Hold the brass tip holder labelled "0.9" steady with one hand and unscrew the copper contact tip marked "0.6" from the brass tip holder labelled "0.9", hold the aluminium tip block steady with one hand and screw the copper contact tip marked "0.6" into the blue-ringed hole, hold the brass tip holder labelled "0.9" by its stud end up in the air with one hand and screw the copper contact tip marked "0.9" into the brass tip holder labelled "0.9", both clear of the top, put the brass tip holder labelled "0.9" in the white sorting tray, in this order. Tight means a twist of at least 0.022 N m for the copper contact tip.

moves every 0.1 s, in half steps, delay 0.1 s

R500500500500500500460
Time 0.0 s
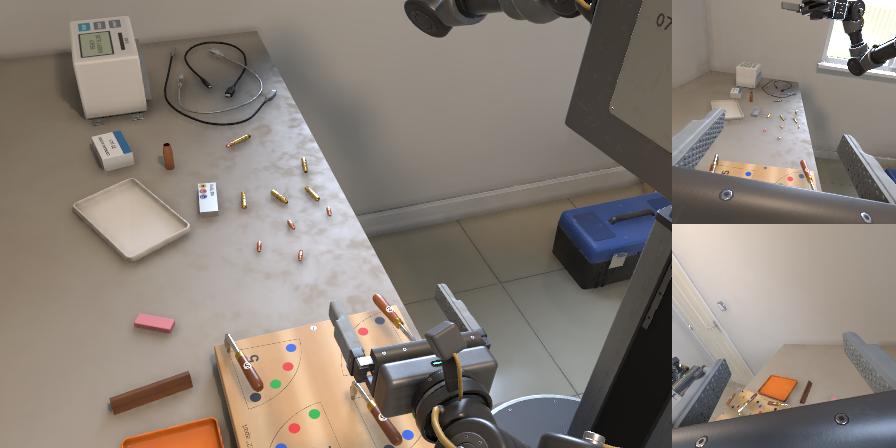C540 R482591494444507417419519556110e554635570 L519635381469507595595509531110e606634308

R496516511504500498460
R492542526507502497460
R485572544511504495460
R480596558515506493460
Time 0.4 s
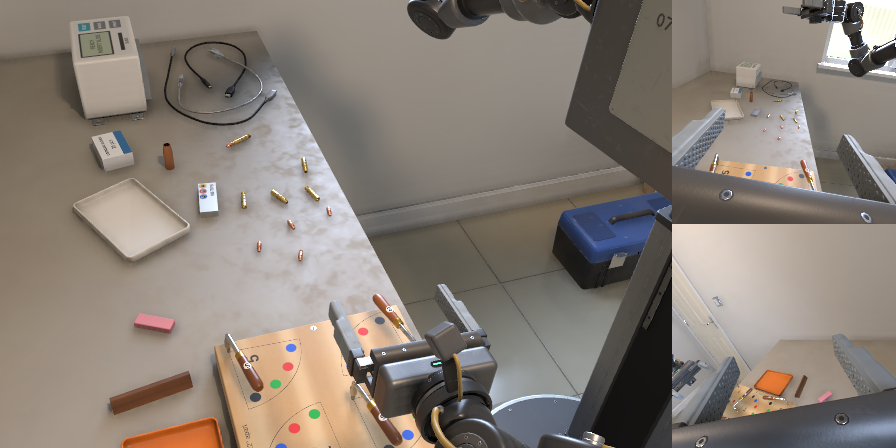C540 R481597497444511418420518557085e556636570 L519636381469507595595509531110e606634308

R477608565518506492460
R476612568520504491463
R477612570520504491500
R475614571520506491500
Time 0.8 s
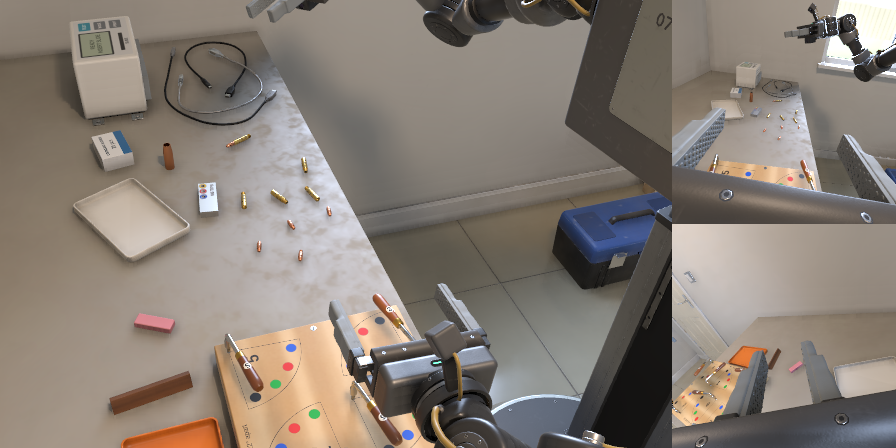C540 R476619511442523422423515562027e564640571 L519635381468507595595509531110e606634308

R475614571520506491500
R477612570520506491500
R477614570520506491500
R477614570522506490500
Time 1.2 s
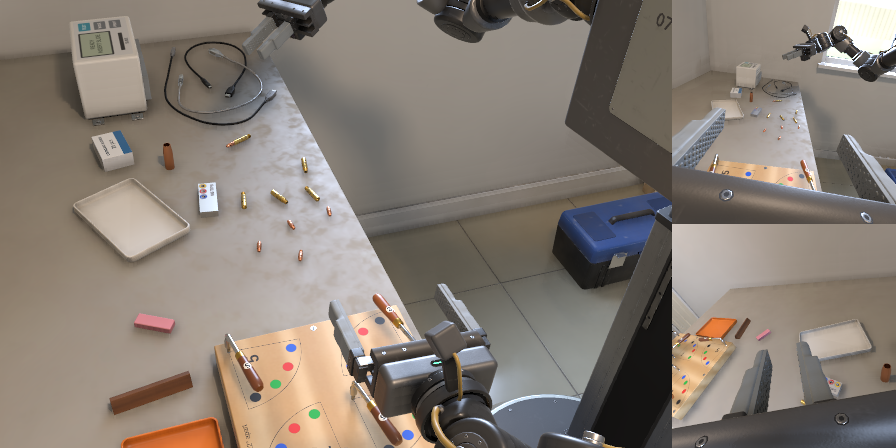C540 R471642525441537428426511566026e569639573 L519635381468507595595509531110e606634308

R477612570520504491500
R477610570520504491500
R475610571520504491500
R477612570520504491500
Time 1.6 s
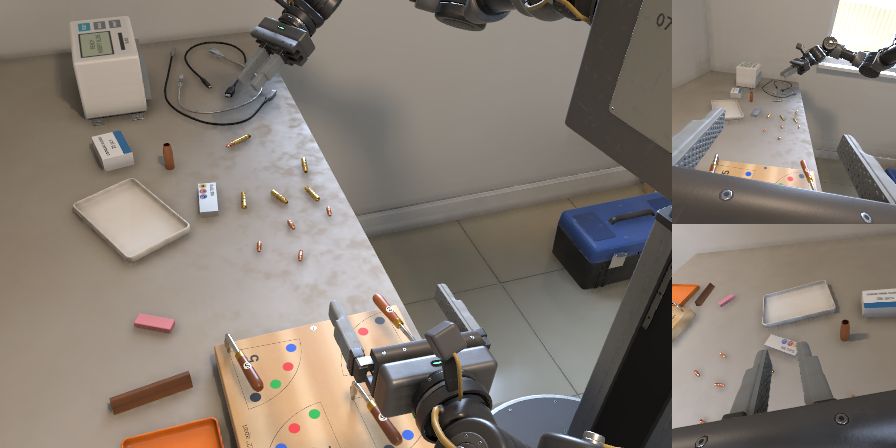C540 R466665540442550435428506569026e568636575 L519635381468507595595509531110e606634308

R478606567520504491500e463484495
R480598562518504492500e456488490
R483576550515504493500
R488554536511502495500
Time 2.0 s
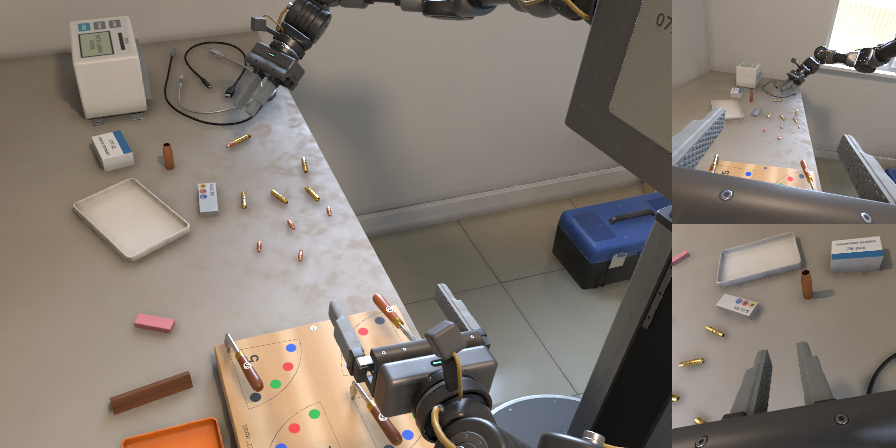C540 R462687553445561443429501571026e560632574 L519635381468507595595509531110e606634308

R494528520507502497500
R497510508
hold
hold
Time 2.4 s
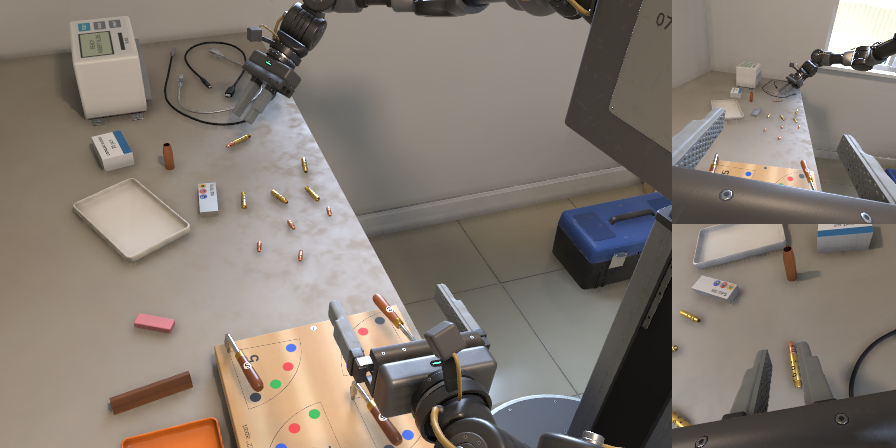C540 R461692557445564446430500571026e555630573 L519636381468507595595509531110e606634308

hold
R501514502
R500530504500502500500
R500542504
R500546504500502500500
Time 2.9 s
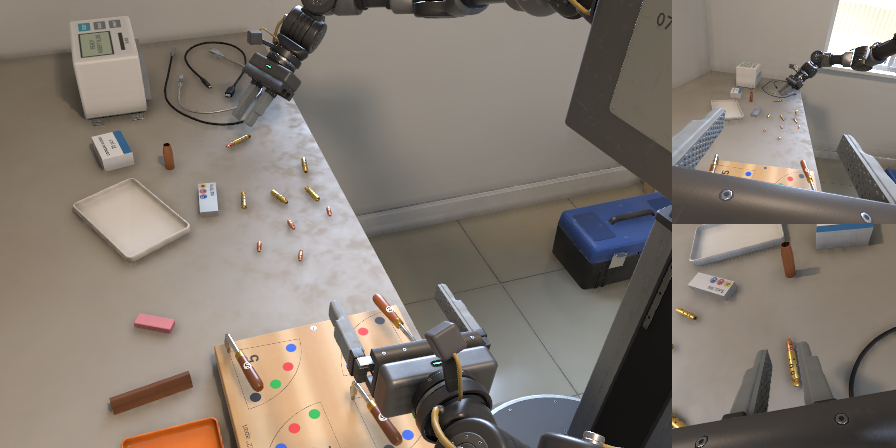C540 R461695557445564447430500572026e555631572 L519635381468507595595509531110e606634308

R500542504500502500500
R499532503
R500518500
R500510500
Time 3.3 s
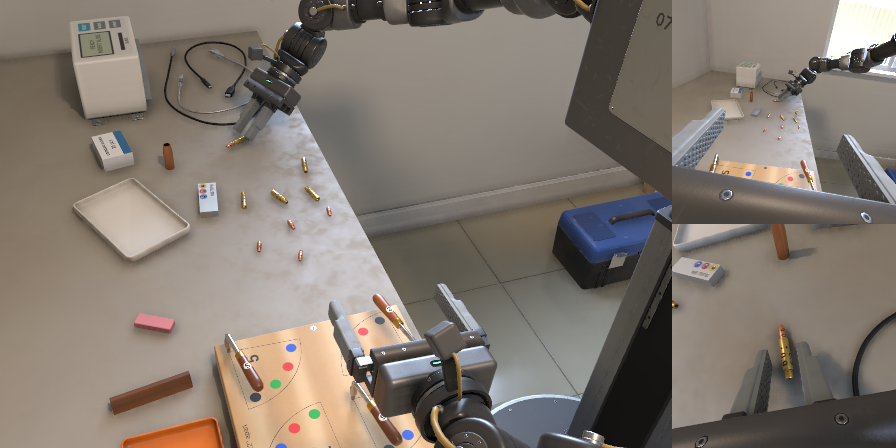C540 R461703558445564447431500573026e552634569 L519636381468507595595509531110e606634308

hold
hold
R500500500
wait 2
R500500500500500500474
hold
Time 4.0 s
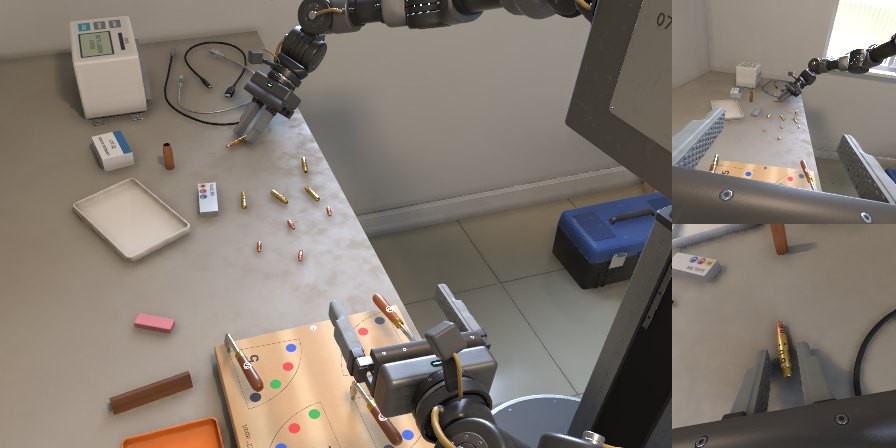C540 R461705558444564447431500573026e551634569 L519635381468507595595509531110e606634308

hold
hold
hold
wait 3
R501478497501500502500 L503502503499498503460
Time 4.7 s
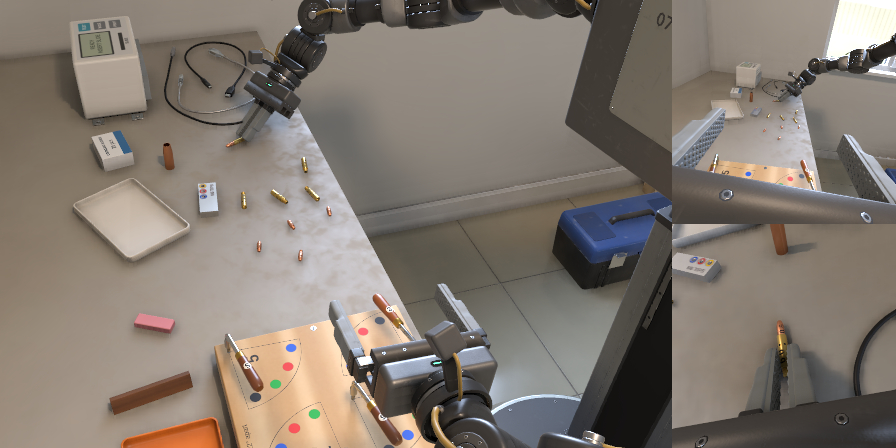C540 R461705558444564447431500573009e551634569 L519635381468507595595509531110e606634308

R503454492503496503500 L508506507497496508460
R507432472509490509500 L514508511496494511460
R512424450512482517500 L515510513496494511460
R520426425517474523500 L516512515497494512460
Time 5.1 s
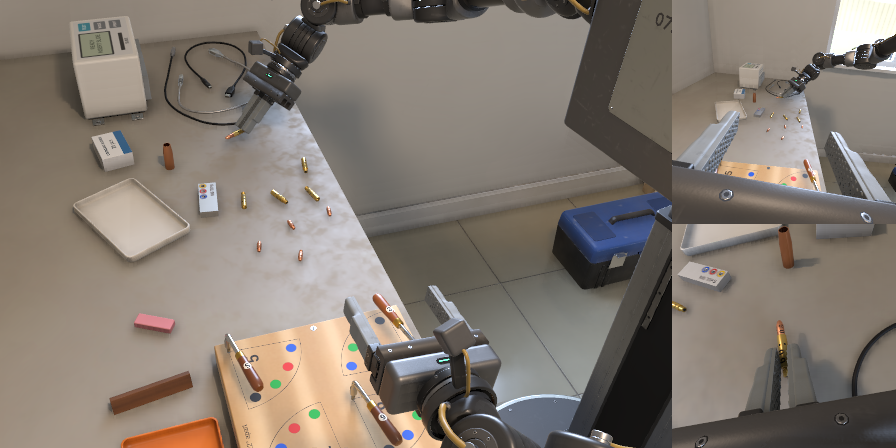C540 R461697556444564448429496571009e556632572 L520637382466507594593514533077e609636308

R525430407521468526500 L516512515495494513460
R529434394518466525500 L515514513495492513470
R530432389515466524500 L515512513495492513500
R533434386514468520500 L516512515495492513500
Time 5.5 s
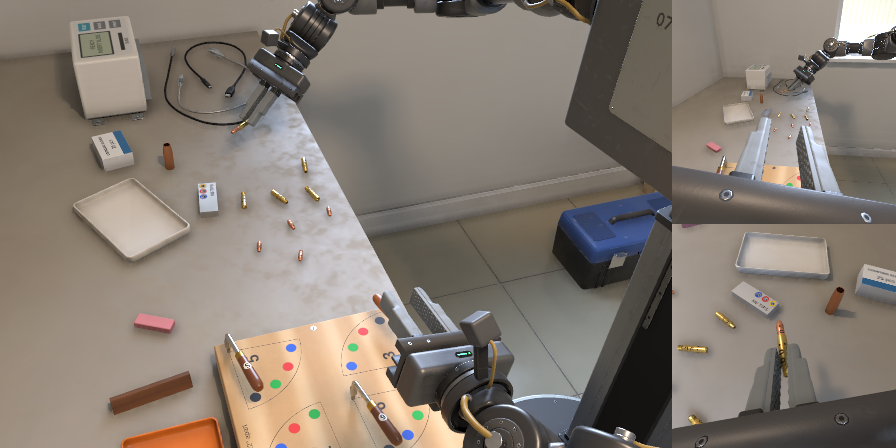C540 R466682538444562445419475553009e566632576 L523639385461507592590523537020e614640308

R534438387513470518500 L514510516492492512500
R536440387508470514500 L514512516492492512500
R538444386505470511500 L516512515494494511500
R541446384503472507500 L516512515495494513500
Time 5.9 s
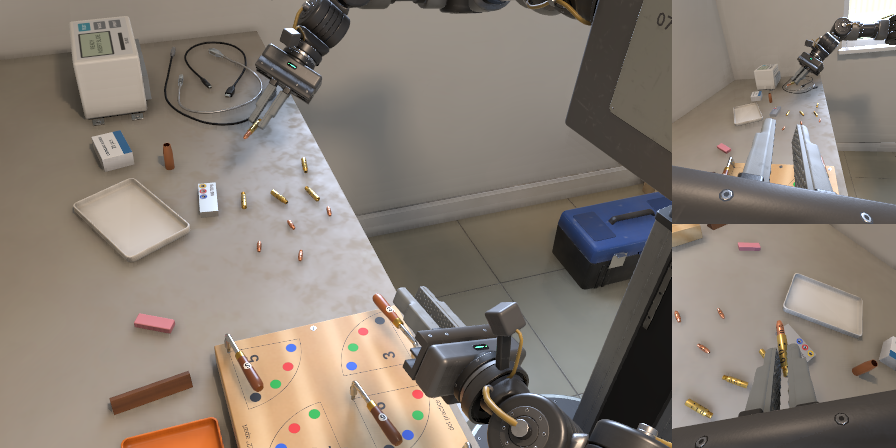C540 R473669515449561439414460532009e567630577 L526641388455508589585533540018e618644308

R541448384503472505500 L516512515493494514500
R545450382502472504500 L516512515492492512500
R545454382501472502500 L516512515494492511500
R547462386500472500500 L513512514494492511500
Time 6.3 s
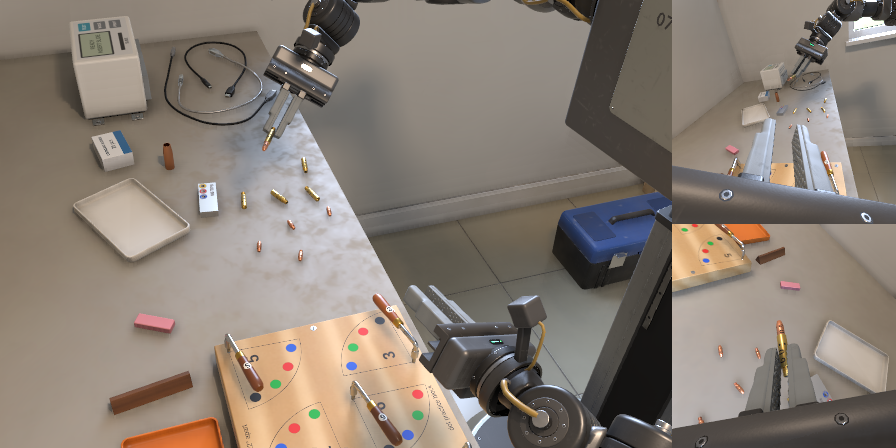C540 R482659492458560432412455514009e559625577 L529644392450507586580543542018e623647309

R547466391499472498500e424456478 L513512514494494511500
R544472400498474496500e429474471 L512510512493494510500
R541476411497478495500e436512457 L511510510495494509500
R540480415497478493500e438538441 L511508510495494509500
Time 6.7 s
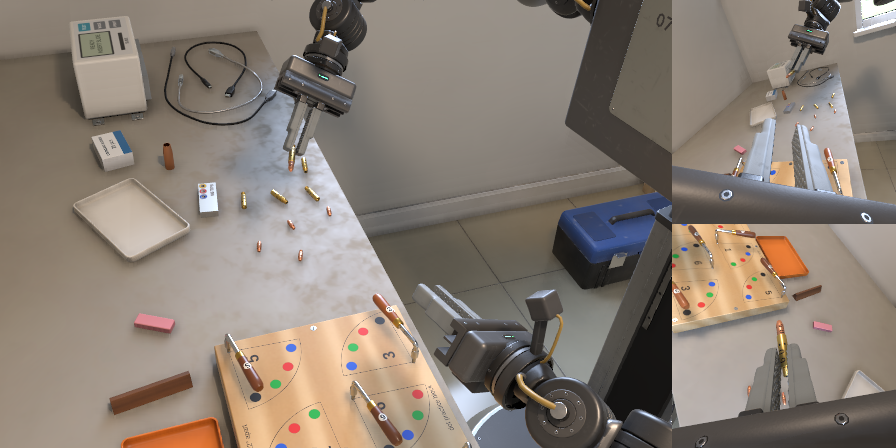C540 R492652469472561426410456497009e544617573 L532646394446507584574551544018e627651310

R546482404498474490500e428556421 L510508513495496509500
R554484392499468487500 L508506512494496507500
R560488382500464485500 L501508513495498504500
R562492381501462482500e416532380 L498504510
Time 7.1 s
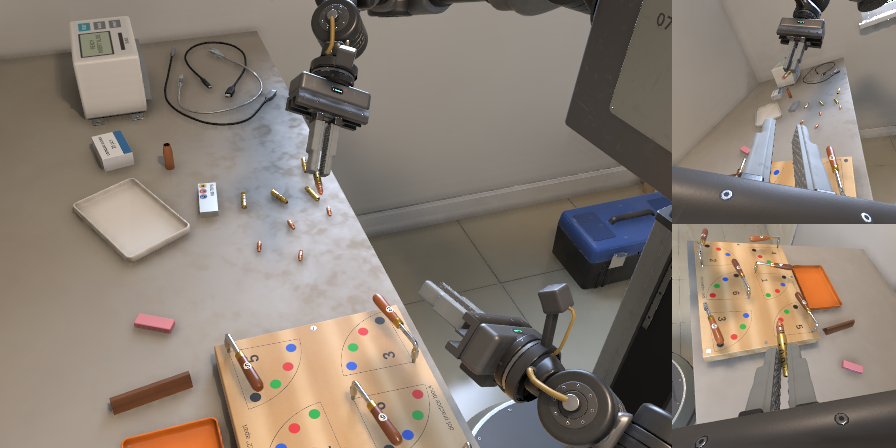C540 R501648450490561421410461482009e530627557 L534648397442507581570556545018e629653311

R567498381500460480500e422510384 L494502511
R567502388500460480500e433494392 L492500512501498502500
R564504400500464480500e448498396 L492500512
R554506416501470482500e464508407 L493500510500500500500
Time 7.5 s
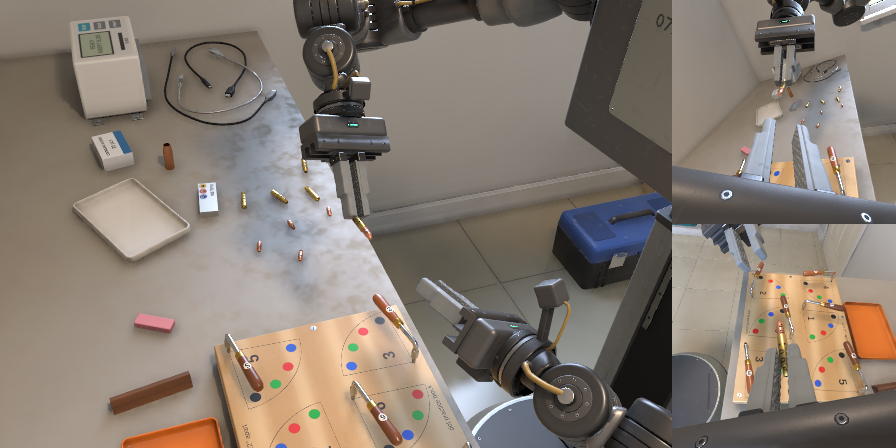C540 R515648426520560423414473457009e514630533 L533649399442507581568558545018e628654313

R539504440499480487500e478508433 L496500506
R525502462499490494500e486500460 L496500506
R510500484
R505500496499500498500
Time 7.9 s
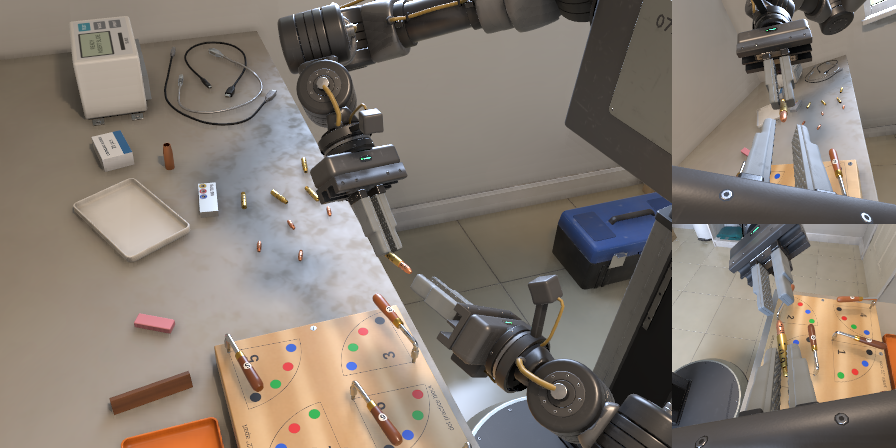C540 R523649412537558428420481443009e509631519 L532649401442507581568558545018e626655314

hold
hold
L495502504
L492502510
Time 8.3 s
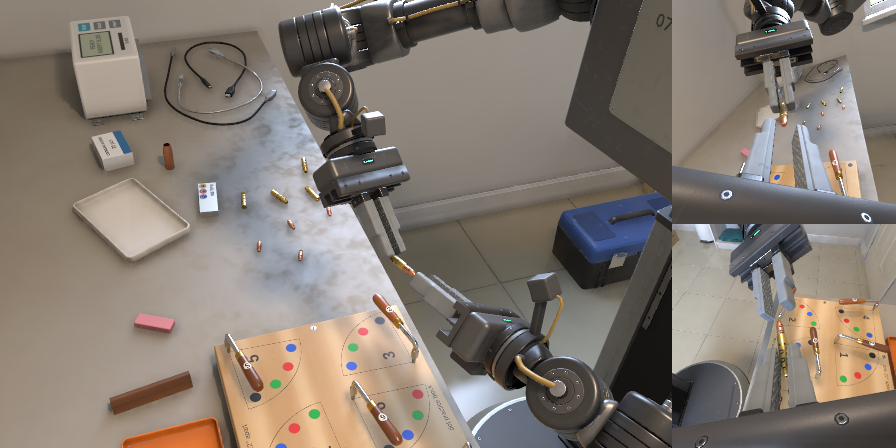C540 R524649412538557427420481444009e509631518 L532649401442507581568558545018e626655314

R501498502 L489502518
L487502519
L487502519
L488500517
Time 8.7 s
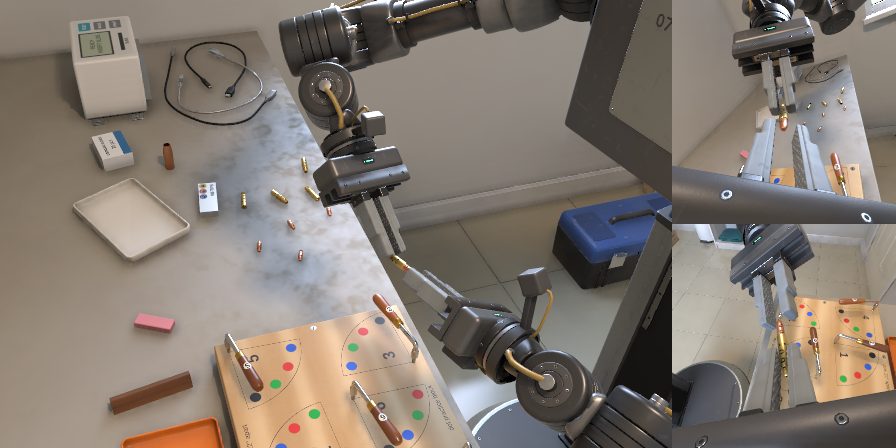C540 R524649412538557427420481444009e509631518 L529649404442507581568558545018e623656316

L492500510
L494500507
hold
hold
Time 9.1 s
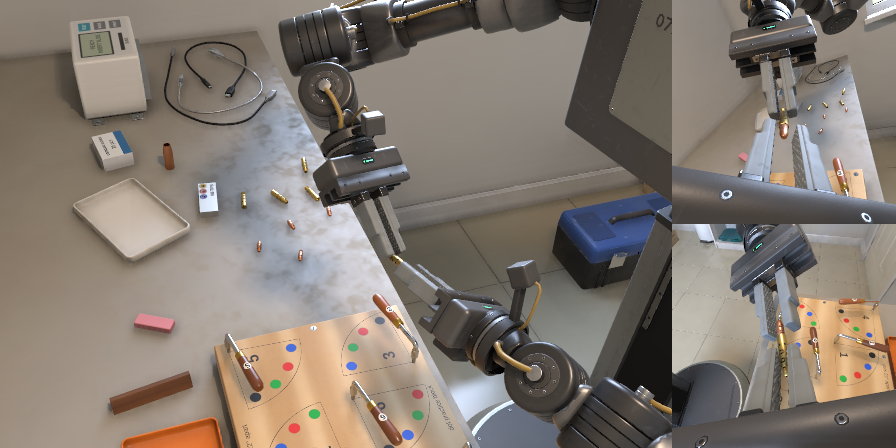C540 R524649412538557427420481444009e509631518 L527649406442507581569558545018e621657318

hold
L500500500500500500488
hold
hold
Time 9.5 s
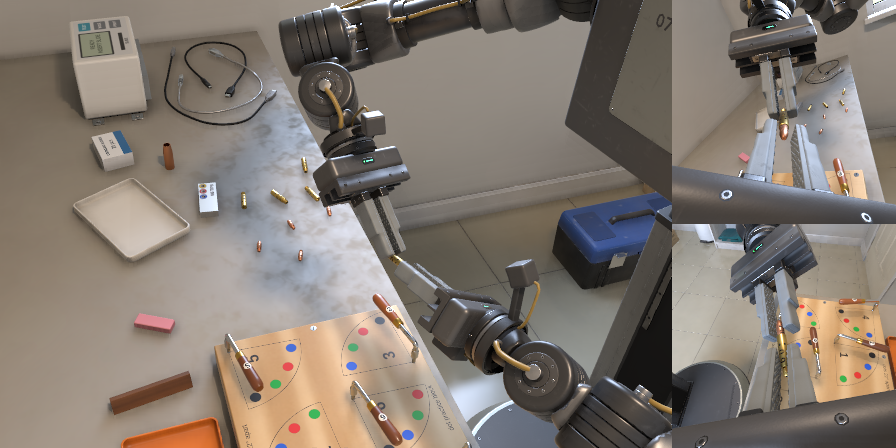C540 R524649412538558427420481444009e509631518 L527650407442507581568558545009e621657318

R500500500
L502500499513498481500
L502500499540494444500
L500500500560492415500
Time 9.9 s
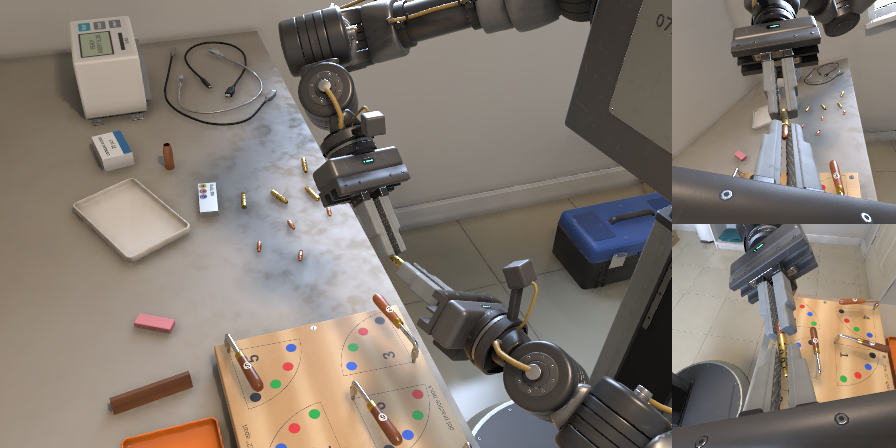C540 R524649412538557427420481443009e509631518 L527650407441507581573548549007e621657319

L500500500567492406500
L500498500570492404500
L500500500568492405500
L500500500568490405500
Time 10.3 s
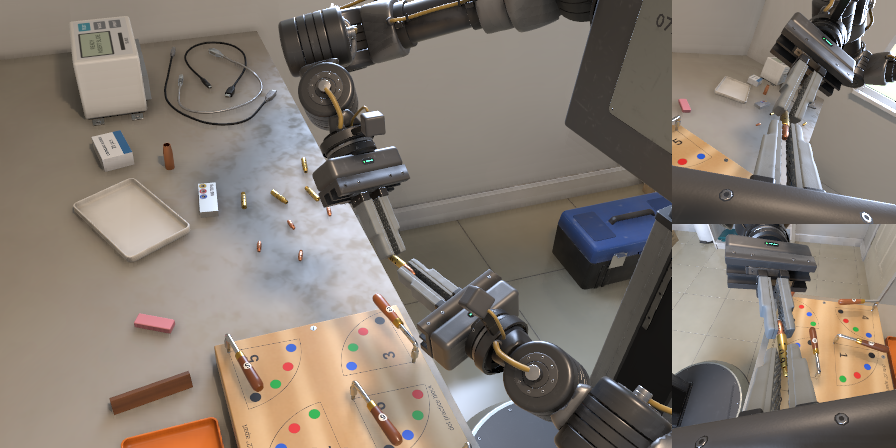C540 R524649412537557427419481444009e509631518 L527650407442507581576469557007e621660322

L499498498568490403500
L499500498568490405500
L499500498568490405500
L499500498570490404500
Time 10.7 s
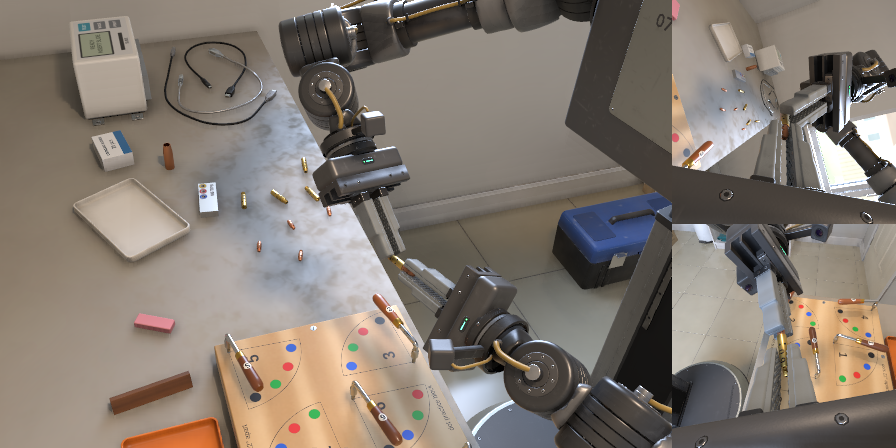C540 R524649412537558427419481444009e509631518 L528649407441507581529409529007e622663325

L499500498568492405500
L499500498568492405500
L499500498567492406500
L499502498568490403500e501516526
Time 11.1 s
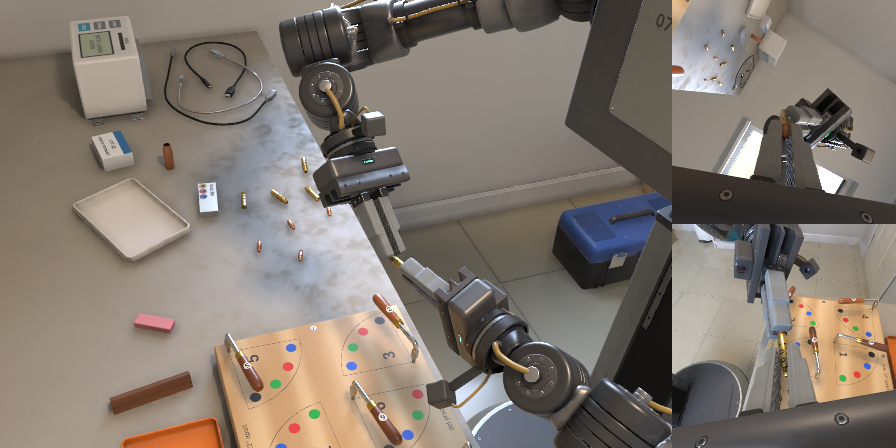C540 R524649412537558427419481444009e509631518 L528649407442507581464409482007e622665328

L499502498568490403500
L499502498568490403500
L499502498568492405500
L500502500568492405500
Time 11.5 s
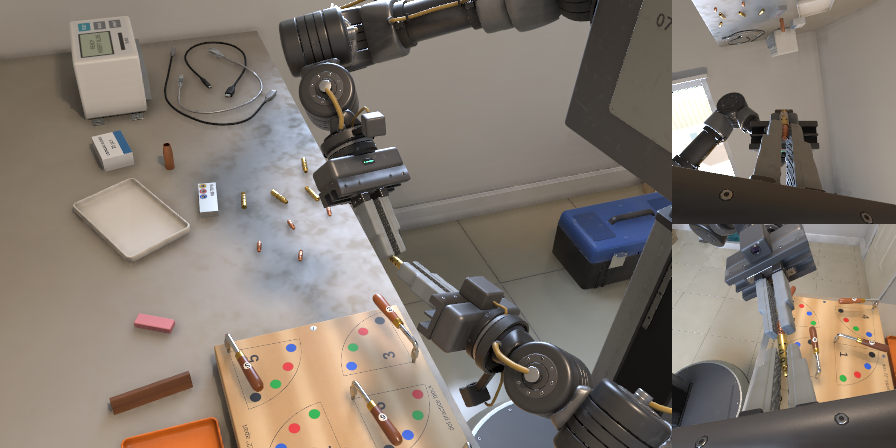C540 R524649412537558427420481444009e509631518 L528649407441507581422468446007e622668333

L500502500568492403500
L500500500568490403500
L500500500568490403500
L500500500568492405500
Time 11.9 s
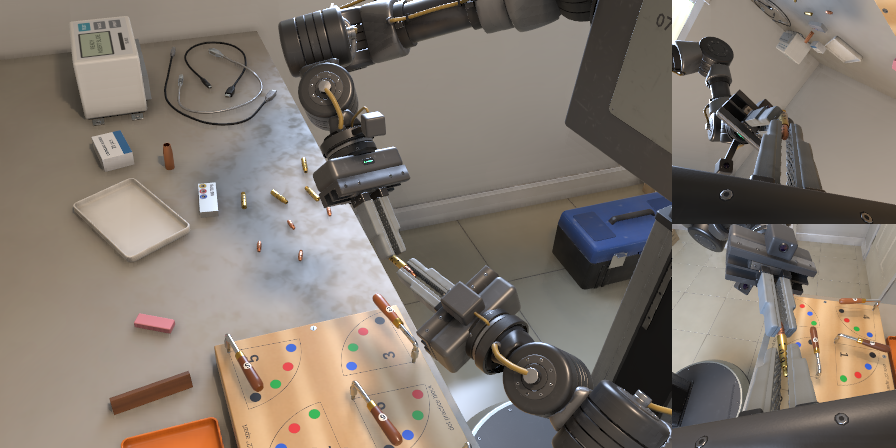C540 R524649412538558428420481443009e509631518 L527649407441507581432549446007e622670337

L500500500568492405500
L500500500568492405500
L500500500568490405500
L501500502568490403500
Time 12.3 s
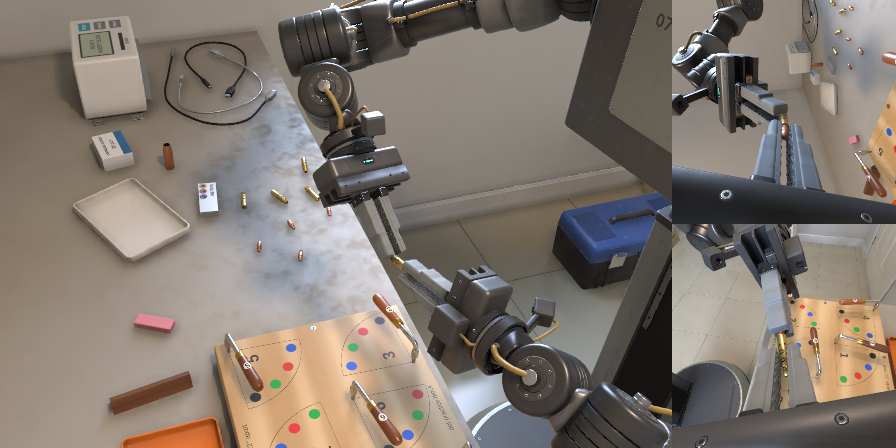C540 R524649412538557427420481443009e509631518 L527649406442507581486597481007e622672341

L503500501569492402500
L502500499555494424500
L500500500528496461500
hold
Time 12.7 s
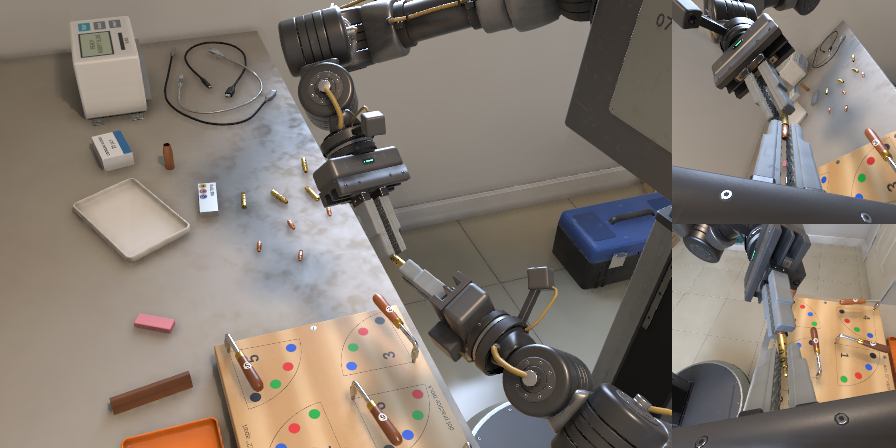C540 R524649412538557427420481443009e509631518 L527650406441507581542588523007e621674345

hold
L500498500500500500500
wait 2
L503500501496502506507
L503500501489502518500
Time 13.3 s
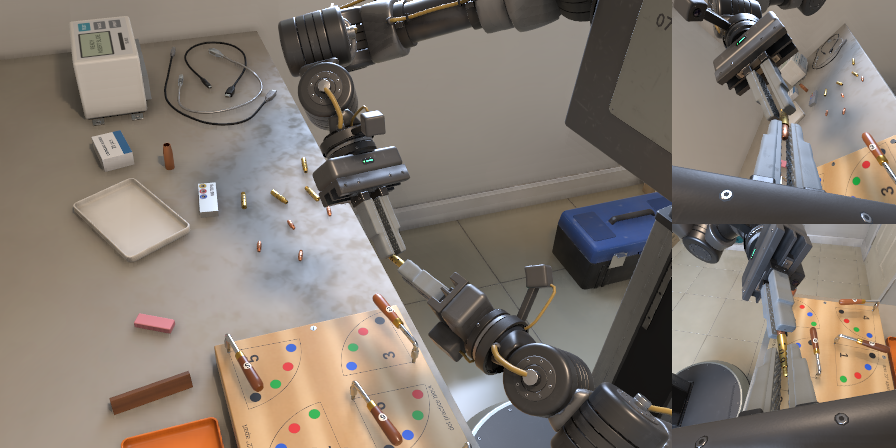C540 R524649412538557427420481443009e509631518 L527649406441507580544587524007e621674345

L500500500466504546500e501498497
L500500500447506575500
L500500500434508590500
L502500499431508593500
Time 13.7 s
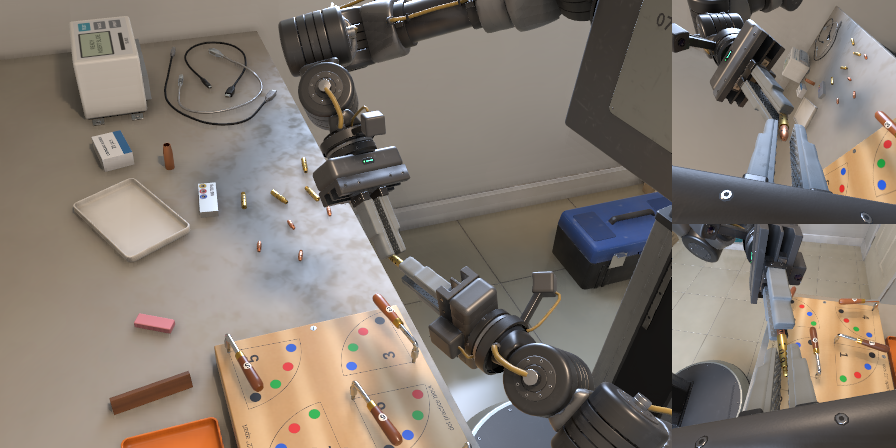C540 R524649412538557427420481444009e509631518 L527649406441507581516599503014e622674344

L499498498433508594500
L500500500433510594500
L500500500433508593500
L500500500432508595500
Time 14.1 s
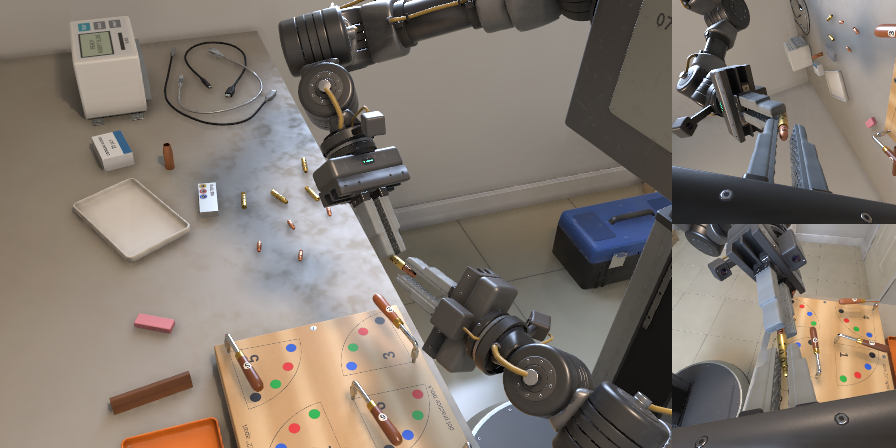C540 R524649412538557427420481444009e509631518 L527649406441507581453578459014e622672340

L503502501433508593500
L502500499433508593500
L502500499433508594500
L500498500433510594500
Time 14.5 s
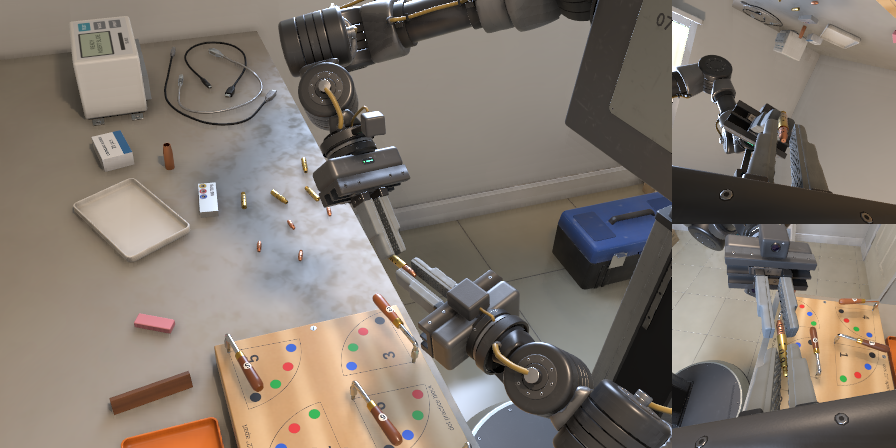C540 R524649412538557427420481444009e509631518 L527650406441508580420508441014e623669335

L500500500433508594500
L500500500433508594500
L501500502433508594500
L500498500432508595500
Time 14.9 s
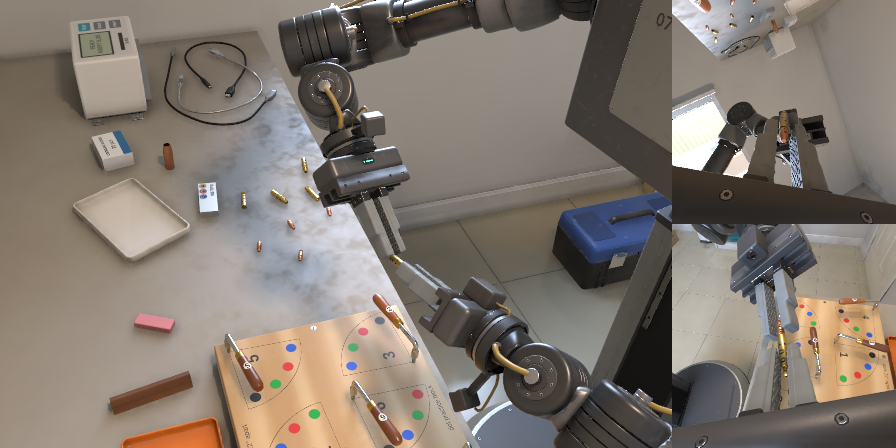C540 R524649412538557427420481444009e509631518 L527650407441507581437433460014e623667331

L502500499432508595500e500492487
L502500499433508594500
L500500500433508593500
L500500500433508593500
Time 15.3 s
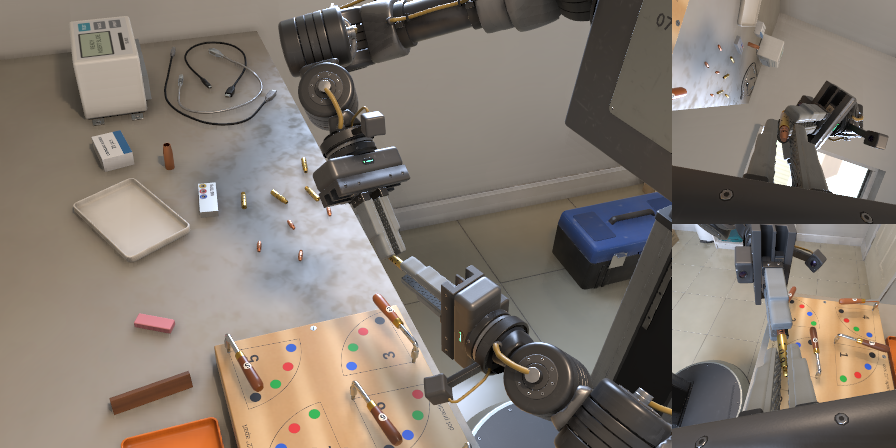C540 R524649412538557427420481444009e509631518 L528650406442507581495400505014e623665328

L500500500433508594500
L500500500433508594500
L500500500433508594500
L500500500433508594500
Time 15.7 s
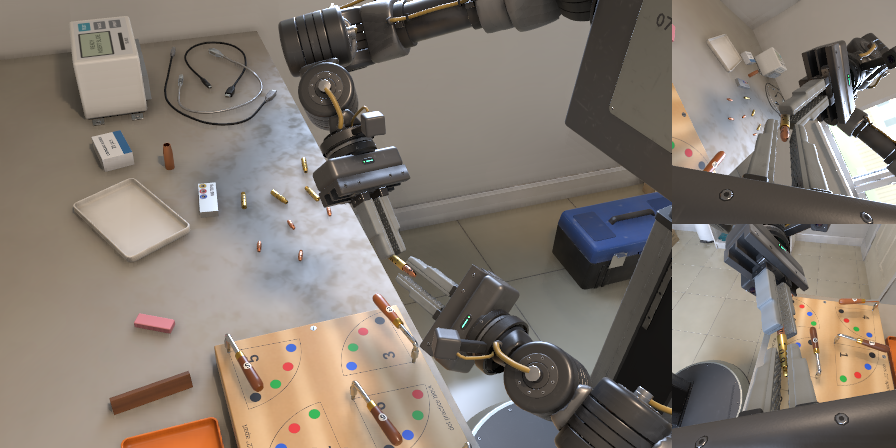C540 R524649412538557427420481444009e509631518 L527650406441507581556431547014e622662324

L500500500433508594500
L502498499437508588500
L502500499460506556500
L500500500484502523500
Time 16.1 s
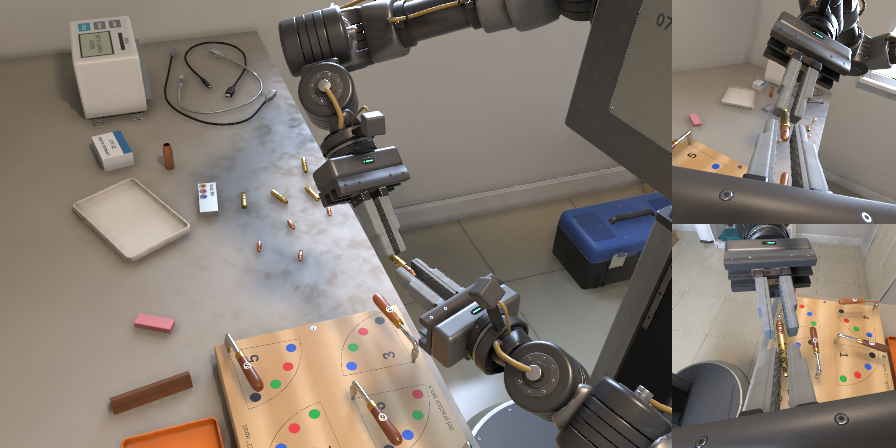C540 R524649412538557427420481444009e509631518 L527649406441507581581504559014e622659321

hold
hold
hold
L500500500500500500493
hold
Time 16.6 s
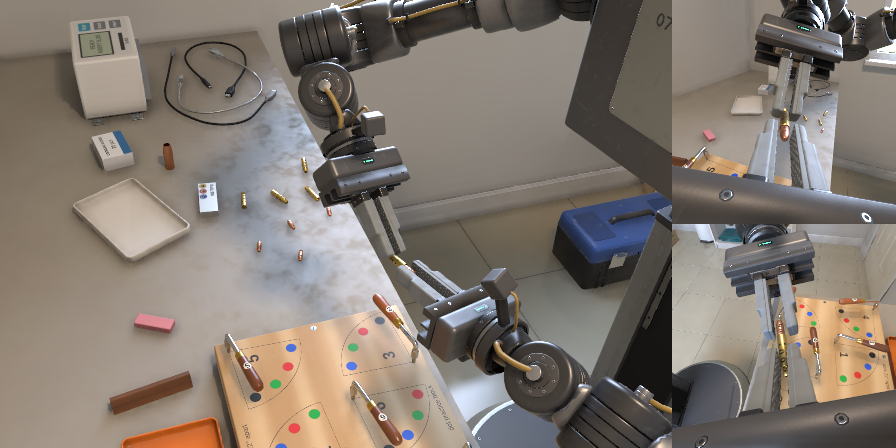C540 R524649412538557427420481444009e509631518 L527650406441507581580516557014e621658320

hold
hold
L502498499515498480500
L502498499540496444500
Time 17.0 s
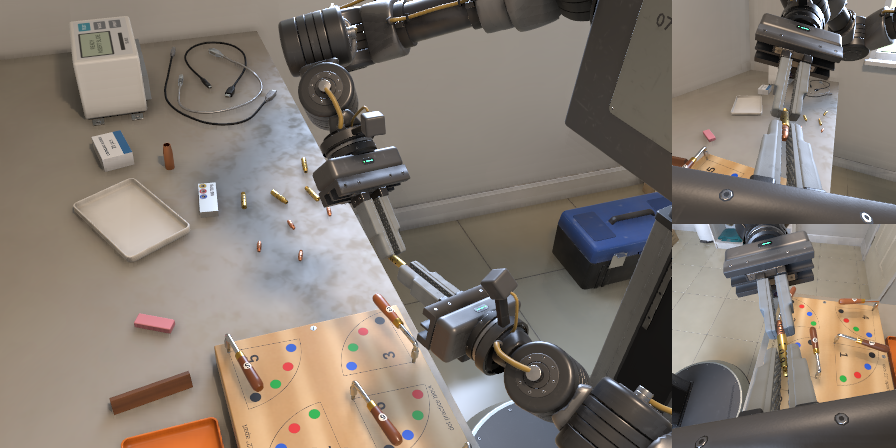C540 R524649412538557427420481444009e509631518 L527650406441507581581515557007e621658320

L500500500558492416500
L500500500567492406500
L500500500568490405500
L499500498568490405500
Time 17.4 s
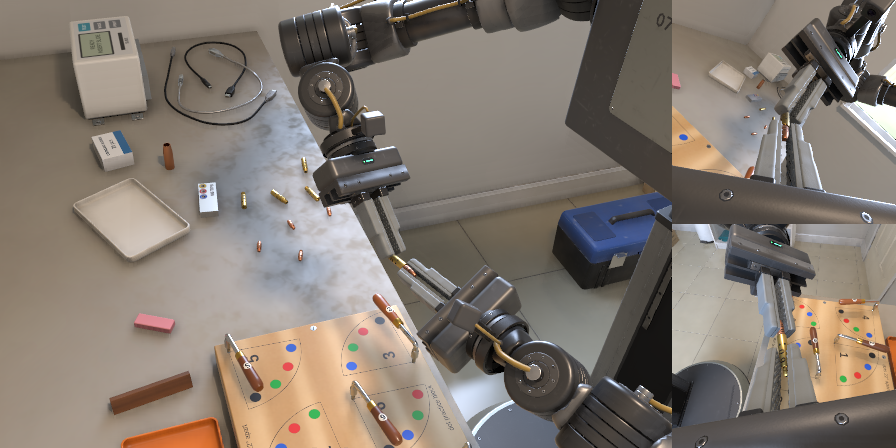C540 R524649412538557427420481444009e509631518 L528650407442507581567448553007e622660322

L499498498568490405500
L499500498568492405500
L499500498568490405500
L500500500568490405500
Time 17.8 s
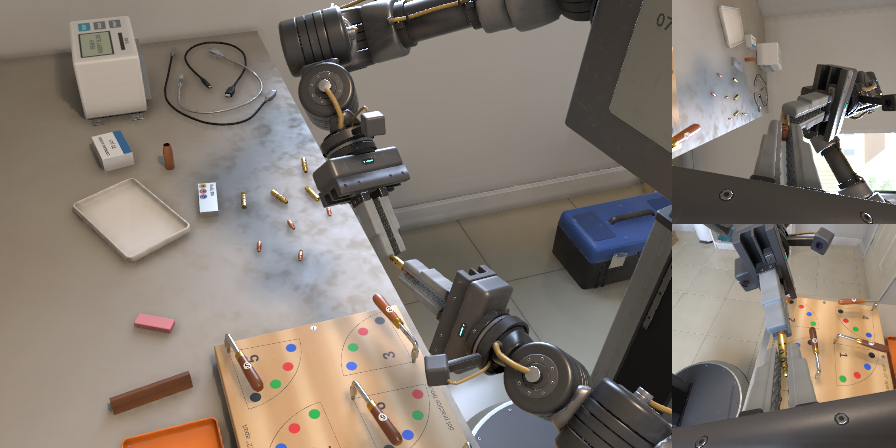C540 R524649412537557427419481444009e509631518 L528649406442507581511402516007e622663326

L500500500568490405500
L500500500568492405500
L499500498568492405500e500516524
L499500498567492406500
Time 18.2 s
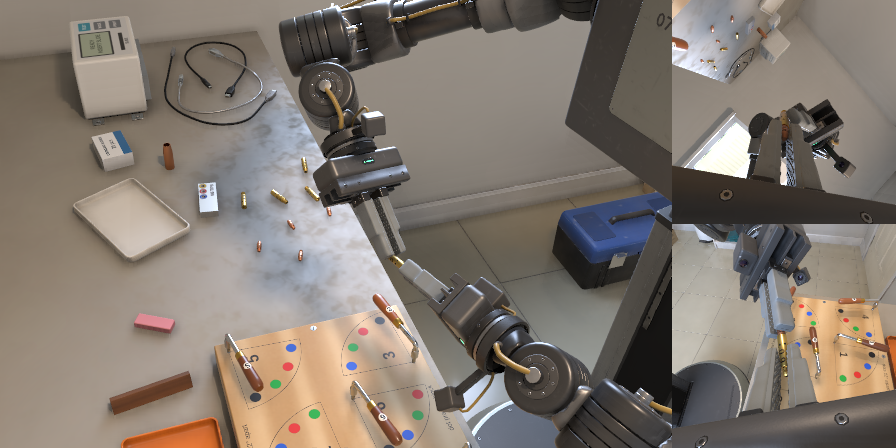C540 R524649412537558427419481444009e509631518 L528649406441507581448420469007e623666330

L500500500567492406500
L500500500567492406500
L500500500568492405500
L500500500568492405500
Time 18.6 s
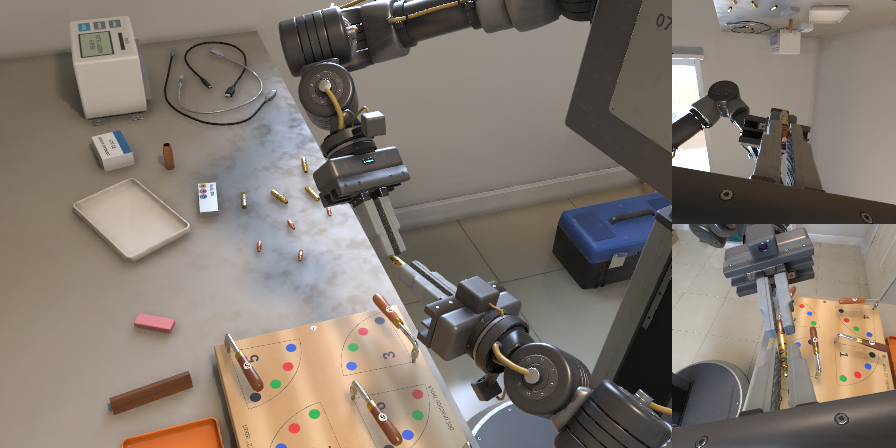C540 R524649412537558427420481444009e509631518 L528649406441507581419490442007e623669334

L500500500568492405500
L500500500567492406500
L500500500567490406500
L500500500568490405500
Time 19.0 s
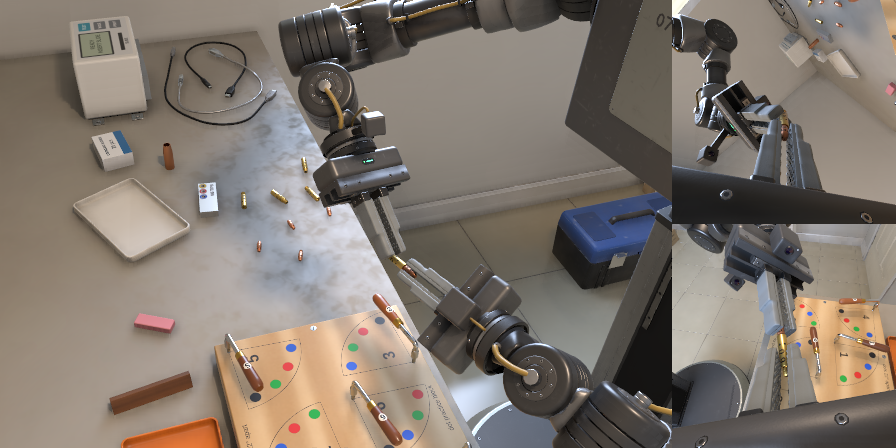C540 R524649412538558427420481443009e509631518 L528649406442507581443567453007e622671338

L500500500568492405500
L500500500568492405500
L500500500568492405500
L500500500568492405500
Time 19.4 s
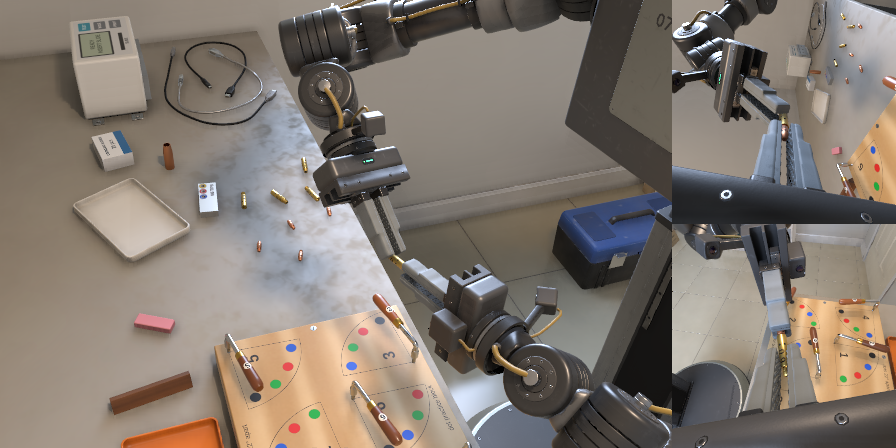C540 R524649412538557427420481444009e509631518 L528649406441507581504600494007e622673342

L500500500553494425500
L500500500528496461500
hold
hold
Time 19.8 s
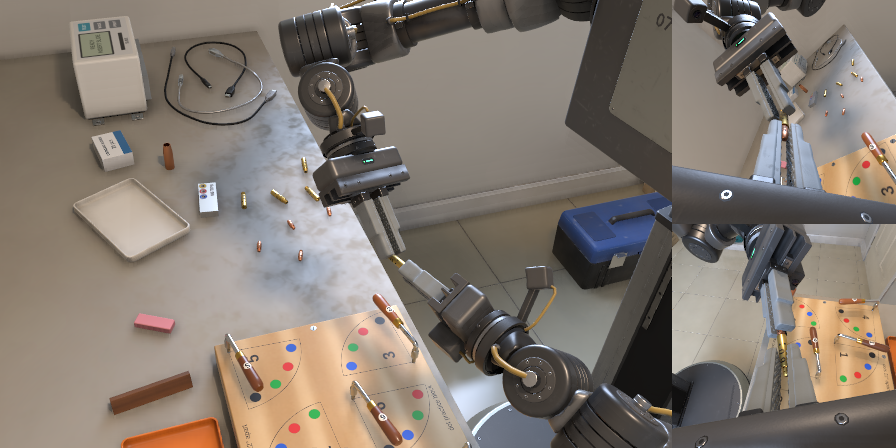C540 R524649412538557427420481444009e509631518 L528650406441507581544587524007e621674345

hold
L502500499496500506507
L502500499488502517500e499500503
L500500500466504546500
L500500500447506575500
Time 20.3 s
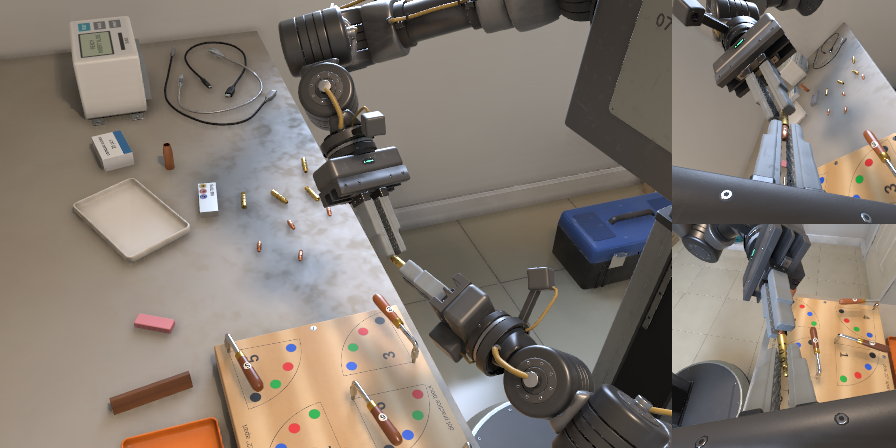C540 R524649412538557427420481443009e509631518 L528650406441507581539590521007e622674345

L501500502435508589500
L502500499431508593500
L502498499432508595500
L502500499433508594500
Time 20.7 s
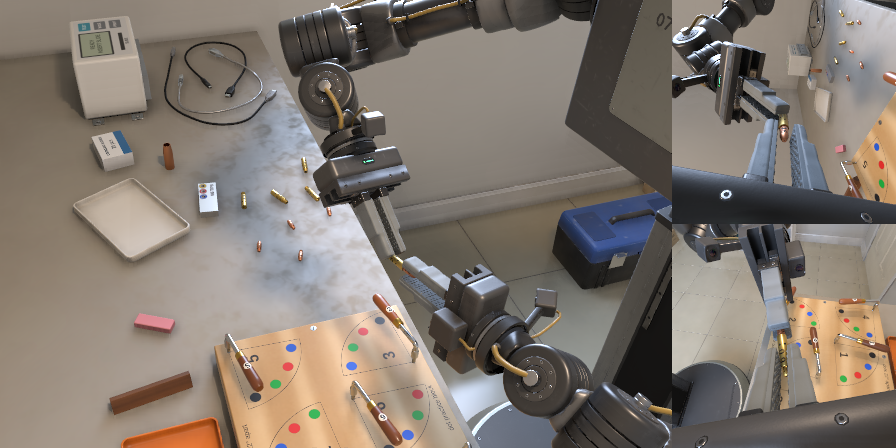C540 R524649412538557427420481444009e509631518 L528649406441507581483596479014e622673342

L500500500433508593500
L500500500433508593500
L500500500433508593500
L500500500433508594500
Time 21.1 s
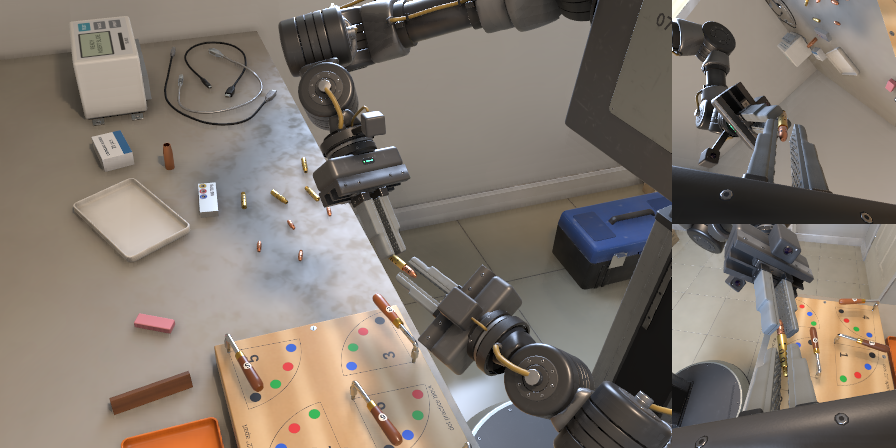C540 R524649412538557427420481444009e509631518 L528649406441507581431547445014e623671337

L500500500433508594500
L500500500433508593500
L500498500433508593500
L502500499433508594500
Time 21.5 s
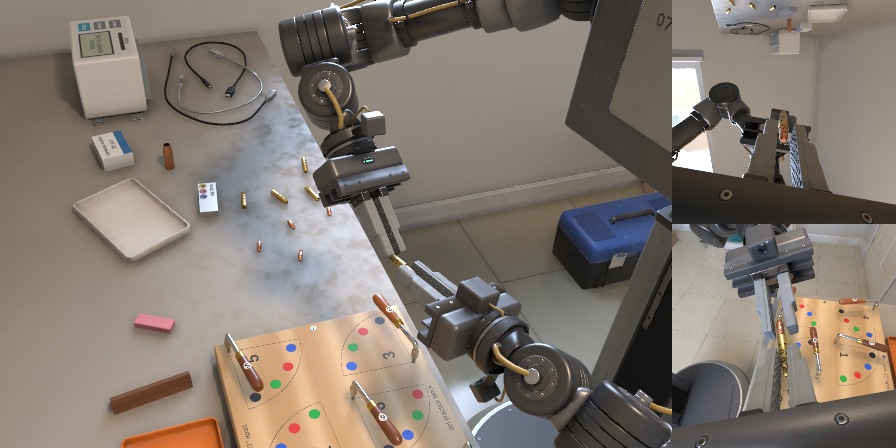C540 R524649412538557427420481444009e509631518 L528650406441507581422467446014e623668333

L503500501433508594500
L502500499432508595500
L500498500433508594500e499490487
L500500500433508593500
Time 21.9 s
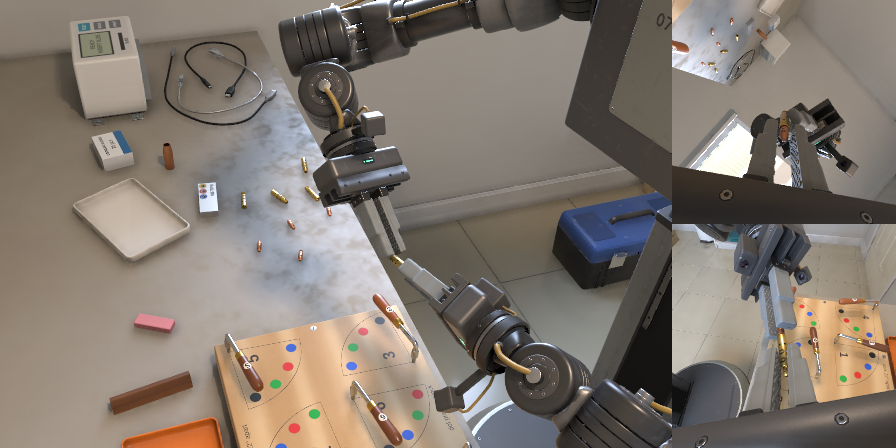C540 R524649412538557427420481444009e509631518 L528649406441507581464409482014e623666329

L500500500432508595500
L500500500433508594500
L500500500434508592500
L500500500433508594500
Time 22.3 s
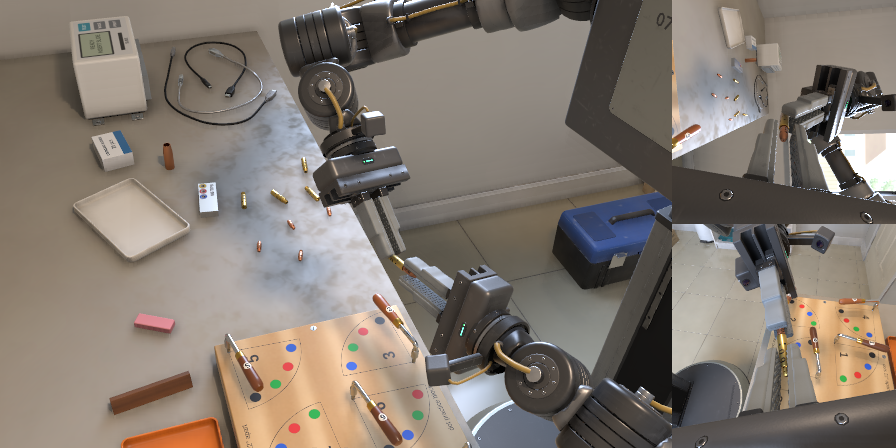C540 R524649412538557427420481444009e509631518 L528649406441507581527408528014e623663326

L500500500432508595500
L500500500432508595500
L502500499433508593500
L502500499438508586500
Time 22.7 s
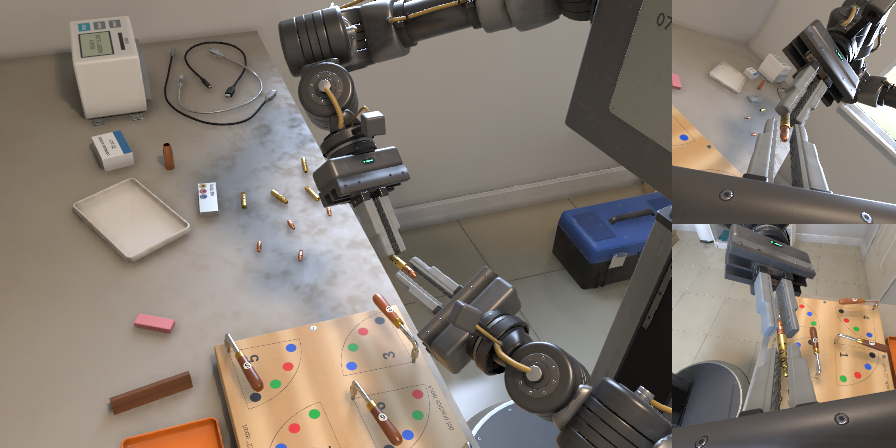C540 R524649412538557427420481444009e509631518 L528650406441507581574466557014e622660322

L500500500459506559500
L500498500
hold
hold
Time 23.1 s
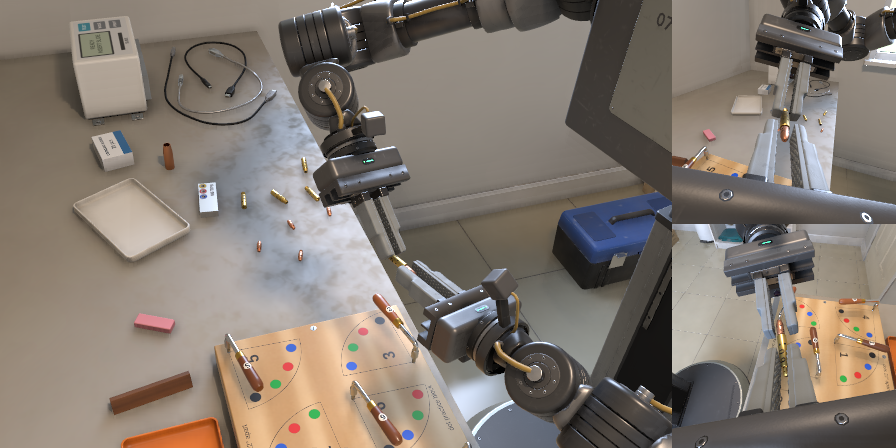C540 R524649412538557427420481444009e509631518 L528649406441507581580517557014e622658320

L500500500500500500493
hold
hold
hold
hold
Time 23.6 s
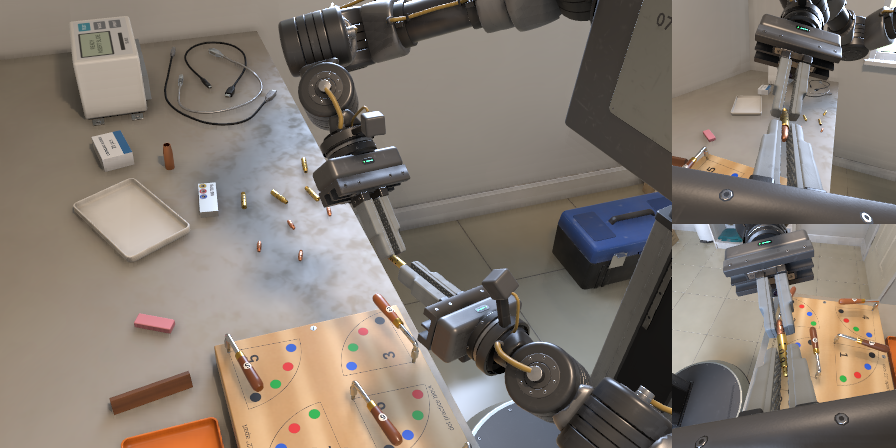C540 R524649412538557427420481444009e509631518 L528649406441507581581517557007e622658320

hold
L500500500515498480497
L500500500540494444500
L500500500560492415500
L500500500567492407500
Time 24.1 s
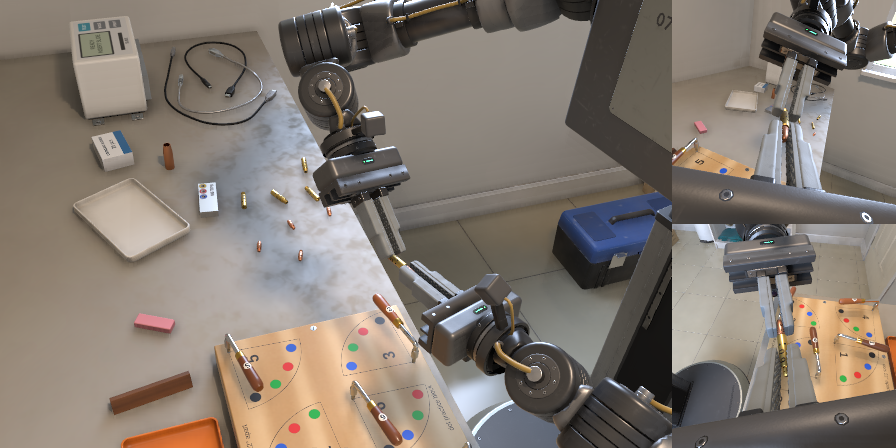C540 R524649412538558427420481444009e509631518 L528649406441507581581495559007e622659321

L500500500567492406500
L500500500567490406500
L499500498567490406500
L500500500568490405500e505520524
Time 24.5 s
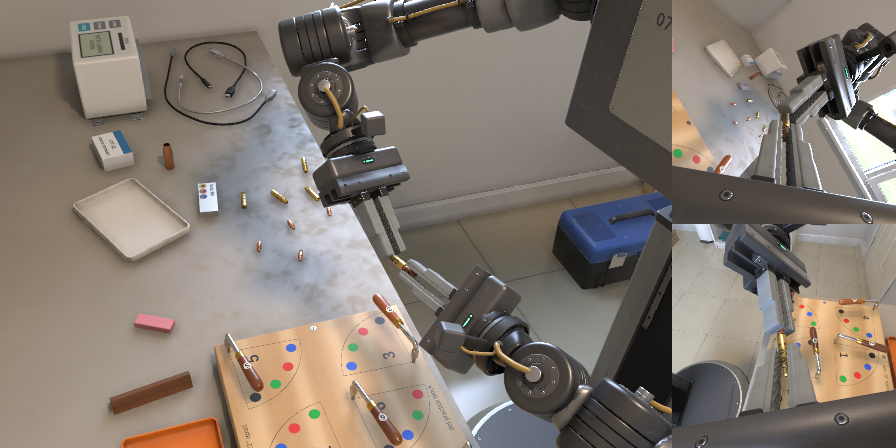C540 R524649412538557427420481444009e509631518 L528649406442507581549424542007e622662324

L499500498568490405500
L500500500568490405500
L500500500567492406500
L500500500566492404500
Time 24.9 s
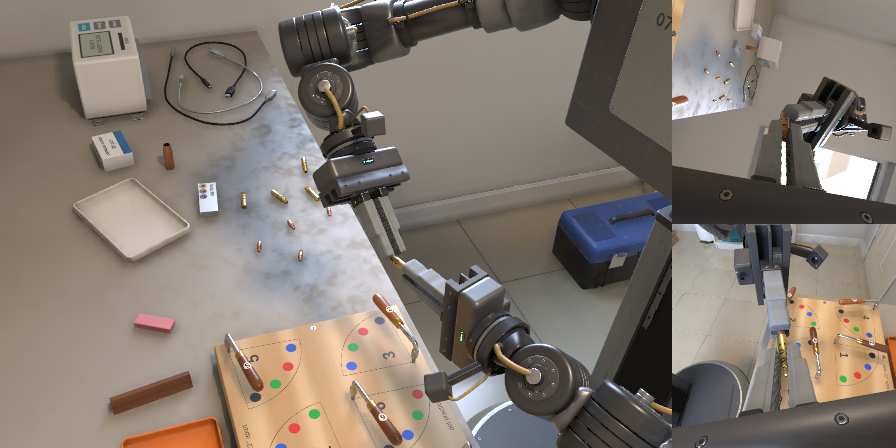C540 R524649412538557427420481444009e509631518 L528649406441506581486401498007e623665328

L500500500566492404500
L500500500567492406500
L500500500568490405500
L500500500567490406500
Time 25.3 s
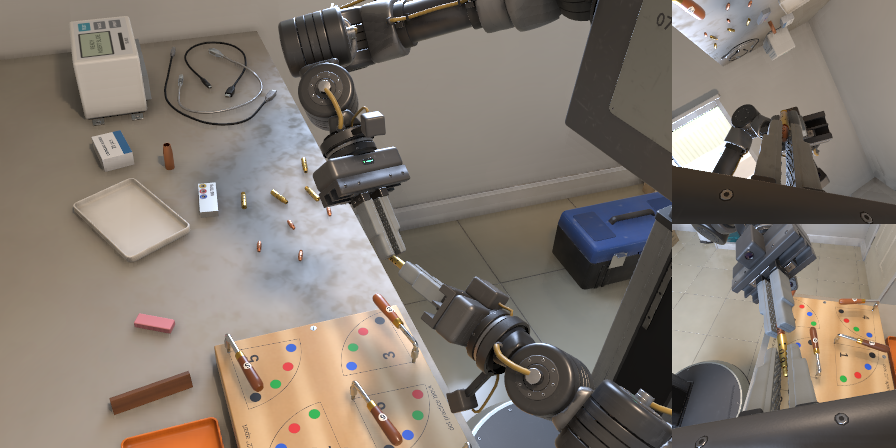C540 R524649412538557427420481444009e509631518 L528649406442507581431442455007e623667332

L500500500567492406500
L500500500568492405500
L499500498568492405500
L500500500567492406500
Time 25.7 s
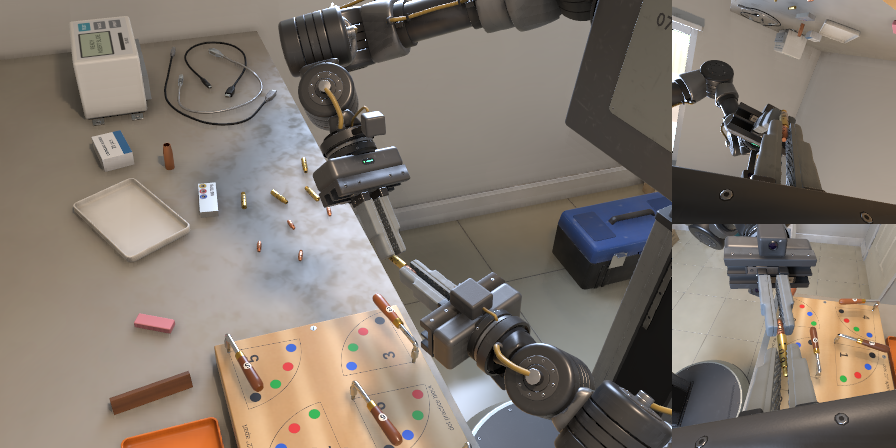C540 R524649412538557427420481443009e509631518 L528649406441507581422521441007e623670336

L500500500567492406500
L500500500567490406500e497514528
L500500500569490402500
L500500500570490404500
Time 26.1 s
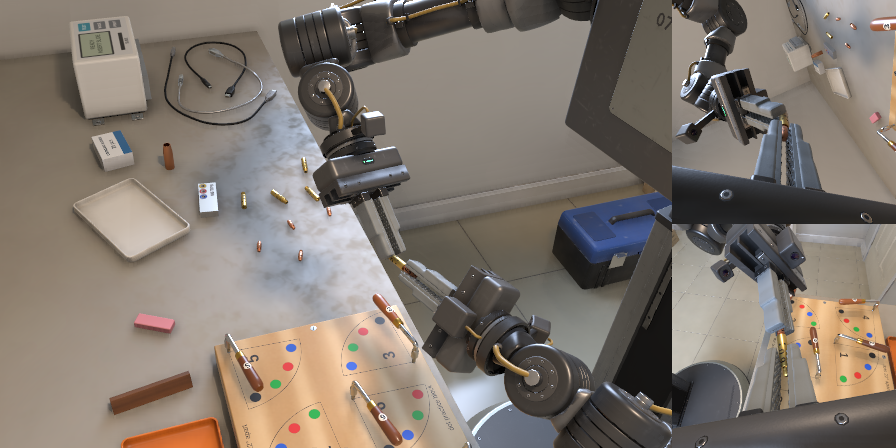C540 R524649412538557427420481443009e509631518 L528649406442507581462586465007e622672340

L500500500568492405500
L500502500567492406500
L499500498552494426500
L500500500528496461500
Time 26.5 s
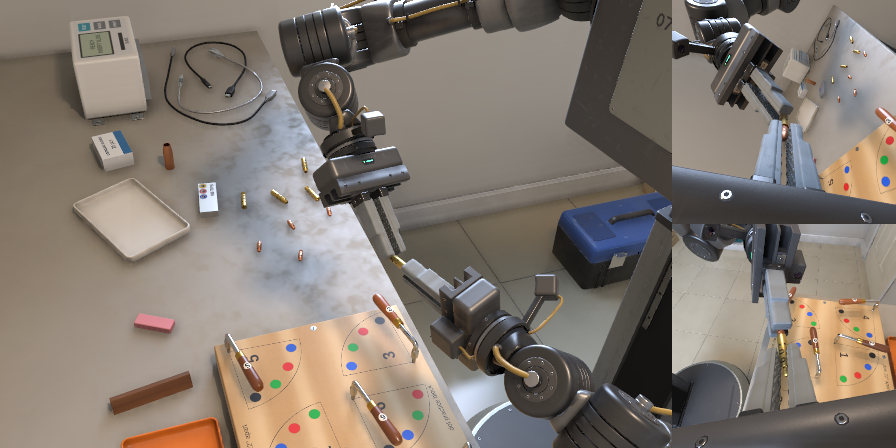C540 R524649412538557427420481444009e509631518 L528649406442507581528595512007e622674344

L500500500
hold
hold
L500500500494500507508
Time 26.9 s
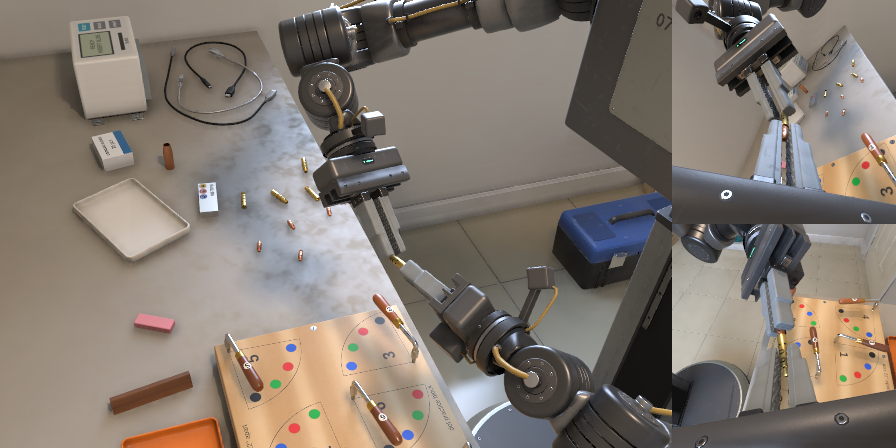C540 R524649412538558427420481444009e509631518 L528649406441507581543587524007e622674346

L500500500486500517500
L500500500466504546500
L500500500446506573500
L499500498435508589500
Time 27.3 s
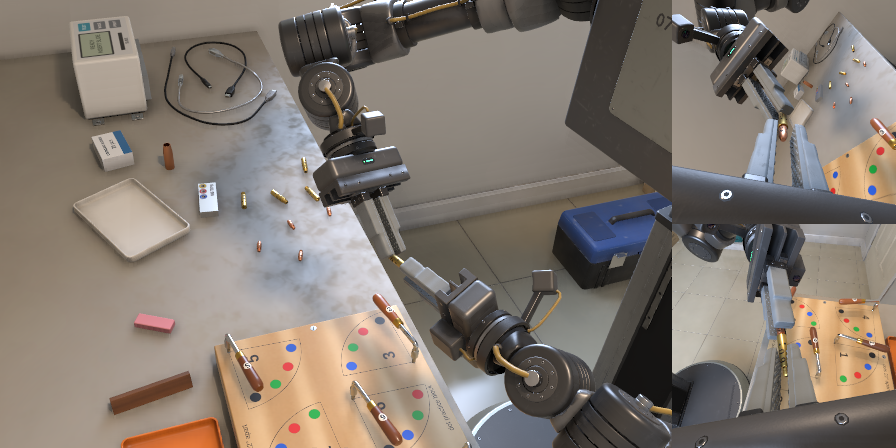C540 R524649412538557427420481444009e509631518 L528649406441507581523597508015e622674345

L500500500433508593500
L502500499433508594500
L502500499433508594500
L500500500433510594500
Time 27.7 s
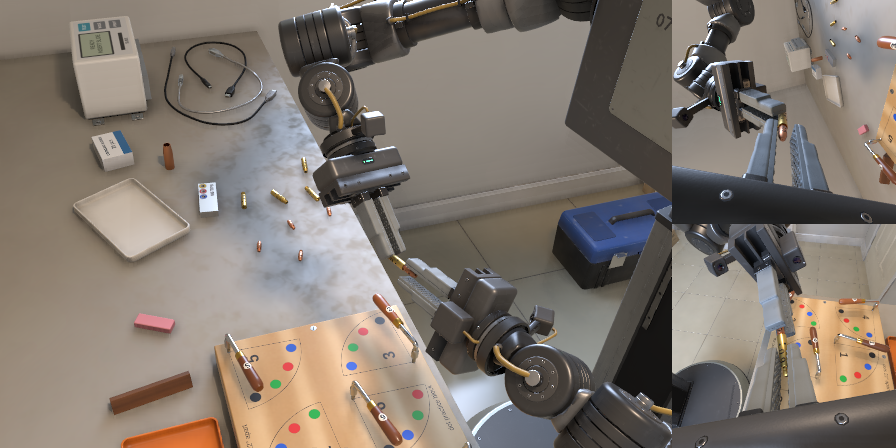C540 R524649412538557427420481444009e509631518 L528650406441507581460584463015e622672340

L500498500433508593500
L500498500433508593500e500492487
L502500499433508593500
L500500500433508594500
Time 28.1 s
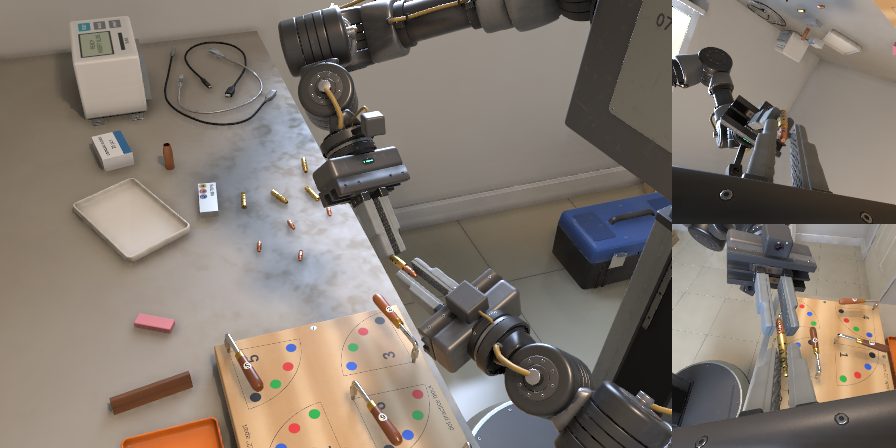C540 R524649412538557427420481444009e509631518 L528649406441507581421518441015e623670336

L500500500433508594500
L500500500432508595500
L502500499432508595500
L503500501434508592500
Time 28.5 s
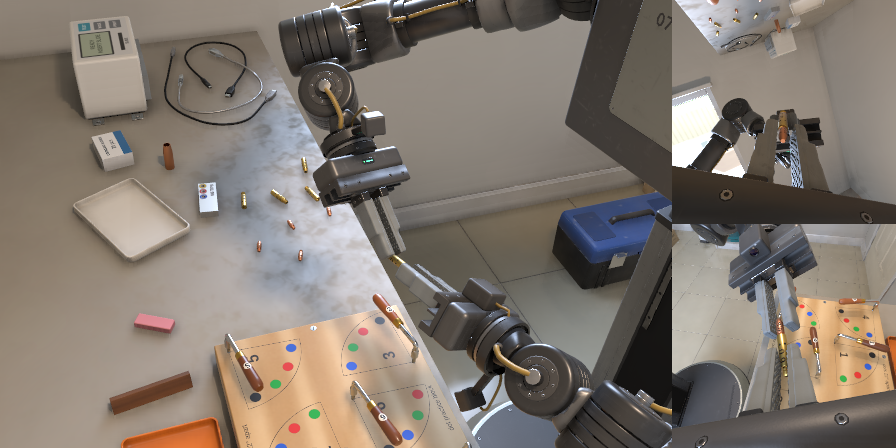C540 R524649412538557427420481444009e509631518 L528649406441507581433440456015e623668332

L500500500433508594500
L500498500432508595500
L500500500432508595500
L500500500433508593500
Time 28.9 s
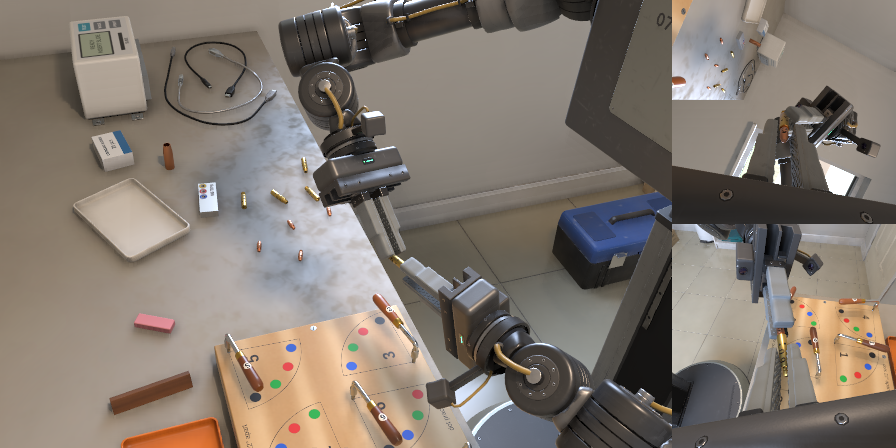C540 R524649412538557427420481444009e509631518 L528649406441507581487401499015e623665328

L500500500433508594500
L500500500433508594500
L502500499433508593500
L502498499433508593500
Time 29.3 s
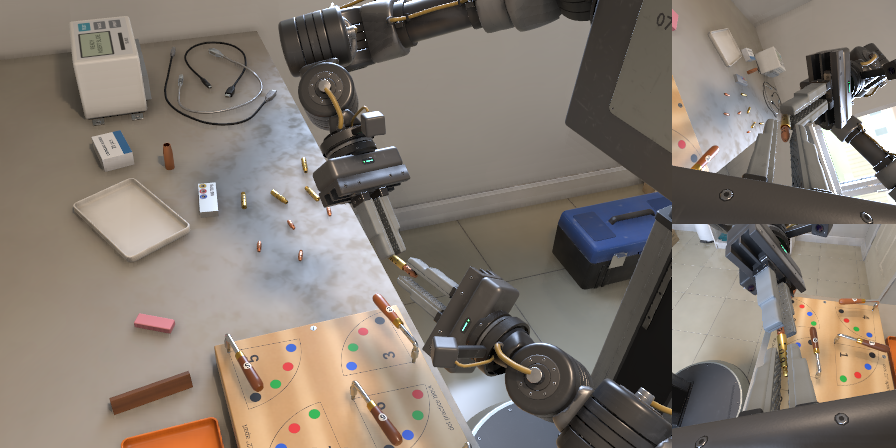C540 R524649412538557427420481444009e509631518 L528650406441507581549424543015e623662325

L500500500433508594500
L500502500435508594500
L500500500437508588500
L500498500458506557500
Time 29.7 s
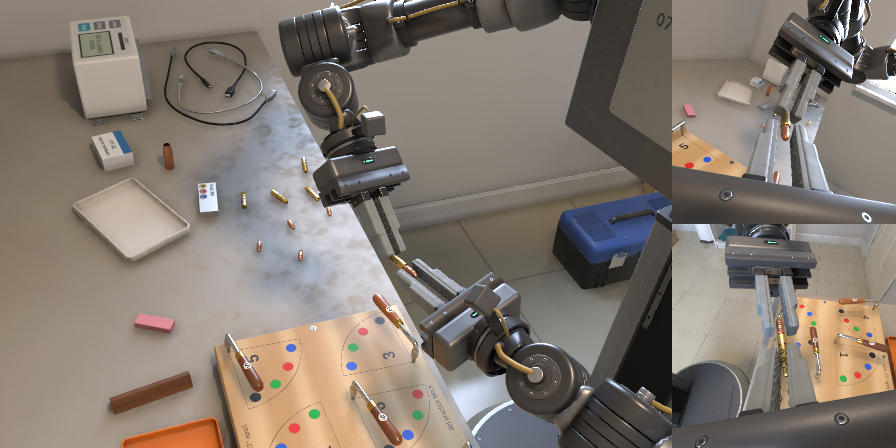C540 R524649412538557427420481444009e509631518 L528650406441507581580495559015e622659321

L500498500482502524500
hold
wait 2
L500500500500500500492
hold
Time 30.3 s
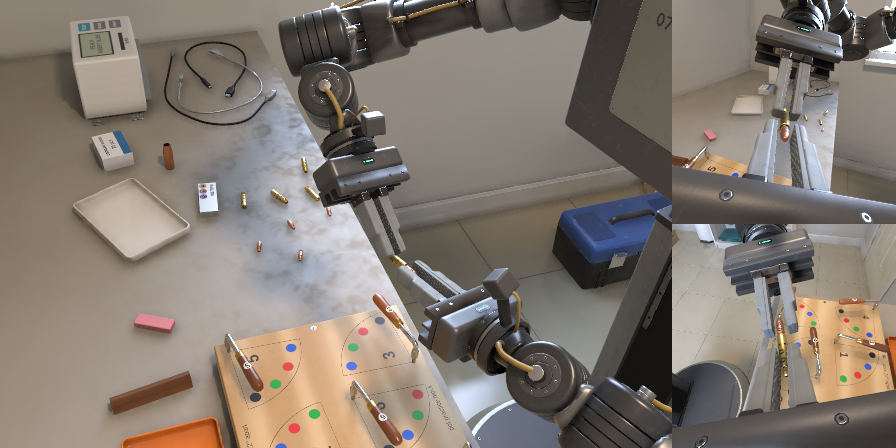C540 R524649412538557427420481444009e509631518 L528649406441507581580517557015e622658320

hold
hold
L500500500515498480500
L500500500540496444500
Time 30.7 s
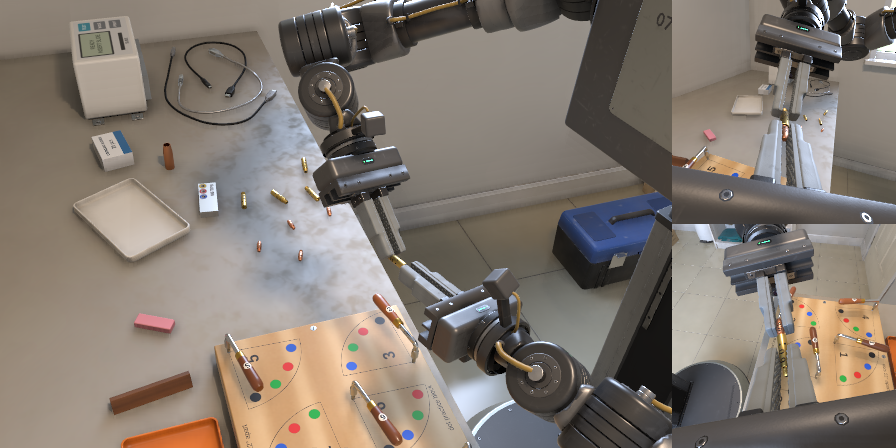C540 R524649412537557427420481444009e509631518 L528649406441507581580517557007e622658320

L500500500560492415500
L500500500567492406500
L500500500567492406500e506522522
L500500500568490405500
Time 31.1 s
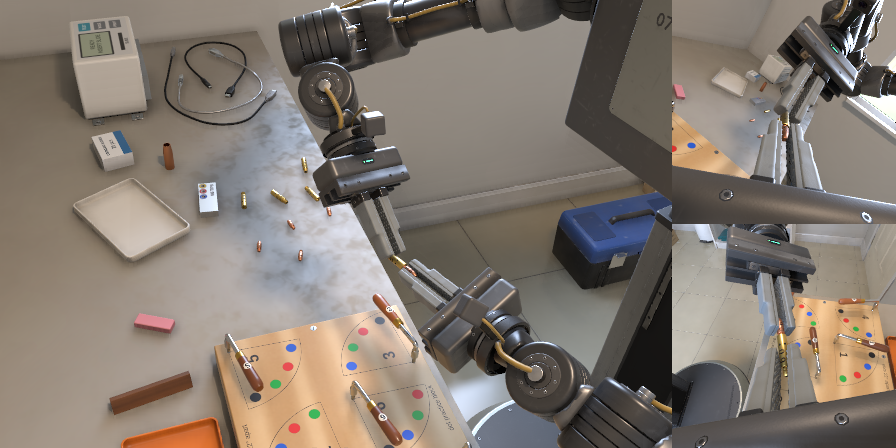C540 R524649412537558427420481444009e509631518 L528649406442507581571456555007e622660322

L500500500568490405500
L500500500568490405500
L499500498568492405500
L499500498567492406500
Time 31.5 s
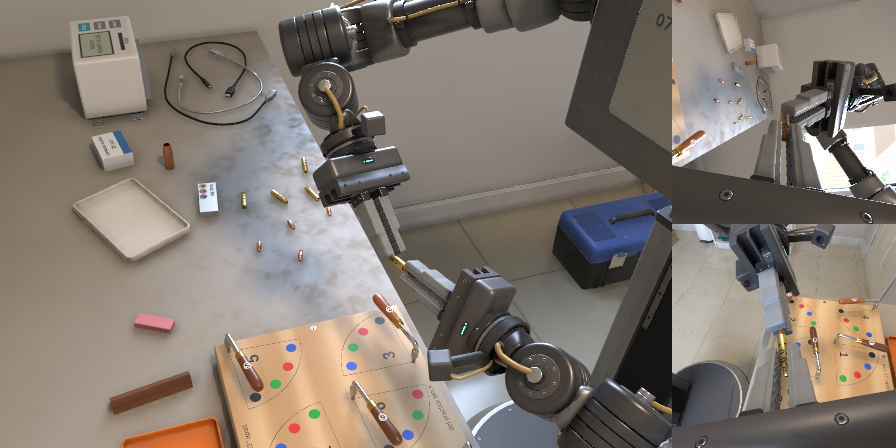C540 R524649412537558427420481444009e509631518 L528649406441507581519404522007e623664326

L499500498567490406500
L500500500568490403500
L500500500568490405500
L500500500567492406500
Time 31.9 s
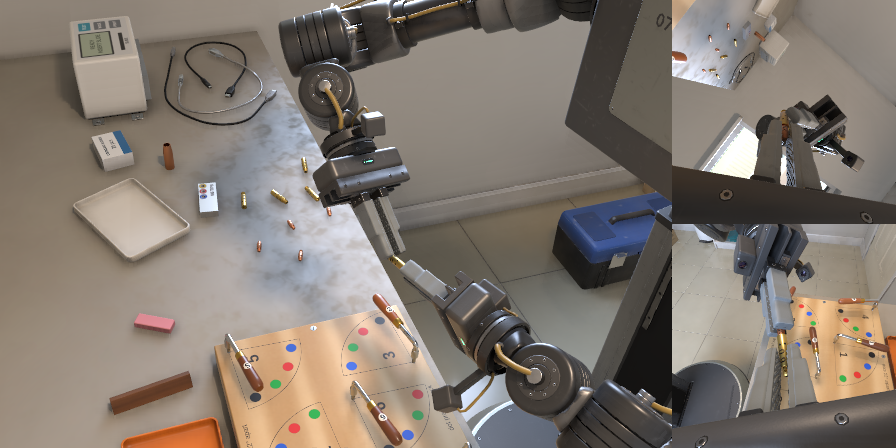C540 R524649412537558427420481444009e509631518 L528649406441507581454415475007e623667330

L500500500567492406500
L500500500568492405500
L500500500568490405500
L500500500568490405500
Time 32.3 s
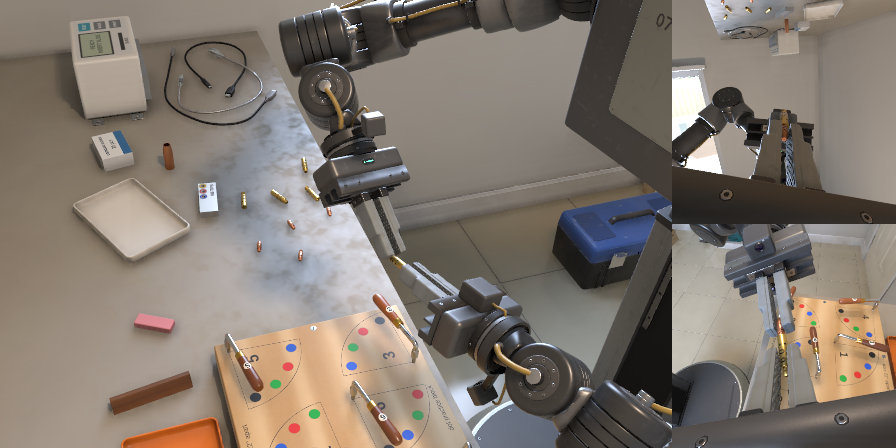C540 R524649412537558427420481444009e509631518 L528649406441507581420480444007e623669334

L500500500567492406500
L500500500568492405500
L500500500570492404500
L500500500568490405500
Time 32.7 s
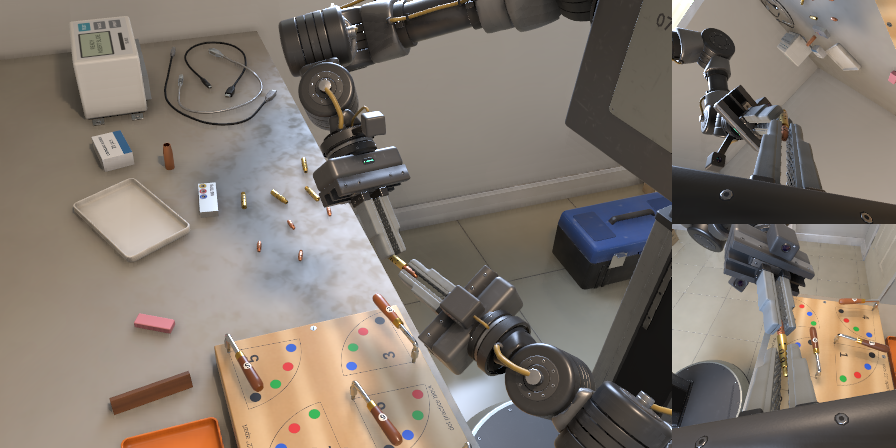C540 R524649412538558427420481444009e509631518 L528649406442507581437558449007e622671337

L500500500568492405500
L500500500567492406500
L500500500568492405500e497512528
L500500500568490405500
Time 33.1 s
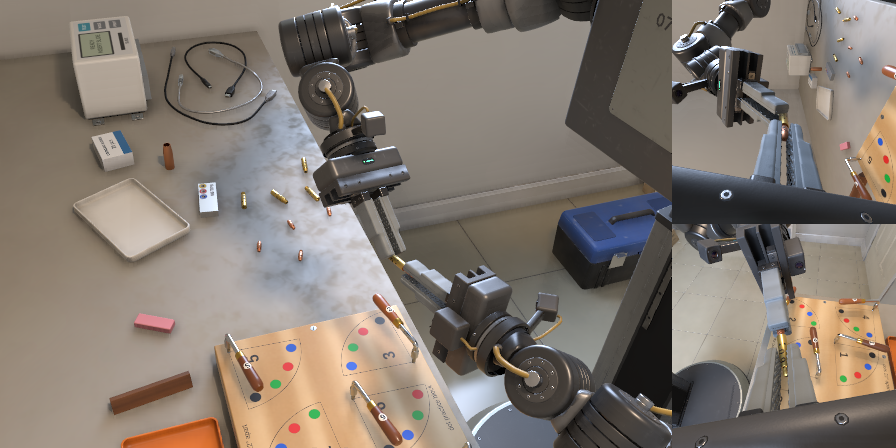C540 R524649412538558427420481444009e509631518 L528649406442507581495599488007e622672341

L500500500553492425500
L500500500528496461500
hold
hold
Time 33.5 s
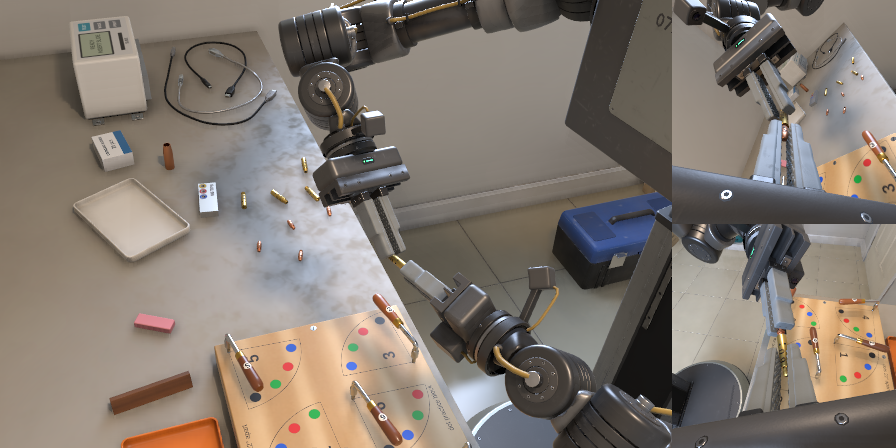C540 R524649412538557427420481444009e509631518 L528649406441507581543587524007e622674346

hold
L500500500494500507507
L500500500486502517500
L500500500466504546500
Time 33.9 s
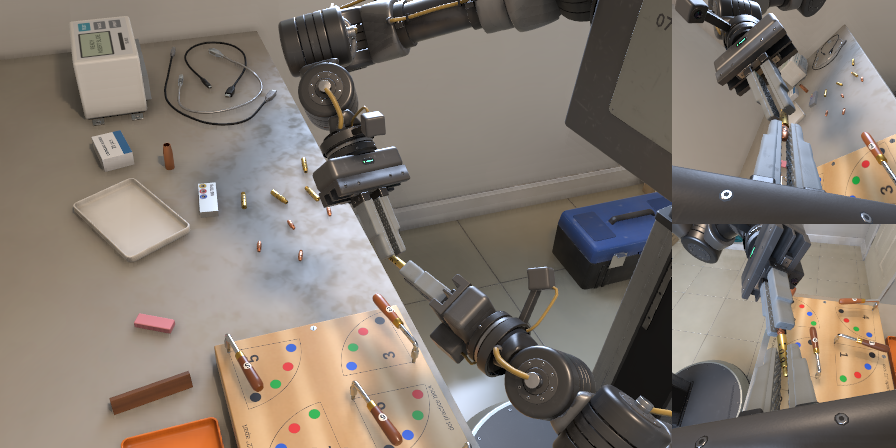C540 R524649412538558427420481444009e509631518 L528649406441507581542588523007e622674346

L500498500447506575500
L502498499436508591500
L502500499433508593500
L500500500432508595500
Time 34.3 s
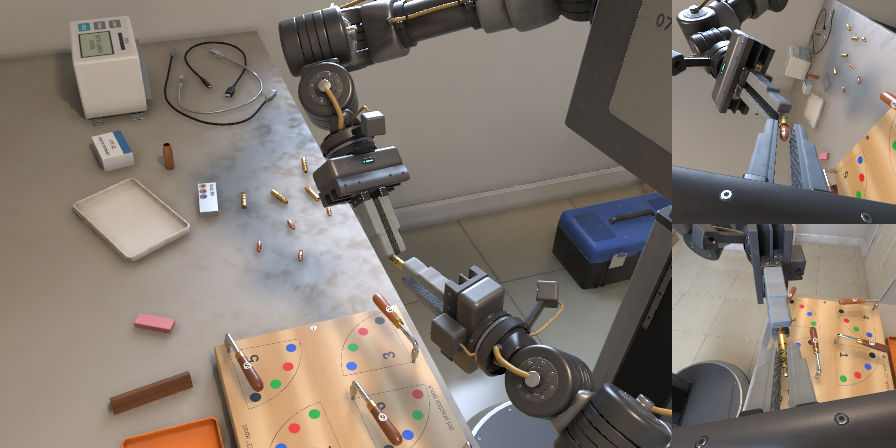C540 R524649412538557427420481444009e509631518 L528649406441507581499600491014e622673342

L500500500433508593500
L500500500433508594500
L500500500433508594500
L500500500433508594500
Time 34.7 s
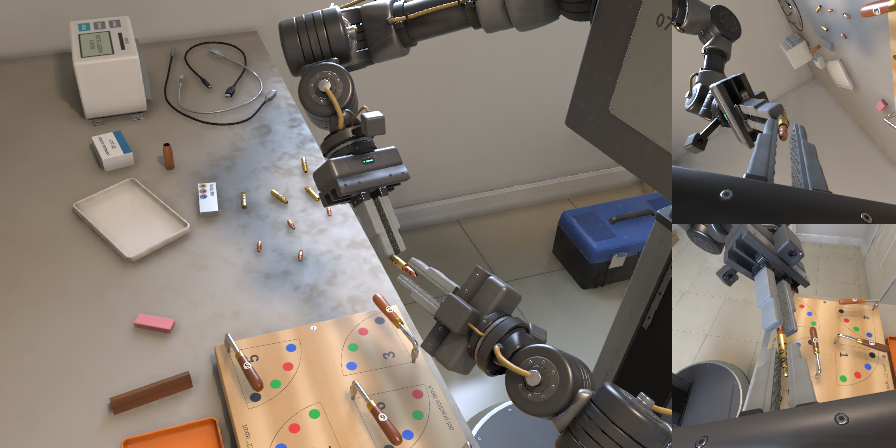C540 R524649412538557427420481444009e509631518 L528649406441507581441564451014e623671338

L502500499433508593500
L502500499433508593500
L500498500432508595500e500492487
L500498500432508595500
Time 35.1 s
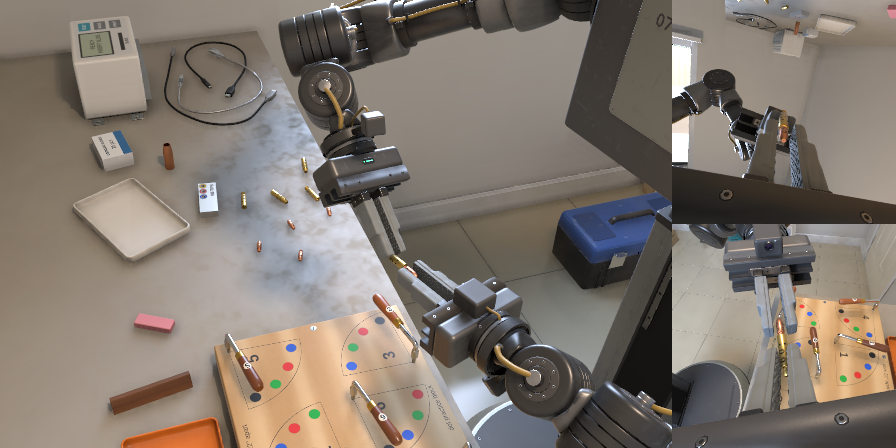C540 R524649412538557427420481444009e509631518 L528650406441507581419488442014e623669334

L501500502433508594500
L500500500433508593500
L502500499433508593500
L502498499433508594500
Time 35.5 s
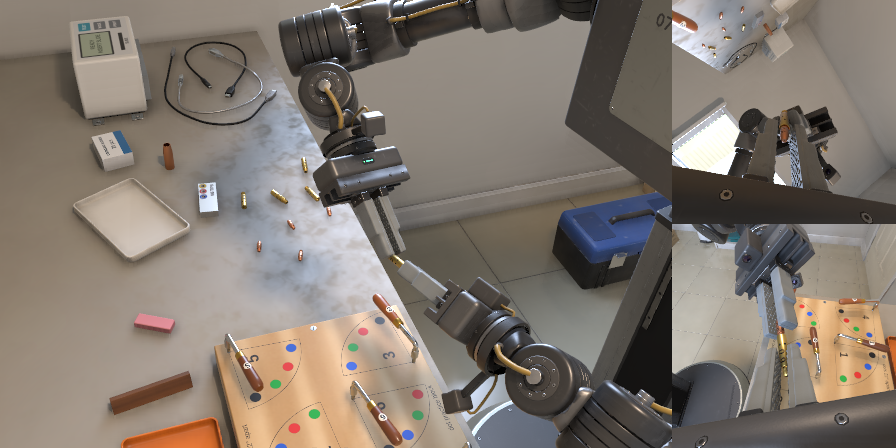C540 R524649412538557427420481444009e509631518 L528650406441507581449419470014e623667330

L500500500435508594500
L500500500434508592500
L500500500433508593500
L500500500433508594500
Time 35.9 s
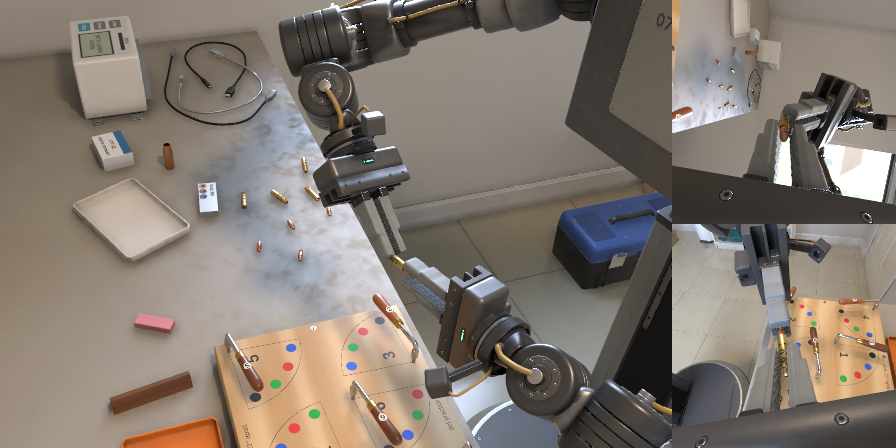C540 R524649412538557427420481444009e509631518 L528649406441507581511402517014e623664326

L500502500432508595500
L500500500433508594500
L502498499433508594500
L502500499433508594500
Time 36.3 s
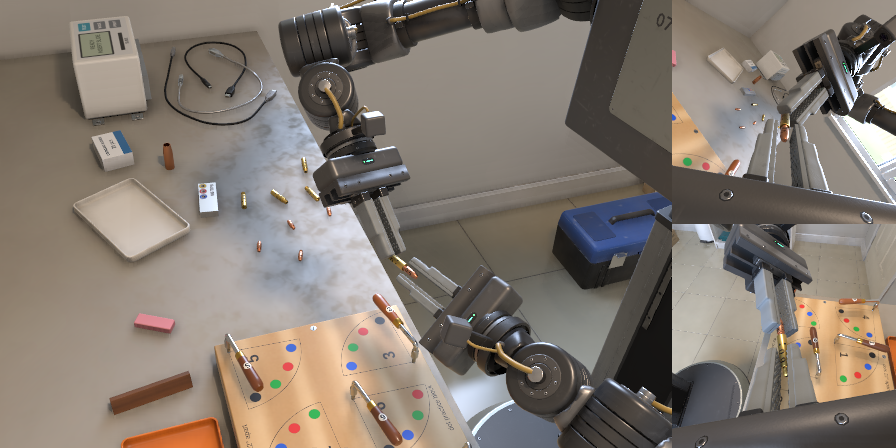C540 R524649412538557427420481444009e509631518 L528649406441507581566447553014e622661323

L500500500437508588500
L500500500460506556500
L500500500482502524500
hold
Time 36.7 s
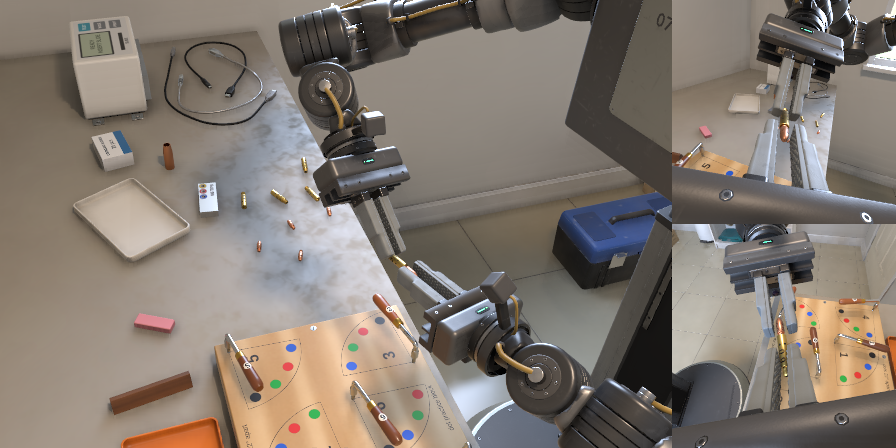C540 R524649412538557427420481444009e509631518 L528649406441507581581514557014e622658320

hold
L500500500500500500493
hold
hold
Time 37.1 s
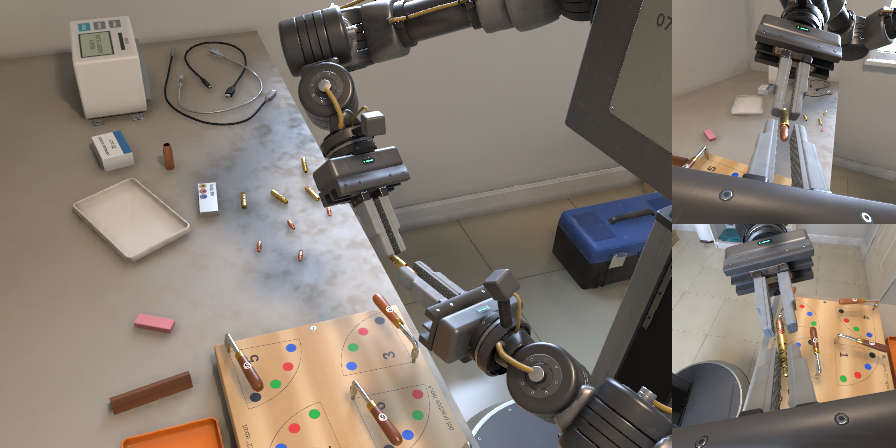C540 R524649412538557427420481444009e509631518 L528649406441507581580517557012e622658320

hold
L500500500506500493500
L500500500526496461500
L500500500551494428500
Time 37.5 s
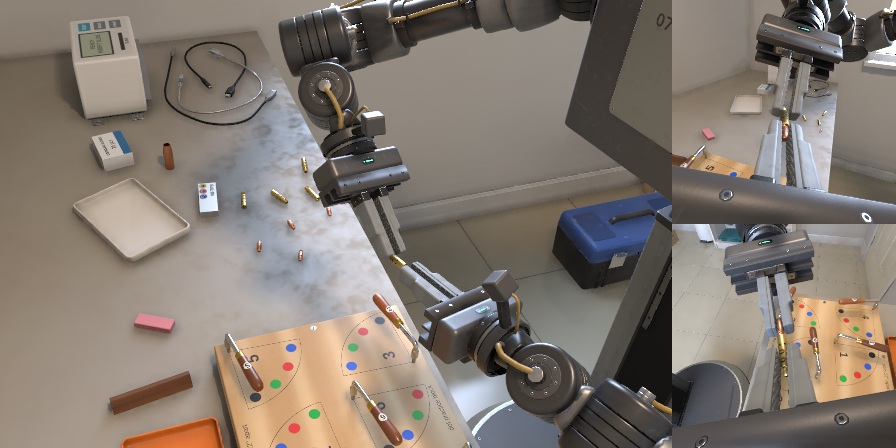C540 R524649412537558427420481444009e509631518 L528649406442507581581511558007e622658320

L500498500565492411500
L500500500568490405500
L500500500568490405500
L500500500568492405500
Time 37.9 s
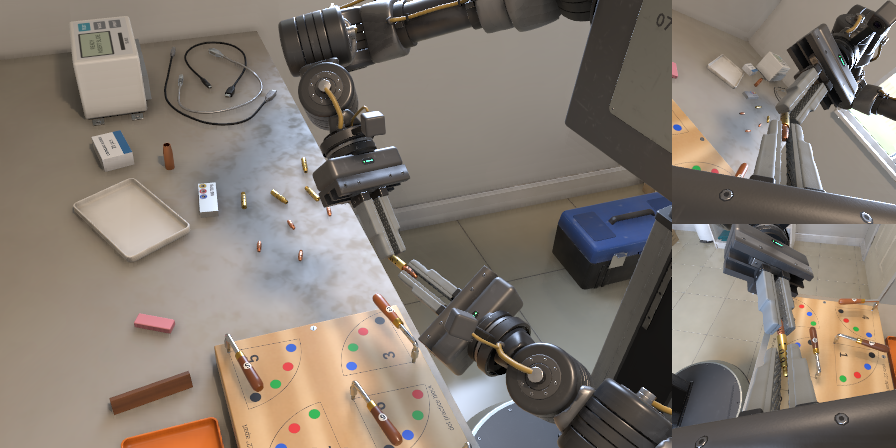C540 R524649412538557427420481444009e509631518 L528649406441507581562439550007e622661322

L499500498568492405500
L499500498568490405500e504518522
L500500500567490406500
L500500500568490403500
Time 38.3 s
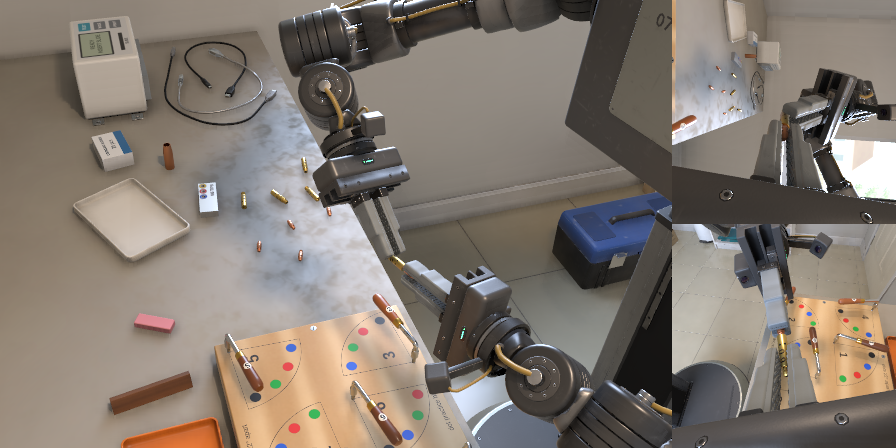C540 R524649412537557427419481444009e509631518 L528649406441507581503401510007e623664326

L500500500567492406500
L500500500567492406500
L500500500568492405500
L500500500568490405500
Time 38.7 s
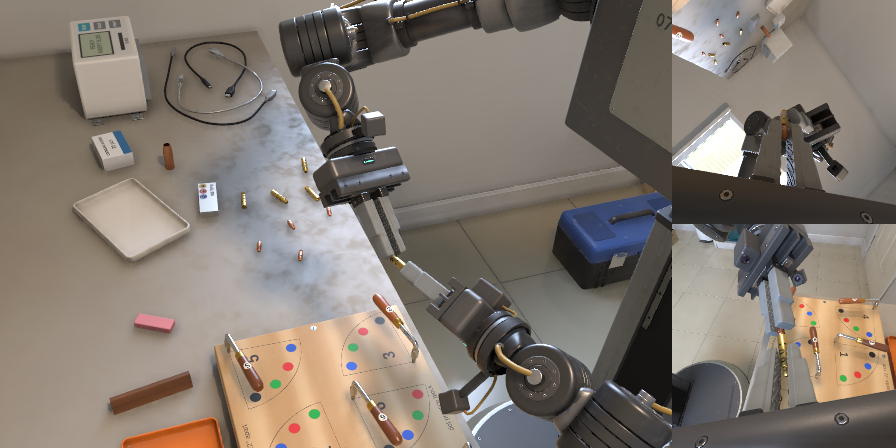C540 R524649412537558427420481444009e509631518 L528649406441507581442427465007e623667330

L500500500568492405500
L500500500568492405500
L500500500568492405500
L500500500567492406500
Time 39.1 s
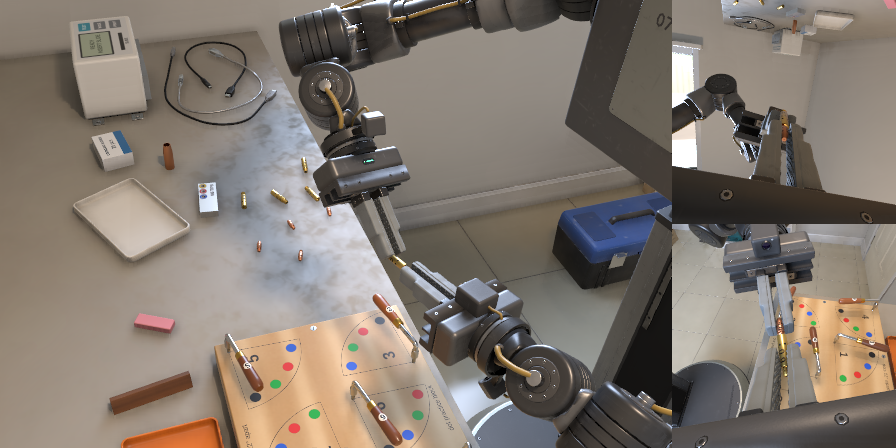C540 R524649412537558427420481444009e509631518 L528649406441507581419501441007e623669334

L500500500568492405500
L500500500568490405500e499514527
L500500500568490405500
L500500500568492405500
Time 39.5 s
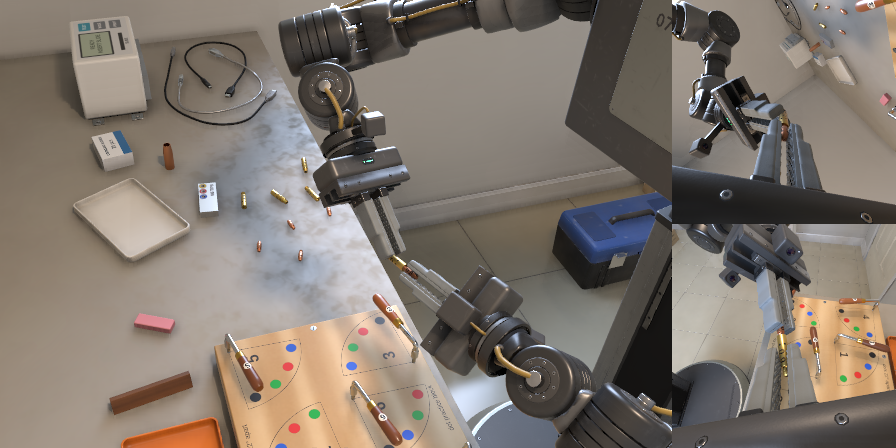C540 R524649412538558427420481443009e509631518 L528649406441507581449574456007e623671338

L500500500568492405500
L500500500567492406500
L500500500567492406500
L500500500565492411500
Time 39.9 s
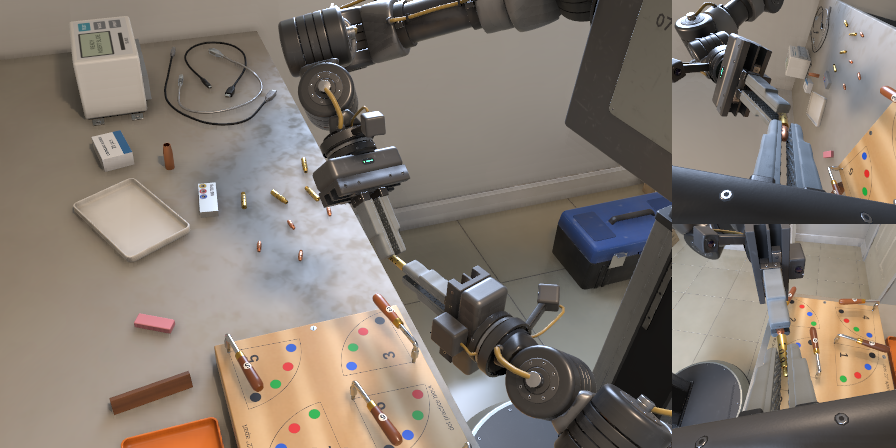C540 R524649412538557427420481444009e509631518 L528649406442507581512599499007e622673342

L500500500541494441500
L500500500517496475500
hold
hold
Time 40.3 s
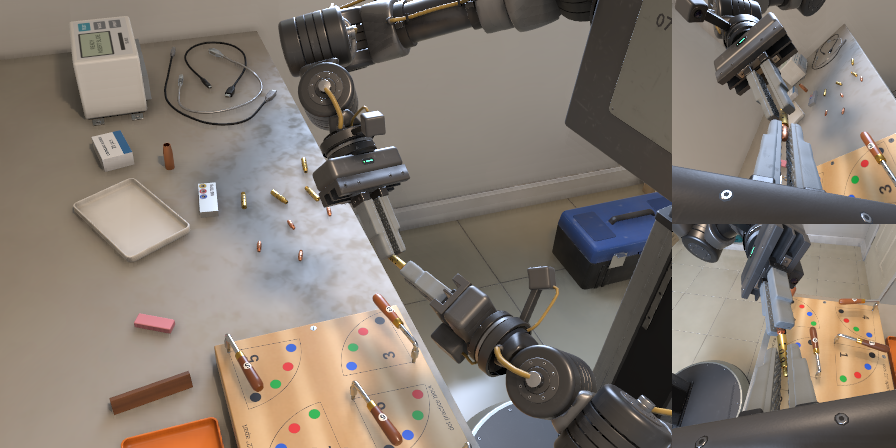C540 R524649412538557427420481444009e509631518 L528649406441507580544586524007e622674345

hold
L500498500494502507507
L500498500487502519500
L500500500466504546500
L502500499447506575500
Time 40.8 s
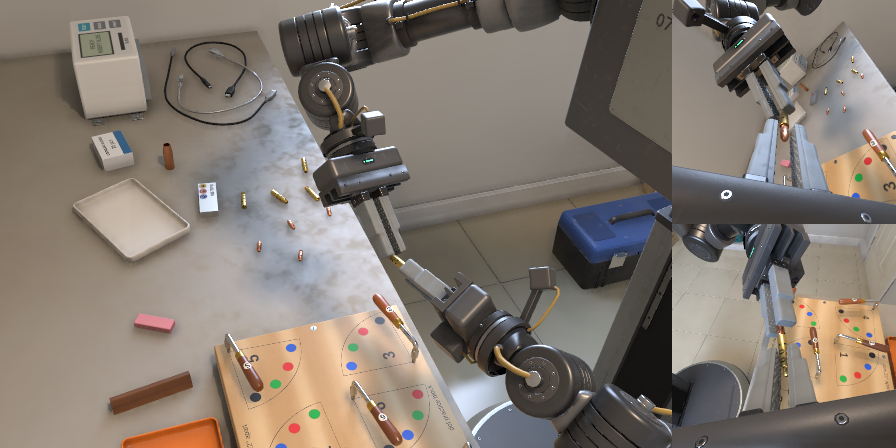C540 R524649412538557427420481444009e509631518 L528649406441507581539590520014e622674344

L502498499436508591500
L500500500433508594500e502494486
L500500500433508593500
L500500500433508593500
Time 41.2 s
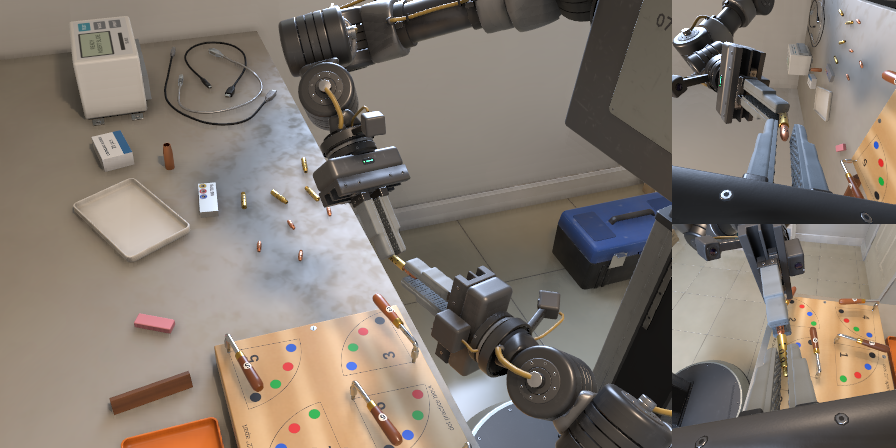C540 R524649412538557427420481444009e509631518 L528649406441507581483596479014e623673341

L500500500433508593500
L500500500433508593500
L503498501433508594500
L502500499432508595500
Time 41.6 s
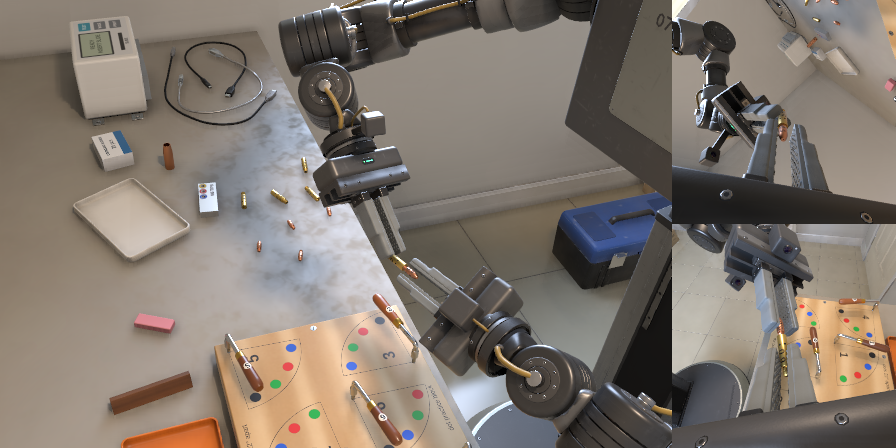C540 R524649412538557427420481444009e509631518 L528649406441507580431547445014e623671337

L500500500433508593500
L500500500433508593500
L500500500433508594500
L500500500433508594500
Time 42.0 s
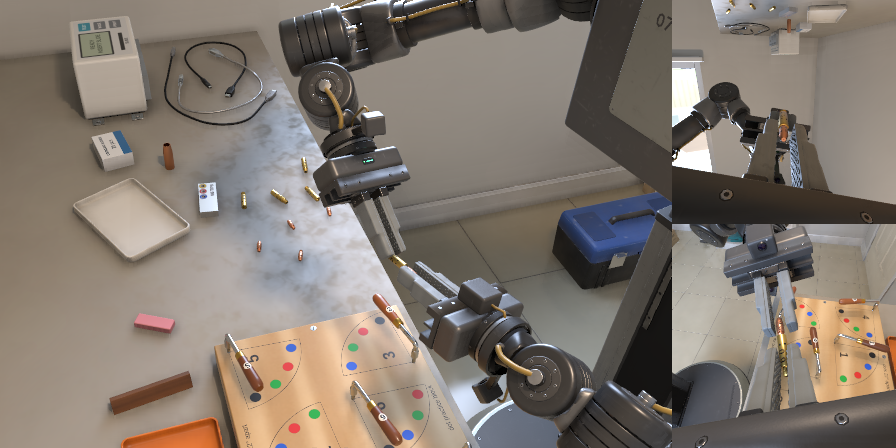C540 R524649412538557427420481444009e509631518 L528649406441507581422468446014e623668333

L500500500432508595500
L502500499431508593500
L502500499433508593500e499490487
L500500500434508592500
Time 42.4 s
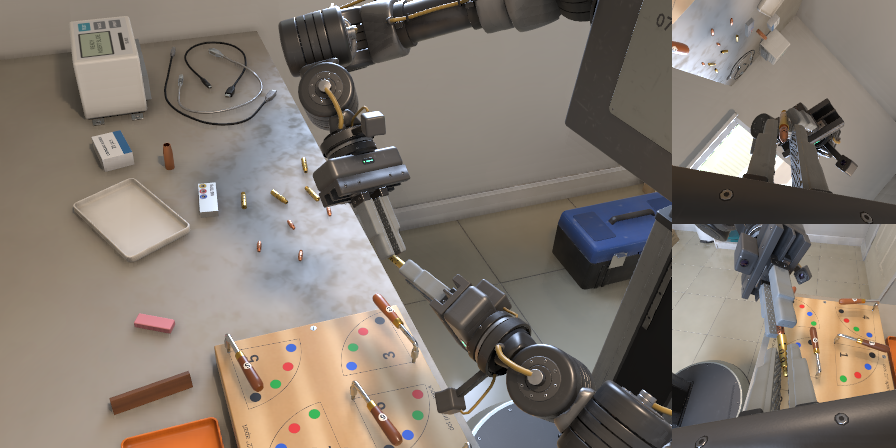C540 R524649412538557427420481444009e509631518 L528649406441507581464409482014e623666328

L500500500433508594500
L500500500433508594500
L500500500432508595500
L500500500433508593500
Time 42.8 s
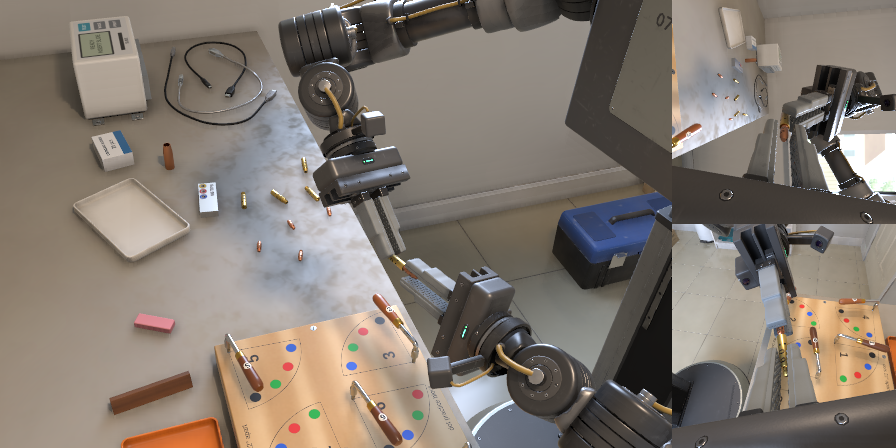C540 R524649412538557427420481444009e509631518 L528649406441507581527408528014e623664326

L502498499432508595500
L500498500433508594500
L500500500433508593500
L500500500437508588500
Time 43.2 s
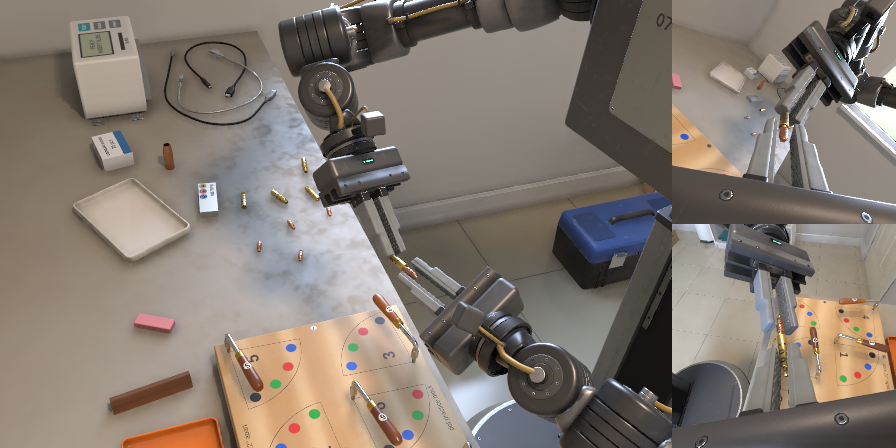C540 R524649412538557427420481444009e509631518 L528649406441507580574465557014e623661322

L502500499458506557500
L502502499484502523500
L500500500
hold
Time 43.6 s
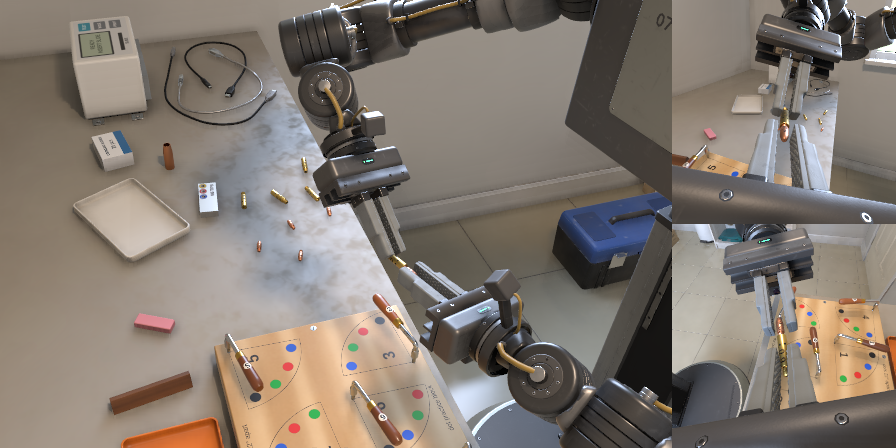C540 R524649412538557427420481444009e509631518 L528649406441507580580517557014e622658320

hold
L500500500500500500493
hold
hold
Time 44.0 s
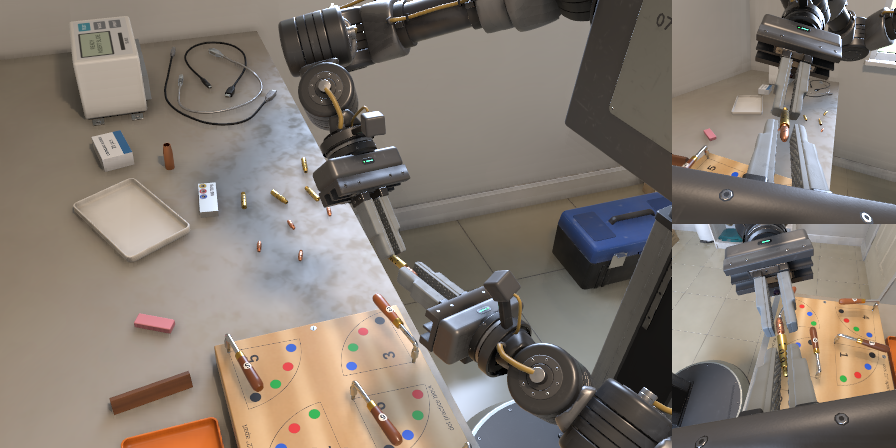C540 R524649412538557427420481444009e509631518 L528649406441507580580516557009e622659320

hold
L500500500515498480500
L500500500540496444497
L500500500559494418500
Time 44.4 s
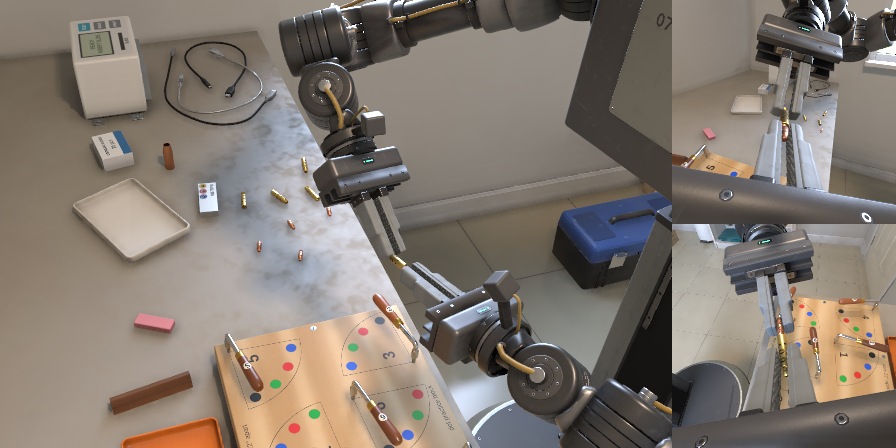C540 R524649412538557427420481444009e509631518 L528649406441507581581511558007e622659320

L500498500567492406500
L500498500568490405500
L500498500568490405500
L500500500567490406500
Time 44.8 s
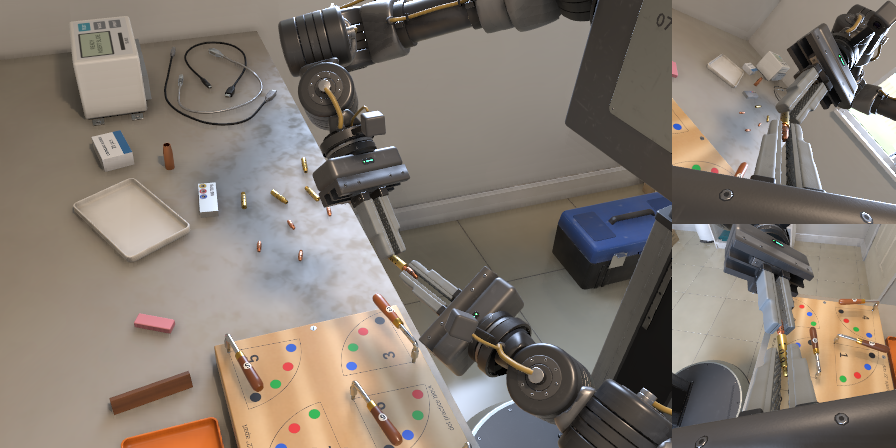C540 R524649412538557427420481443009e509631518 L528649406442507581561439550007e623661323

L499500498568492405500
L499500498568490405500
L499500498568490405500
L500500500567492406500
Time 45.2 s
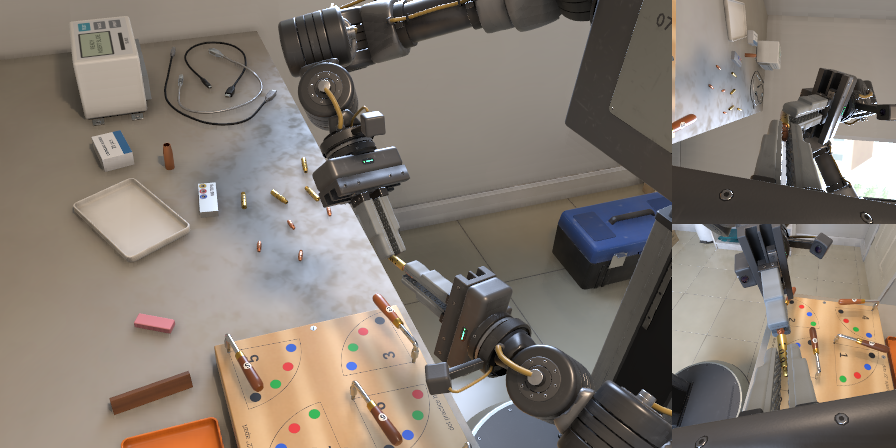C540 R524649412538557427420481444009e509631518 L528649406442507581503401510007e623664326

L500500500567492406500e500516524
L500500500568492403500
L500500500568490403500
L500500500568490405500
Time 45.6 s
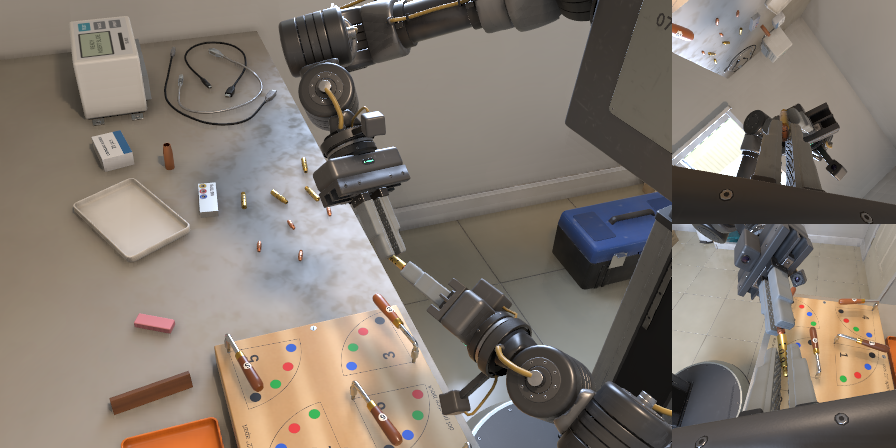C540 R524649412537557427419481444009e509631518 L528649406442507581442427464007e623667331

L500500500567492406500
L500500500567492406500
L500500500567492406500
L500500500568490405500
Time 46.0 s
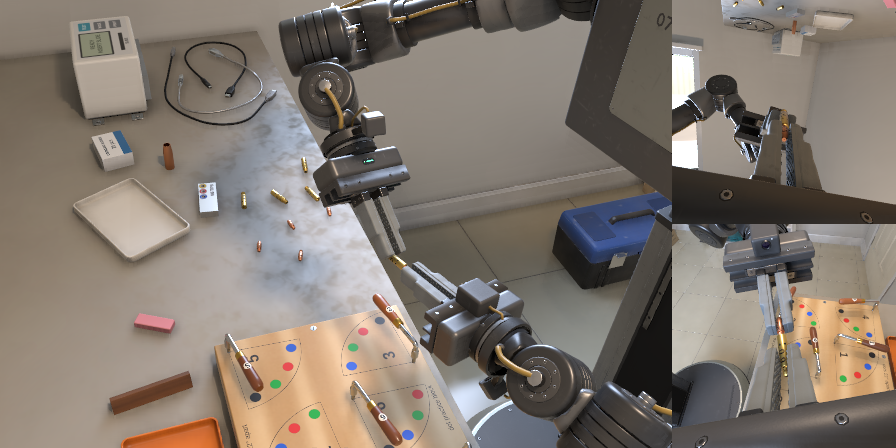C540 R524649412537558427420481444009e509631518 L528649406442507581419500441007e623669334

L500500500568490405500
L500500500568492405500
L499500498568492405500
L499500498567490406500
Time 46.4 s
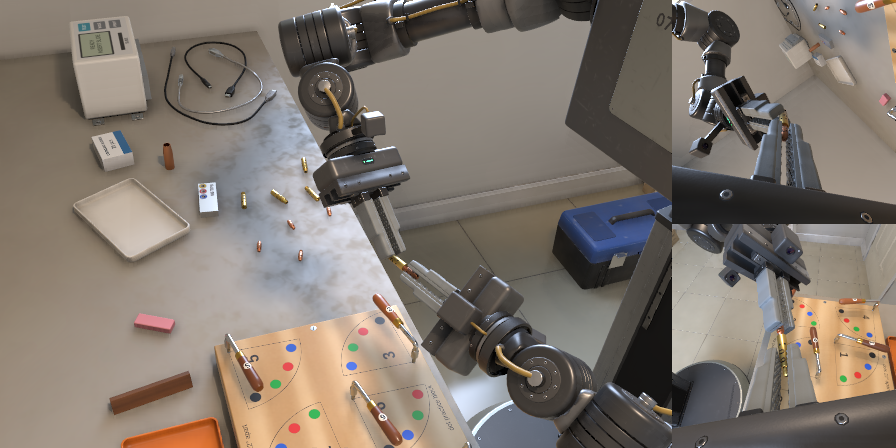C540 R524649412538558427420481443009e509631518 L528649406442507581449574456007e623671338

L501500497567490406500
L503500497568490405500
L503500497570490404500
L501498497555492424500
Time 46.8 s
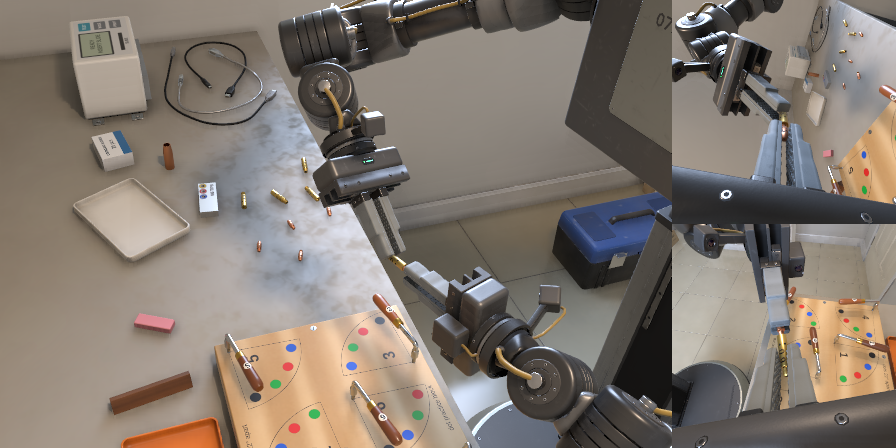C540 R524649412538557427420481444009e509631518 L528649405441507581512599499007e623673342

L502498499526498461500
L500498500508500490500
hold
hold
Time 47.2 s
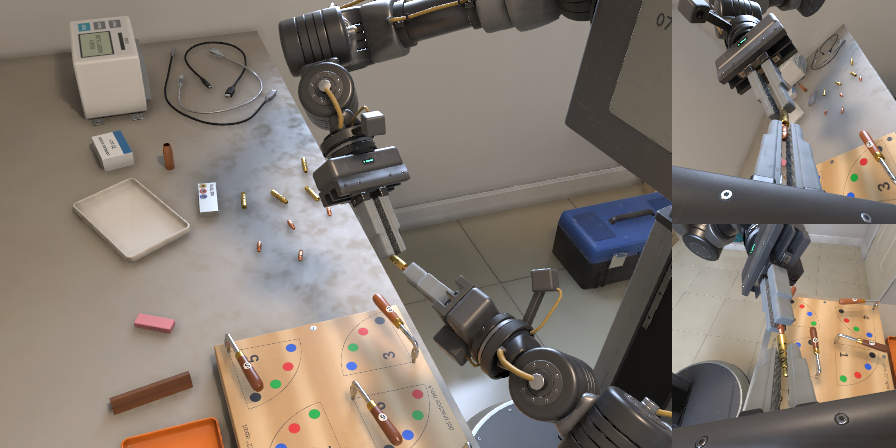C540 R524649412538557427420481444009e509631518 L529649405441507581544587524007e622674344

R496502506 L514498483
R492506517502506499500 L526498466e524500480
R487518534504518498500 L535496455e532498474
R484532551505532497500 L532496459
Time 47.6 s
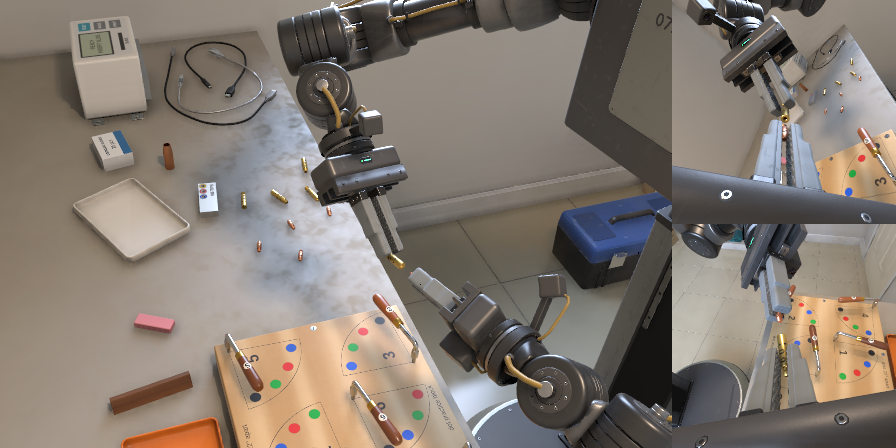C540 R523650413537558427419482445009e509631520 L531649402441507581544587524007e625674342

R479548574506548495500 L520496476
R479562589510562493500 L507498492
R477570599509570491500
R476572601507574492500
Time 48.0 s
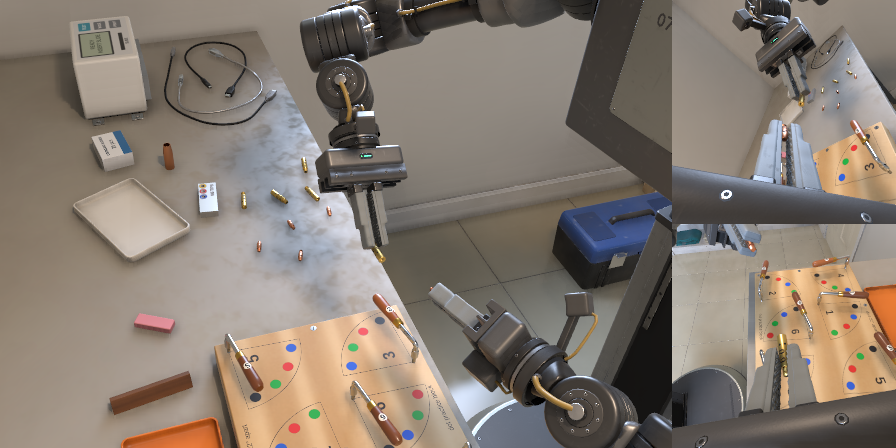C540 R519659427515561422405487472009e519633539 L535648396441507581544587524007e629673338

R476572601506574493500 L500500500
R476572601504574494500
R477572603499574494500
R476574606497576495500
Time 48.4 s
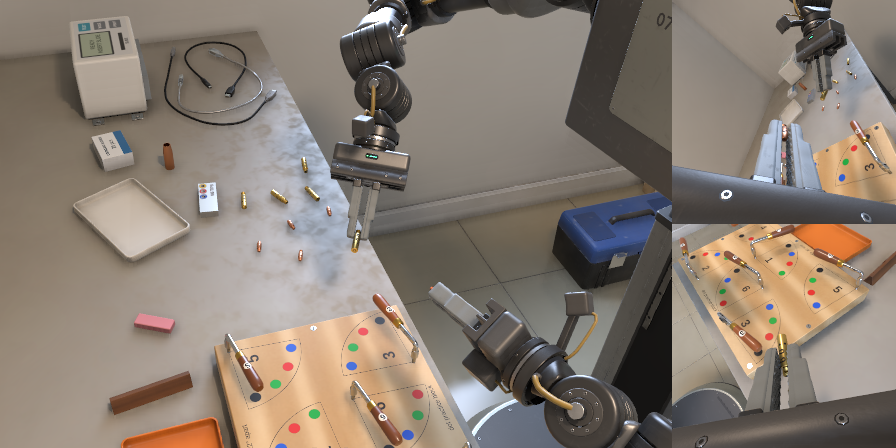C540 R514673448478565427403493522009e537631561 L535648396441507581543587524007e629673338

R477574608496576495500
R479574607497574497500
R484576593497562497500
R487576572497548499500
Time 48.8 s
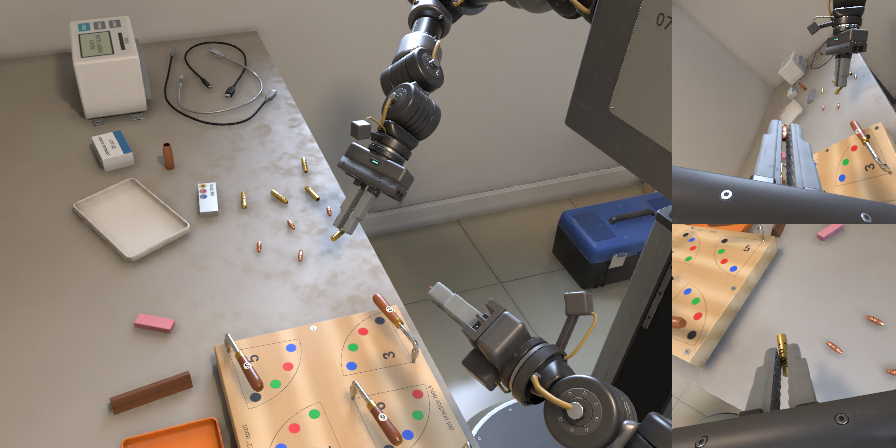C540 R509688469447565445427498568009e557633572 L535648396441507581544587524007e629673338

R492570545498532501500
R497558521498518501500
R498538505
R498520501
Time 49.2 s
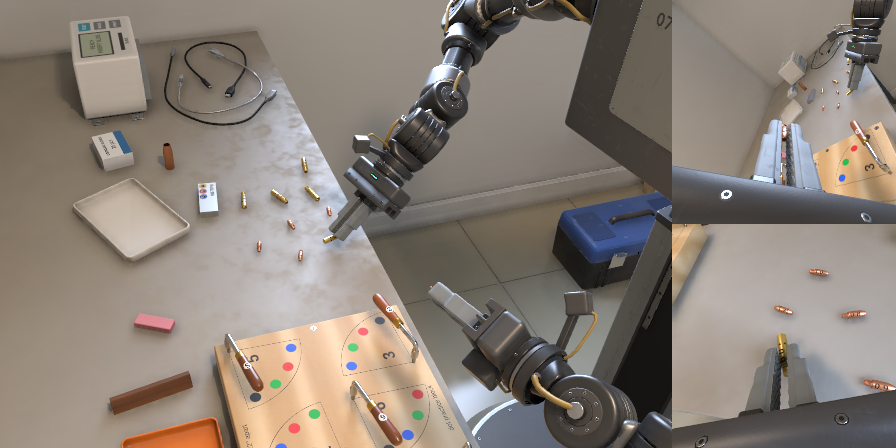C540 R508702480436564458446500584009e574644571 L535648396441507581544587524007e629673338

R499508498
hold
hold
R500502500502500499515
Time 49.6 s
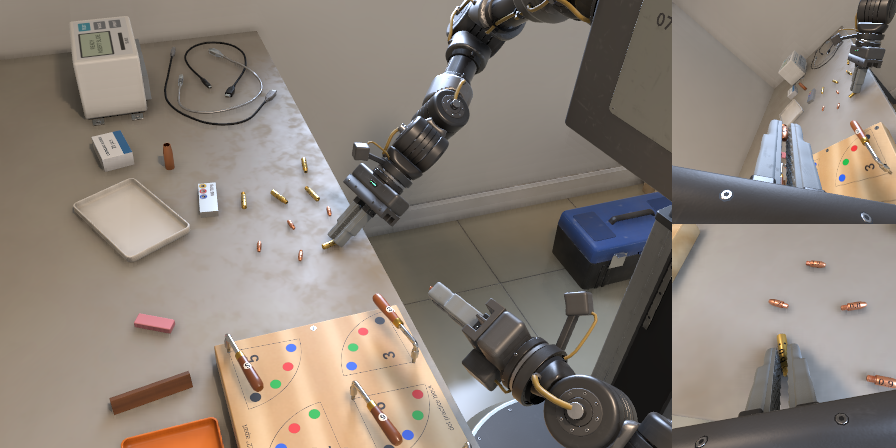C540 R507704480435564458446500584009e575646570 L535648396441507581543587524007e629673338

hold
hold
hold
hold
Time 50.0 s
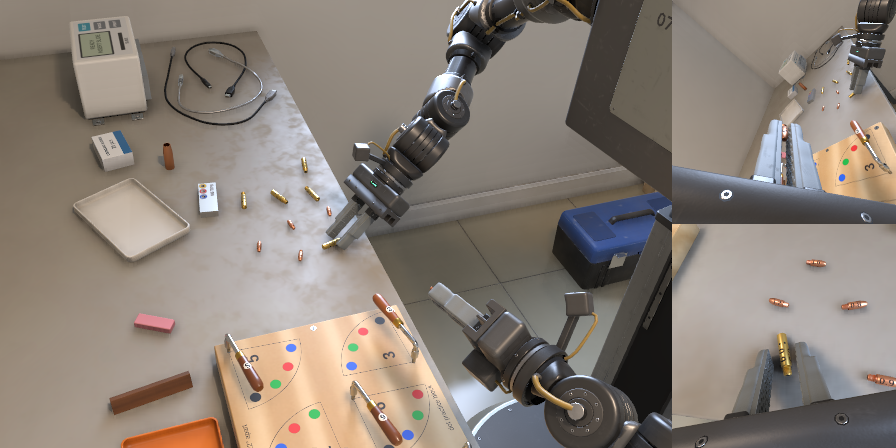C540 R508705480435564459446500584024e575647570 L535648396441507581543587524007e629673338

hold
R497480503500500500540
R489460509499502503540
R470444520499506503540 L500500500
R445440530498512505540
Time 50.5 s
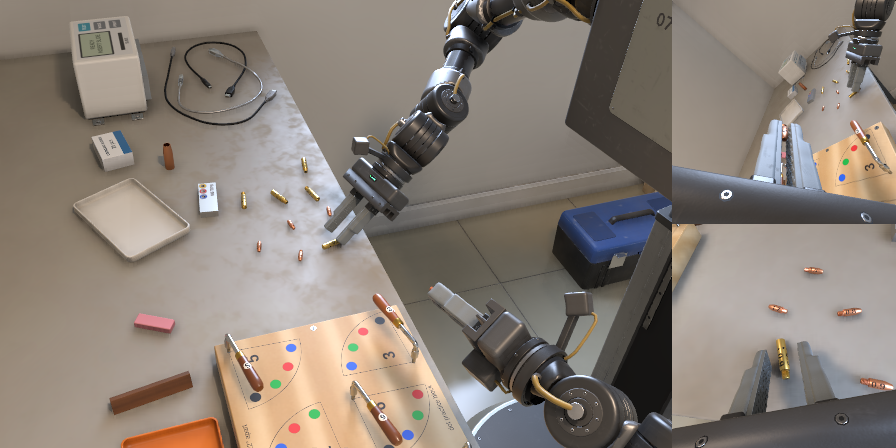C540 R507701481435564459447500585035e574644571 L535648396441507581544587524007e629673338

R417446540496516506540
R396456548497520508540
R386468553498522510500
R384480553496524511500
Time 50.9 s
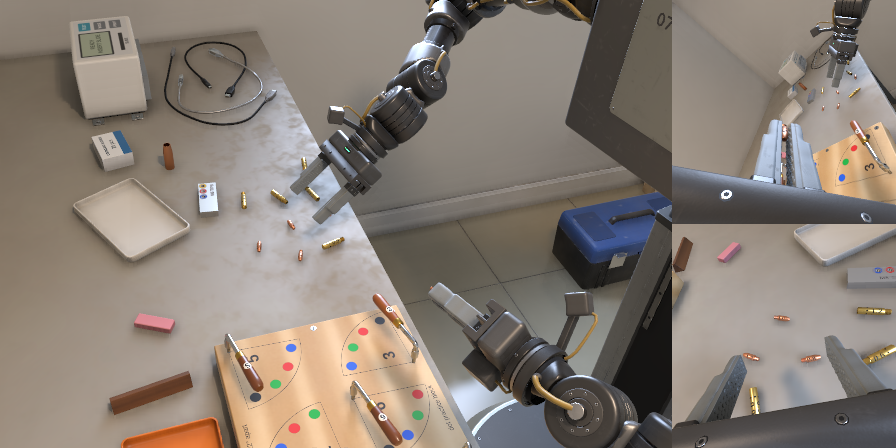C540 R491690489428560465456499590085e563633574 L535648396441507581543587524007e629673338

R385494555495524509500
R385504555495524509500
R394514551498522510500
R408522544498518510500
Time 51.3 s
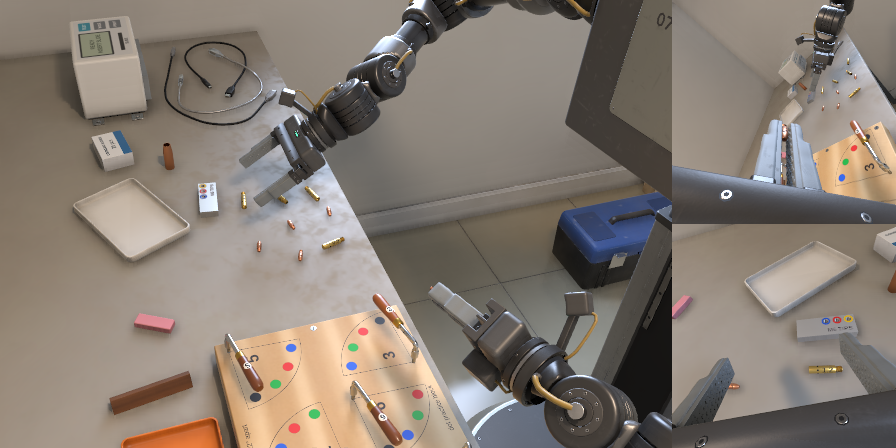C540 R467688500420554476471500596103e557634571 L535648396441507581544587524007e629673338

R434520533499514507500
R457514522500510504500
R480508509
R495504503500502500500
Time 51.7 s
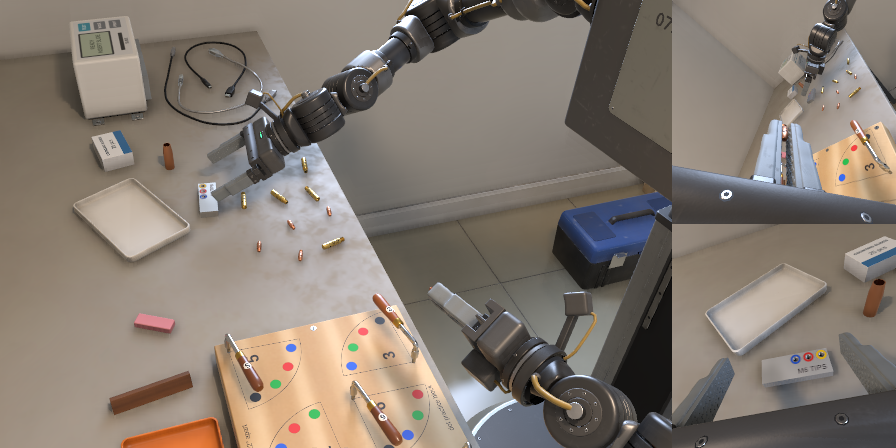C540 R452692507415550484482500598103e554641566 L535649396441507581544587524007e629673338

hold
hold
hold
R500522500
R501542502
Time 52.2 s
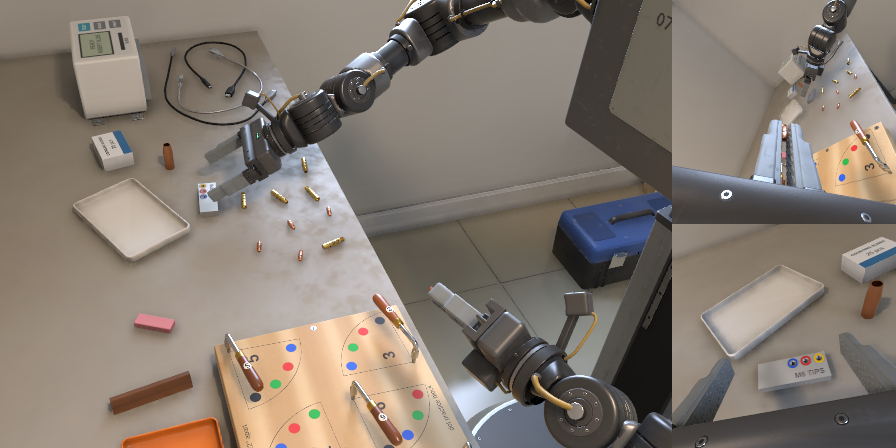C540 R451692507415550485482500598103e554642565 L535648396441507581544587524007e629673338

R503554501
R502548504
R503536501
R502520499
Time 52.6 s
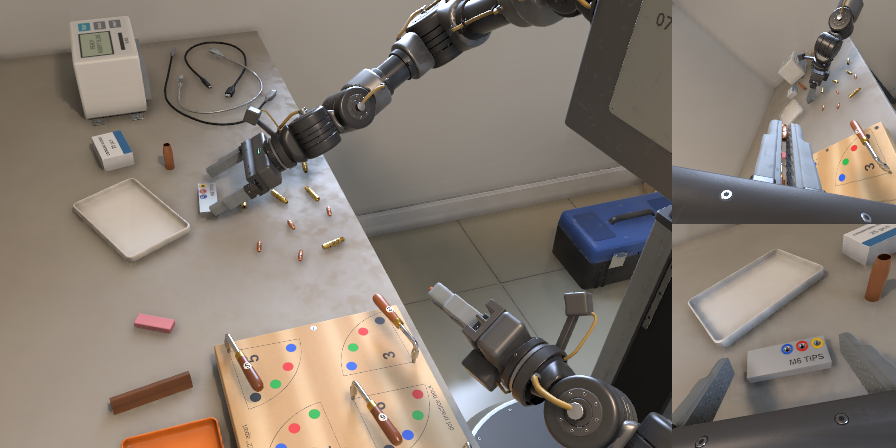C540 R451701508415550485482500598103e555647561 L535649396441507581544587524007e629673338

R500506500
R500502500
hold
hold
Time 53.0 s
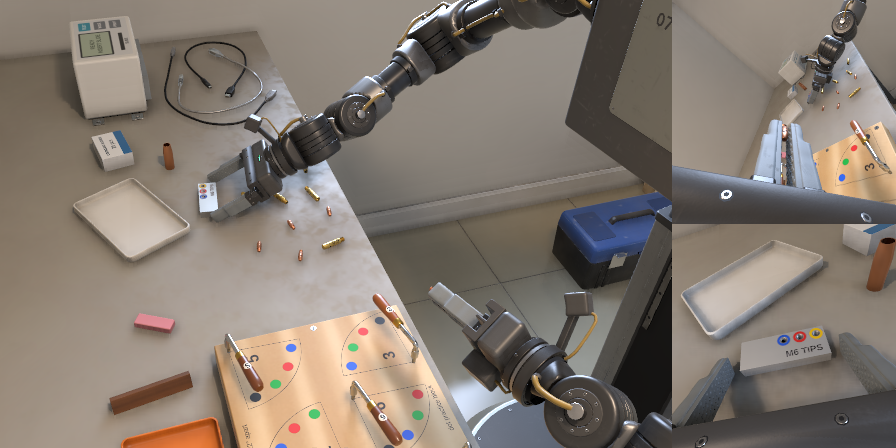C540 R452704508415550485482500598103e556649560 L535648396441507581544587524007e629673338

R500500500500500500460
R500500500500500500460
R500500500500500500460
R500500500500500500460
R500500500500500500490
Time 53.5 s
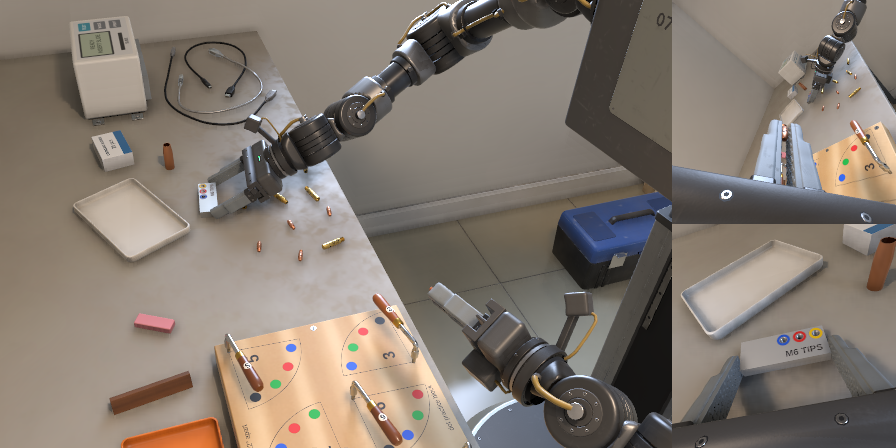C540 R452704508415550485482500598083e556649560 L535648396441507581544587524007e629673338

R500500500500500500490
R500500500500500500490
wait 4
R501478497 L488504499494498501500
R503456492502498499500 L476508496486496502500
R506440475507492501500 L464512493478494501500
R513442452512484501500 L459516492476492500500
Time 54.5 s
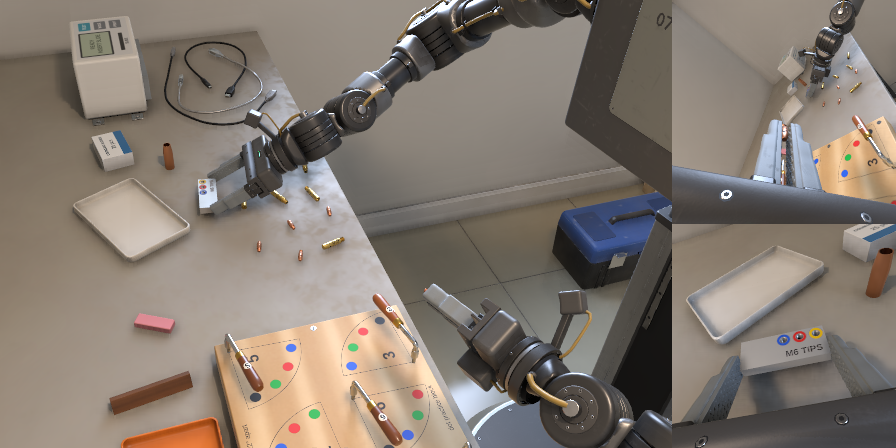C540 R452700507415550485482500598083e555647562 L533649396440510580543588521007e627672338

R521446422518476501500 L454516490472492502500
R526452402524468500500 L454516490472492502500
R530458389528464503500 L453516489472492502500
R532462384528462503500 L454518490472494502500
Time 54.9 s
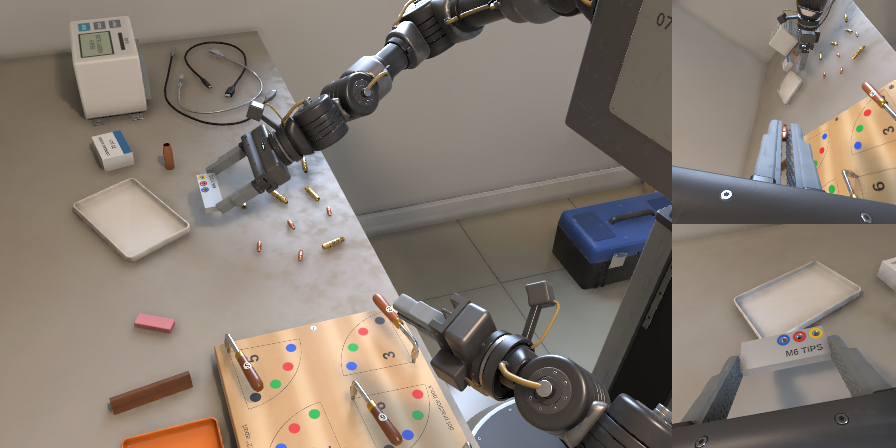C540 R456689493418552478467488594083e550643562 L524653394436524573541591506007e619668336

R534468383528462503500 L456516490470496503500
R532468384527462505500 L456516490471496500500
R533470381527460505500 L454516490471496500500
R534472379527460505500 L454516490471496498500
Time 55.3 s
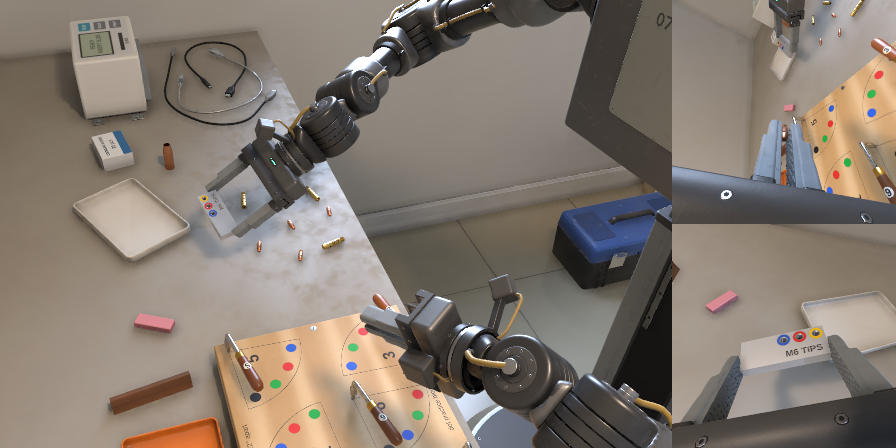C540 R462682470423555468445469578083e542645555 L514656392434537565540591490007e610663334

R533474381525460506500 L456516490471496498500
R535478380524460509500 L456516490471498498500
R535480380524460509500e453520412 L456516490471500498500
R537482380525458511500 L456514490472500497500
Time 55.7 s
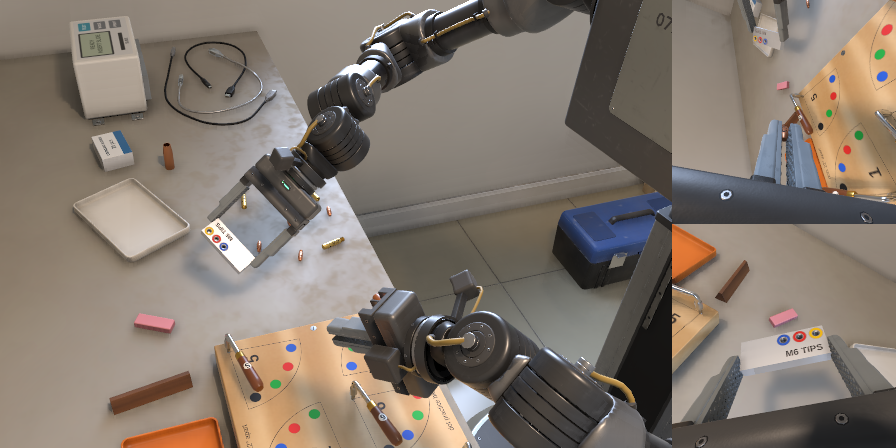C540 R469677445431558458429453552083e532649541 L505660390433550555542587472007e601657334

R535486380523458511500 L458516491474500496500
R535486380523460511500 L459516492477500497500
R536490382521460512500 L465516496481500498500
R535490385521460512500 L471514500486500498500
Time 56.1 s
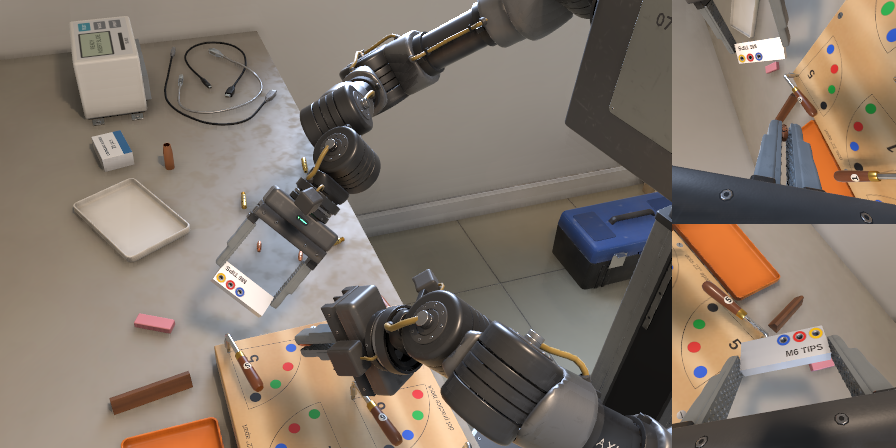C540 R477674420439561449422440521083e523651521 L496663388434561545543579456007e592650336

R535490398516466510500 L478514506
R532486417512472508500e483496424 L485514507
R525488444507482506500 L490510507
R516488468504490505500 L494504505
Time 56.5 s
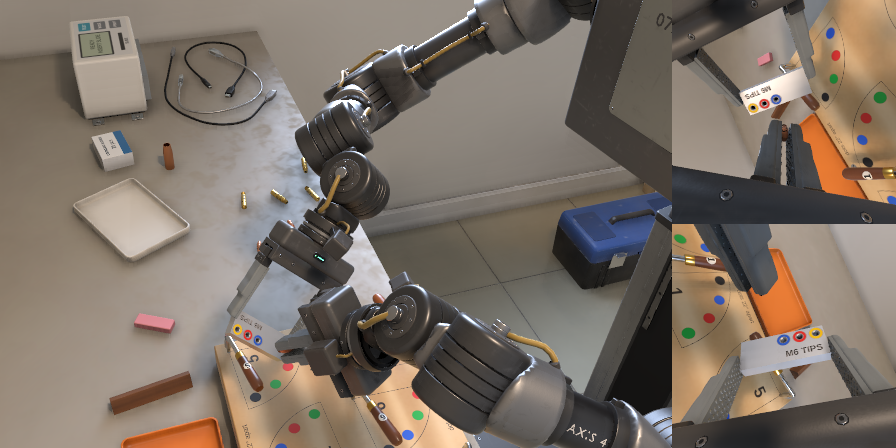C540 R484672399448563443425434494083e517650502 L491666388435564541544576452007e588647338

hold
hold
hold
hold
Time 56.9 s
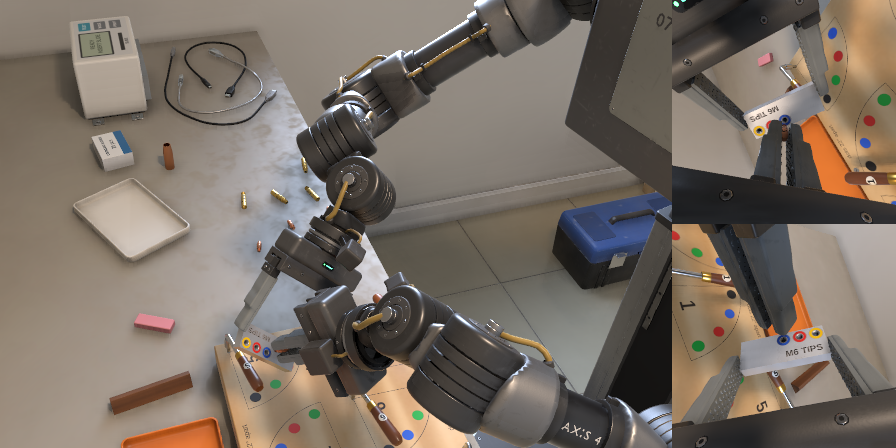C540 R486671395449563442427432490083e517649498 L490667389435564541544576452007e587647339

R502498499
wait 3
L495506504
L490512507
R500500500 L488514508
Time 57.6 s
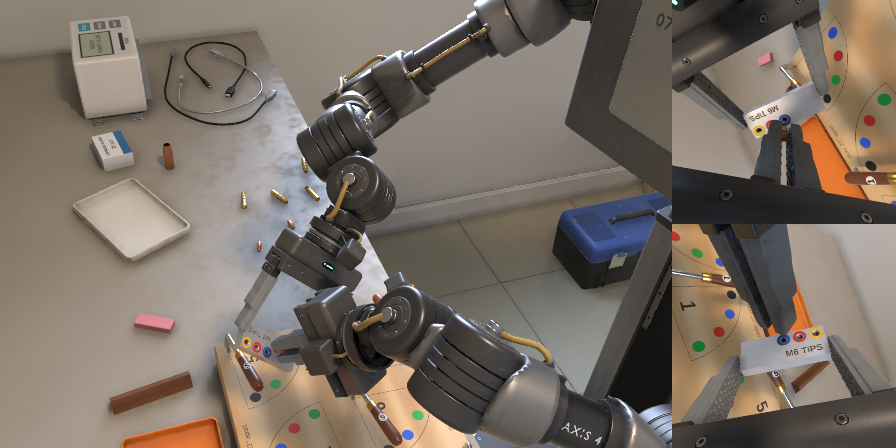C540 R486671395449563442427432490083e517649498 L490667389435564541544576452007e587648339

L488512508
L492508506
L495506504
hold
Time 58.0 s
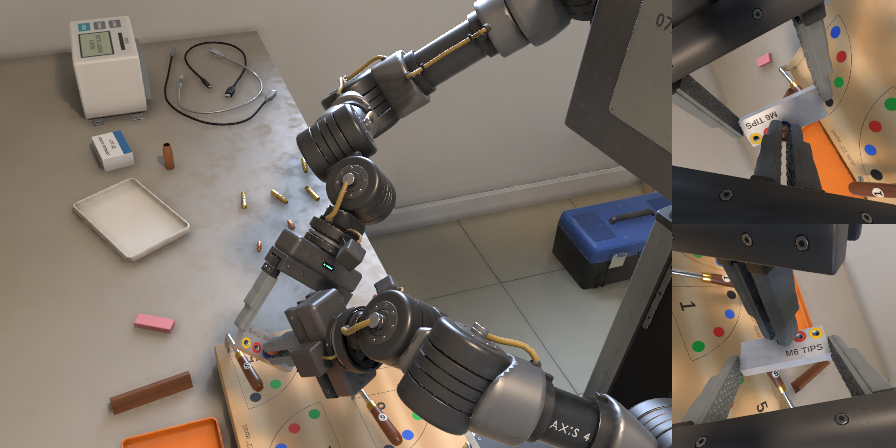C540 R486671395449564442427432490083e517649498 L487670391435564541544576452007e586648341

hold
hold
L500500500
L498500501
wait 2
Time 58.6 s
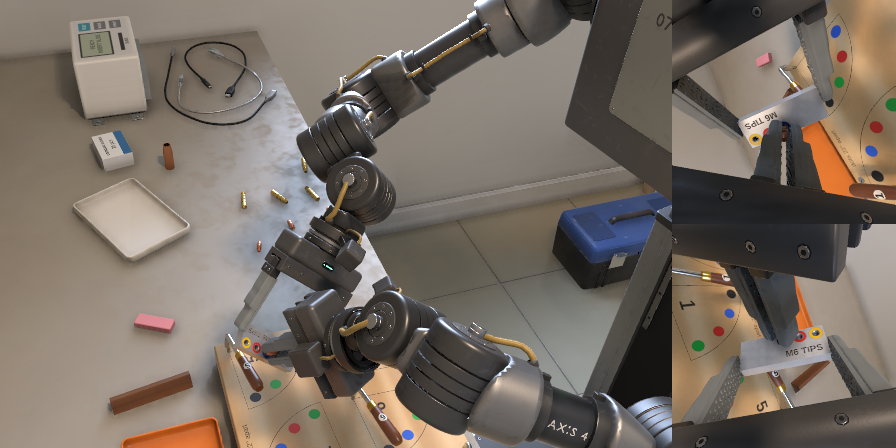C540 R486671395449564442427432490083e517649498 L487670391435564541544576452007e586648341

hold
L500500500471530518500
L500500500442558537500
L500500500427572547500
L501502502425572548500
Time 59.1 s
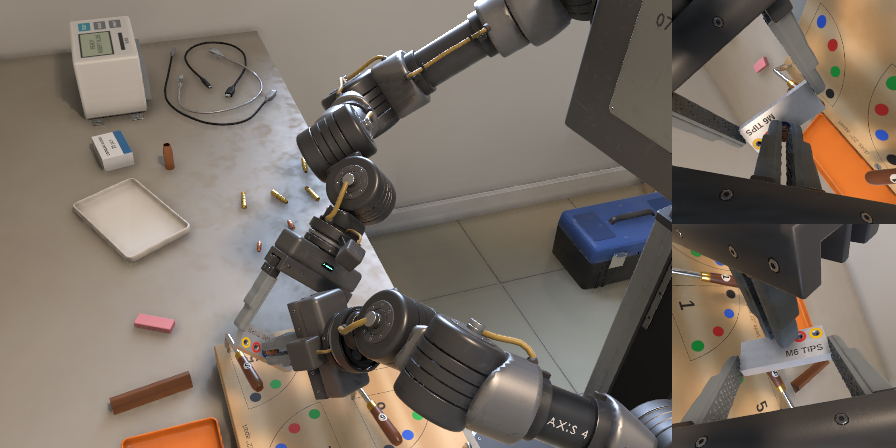C540 R486671395449563442427432490083e517649498 L487670391435564541524568431007e586645338

L501500502427574547500
L501500502427574547500
L499500503427574547500
L500500500428574549500
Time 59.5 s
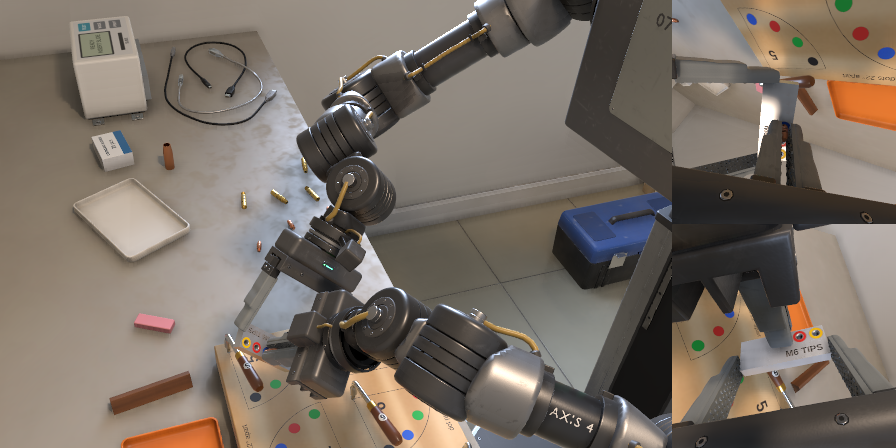C540 R486671396449564442427432490083e517649498 L487670391435564541465522409007e584638332

L501500502428572549500e492456473
L501500502427572547500
L501500502427572547500
L499500503427574547500
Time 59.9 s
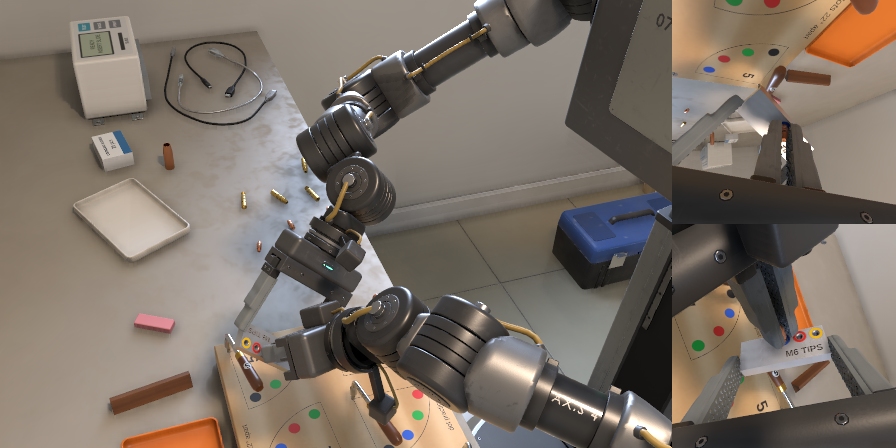C540 R486671395449564442427432490083e517649498 L487670391435564540427462443007e583629326

L501502502427574547500
L500500500427574547500
L501500502427574547500
L499500503427574547500
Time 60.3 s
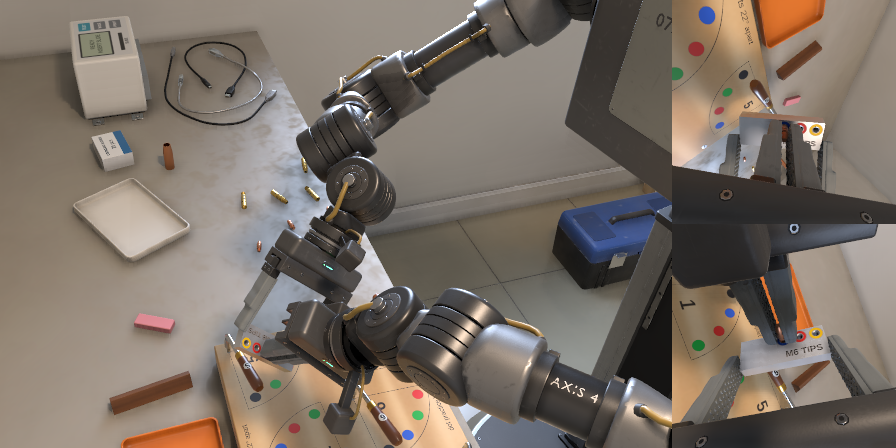C540 R486671395449564442427432490083e517649498 L487670391435564541434426512007e581621324

L499500503427574547500
L501500502427574547500e483448501
L501500502427572547500
L501500502427572547500
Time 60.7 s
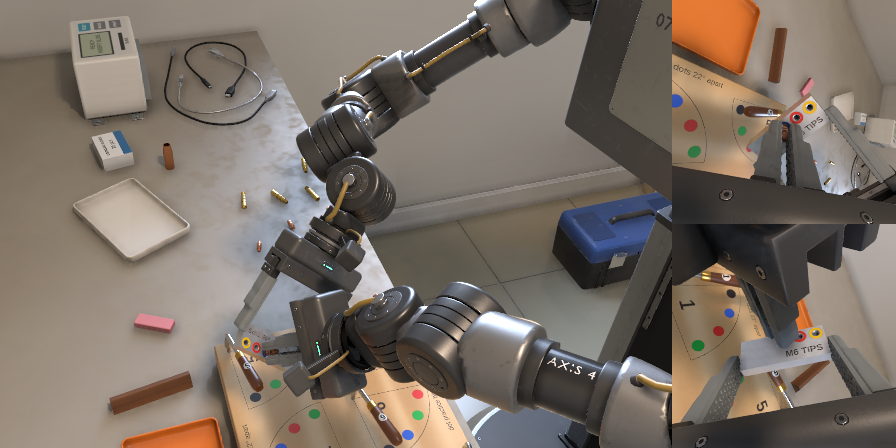C540 R486671395449564442427432490083e517649498 L487670391435564541482435574007e578611323

L503500501427574547500
L502498499427574547500
L502498499429572546500
L502498499432568544500
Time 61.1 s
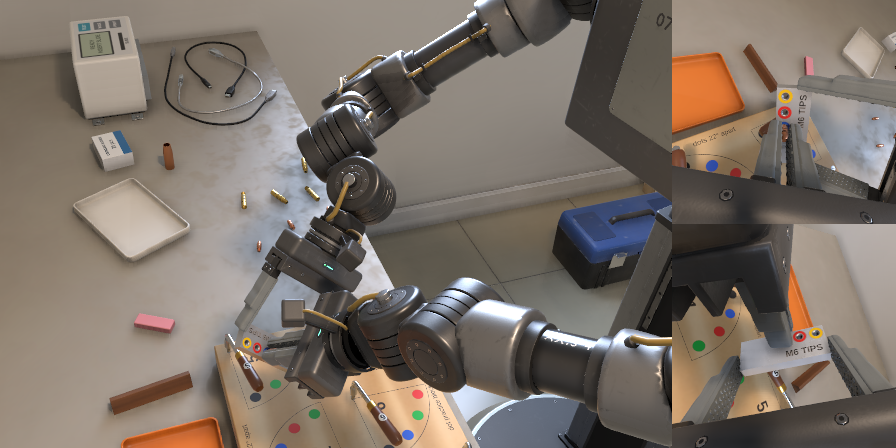C540 R486671395449564442427432490083e517649498 L487670391435564541540484590007e575601324

L504498498456546529500e491470509
hold
L502498499
hold
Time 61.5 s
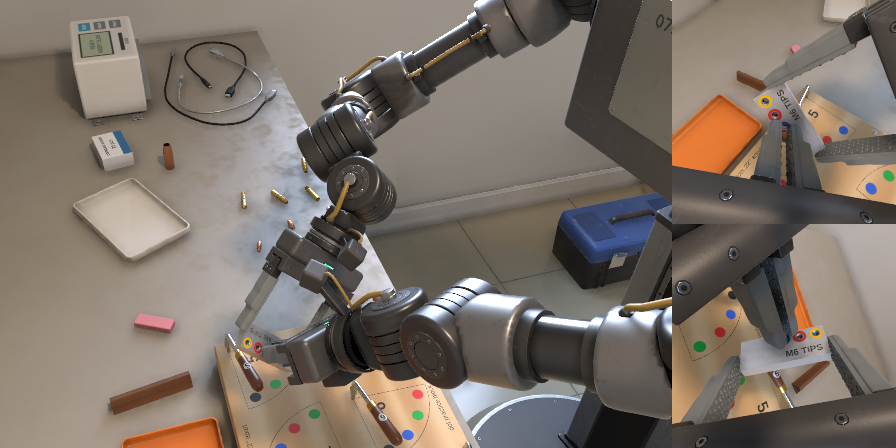C540 R486671395449563442427432490083e517650498 L487670391435564541567523571007e574595326

hold
L503498501505494497507
L503500501514486492500
L502500499537466476500
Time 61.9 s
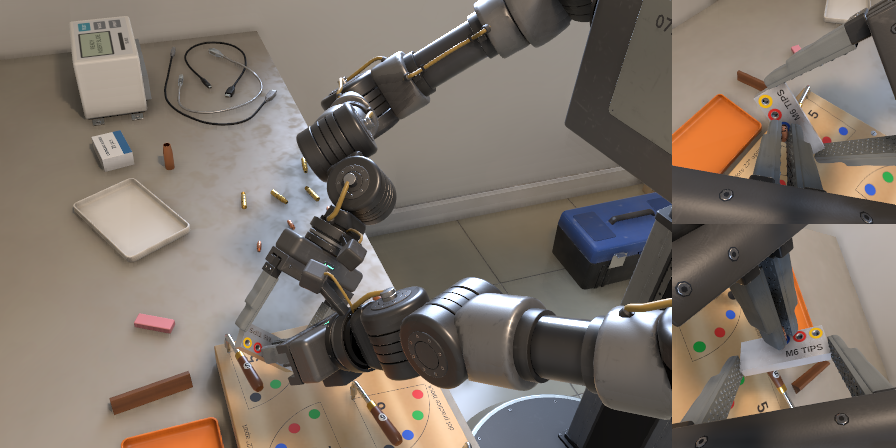C540 R486671395449563442427432490083e517649498 L487670391435564540566521573014e574595326

L499498498558444463500
L499500498568432456500
L500500500569430455500
L500500500570430457500
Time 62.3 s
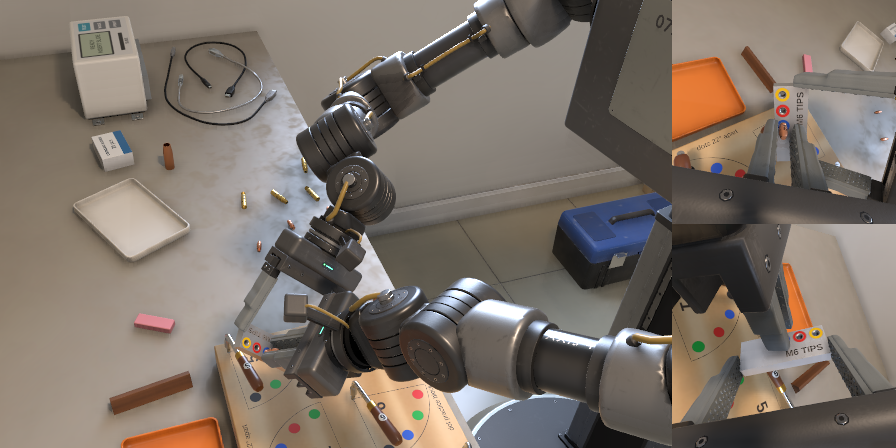C540 R486671395449563442427432490083e517650498 L487670391435564541532474591014e576601323

L500498500570430457500e510540498
L500500500569430455500
L498500501569432455500
L501502502569432455500
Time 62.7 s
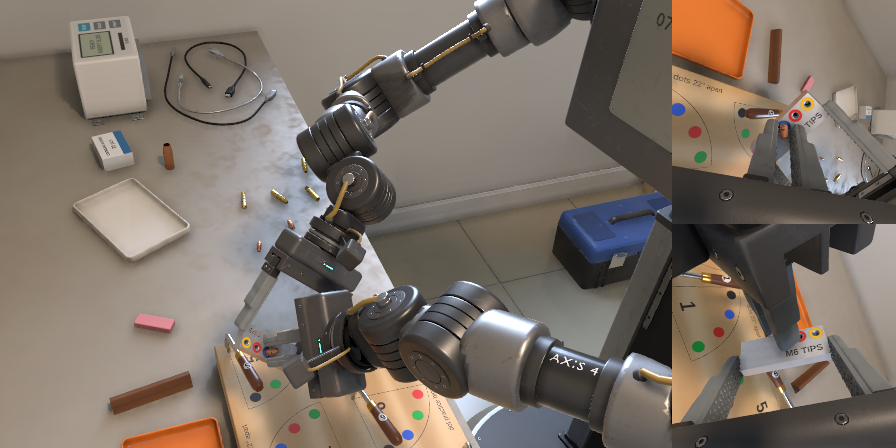C540 R486671395449563442427432490083e517649498 L487670391435564541474431568014e578610322

L500500500568432456500
L500500500568430456500
L500500500569430455500
L501500502569430455500
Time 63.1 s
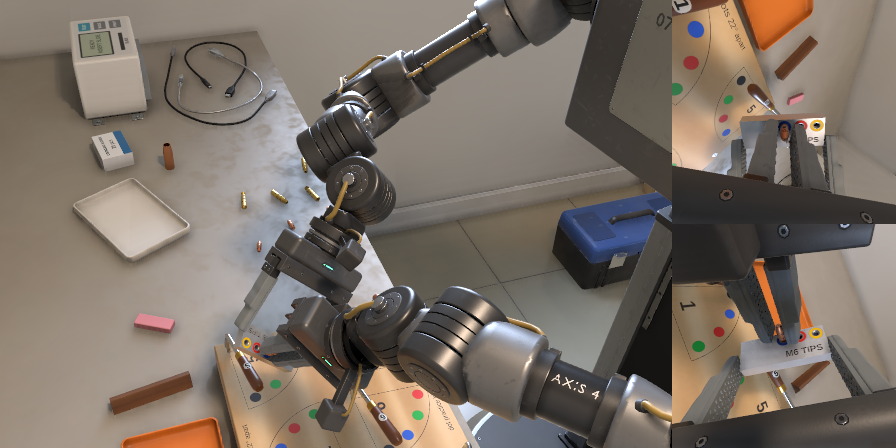C540 R486671395449563442427432490083e517649498 L487670391435564541432427507014e581620323

L501498502569430455500
L501500502570430457500e508538514
L500500500570430457500
L500500500569432455500
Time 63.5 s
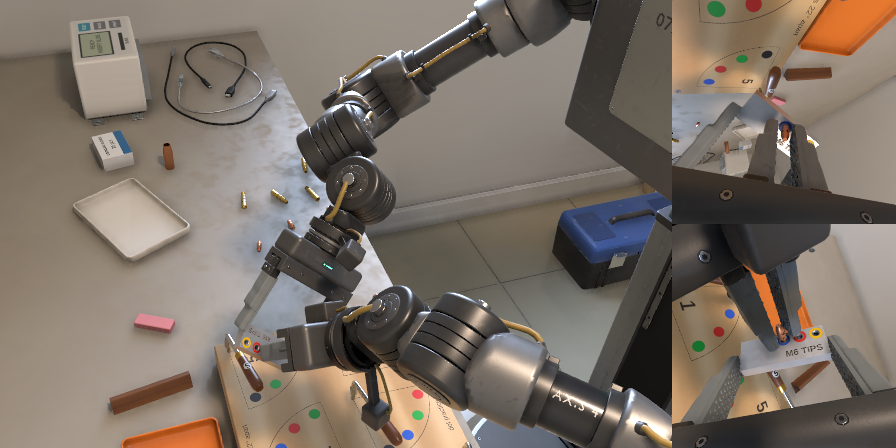C540 R486671395449563442427432490083e517649498 L487670391435564541428464441014e583629326

L500500500569432455500
L498500501569430455500
L500500500569430455500
L500498500569430455500
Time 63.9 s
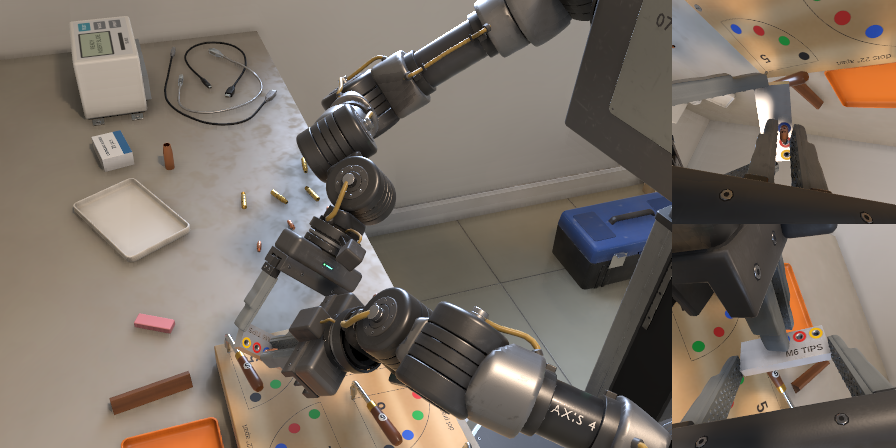C540 R486671395449563442427432490083e517649498 L487670391435564541464521409014e584637331

L501500502569432458500
L500500500569432458500
L500502500565436459500
L500500500542458472500
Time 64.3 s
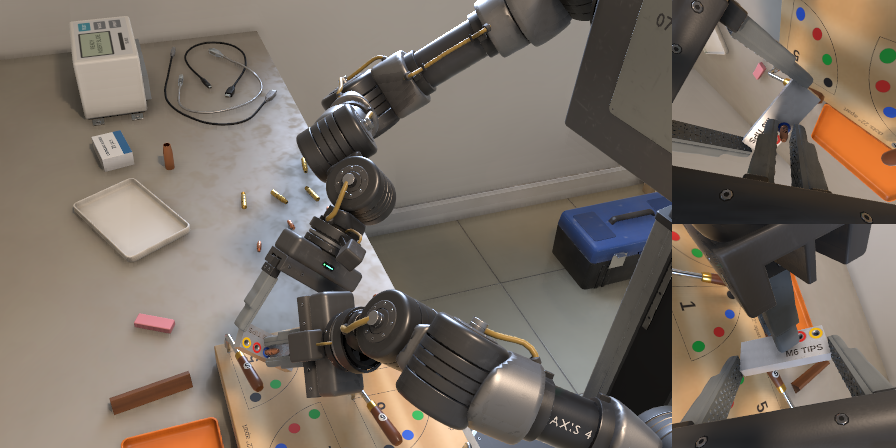C540 R486671395449563442427432490083e517649498 L487670391435564541519566428014e586644337

L501500502517482488500
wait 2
L500498500
hold
L500500500500500500493
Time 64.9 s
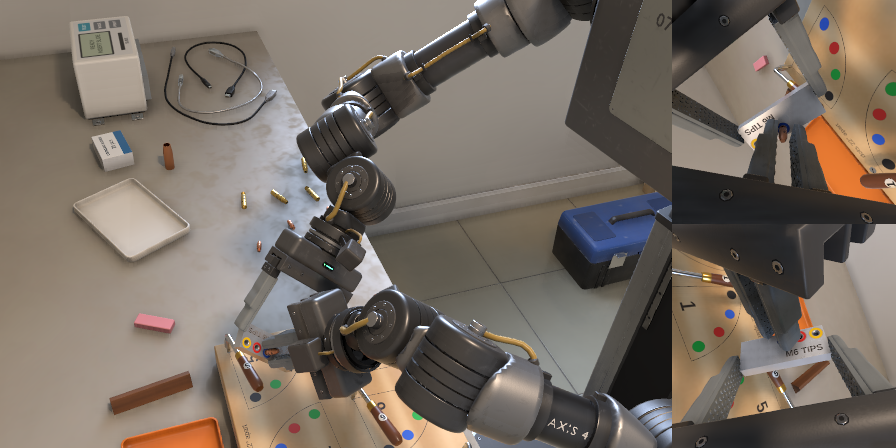C540 R486671395449563442427432490083e517649498 L487670391435564541534572440014e586647340

L500500500
hold
hold
L500500500495506504500e500494491
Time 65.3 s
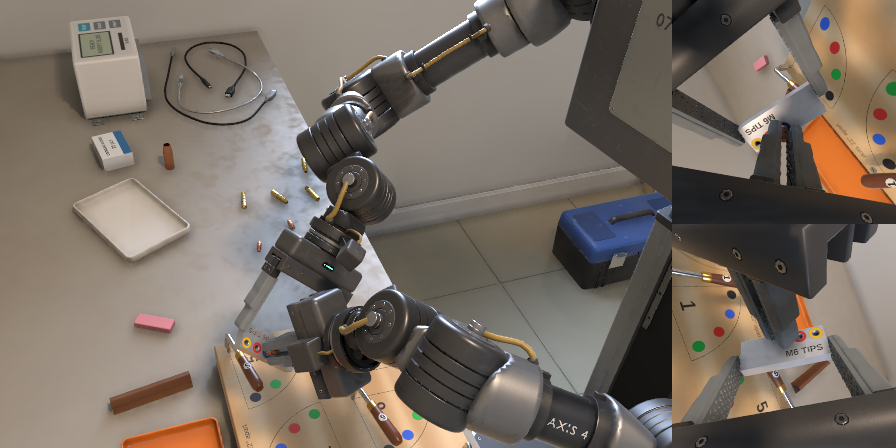C540 R486671395449563442427432490083e517649498 L487670391435564541534572440007e586647340

L500500500473528519500
L500500500445554534500
L502498499431566542500
L500498500429572546500
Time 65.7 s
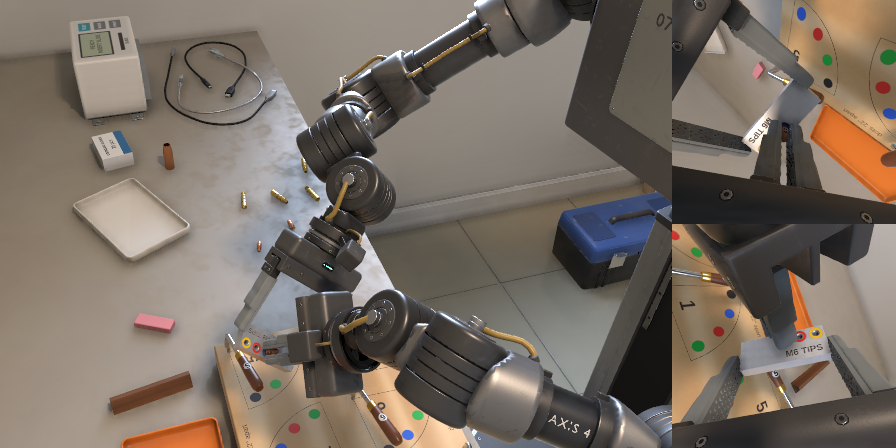C540 R486671395449563442427432490083e517649498 L487670391435564541506558418007e586644337

L500500500431572545500
L500500500429572546500
L502500499429570546500
L501498502431570545500
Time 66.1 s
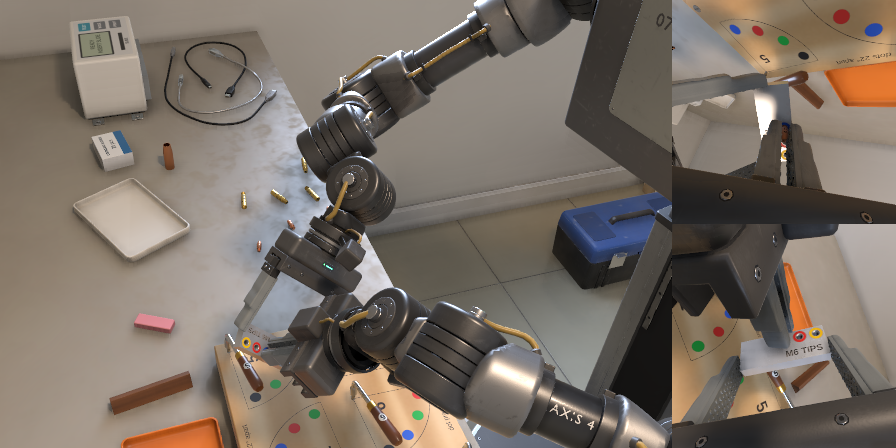C540 R486671395449563442427432490083e517649498 L487670391435564541451506413007e584636331

L501498502429570546500e491454476
L501498502431570545500
L501500502429572546500
L501500502429572546500
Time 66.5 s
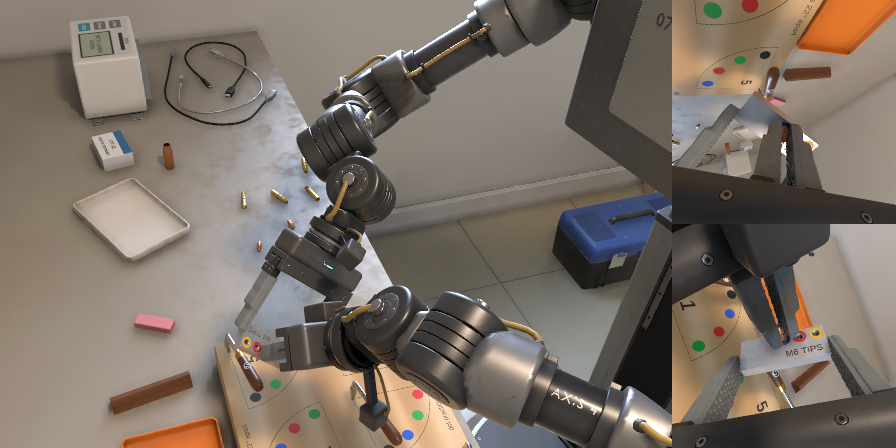C540 R486671395449563442427432490083e517649498 L487670391435564541424451457007e582628326

L500500500429572546500
L500498500431570545500
L503500501429570546500
L503500501429570546500
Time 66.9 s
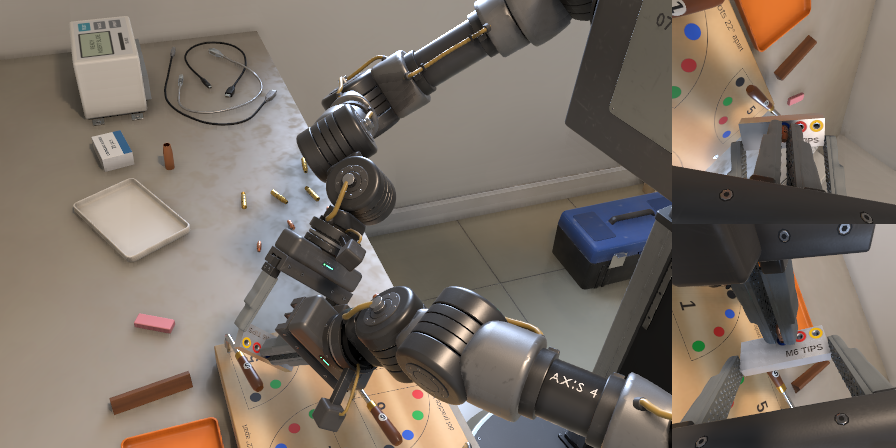C540 R486671395449563442427432490083e517649498 L487670391435564541441424526007e581619324

L501500502429572546500e486450498
L501500502431570545500
L501500502431570545500
L503500501428570544500
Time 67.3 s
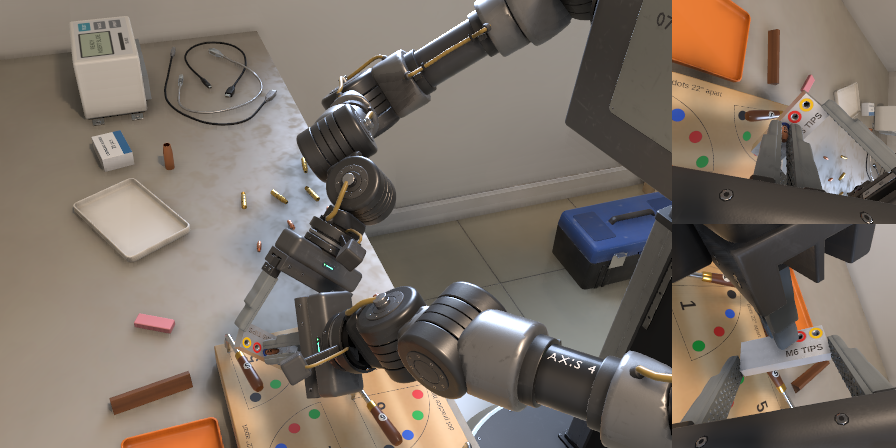C540 R486671395449564442427432489083e517649498 L487670391435564541492441580007e578610323

L502500499429572546500
L500500500431570545500
L500500500430570545500
L502500499433566542500e483452516
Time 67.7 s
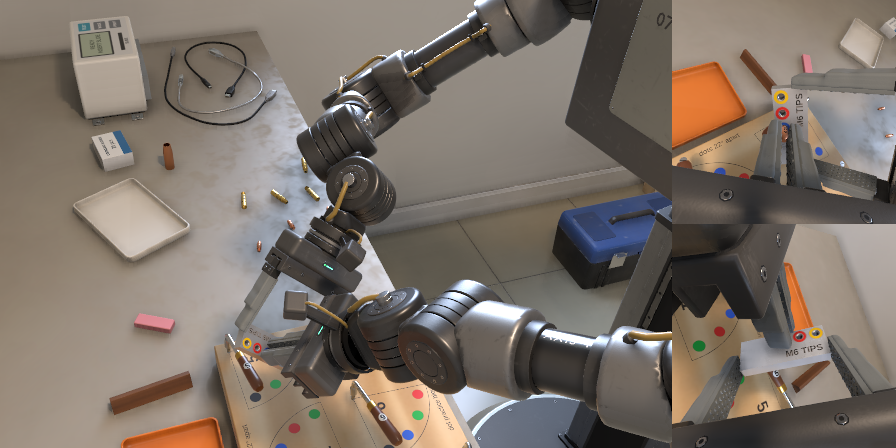C540 R486671395449564442427432490083e517649498 L487670391435564541548493587007e575601324

L503500501457542526500
L503500501483516510500
hold
L502500499
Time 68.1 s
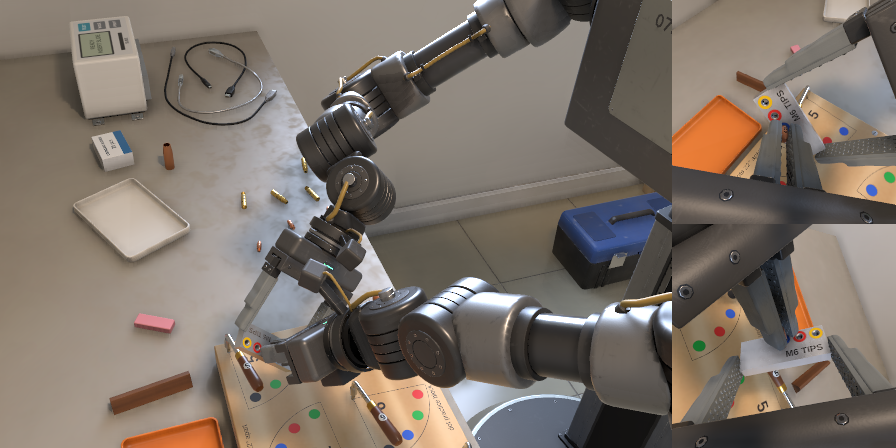C540 R486671395449564442427432490083e517649498 L487670391435564541567523571007e573595326

hold
L500500500504498498507
L500500500508494494500
L502500499524478485500
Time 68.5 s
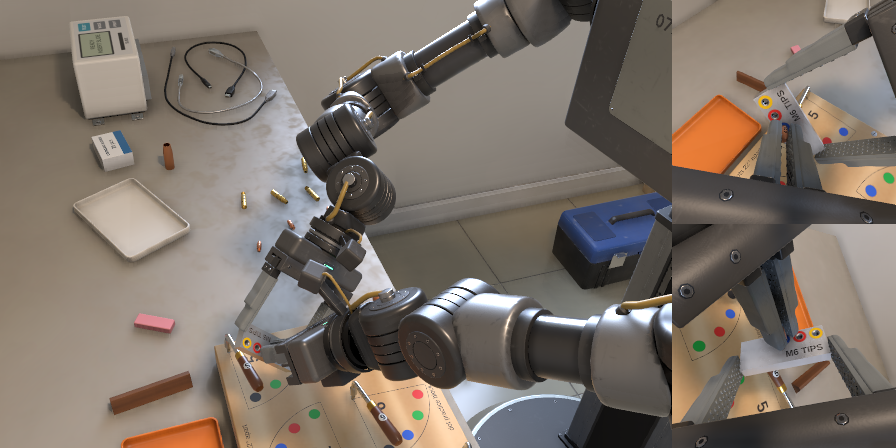C540 R486671395449564442427432490083e517649498 L487670391435564541566521572008e573595326

L500498500546454470500
L500500500563436460500
L500500500569430455500
L500500500569430455500
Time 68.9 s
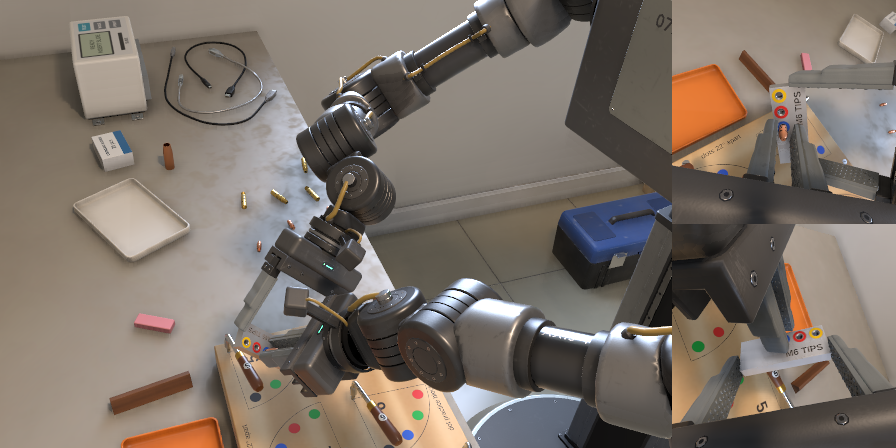C540 R486671395449563442427432490083e517649498 L487671391435564541538481590014e575600324

L500498500569430455500
L500500500568432456500
L500500500570430457500e511540499
L500500500570430457500
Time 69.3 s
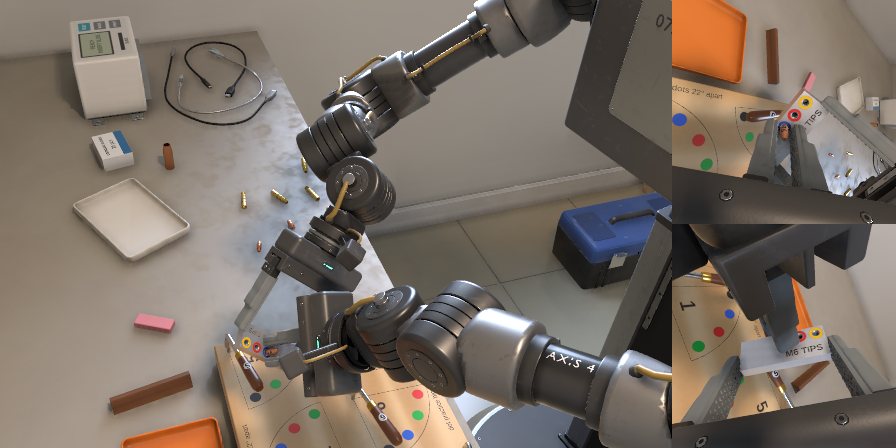C540 R486671395449563442427432490083e517649498 L487670391435564541482435574014e578610323

L500498500569430455500
L500500500569432455500
L501498502569430455500
L501500502569430455500
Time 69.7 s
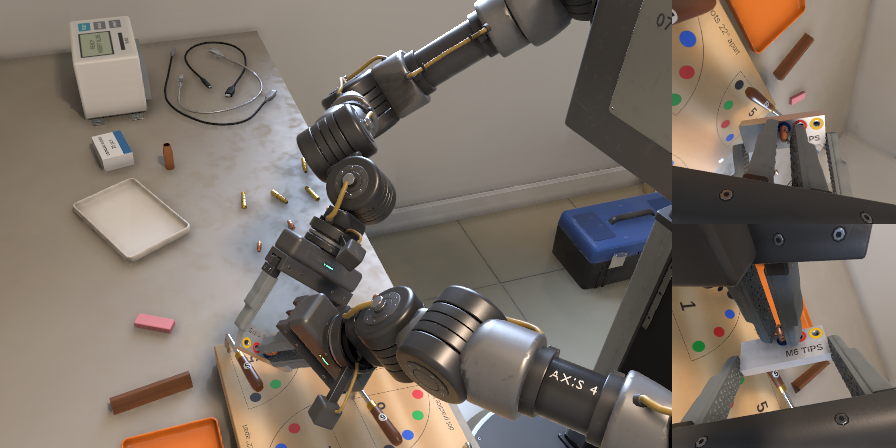C540 R486671395449563442427432490083e517649498 L487670391435564541436425515014e580618323

L501498502569430455500
L500500500569430455500
L500500500570430457500
L500500500570430457500
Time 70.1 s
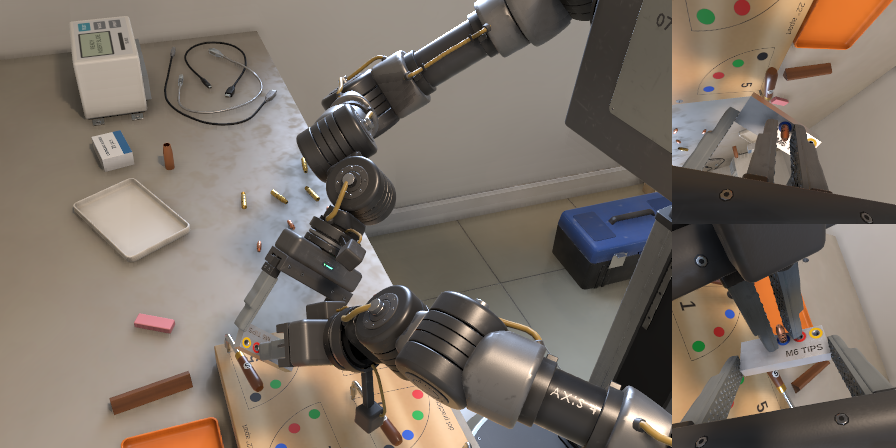C540 R486671395449563442427432490083e517649498 L487670391435564541425458448014e582628326

L500500500569432455500e507534519
L500498500568432456500
L500500500568432456500
L501500502569430455500
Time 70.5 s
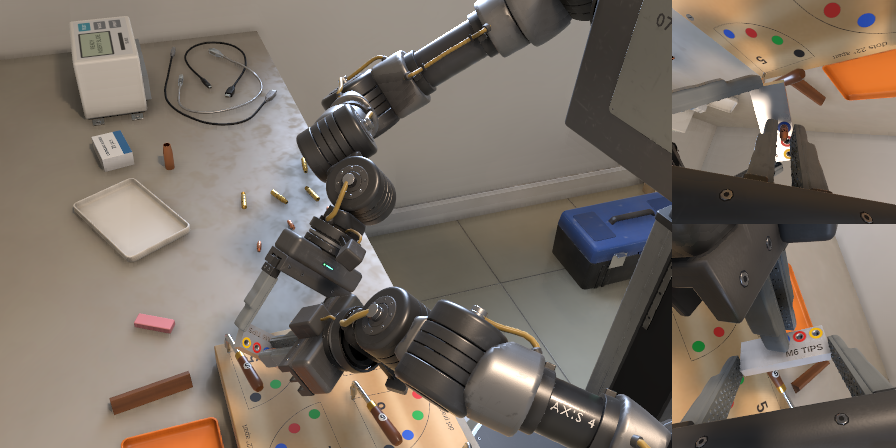C540 R486671395449563442427432490083e517649498 L487670391435564541457514411014e584635330

L500498500570430457500
L500500500570430457500
L500500500569430455500
L500500500554446464500
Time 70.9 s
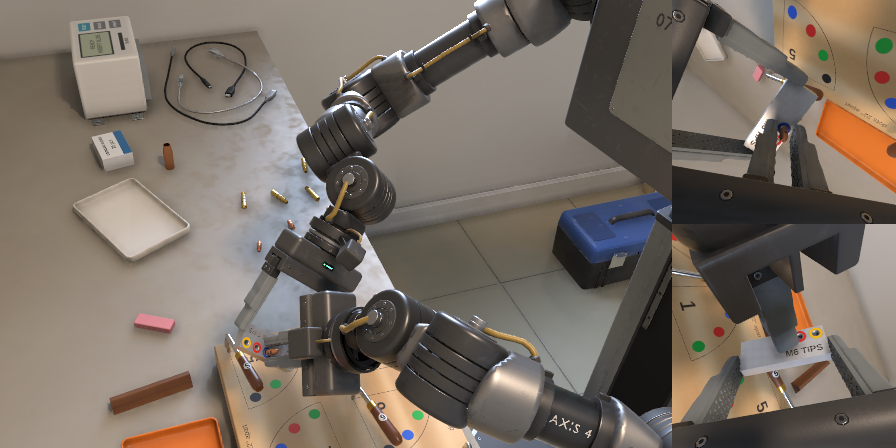C540 R486671395449563442427432490083e517649498 L487670391435564541513562423014e586644336

L501500502529472482500
hold
L500498500
hold
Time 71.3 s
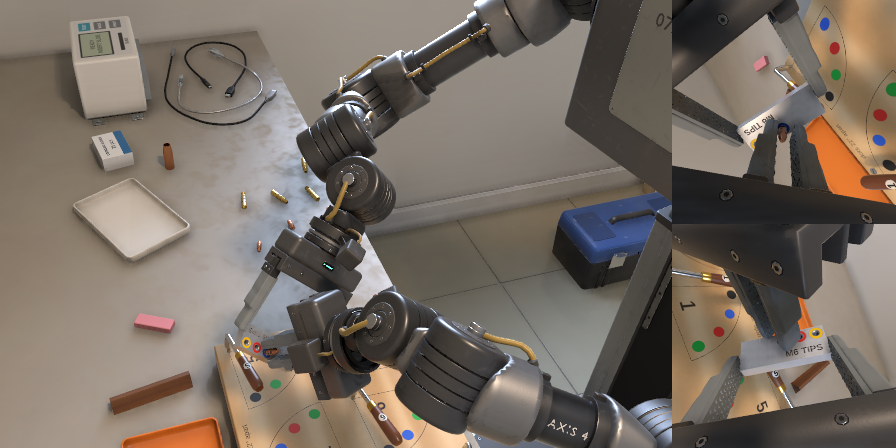C540 R486671395449563442427432490083e517649498 L487671391435564541534573440014e586647340

hold
hold
L500500500500500500493
hold
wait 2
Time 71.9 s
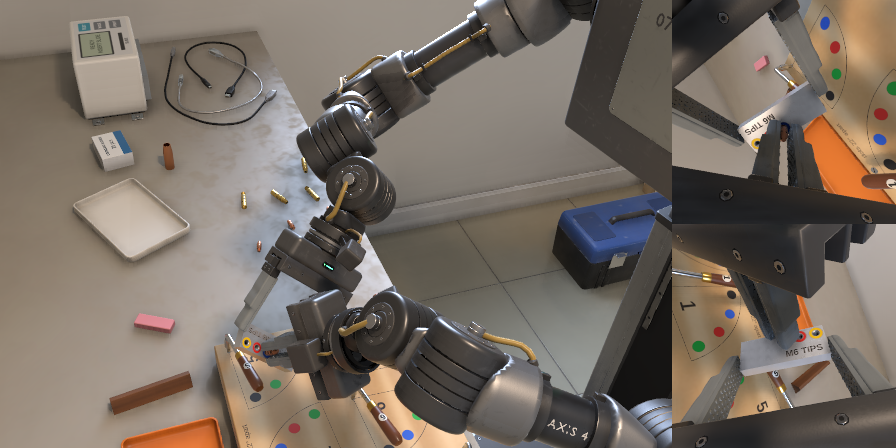C540 R486671395449563442427432490083e517649498 L487670391435564541534573440007e586647340

L501500502484514509500e498488486
L501500502457542526497
L502498499437562540506
L502498499431570545500
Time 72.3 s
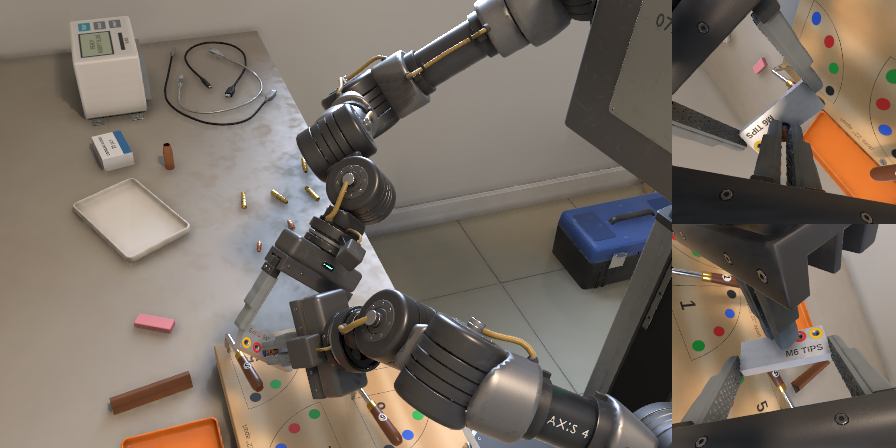C540 R486671395449563442427432490083e517649498 L487670391435564541520566428007e585644338

L502500499431570545500
L500500500431570545500
L500500500429570546500
L500498500429572546500
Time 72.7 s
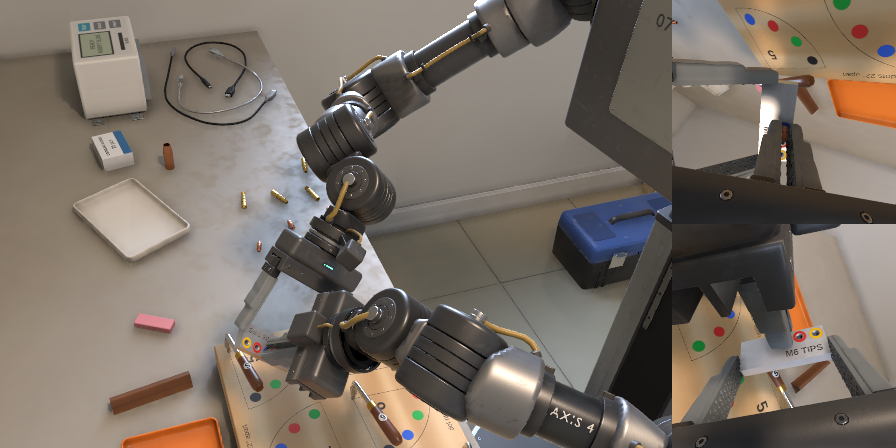C540 R486671395449564442427432490083e517649498 L487670391435564541463521409007e585638331

L503500501428570544500
L503500501429570546500
L501500502431570545500e491454480
L500500500430570543500
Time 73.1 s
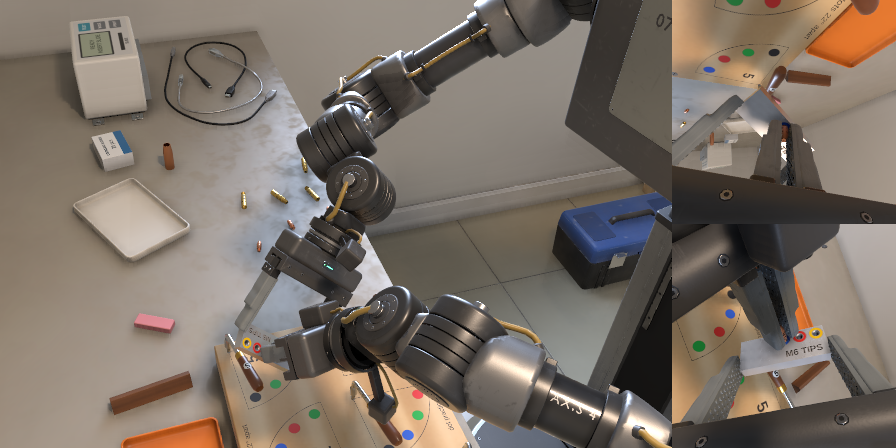C540 R486671395449564442427432490083e517649498 L487670391435564541427462443007e583630327

L500500500428570544500
L503500501429570546500
L503500501429572546500
L501500502431570545500
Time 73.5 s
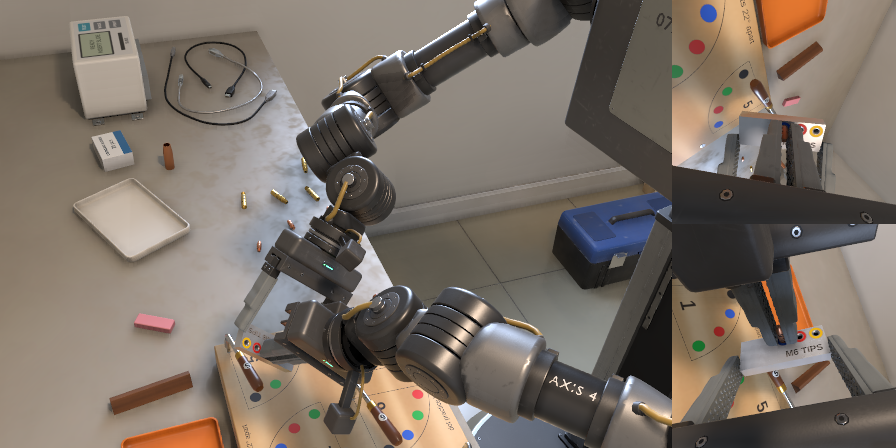C540 R486671395449564442427432490083e517649498 L486671391435564541433426510007e581620324

L500500500429570546500
L500500500429570546500
L501498502428572544500e487446500
L503500501428570544500
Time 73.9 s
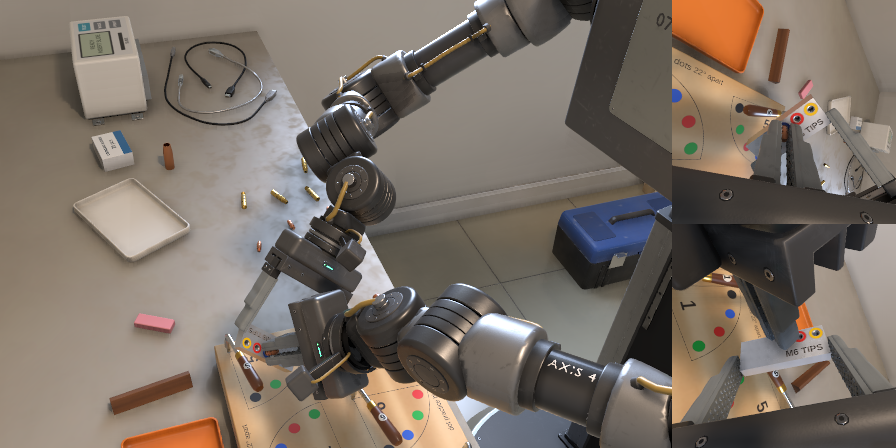C540 R486671395449564442427432490083e517649498 L486671391435564541478433570007e578612323

L501498502429570546500
L500500500431572545500
L500500500431572545500
L502500499429570546500
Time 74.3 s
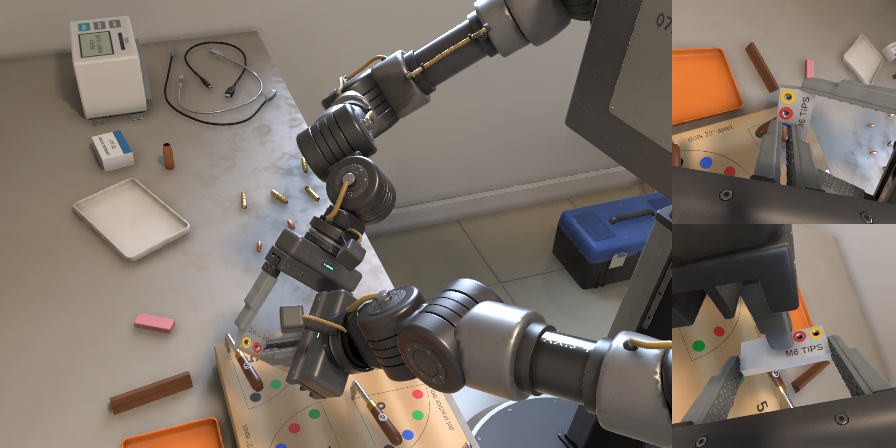C540 R486671395449564442427432490083e517649498 L486670391435564541535478591007e575602324

L503500501443554535500e485462516
L503500501471530518500
hold
hold
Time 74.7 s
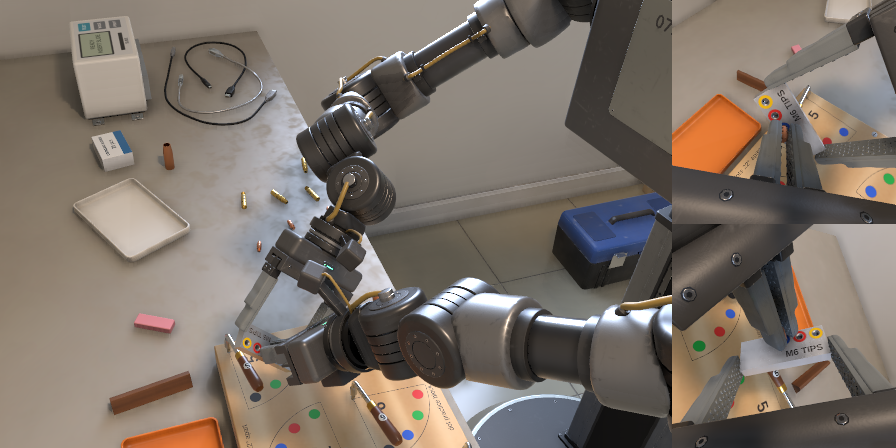C540 R486671395449564442427432490083e517650498 L487671391435564541567522571007e573595326

hold
L500500500505494496510
L501500502514486492507
L501500502536466477500
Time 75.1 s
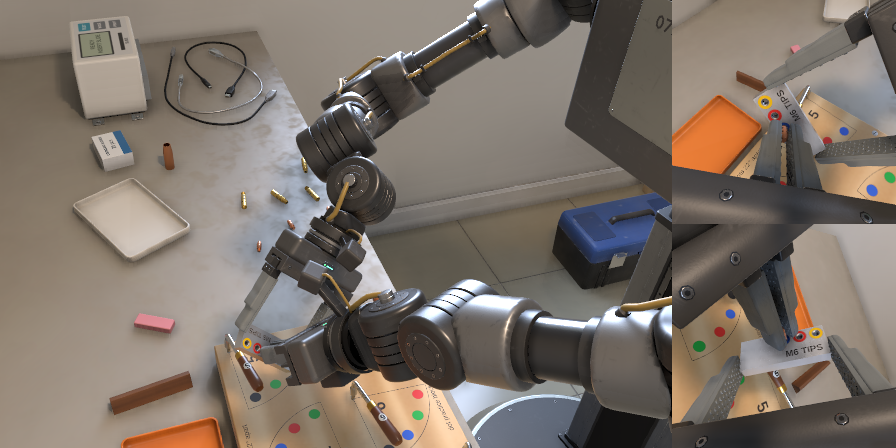C540 R486671395449564442427432490083e517650497 L486671391435564541566521572007e573595326

L500498500557444465500
L501498497568432456500
L501500497569430455500
L500498500569432455500e511540495
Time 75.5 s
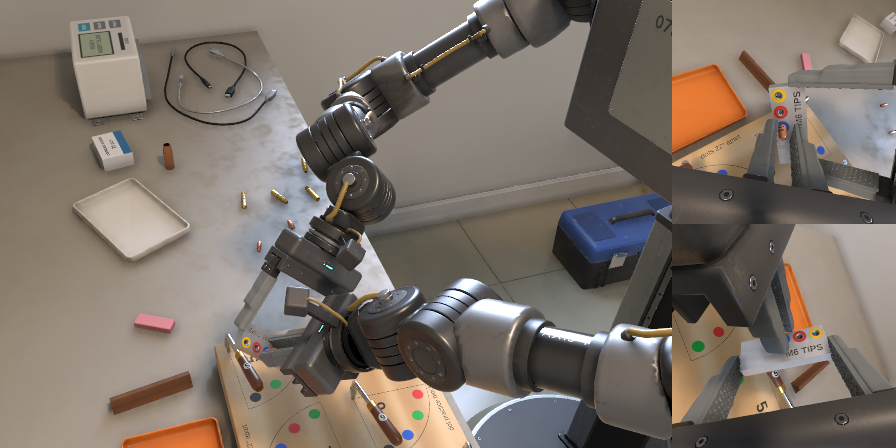C540 R486671395449563442427432490083e517650498 L487671391435564541538481590014e575602324

L501500502570430457500
L500498500570430457500
L500502500570430455500
L497498499569430455500
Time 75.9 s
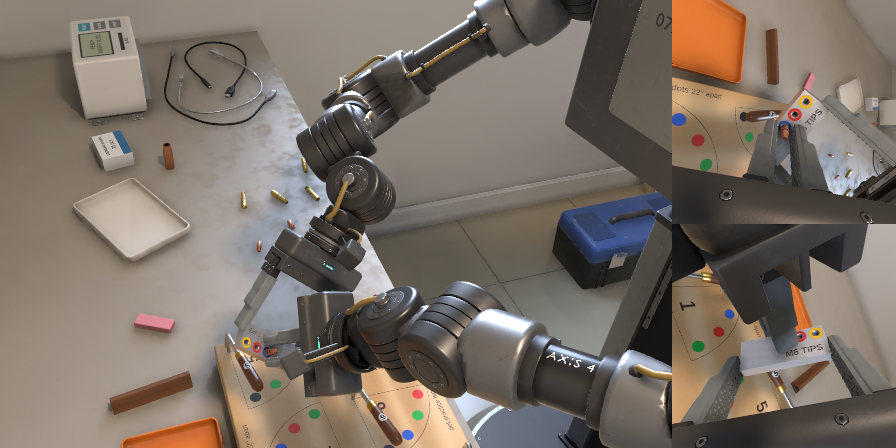C540 R486671395449563442427432490083e517649498 L487671391435564541482435574014e578611323

L500500500569432455500e509538505
L501500502569430455500
L501498502569430455500
L501500502569430455500
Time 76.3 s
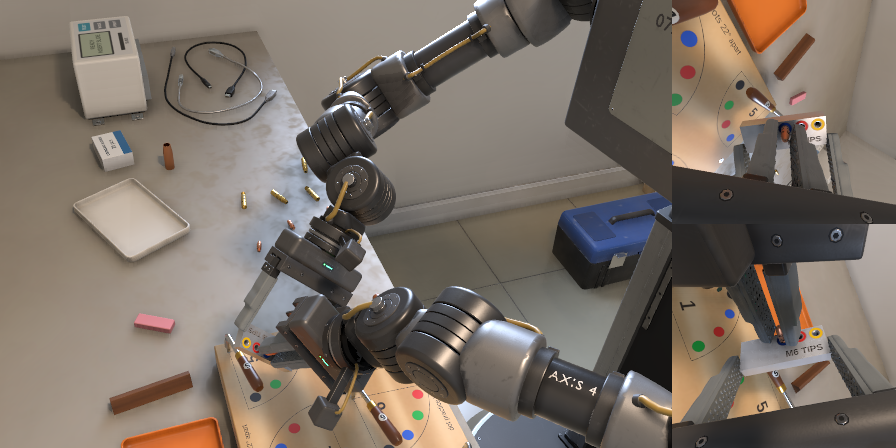C540 R486671395449563442427432490083e517649498 L486671391435564541435425515014e580619324

L500500500570430457500
L500500500570430457500
L500500500569432455500
L500500500569432455500
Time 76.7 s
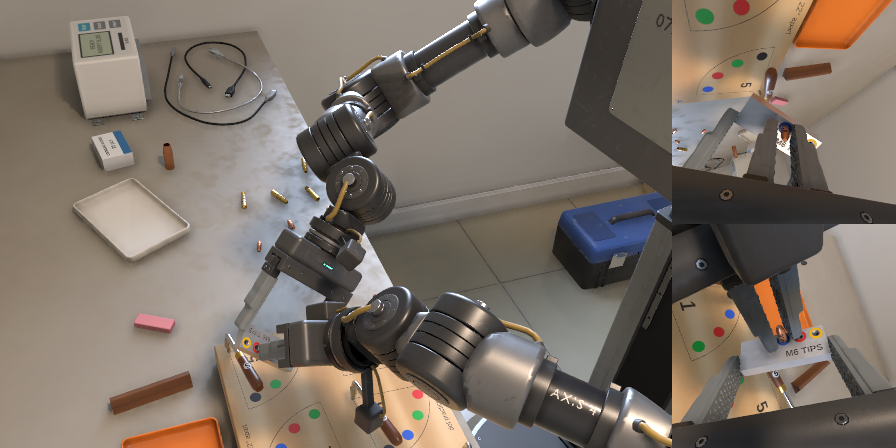C540 R486671395449563442427432490083e517649498 L487670391435564541426458448014e583629326

L500500500568432456500e507534521
L501500502569430455500
L500498500569430455500
L501500502569430455500
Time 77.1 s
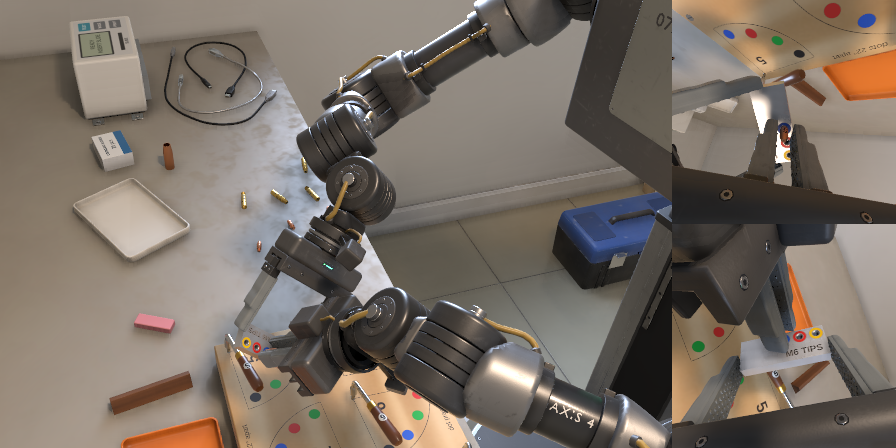C540 R486671395449563442427432490083e517649498 L486670391435564541457514411014e584637331

L500500500570430457500
L500500500570430457500
L500500500565436459500
L500498500542458472500e499514518
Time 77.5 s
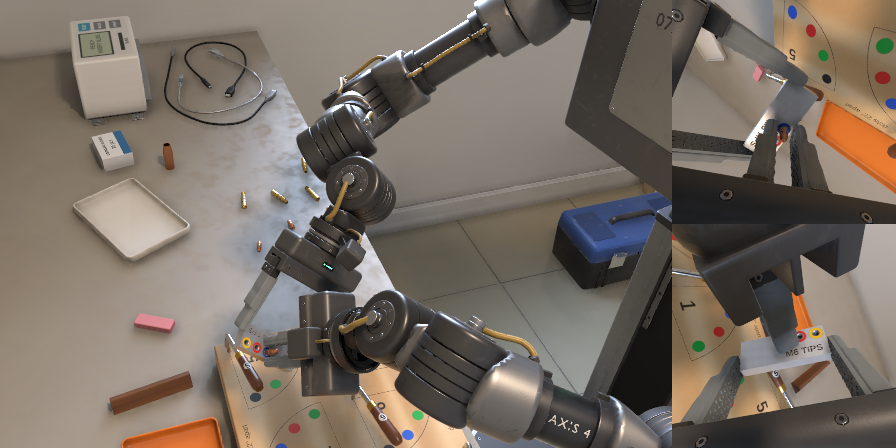C540 R486671395449563442427432490083e517649498 L487671391435564541513562423014e586645338

hold
hold
L501500502500500500500
hold
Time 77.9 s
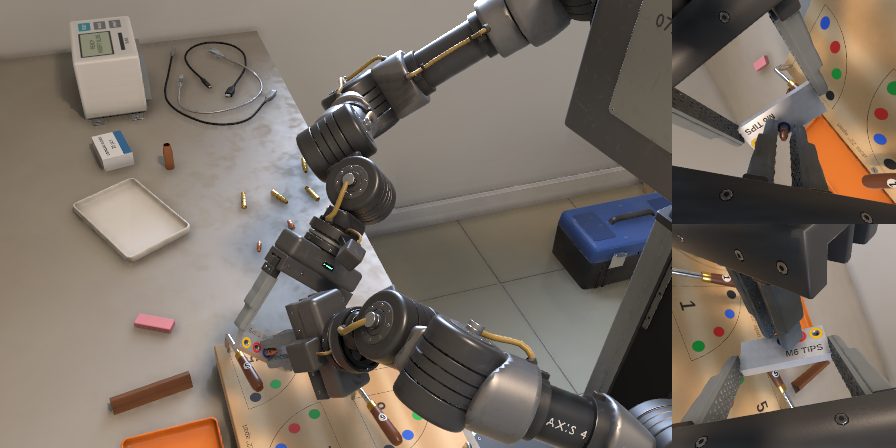C540 R486671395449563442427432490083e517649498 L486670391435564541534572440014e586646340

hold
L500500500500500500493
hold
hold
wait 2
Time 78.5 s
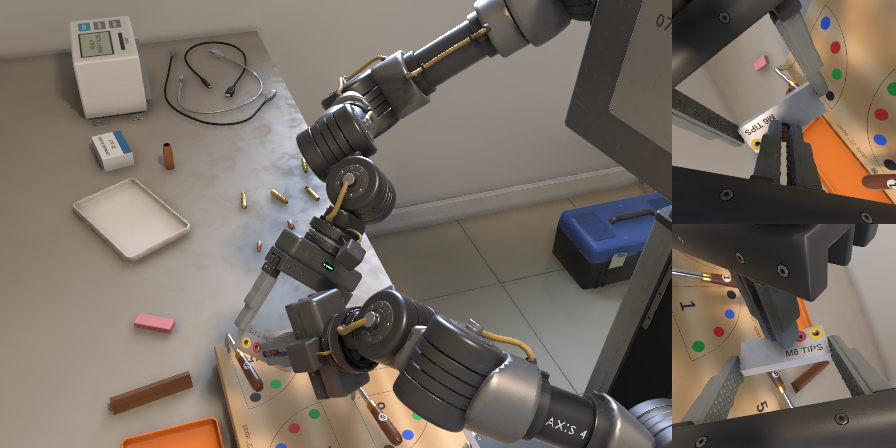C540 R486671395449563442427432490083e517649498 L486671391435564541534572440007e586646340

hold
L502500499485516511500
L502500499458542528500
L502500499437562540500
L500498500431570545500
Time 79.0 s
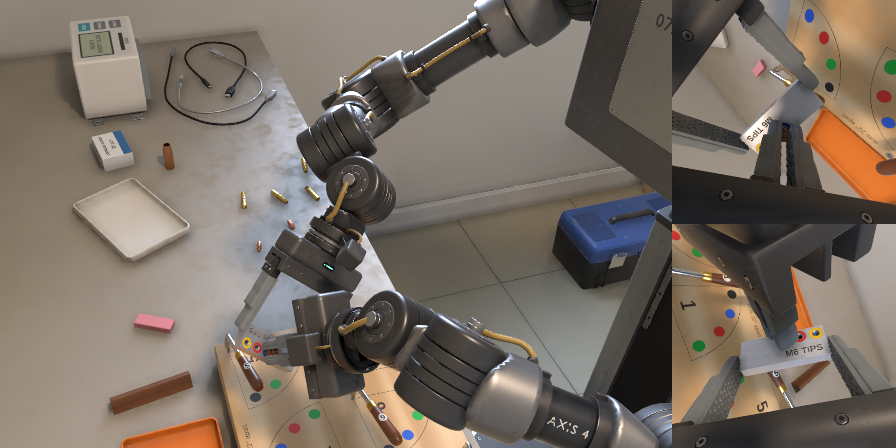C540 R486671395449563442427432490083e517649498 L486671391435564541513562423007e586645338

L501498502429570546500
L501498502429570546497
L503500501431570545506e491456471
L502500499431572545500
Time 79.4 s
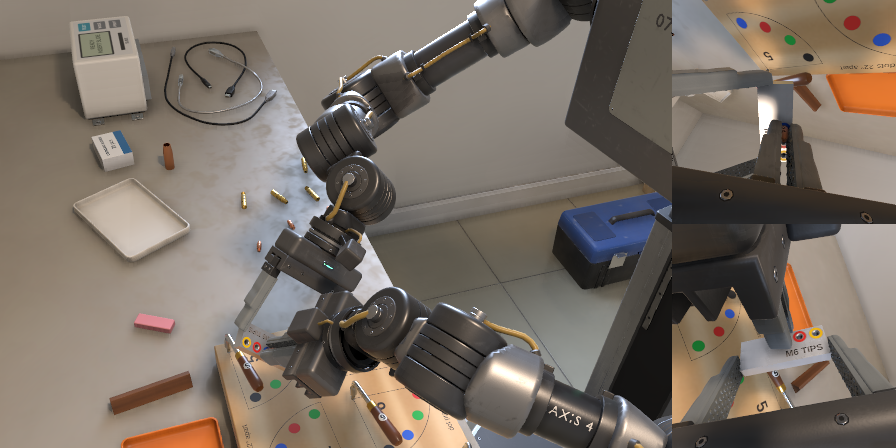C540 R486671395449563442427432490083e517649498 L486671391435564541457513411007e584638332

L502500499430570543500
L500500500429570546500
L501498502429570546500
L501500502429570546500
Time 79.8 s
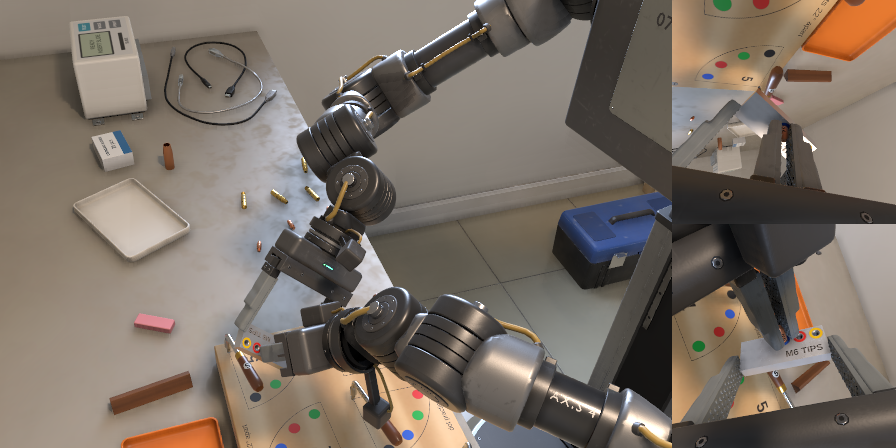C540 R486671395449564442427432490083e517649498 L486671391435564541425456450007e583629327

L503498501429570546500
L502500499430570543500
L500498500428572544500
L501500502431570545500e486450493
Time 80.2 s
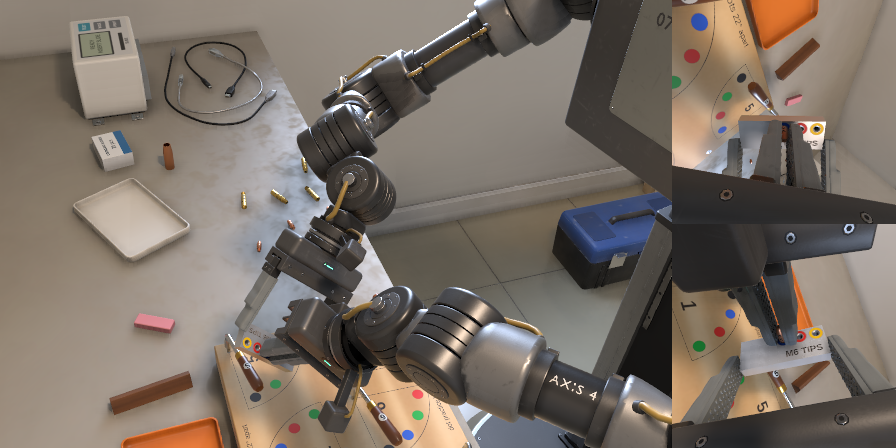C540 R486671395449563442427432490083e517649498 L486671391435564541437425518007e581621324

L501500502431570545500
L503498501429570546500
L502498499429572546500
L502500499431570545500
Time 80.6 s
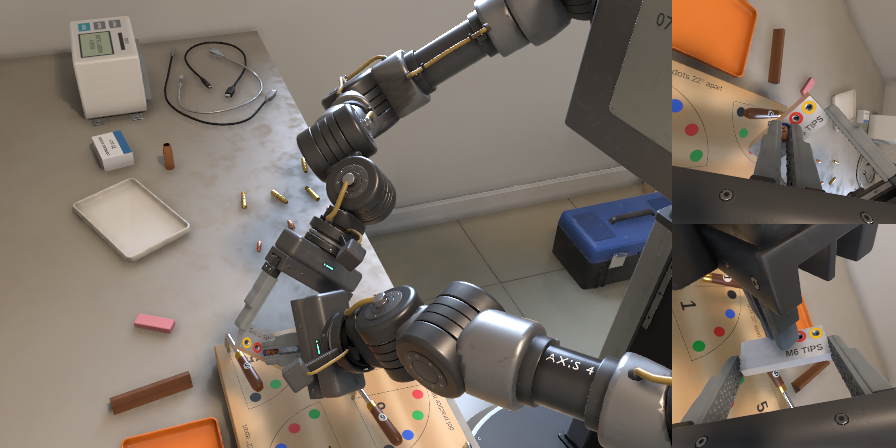C540 R486671395449563442427432490083e517649498 L486671391435564541485437576007e578611323

L500500500431570545500
L500500500429570546500
L501500502429572546500
L503500501429572546500
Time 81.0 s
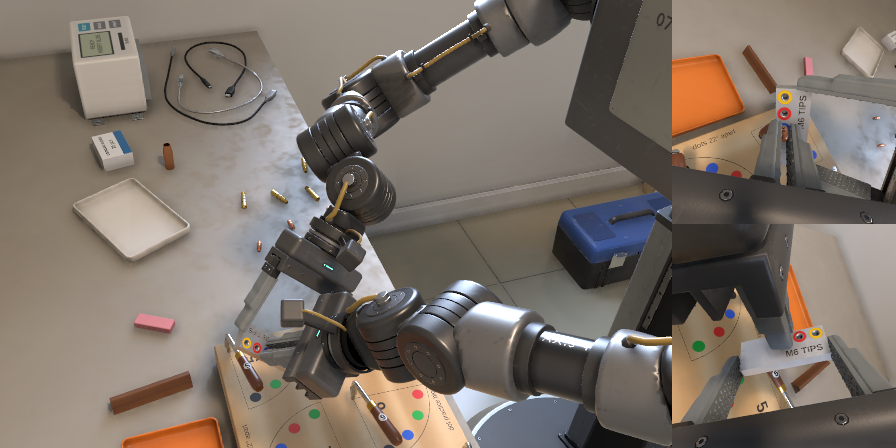C540 R486671395449564442427432490083e517649498 L486671391435564541542485590007e575602324

L503500501443556535500e485460516
L502500499471528518500
hold
hold
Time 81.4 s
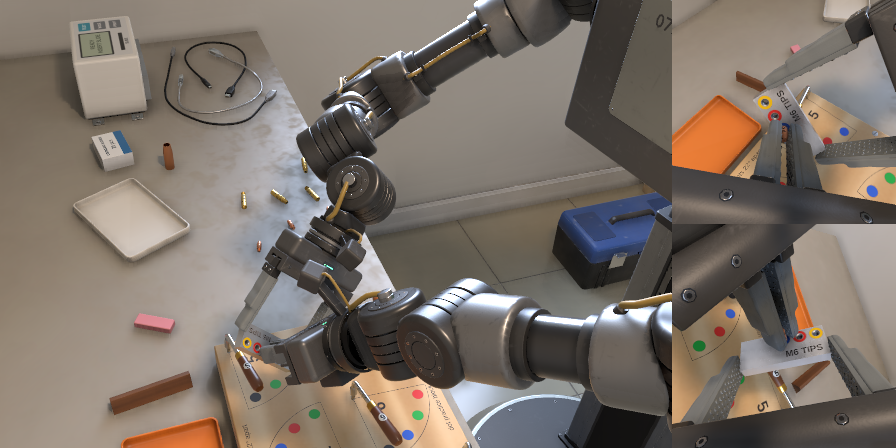C540 R486671395449564442427432490083e517649498 L486671391435564541567523571007e573595327

L502500499505496496510
L502500499514486492507
L500498500536464477500
L500498500556444463500
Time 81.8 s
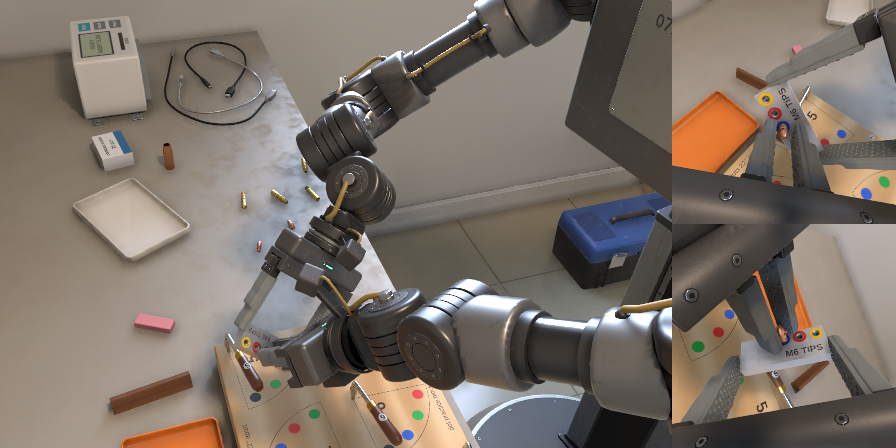C540 R486671395449563442427432490083e517649498 L487671391435564541563515577014e573596326

L500500500569434458500
L500500500570430457500
L500500500569430455500
L500498500569430455500e510538498
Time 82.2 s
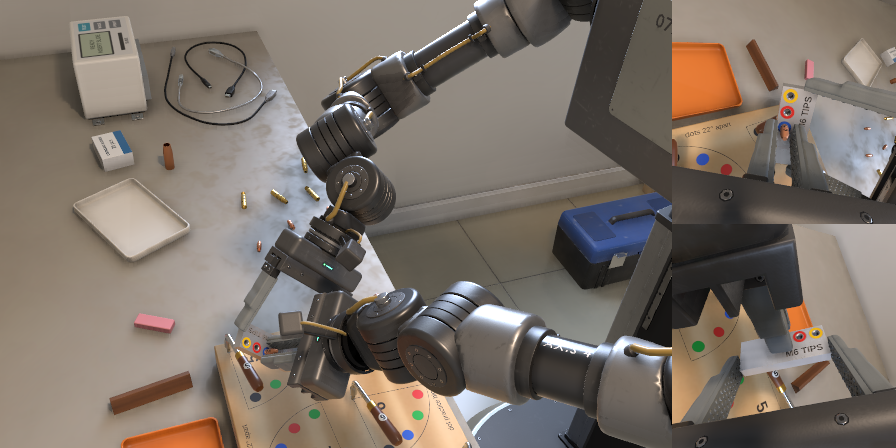C540 R486671395449563442427432490083e517649498 L486671391435564541518461590014e576604324

L500498500570432455500
L500498500569430455500
L500500500569430455500
L500500500569432458500
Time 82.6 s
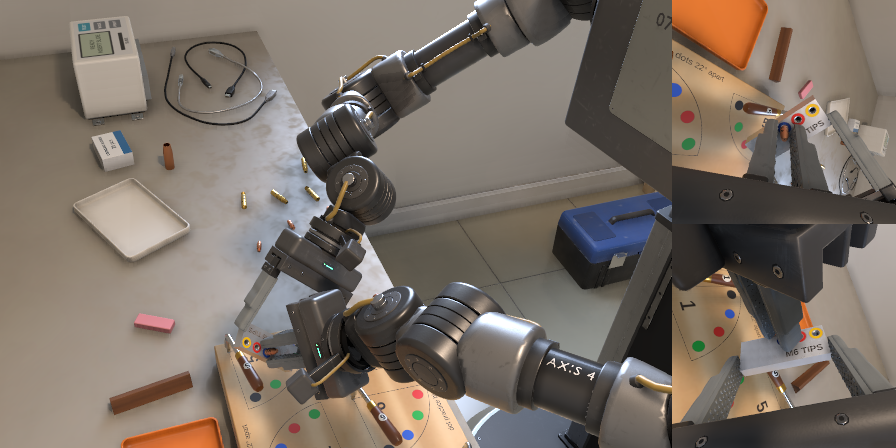C540 R486671395449563442427432490083e517649498 L487671391435564541461426555014e579613323

L500500500568432456500
L501500502569430455500
L501498502569430455500
L501500502569430455500e509538511
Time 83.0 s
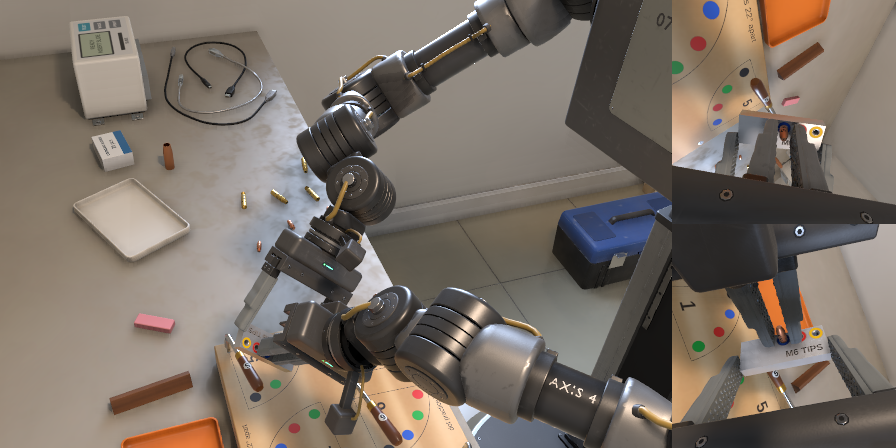C540 R486671395449563442427432490083e517649498 L486671391435564541427433489014e581622325

L500500500569430455500
L500500500570430457500
L500500500570432457500
L501500502569430455500
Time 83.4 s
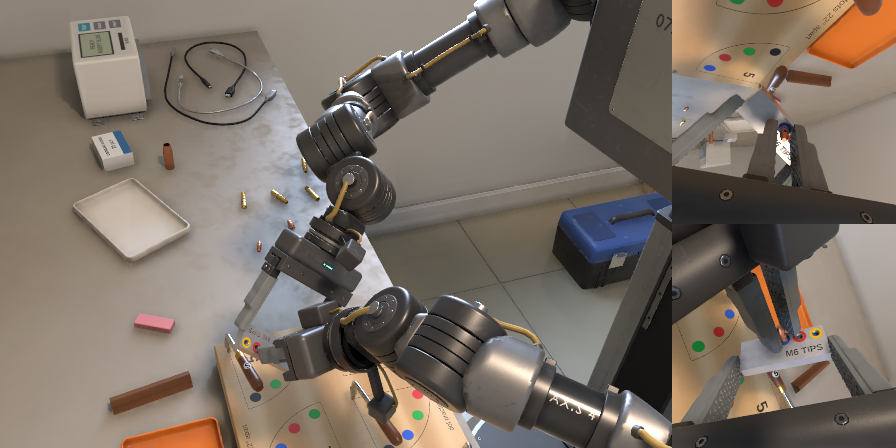C540 R486671395449563442427432490083e517649498 L486671391435564541433478429014e583631327

L501500502568432456500
L500500500569430455500
L500500500569432455500
L500500500569430455500e506530528
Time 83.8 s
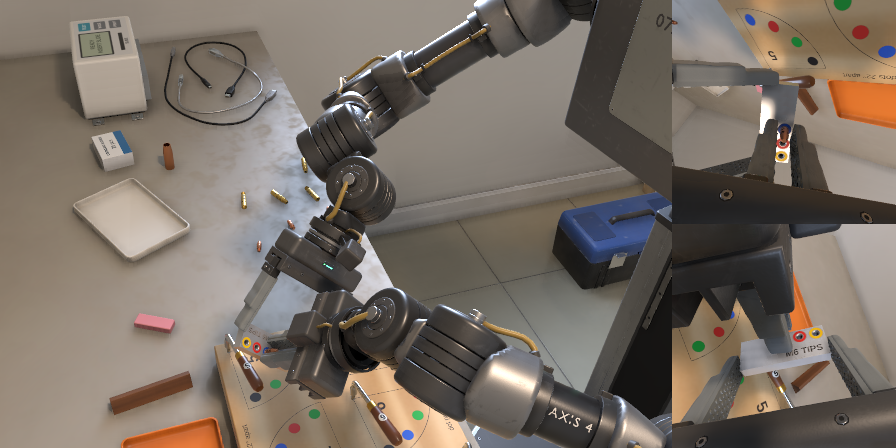C540 R486671395449563442427432490083e517649498 L487671391435564541477535409014e585639333

L500500500569430458500
L500500500565434459500
L500500500543458474500
L500498500517484490500
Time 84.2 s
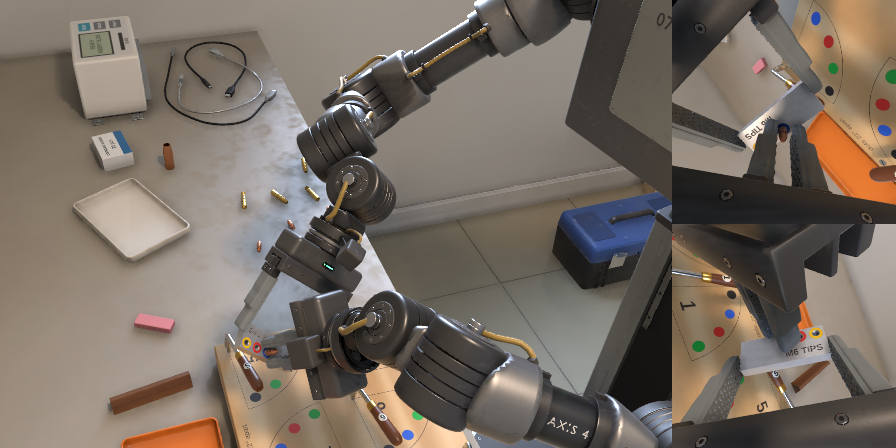C540 R486671395449563442427432490083e517649498 L487671391435564541531571437014e586646339

hold
hold
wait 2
L500500500500500500493
hold
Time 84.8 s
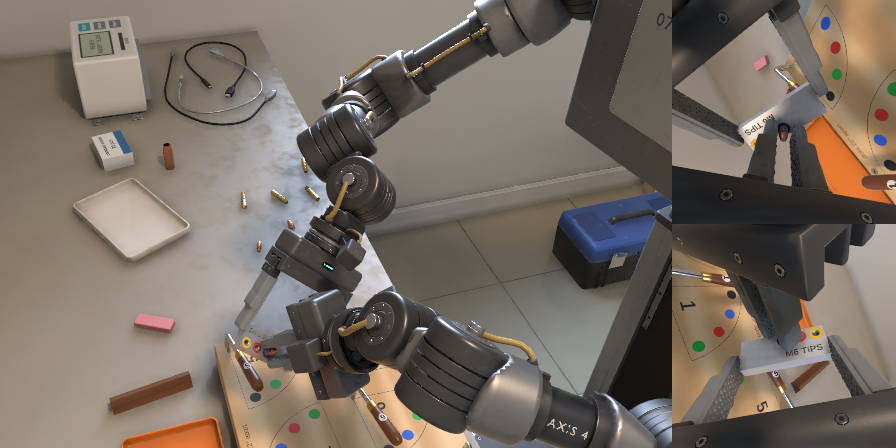C540 R486671395449563442427432490083e517649498 L486671391435564541534573440014e586647340

hold
hold
L501500502495506503500
L501500502471528518497
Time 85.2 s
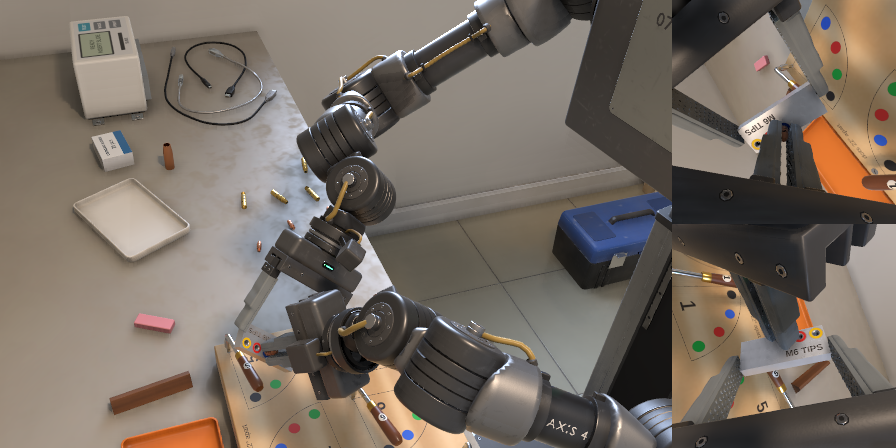C540 R486671395449563442427432490083e517649498 L486671391435564541534573440007e586647340

L500500500445554534500
L500500500432566544500
L502498499431570545500
L502500499431570545500
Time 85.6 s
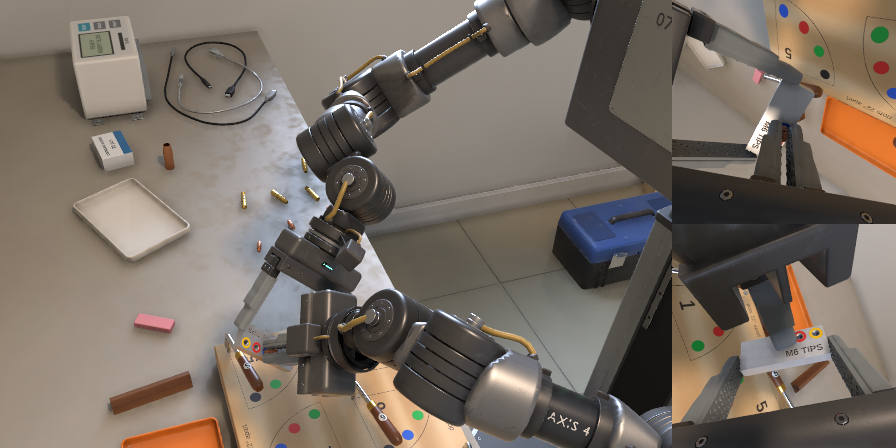C540 R486671395449564442427432490083e517649498 L486671391435564541491547412007e585643336

L501500502431570545500
L501500502429572546500e490456469
L500498500429570546500
L500498500429570546500
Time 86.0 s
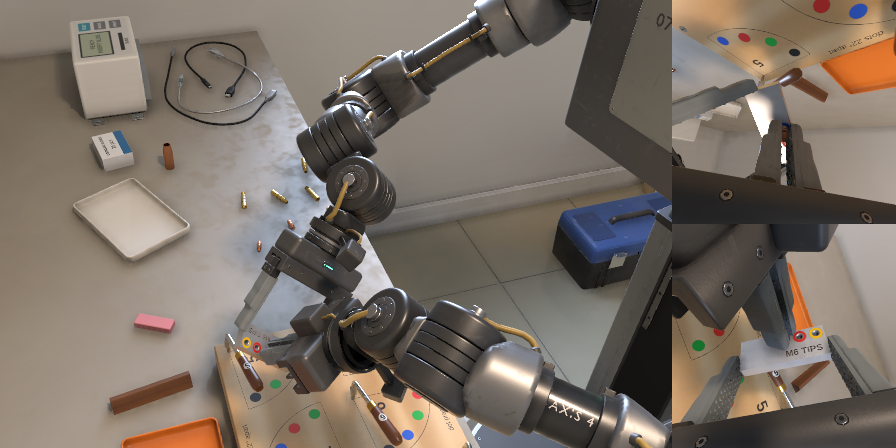C540 R486671395449564442427432490083e517649498 L486671391435564541441491420007e584635330

L503500501429572546500
L501500502431570545500
L501500502431570545500
L500500500429572546500
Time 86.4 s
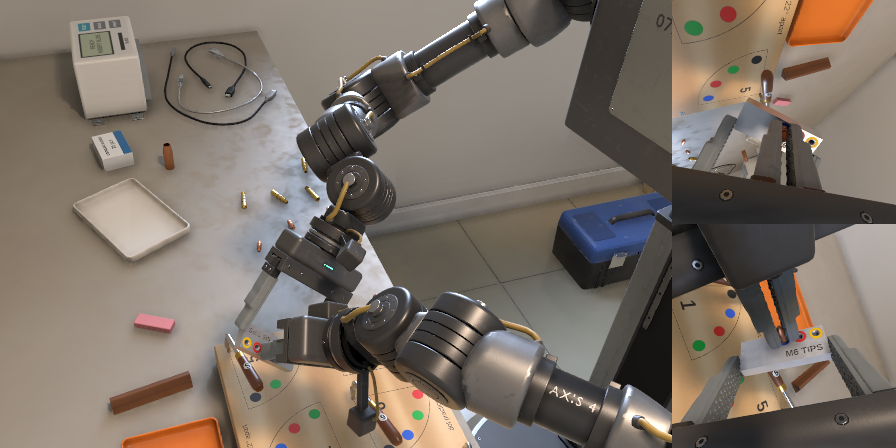C540 R486671395449564442427432490083e517649498 L486671391435564541425440473007e582626326

L500500500428572544500
L503500501431570545500e486452493
L501500502429570546500
L501500502429570546500
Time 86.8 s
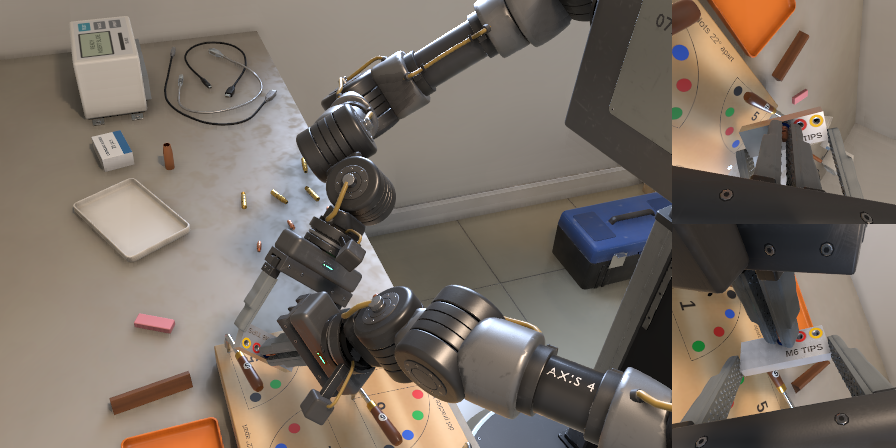C540 R486671395449564442427432490083e517649498 L486671391435564541452424543007e580617324

L501500502429570546500
L501500502431570545500
L502500499431570545500
L502500499429572546500e485448507
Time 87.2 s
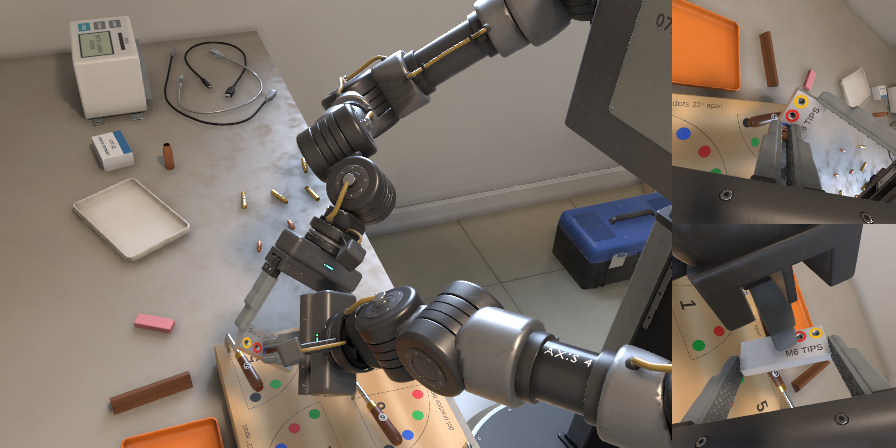C540 R486671395449564442427432490083e517649498 L486671391435564541507452587007e577608323

L500500500431570545500
L501500502429572546500
L501500502433566542500
L503500501455544527500
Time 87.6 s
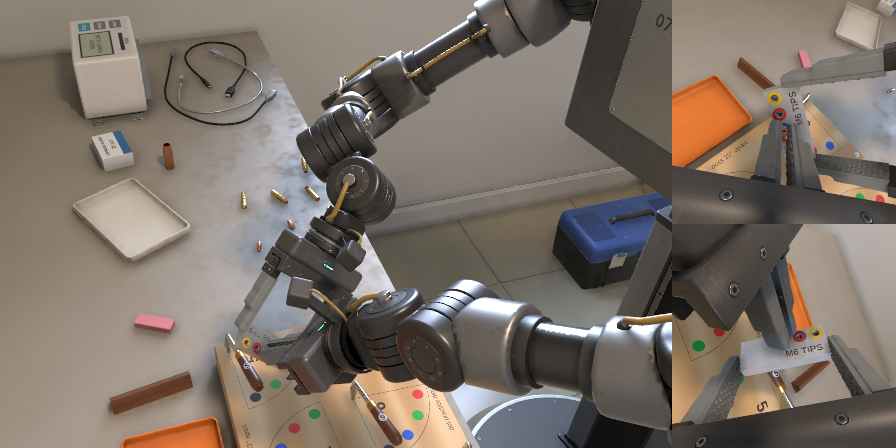C540 R486671395449564442427432490083e517649498 L486671391435564541558507581007e574598325

hold
L502500499
hold
L500500500
L500500500504498498507
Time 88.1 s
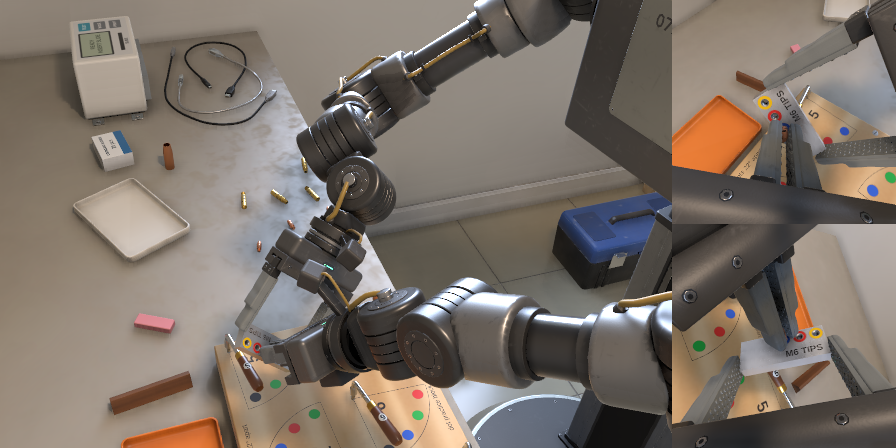C540 R486671395449564442427432490083e517649498 L486671391435564541567523571007e573595327

L501500502509492496500
L502500499524476485500
L502500499546454470500
L500498500563438460500
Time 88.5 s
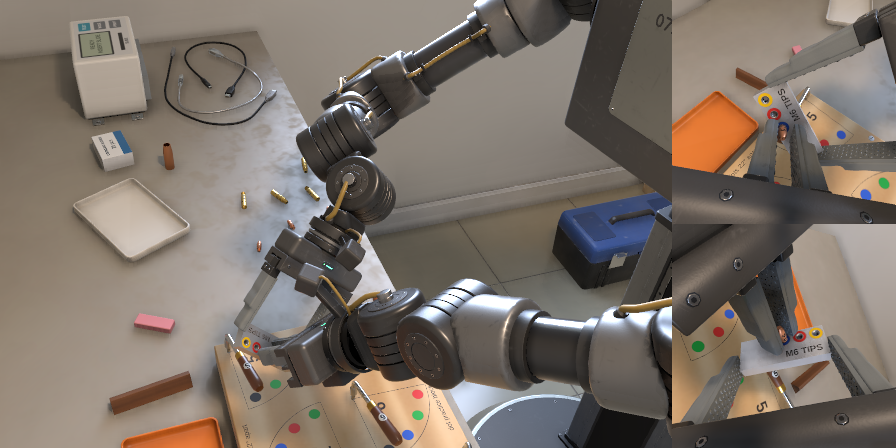C540 R486671395449563442427432490083e517649498 L486671391435564541562514577014e573596326

L500498500569432458500
L499498498569430455500
L500500500569432455500e513540494
L501500502569430455500
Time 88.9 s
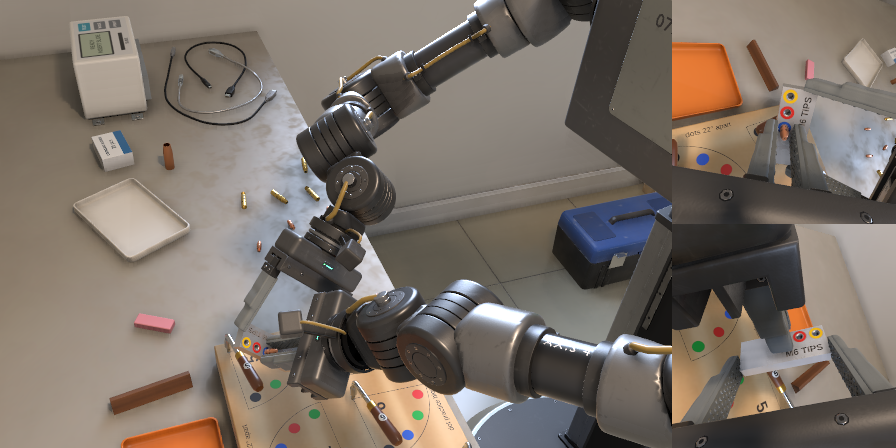C540 R486671395449563442427432490083e517649498 L486671391435564541518461590014e576605324

L500500500569430455500
L500500500569430458500
L500500500570430457500
L501500502569432455500
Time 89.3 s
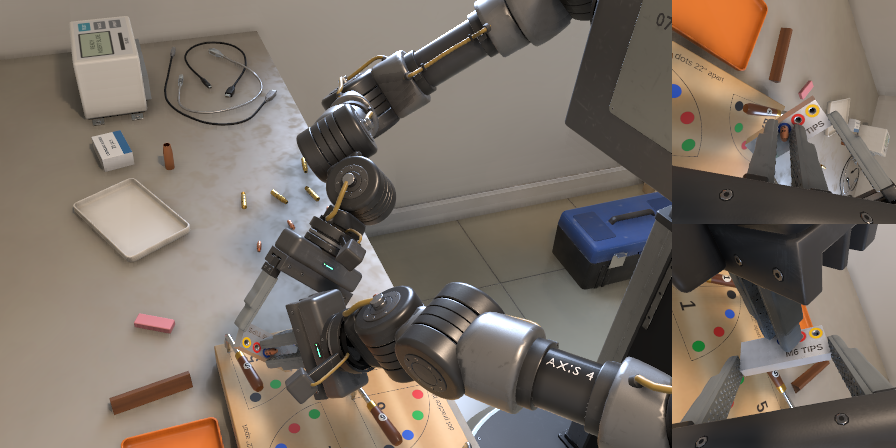C540 R486671395449563442427432490083e517649498 L486671391435564541462426555014e579614323

L500500500569432455500
L501498502569430455500e509538509
L500500500569430455500
L500498500569430455500
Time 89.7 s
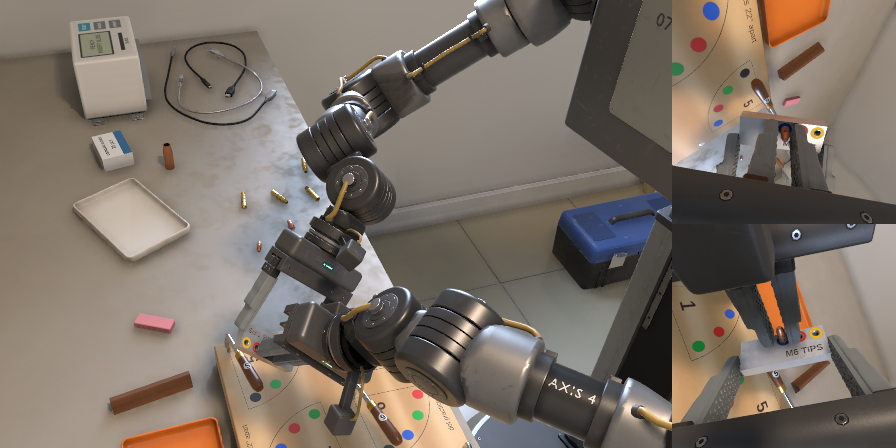C540 R486671395449563442427432490083e517649498 L486671391435564541427433490014e581623325

L500500500569430455500
L500500500570430457500
L501500502570430457500
L501500502568432456500
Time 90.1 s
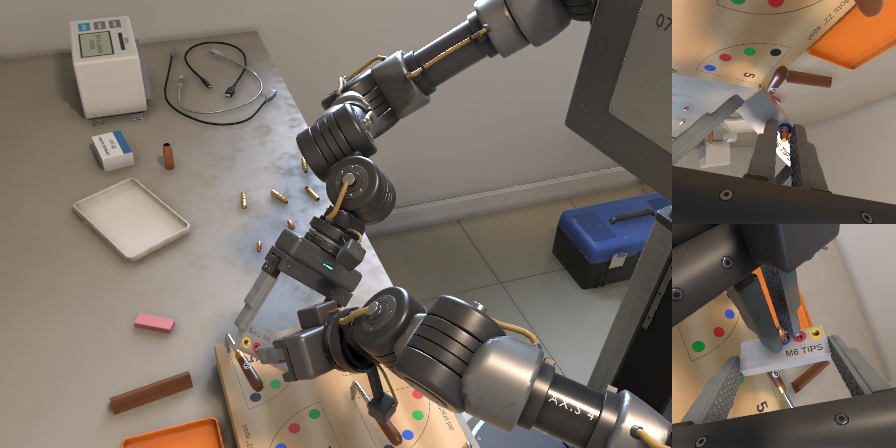C540 R486671395449563442427432490083e517649498 L486671391435564541433478429014e583632328

L500500500569432455500e505530524
L500500500569430455500
L500500500569430455500
L501500502569430455500
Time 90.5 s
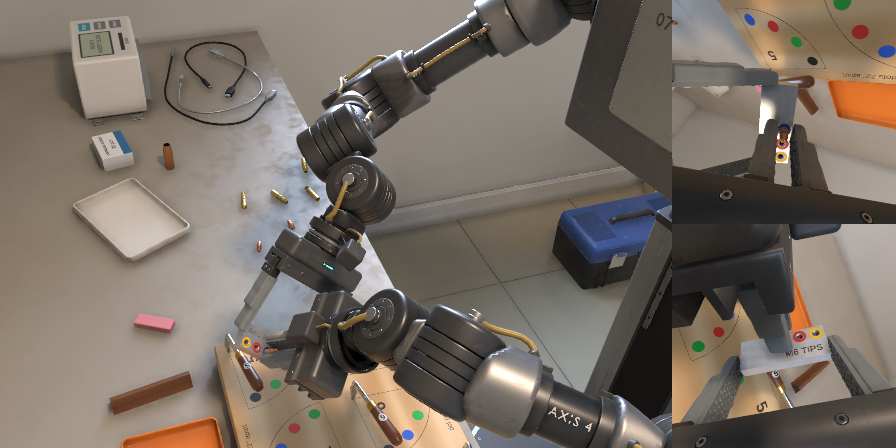C540 R486671395449563442427432490083e517649498 L486671391435564541477534409014e585639333

L501498502570430457500
L500500500555446466500
L500500500529472482500
hold
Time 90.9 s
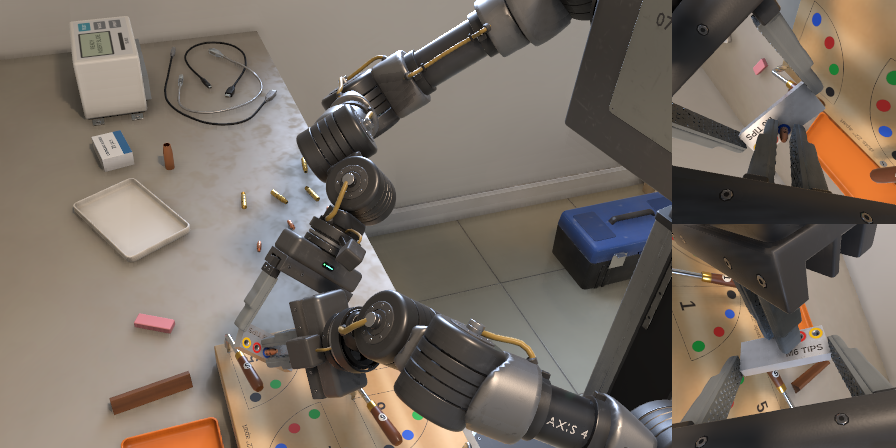C540 R486671395449563442427432490083e517649498 L486671391435564541530571436014e586646340

hold
hold
L500498500498500501493
hold
L500500500500500500500
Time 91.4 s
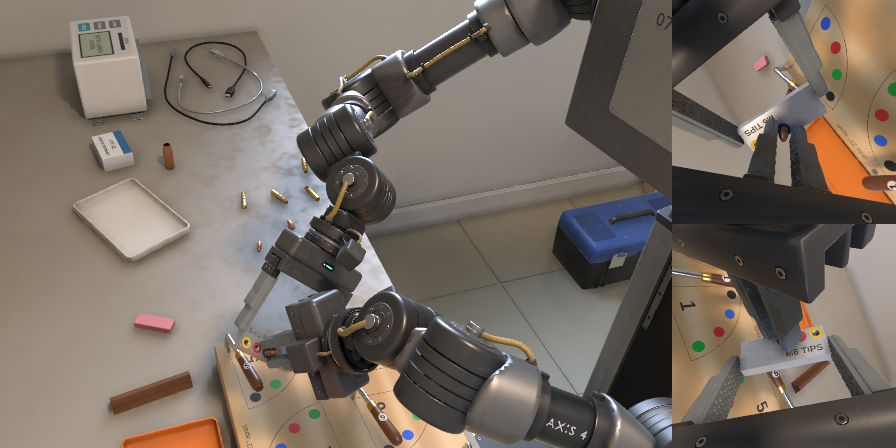C540 R486671395449563442427432490083e517649498 L486671391435564541534573440014e586647341

hold
hold
hold
L501500502484516509500
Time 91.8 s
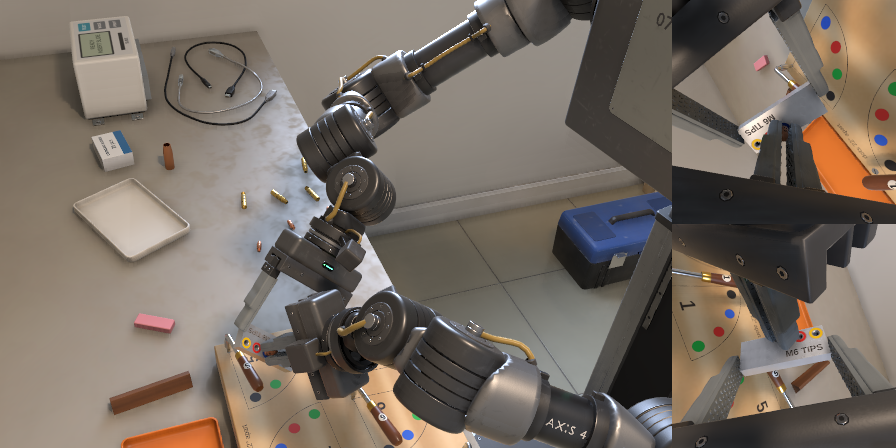C540 R486671395449564442427432490083e517649498 L486671391435564541534573440007e586647341

L501500502457542526500
L500500500439562539500
L502500499431570545500
L502500499429570546500e494460463
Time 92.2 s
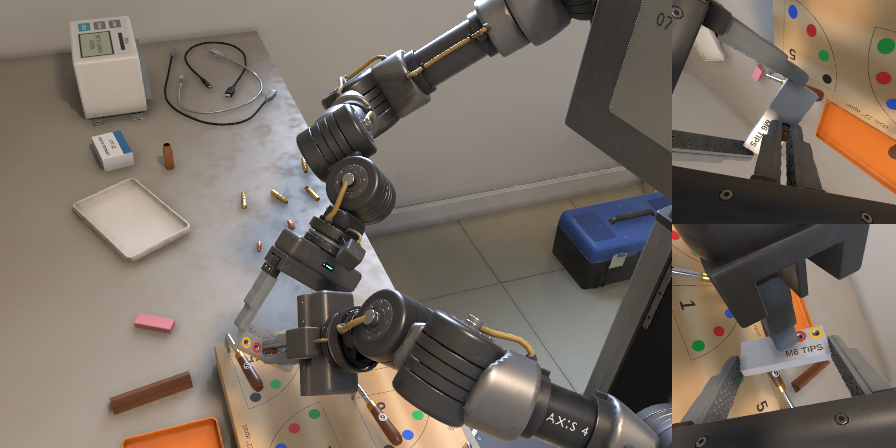C540 R486671395449564442427432490083e517649498 L486671391435564541499553415007e585643337

L501498502429572546500
L501500502431572545500
L501500502431570545500
L500500500429570546500
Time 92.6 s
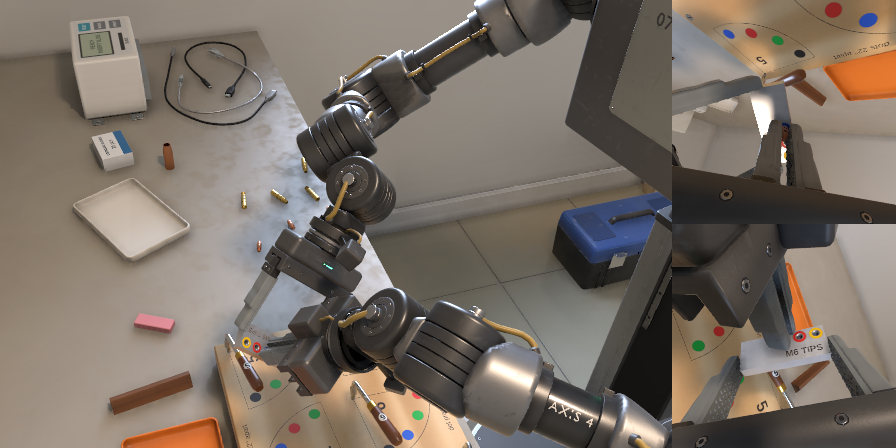C540 R486671395449564442427432490083e517649498 L486671391435564541445499416007e584635330

L500500500429570546500
L501500502429570546500
L501500502428570544500
L501500502430570543500
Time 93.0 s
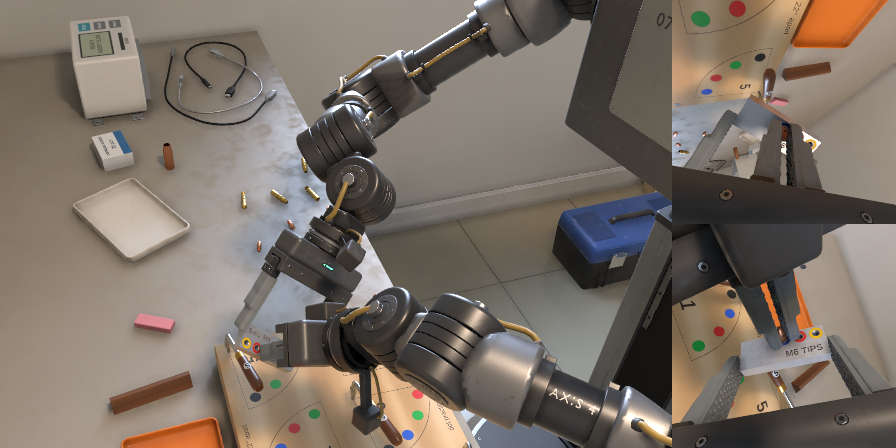C540 R486671395449564442427432490083e517649498 L486671391435564541424444466007e582628326

L500500500431572545500
L500500500431570545500e488450488
L502500499429570546500
L501500502429570546500
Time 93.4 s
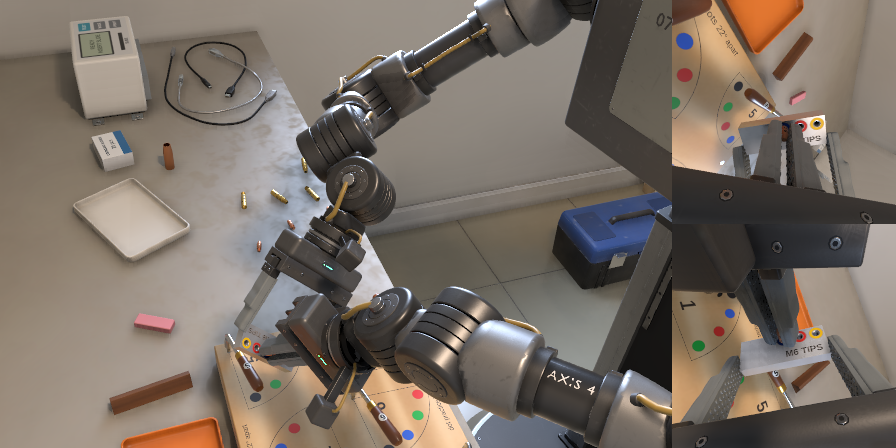C540 R486671395449564442427432490083e517649498 L486671391435564541446423535007e580618324

L501500502429570546500
L501500502430570543500
L501500502428572544500
L500500500429572546500
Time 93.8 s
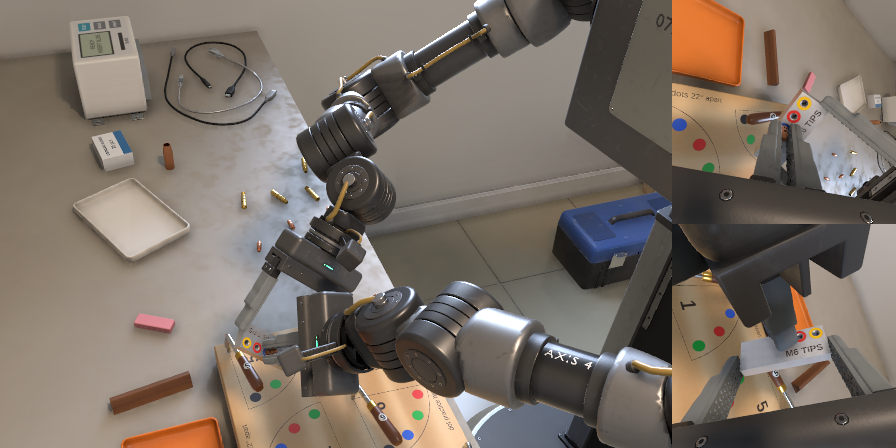C540 R486671395449564442427432490083e517649498 L486671391435564541499446584007e577609323

L500500500429572546500
L500500500431570545500e483452515
L501500502429570546500
L503500501444556537500
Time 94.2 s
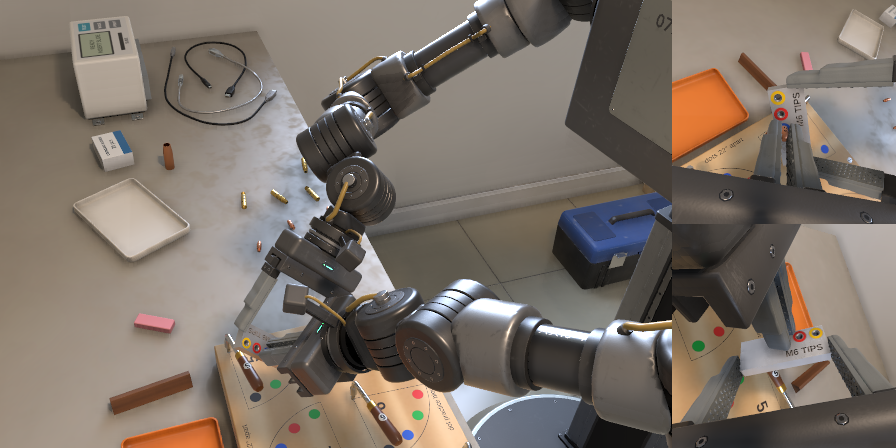C540 R486671395449564442427432490083e517649498 L486671391435564541553500585007e574600325

L501500502471528518500
hold
L502500499500502500500
hold
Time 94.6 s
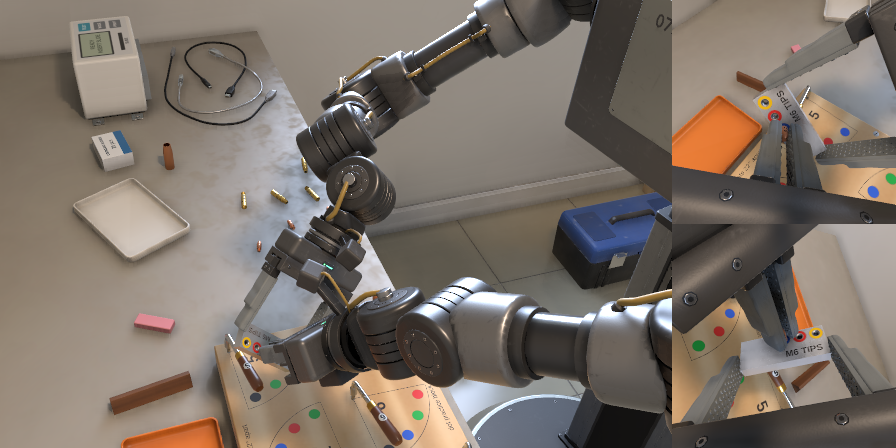C540 R486671395449564442427432490083e517649498 L486671391435564540567523571007e573595327

hold
L500500500505494496507
L500500500514486492500
L500500500536464477500
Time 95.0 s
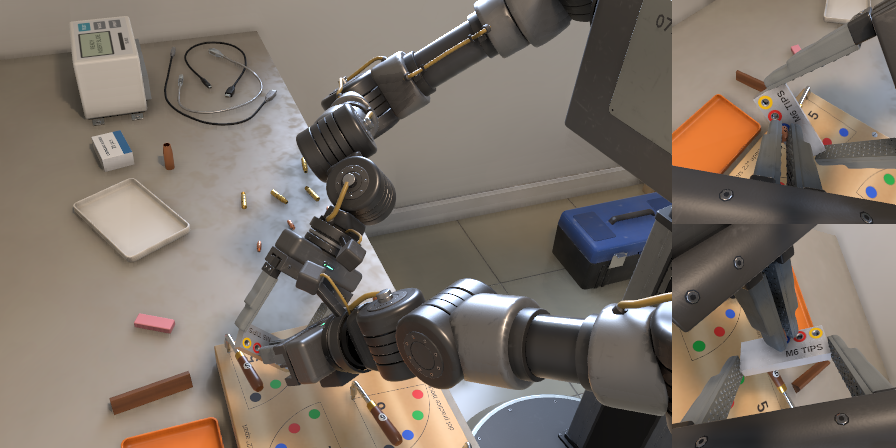C540 R486671395449564442427432490083e517649498 L486671391435564541565520573007e573595327

L500500500556444463500
L500498500569434458500
L500498500570432457500
L500500500569430455500
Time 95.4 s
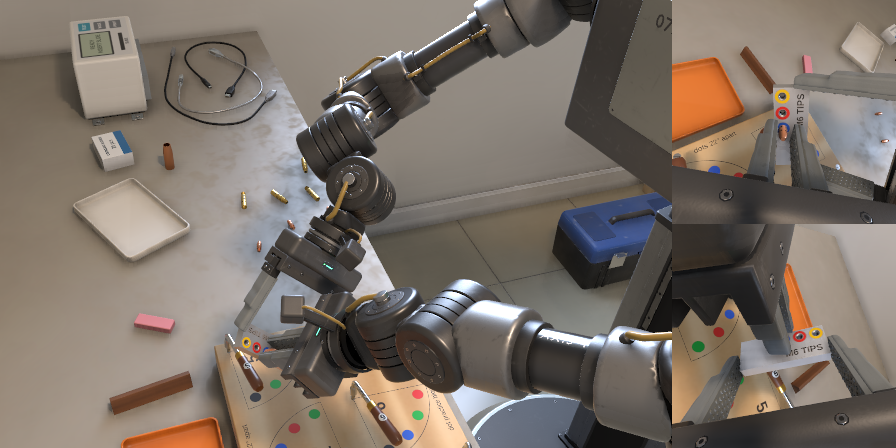C540 R486671395449563442427432490083e517649498 L486671391435564541532474591014e575602324

L500500500569430455500e512542497
L500500500569430455500
L500498500568430456500
L500500500569430455500
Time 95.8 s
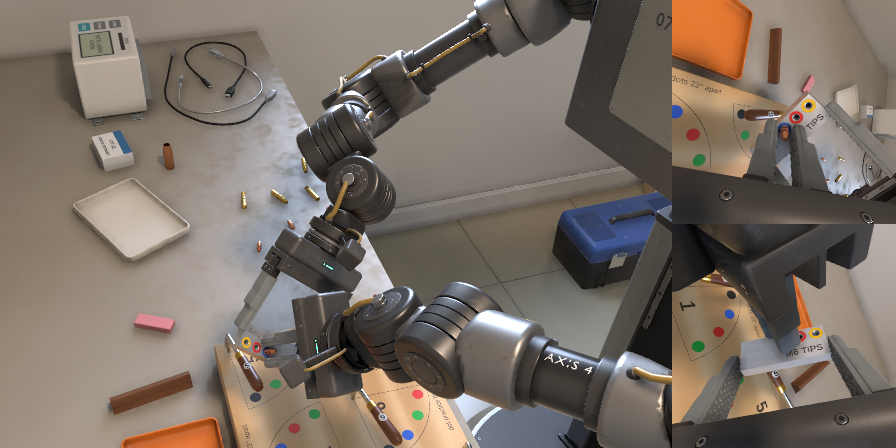C540 R486671395449563442427432490083e517649498 L486671391435564541475431568014e578611323

L500498500570432457500
L500500500569430455500
L501500502569432455500e509538509
L501500502569430455500
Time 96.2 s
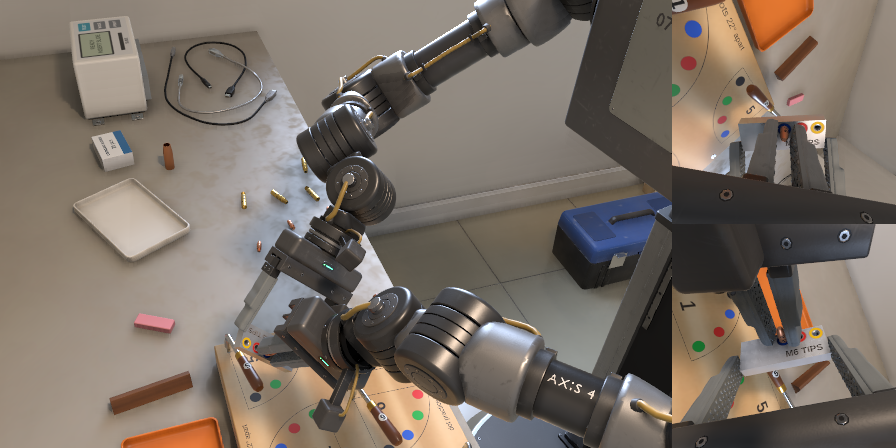C540 R486671395449563442427432490083e517649498 L486671391435564541432427507014e580620324

L500500500570430455500
L500500500569430455500
L500500500570432457500
L501500502569432458500
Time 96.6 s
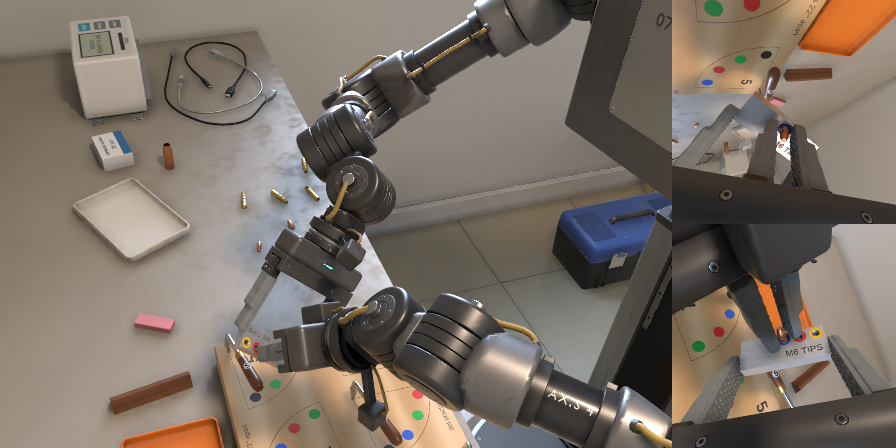C540 R486671395449563442427432490083e517649498 L486671391435564541427464442014e582629327

L501500502569430455500
L500498500569430455500e506532522
L500500500571430454500
L500500500569430455500
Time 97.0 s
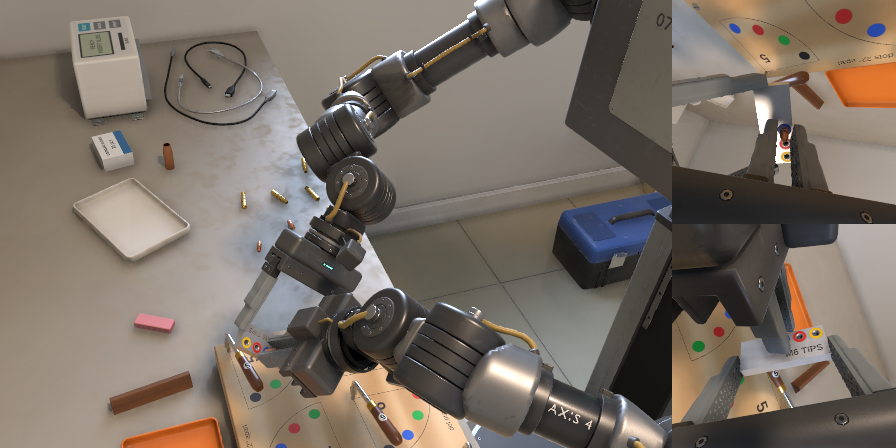C540 R486671395449563442427432490083e517649498 L486671391435564541464521409014e584637331

L500500500569432455500
L500498500569430455500
L501500502565434459500
L501500502543456474500
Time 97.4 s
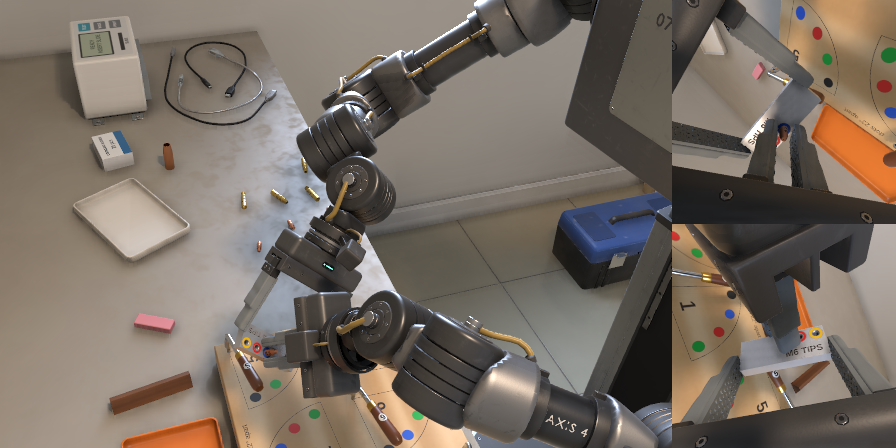C540 R486671395449563442427432490083e517649498 L486671391435564541520566428014e585644338

hold
hold
L500500500500500500500
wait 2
L500498500500502500497
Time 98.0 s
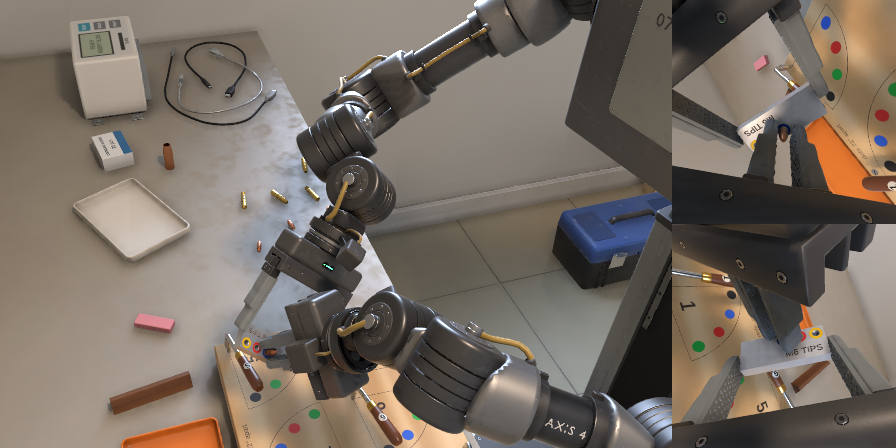C540 R486671395449563442427432490083e517649498 L486671391435564541534573441014e586647341

hold
L502500499500500500500
hold
L501500502500500500497
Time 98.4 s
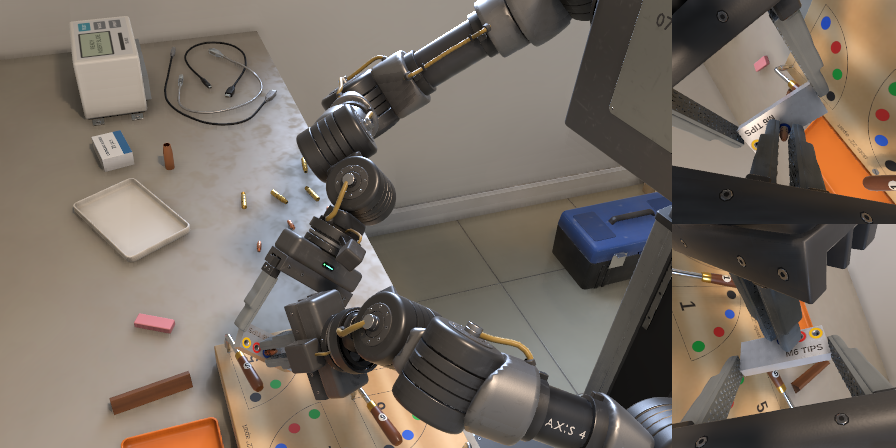C540 R486671395449563442427432490083e517649498 L486671391435564541534573440011e586647341

hold
L500500500500500500497
hold
L500500500484514509500
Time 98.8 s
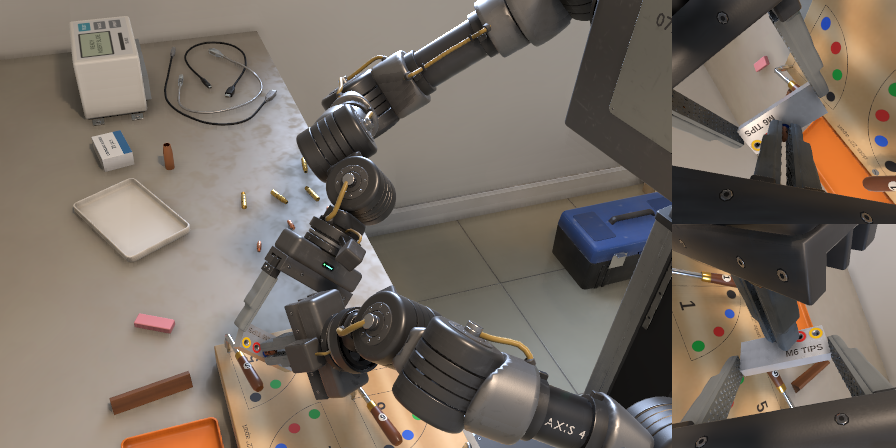C540 R486671395449563442427432490083e517649498 L486671391435564541534573440007e586647341

L500500500458542528500
L500498500437562540500
L502500499431570545500
L500498500431570545500e494460463
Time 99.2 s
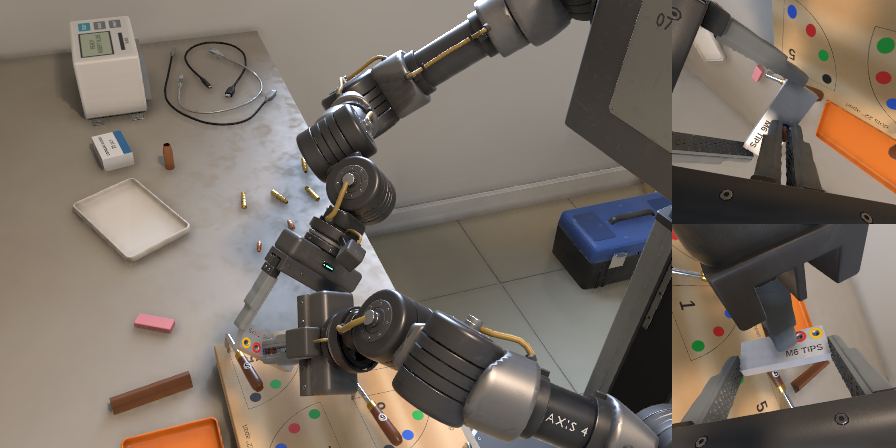C540 R486671395449563442427432490083e517649498 L486671391435564541499553415007e585644337

L501500502429572546500
L501498502431570545500
L501500502429572546500
L500498500429572546500
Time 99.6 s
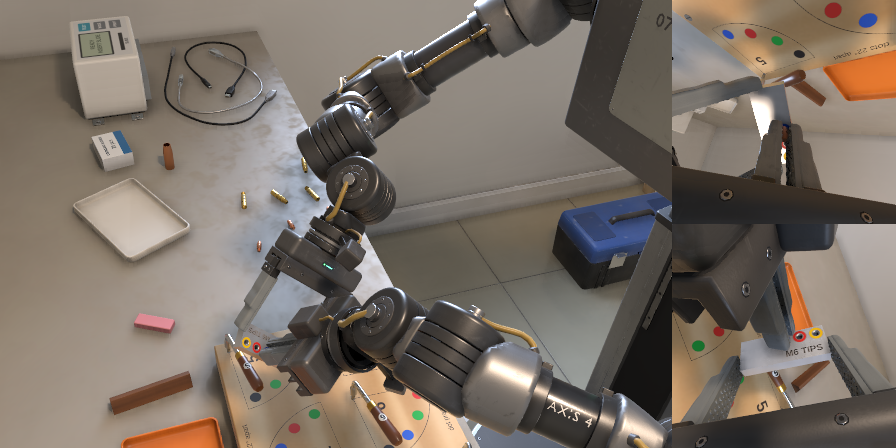C540 R486671395449564442427432490083e517649498 L486671391435564541446498416007e584636331

L502498499431570545500
L503500501431570545500
L501500502429572546500
L501500502429572546500e487450486
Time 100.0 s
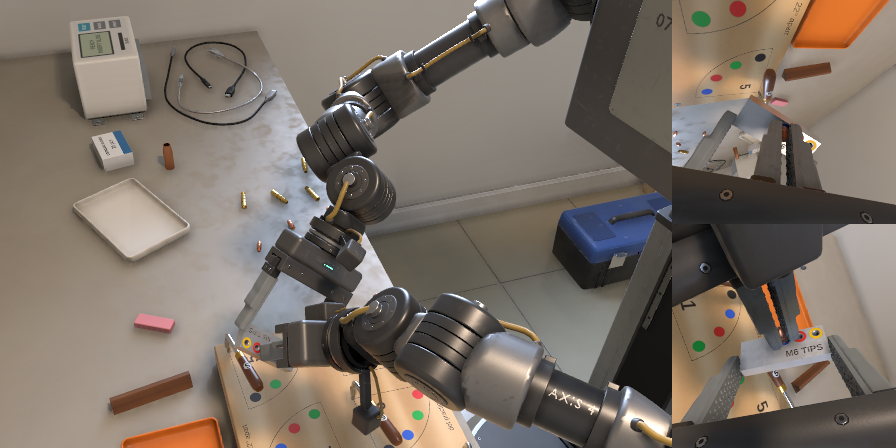C540 R486671395449564442427432490083e517649498 L486671391435564541424445466007e582628326

L501500502431570545500
L501500502429570546500
L503500501429570546500
L503498501430570543500
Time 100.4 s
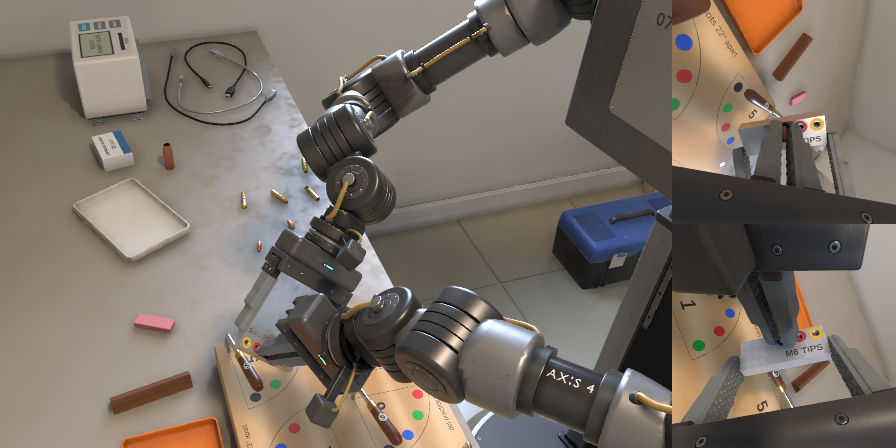C540 R486671395449564442427432490083e517649498 L486671391435564541446423535007e580618324

L501500502428572544500
L501500502429572546500
L500500500431570545500
L500498500429570546500e484450508
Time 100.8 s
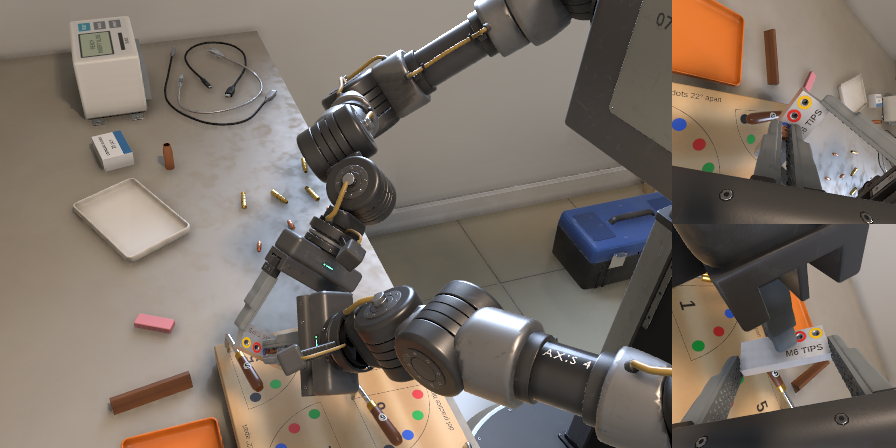C540 R486671395449563442427432490083e517649498 L486671391435564541500446584007e577609324

L500498500429570546500
L500498500429572546500
L501500502431572545500
L500500500444558537500
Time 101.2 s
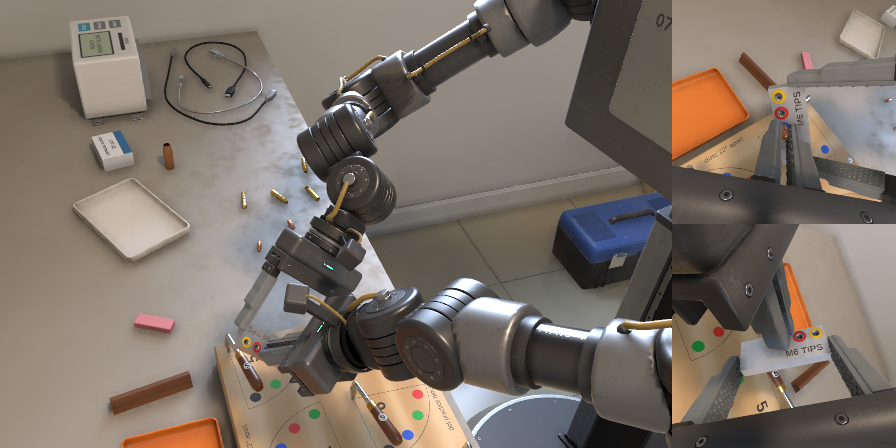C540 R486671395449563442427432490083e517649498 L486671391435564540553500585007e574600325

L500500500471530518500
hold
hold
L501500502500500500512
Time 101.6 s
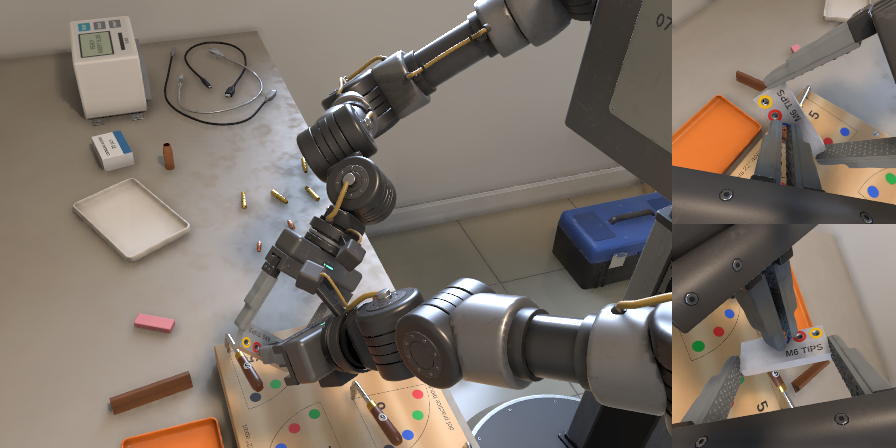C540 R486671395449563442427432490083e517649498 L486671391435564541567522571007e573595327

hold
hold
hold
hold
L501498497
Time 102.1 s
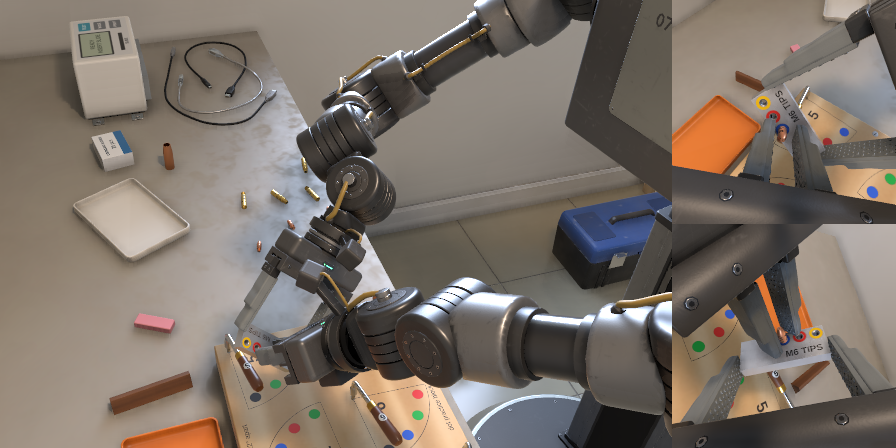C540 R486671395449563442427432490083e517649498 L486671392435564541567522571019e573595327

hold
hold
hold
R497504503 L511490495
R493508508 L521480488
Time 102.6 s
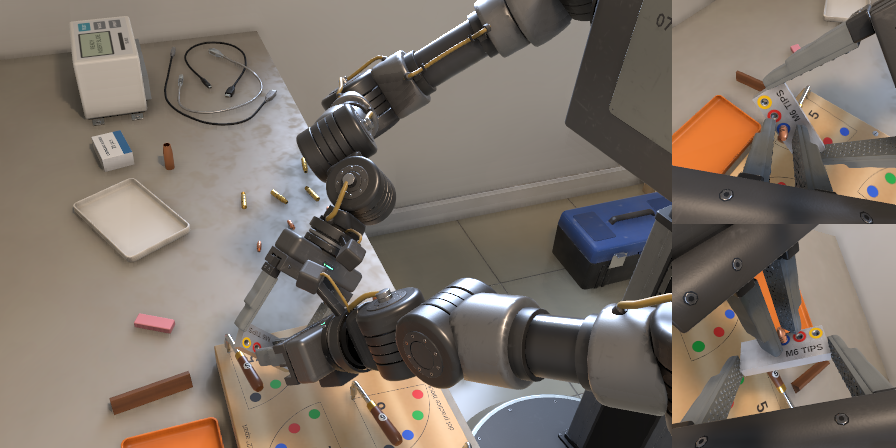C540 R486671395449563442427432490083e517649498 L486671391435564541567522571019e573595327

R487510515499502498500 L530468480
R483510525497506497500 L536464479
R477510550493516494500 L537462476
R473508576488524492500 L535466480e524464471
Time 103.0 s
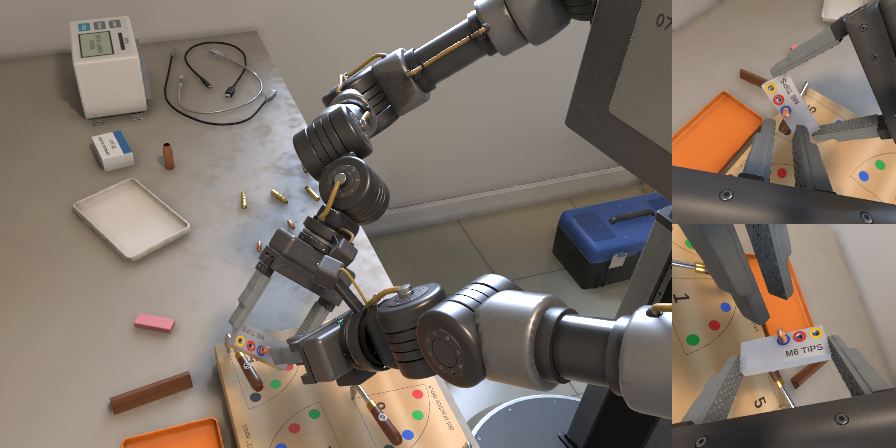C540 R483673398449564442426433492083e517650501 L492665388435564541567522571019e577590321

R466504604482534489500 L526474484
R466506621479542488500 L516484492
R464508629476544487500e541504604 L507494497
R463510629474544488500e548500604
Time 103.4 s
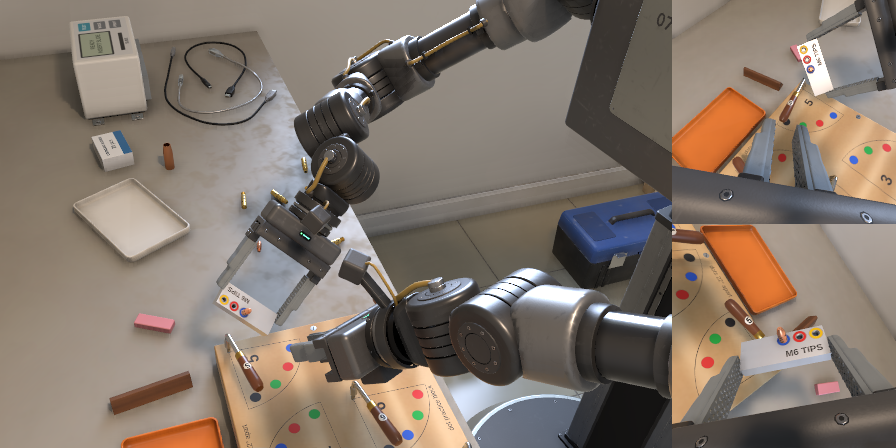C540 R477675417441562447422439516083e522650518 L497660384435564541567522571019e581585316

R463512629474544488500e551492602
R464514629473544490500
R464518629473544490500
R465522630472544491500 L502500499
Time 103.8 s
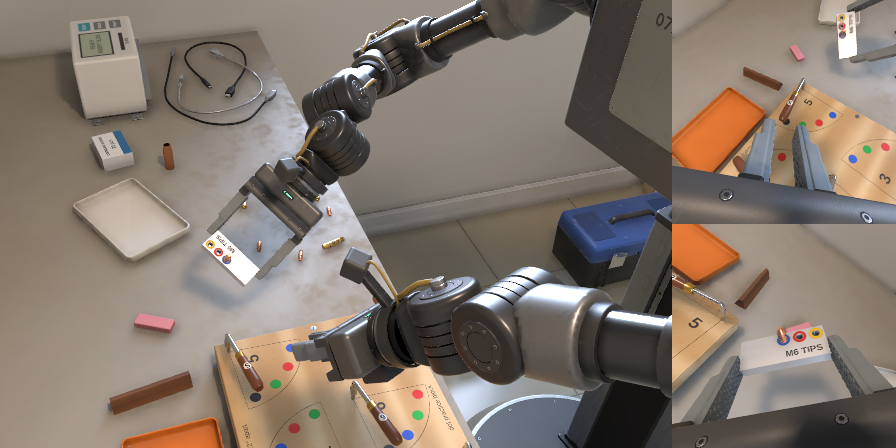C540 R469677444432559456427453550083e532649539 L497660384435564541567522571019e581585316

R464524629472544493500
R464528629472544495500
R465530626472542495500
R467534625470542496500
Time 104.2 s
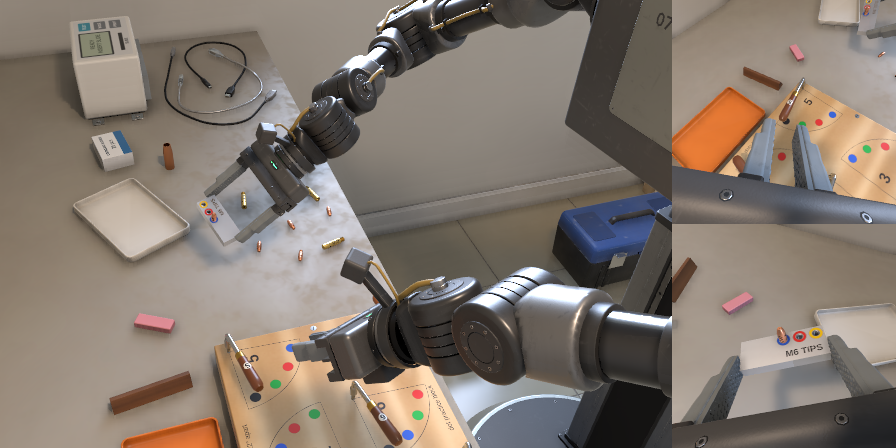C540 R462682470423555467445470578083e542644556 L497660384435564541567522571019e581585316

R467538625470542496500
R469544620471538498500e539502524
R473550600476532500500
R480558577480526500500
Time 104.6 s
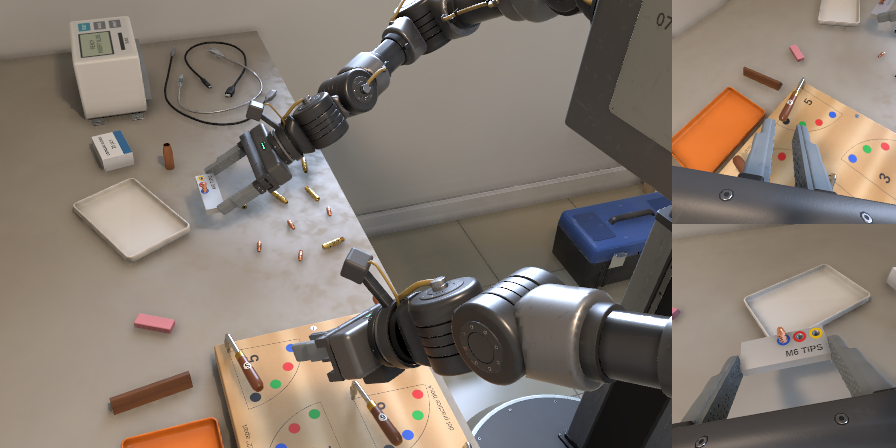C540 R455690496417552478469491595083e550641564 L497660384435564541567522571019e581585316

R488558550489518501500
R494552525494510501500
R499536507
R502520499
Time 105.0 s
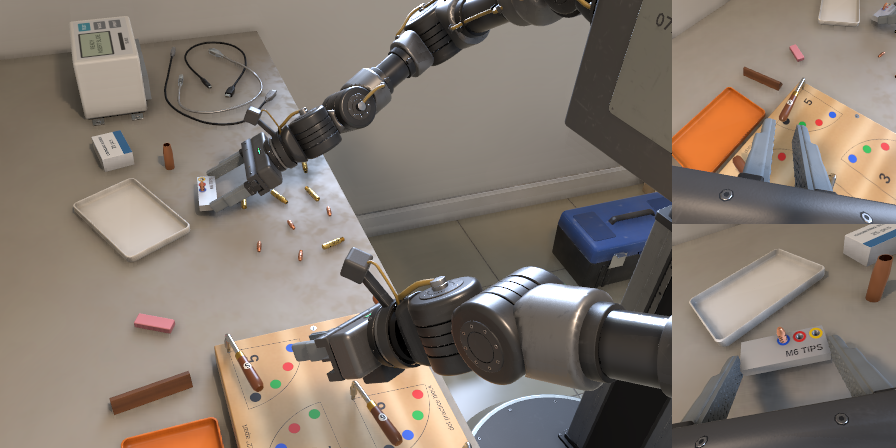C540 R451701508415550485482500598083e555647562 L497660384435564541567522571019e581585316

R501506497
hold
R500500500
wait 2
R500500500500500500515
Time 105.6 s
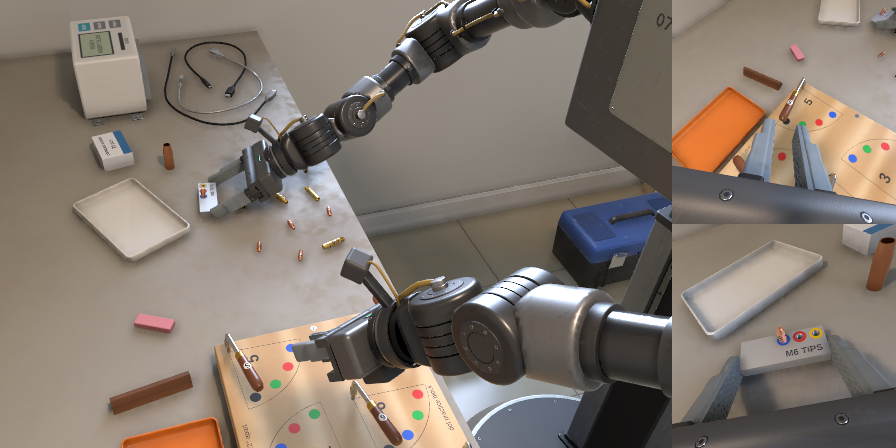C540 R452704508415550485483500598083e555648561 L497660384435564541567522571019e581585316

hold
hold
hold
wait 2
R509476500501502497500 L500500500516486491500
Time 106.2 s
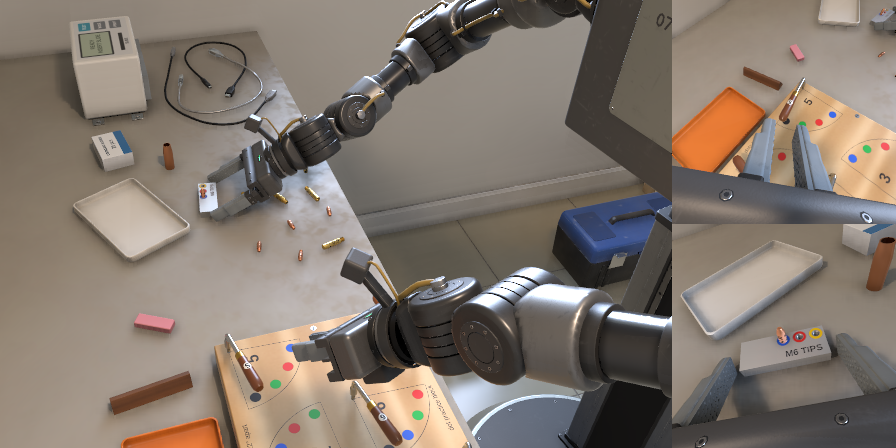C540 R451704508415550485483500598098e555648561 L497660384435564541567522571019e581585316

R519452502499506494500 L500500500531470481500
R535430504492516484500 L502500499545456473500
R552430503487524473500 L502498499551448468500
R558440502483530468500 L502500499549452469500
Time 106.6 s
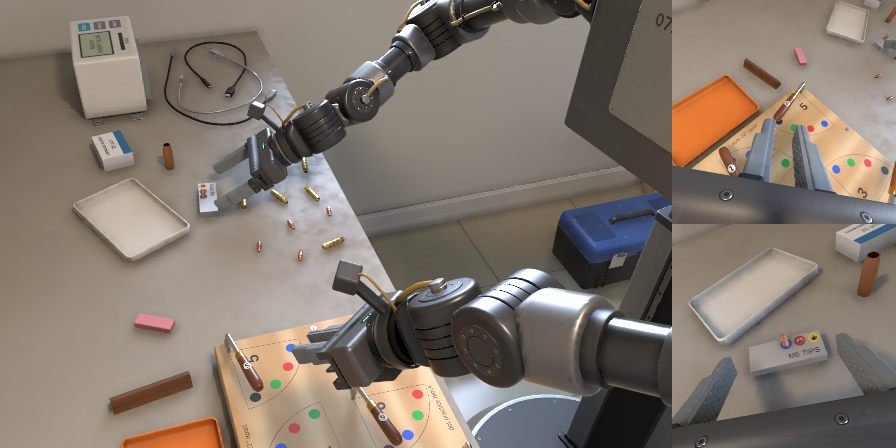C540 R455696508417554488488503599098e555642565 L497660384435564541554501584019e582588315

R560460501481530469500 L500500500540458473500
R560474501480530467500 L500500500536464477500
R562484500478532466500 L498498501536464477500
R568494500477536464500 L500500500539462475500e503512497
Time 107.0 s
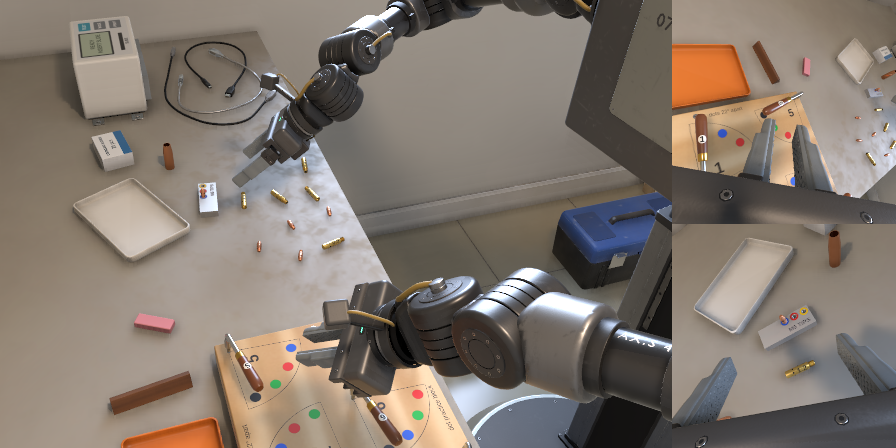C540 R467687508429570496510516598098e550631570 L498660384435564541522465591019e584593313

R573504497474540462500 L500500500541460475500
R574512494474544462500e444474475 L502500499543458474500
R572520489475548459500e438456476 L500500500544456471500
R570522485476552458500e437442478 L500498500544456471500
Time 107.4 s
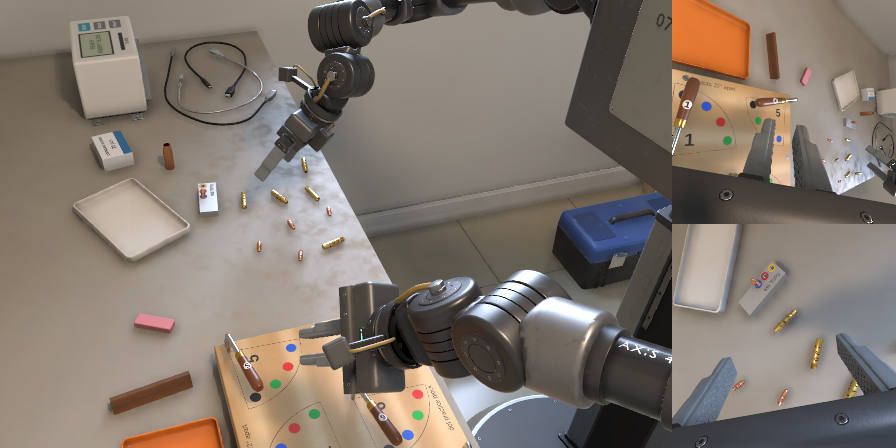C540 R482687507447585498540527587098e541628566 L498660384435564541489439579019e585596312

R563520484482552460500e439442477 L500500500542458472500
R554518484486550465500e446450474 L500500500539460475500
R547516483488550468500e454462473 L500500500537462476500
R547516478489552467500e459474468 L502500499539462475500
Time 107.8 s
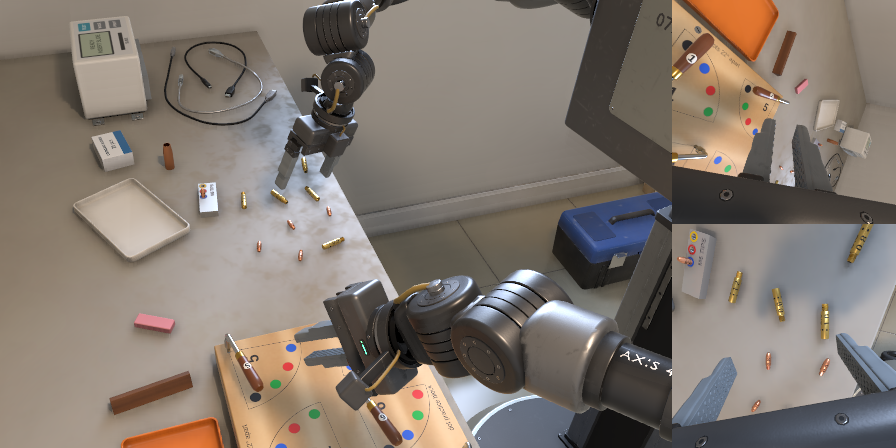C540 R494691504470595500574523563098e529617561 L497660384435564541456425549019e586601312

R549516473490558463500e461480467 L500500500544456471500
R543512474492554464500e469488470 L500500500542458472500
R530508480495542474500e478492477 L500500500533468480500
R518506487497524484500e487492486 L500500500519482489500
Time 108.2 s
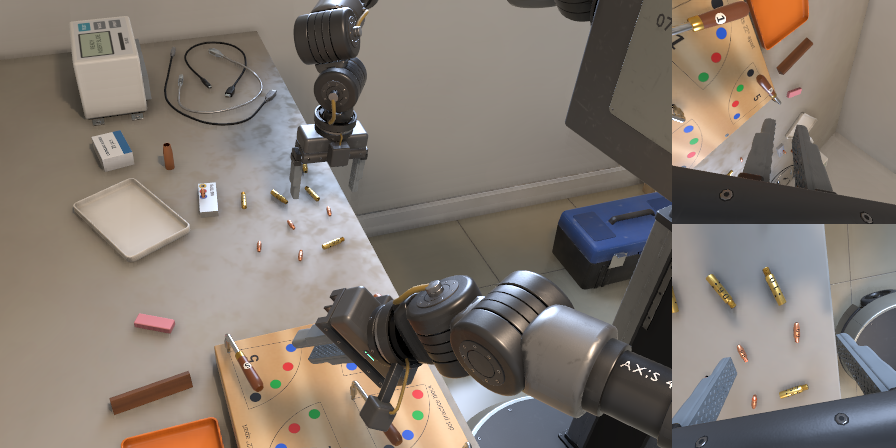C540 R503694499493600501595507529098e522612555 L497660384435564541433426510019e586605312

R506502495499510494500
L501498502502498499500
R500500500500500500500
hold
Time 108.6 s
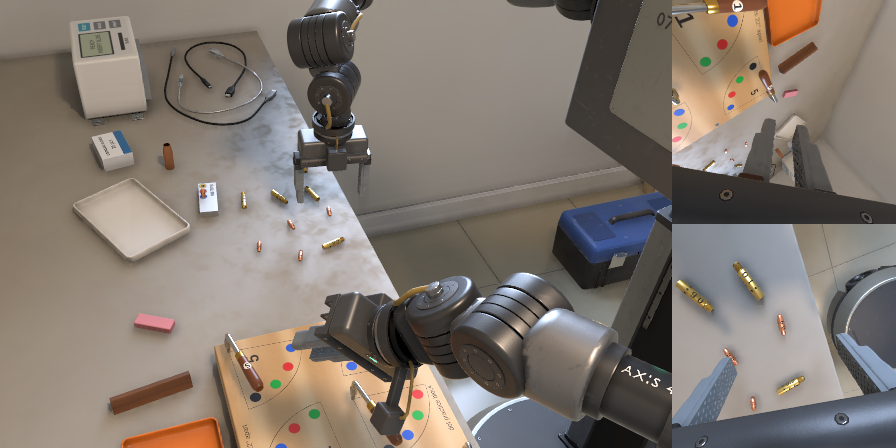C540 R506694498500600500598500518098e520611553 L497660384435564541429429498019e587607312

R500500500500500500460
R502504499500500500460
R502508499500500500460e497496499
R501514497e497498497
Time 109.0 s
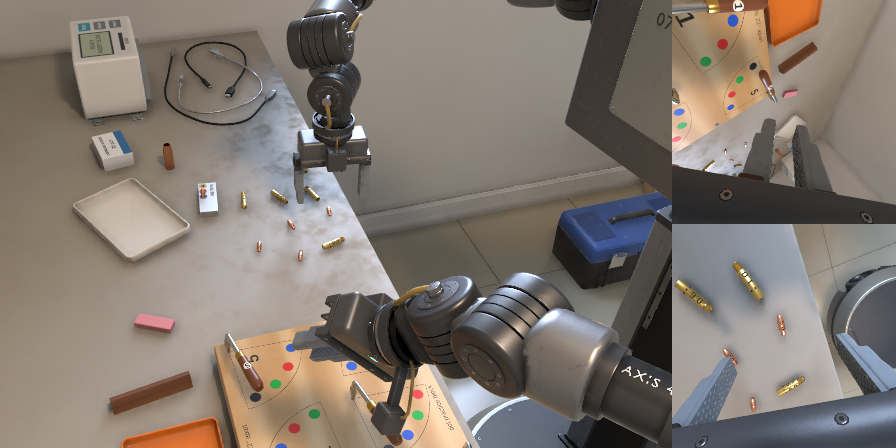C540 R506695498500600500598500518091e520612553 L498660384435564541429429498019e587607312

R499516498500502500460e497498497
R501520497500502500460e497500497
R500520500500502500460e497498497
R502522499e498504496
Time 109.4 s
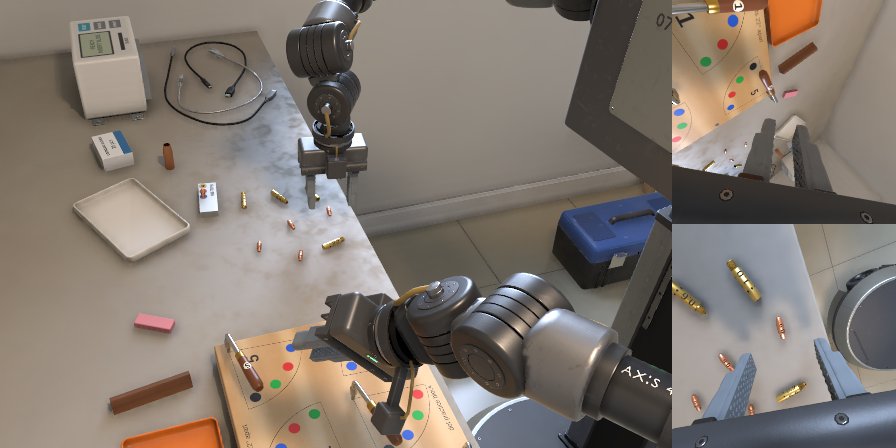C540 R506699497500600500599500517051e519611552 L497660384435564541429429498019e587607312

R502526499e498506496
R502528499
R498526501
R500520500
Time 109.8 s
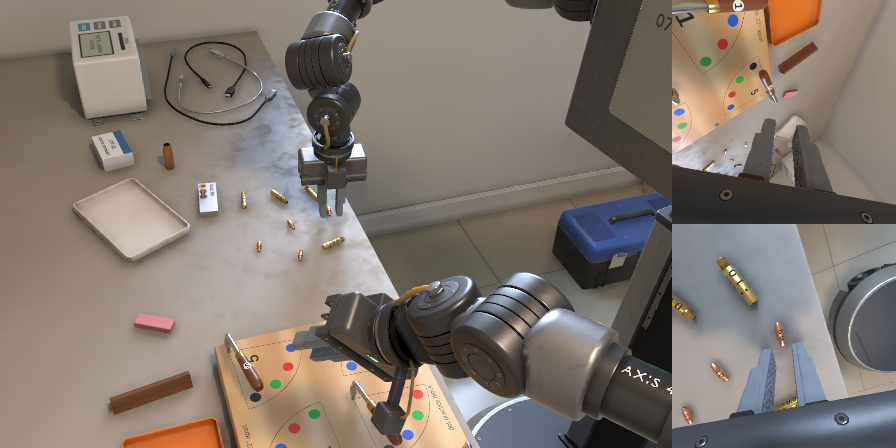C540 R506704497500600500599500517018e519612551 L498660384435564541429429498019e587607312

R500512500
R502506499
hold
hold
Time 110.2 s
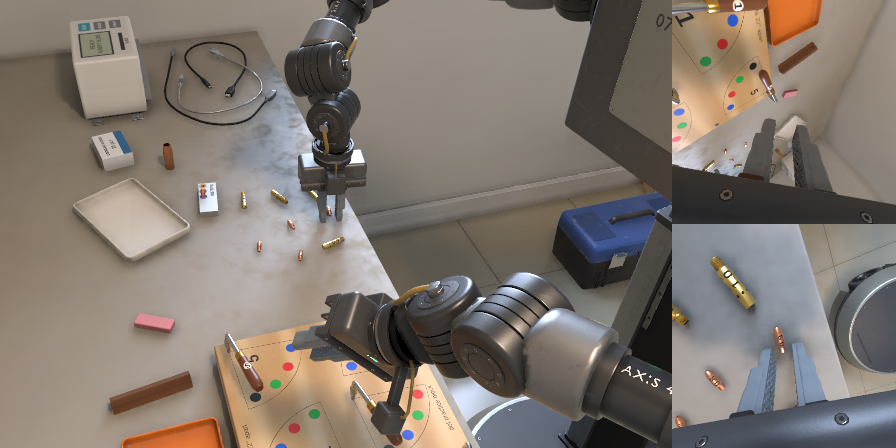C540 R506706497500600500599500517018e519614551 L498660384435564541429429498019e587607312

hold
R500500500500502500496
hold
R500500500500500500500
R500500500500498500496
hold
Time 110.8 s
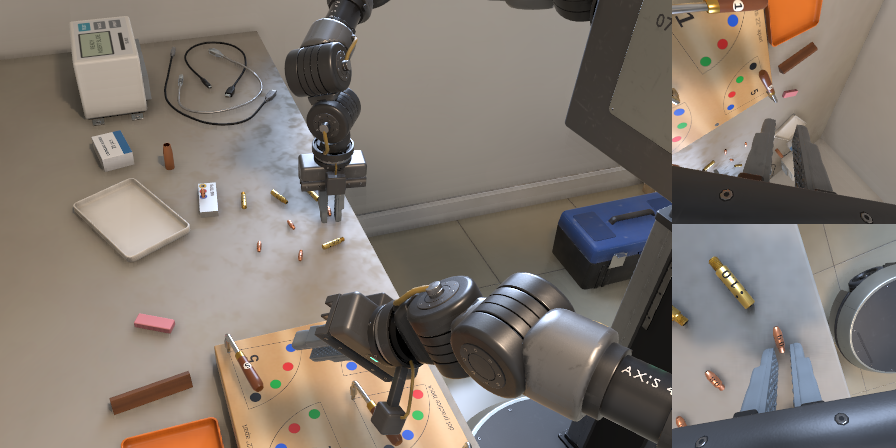C540 R506706497500600500599500516014e519614551 L498660384435564541429429498019e587607312

R500500500500500500497
hold
R500500500500500500497
hold
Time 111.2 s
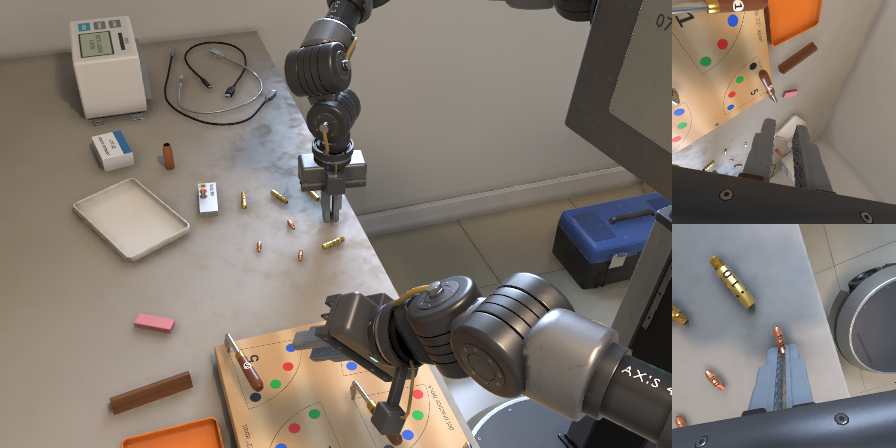C540 R506706497500600500599500516005e519614551 L498660384435564541429429498019e587607312

hold
hold
hold
R501478497500498500505 L509500500510490493500
R501458493498494501500 L517502503522480486500
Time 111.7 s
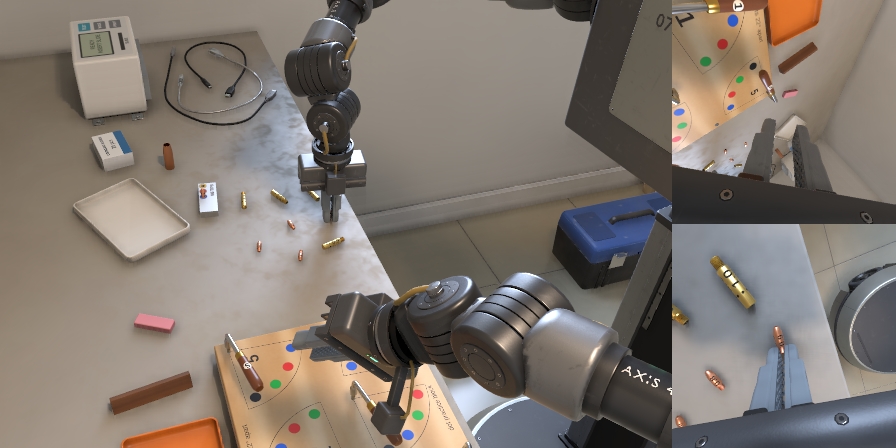C540 R506706497500600500599500517004e519614551 L498660384435564541429429498019e587607312

R503442479495478503500e492464502 L526504504533472476500
R508442461490460502500e488462499 L531504505540468473500
R512446440485438505500 L534502506544464471500
R515456423482420508500 L534506506545462468500
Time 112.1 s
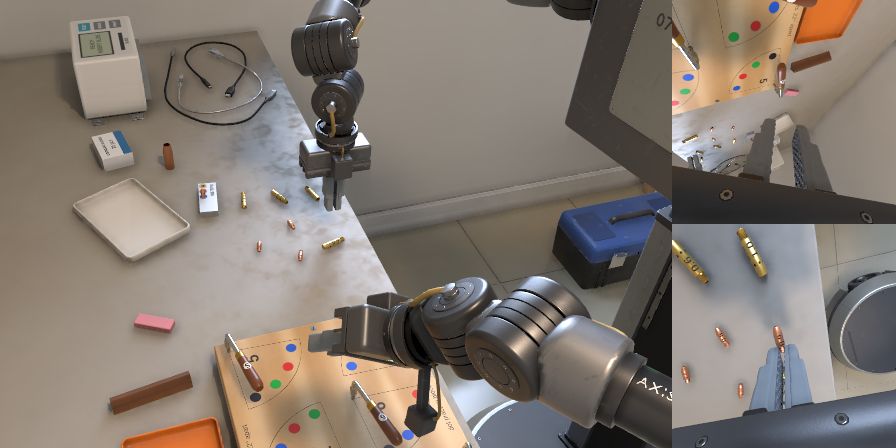C540 R507695492499600495593503536004e517608552 L503660385437564544422446467019e589610310

R516462411480410514500 L532502507544462467500
R517468408479408516500 L532504507544462467500
R516470407479406521500 L534506506544462467500
R517472408479406525500 L534506506544462467500
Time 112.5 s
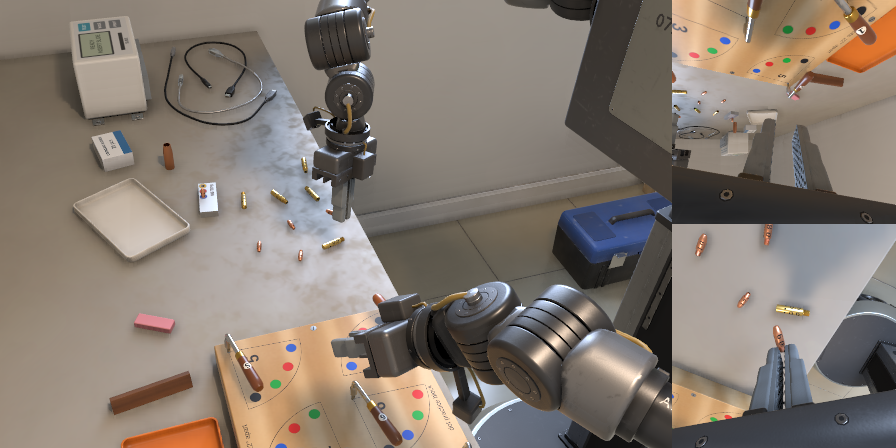C540 R510688474497598479553519583004e514608548 L510661387439564547428480434019e594616308

R517472408478408530500 L534504506541464466500e518514492
R517474408480410533500 L534504506541462464500
R516478409480412538500 L533504505541462464500
R517482408481412540505 L534504506541462464500
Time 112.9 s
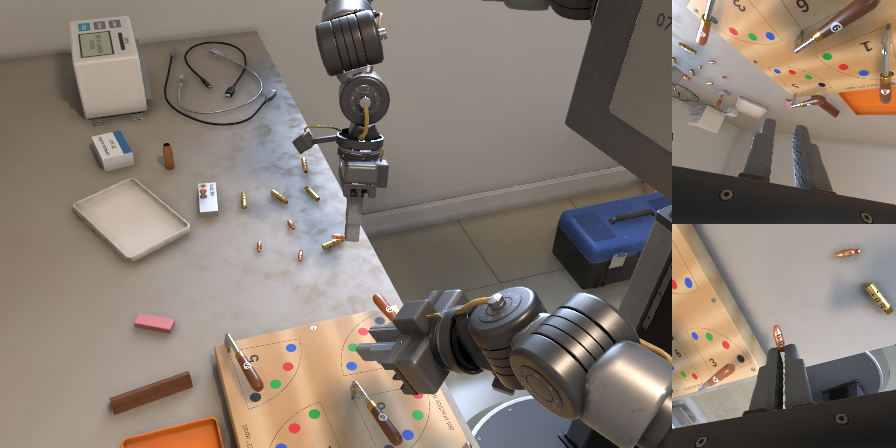C540 R514682455495593463487536592005e511610541 L517662388442564550448518416019e598620307

R517482408481414544500 L534504506542462463500
R517482408481416549500 L534504506542462461500
R518486410482418552500 L534504506540464462500
R518490410481420555500 L532504507538464463500
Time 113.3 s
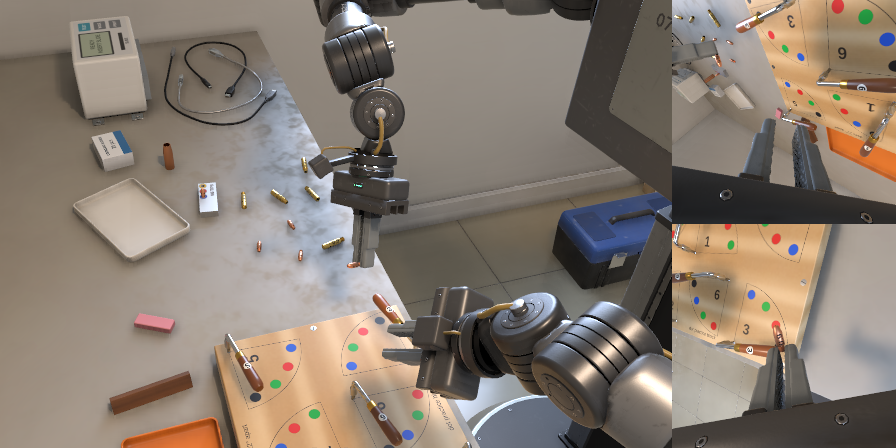C540 R517679436494585448427532560005e508615533 L524663389445564554481553417019e602624306

R516492411483422559500 L534504506539462460500e517510494
R516494411483426563500 L532504507537462461500e518508492
R518494410484428565500 L528506509534466464500
R517496413484432565500 L523510511530472469500
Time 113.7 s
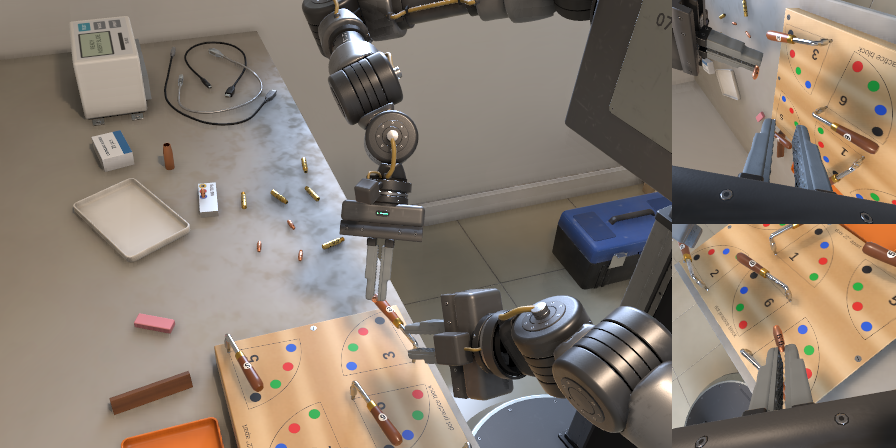C540 R521677417493575434400498509005e508624524 L530664391447564556519573435019e606626304

R517494422485444558500 L512512512522480477500
R517494437489458547500 L502514514515486484500
R515492456492472530500 L496512515
R511492475495484518500 L494510511
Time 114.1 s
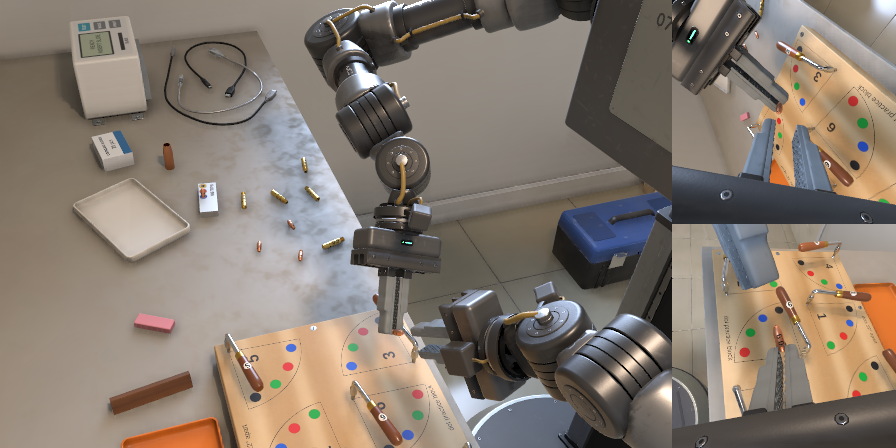C540 R525676403492566425411461475005e509633516 L532666393449563559538578450019e607630305

R508494488e496498491 L496506506500500500500
hold
hold
hold
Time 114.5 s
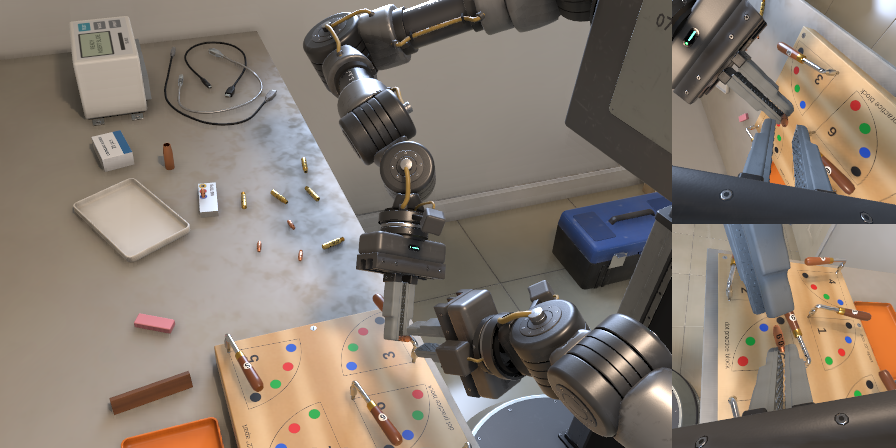C540 R526675400492564424414456472005e509633514 L531667395449563559539578450019e606631307

L497504503
L493510508
L490514511
L489516514
L489514514
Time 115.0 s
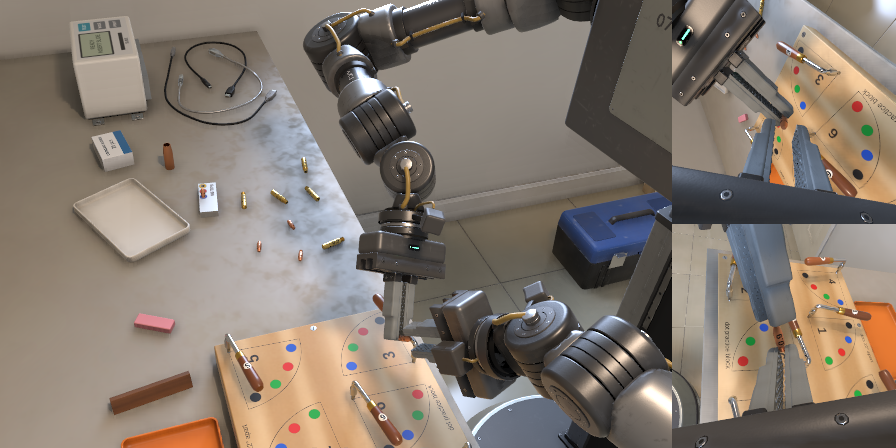C540 R526675400492564424414457472005e509633514 L530669396449563559539578450019e605632308

L490512511
L493508508
L496506506
hold
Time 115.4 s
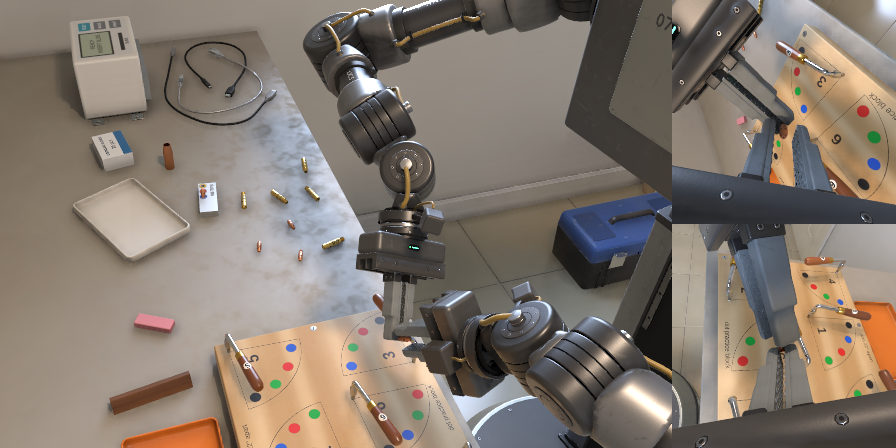C540 R526675400492564424414457472005e509633514 L528672398449563559538578450019e603634310

hold
L500500500
hold
hold
L500500500500500500488
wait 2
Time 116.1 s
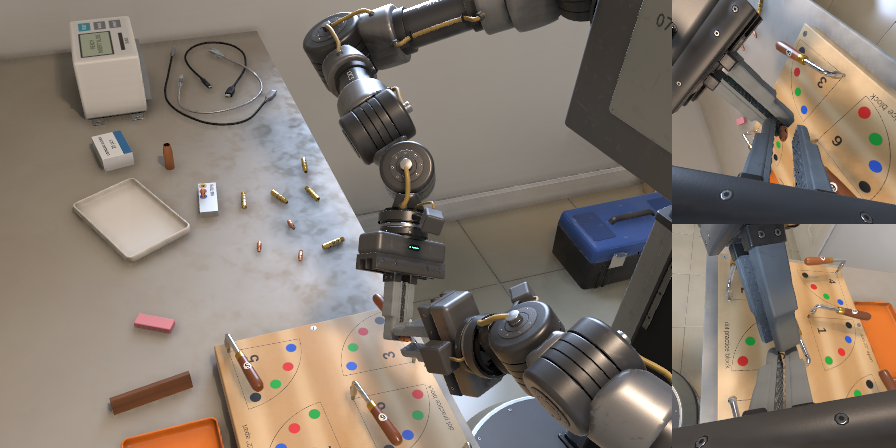C540 R526675400492564424414457472005e509633514 L528672398449563559539578450018e603635311

hold
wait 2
R500500500500500500521
hold
hold
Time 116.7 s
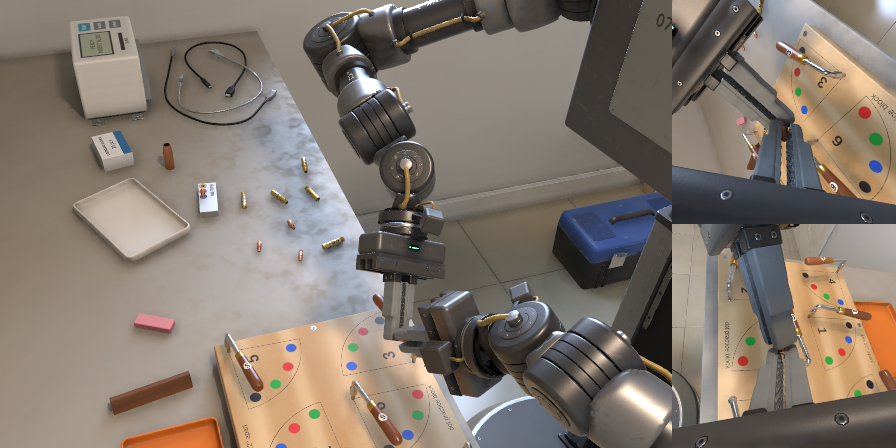C540 R526675400492564424414457472007e509633514 L528672398449563559538578450007e603635311

hold
hold
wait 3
R491506515499504498500
R485512534501510497500
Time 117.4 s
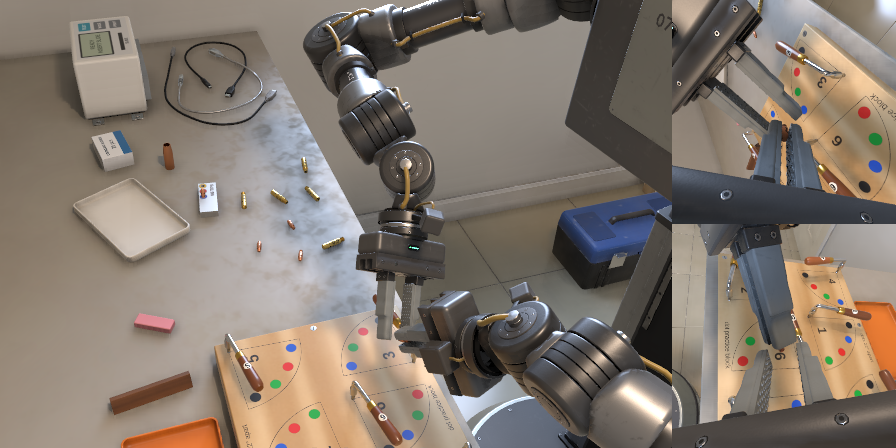C540 R526675400492564424414457472026e509633514 L528672398449563559539578450007e603635311

R477514561501520493500
R474508582499534487500
R472504607496548482500
R475502622495558480500
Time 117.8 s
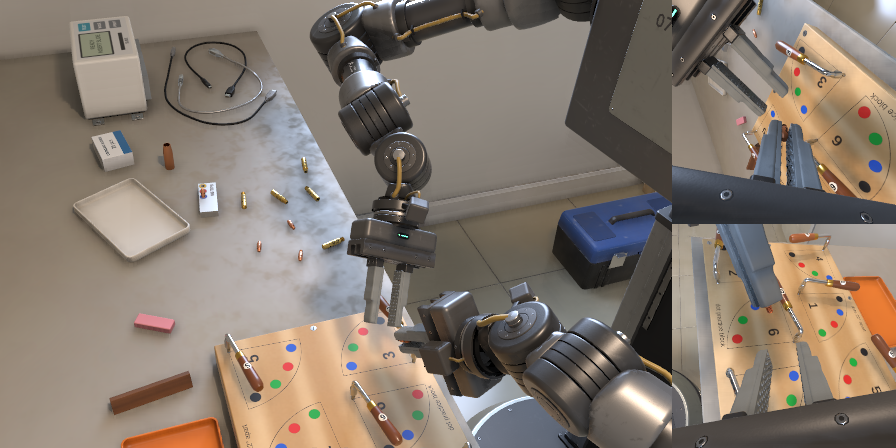C540 R521677411485565425409461485026e512633525 L528672398449563559539578450007e603635311

R475506628493562479500
R475512628491562480500
R476520630490562483500
R475528628488562483500e582480597
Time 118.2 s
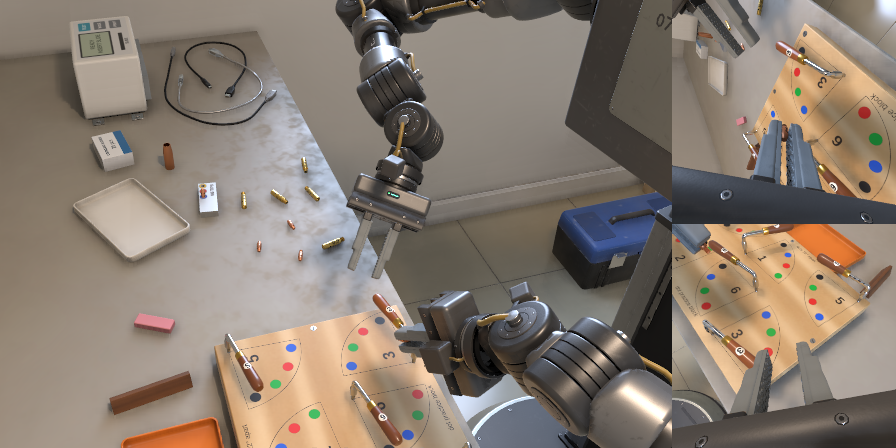C540 R516679437465565433406476526026e524630549 L528672399449563559538578450007e603635311

R474536631486564484500
R474538626485562487500
R476542616486556489500
R479542602487548491500
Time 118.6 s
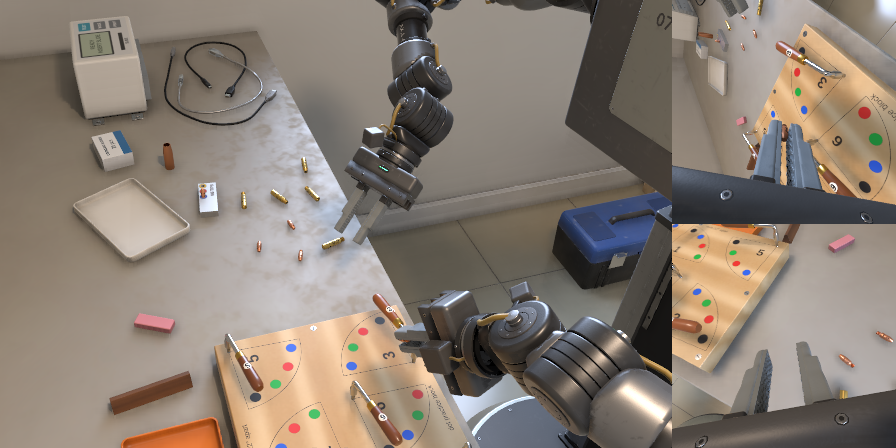C540 R511685463446565447425490565026e540626566 L528672399449563559538578450007e603635311

R484534576489536496500
R489524549493526499500
R495512522
hold
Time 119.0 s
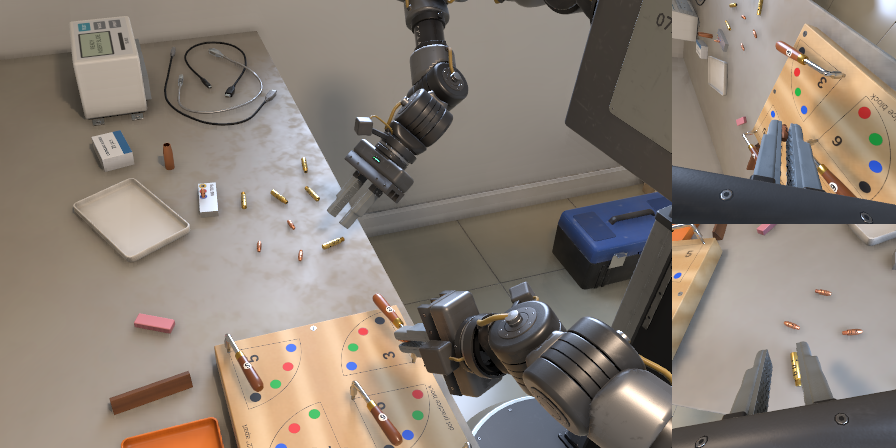C540 R508692480436564458444500583026e546625571 L528672399449563559539578450007e603635311

hold
R500502500
hold
R500508500
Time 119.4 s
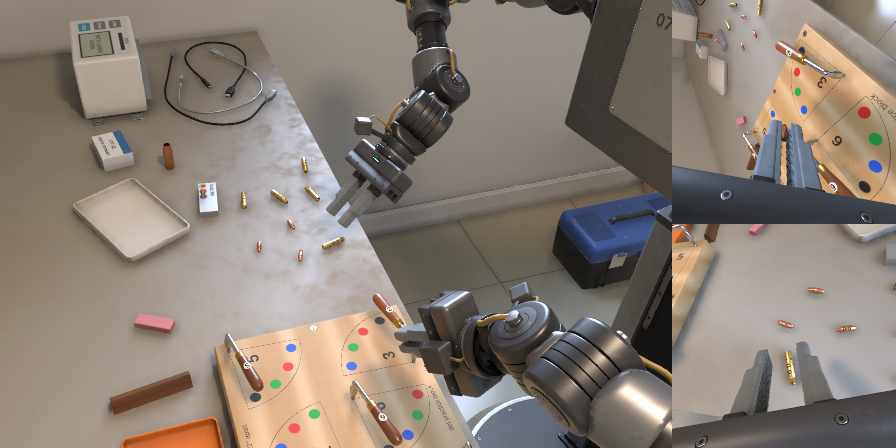C540 R508692480435564459446500584026e547626571 L528672398449563559539578450007e603635311

R499522498
R501536497
R501544497499500498500
R500542500
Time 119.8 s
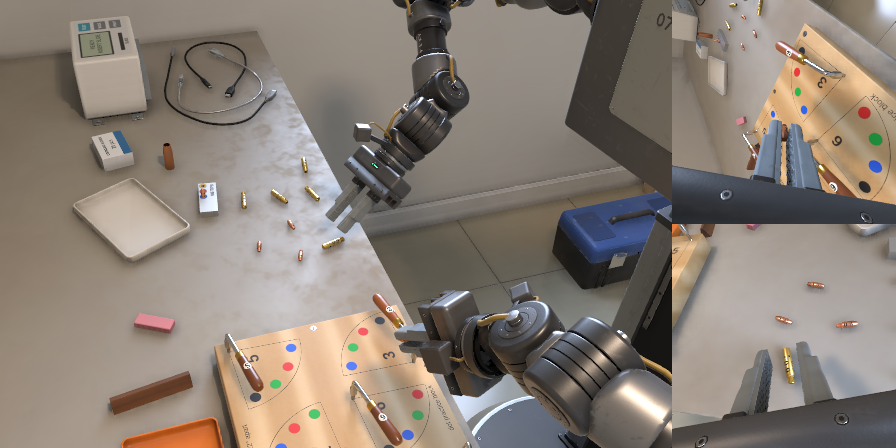C540 R507696480435564459446500584026e547628570 L528672399449563559539578450007e603635311

R500536500
R501526502
R500514500
R500506500
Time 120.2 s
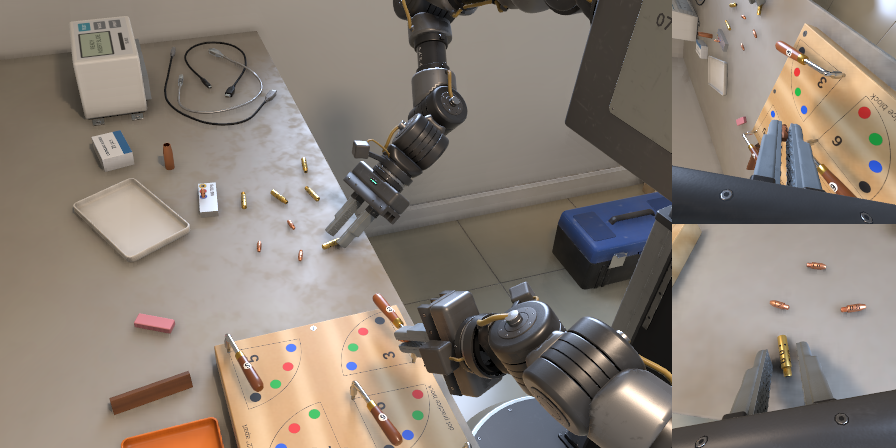C540 R507704480436564458446500584026e549632568 L528672399449563559539578450007e603635311

hold
hold
R500502500500500500474
hold
hold
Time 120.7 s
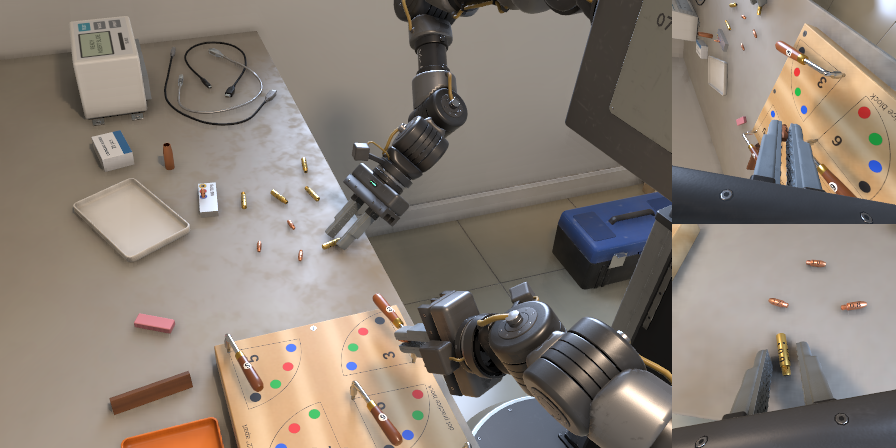C540 R507705480435564458446500584019e549633568 L528672398449563559538578450007e603635311

R501502497
hold
hold
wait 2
R501480497 L502492499507498501500
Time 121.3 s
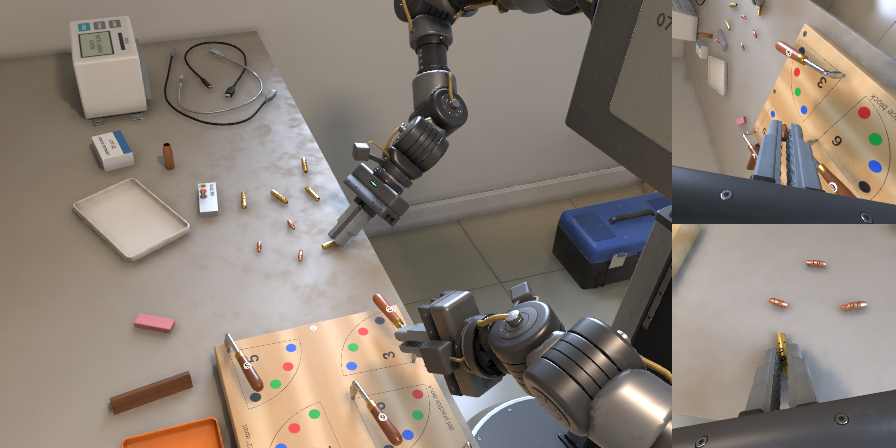C540 R508705480435564458446500584009e549633568 L528672399449563559539578450007e603635311

R502458490500494500500 L505484497514494502500
R502438471500482500500 L511478495521492503500
R507432448501470502500 L513474494524492504500
R512434422501452502500 L512472492528492503500
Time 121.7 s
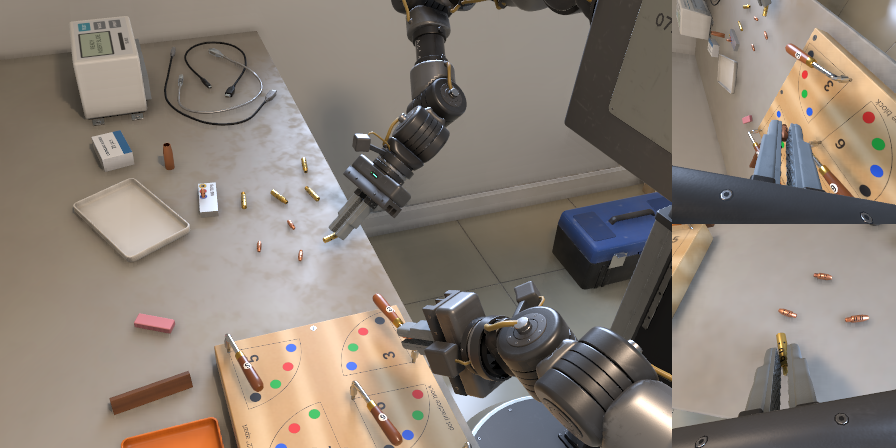C540 R508698478438564455442500581009e547628569 L529670398446557562539582458007e608637309

R518438399499436503500 L512470492529492502500
R520442390499426503500 L512470492529492502500
R523442386496422502500 L513470494530492504500e546516490
R525442387495420503500 L513470494530494504500e544516491
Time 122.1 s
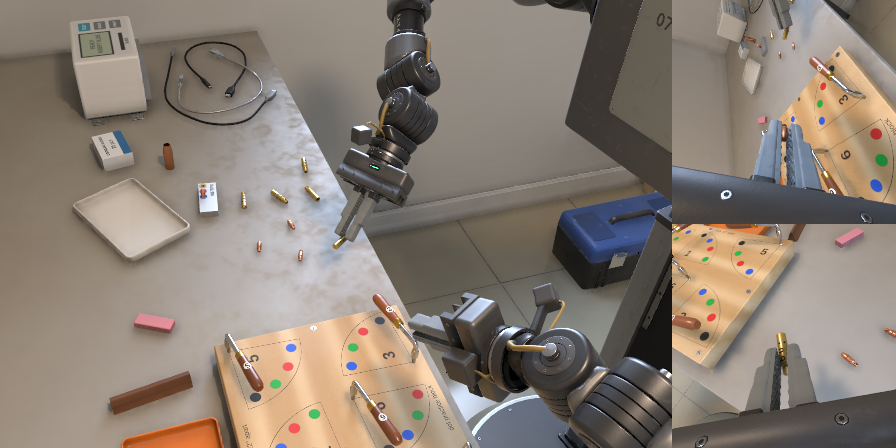C540 R511685459458563434415498552009e538621567 L531664397442544569540589477007e617641307

R526440389493420503500e429506431 L515470493529496502500
R524440390491420504500 L513472494528496503500
R524438390489420505500 L507474497526496504500
R527440391486420504500 L503484503521498502500
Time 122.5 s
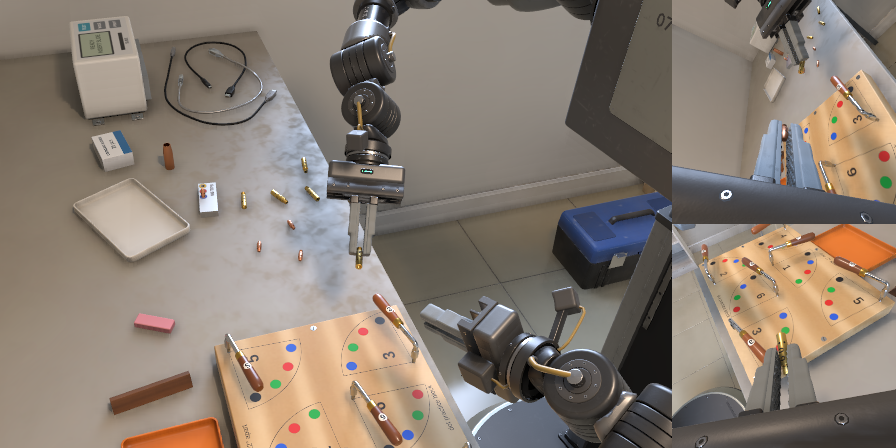C540 R516673437498558419400496500009e525622554 L534657395438528574538592497007e626644305

R527440395485424505500 L496488506513498500500
R525446407485436505500 L492496512
R522456424488450503500 L489502514503500501500
R520470447492468502500 L492502512
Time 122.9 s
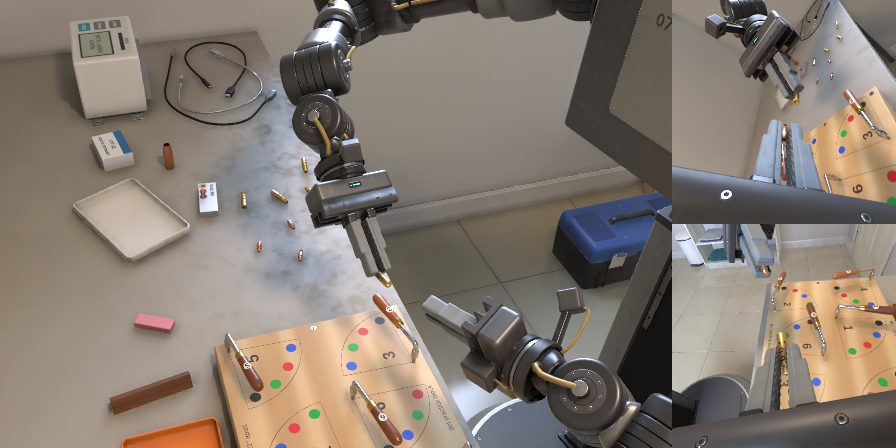C540 R521661416538551423413490451009e510624531 L534655396437520575538592507007e628647307

R514484469496482500500 L495502509
R509494487
R503498497498498501500
hold
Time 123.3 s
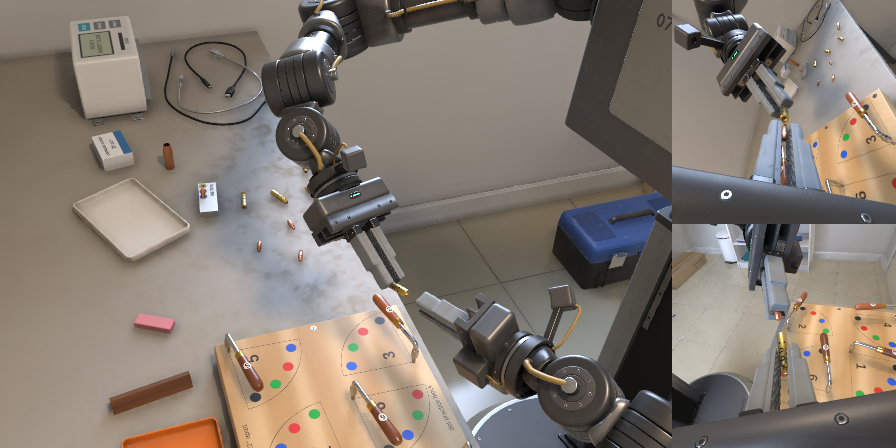C540 R524657408550548428423487438009e506624519 L532655398437519575537592508007e626649309

hold
hold
L494502507500498500500
L489502514
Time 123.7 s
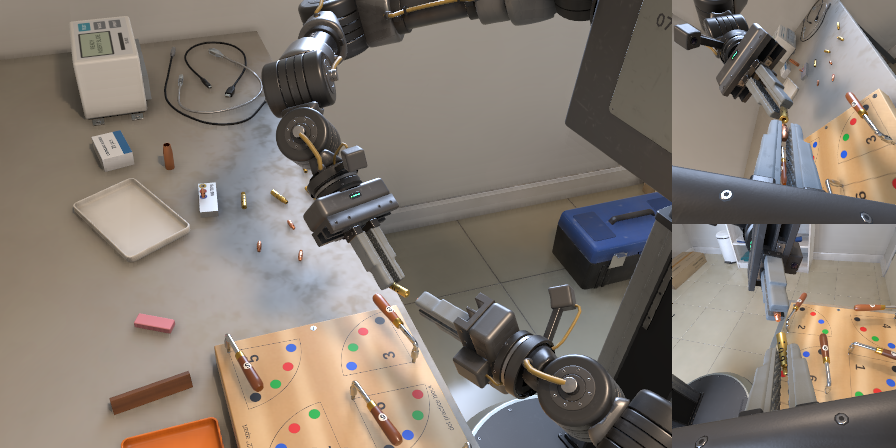C540 R524657408550548428423487438009e506624519 L532655398437519575537592508007e626649309

L486504517
L487504515
L492504510
L496500506
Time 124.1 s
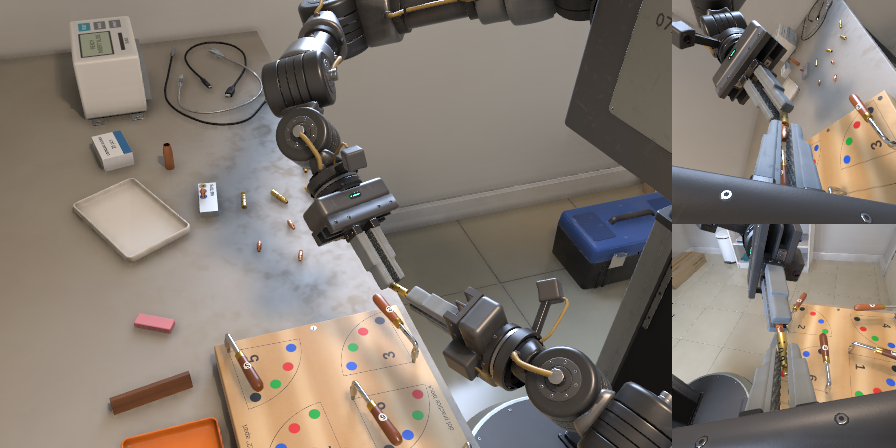C540 R524657408550548428423487438009e506624519 L529656402436519575537592508007e623650311

L499500503
hold
hold
L498500501471508533500
L500500500441516569500
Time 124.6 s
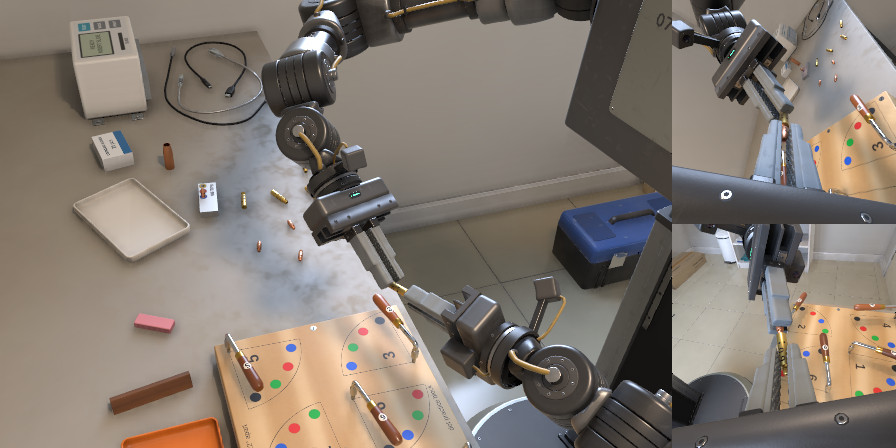C540 R524657408550548428423487438009e506624519 L529656402436519575536593507007e623651312

L500500500426522587500e492484488
L501500502426524587500
L498500501426524587500
L499500503425522590500
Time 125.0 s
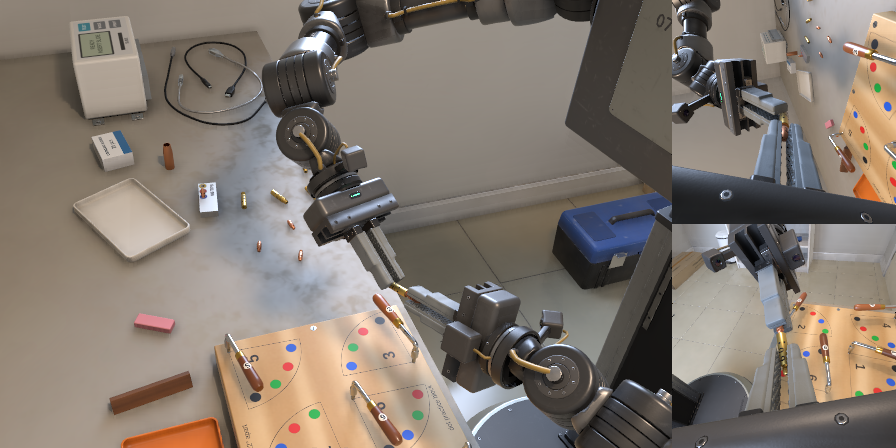C540 R524657408550548428423487438009e506624519 L529656402436519575476587457007e622648310

R502498499 L501500502425522590500e493482490
L501500502424522588500
L500500500424522588500
L498502501426522587500
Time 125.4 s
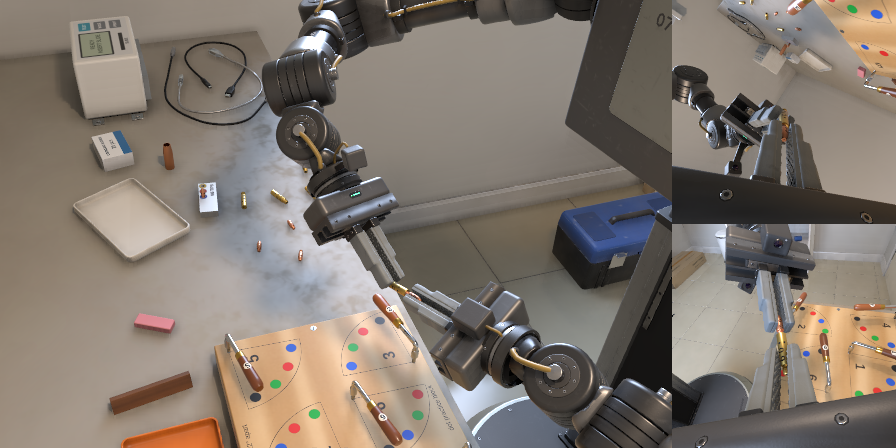C540 R524657408550548428423487438009e506623519 L529656402436519574430525433007e620645308

L498502501426522587500e490484493
L498502501425522590500
L500500500424522588500
L500500500426522587500
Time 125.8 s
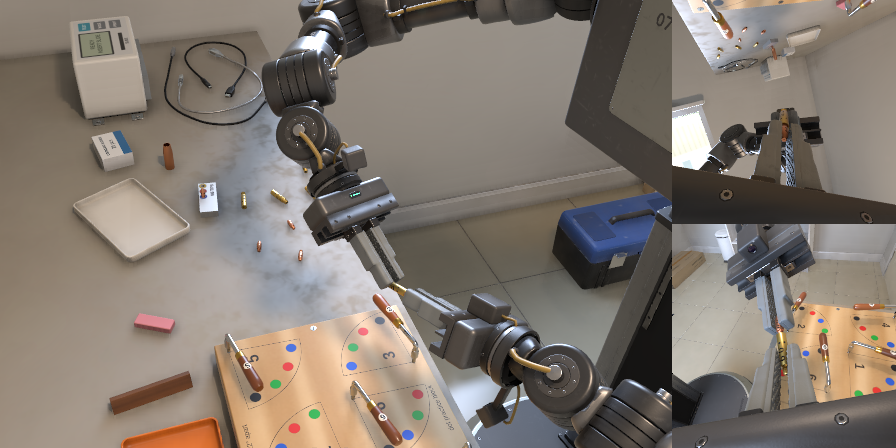C540 R524657408549548428423487438009e506623519 L529656402436518575430446453007e619642307

L498500501426522587500e490482492
L498502501426522589500
L498500501425522590500
L498500501424522588500
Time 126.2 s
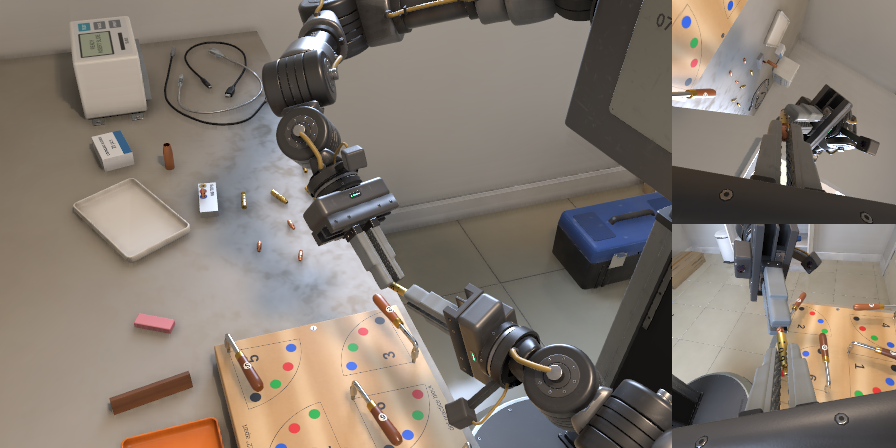C540 R524657408549548428422487438009e506624519 L529656402436518575476403503007e618639305

L500500500424522588500
L499500503425522590500e489482494
L498500501425522590500
L498500501426522587500
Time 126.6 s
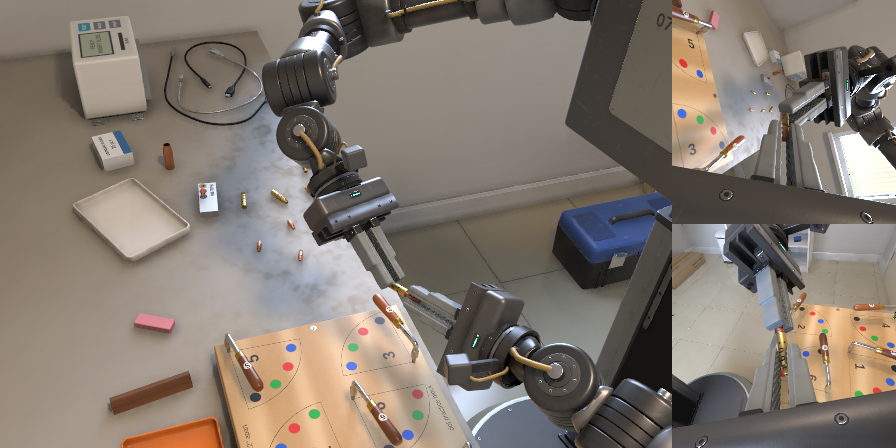C540 R524657408549548428423487438009e506624519 L529656402436519575538423552007e616636304

L500500500424522588500
L500500500426522587500
L500500500426522589500e489482496
L502500499425522590500
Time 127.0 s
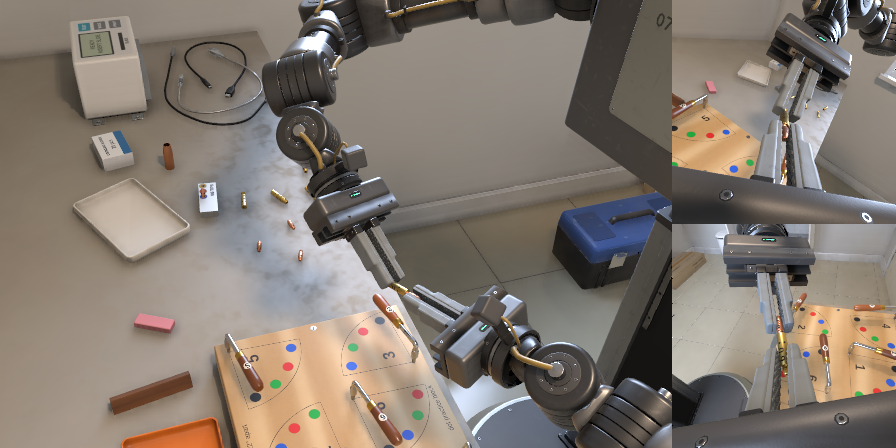C540 R524657408550548428423487438009e506624519 L529656402436519575575494566007e615634303

L501500497426522587500
L501500497429522581500
L501500497454514552500
L502500499481506522500
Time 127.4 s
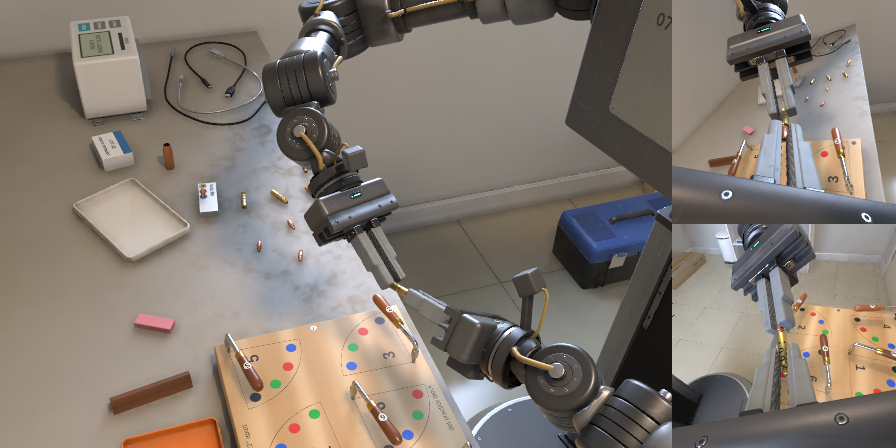C540 R525657408550548428423487438009e506624519 L529656402436519575565565539007e613630302

L502500499
hold
hold
L502500499506498493507
L502500499514496483500
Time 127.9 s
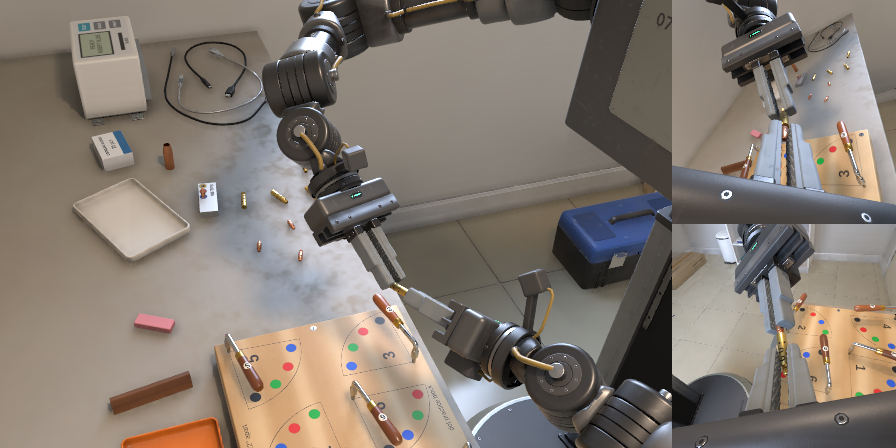C540 R525657408550548428423487438009e506624519 L529656402436519575563569536007e613630302

L502500499537488456500
L502500499559482431500e504506500
L500498500570478417500
L500498500573478414500
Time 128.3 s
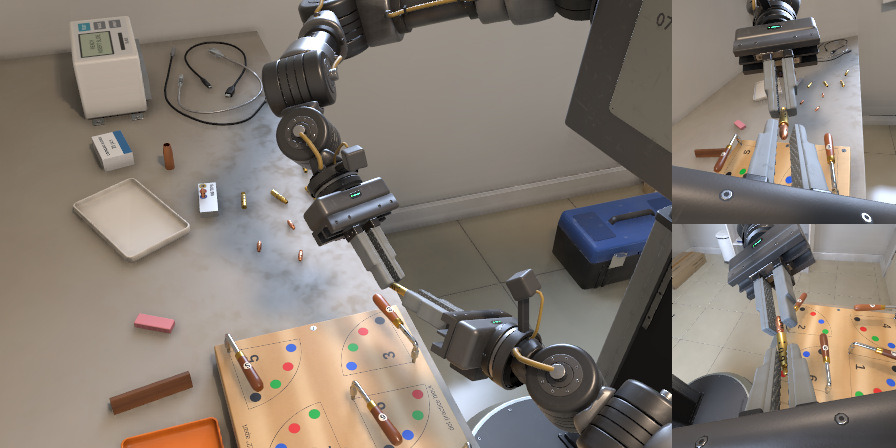C540 R524657408550548428423487438009e506624519 L530656402436519575575539554014e614631302

L500500500574478411500
L500500500574478413500
L500500500574476413500
L500500500574478413500e506512504
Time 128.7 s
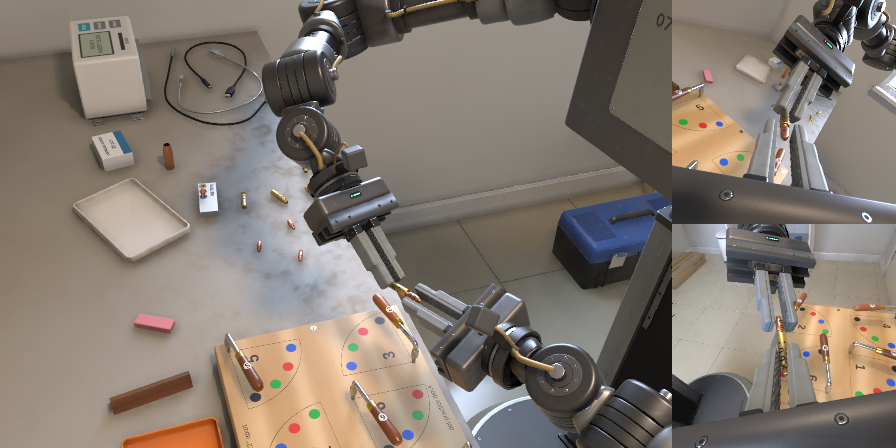C540 R524657408550548428423487438009e506624519 L529656402436519575565461565014e615634303

L500500500574478411500
L498500501573478414500
L501500502574478413500
L500500500573478414500
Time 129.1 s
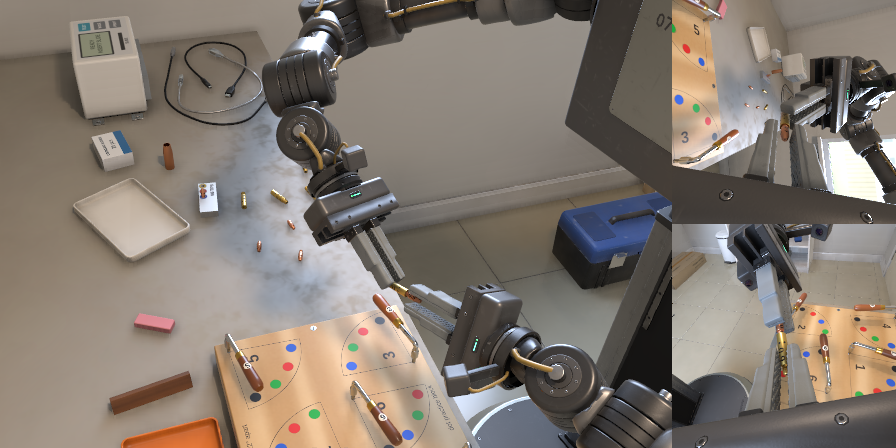C540 R524657408550548428423487438009e506624519 L529656402436519575513407535014e617637304

L500498500574478411500e504508505
L501500502574478411500
L500500500573478414500
L500500500573478414500
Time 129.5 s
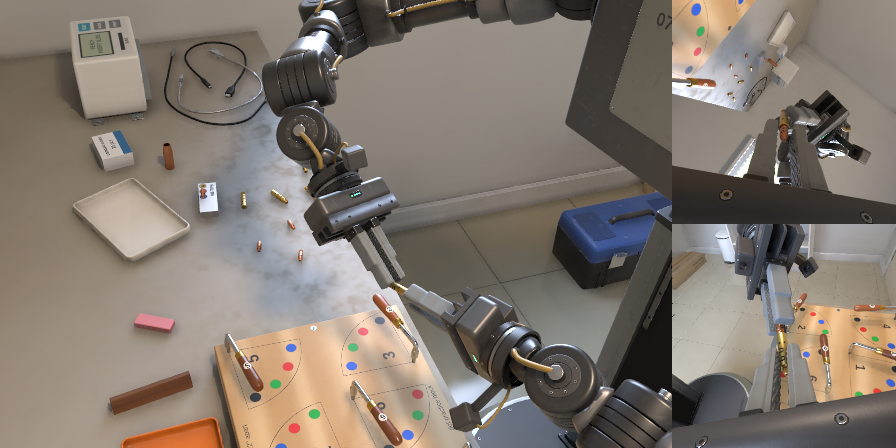C540 R524657408550548428423487438009e506623519 L529656402436519575453413482014e618640305

L500498500574478413500e504512505
L501500502574478413500
L501500502574478413500
L500500500573478414500
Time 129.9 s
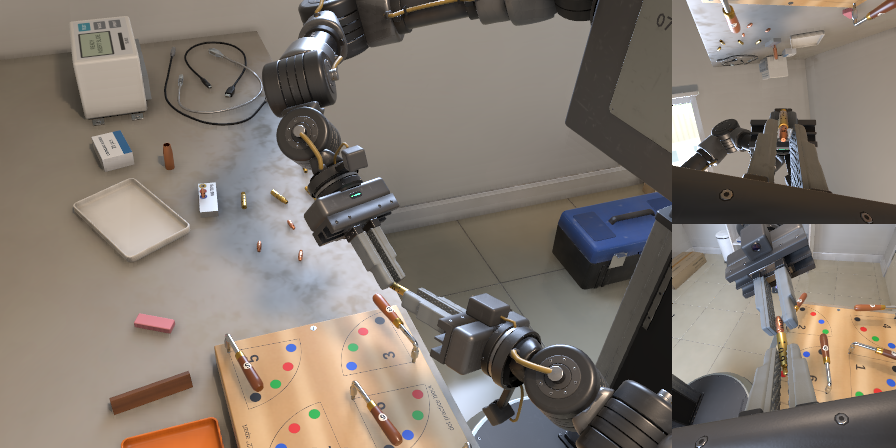C540 R524657408550548428423487438009e506624519 L529656402436519575423475441014e620643307

L500498500572478412500e503508505
L500500500574478411500
L498498501574478413500
L500502500574478413500e506514508
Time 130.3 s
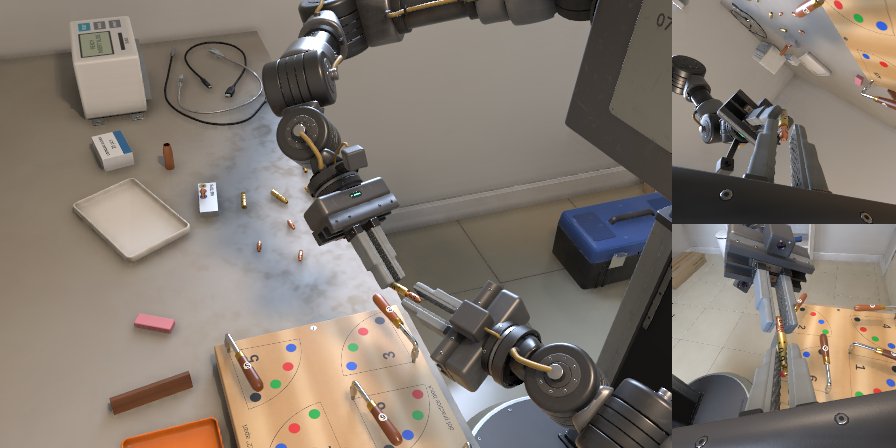C540 R524657408550548428423487438009e506624519 L529656402436519574443552437014e621645308

L500500500574478413500
L500500500568480418500
L501500502544486447500
L501500502519494478500
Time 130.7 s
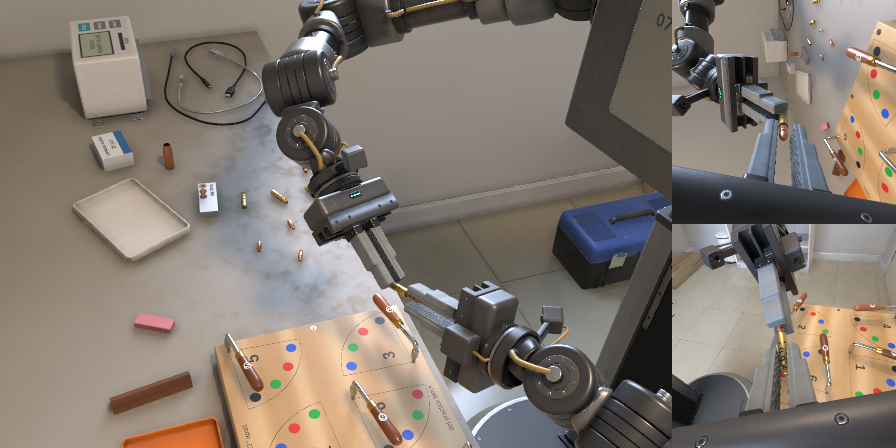C540 R524657408550548428423487438009e506624519 L529656402436519575496596472014e622648310

hold
hold
L500498500500500500493
hold
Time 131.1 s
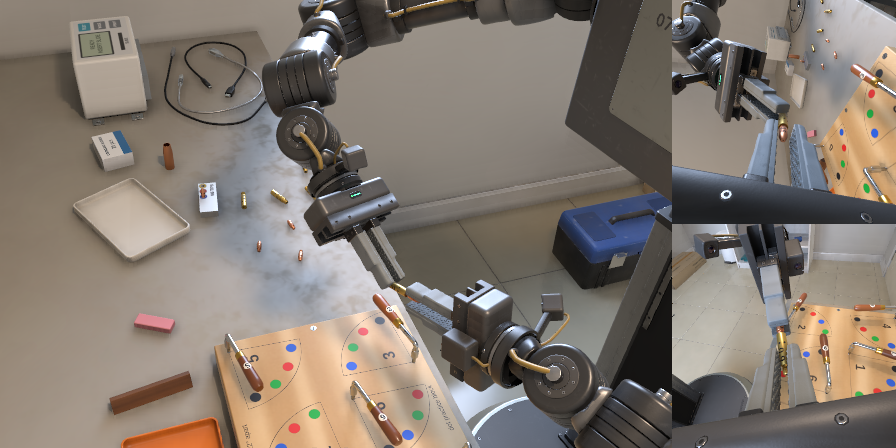C540 R524657408550548428423487438009e506624519 L529657402436519574507598480014e622649311

hold
L500500500
L500500500494502507500
L500500500470510536500
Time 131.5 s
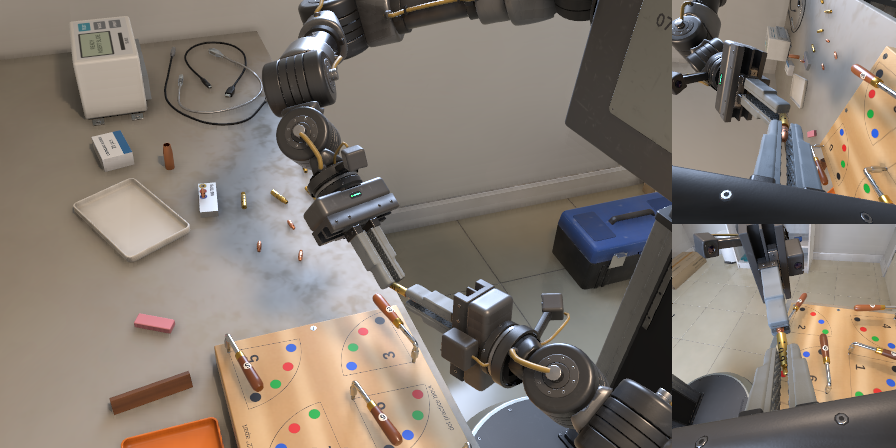C540 R524657408550548428423487438009e506624519 L529656402436519574506598480007e622649311

L500500500445516567500e495486489
L500500500430520583500
L500500500426522587500
L500500500426522587500
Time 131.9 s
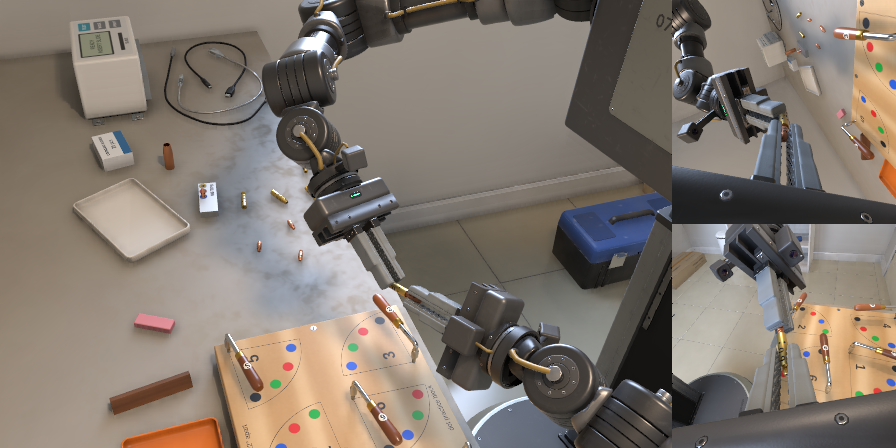C540 R524657408550548428423487438009e506624519 L529656402436519574461576448007e621647309

L500500500425522590500
L500500500426522587500e493482490
L500500500424522588500
L500500500426522587500
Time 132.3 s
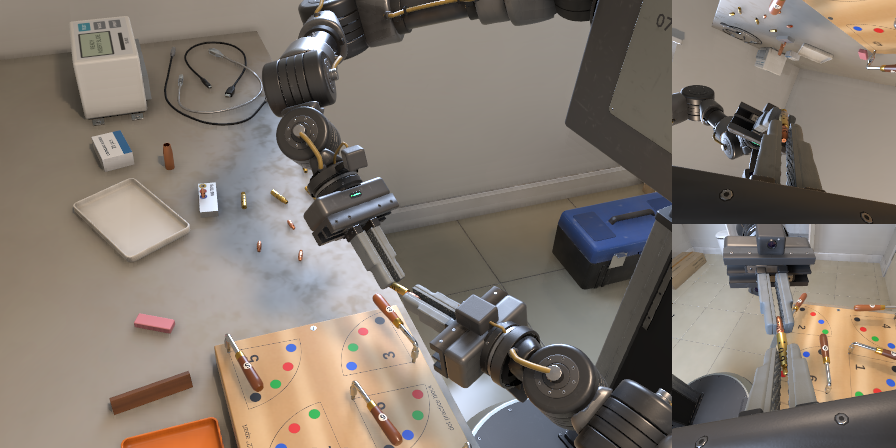C540 R524657408550548428423487438009e506624519 L529656402436519575425504435007e620644308

L500500500426522587500
L500500500424522588500e491482491
L500500500425522590500
L500500500425522590500
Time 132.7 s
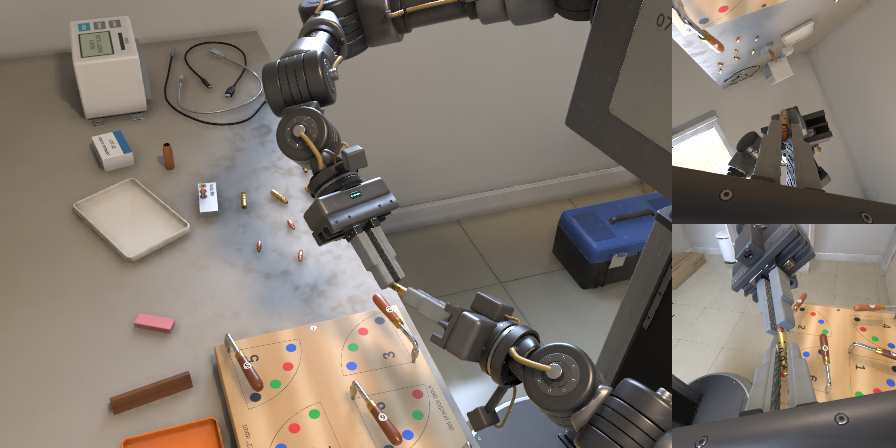C540 R524657408550548428423487438009e506624519 L529656402436519575438430465007e619641306

L500500500426522587500
L500500500426522587500e490482493
L500500500426522589500
L500500500425522590500
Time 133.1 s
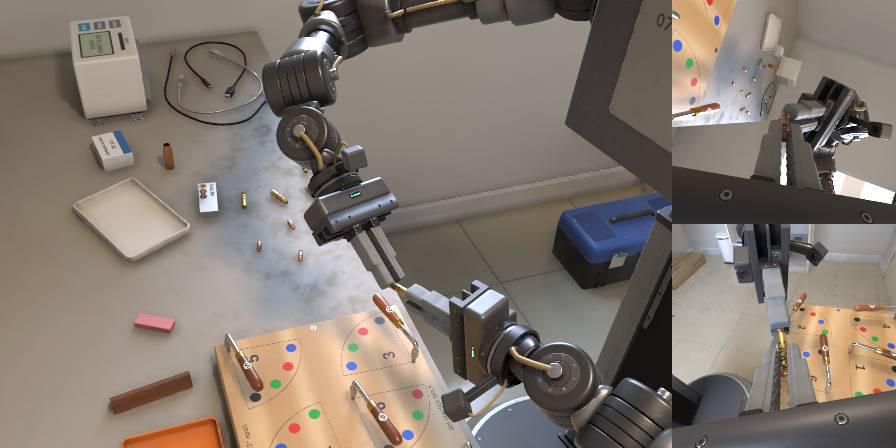C540 R524657408550548428423487438009e506624519 L529656402436519575491402518007e617638305

L500500500424522588500e490482493
L500500500426522587500
L500500500426522589500
L500500500426522589500
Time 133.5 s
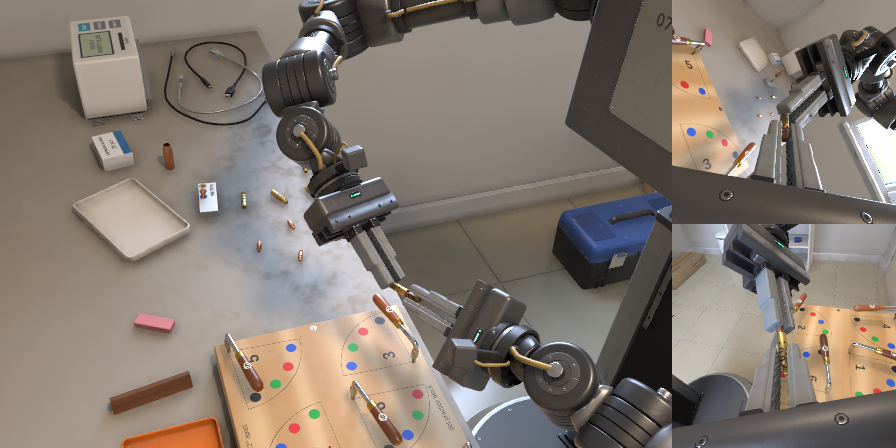C540 R524657408550548428423487438009e506624519 L529656402436519575551437559007e615635304

L500500500424522588500e489480494
L500500500424522588500
L500500500424522588500
L500500500425524590500
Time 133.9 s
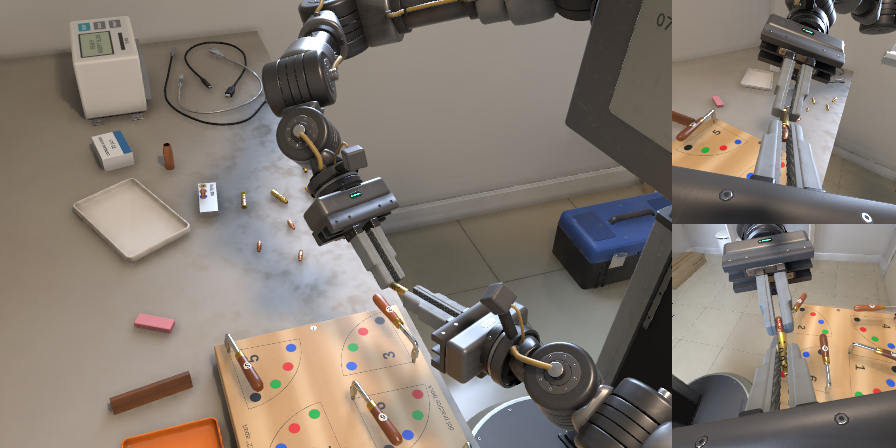C540 R524657408550548428423487438009e506624519 L529656402436519574577515562007e614632303

L500500500432522582500e489484496
L500500500456514553500
hold
L500500500497500503500
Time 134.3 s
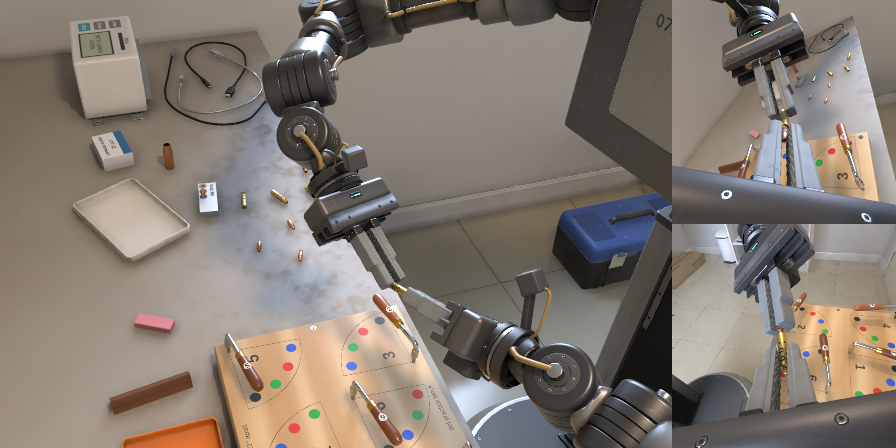C540 R524657408550548428423487438009e506624519 L529656402436519575563569536007e612630302

hold
hold
L500500500504498494507
L500500500512496483500
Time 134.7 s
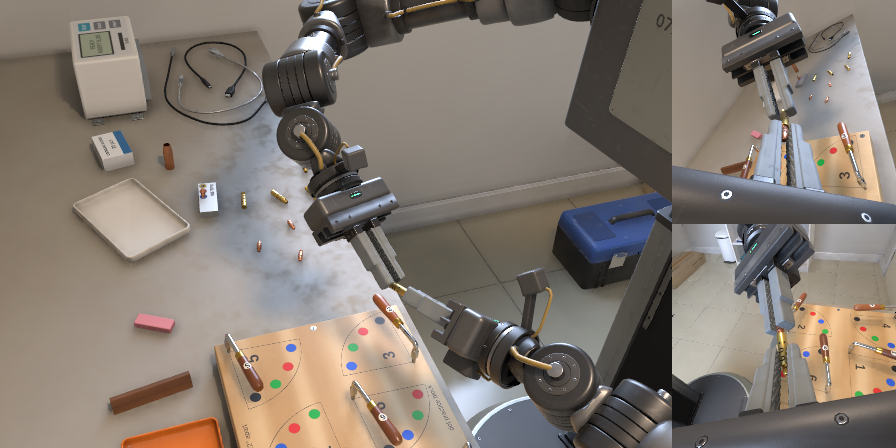C540 R524657408550548428423487438009e506624519 L529656402436519575563569536007e612630302

L500500500537488456500
L500500500559482431500
L502500499572480416500
R500500500 L500498500574478413500e505508502
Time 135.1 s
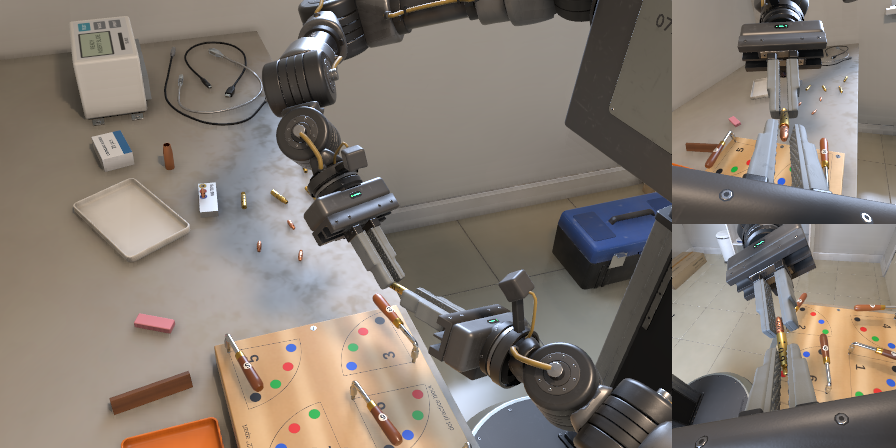C540 R524657408550548428423487438009e506624519 L529656402436519575576530558014e613631303

L500500500574478411500
L501500502572478412500
L500500500573478414500
L502500499574478413500
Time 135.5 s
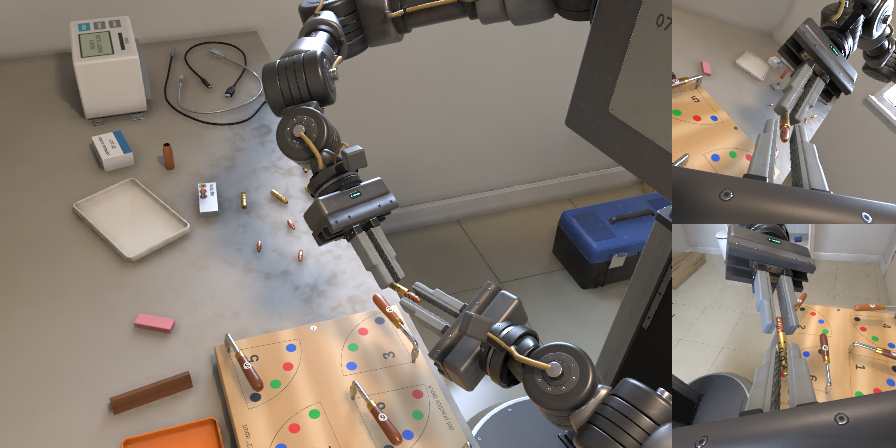C540 R524657408550548428423487438009e506624519 L529656402436519575560451564014e614634303

L500500500573478414500
L500500500574478411500e506510504
L500498500573478414500
L500500500574478413500
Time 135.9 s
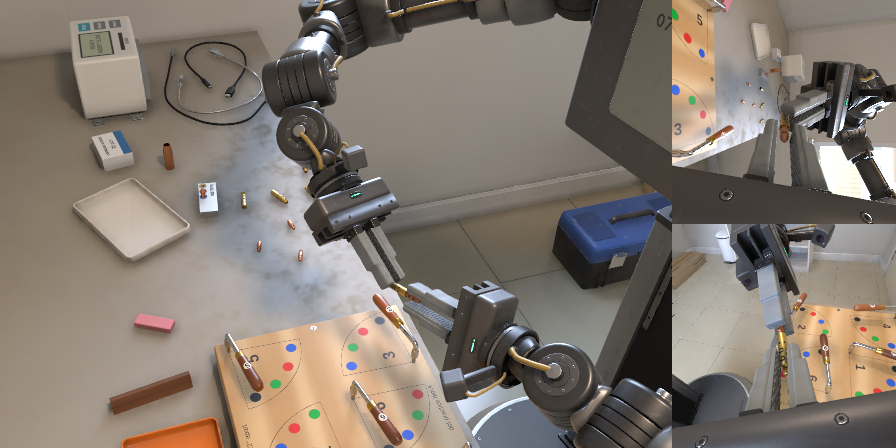C540 R524657408550548428423487438009e506624519 L529656402436519575506404529014e616637304

L501500502574478411500
L500500500573478414500e504510505
L500500500573478414500
L500500500573478414500
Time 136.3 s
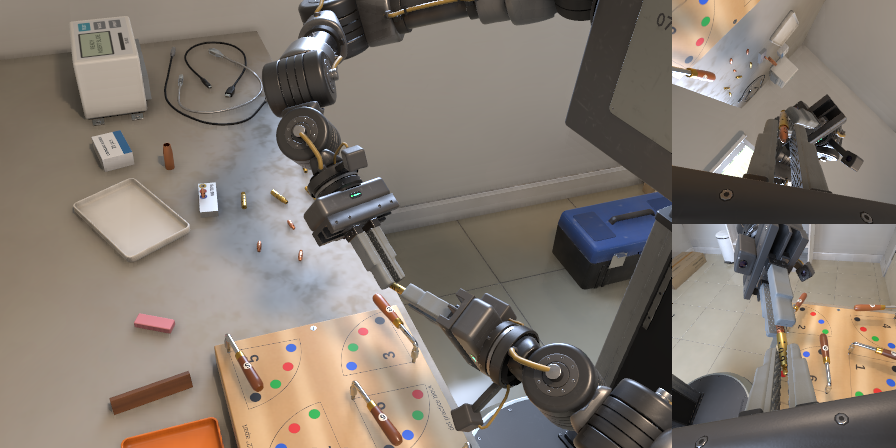C540 R524657408550548428423487438009e506624519 L529657402436519575447419476014e618640306

L501498502574478413500
L502498499574478411500
L502500499573478414500e504510505
L500500500573478414500
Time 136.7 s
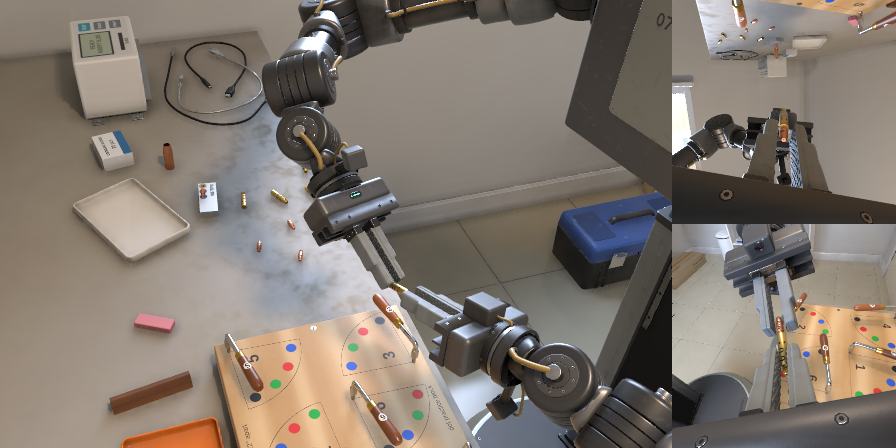C540 R524657408550548428423487438009e506624519 L529656402436519575423485438014e620643307

L500500500574478413500
L500500500574478413500
L500500500574478411500e505512506
L500500500574478411500
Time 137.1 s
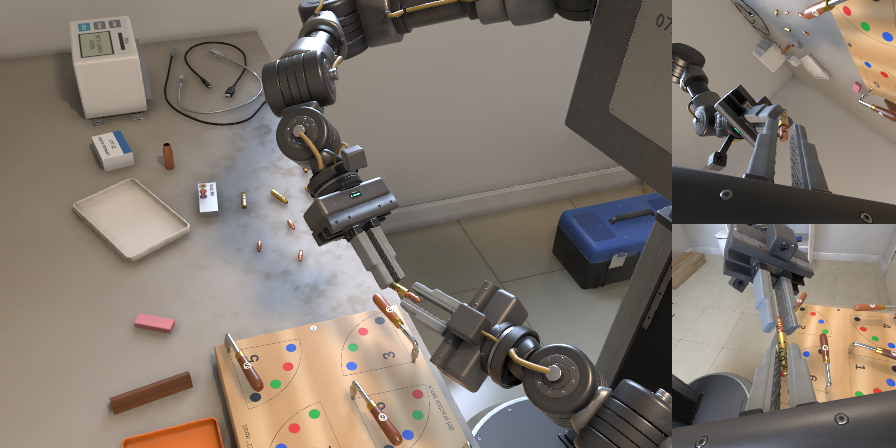C540 R524657408550548428423487438009e506624519 L529657402436519574448561440014e621646309

L500500500573478414500
L501500502569480420500e506512508
L500498500546486448500
hold
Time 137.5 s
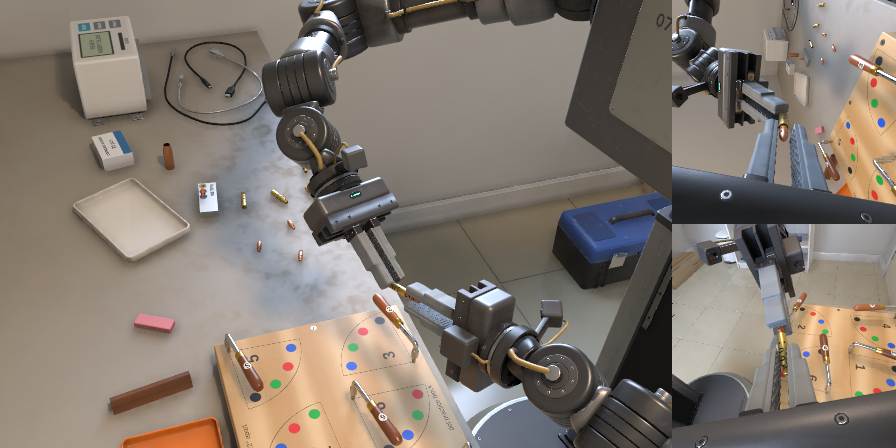C540 R524657408550548428423487438009e506624519 L529656402436519575503597477014e622649310

L500500500503500497500
hold
hold
L501500502500500500493
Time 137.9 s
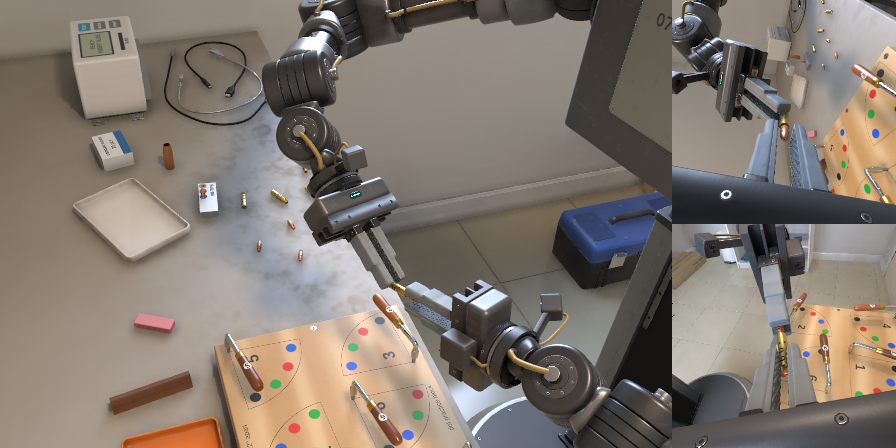C540 R524657408550548428423487438009e506624519 L529656402436519575507598481014e622649311

hold
hold
hold
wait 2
L502500499482504519500
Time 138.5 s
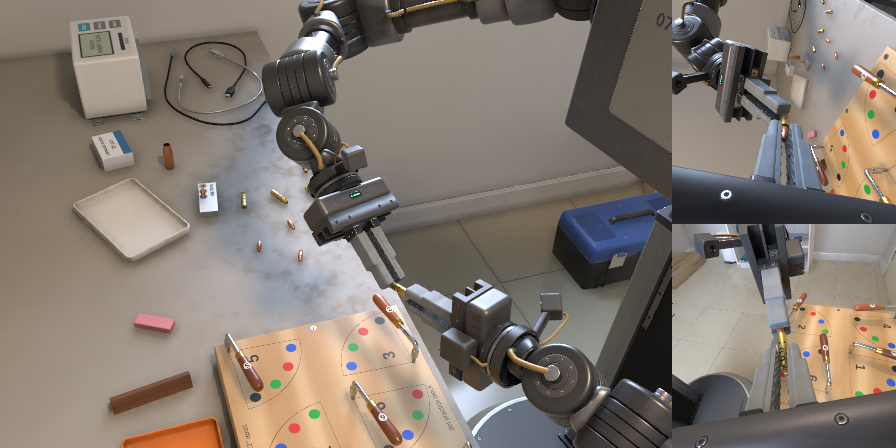C540 R524657408550548428423487438009e506624519 L529656402436519575507598481007e622649311

L502500499455512551500
L500500500435520578500
L500500500427522586500e493484490
L500500500425522590500
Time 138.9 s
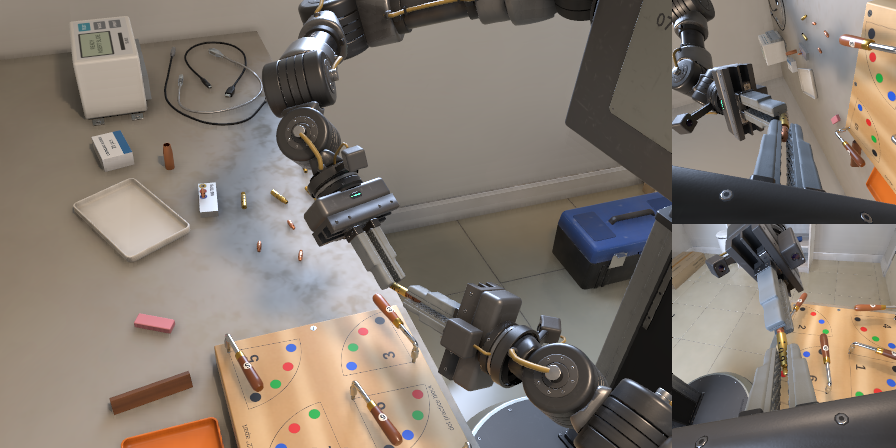C540 R524657408550548428423487438009e506624519 L529656402436519575468582452007e621648310

L500500500424522588500
L500500500426522587500
L500500500426522587500e491482491
L502500499425524590500
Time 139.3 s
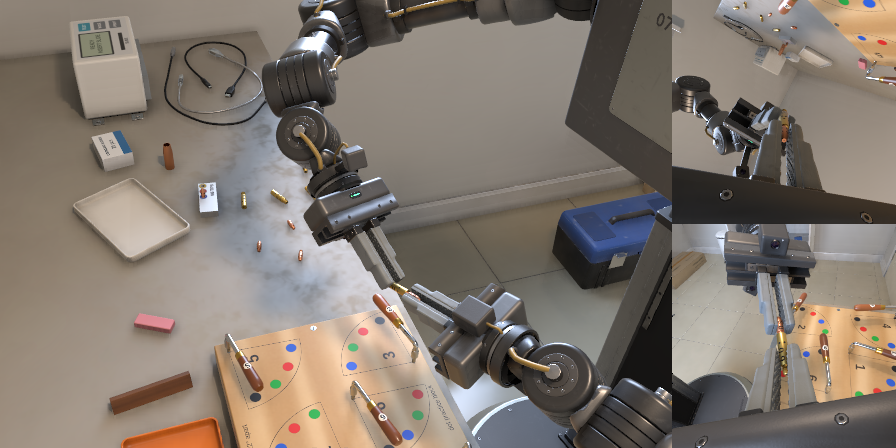C540 R524657408550548428423487438009e506624519 L529656402436519574427515433007e620645308

L502500499424522588500
L500500500426522587500
L500500500426522587500e491484491
L499500498425522590500
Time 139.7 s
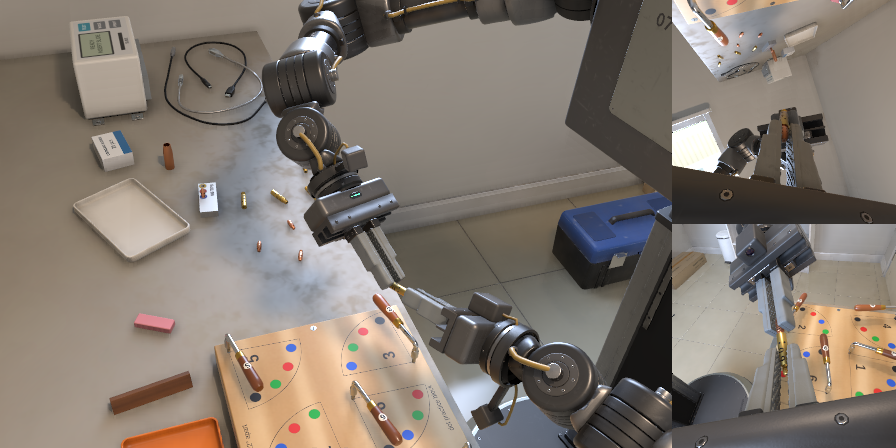C540 R524657408550548428423487438009e506624519 L529656402436519575433438459007e619642307

L500500500425522590500
L500500500426522589500e492482493
L500500500426522587500
L500500500426522587500
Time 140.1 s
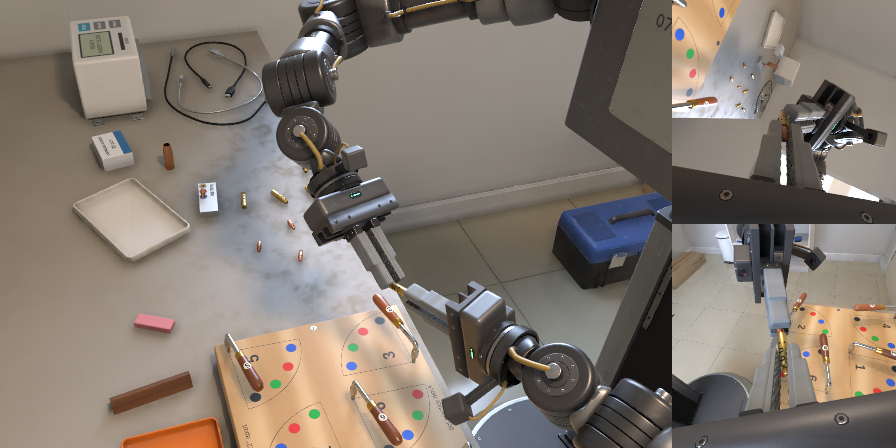C540 R524657408550548428423487438009e506624519 L529656402436519575484402511007e617639305

L500500500426522587500
L500500500426522589500
L500500500425522590500
L500500500425522590500e490482493
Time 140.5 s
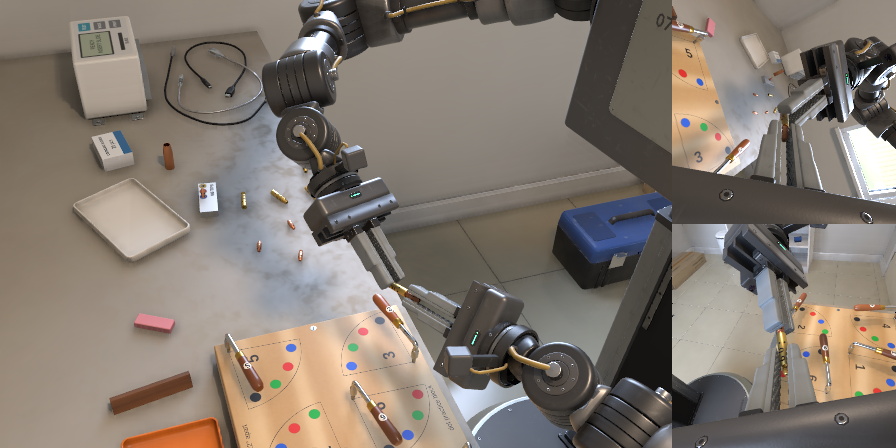C540 R524657408550548428423487438009e506624519 L529656402436519575544430556007e616636304

L500500500425522590500
L500500500426522587500
L500500500424522588500
L500500500426522587500e491482495
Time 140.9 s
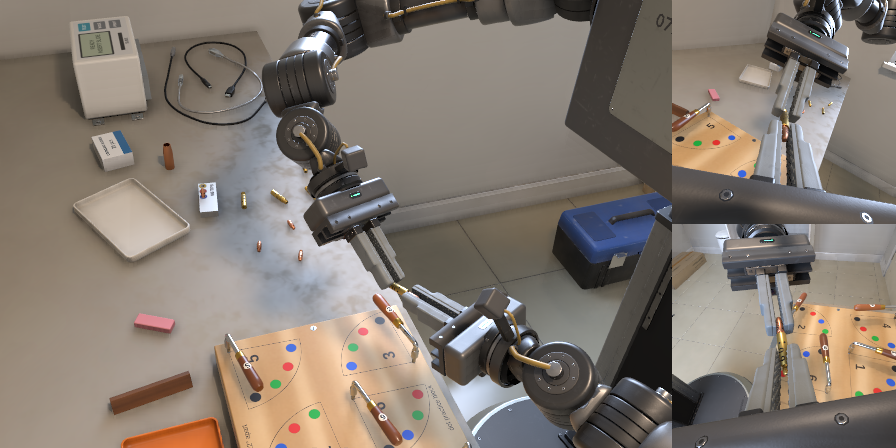C540 R524657408550548428423487438009e506624519 L529656402436519574576504565007e614633303

L500500500426524589500
L500500500441518569500
L500500500468508537500
hold
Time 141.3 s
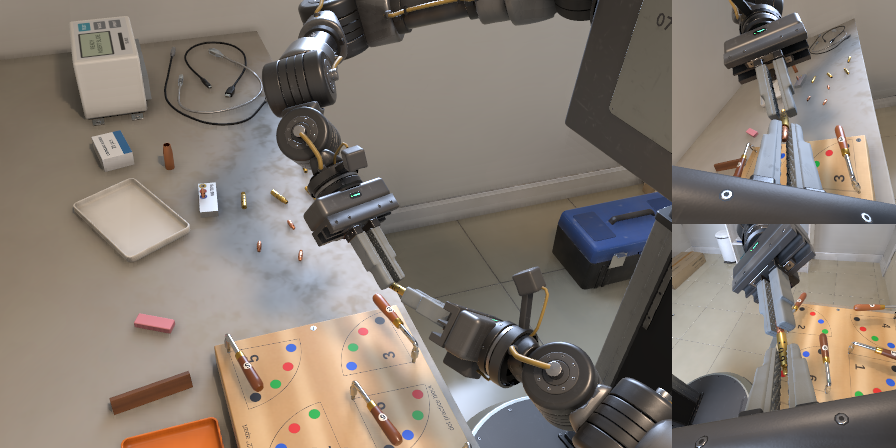C540 R524657408550548428423487438009e506624519 L529656402436519574564567537007e612630303

hold
hold
L502500499506500493507
L500500500514496483500
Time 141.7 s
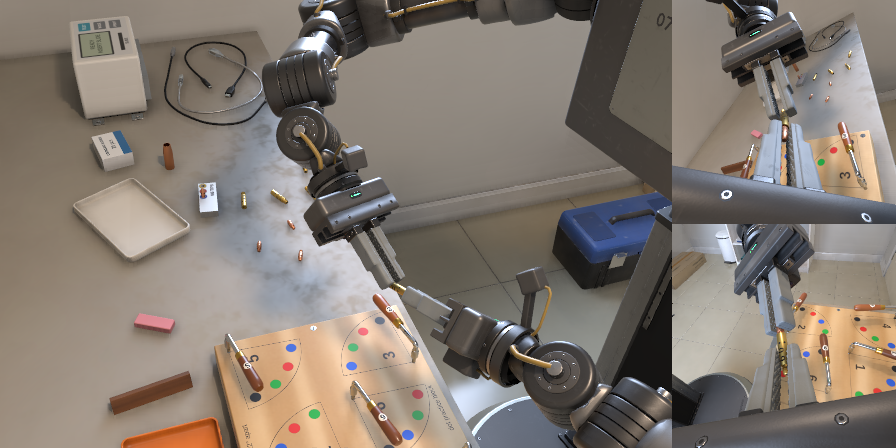C540 R524657408550548428423487438009e506624519 L529656402436519574563569536007e612630303

L500500500537488456500
L501500502559482431500e505510502
L502500499572480416500
L500498500573478414500
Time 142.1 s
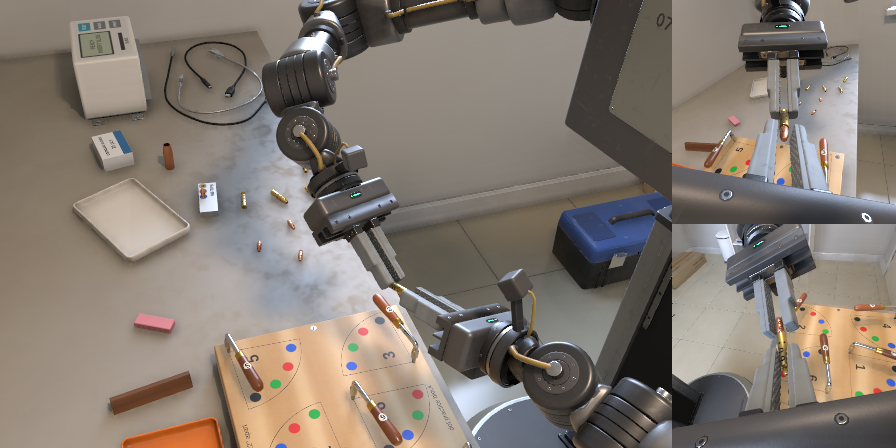C540 R524657408550548428423487438009e506624519 L529656402436519575576529558014e613631303

L500500500573478414500
L500500500574478413500e506512504
L502500499574478411500
L500498500573478414500
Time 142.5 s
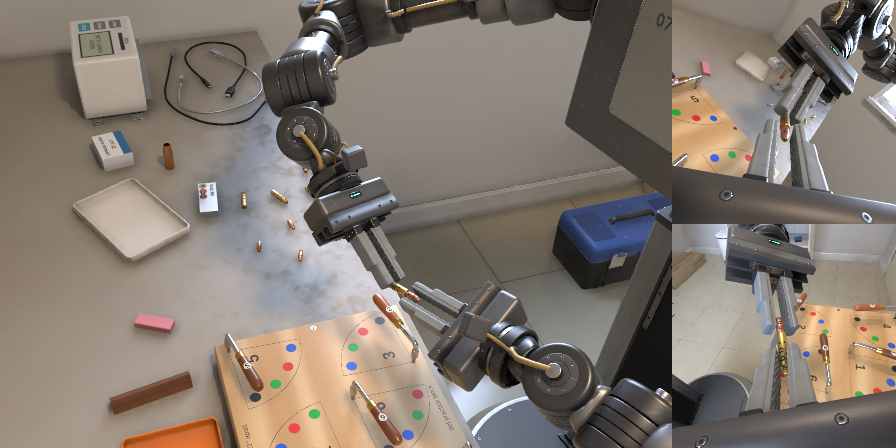C540 R524657408550548428423487438009e506624519 L529657402436519575560451563014e615634304

L500498500573478414500
L500502500574478413500
L500500500574478411500e506510504
L501500502574478411500
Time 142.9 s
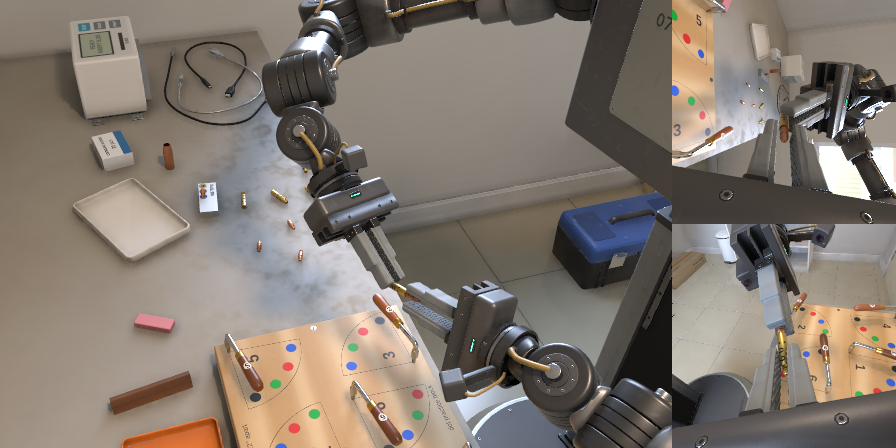C540 R524657408550548428423487438009e506624519 L529657402436519575505404528014e616637305

L500498500573478414500
L503502501573478414500e507514506
L500500500573478414500
L500498500574478413500
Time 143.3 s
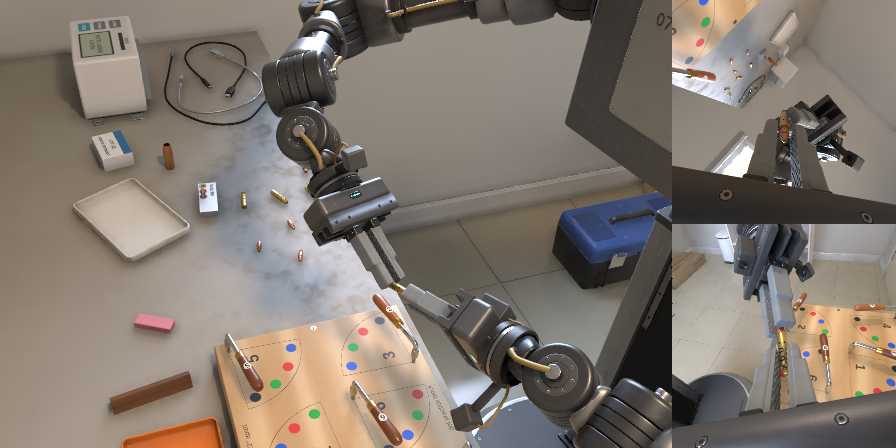C540 R524657408550548428423487438009e506624519 L529657402436519575447419476014e618640306

L500500500573478414500
L500500500574478411500e504512505
L500500500574478411500
L500500500574478413500
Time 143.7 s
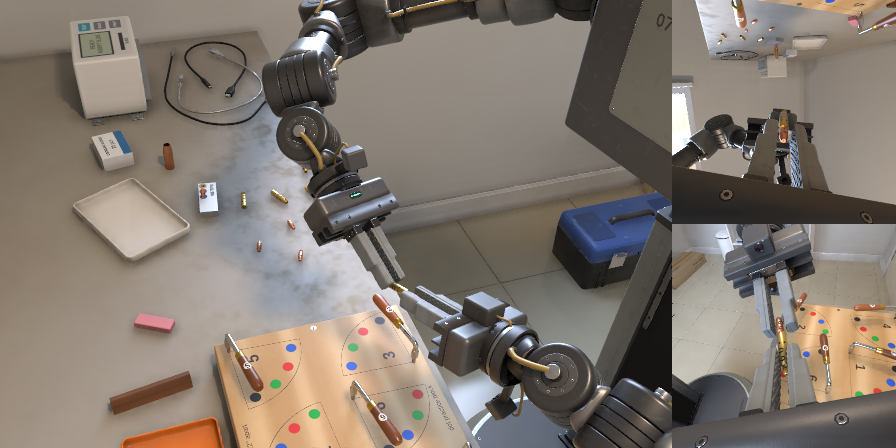C540 R524657408550548428423487438009e506624519 L529657402436519575423485438014e619643307

L500500500573478414500
L502500499574478411500e505510506
L500498500573478414500
L500498500574478413500
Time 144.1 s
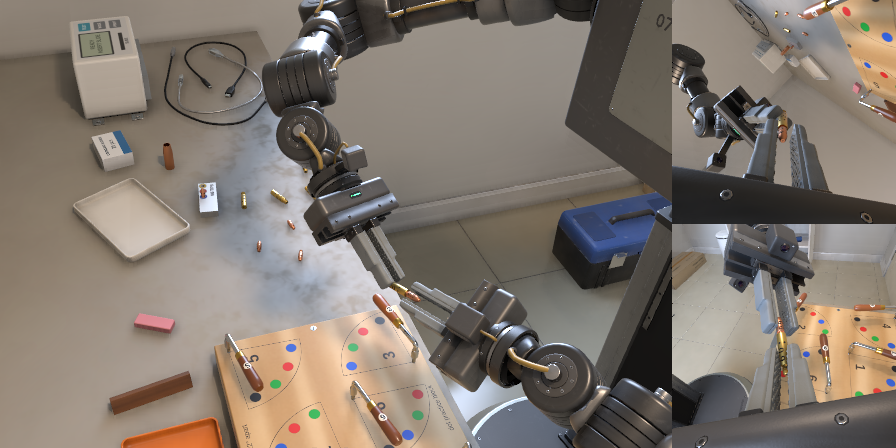C540 R524657408550548428423487438009e506624519 L529657402436519575448560440014e620646309

L500500500574478413500e506514508
L500500500570480417500
L500500500546486446500
L501500502519494478500
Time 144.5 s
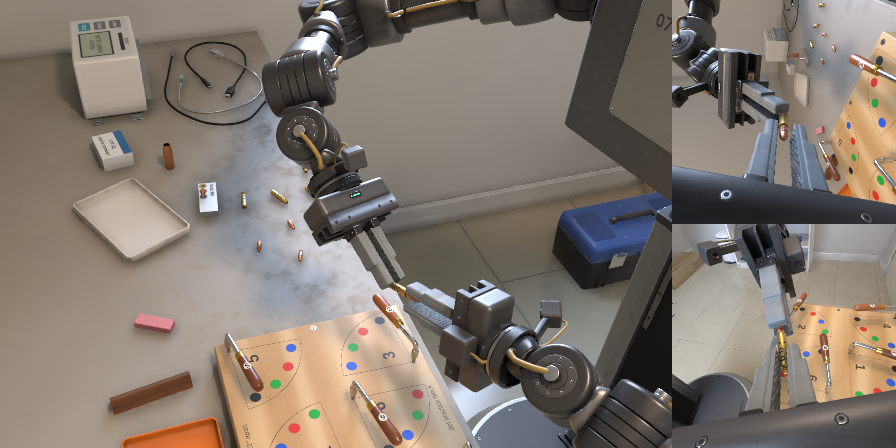C540 R524657408550548428423487438009e506624519 L529656402436519575502597477014e622649310

hold
hold
hold
L500500500500500500493
hold
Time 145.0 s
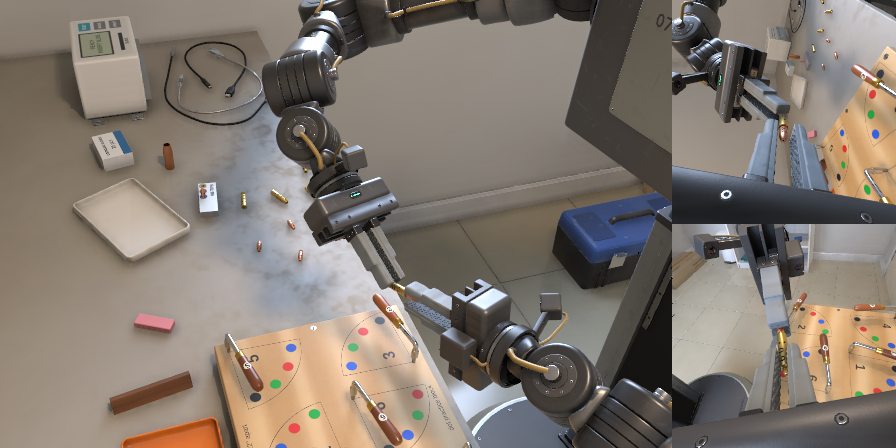C540 R524657408550548428423487438009e506624519 L529657402436519575507598481014e622649311

hold
hold
L500500500484504518500
L500500500455514551497
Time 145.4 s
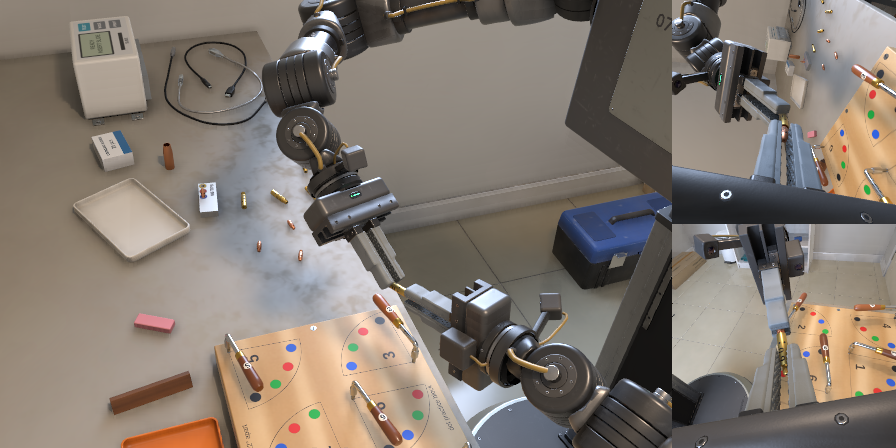C540 R524657408550548428423487438009e506624519 L529657402436519575506598480007e622649311

L500500500433520579500e493482490
L500500500427522586500
L502500499426522587500
L502500499426522587500
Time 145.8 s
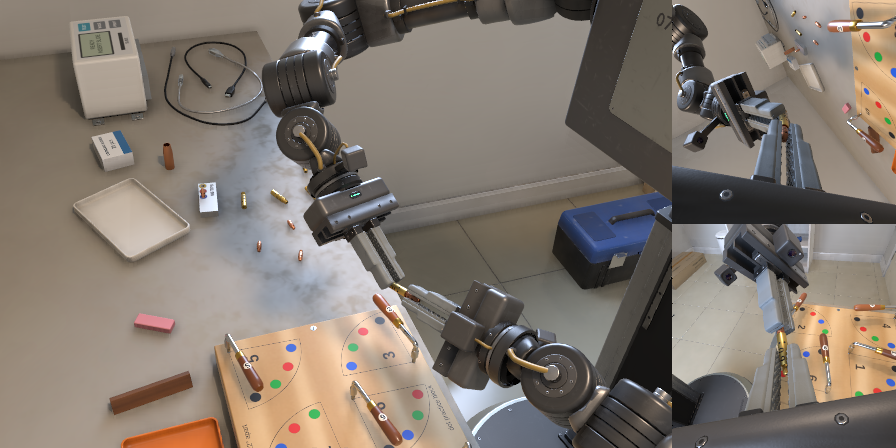C540 R524657408550548428423487438009e506624519 L529656402436519575454569444007e621647309

L500500500424522588500
L500500500425522590500e491480489
L500500500425522590500
L500500500424522588500
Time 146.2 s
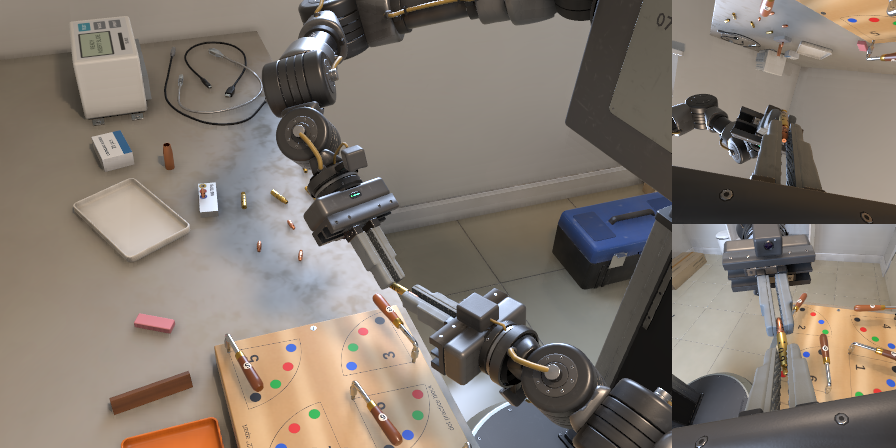C540 R524657408550548428423487438009e506624519 L529656402436518575423494436007e620644308

L500500500426522587500
L500500500426522587500
L500500500424522588500
L500500500426522587500e491480491
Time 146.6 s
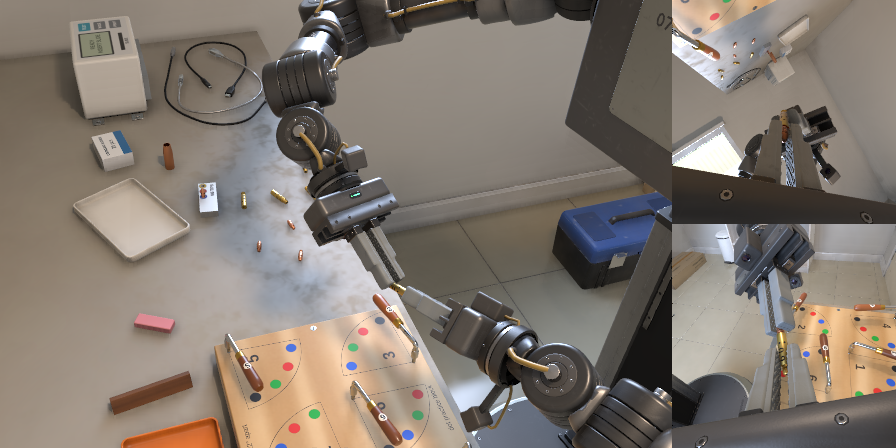C540 R524657408550548428423487438009e506624519 L529657402436519575443423471007e618641306

L500500500426522587500
L500500500426522589500
L502500499425522590500
L500500500425522590500e490482493
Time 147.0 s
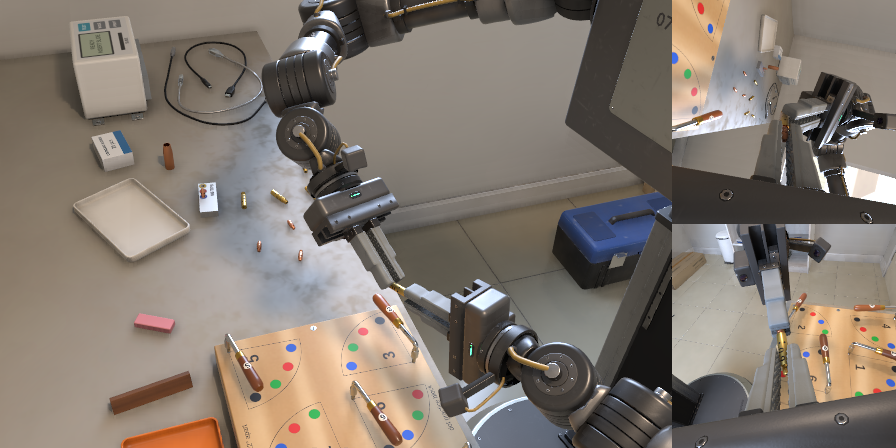C540 R524657408550548428423487438009e506624519 L529657403436519575500403524007e617638305

L500500500426522587500
L500500500426522587500
L500500500426522587500
L500500500425522590500
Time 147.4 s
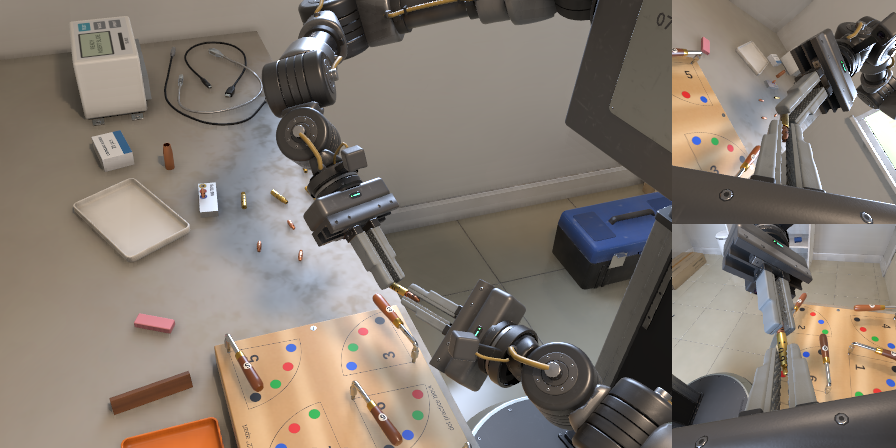C540 R524657408550548428423487438009e506624519 L529656402436519575557446562007e615635304

L500500500425522590500e489482494
L500500500424522588500
L500500500426522587500
L500500500426522587500
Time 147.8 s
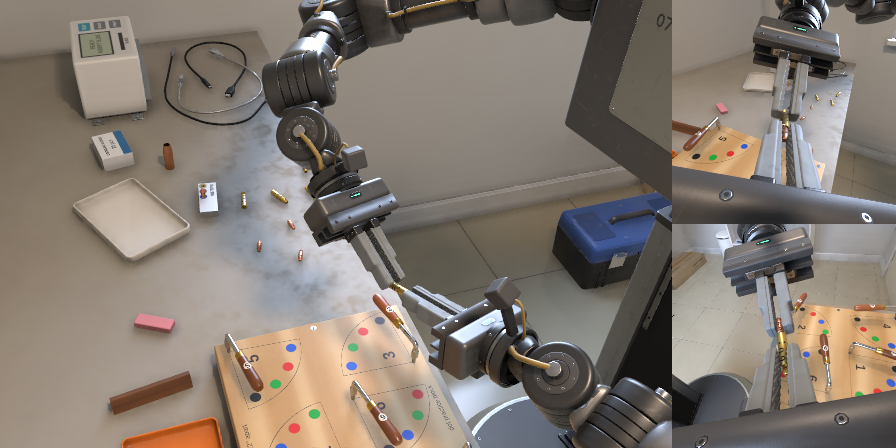C540 R524657408550548428423487438009e506624519 L529656402436519575577525559007e613632303

L500500500441518569500
L502500499468510537500
L500500500490502511500
hold
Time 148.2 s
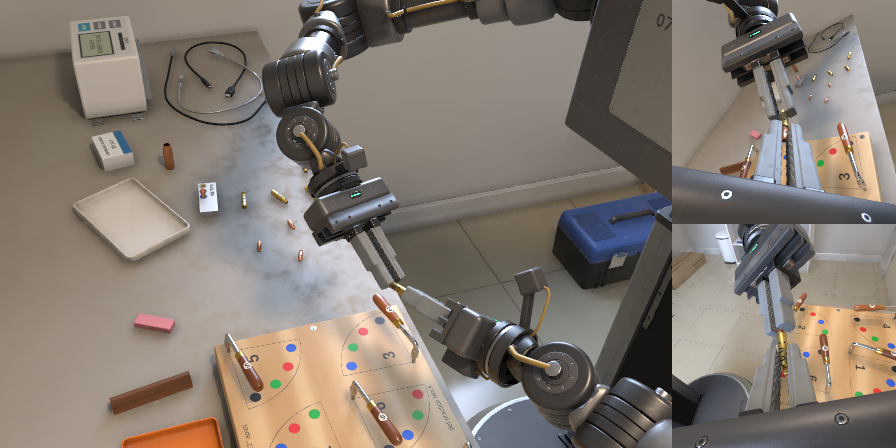C540 R524657408550548428423487438009e506624519 L529656403436519575563569536007e612630303

hold
L500500500506498493507
L500500500514496483500
L500500500537490456500e502500499
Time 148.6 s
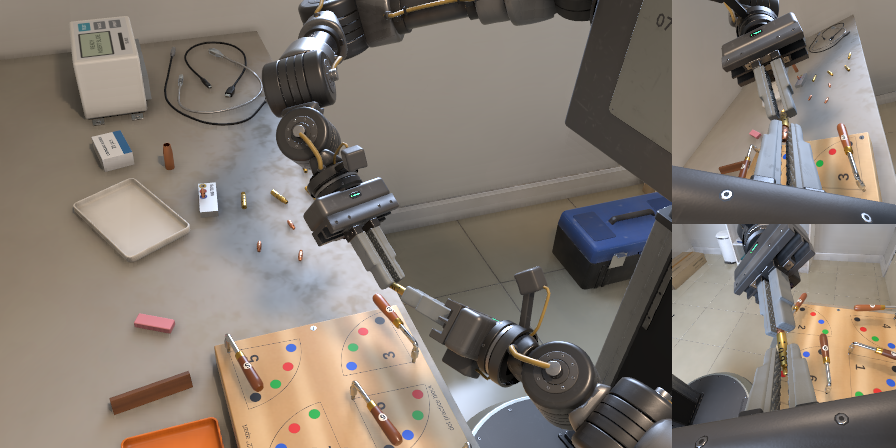C540 R524657408550548428423487438009e506624519 L529656403436519575564566538007e612630303

L502500499559482431500
L502500499569478415500
L500500500574478411500
L500498500574478413500
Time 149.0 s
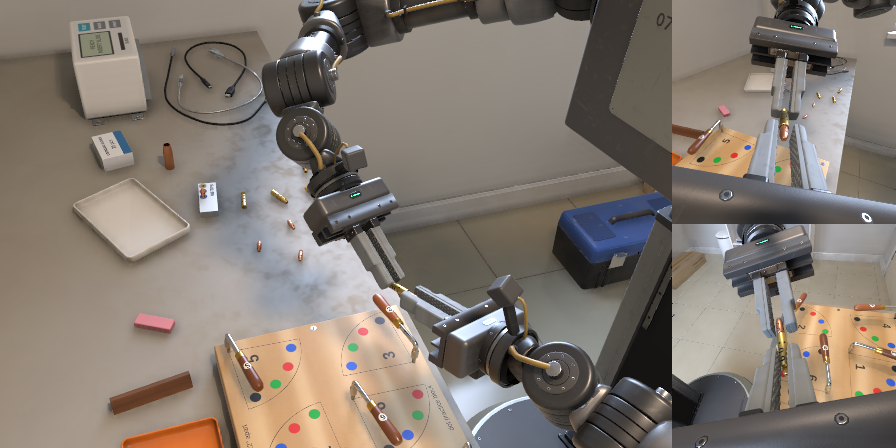C540 R524657408550548428423487438009e506624519 L529657402436519575577510563014e613632303

L500500500574478413500e506512504
L500500500573478414500
L500500500573478414500
L501500502574478411500
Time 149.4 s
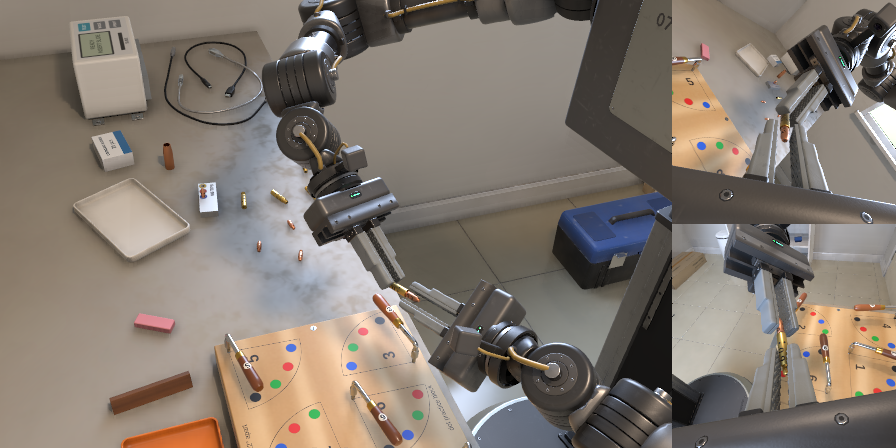C540 R524657408550548428423487438009e506624519 L529657402436519575549435558014e615634304

L501500502574478411500
L500498500573478414500e506510504
L502500499573478414500
L499498498573478414500
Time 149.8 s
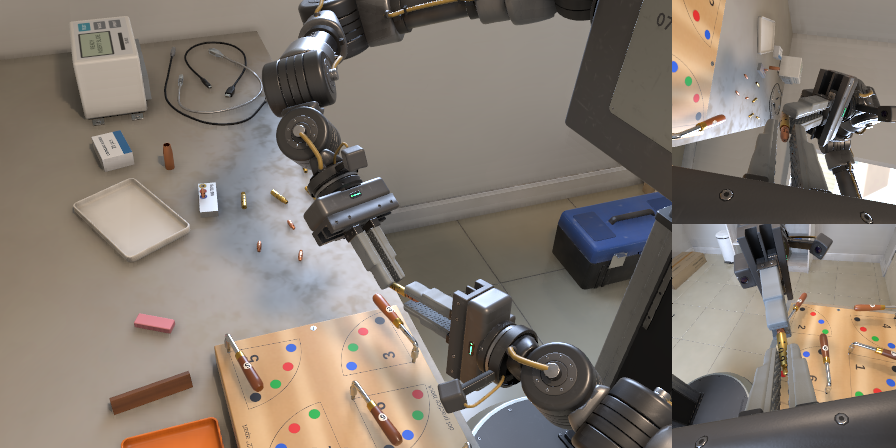C540 R524657408550548428423487438009e506624519 L529657403436519575490402516014e616638305

L500500500574478411500
L500500500574478411500e504512505
L500500500574478413500
L500500500573478414500
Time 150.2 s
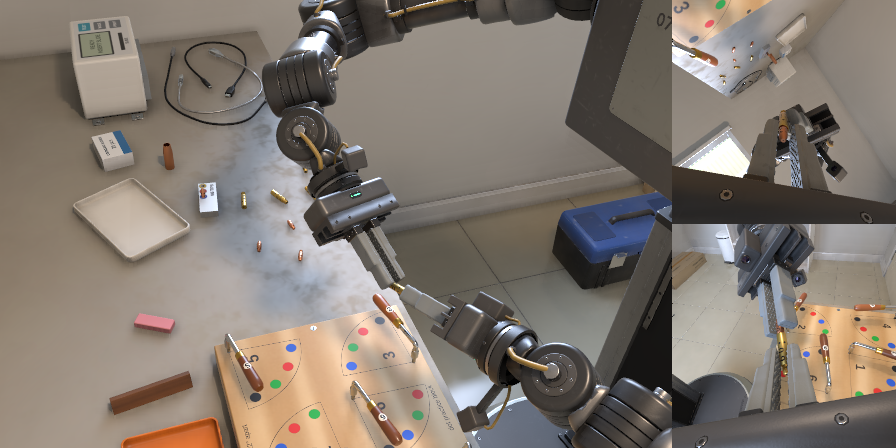C540 R524657408550548428423487438009e506624519 L529657402436519575437431464014e618641306

L501500502574478411500
L500498500572478412500e504510505
L502500499573478414500
L500500500573478414500
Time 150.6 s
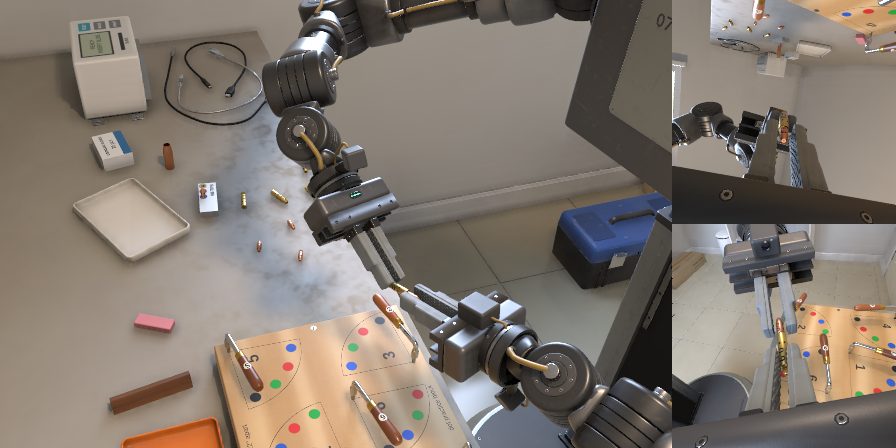C540 R524657408550548428423487438009e506624519 L529656402436519575425505434014e619644308

L501502502573478414500e506512508
L500498500574478413500
L500498500574478413500
L500500500574478413500
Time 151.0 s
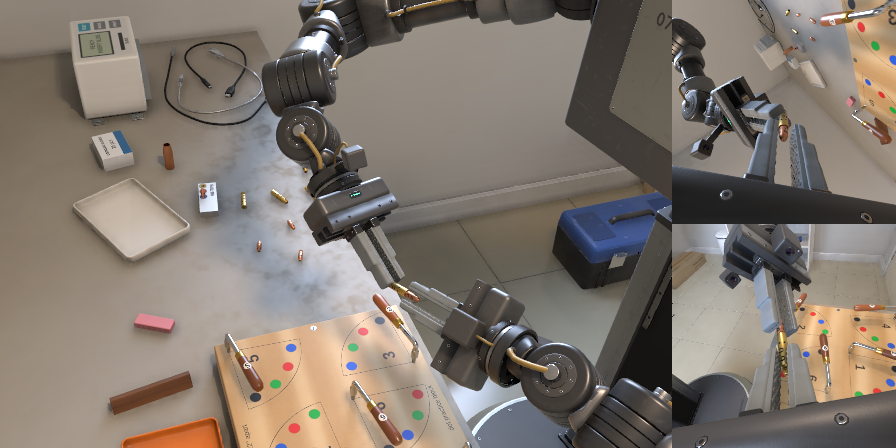C540 R524657408550548428423487438009e506623519 L529656402436519575461575447014e621646309

L500500500568480418500e503510505
L500500500544486447500
L500500500519494478500
hold
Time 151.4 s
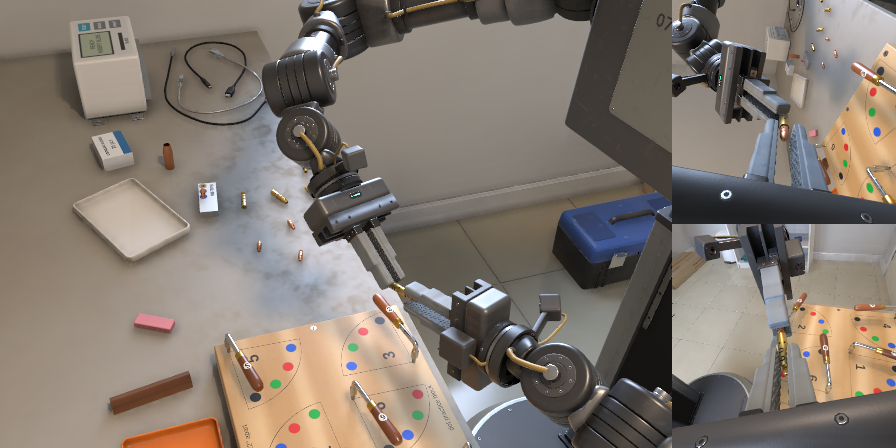C540 R524657408550548428423487438009e506624519 L529657402436519574506598480014e621649311

hold
hold
L500500500498500501493
hold
hold
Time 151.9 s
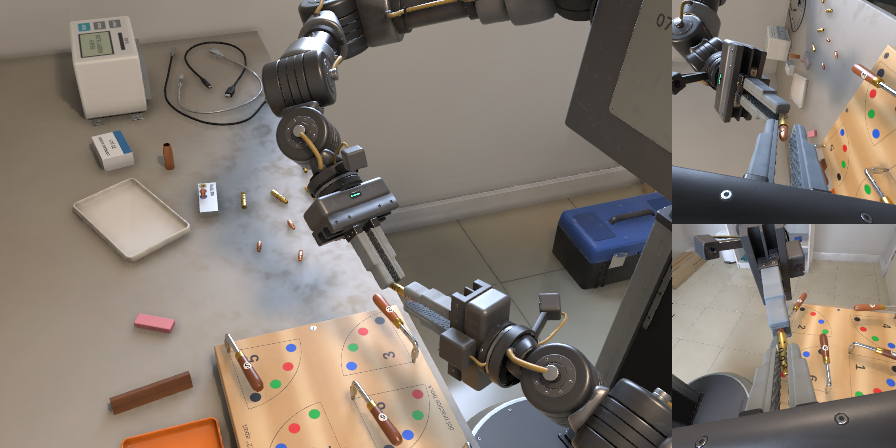C540 R524657408550548428423487438009e506624519 L529657402436519574506598480014e622649311

hold
hold
hold
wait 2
L502500499484506518500
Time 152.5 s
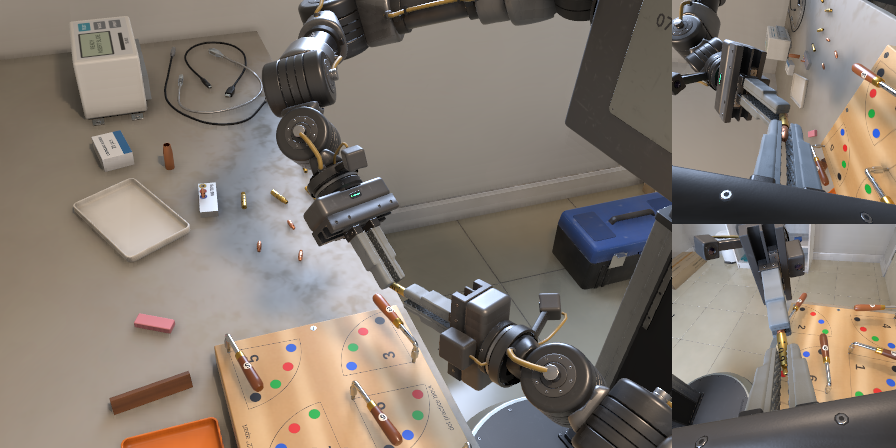C540 R524657408550548428423487438009e506624519 L529657402436519574506598480007e622649311

L500500500457514550500
L500500500434520577500
L500500500427522586500
L500500500426522589500e492482488
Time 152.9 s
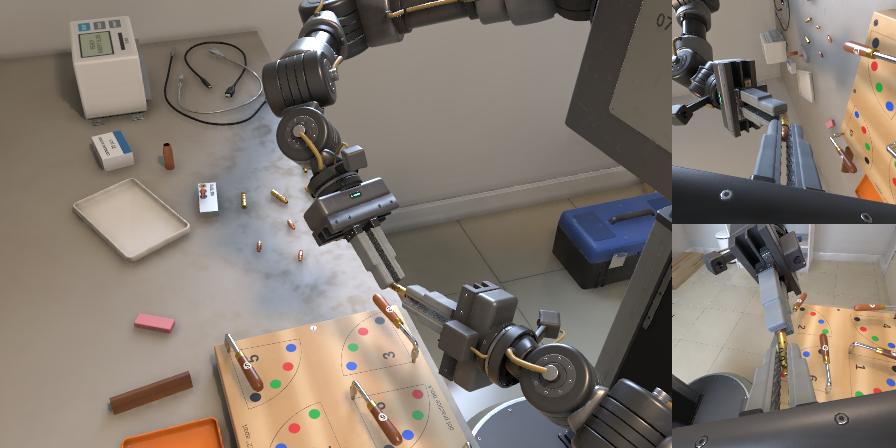C540 R524657408550548428423487438009e506624519 L529657402436519575475587457007e621648310

L500500500425522590500
L500500500426522587500
L500500500424522588500
L500500500426522587500
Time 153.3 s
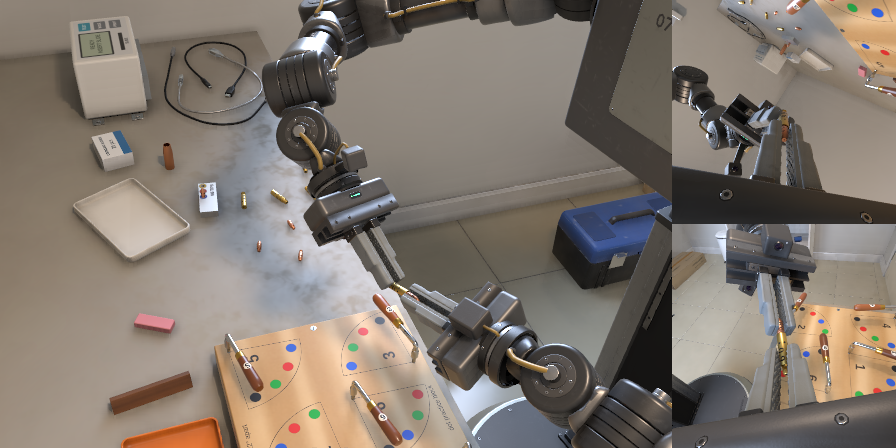C540 R524657408550548428423487438009e506624519 L529657403436519575429524434007e620645308

L502500499426522587500e491480491
L500500500426522587500
L500500500425522590500
L500500500426522589500
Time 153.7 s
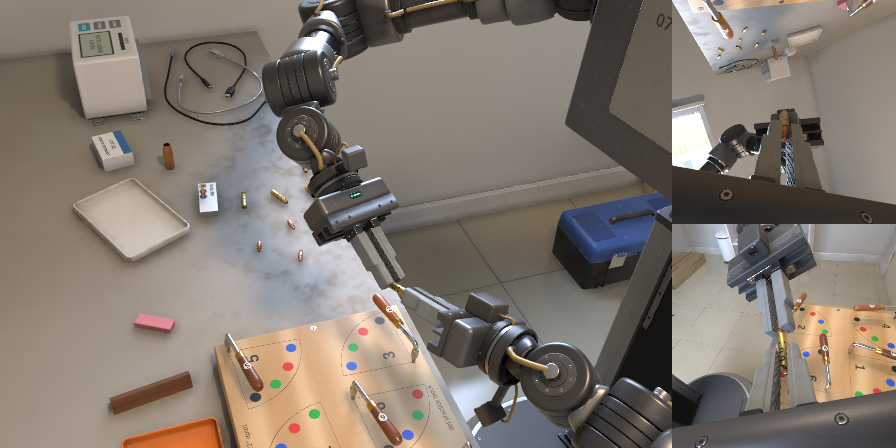C540 R524657408550548428423487438009e506624519 L529656403436519575430446454007e618642307

L500500500426522587500e492482493
L500500500424522588500
L500500500426522587500
L500500500426522589500
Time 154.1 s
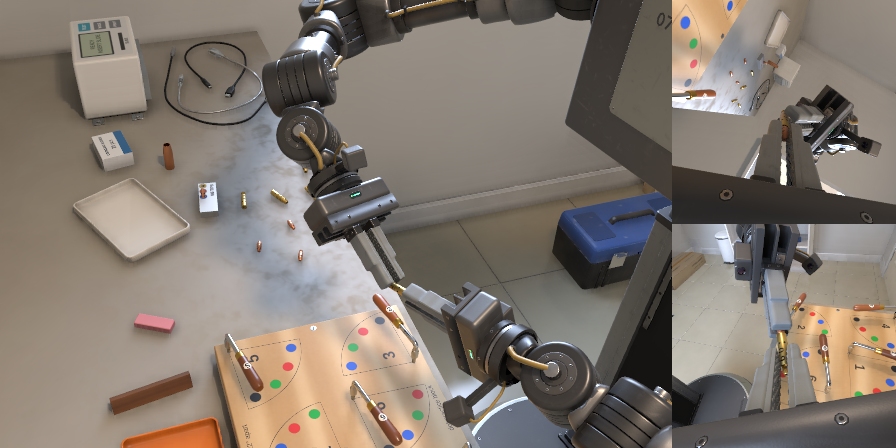C540 R524657408549548427422487438009e506624519 L529656403436519575476403505007e617638305

L500500500426522589500e490482493
L500500500425522590500
L500500500424522588500
L500500500424522588500
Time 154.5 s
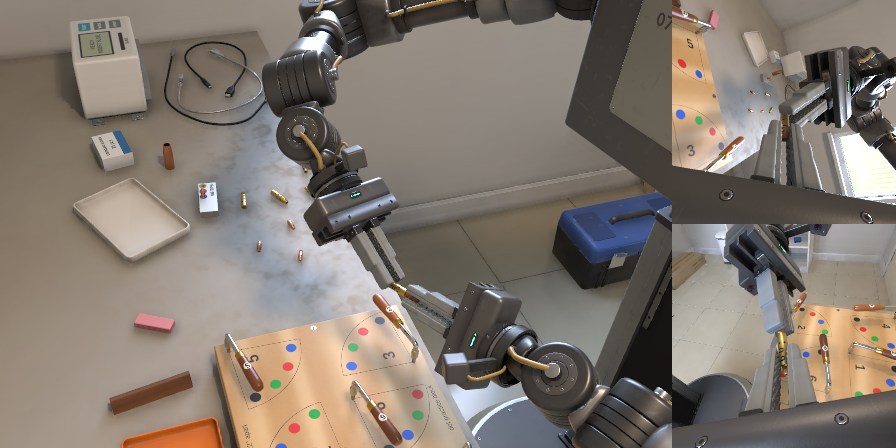C540 R524657408550548428423487438009e506624519 L529657403436519575538423552007e615636304

L500500500426522587500
L500500500426522587500e489482494
L500500500425524590500
L500498500426524589500
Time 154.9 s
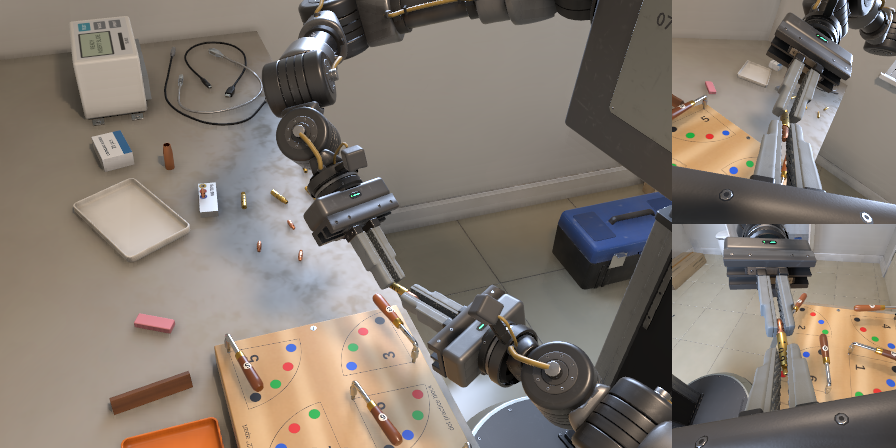C540 R524657408550548428423487438009e506624519 L529657403436519574575494566007e614633303

L500498500426522587500
L500500500441516569500
L500500500468508537500
hold
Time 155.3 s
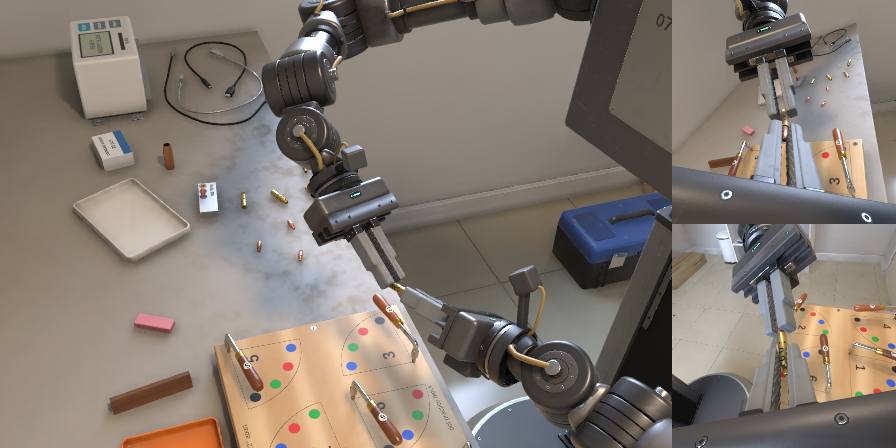C540 R524657408550548428423487438009e506624519 L528657403436519574565565540007e612630303

hold
hold
L500500500506500493507
L500500500515496484500e497496499
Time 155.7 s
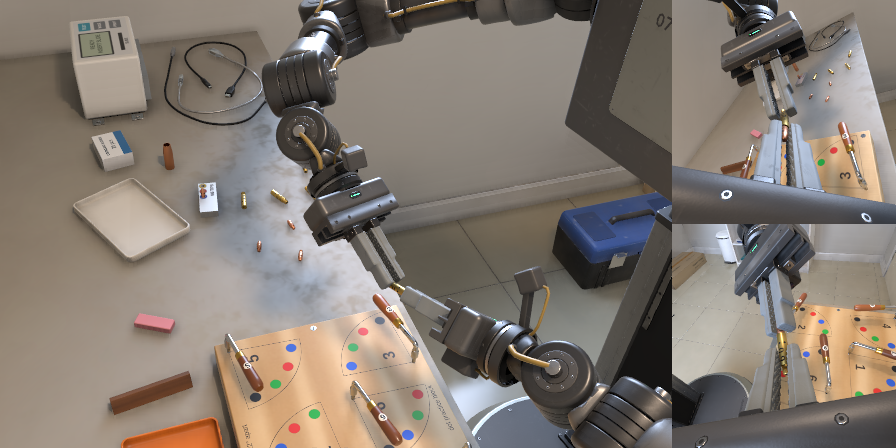C540 R524657408550548428423487438009e506624519 L528657403436519574563569536007e612630303

L500498500535488457500
L503498501559482431500
L503500501572478416500
L502502499574478413500
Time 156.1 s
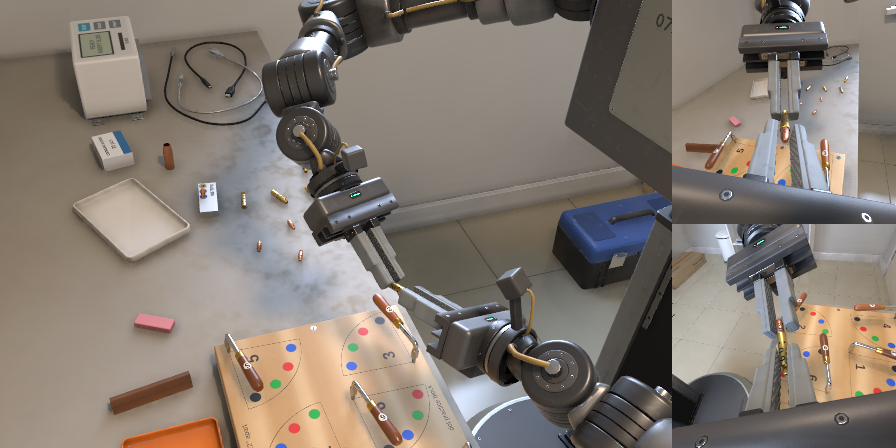C540 R524657408550548428423487438009e506624519 L529657403436519575576529558014e612631303

L500500500573478414500
L500500500574478411500e506510504
L500500500573478414500
L500498500573478414500
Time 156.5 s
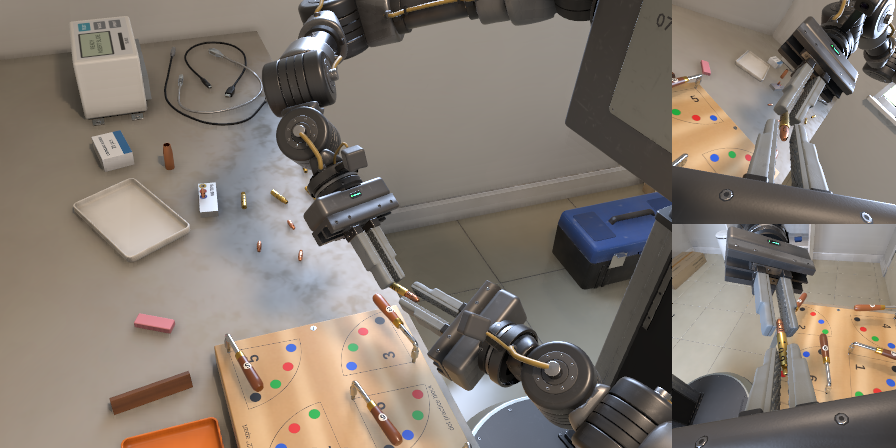C540 R524657408550548428423487438009e506624519 L529657403436519575560451564014e614634304

L500500500573478414500
L500500500574478413500e504512505
L500500500574478413500
L500500500574478411500
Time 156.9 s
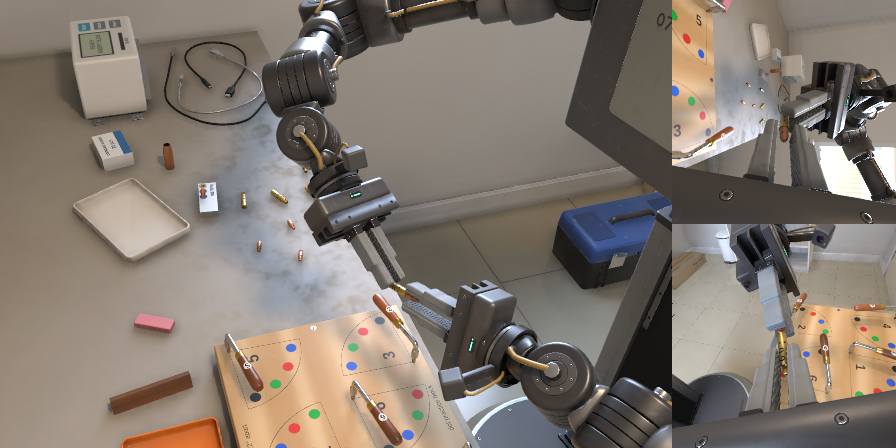C540 R524657408550548428423487438009e506624519 L529657403436519575506404529014e616637305

L501500502574478411500
L500498500574478413500
L500500500573478414500e507512506
L500500500573478414500
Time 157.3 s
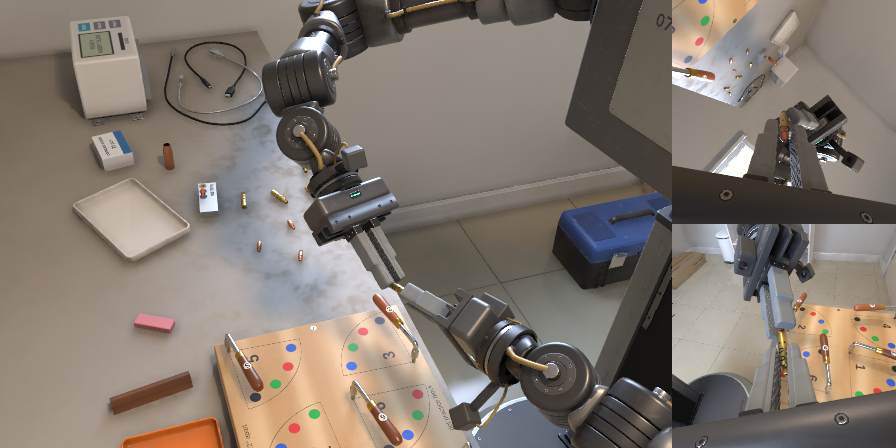C540 R524657408550548428423487438009e506624519 L529657403436519575448418476014e618641306

L500500500574478411500
L500500500574478411500e506512504
L500498500573478414500
L503500501573478414500
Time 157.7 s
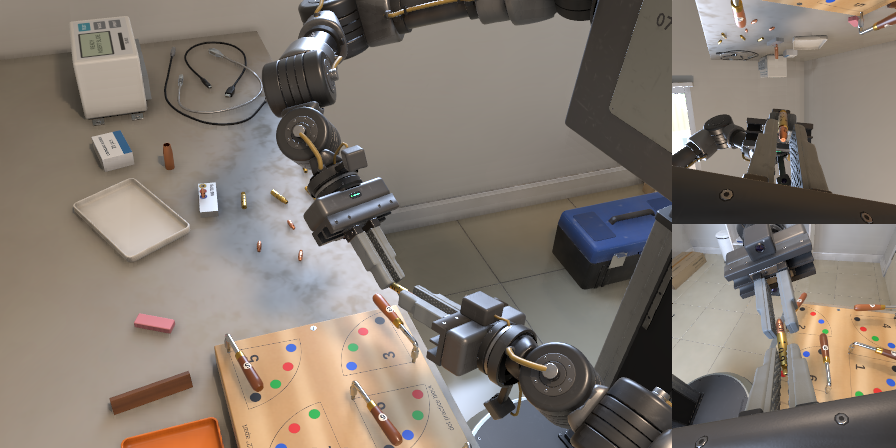C540 R524657408550548428423487438009e506624519 L528657403436519575423485438014e619643307

L500500500573478414500
L500500500573478414500e505512506
L500498500574478413500
L500498500574478413500
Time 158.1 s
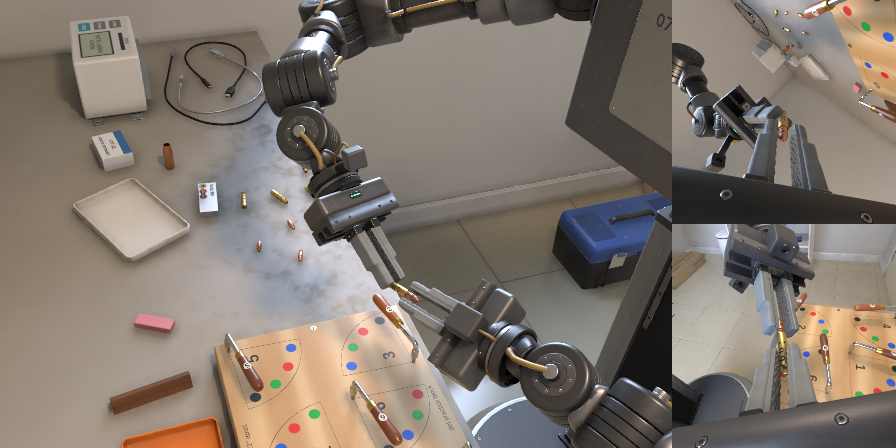C540 R524657408550548428423487438009e506624519 L528657403436519574448560440014e620646309

L501500502574478413500
L500500500568480418500e503510507
L500500500544488447500
L500500500517494479500
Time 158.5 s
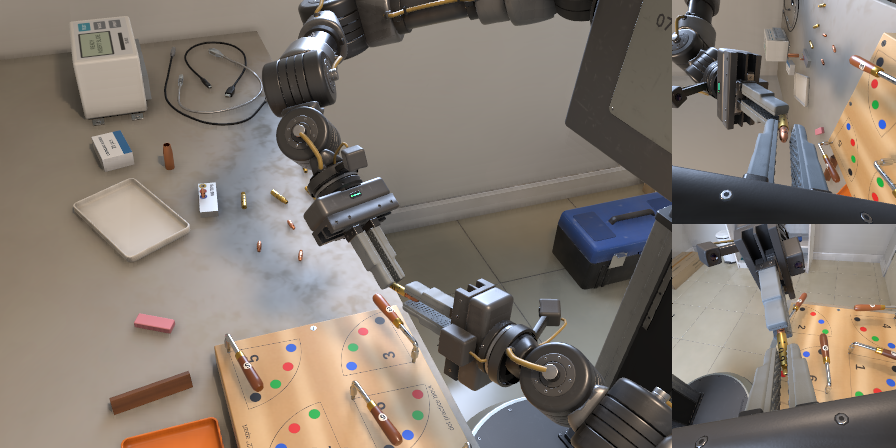C540 R524657408550548428423487438009e506624519 L529657403436519575503597477014e621649311

hold
hold
hold
L500498500501500502497
hold
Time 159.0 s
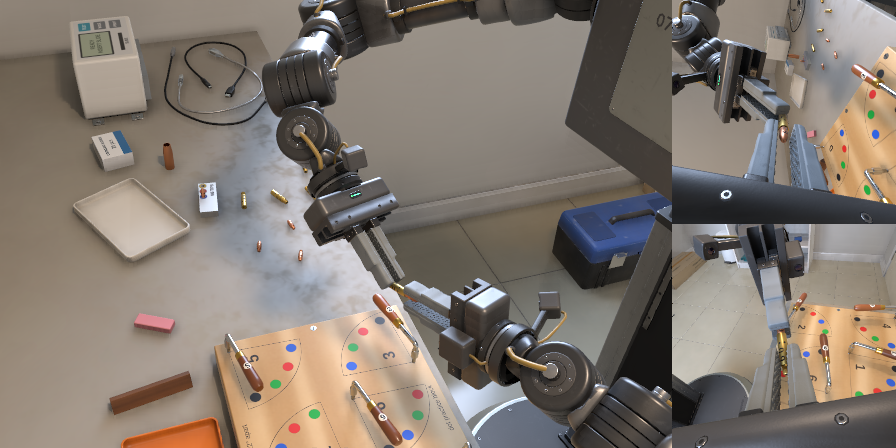C540 R524657408550548428423487438009e506624519 L529657403436519574507598480014e621650311

hold
hold
hold
hold
L502500499500500500497
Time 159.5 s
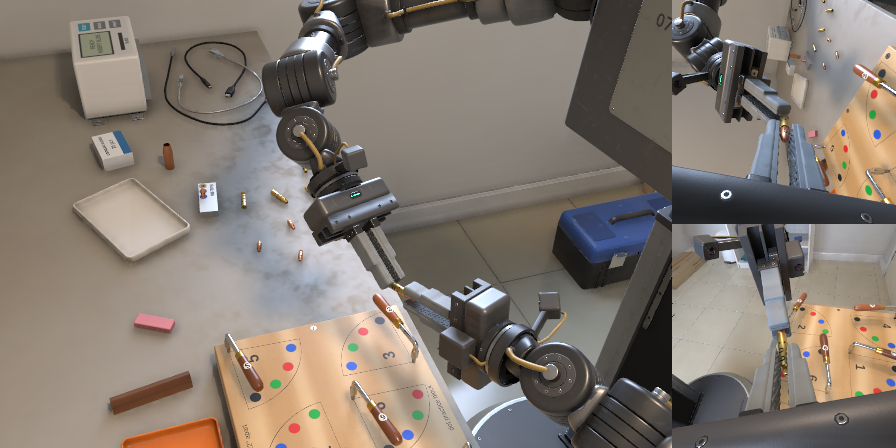C540 R524657408550548428423487438009e506624519 L528656403436519574506598481011e622650311

hold
hold
L500500500
L500500500484506518500
L500500500455514551500
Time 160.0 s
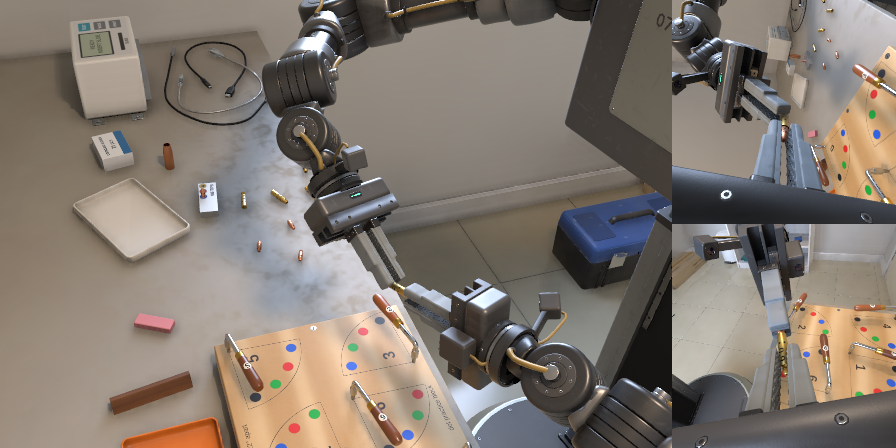C540 R524657408550548428423487438009e506624519 L529657403436519574506598481007e622650311

L500500500434520577500
L500500500426522587500e492480488
L500500500425522590500
L502500499425522590500
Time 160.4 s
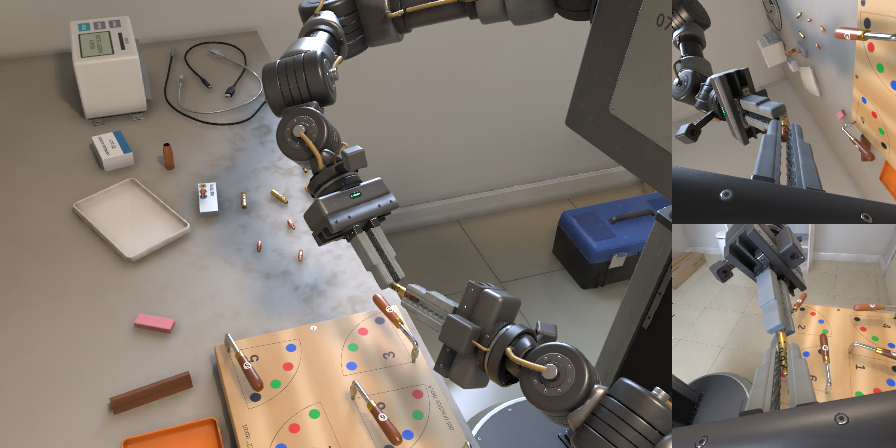C540 R524657408550548428423487438009e506624519 L528657403436519575461576447007e621647310

L502500499426522587500
L500500500424522588500e491480489
L500500500426522587500
L500500500424522588500
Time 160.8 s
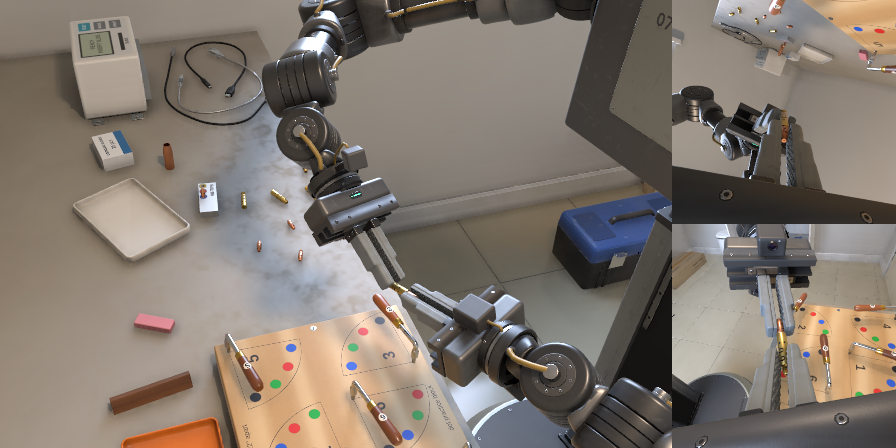C540 R524657408550548428423487438009e506624519 L529657403436519575425504434007e619644308

L500500500426522587500
L502500499426522587500e491484491
L500500500425522590500
L500500500426522589500
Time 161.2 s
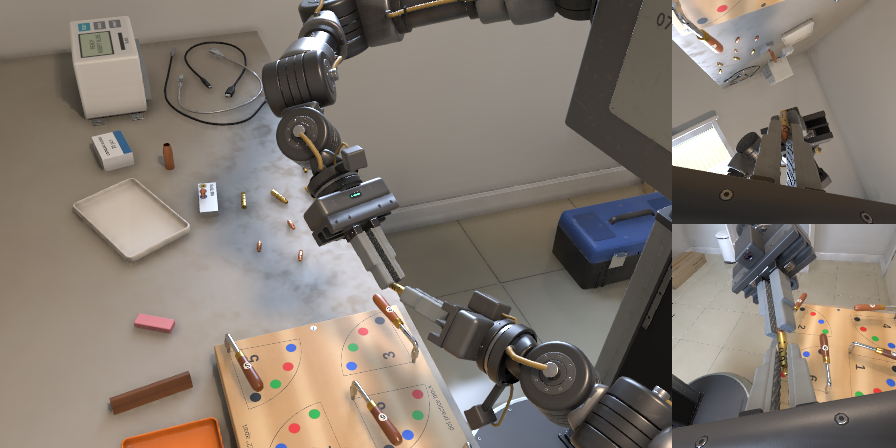C540 R524657408550548428423487438009e506624519 L529657403436519575438430465007e618641306

L500500500426522589500
L502500499425522590500e490480493
L502500499426522587500
L500500500424522588500
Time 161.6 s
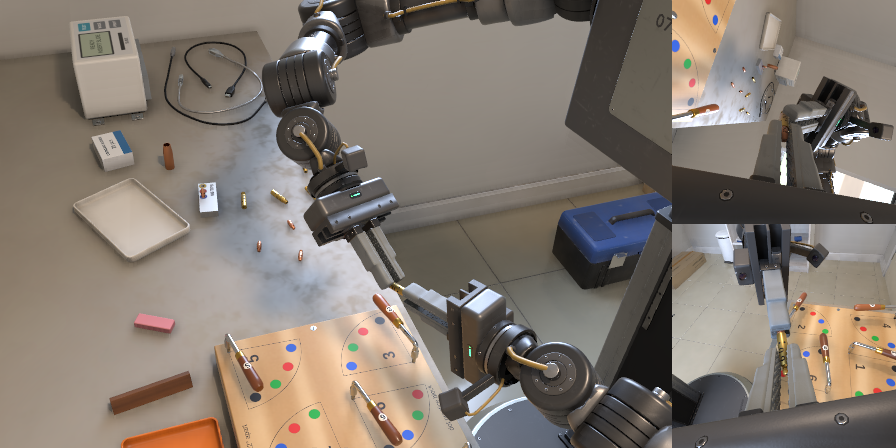C540 R524657408550548428423487438009e506624519 L528657403436519575492402517007e616638305

L500500500426522587500
L500500500425522590500
L500500500425522590500e490482493
L500500500424522588500
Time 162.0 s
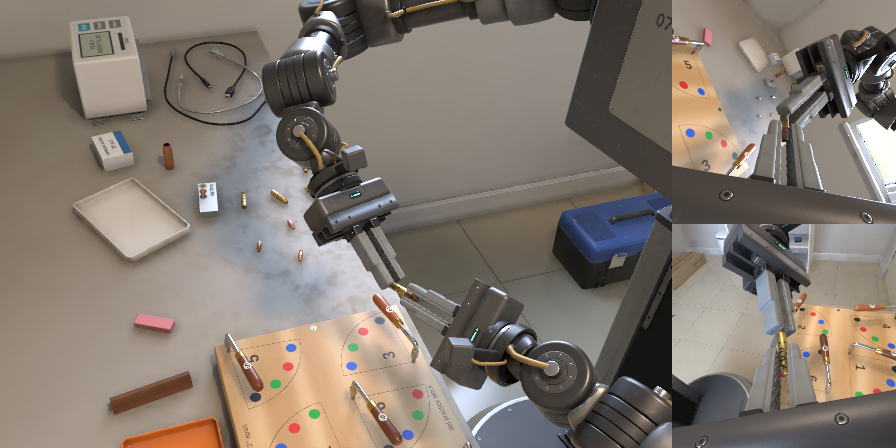C540 R524657408550548428423487438009e506624519 L528657403436519574551438559007e615635304

L500500500426522587500
L500500500426524587500
L502500499426524589500
L500498500426522589500e489480496
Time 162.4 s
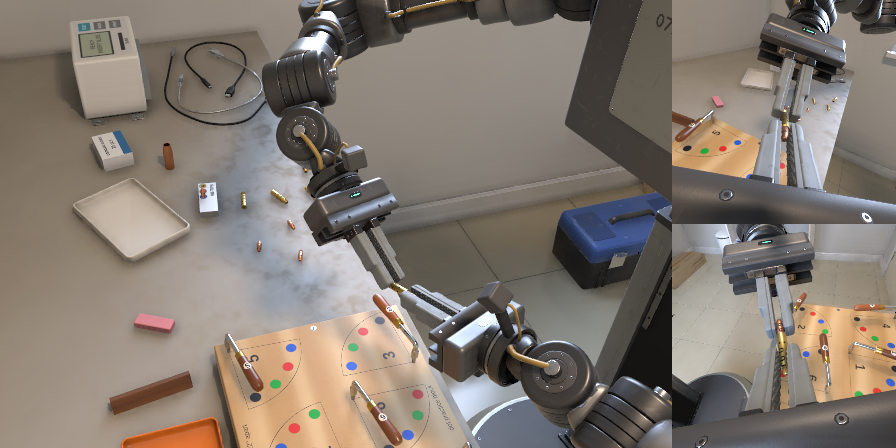C540 R524657408550548428423487438009e506624519 L528657403436519575577514562008e613632303

L500500500441516569500
L500498500468510537500
L500500500490504511500
L500500500
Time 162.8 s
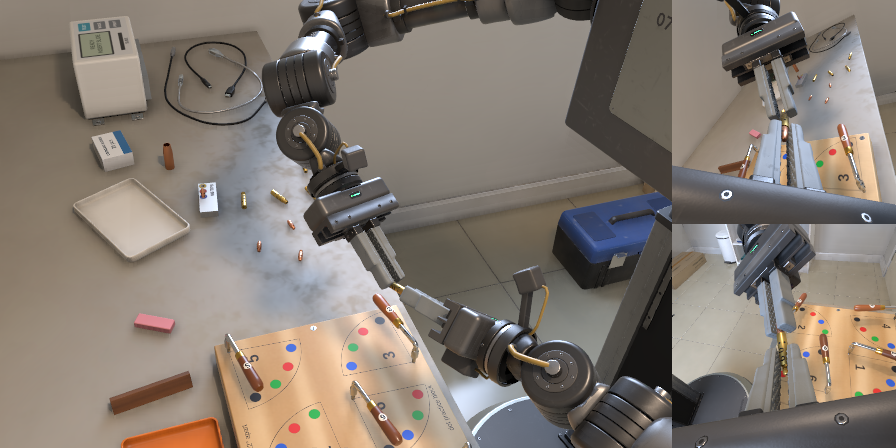C540 R524657408550548428423487438009e506624519 L528657403436519575563568537008e611629303

hold
L502500499500500500511
hold
hold
hold
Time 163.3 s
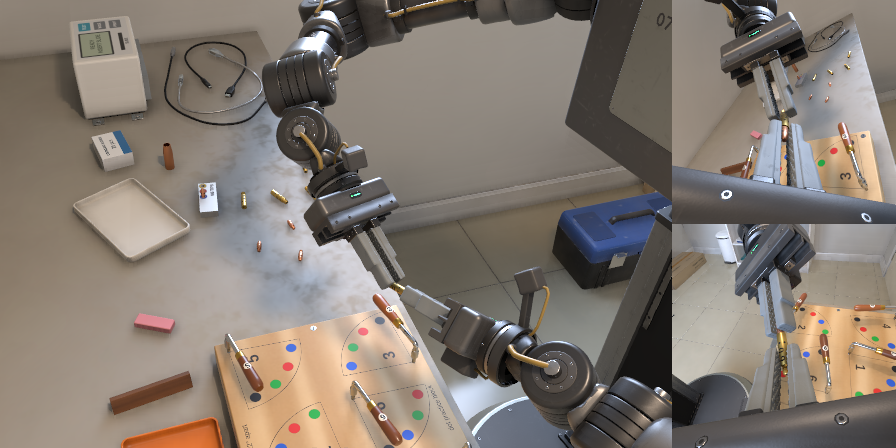C540 R524657408550548428423487438009e506624519 L528657403436519575563569536014e611629303

hold
hold
R493502508500502500500 L513496485
R483506516502506499500 L527492468
R463512530504516498500 L536488459
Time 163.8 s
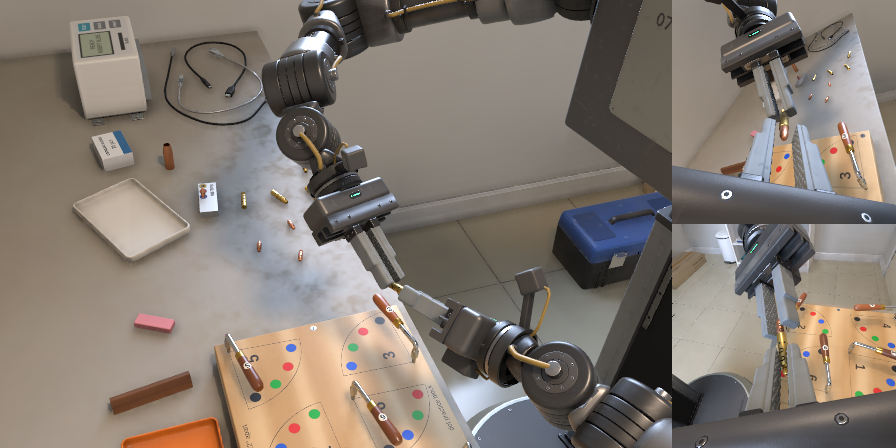C540 R524657408549548428422487438009e506623520 L529656402436519575563569536018e612629302

R443520544508528498500 L535488462
R418528562512542497500 L522492477
R402534574514554496500 L507498492
R394540582514560496500
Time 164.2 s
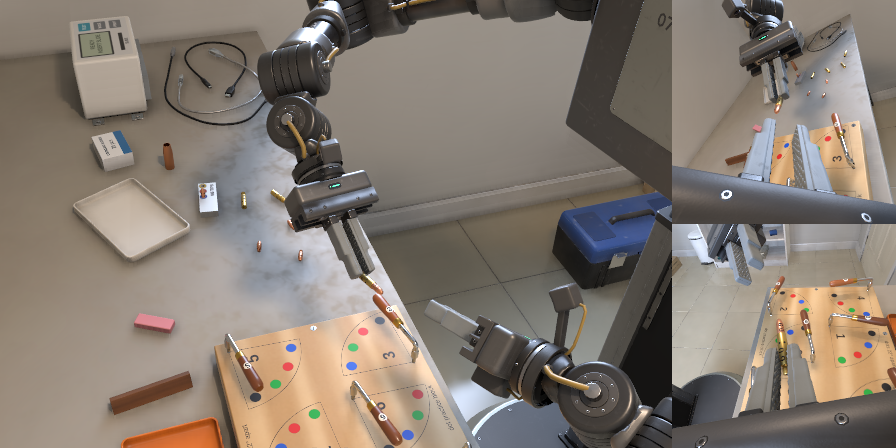C540 R513661417536551422412491453009e509623530 L536654394436519575563569536018e621626297

R393540582514562496500 L498500501
R391540583514564496500
R390538581512564497500
R390540586510566498500
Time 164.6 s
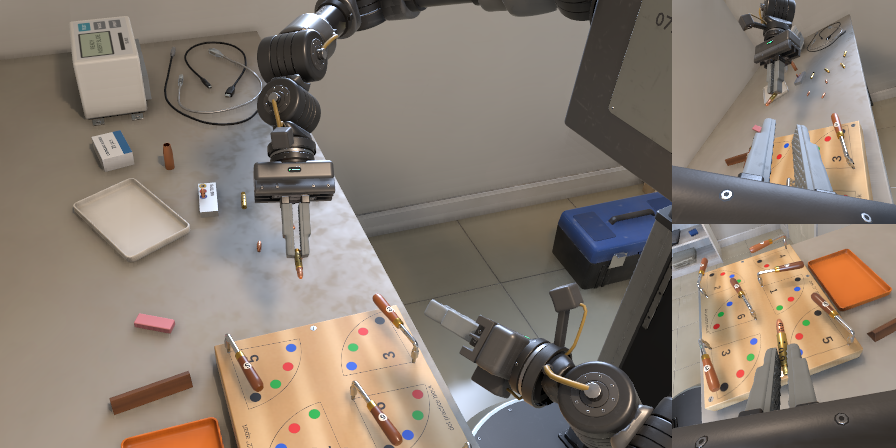C540 R491669433504558419400497493009e517621545 L536654395436519575563569536018e621626297

R391538588507566497500
R392538587505564497500e518496525
R389538589505566497500
R391538590504566498500
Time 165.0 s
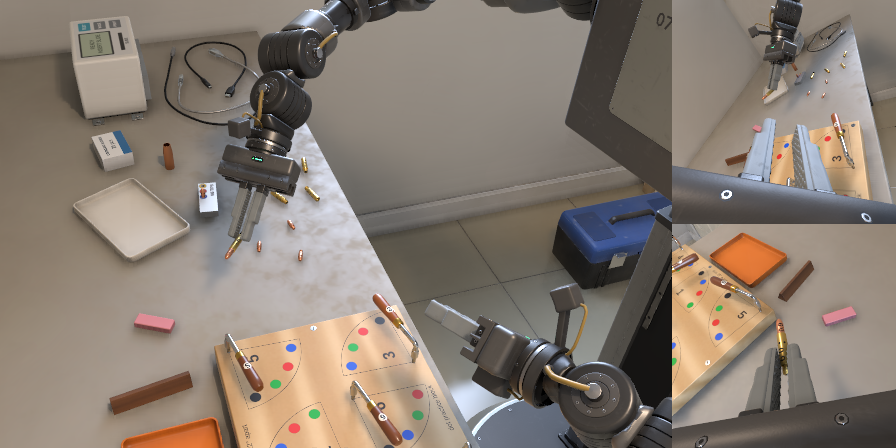C540 R468677451470563429407499538009e522620552 L536654395436519575563569536018e621626297

R391536590504564498500
R392538591502564499500
R394538590501564502500
R399538591501562502500
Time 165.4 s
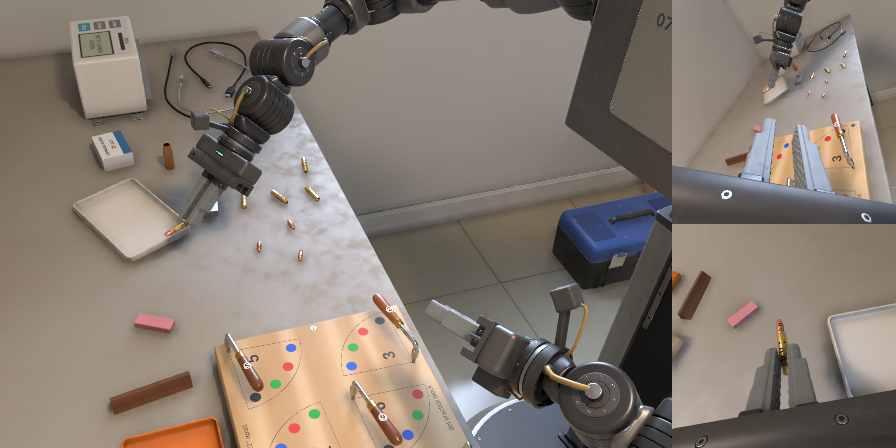C540 R446685469443565450433499574009e523623552 L536654394436519575563569536018e621626297

R402538589498560501500
R414544577498552501500
R431552560498542501500
R456552538499528503500
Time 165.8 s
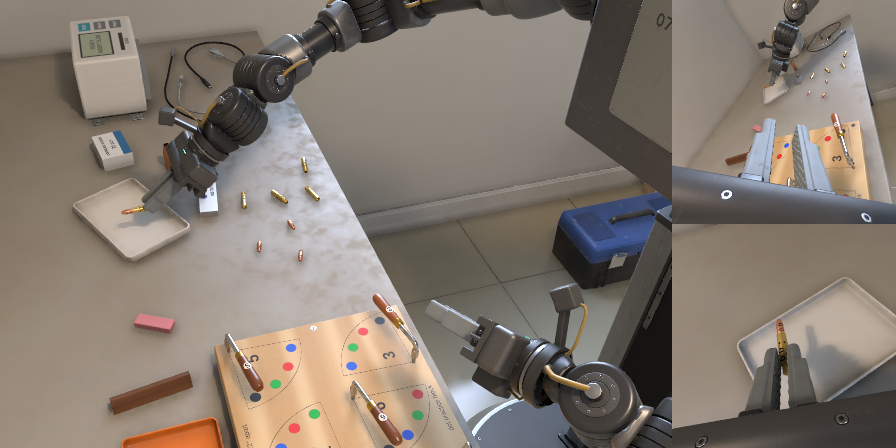C540 R426693487428565476468500595009e521629546 L536654394436519575563569536018e621626297

R478548519501516502500
R492536506
R499520498500502500500
R501508497
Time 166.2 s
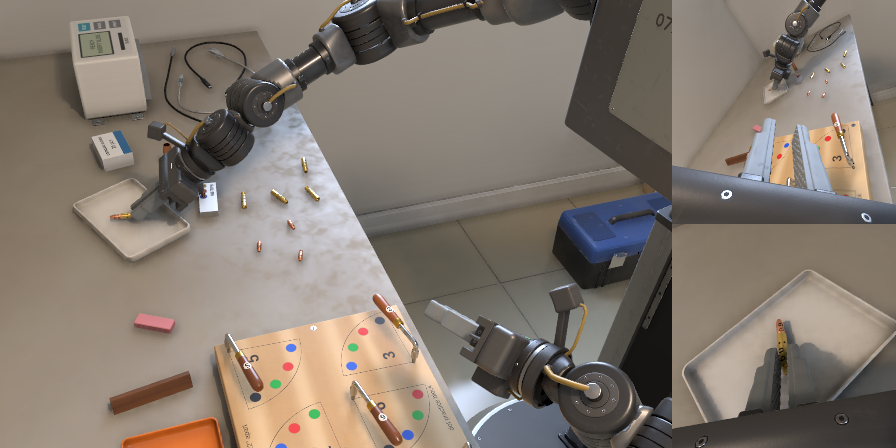C540 R420702493425564486481500598009e520634539 L536654394436519575563569536018e621626297

hold
hold
R501500497500500500515
hold
hold
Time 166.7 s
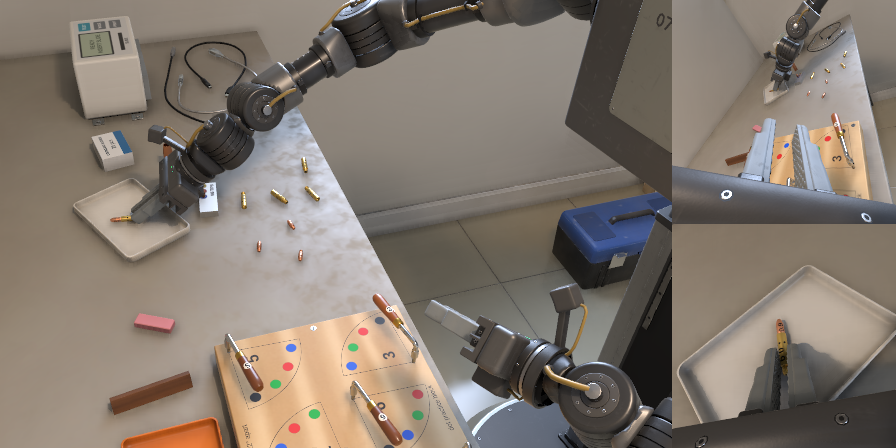C540 R420704493425564486482500598009e520635539 L536654394436519575563569536018e621626297

hold
hold
hold
R505476502
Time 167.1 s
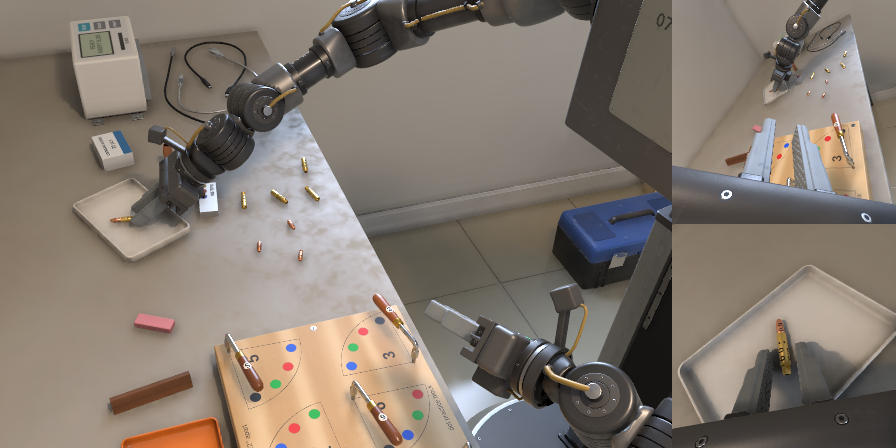C540 R420704493425564486482500598024e520635538 L536654394436519575563569536018e621626297

R512450501
R527424501
R541412499
R553410500
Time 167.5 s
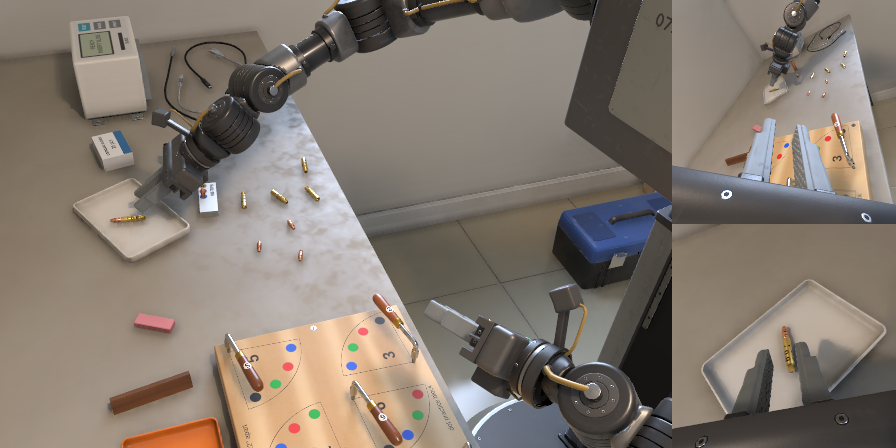C540 R424693493425564486482500598024e521631544 L536654394436519575563569536018e621626297

R555418499
R547438501
R531458501
R515480500
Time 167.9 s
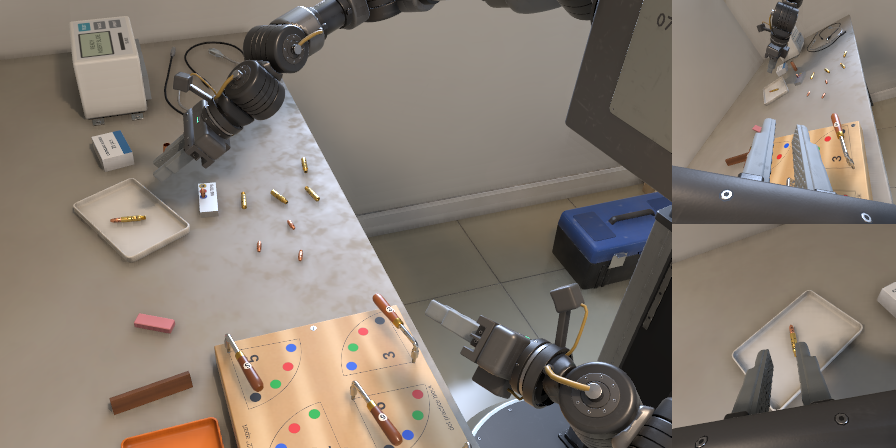C540 R434678493425564486482500598024e524622554 L536654394436519575563569536018e621626297

hold
hold
R500500500
hold
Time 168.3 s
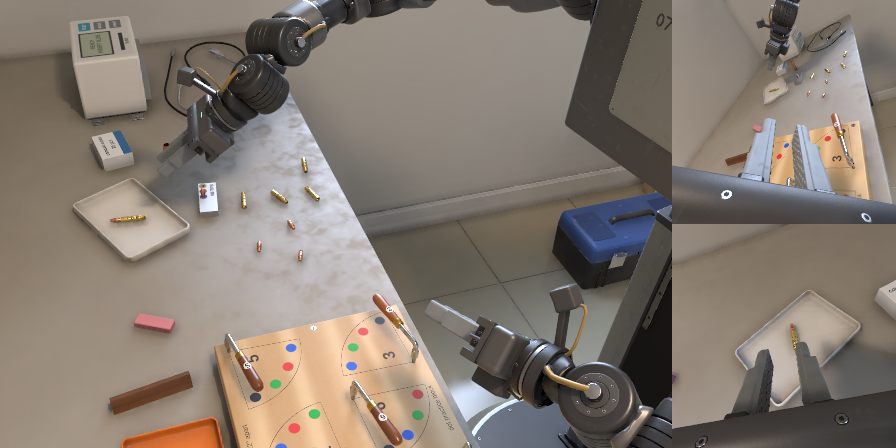C540 R435676493425564486482500598024e524620555 L536654394436519575563569536018e621626297

hold
hold
hold
hold
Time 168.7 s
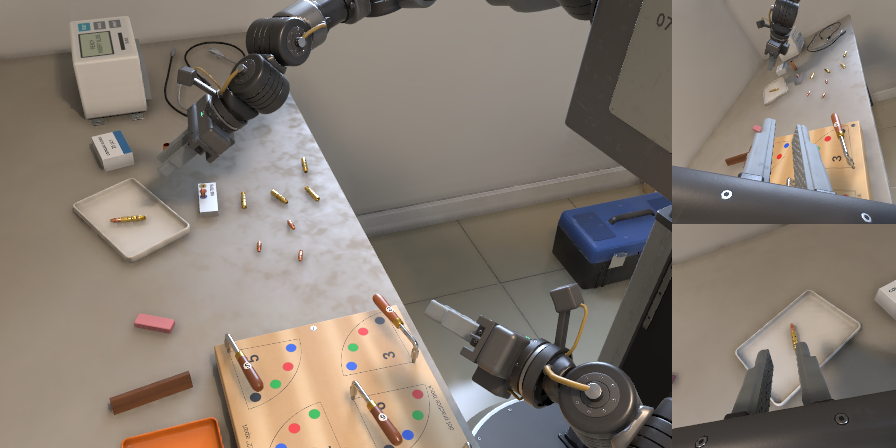C540 R435676493425564486482500598024e524620555 L536654394436519575563569536018e621626297

hold
hold
hold
hold
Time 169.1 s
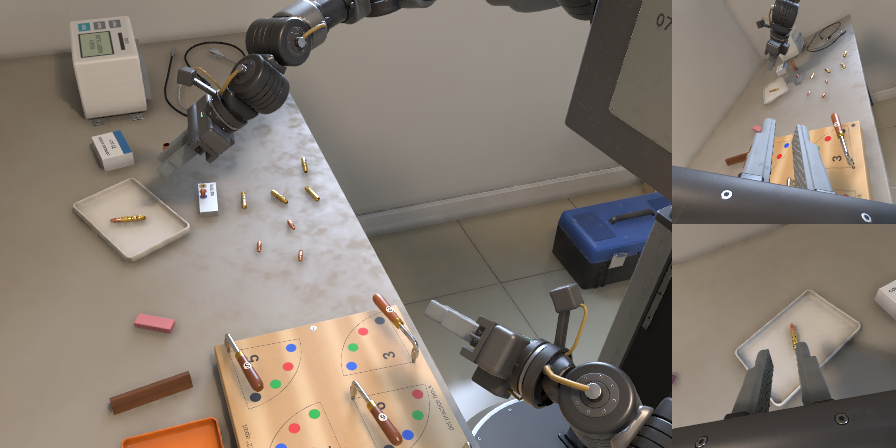C540 R435676493425564486482500598024e524620555 L536654394436519575563569536018e621626297

done
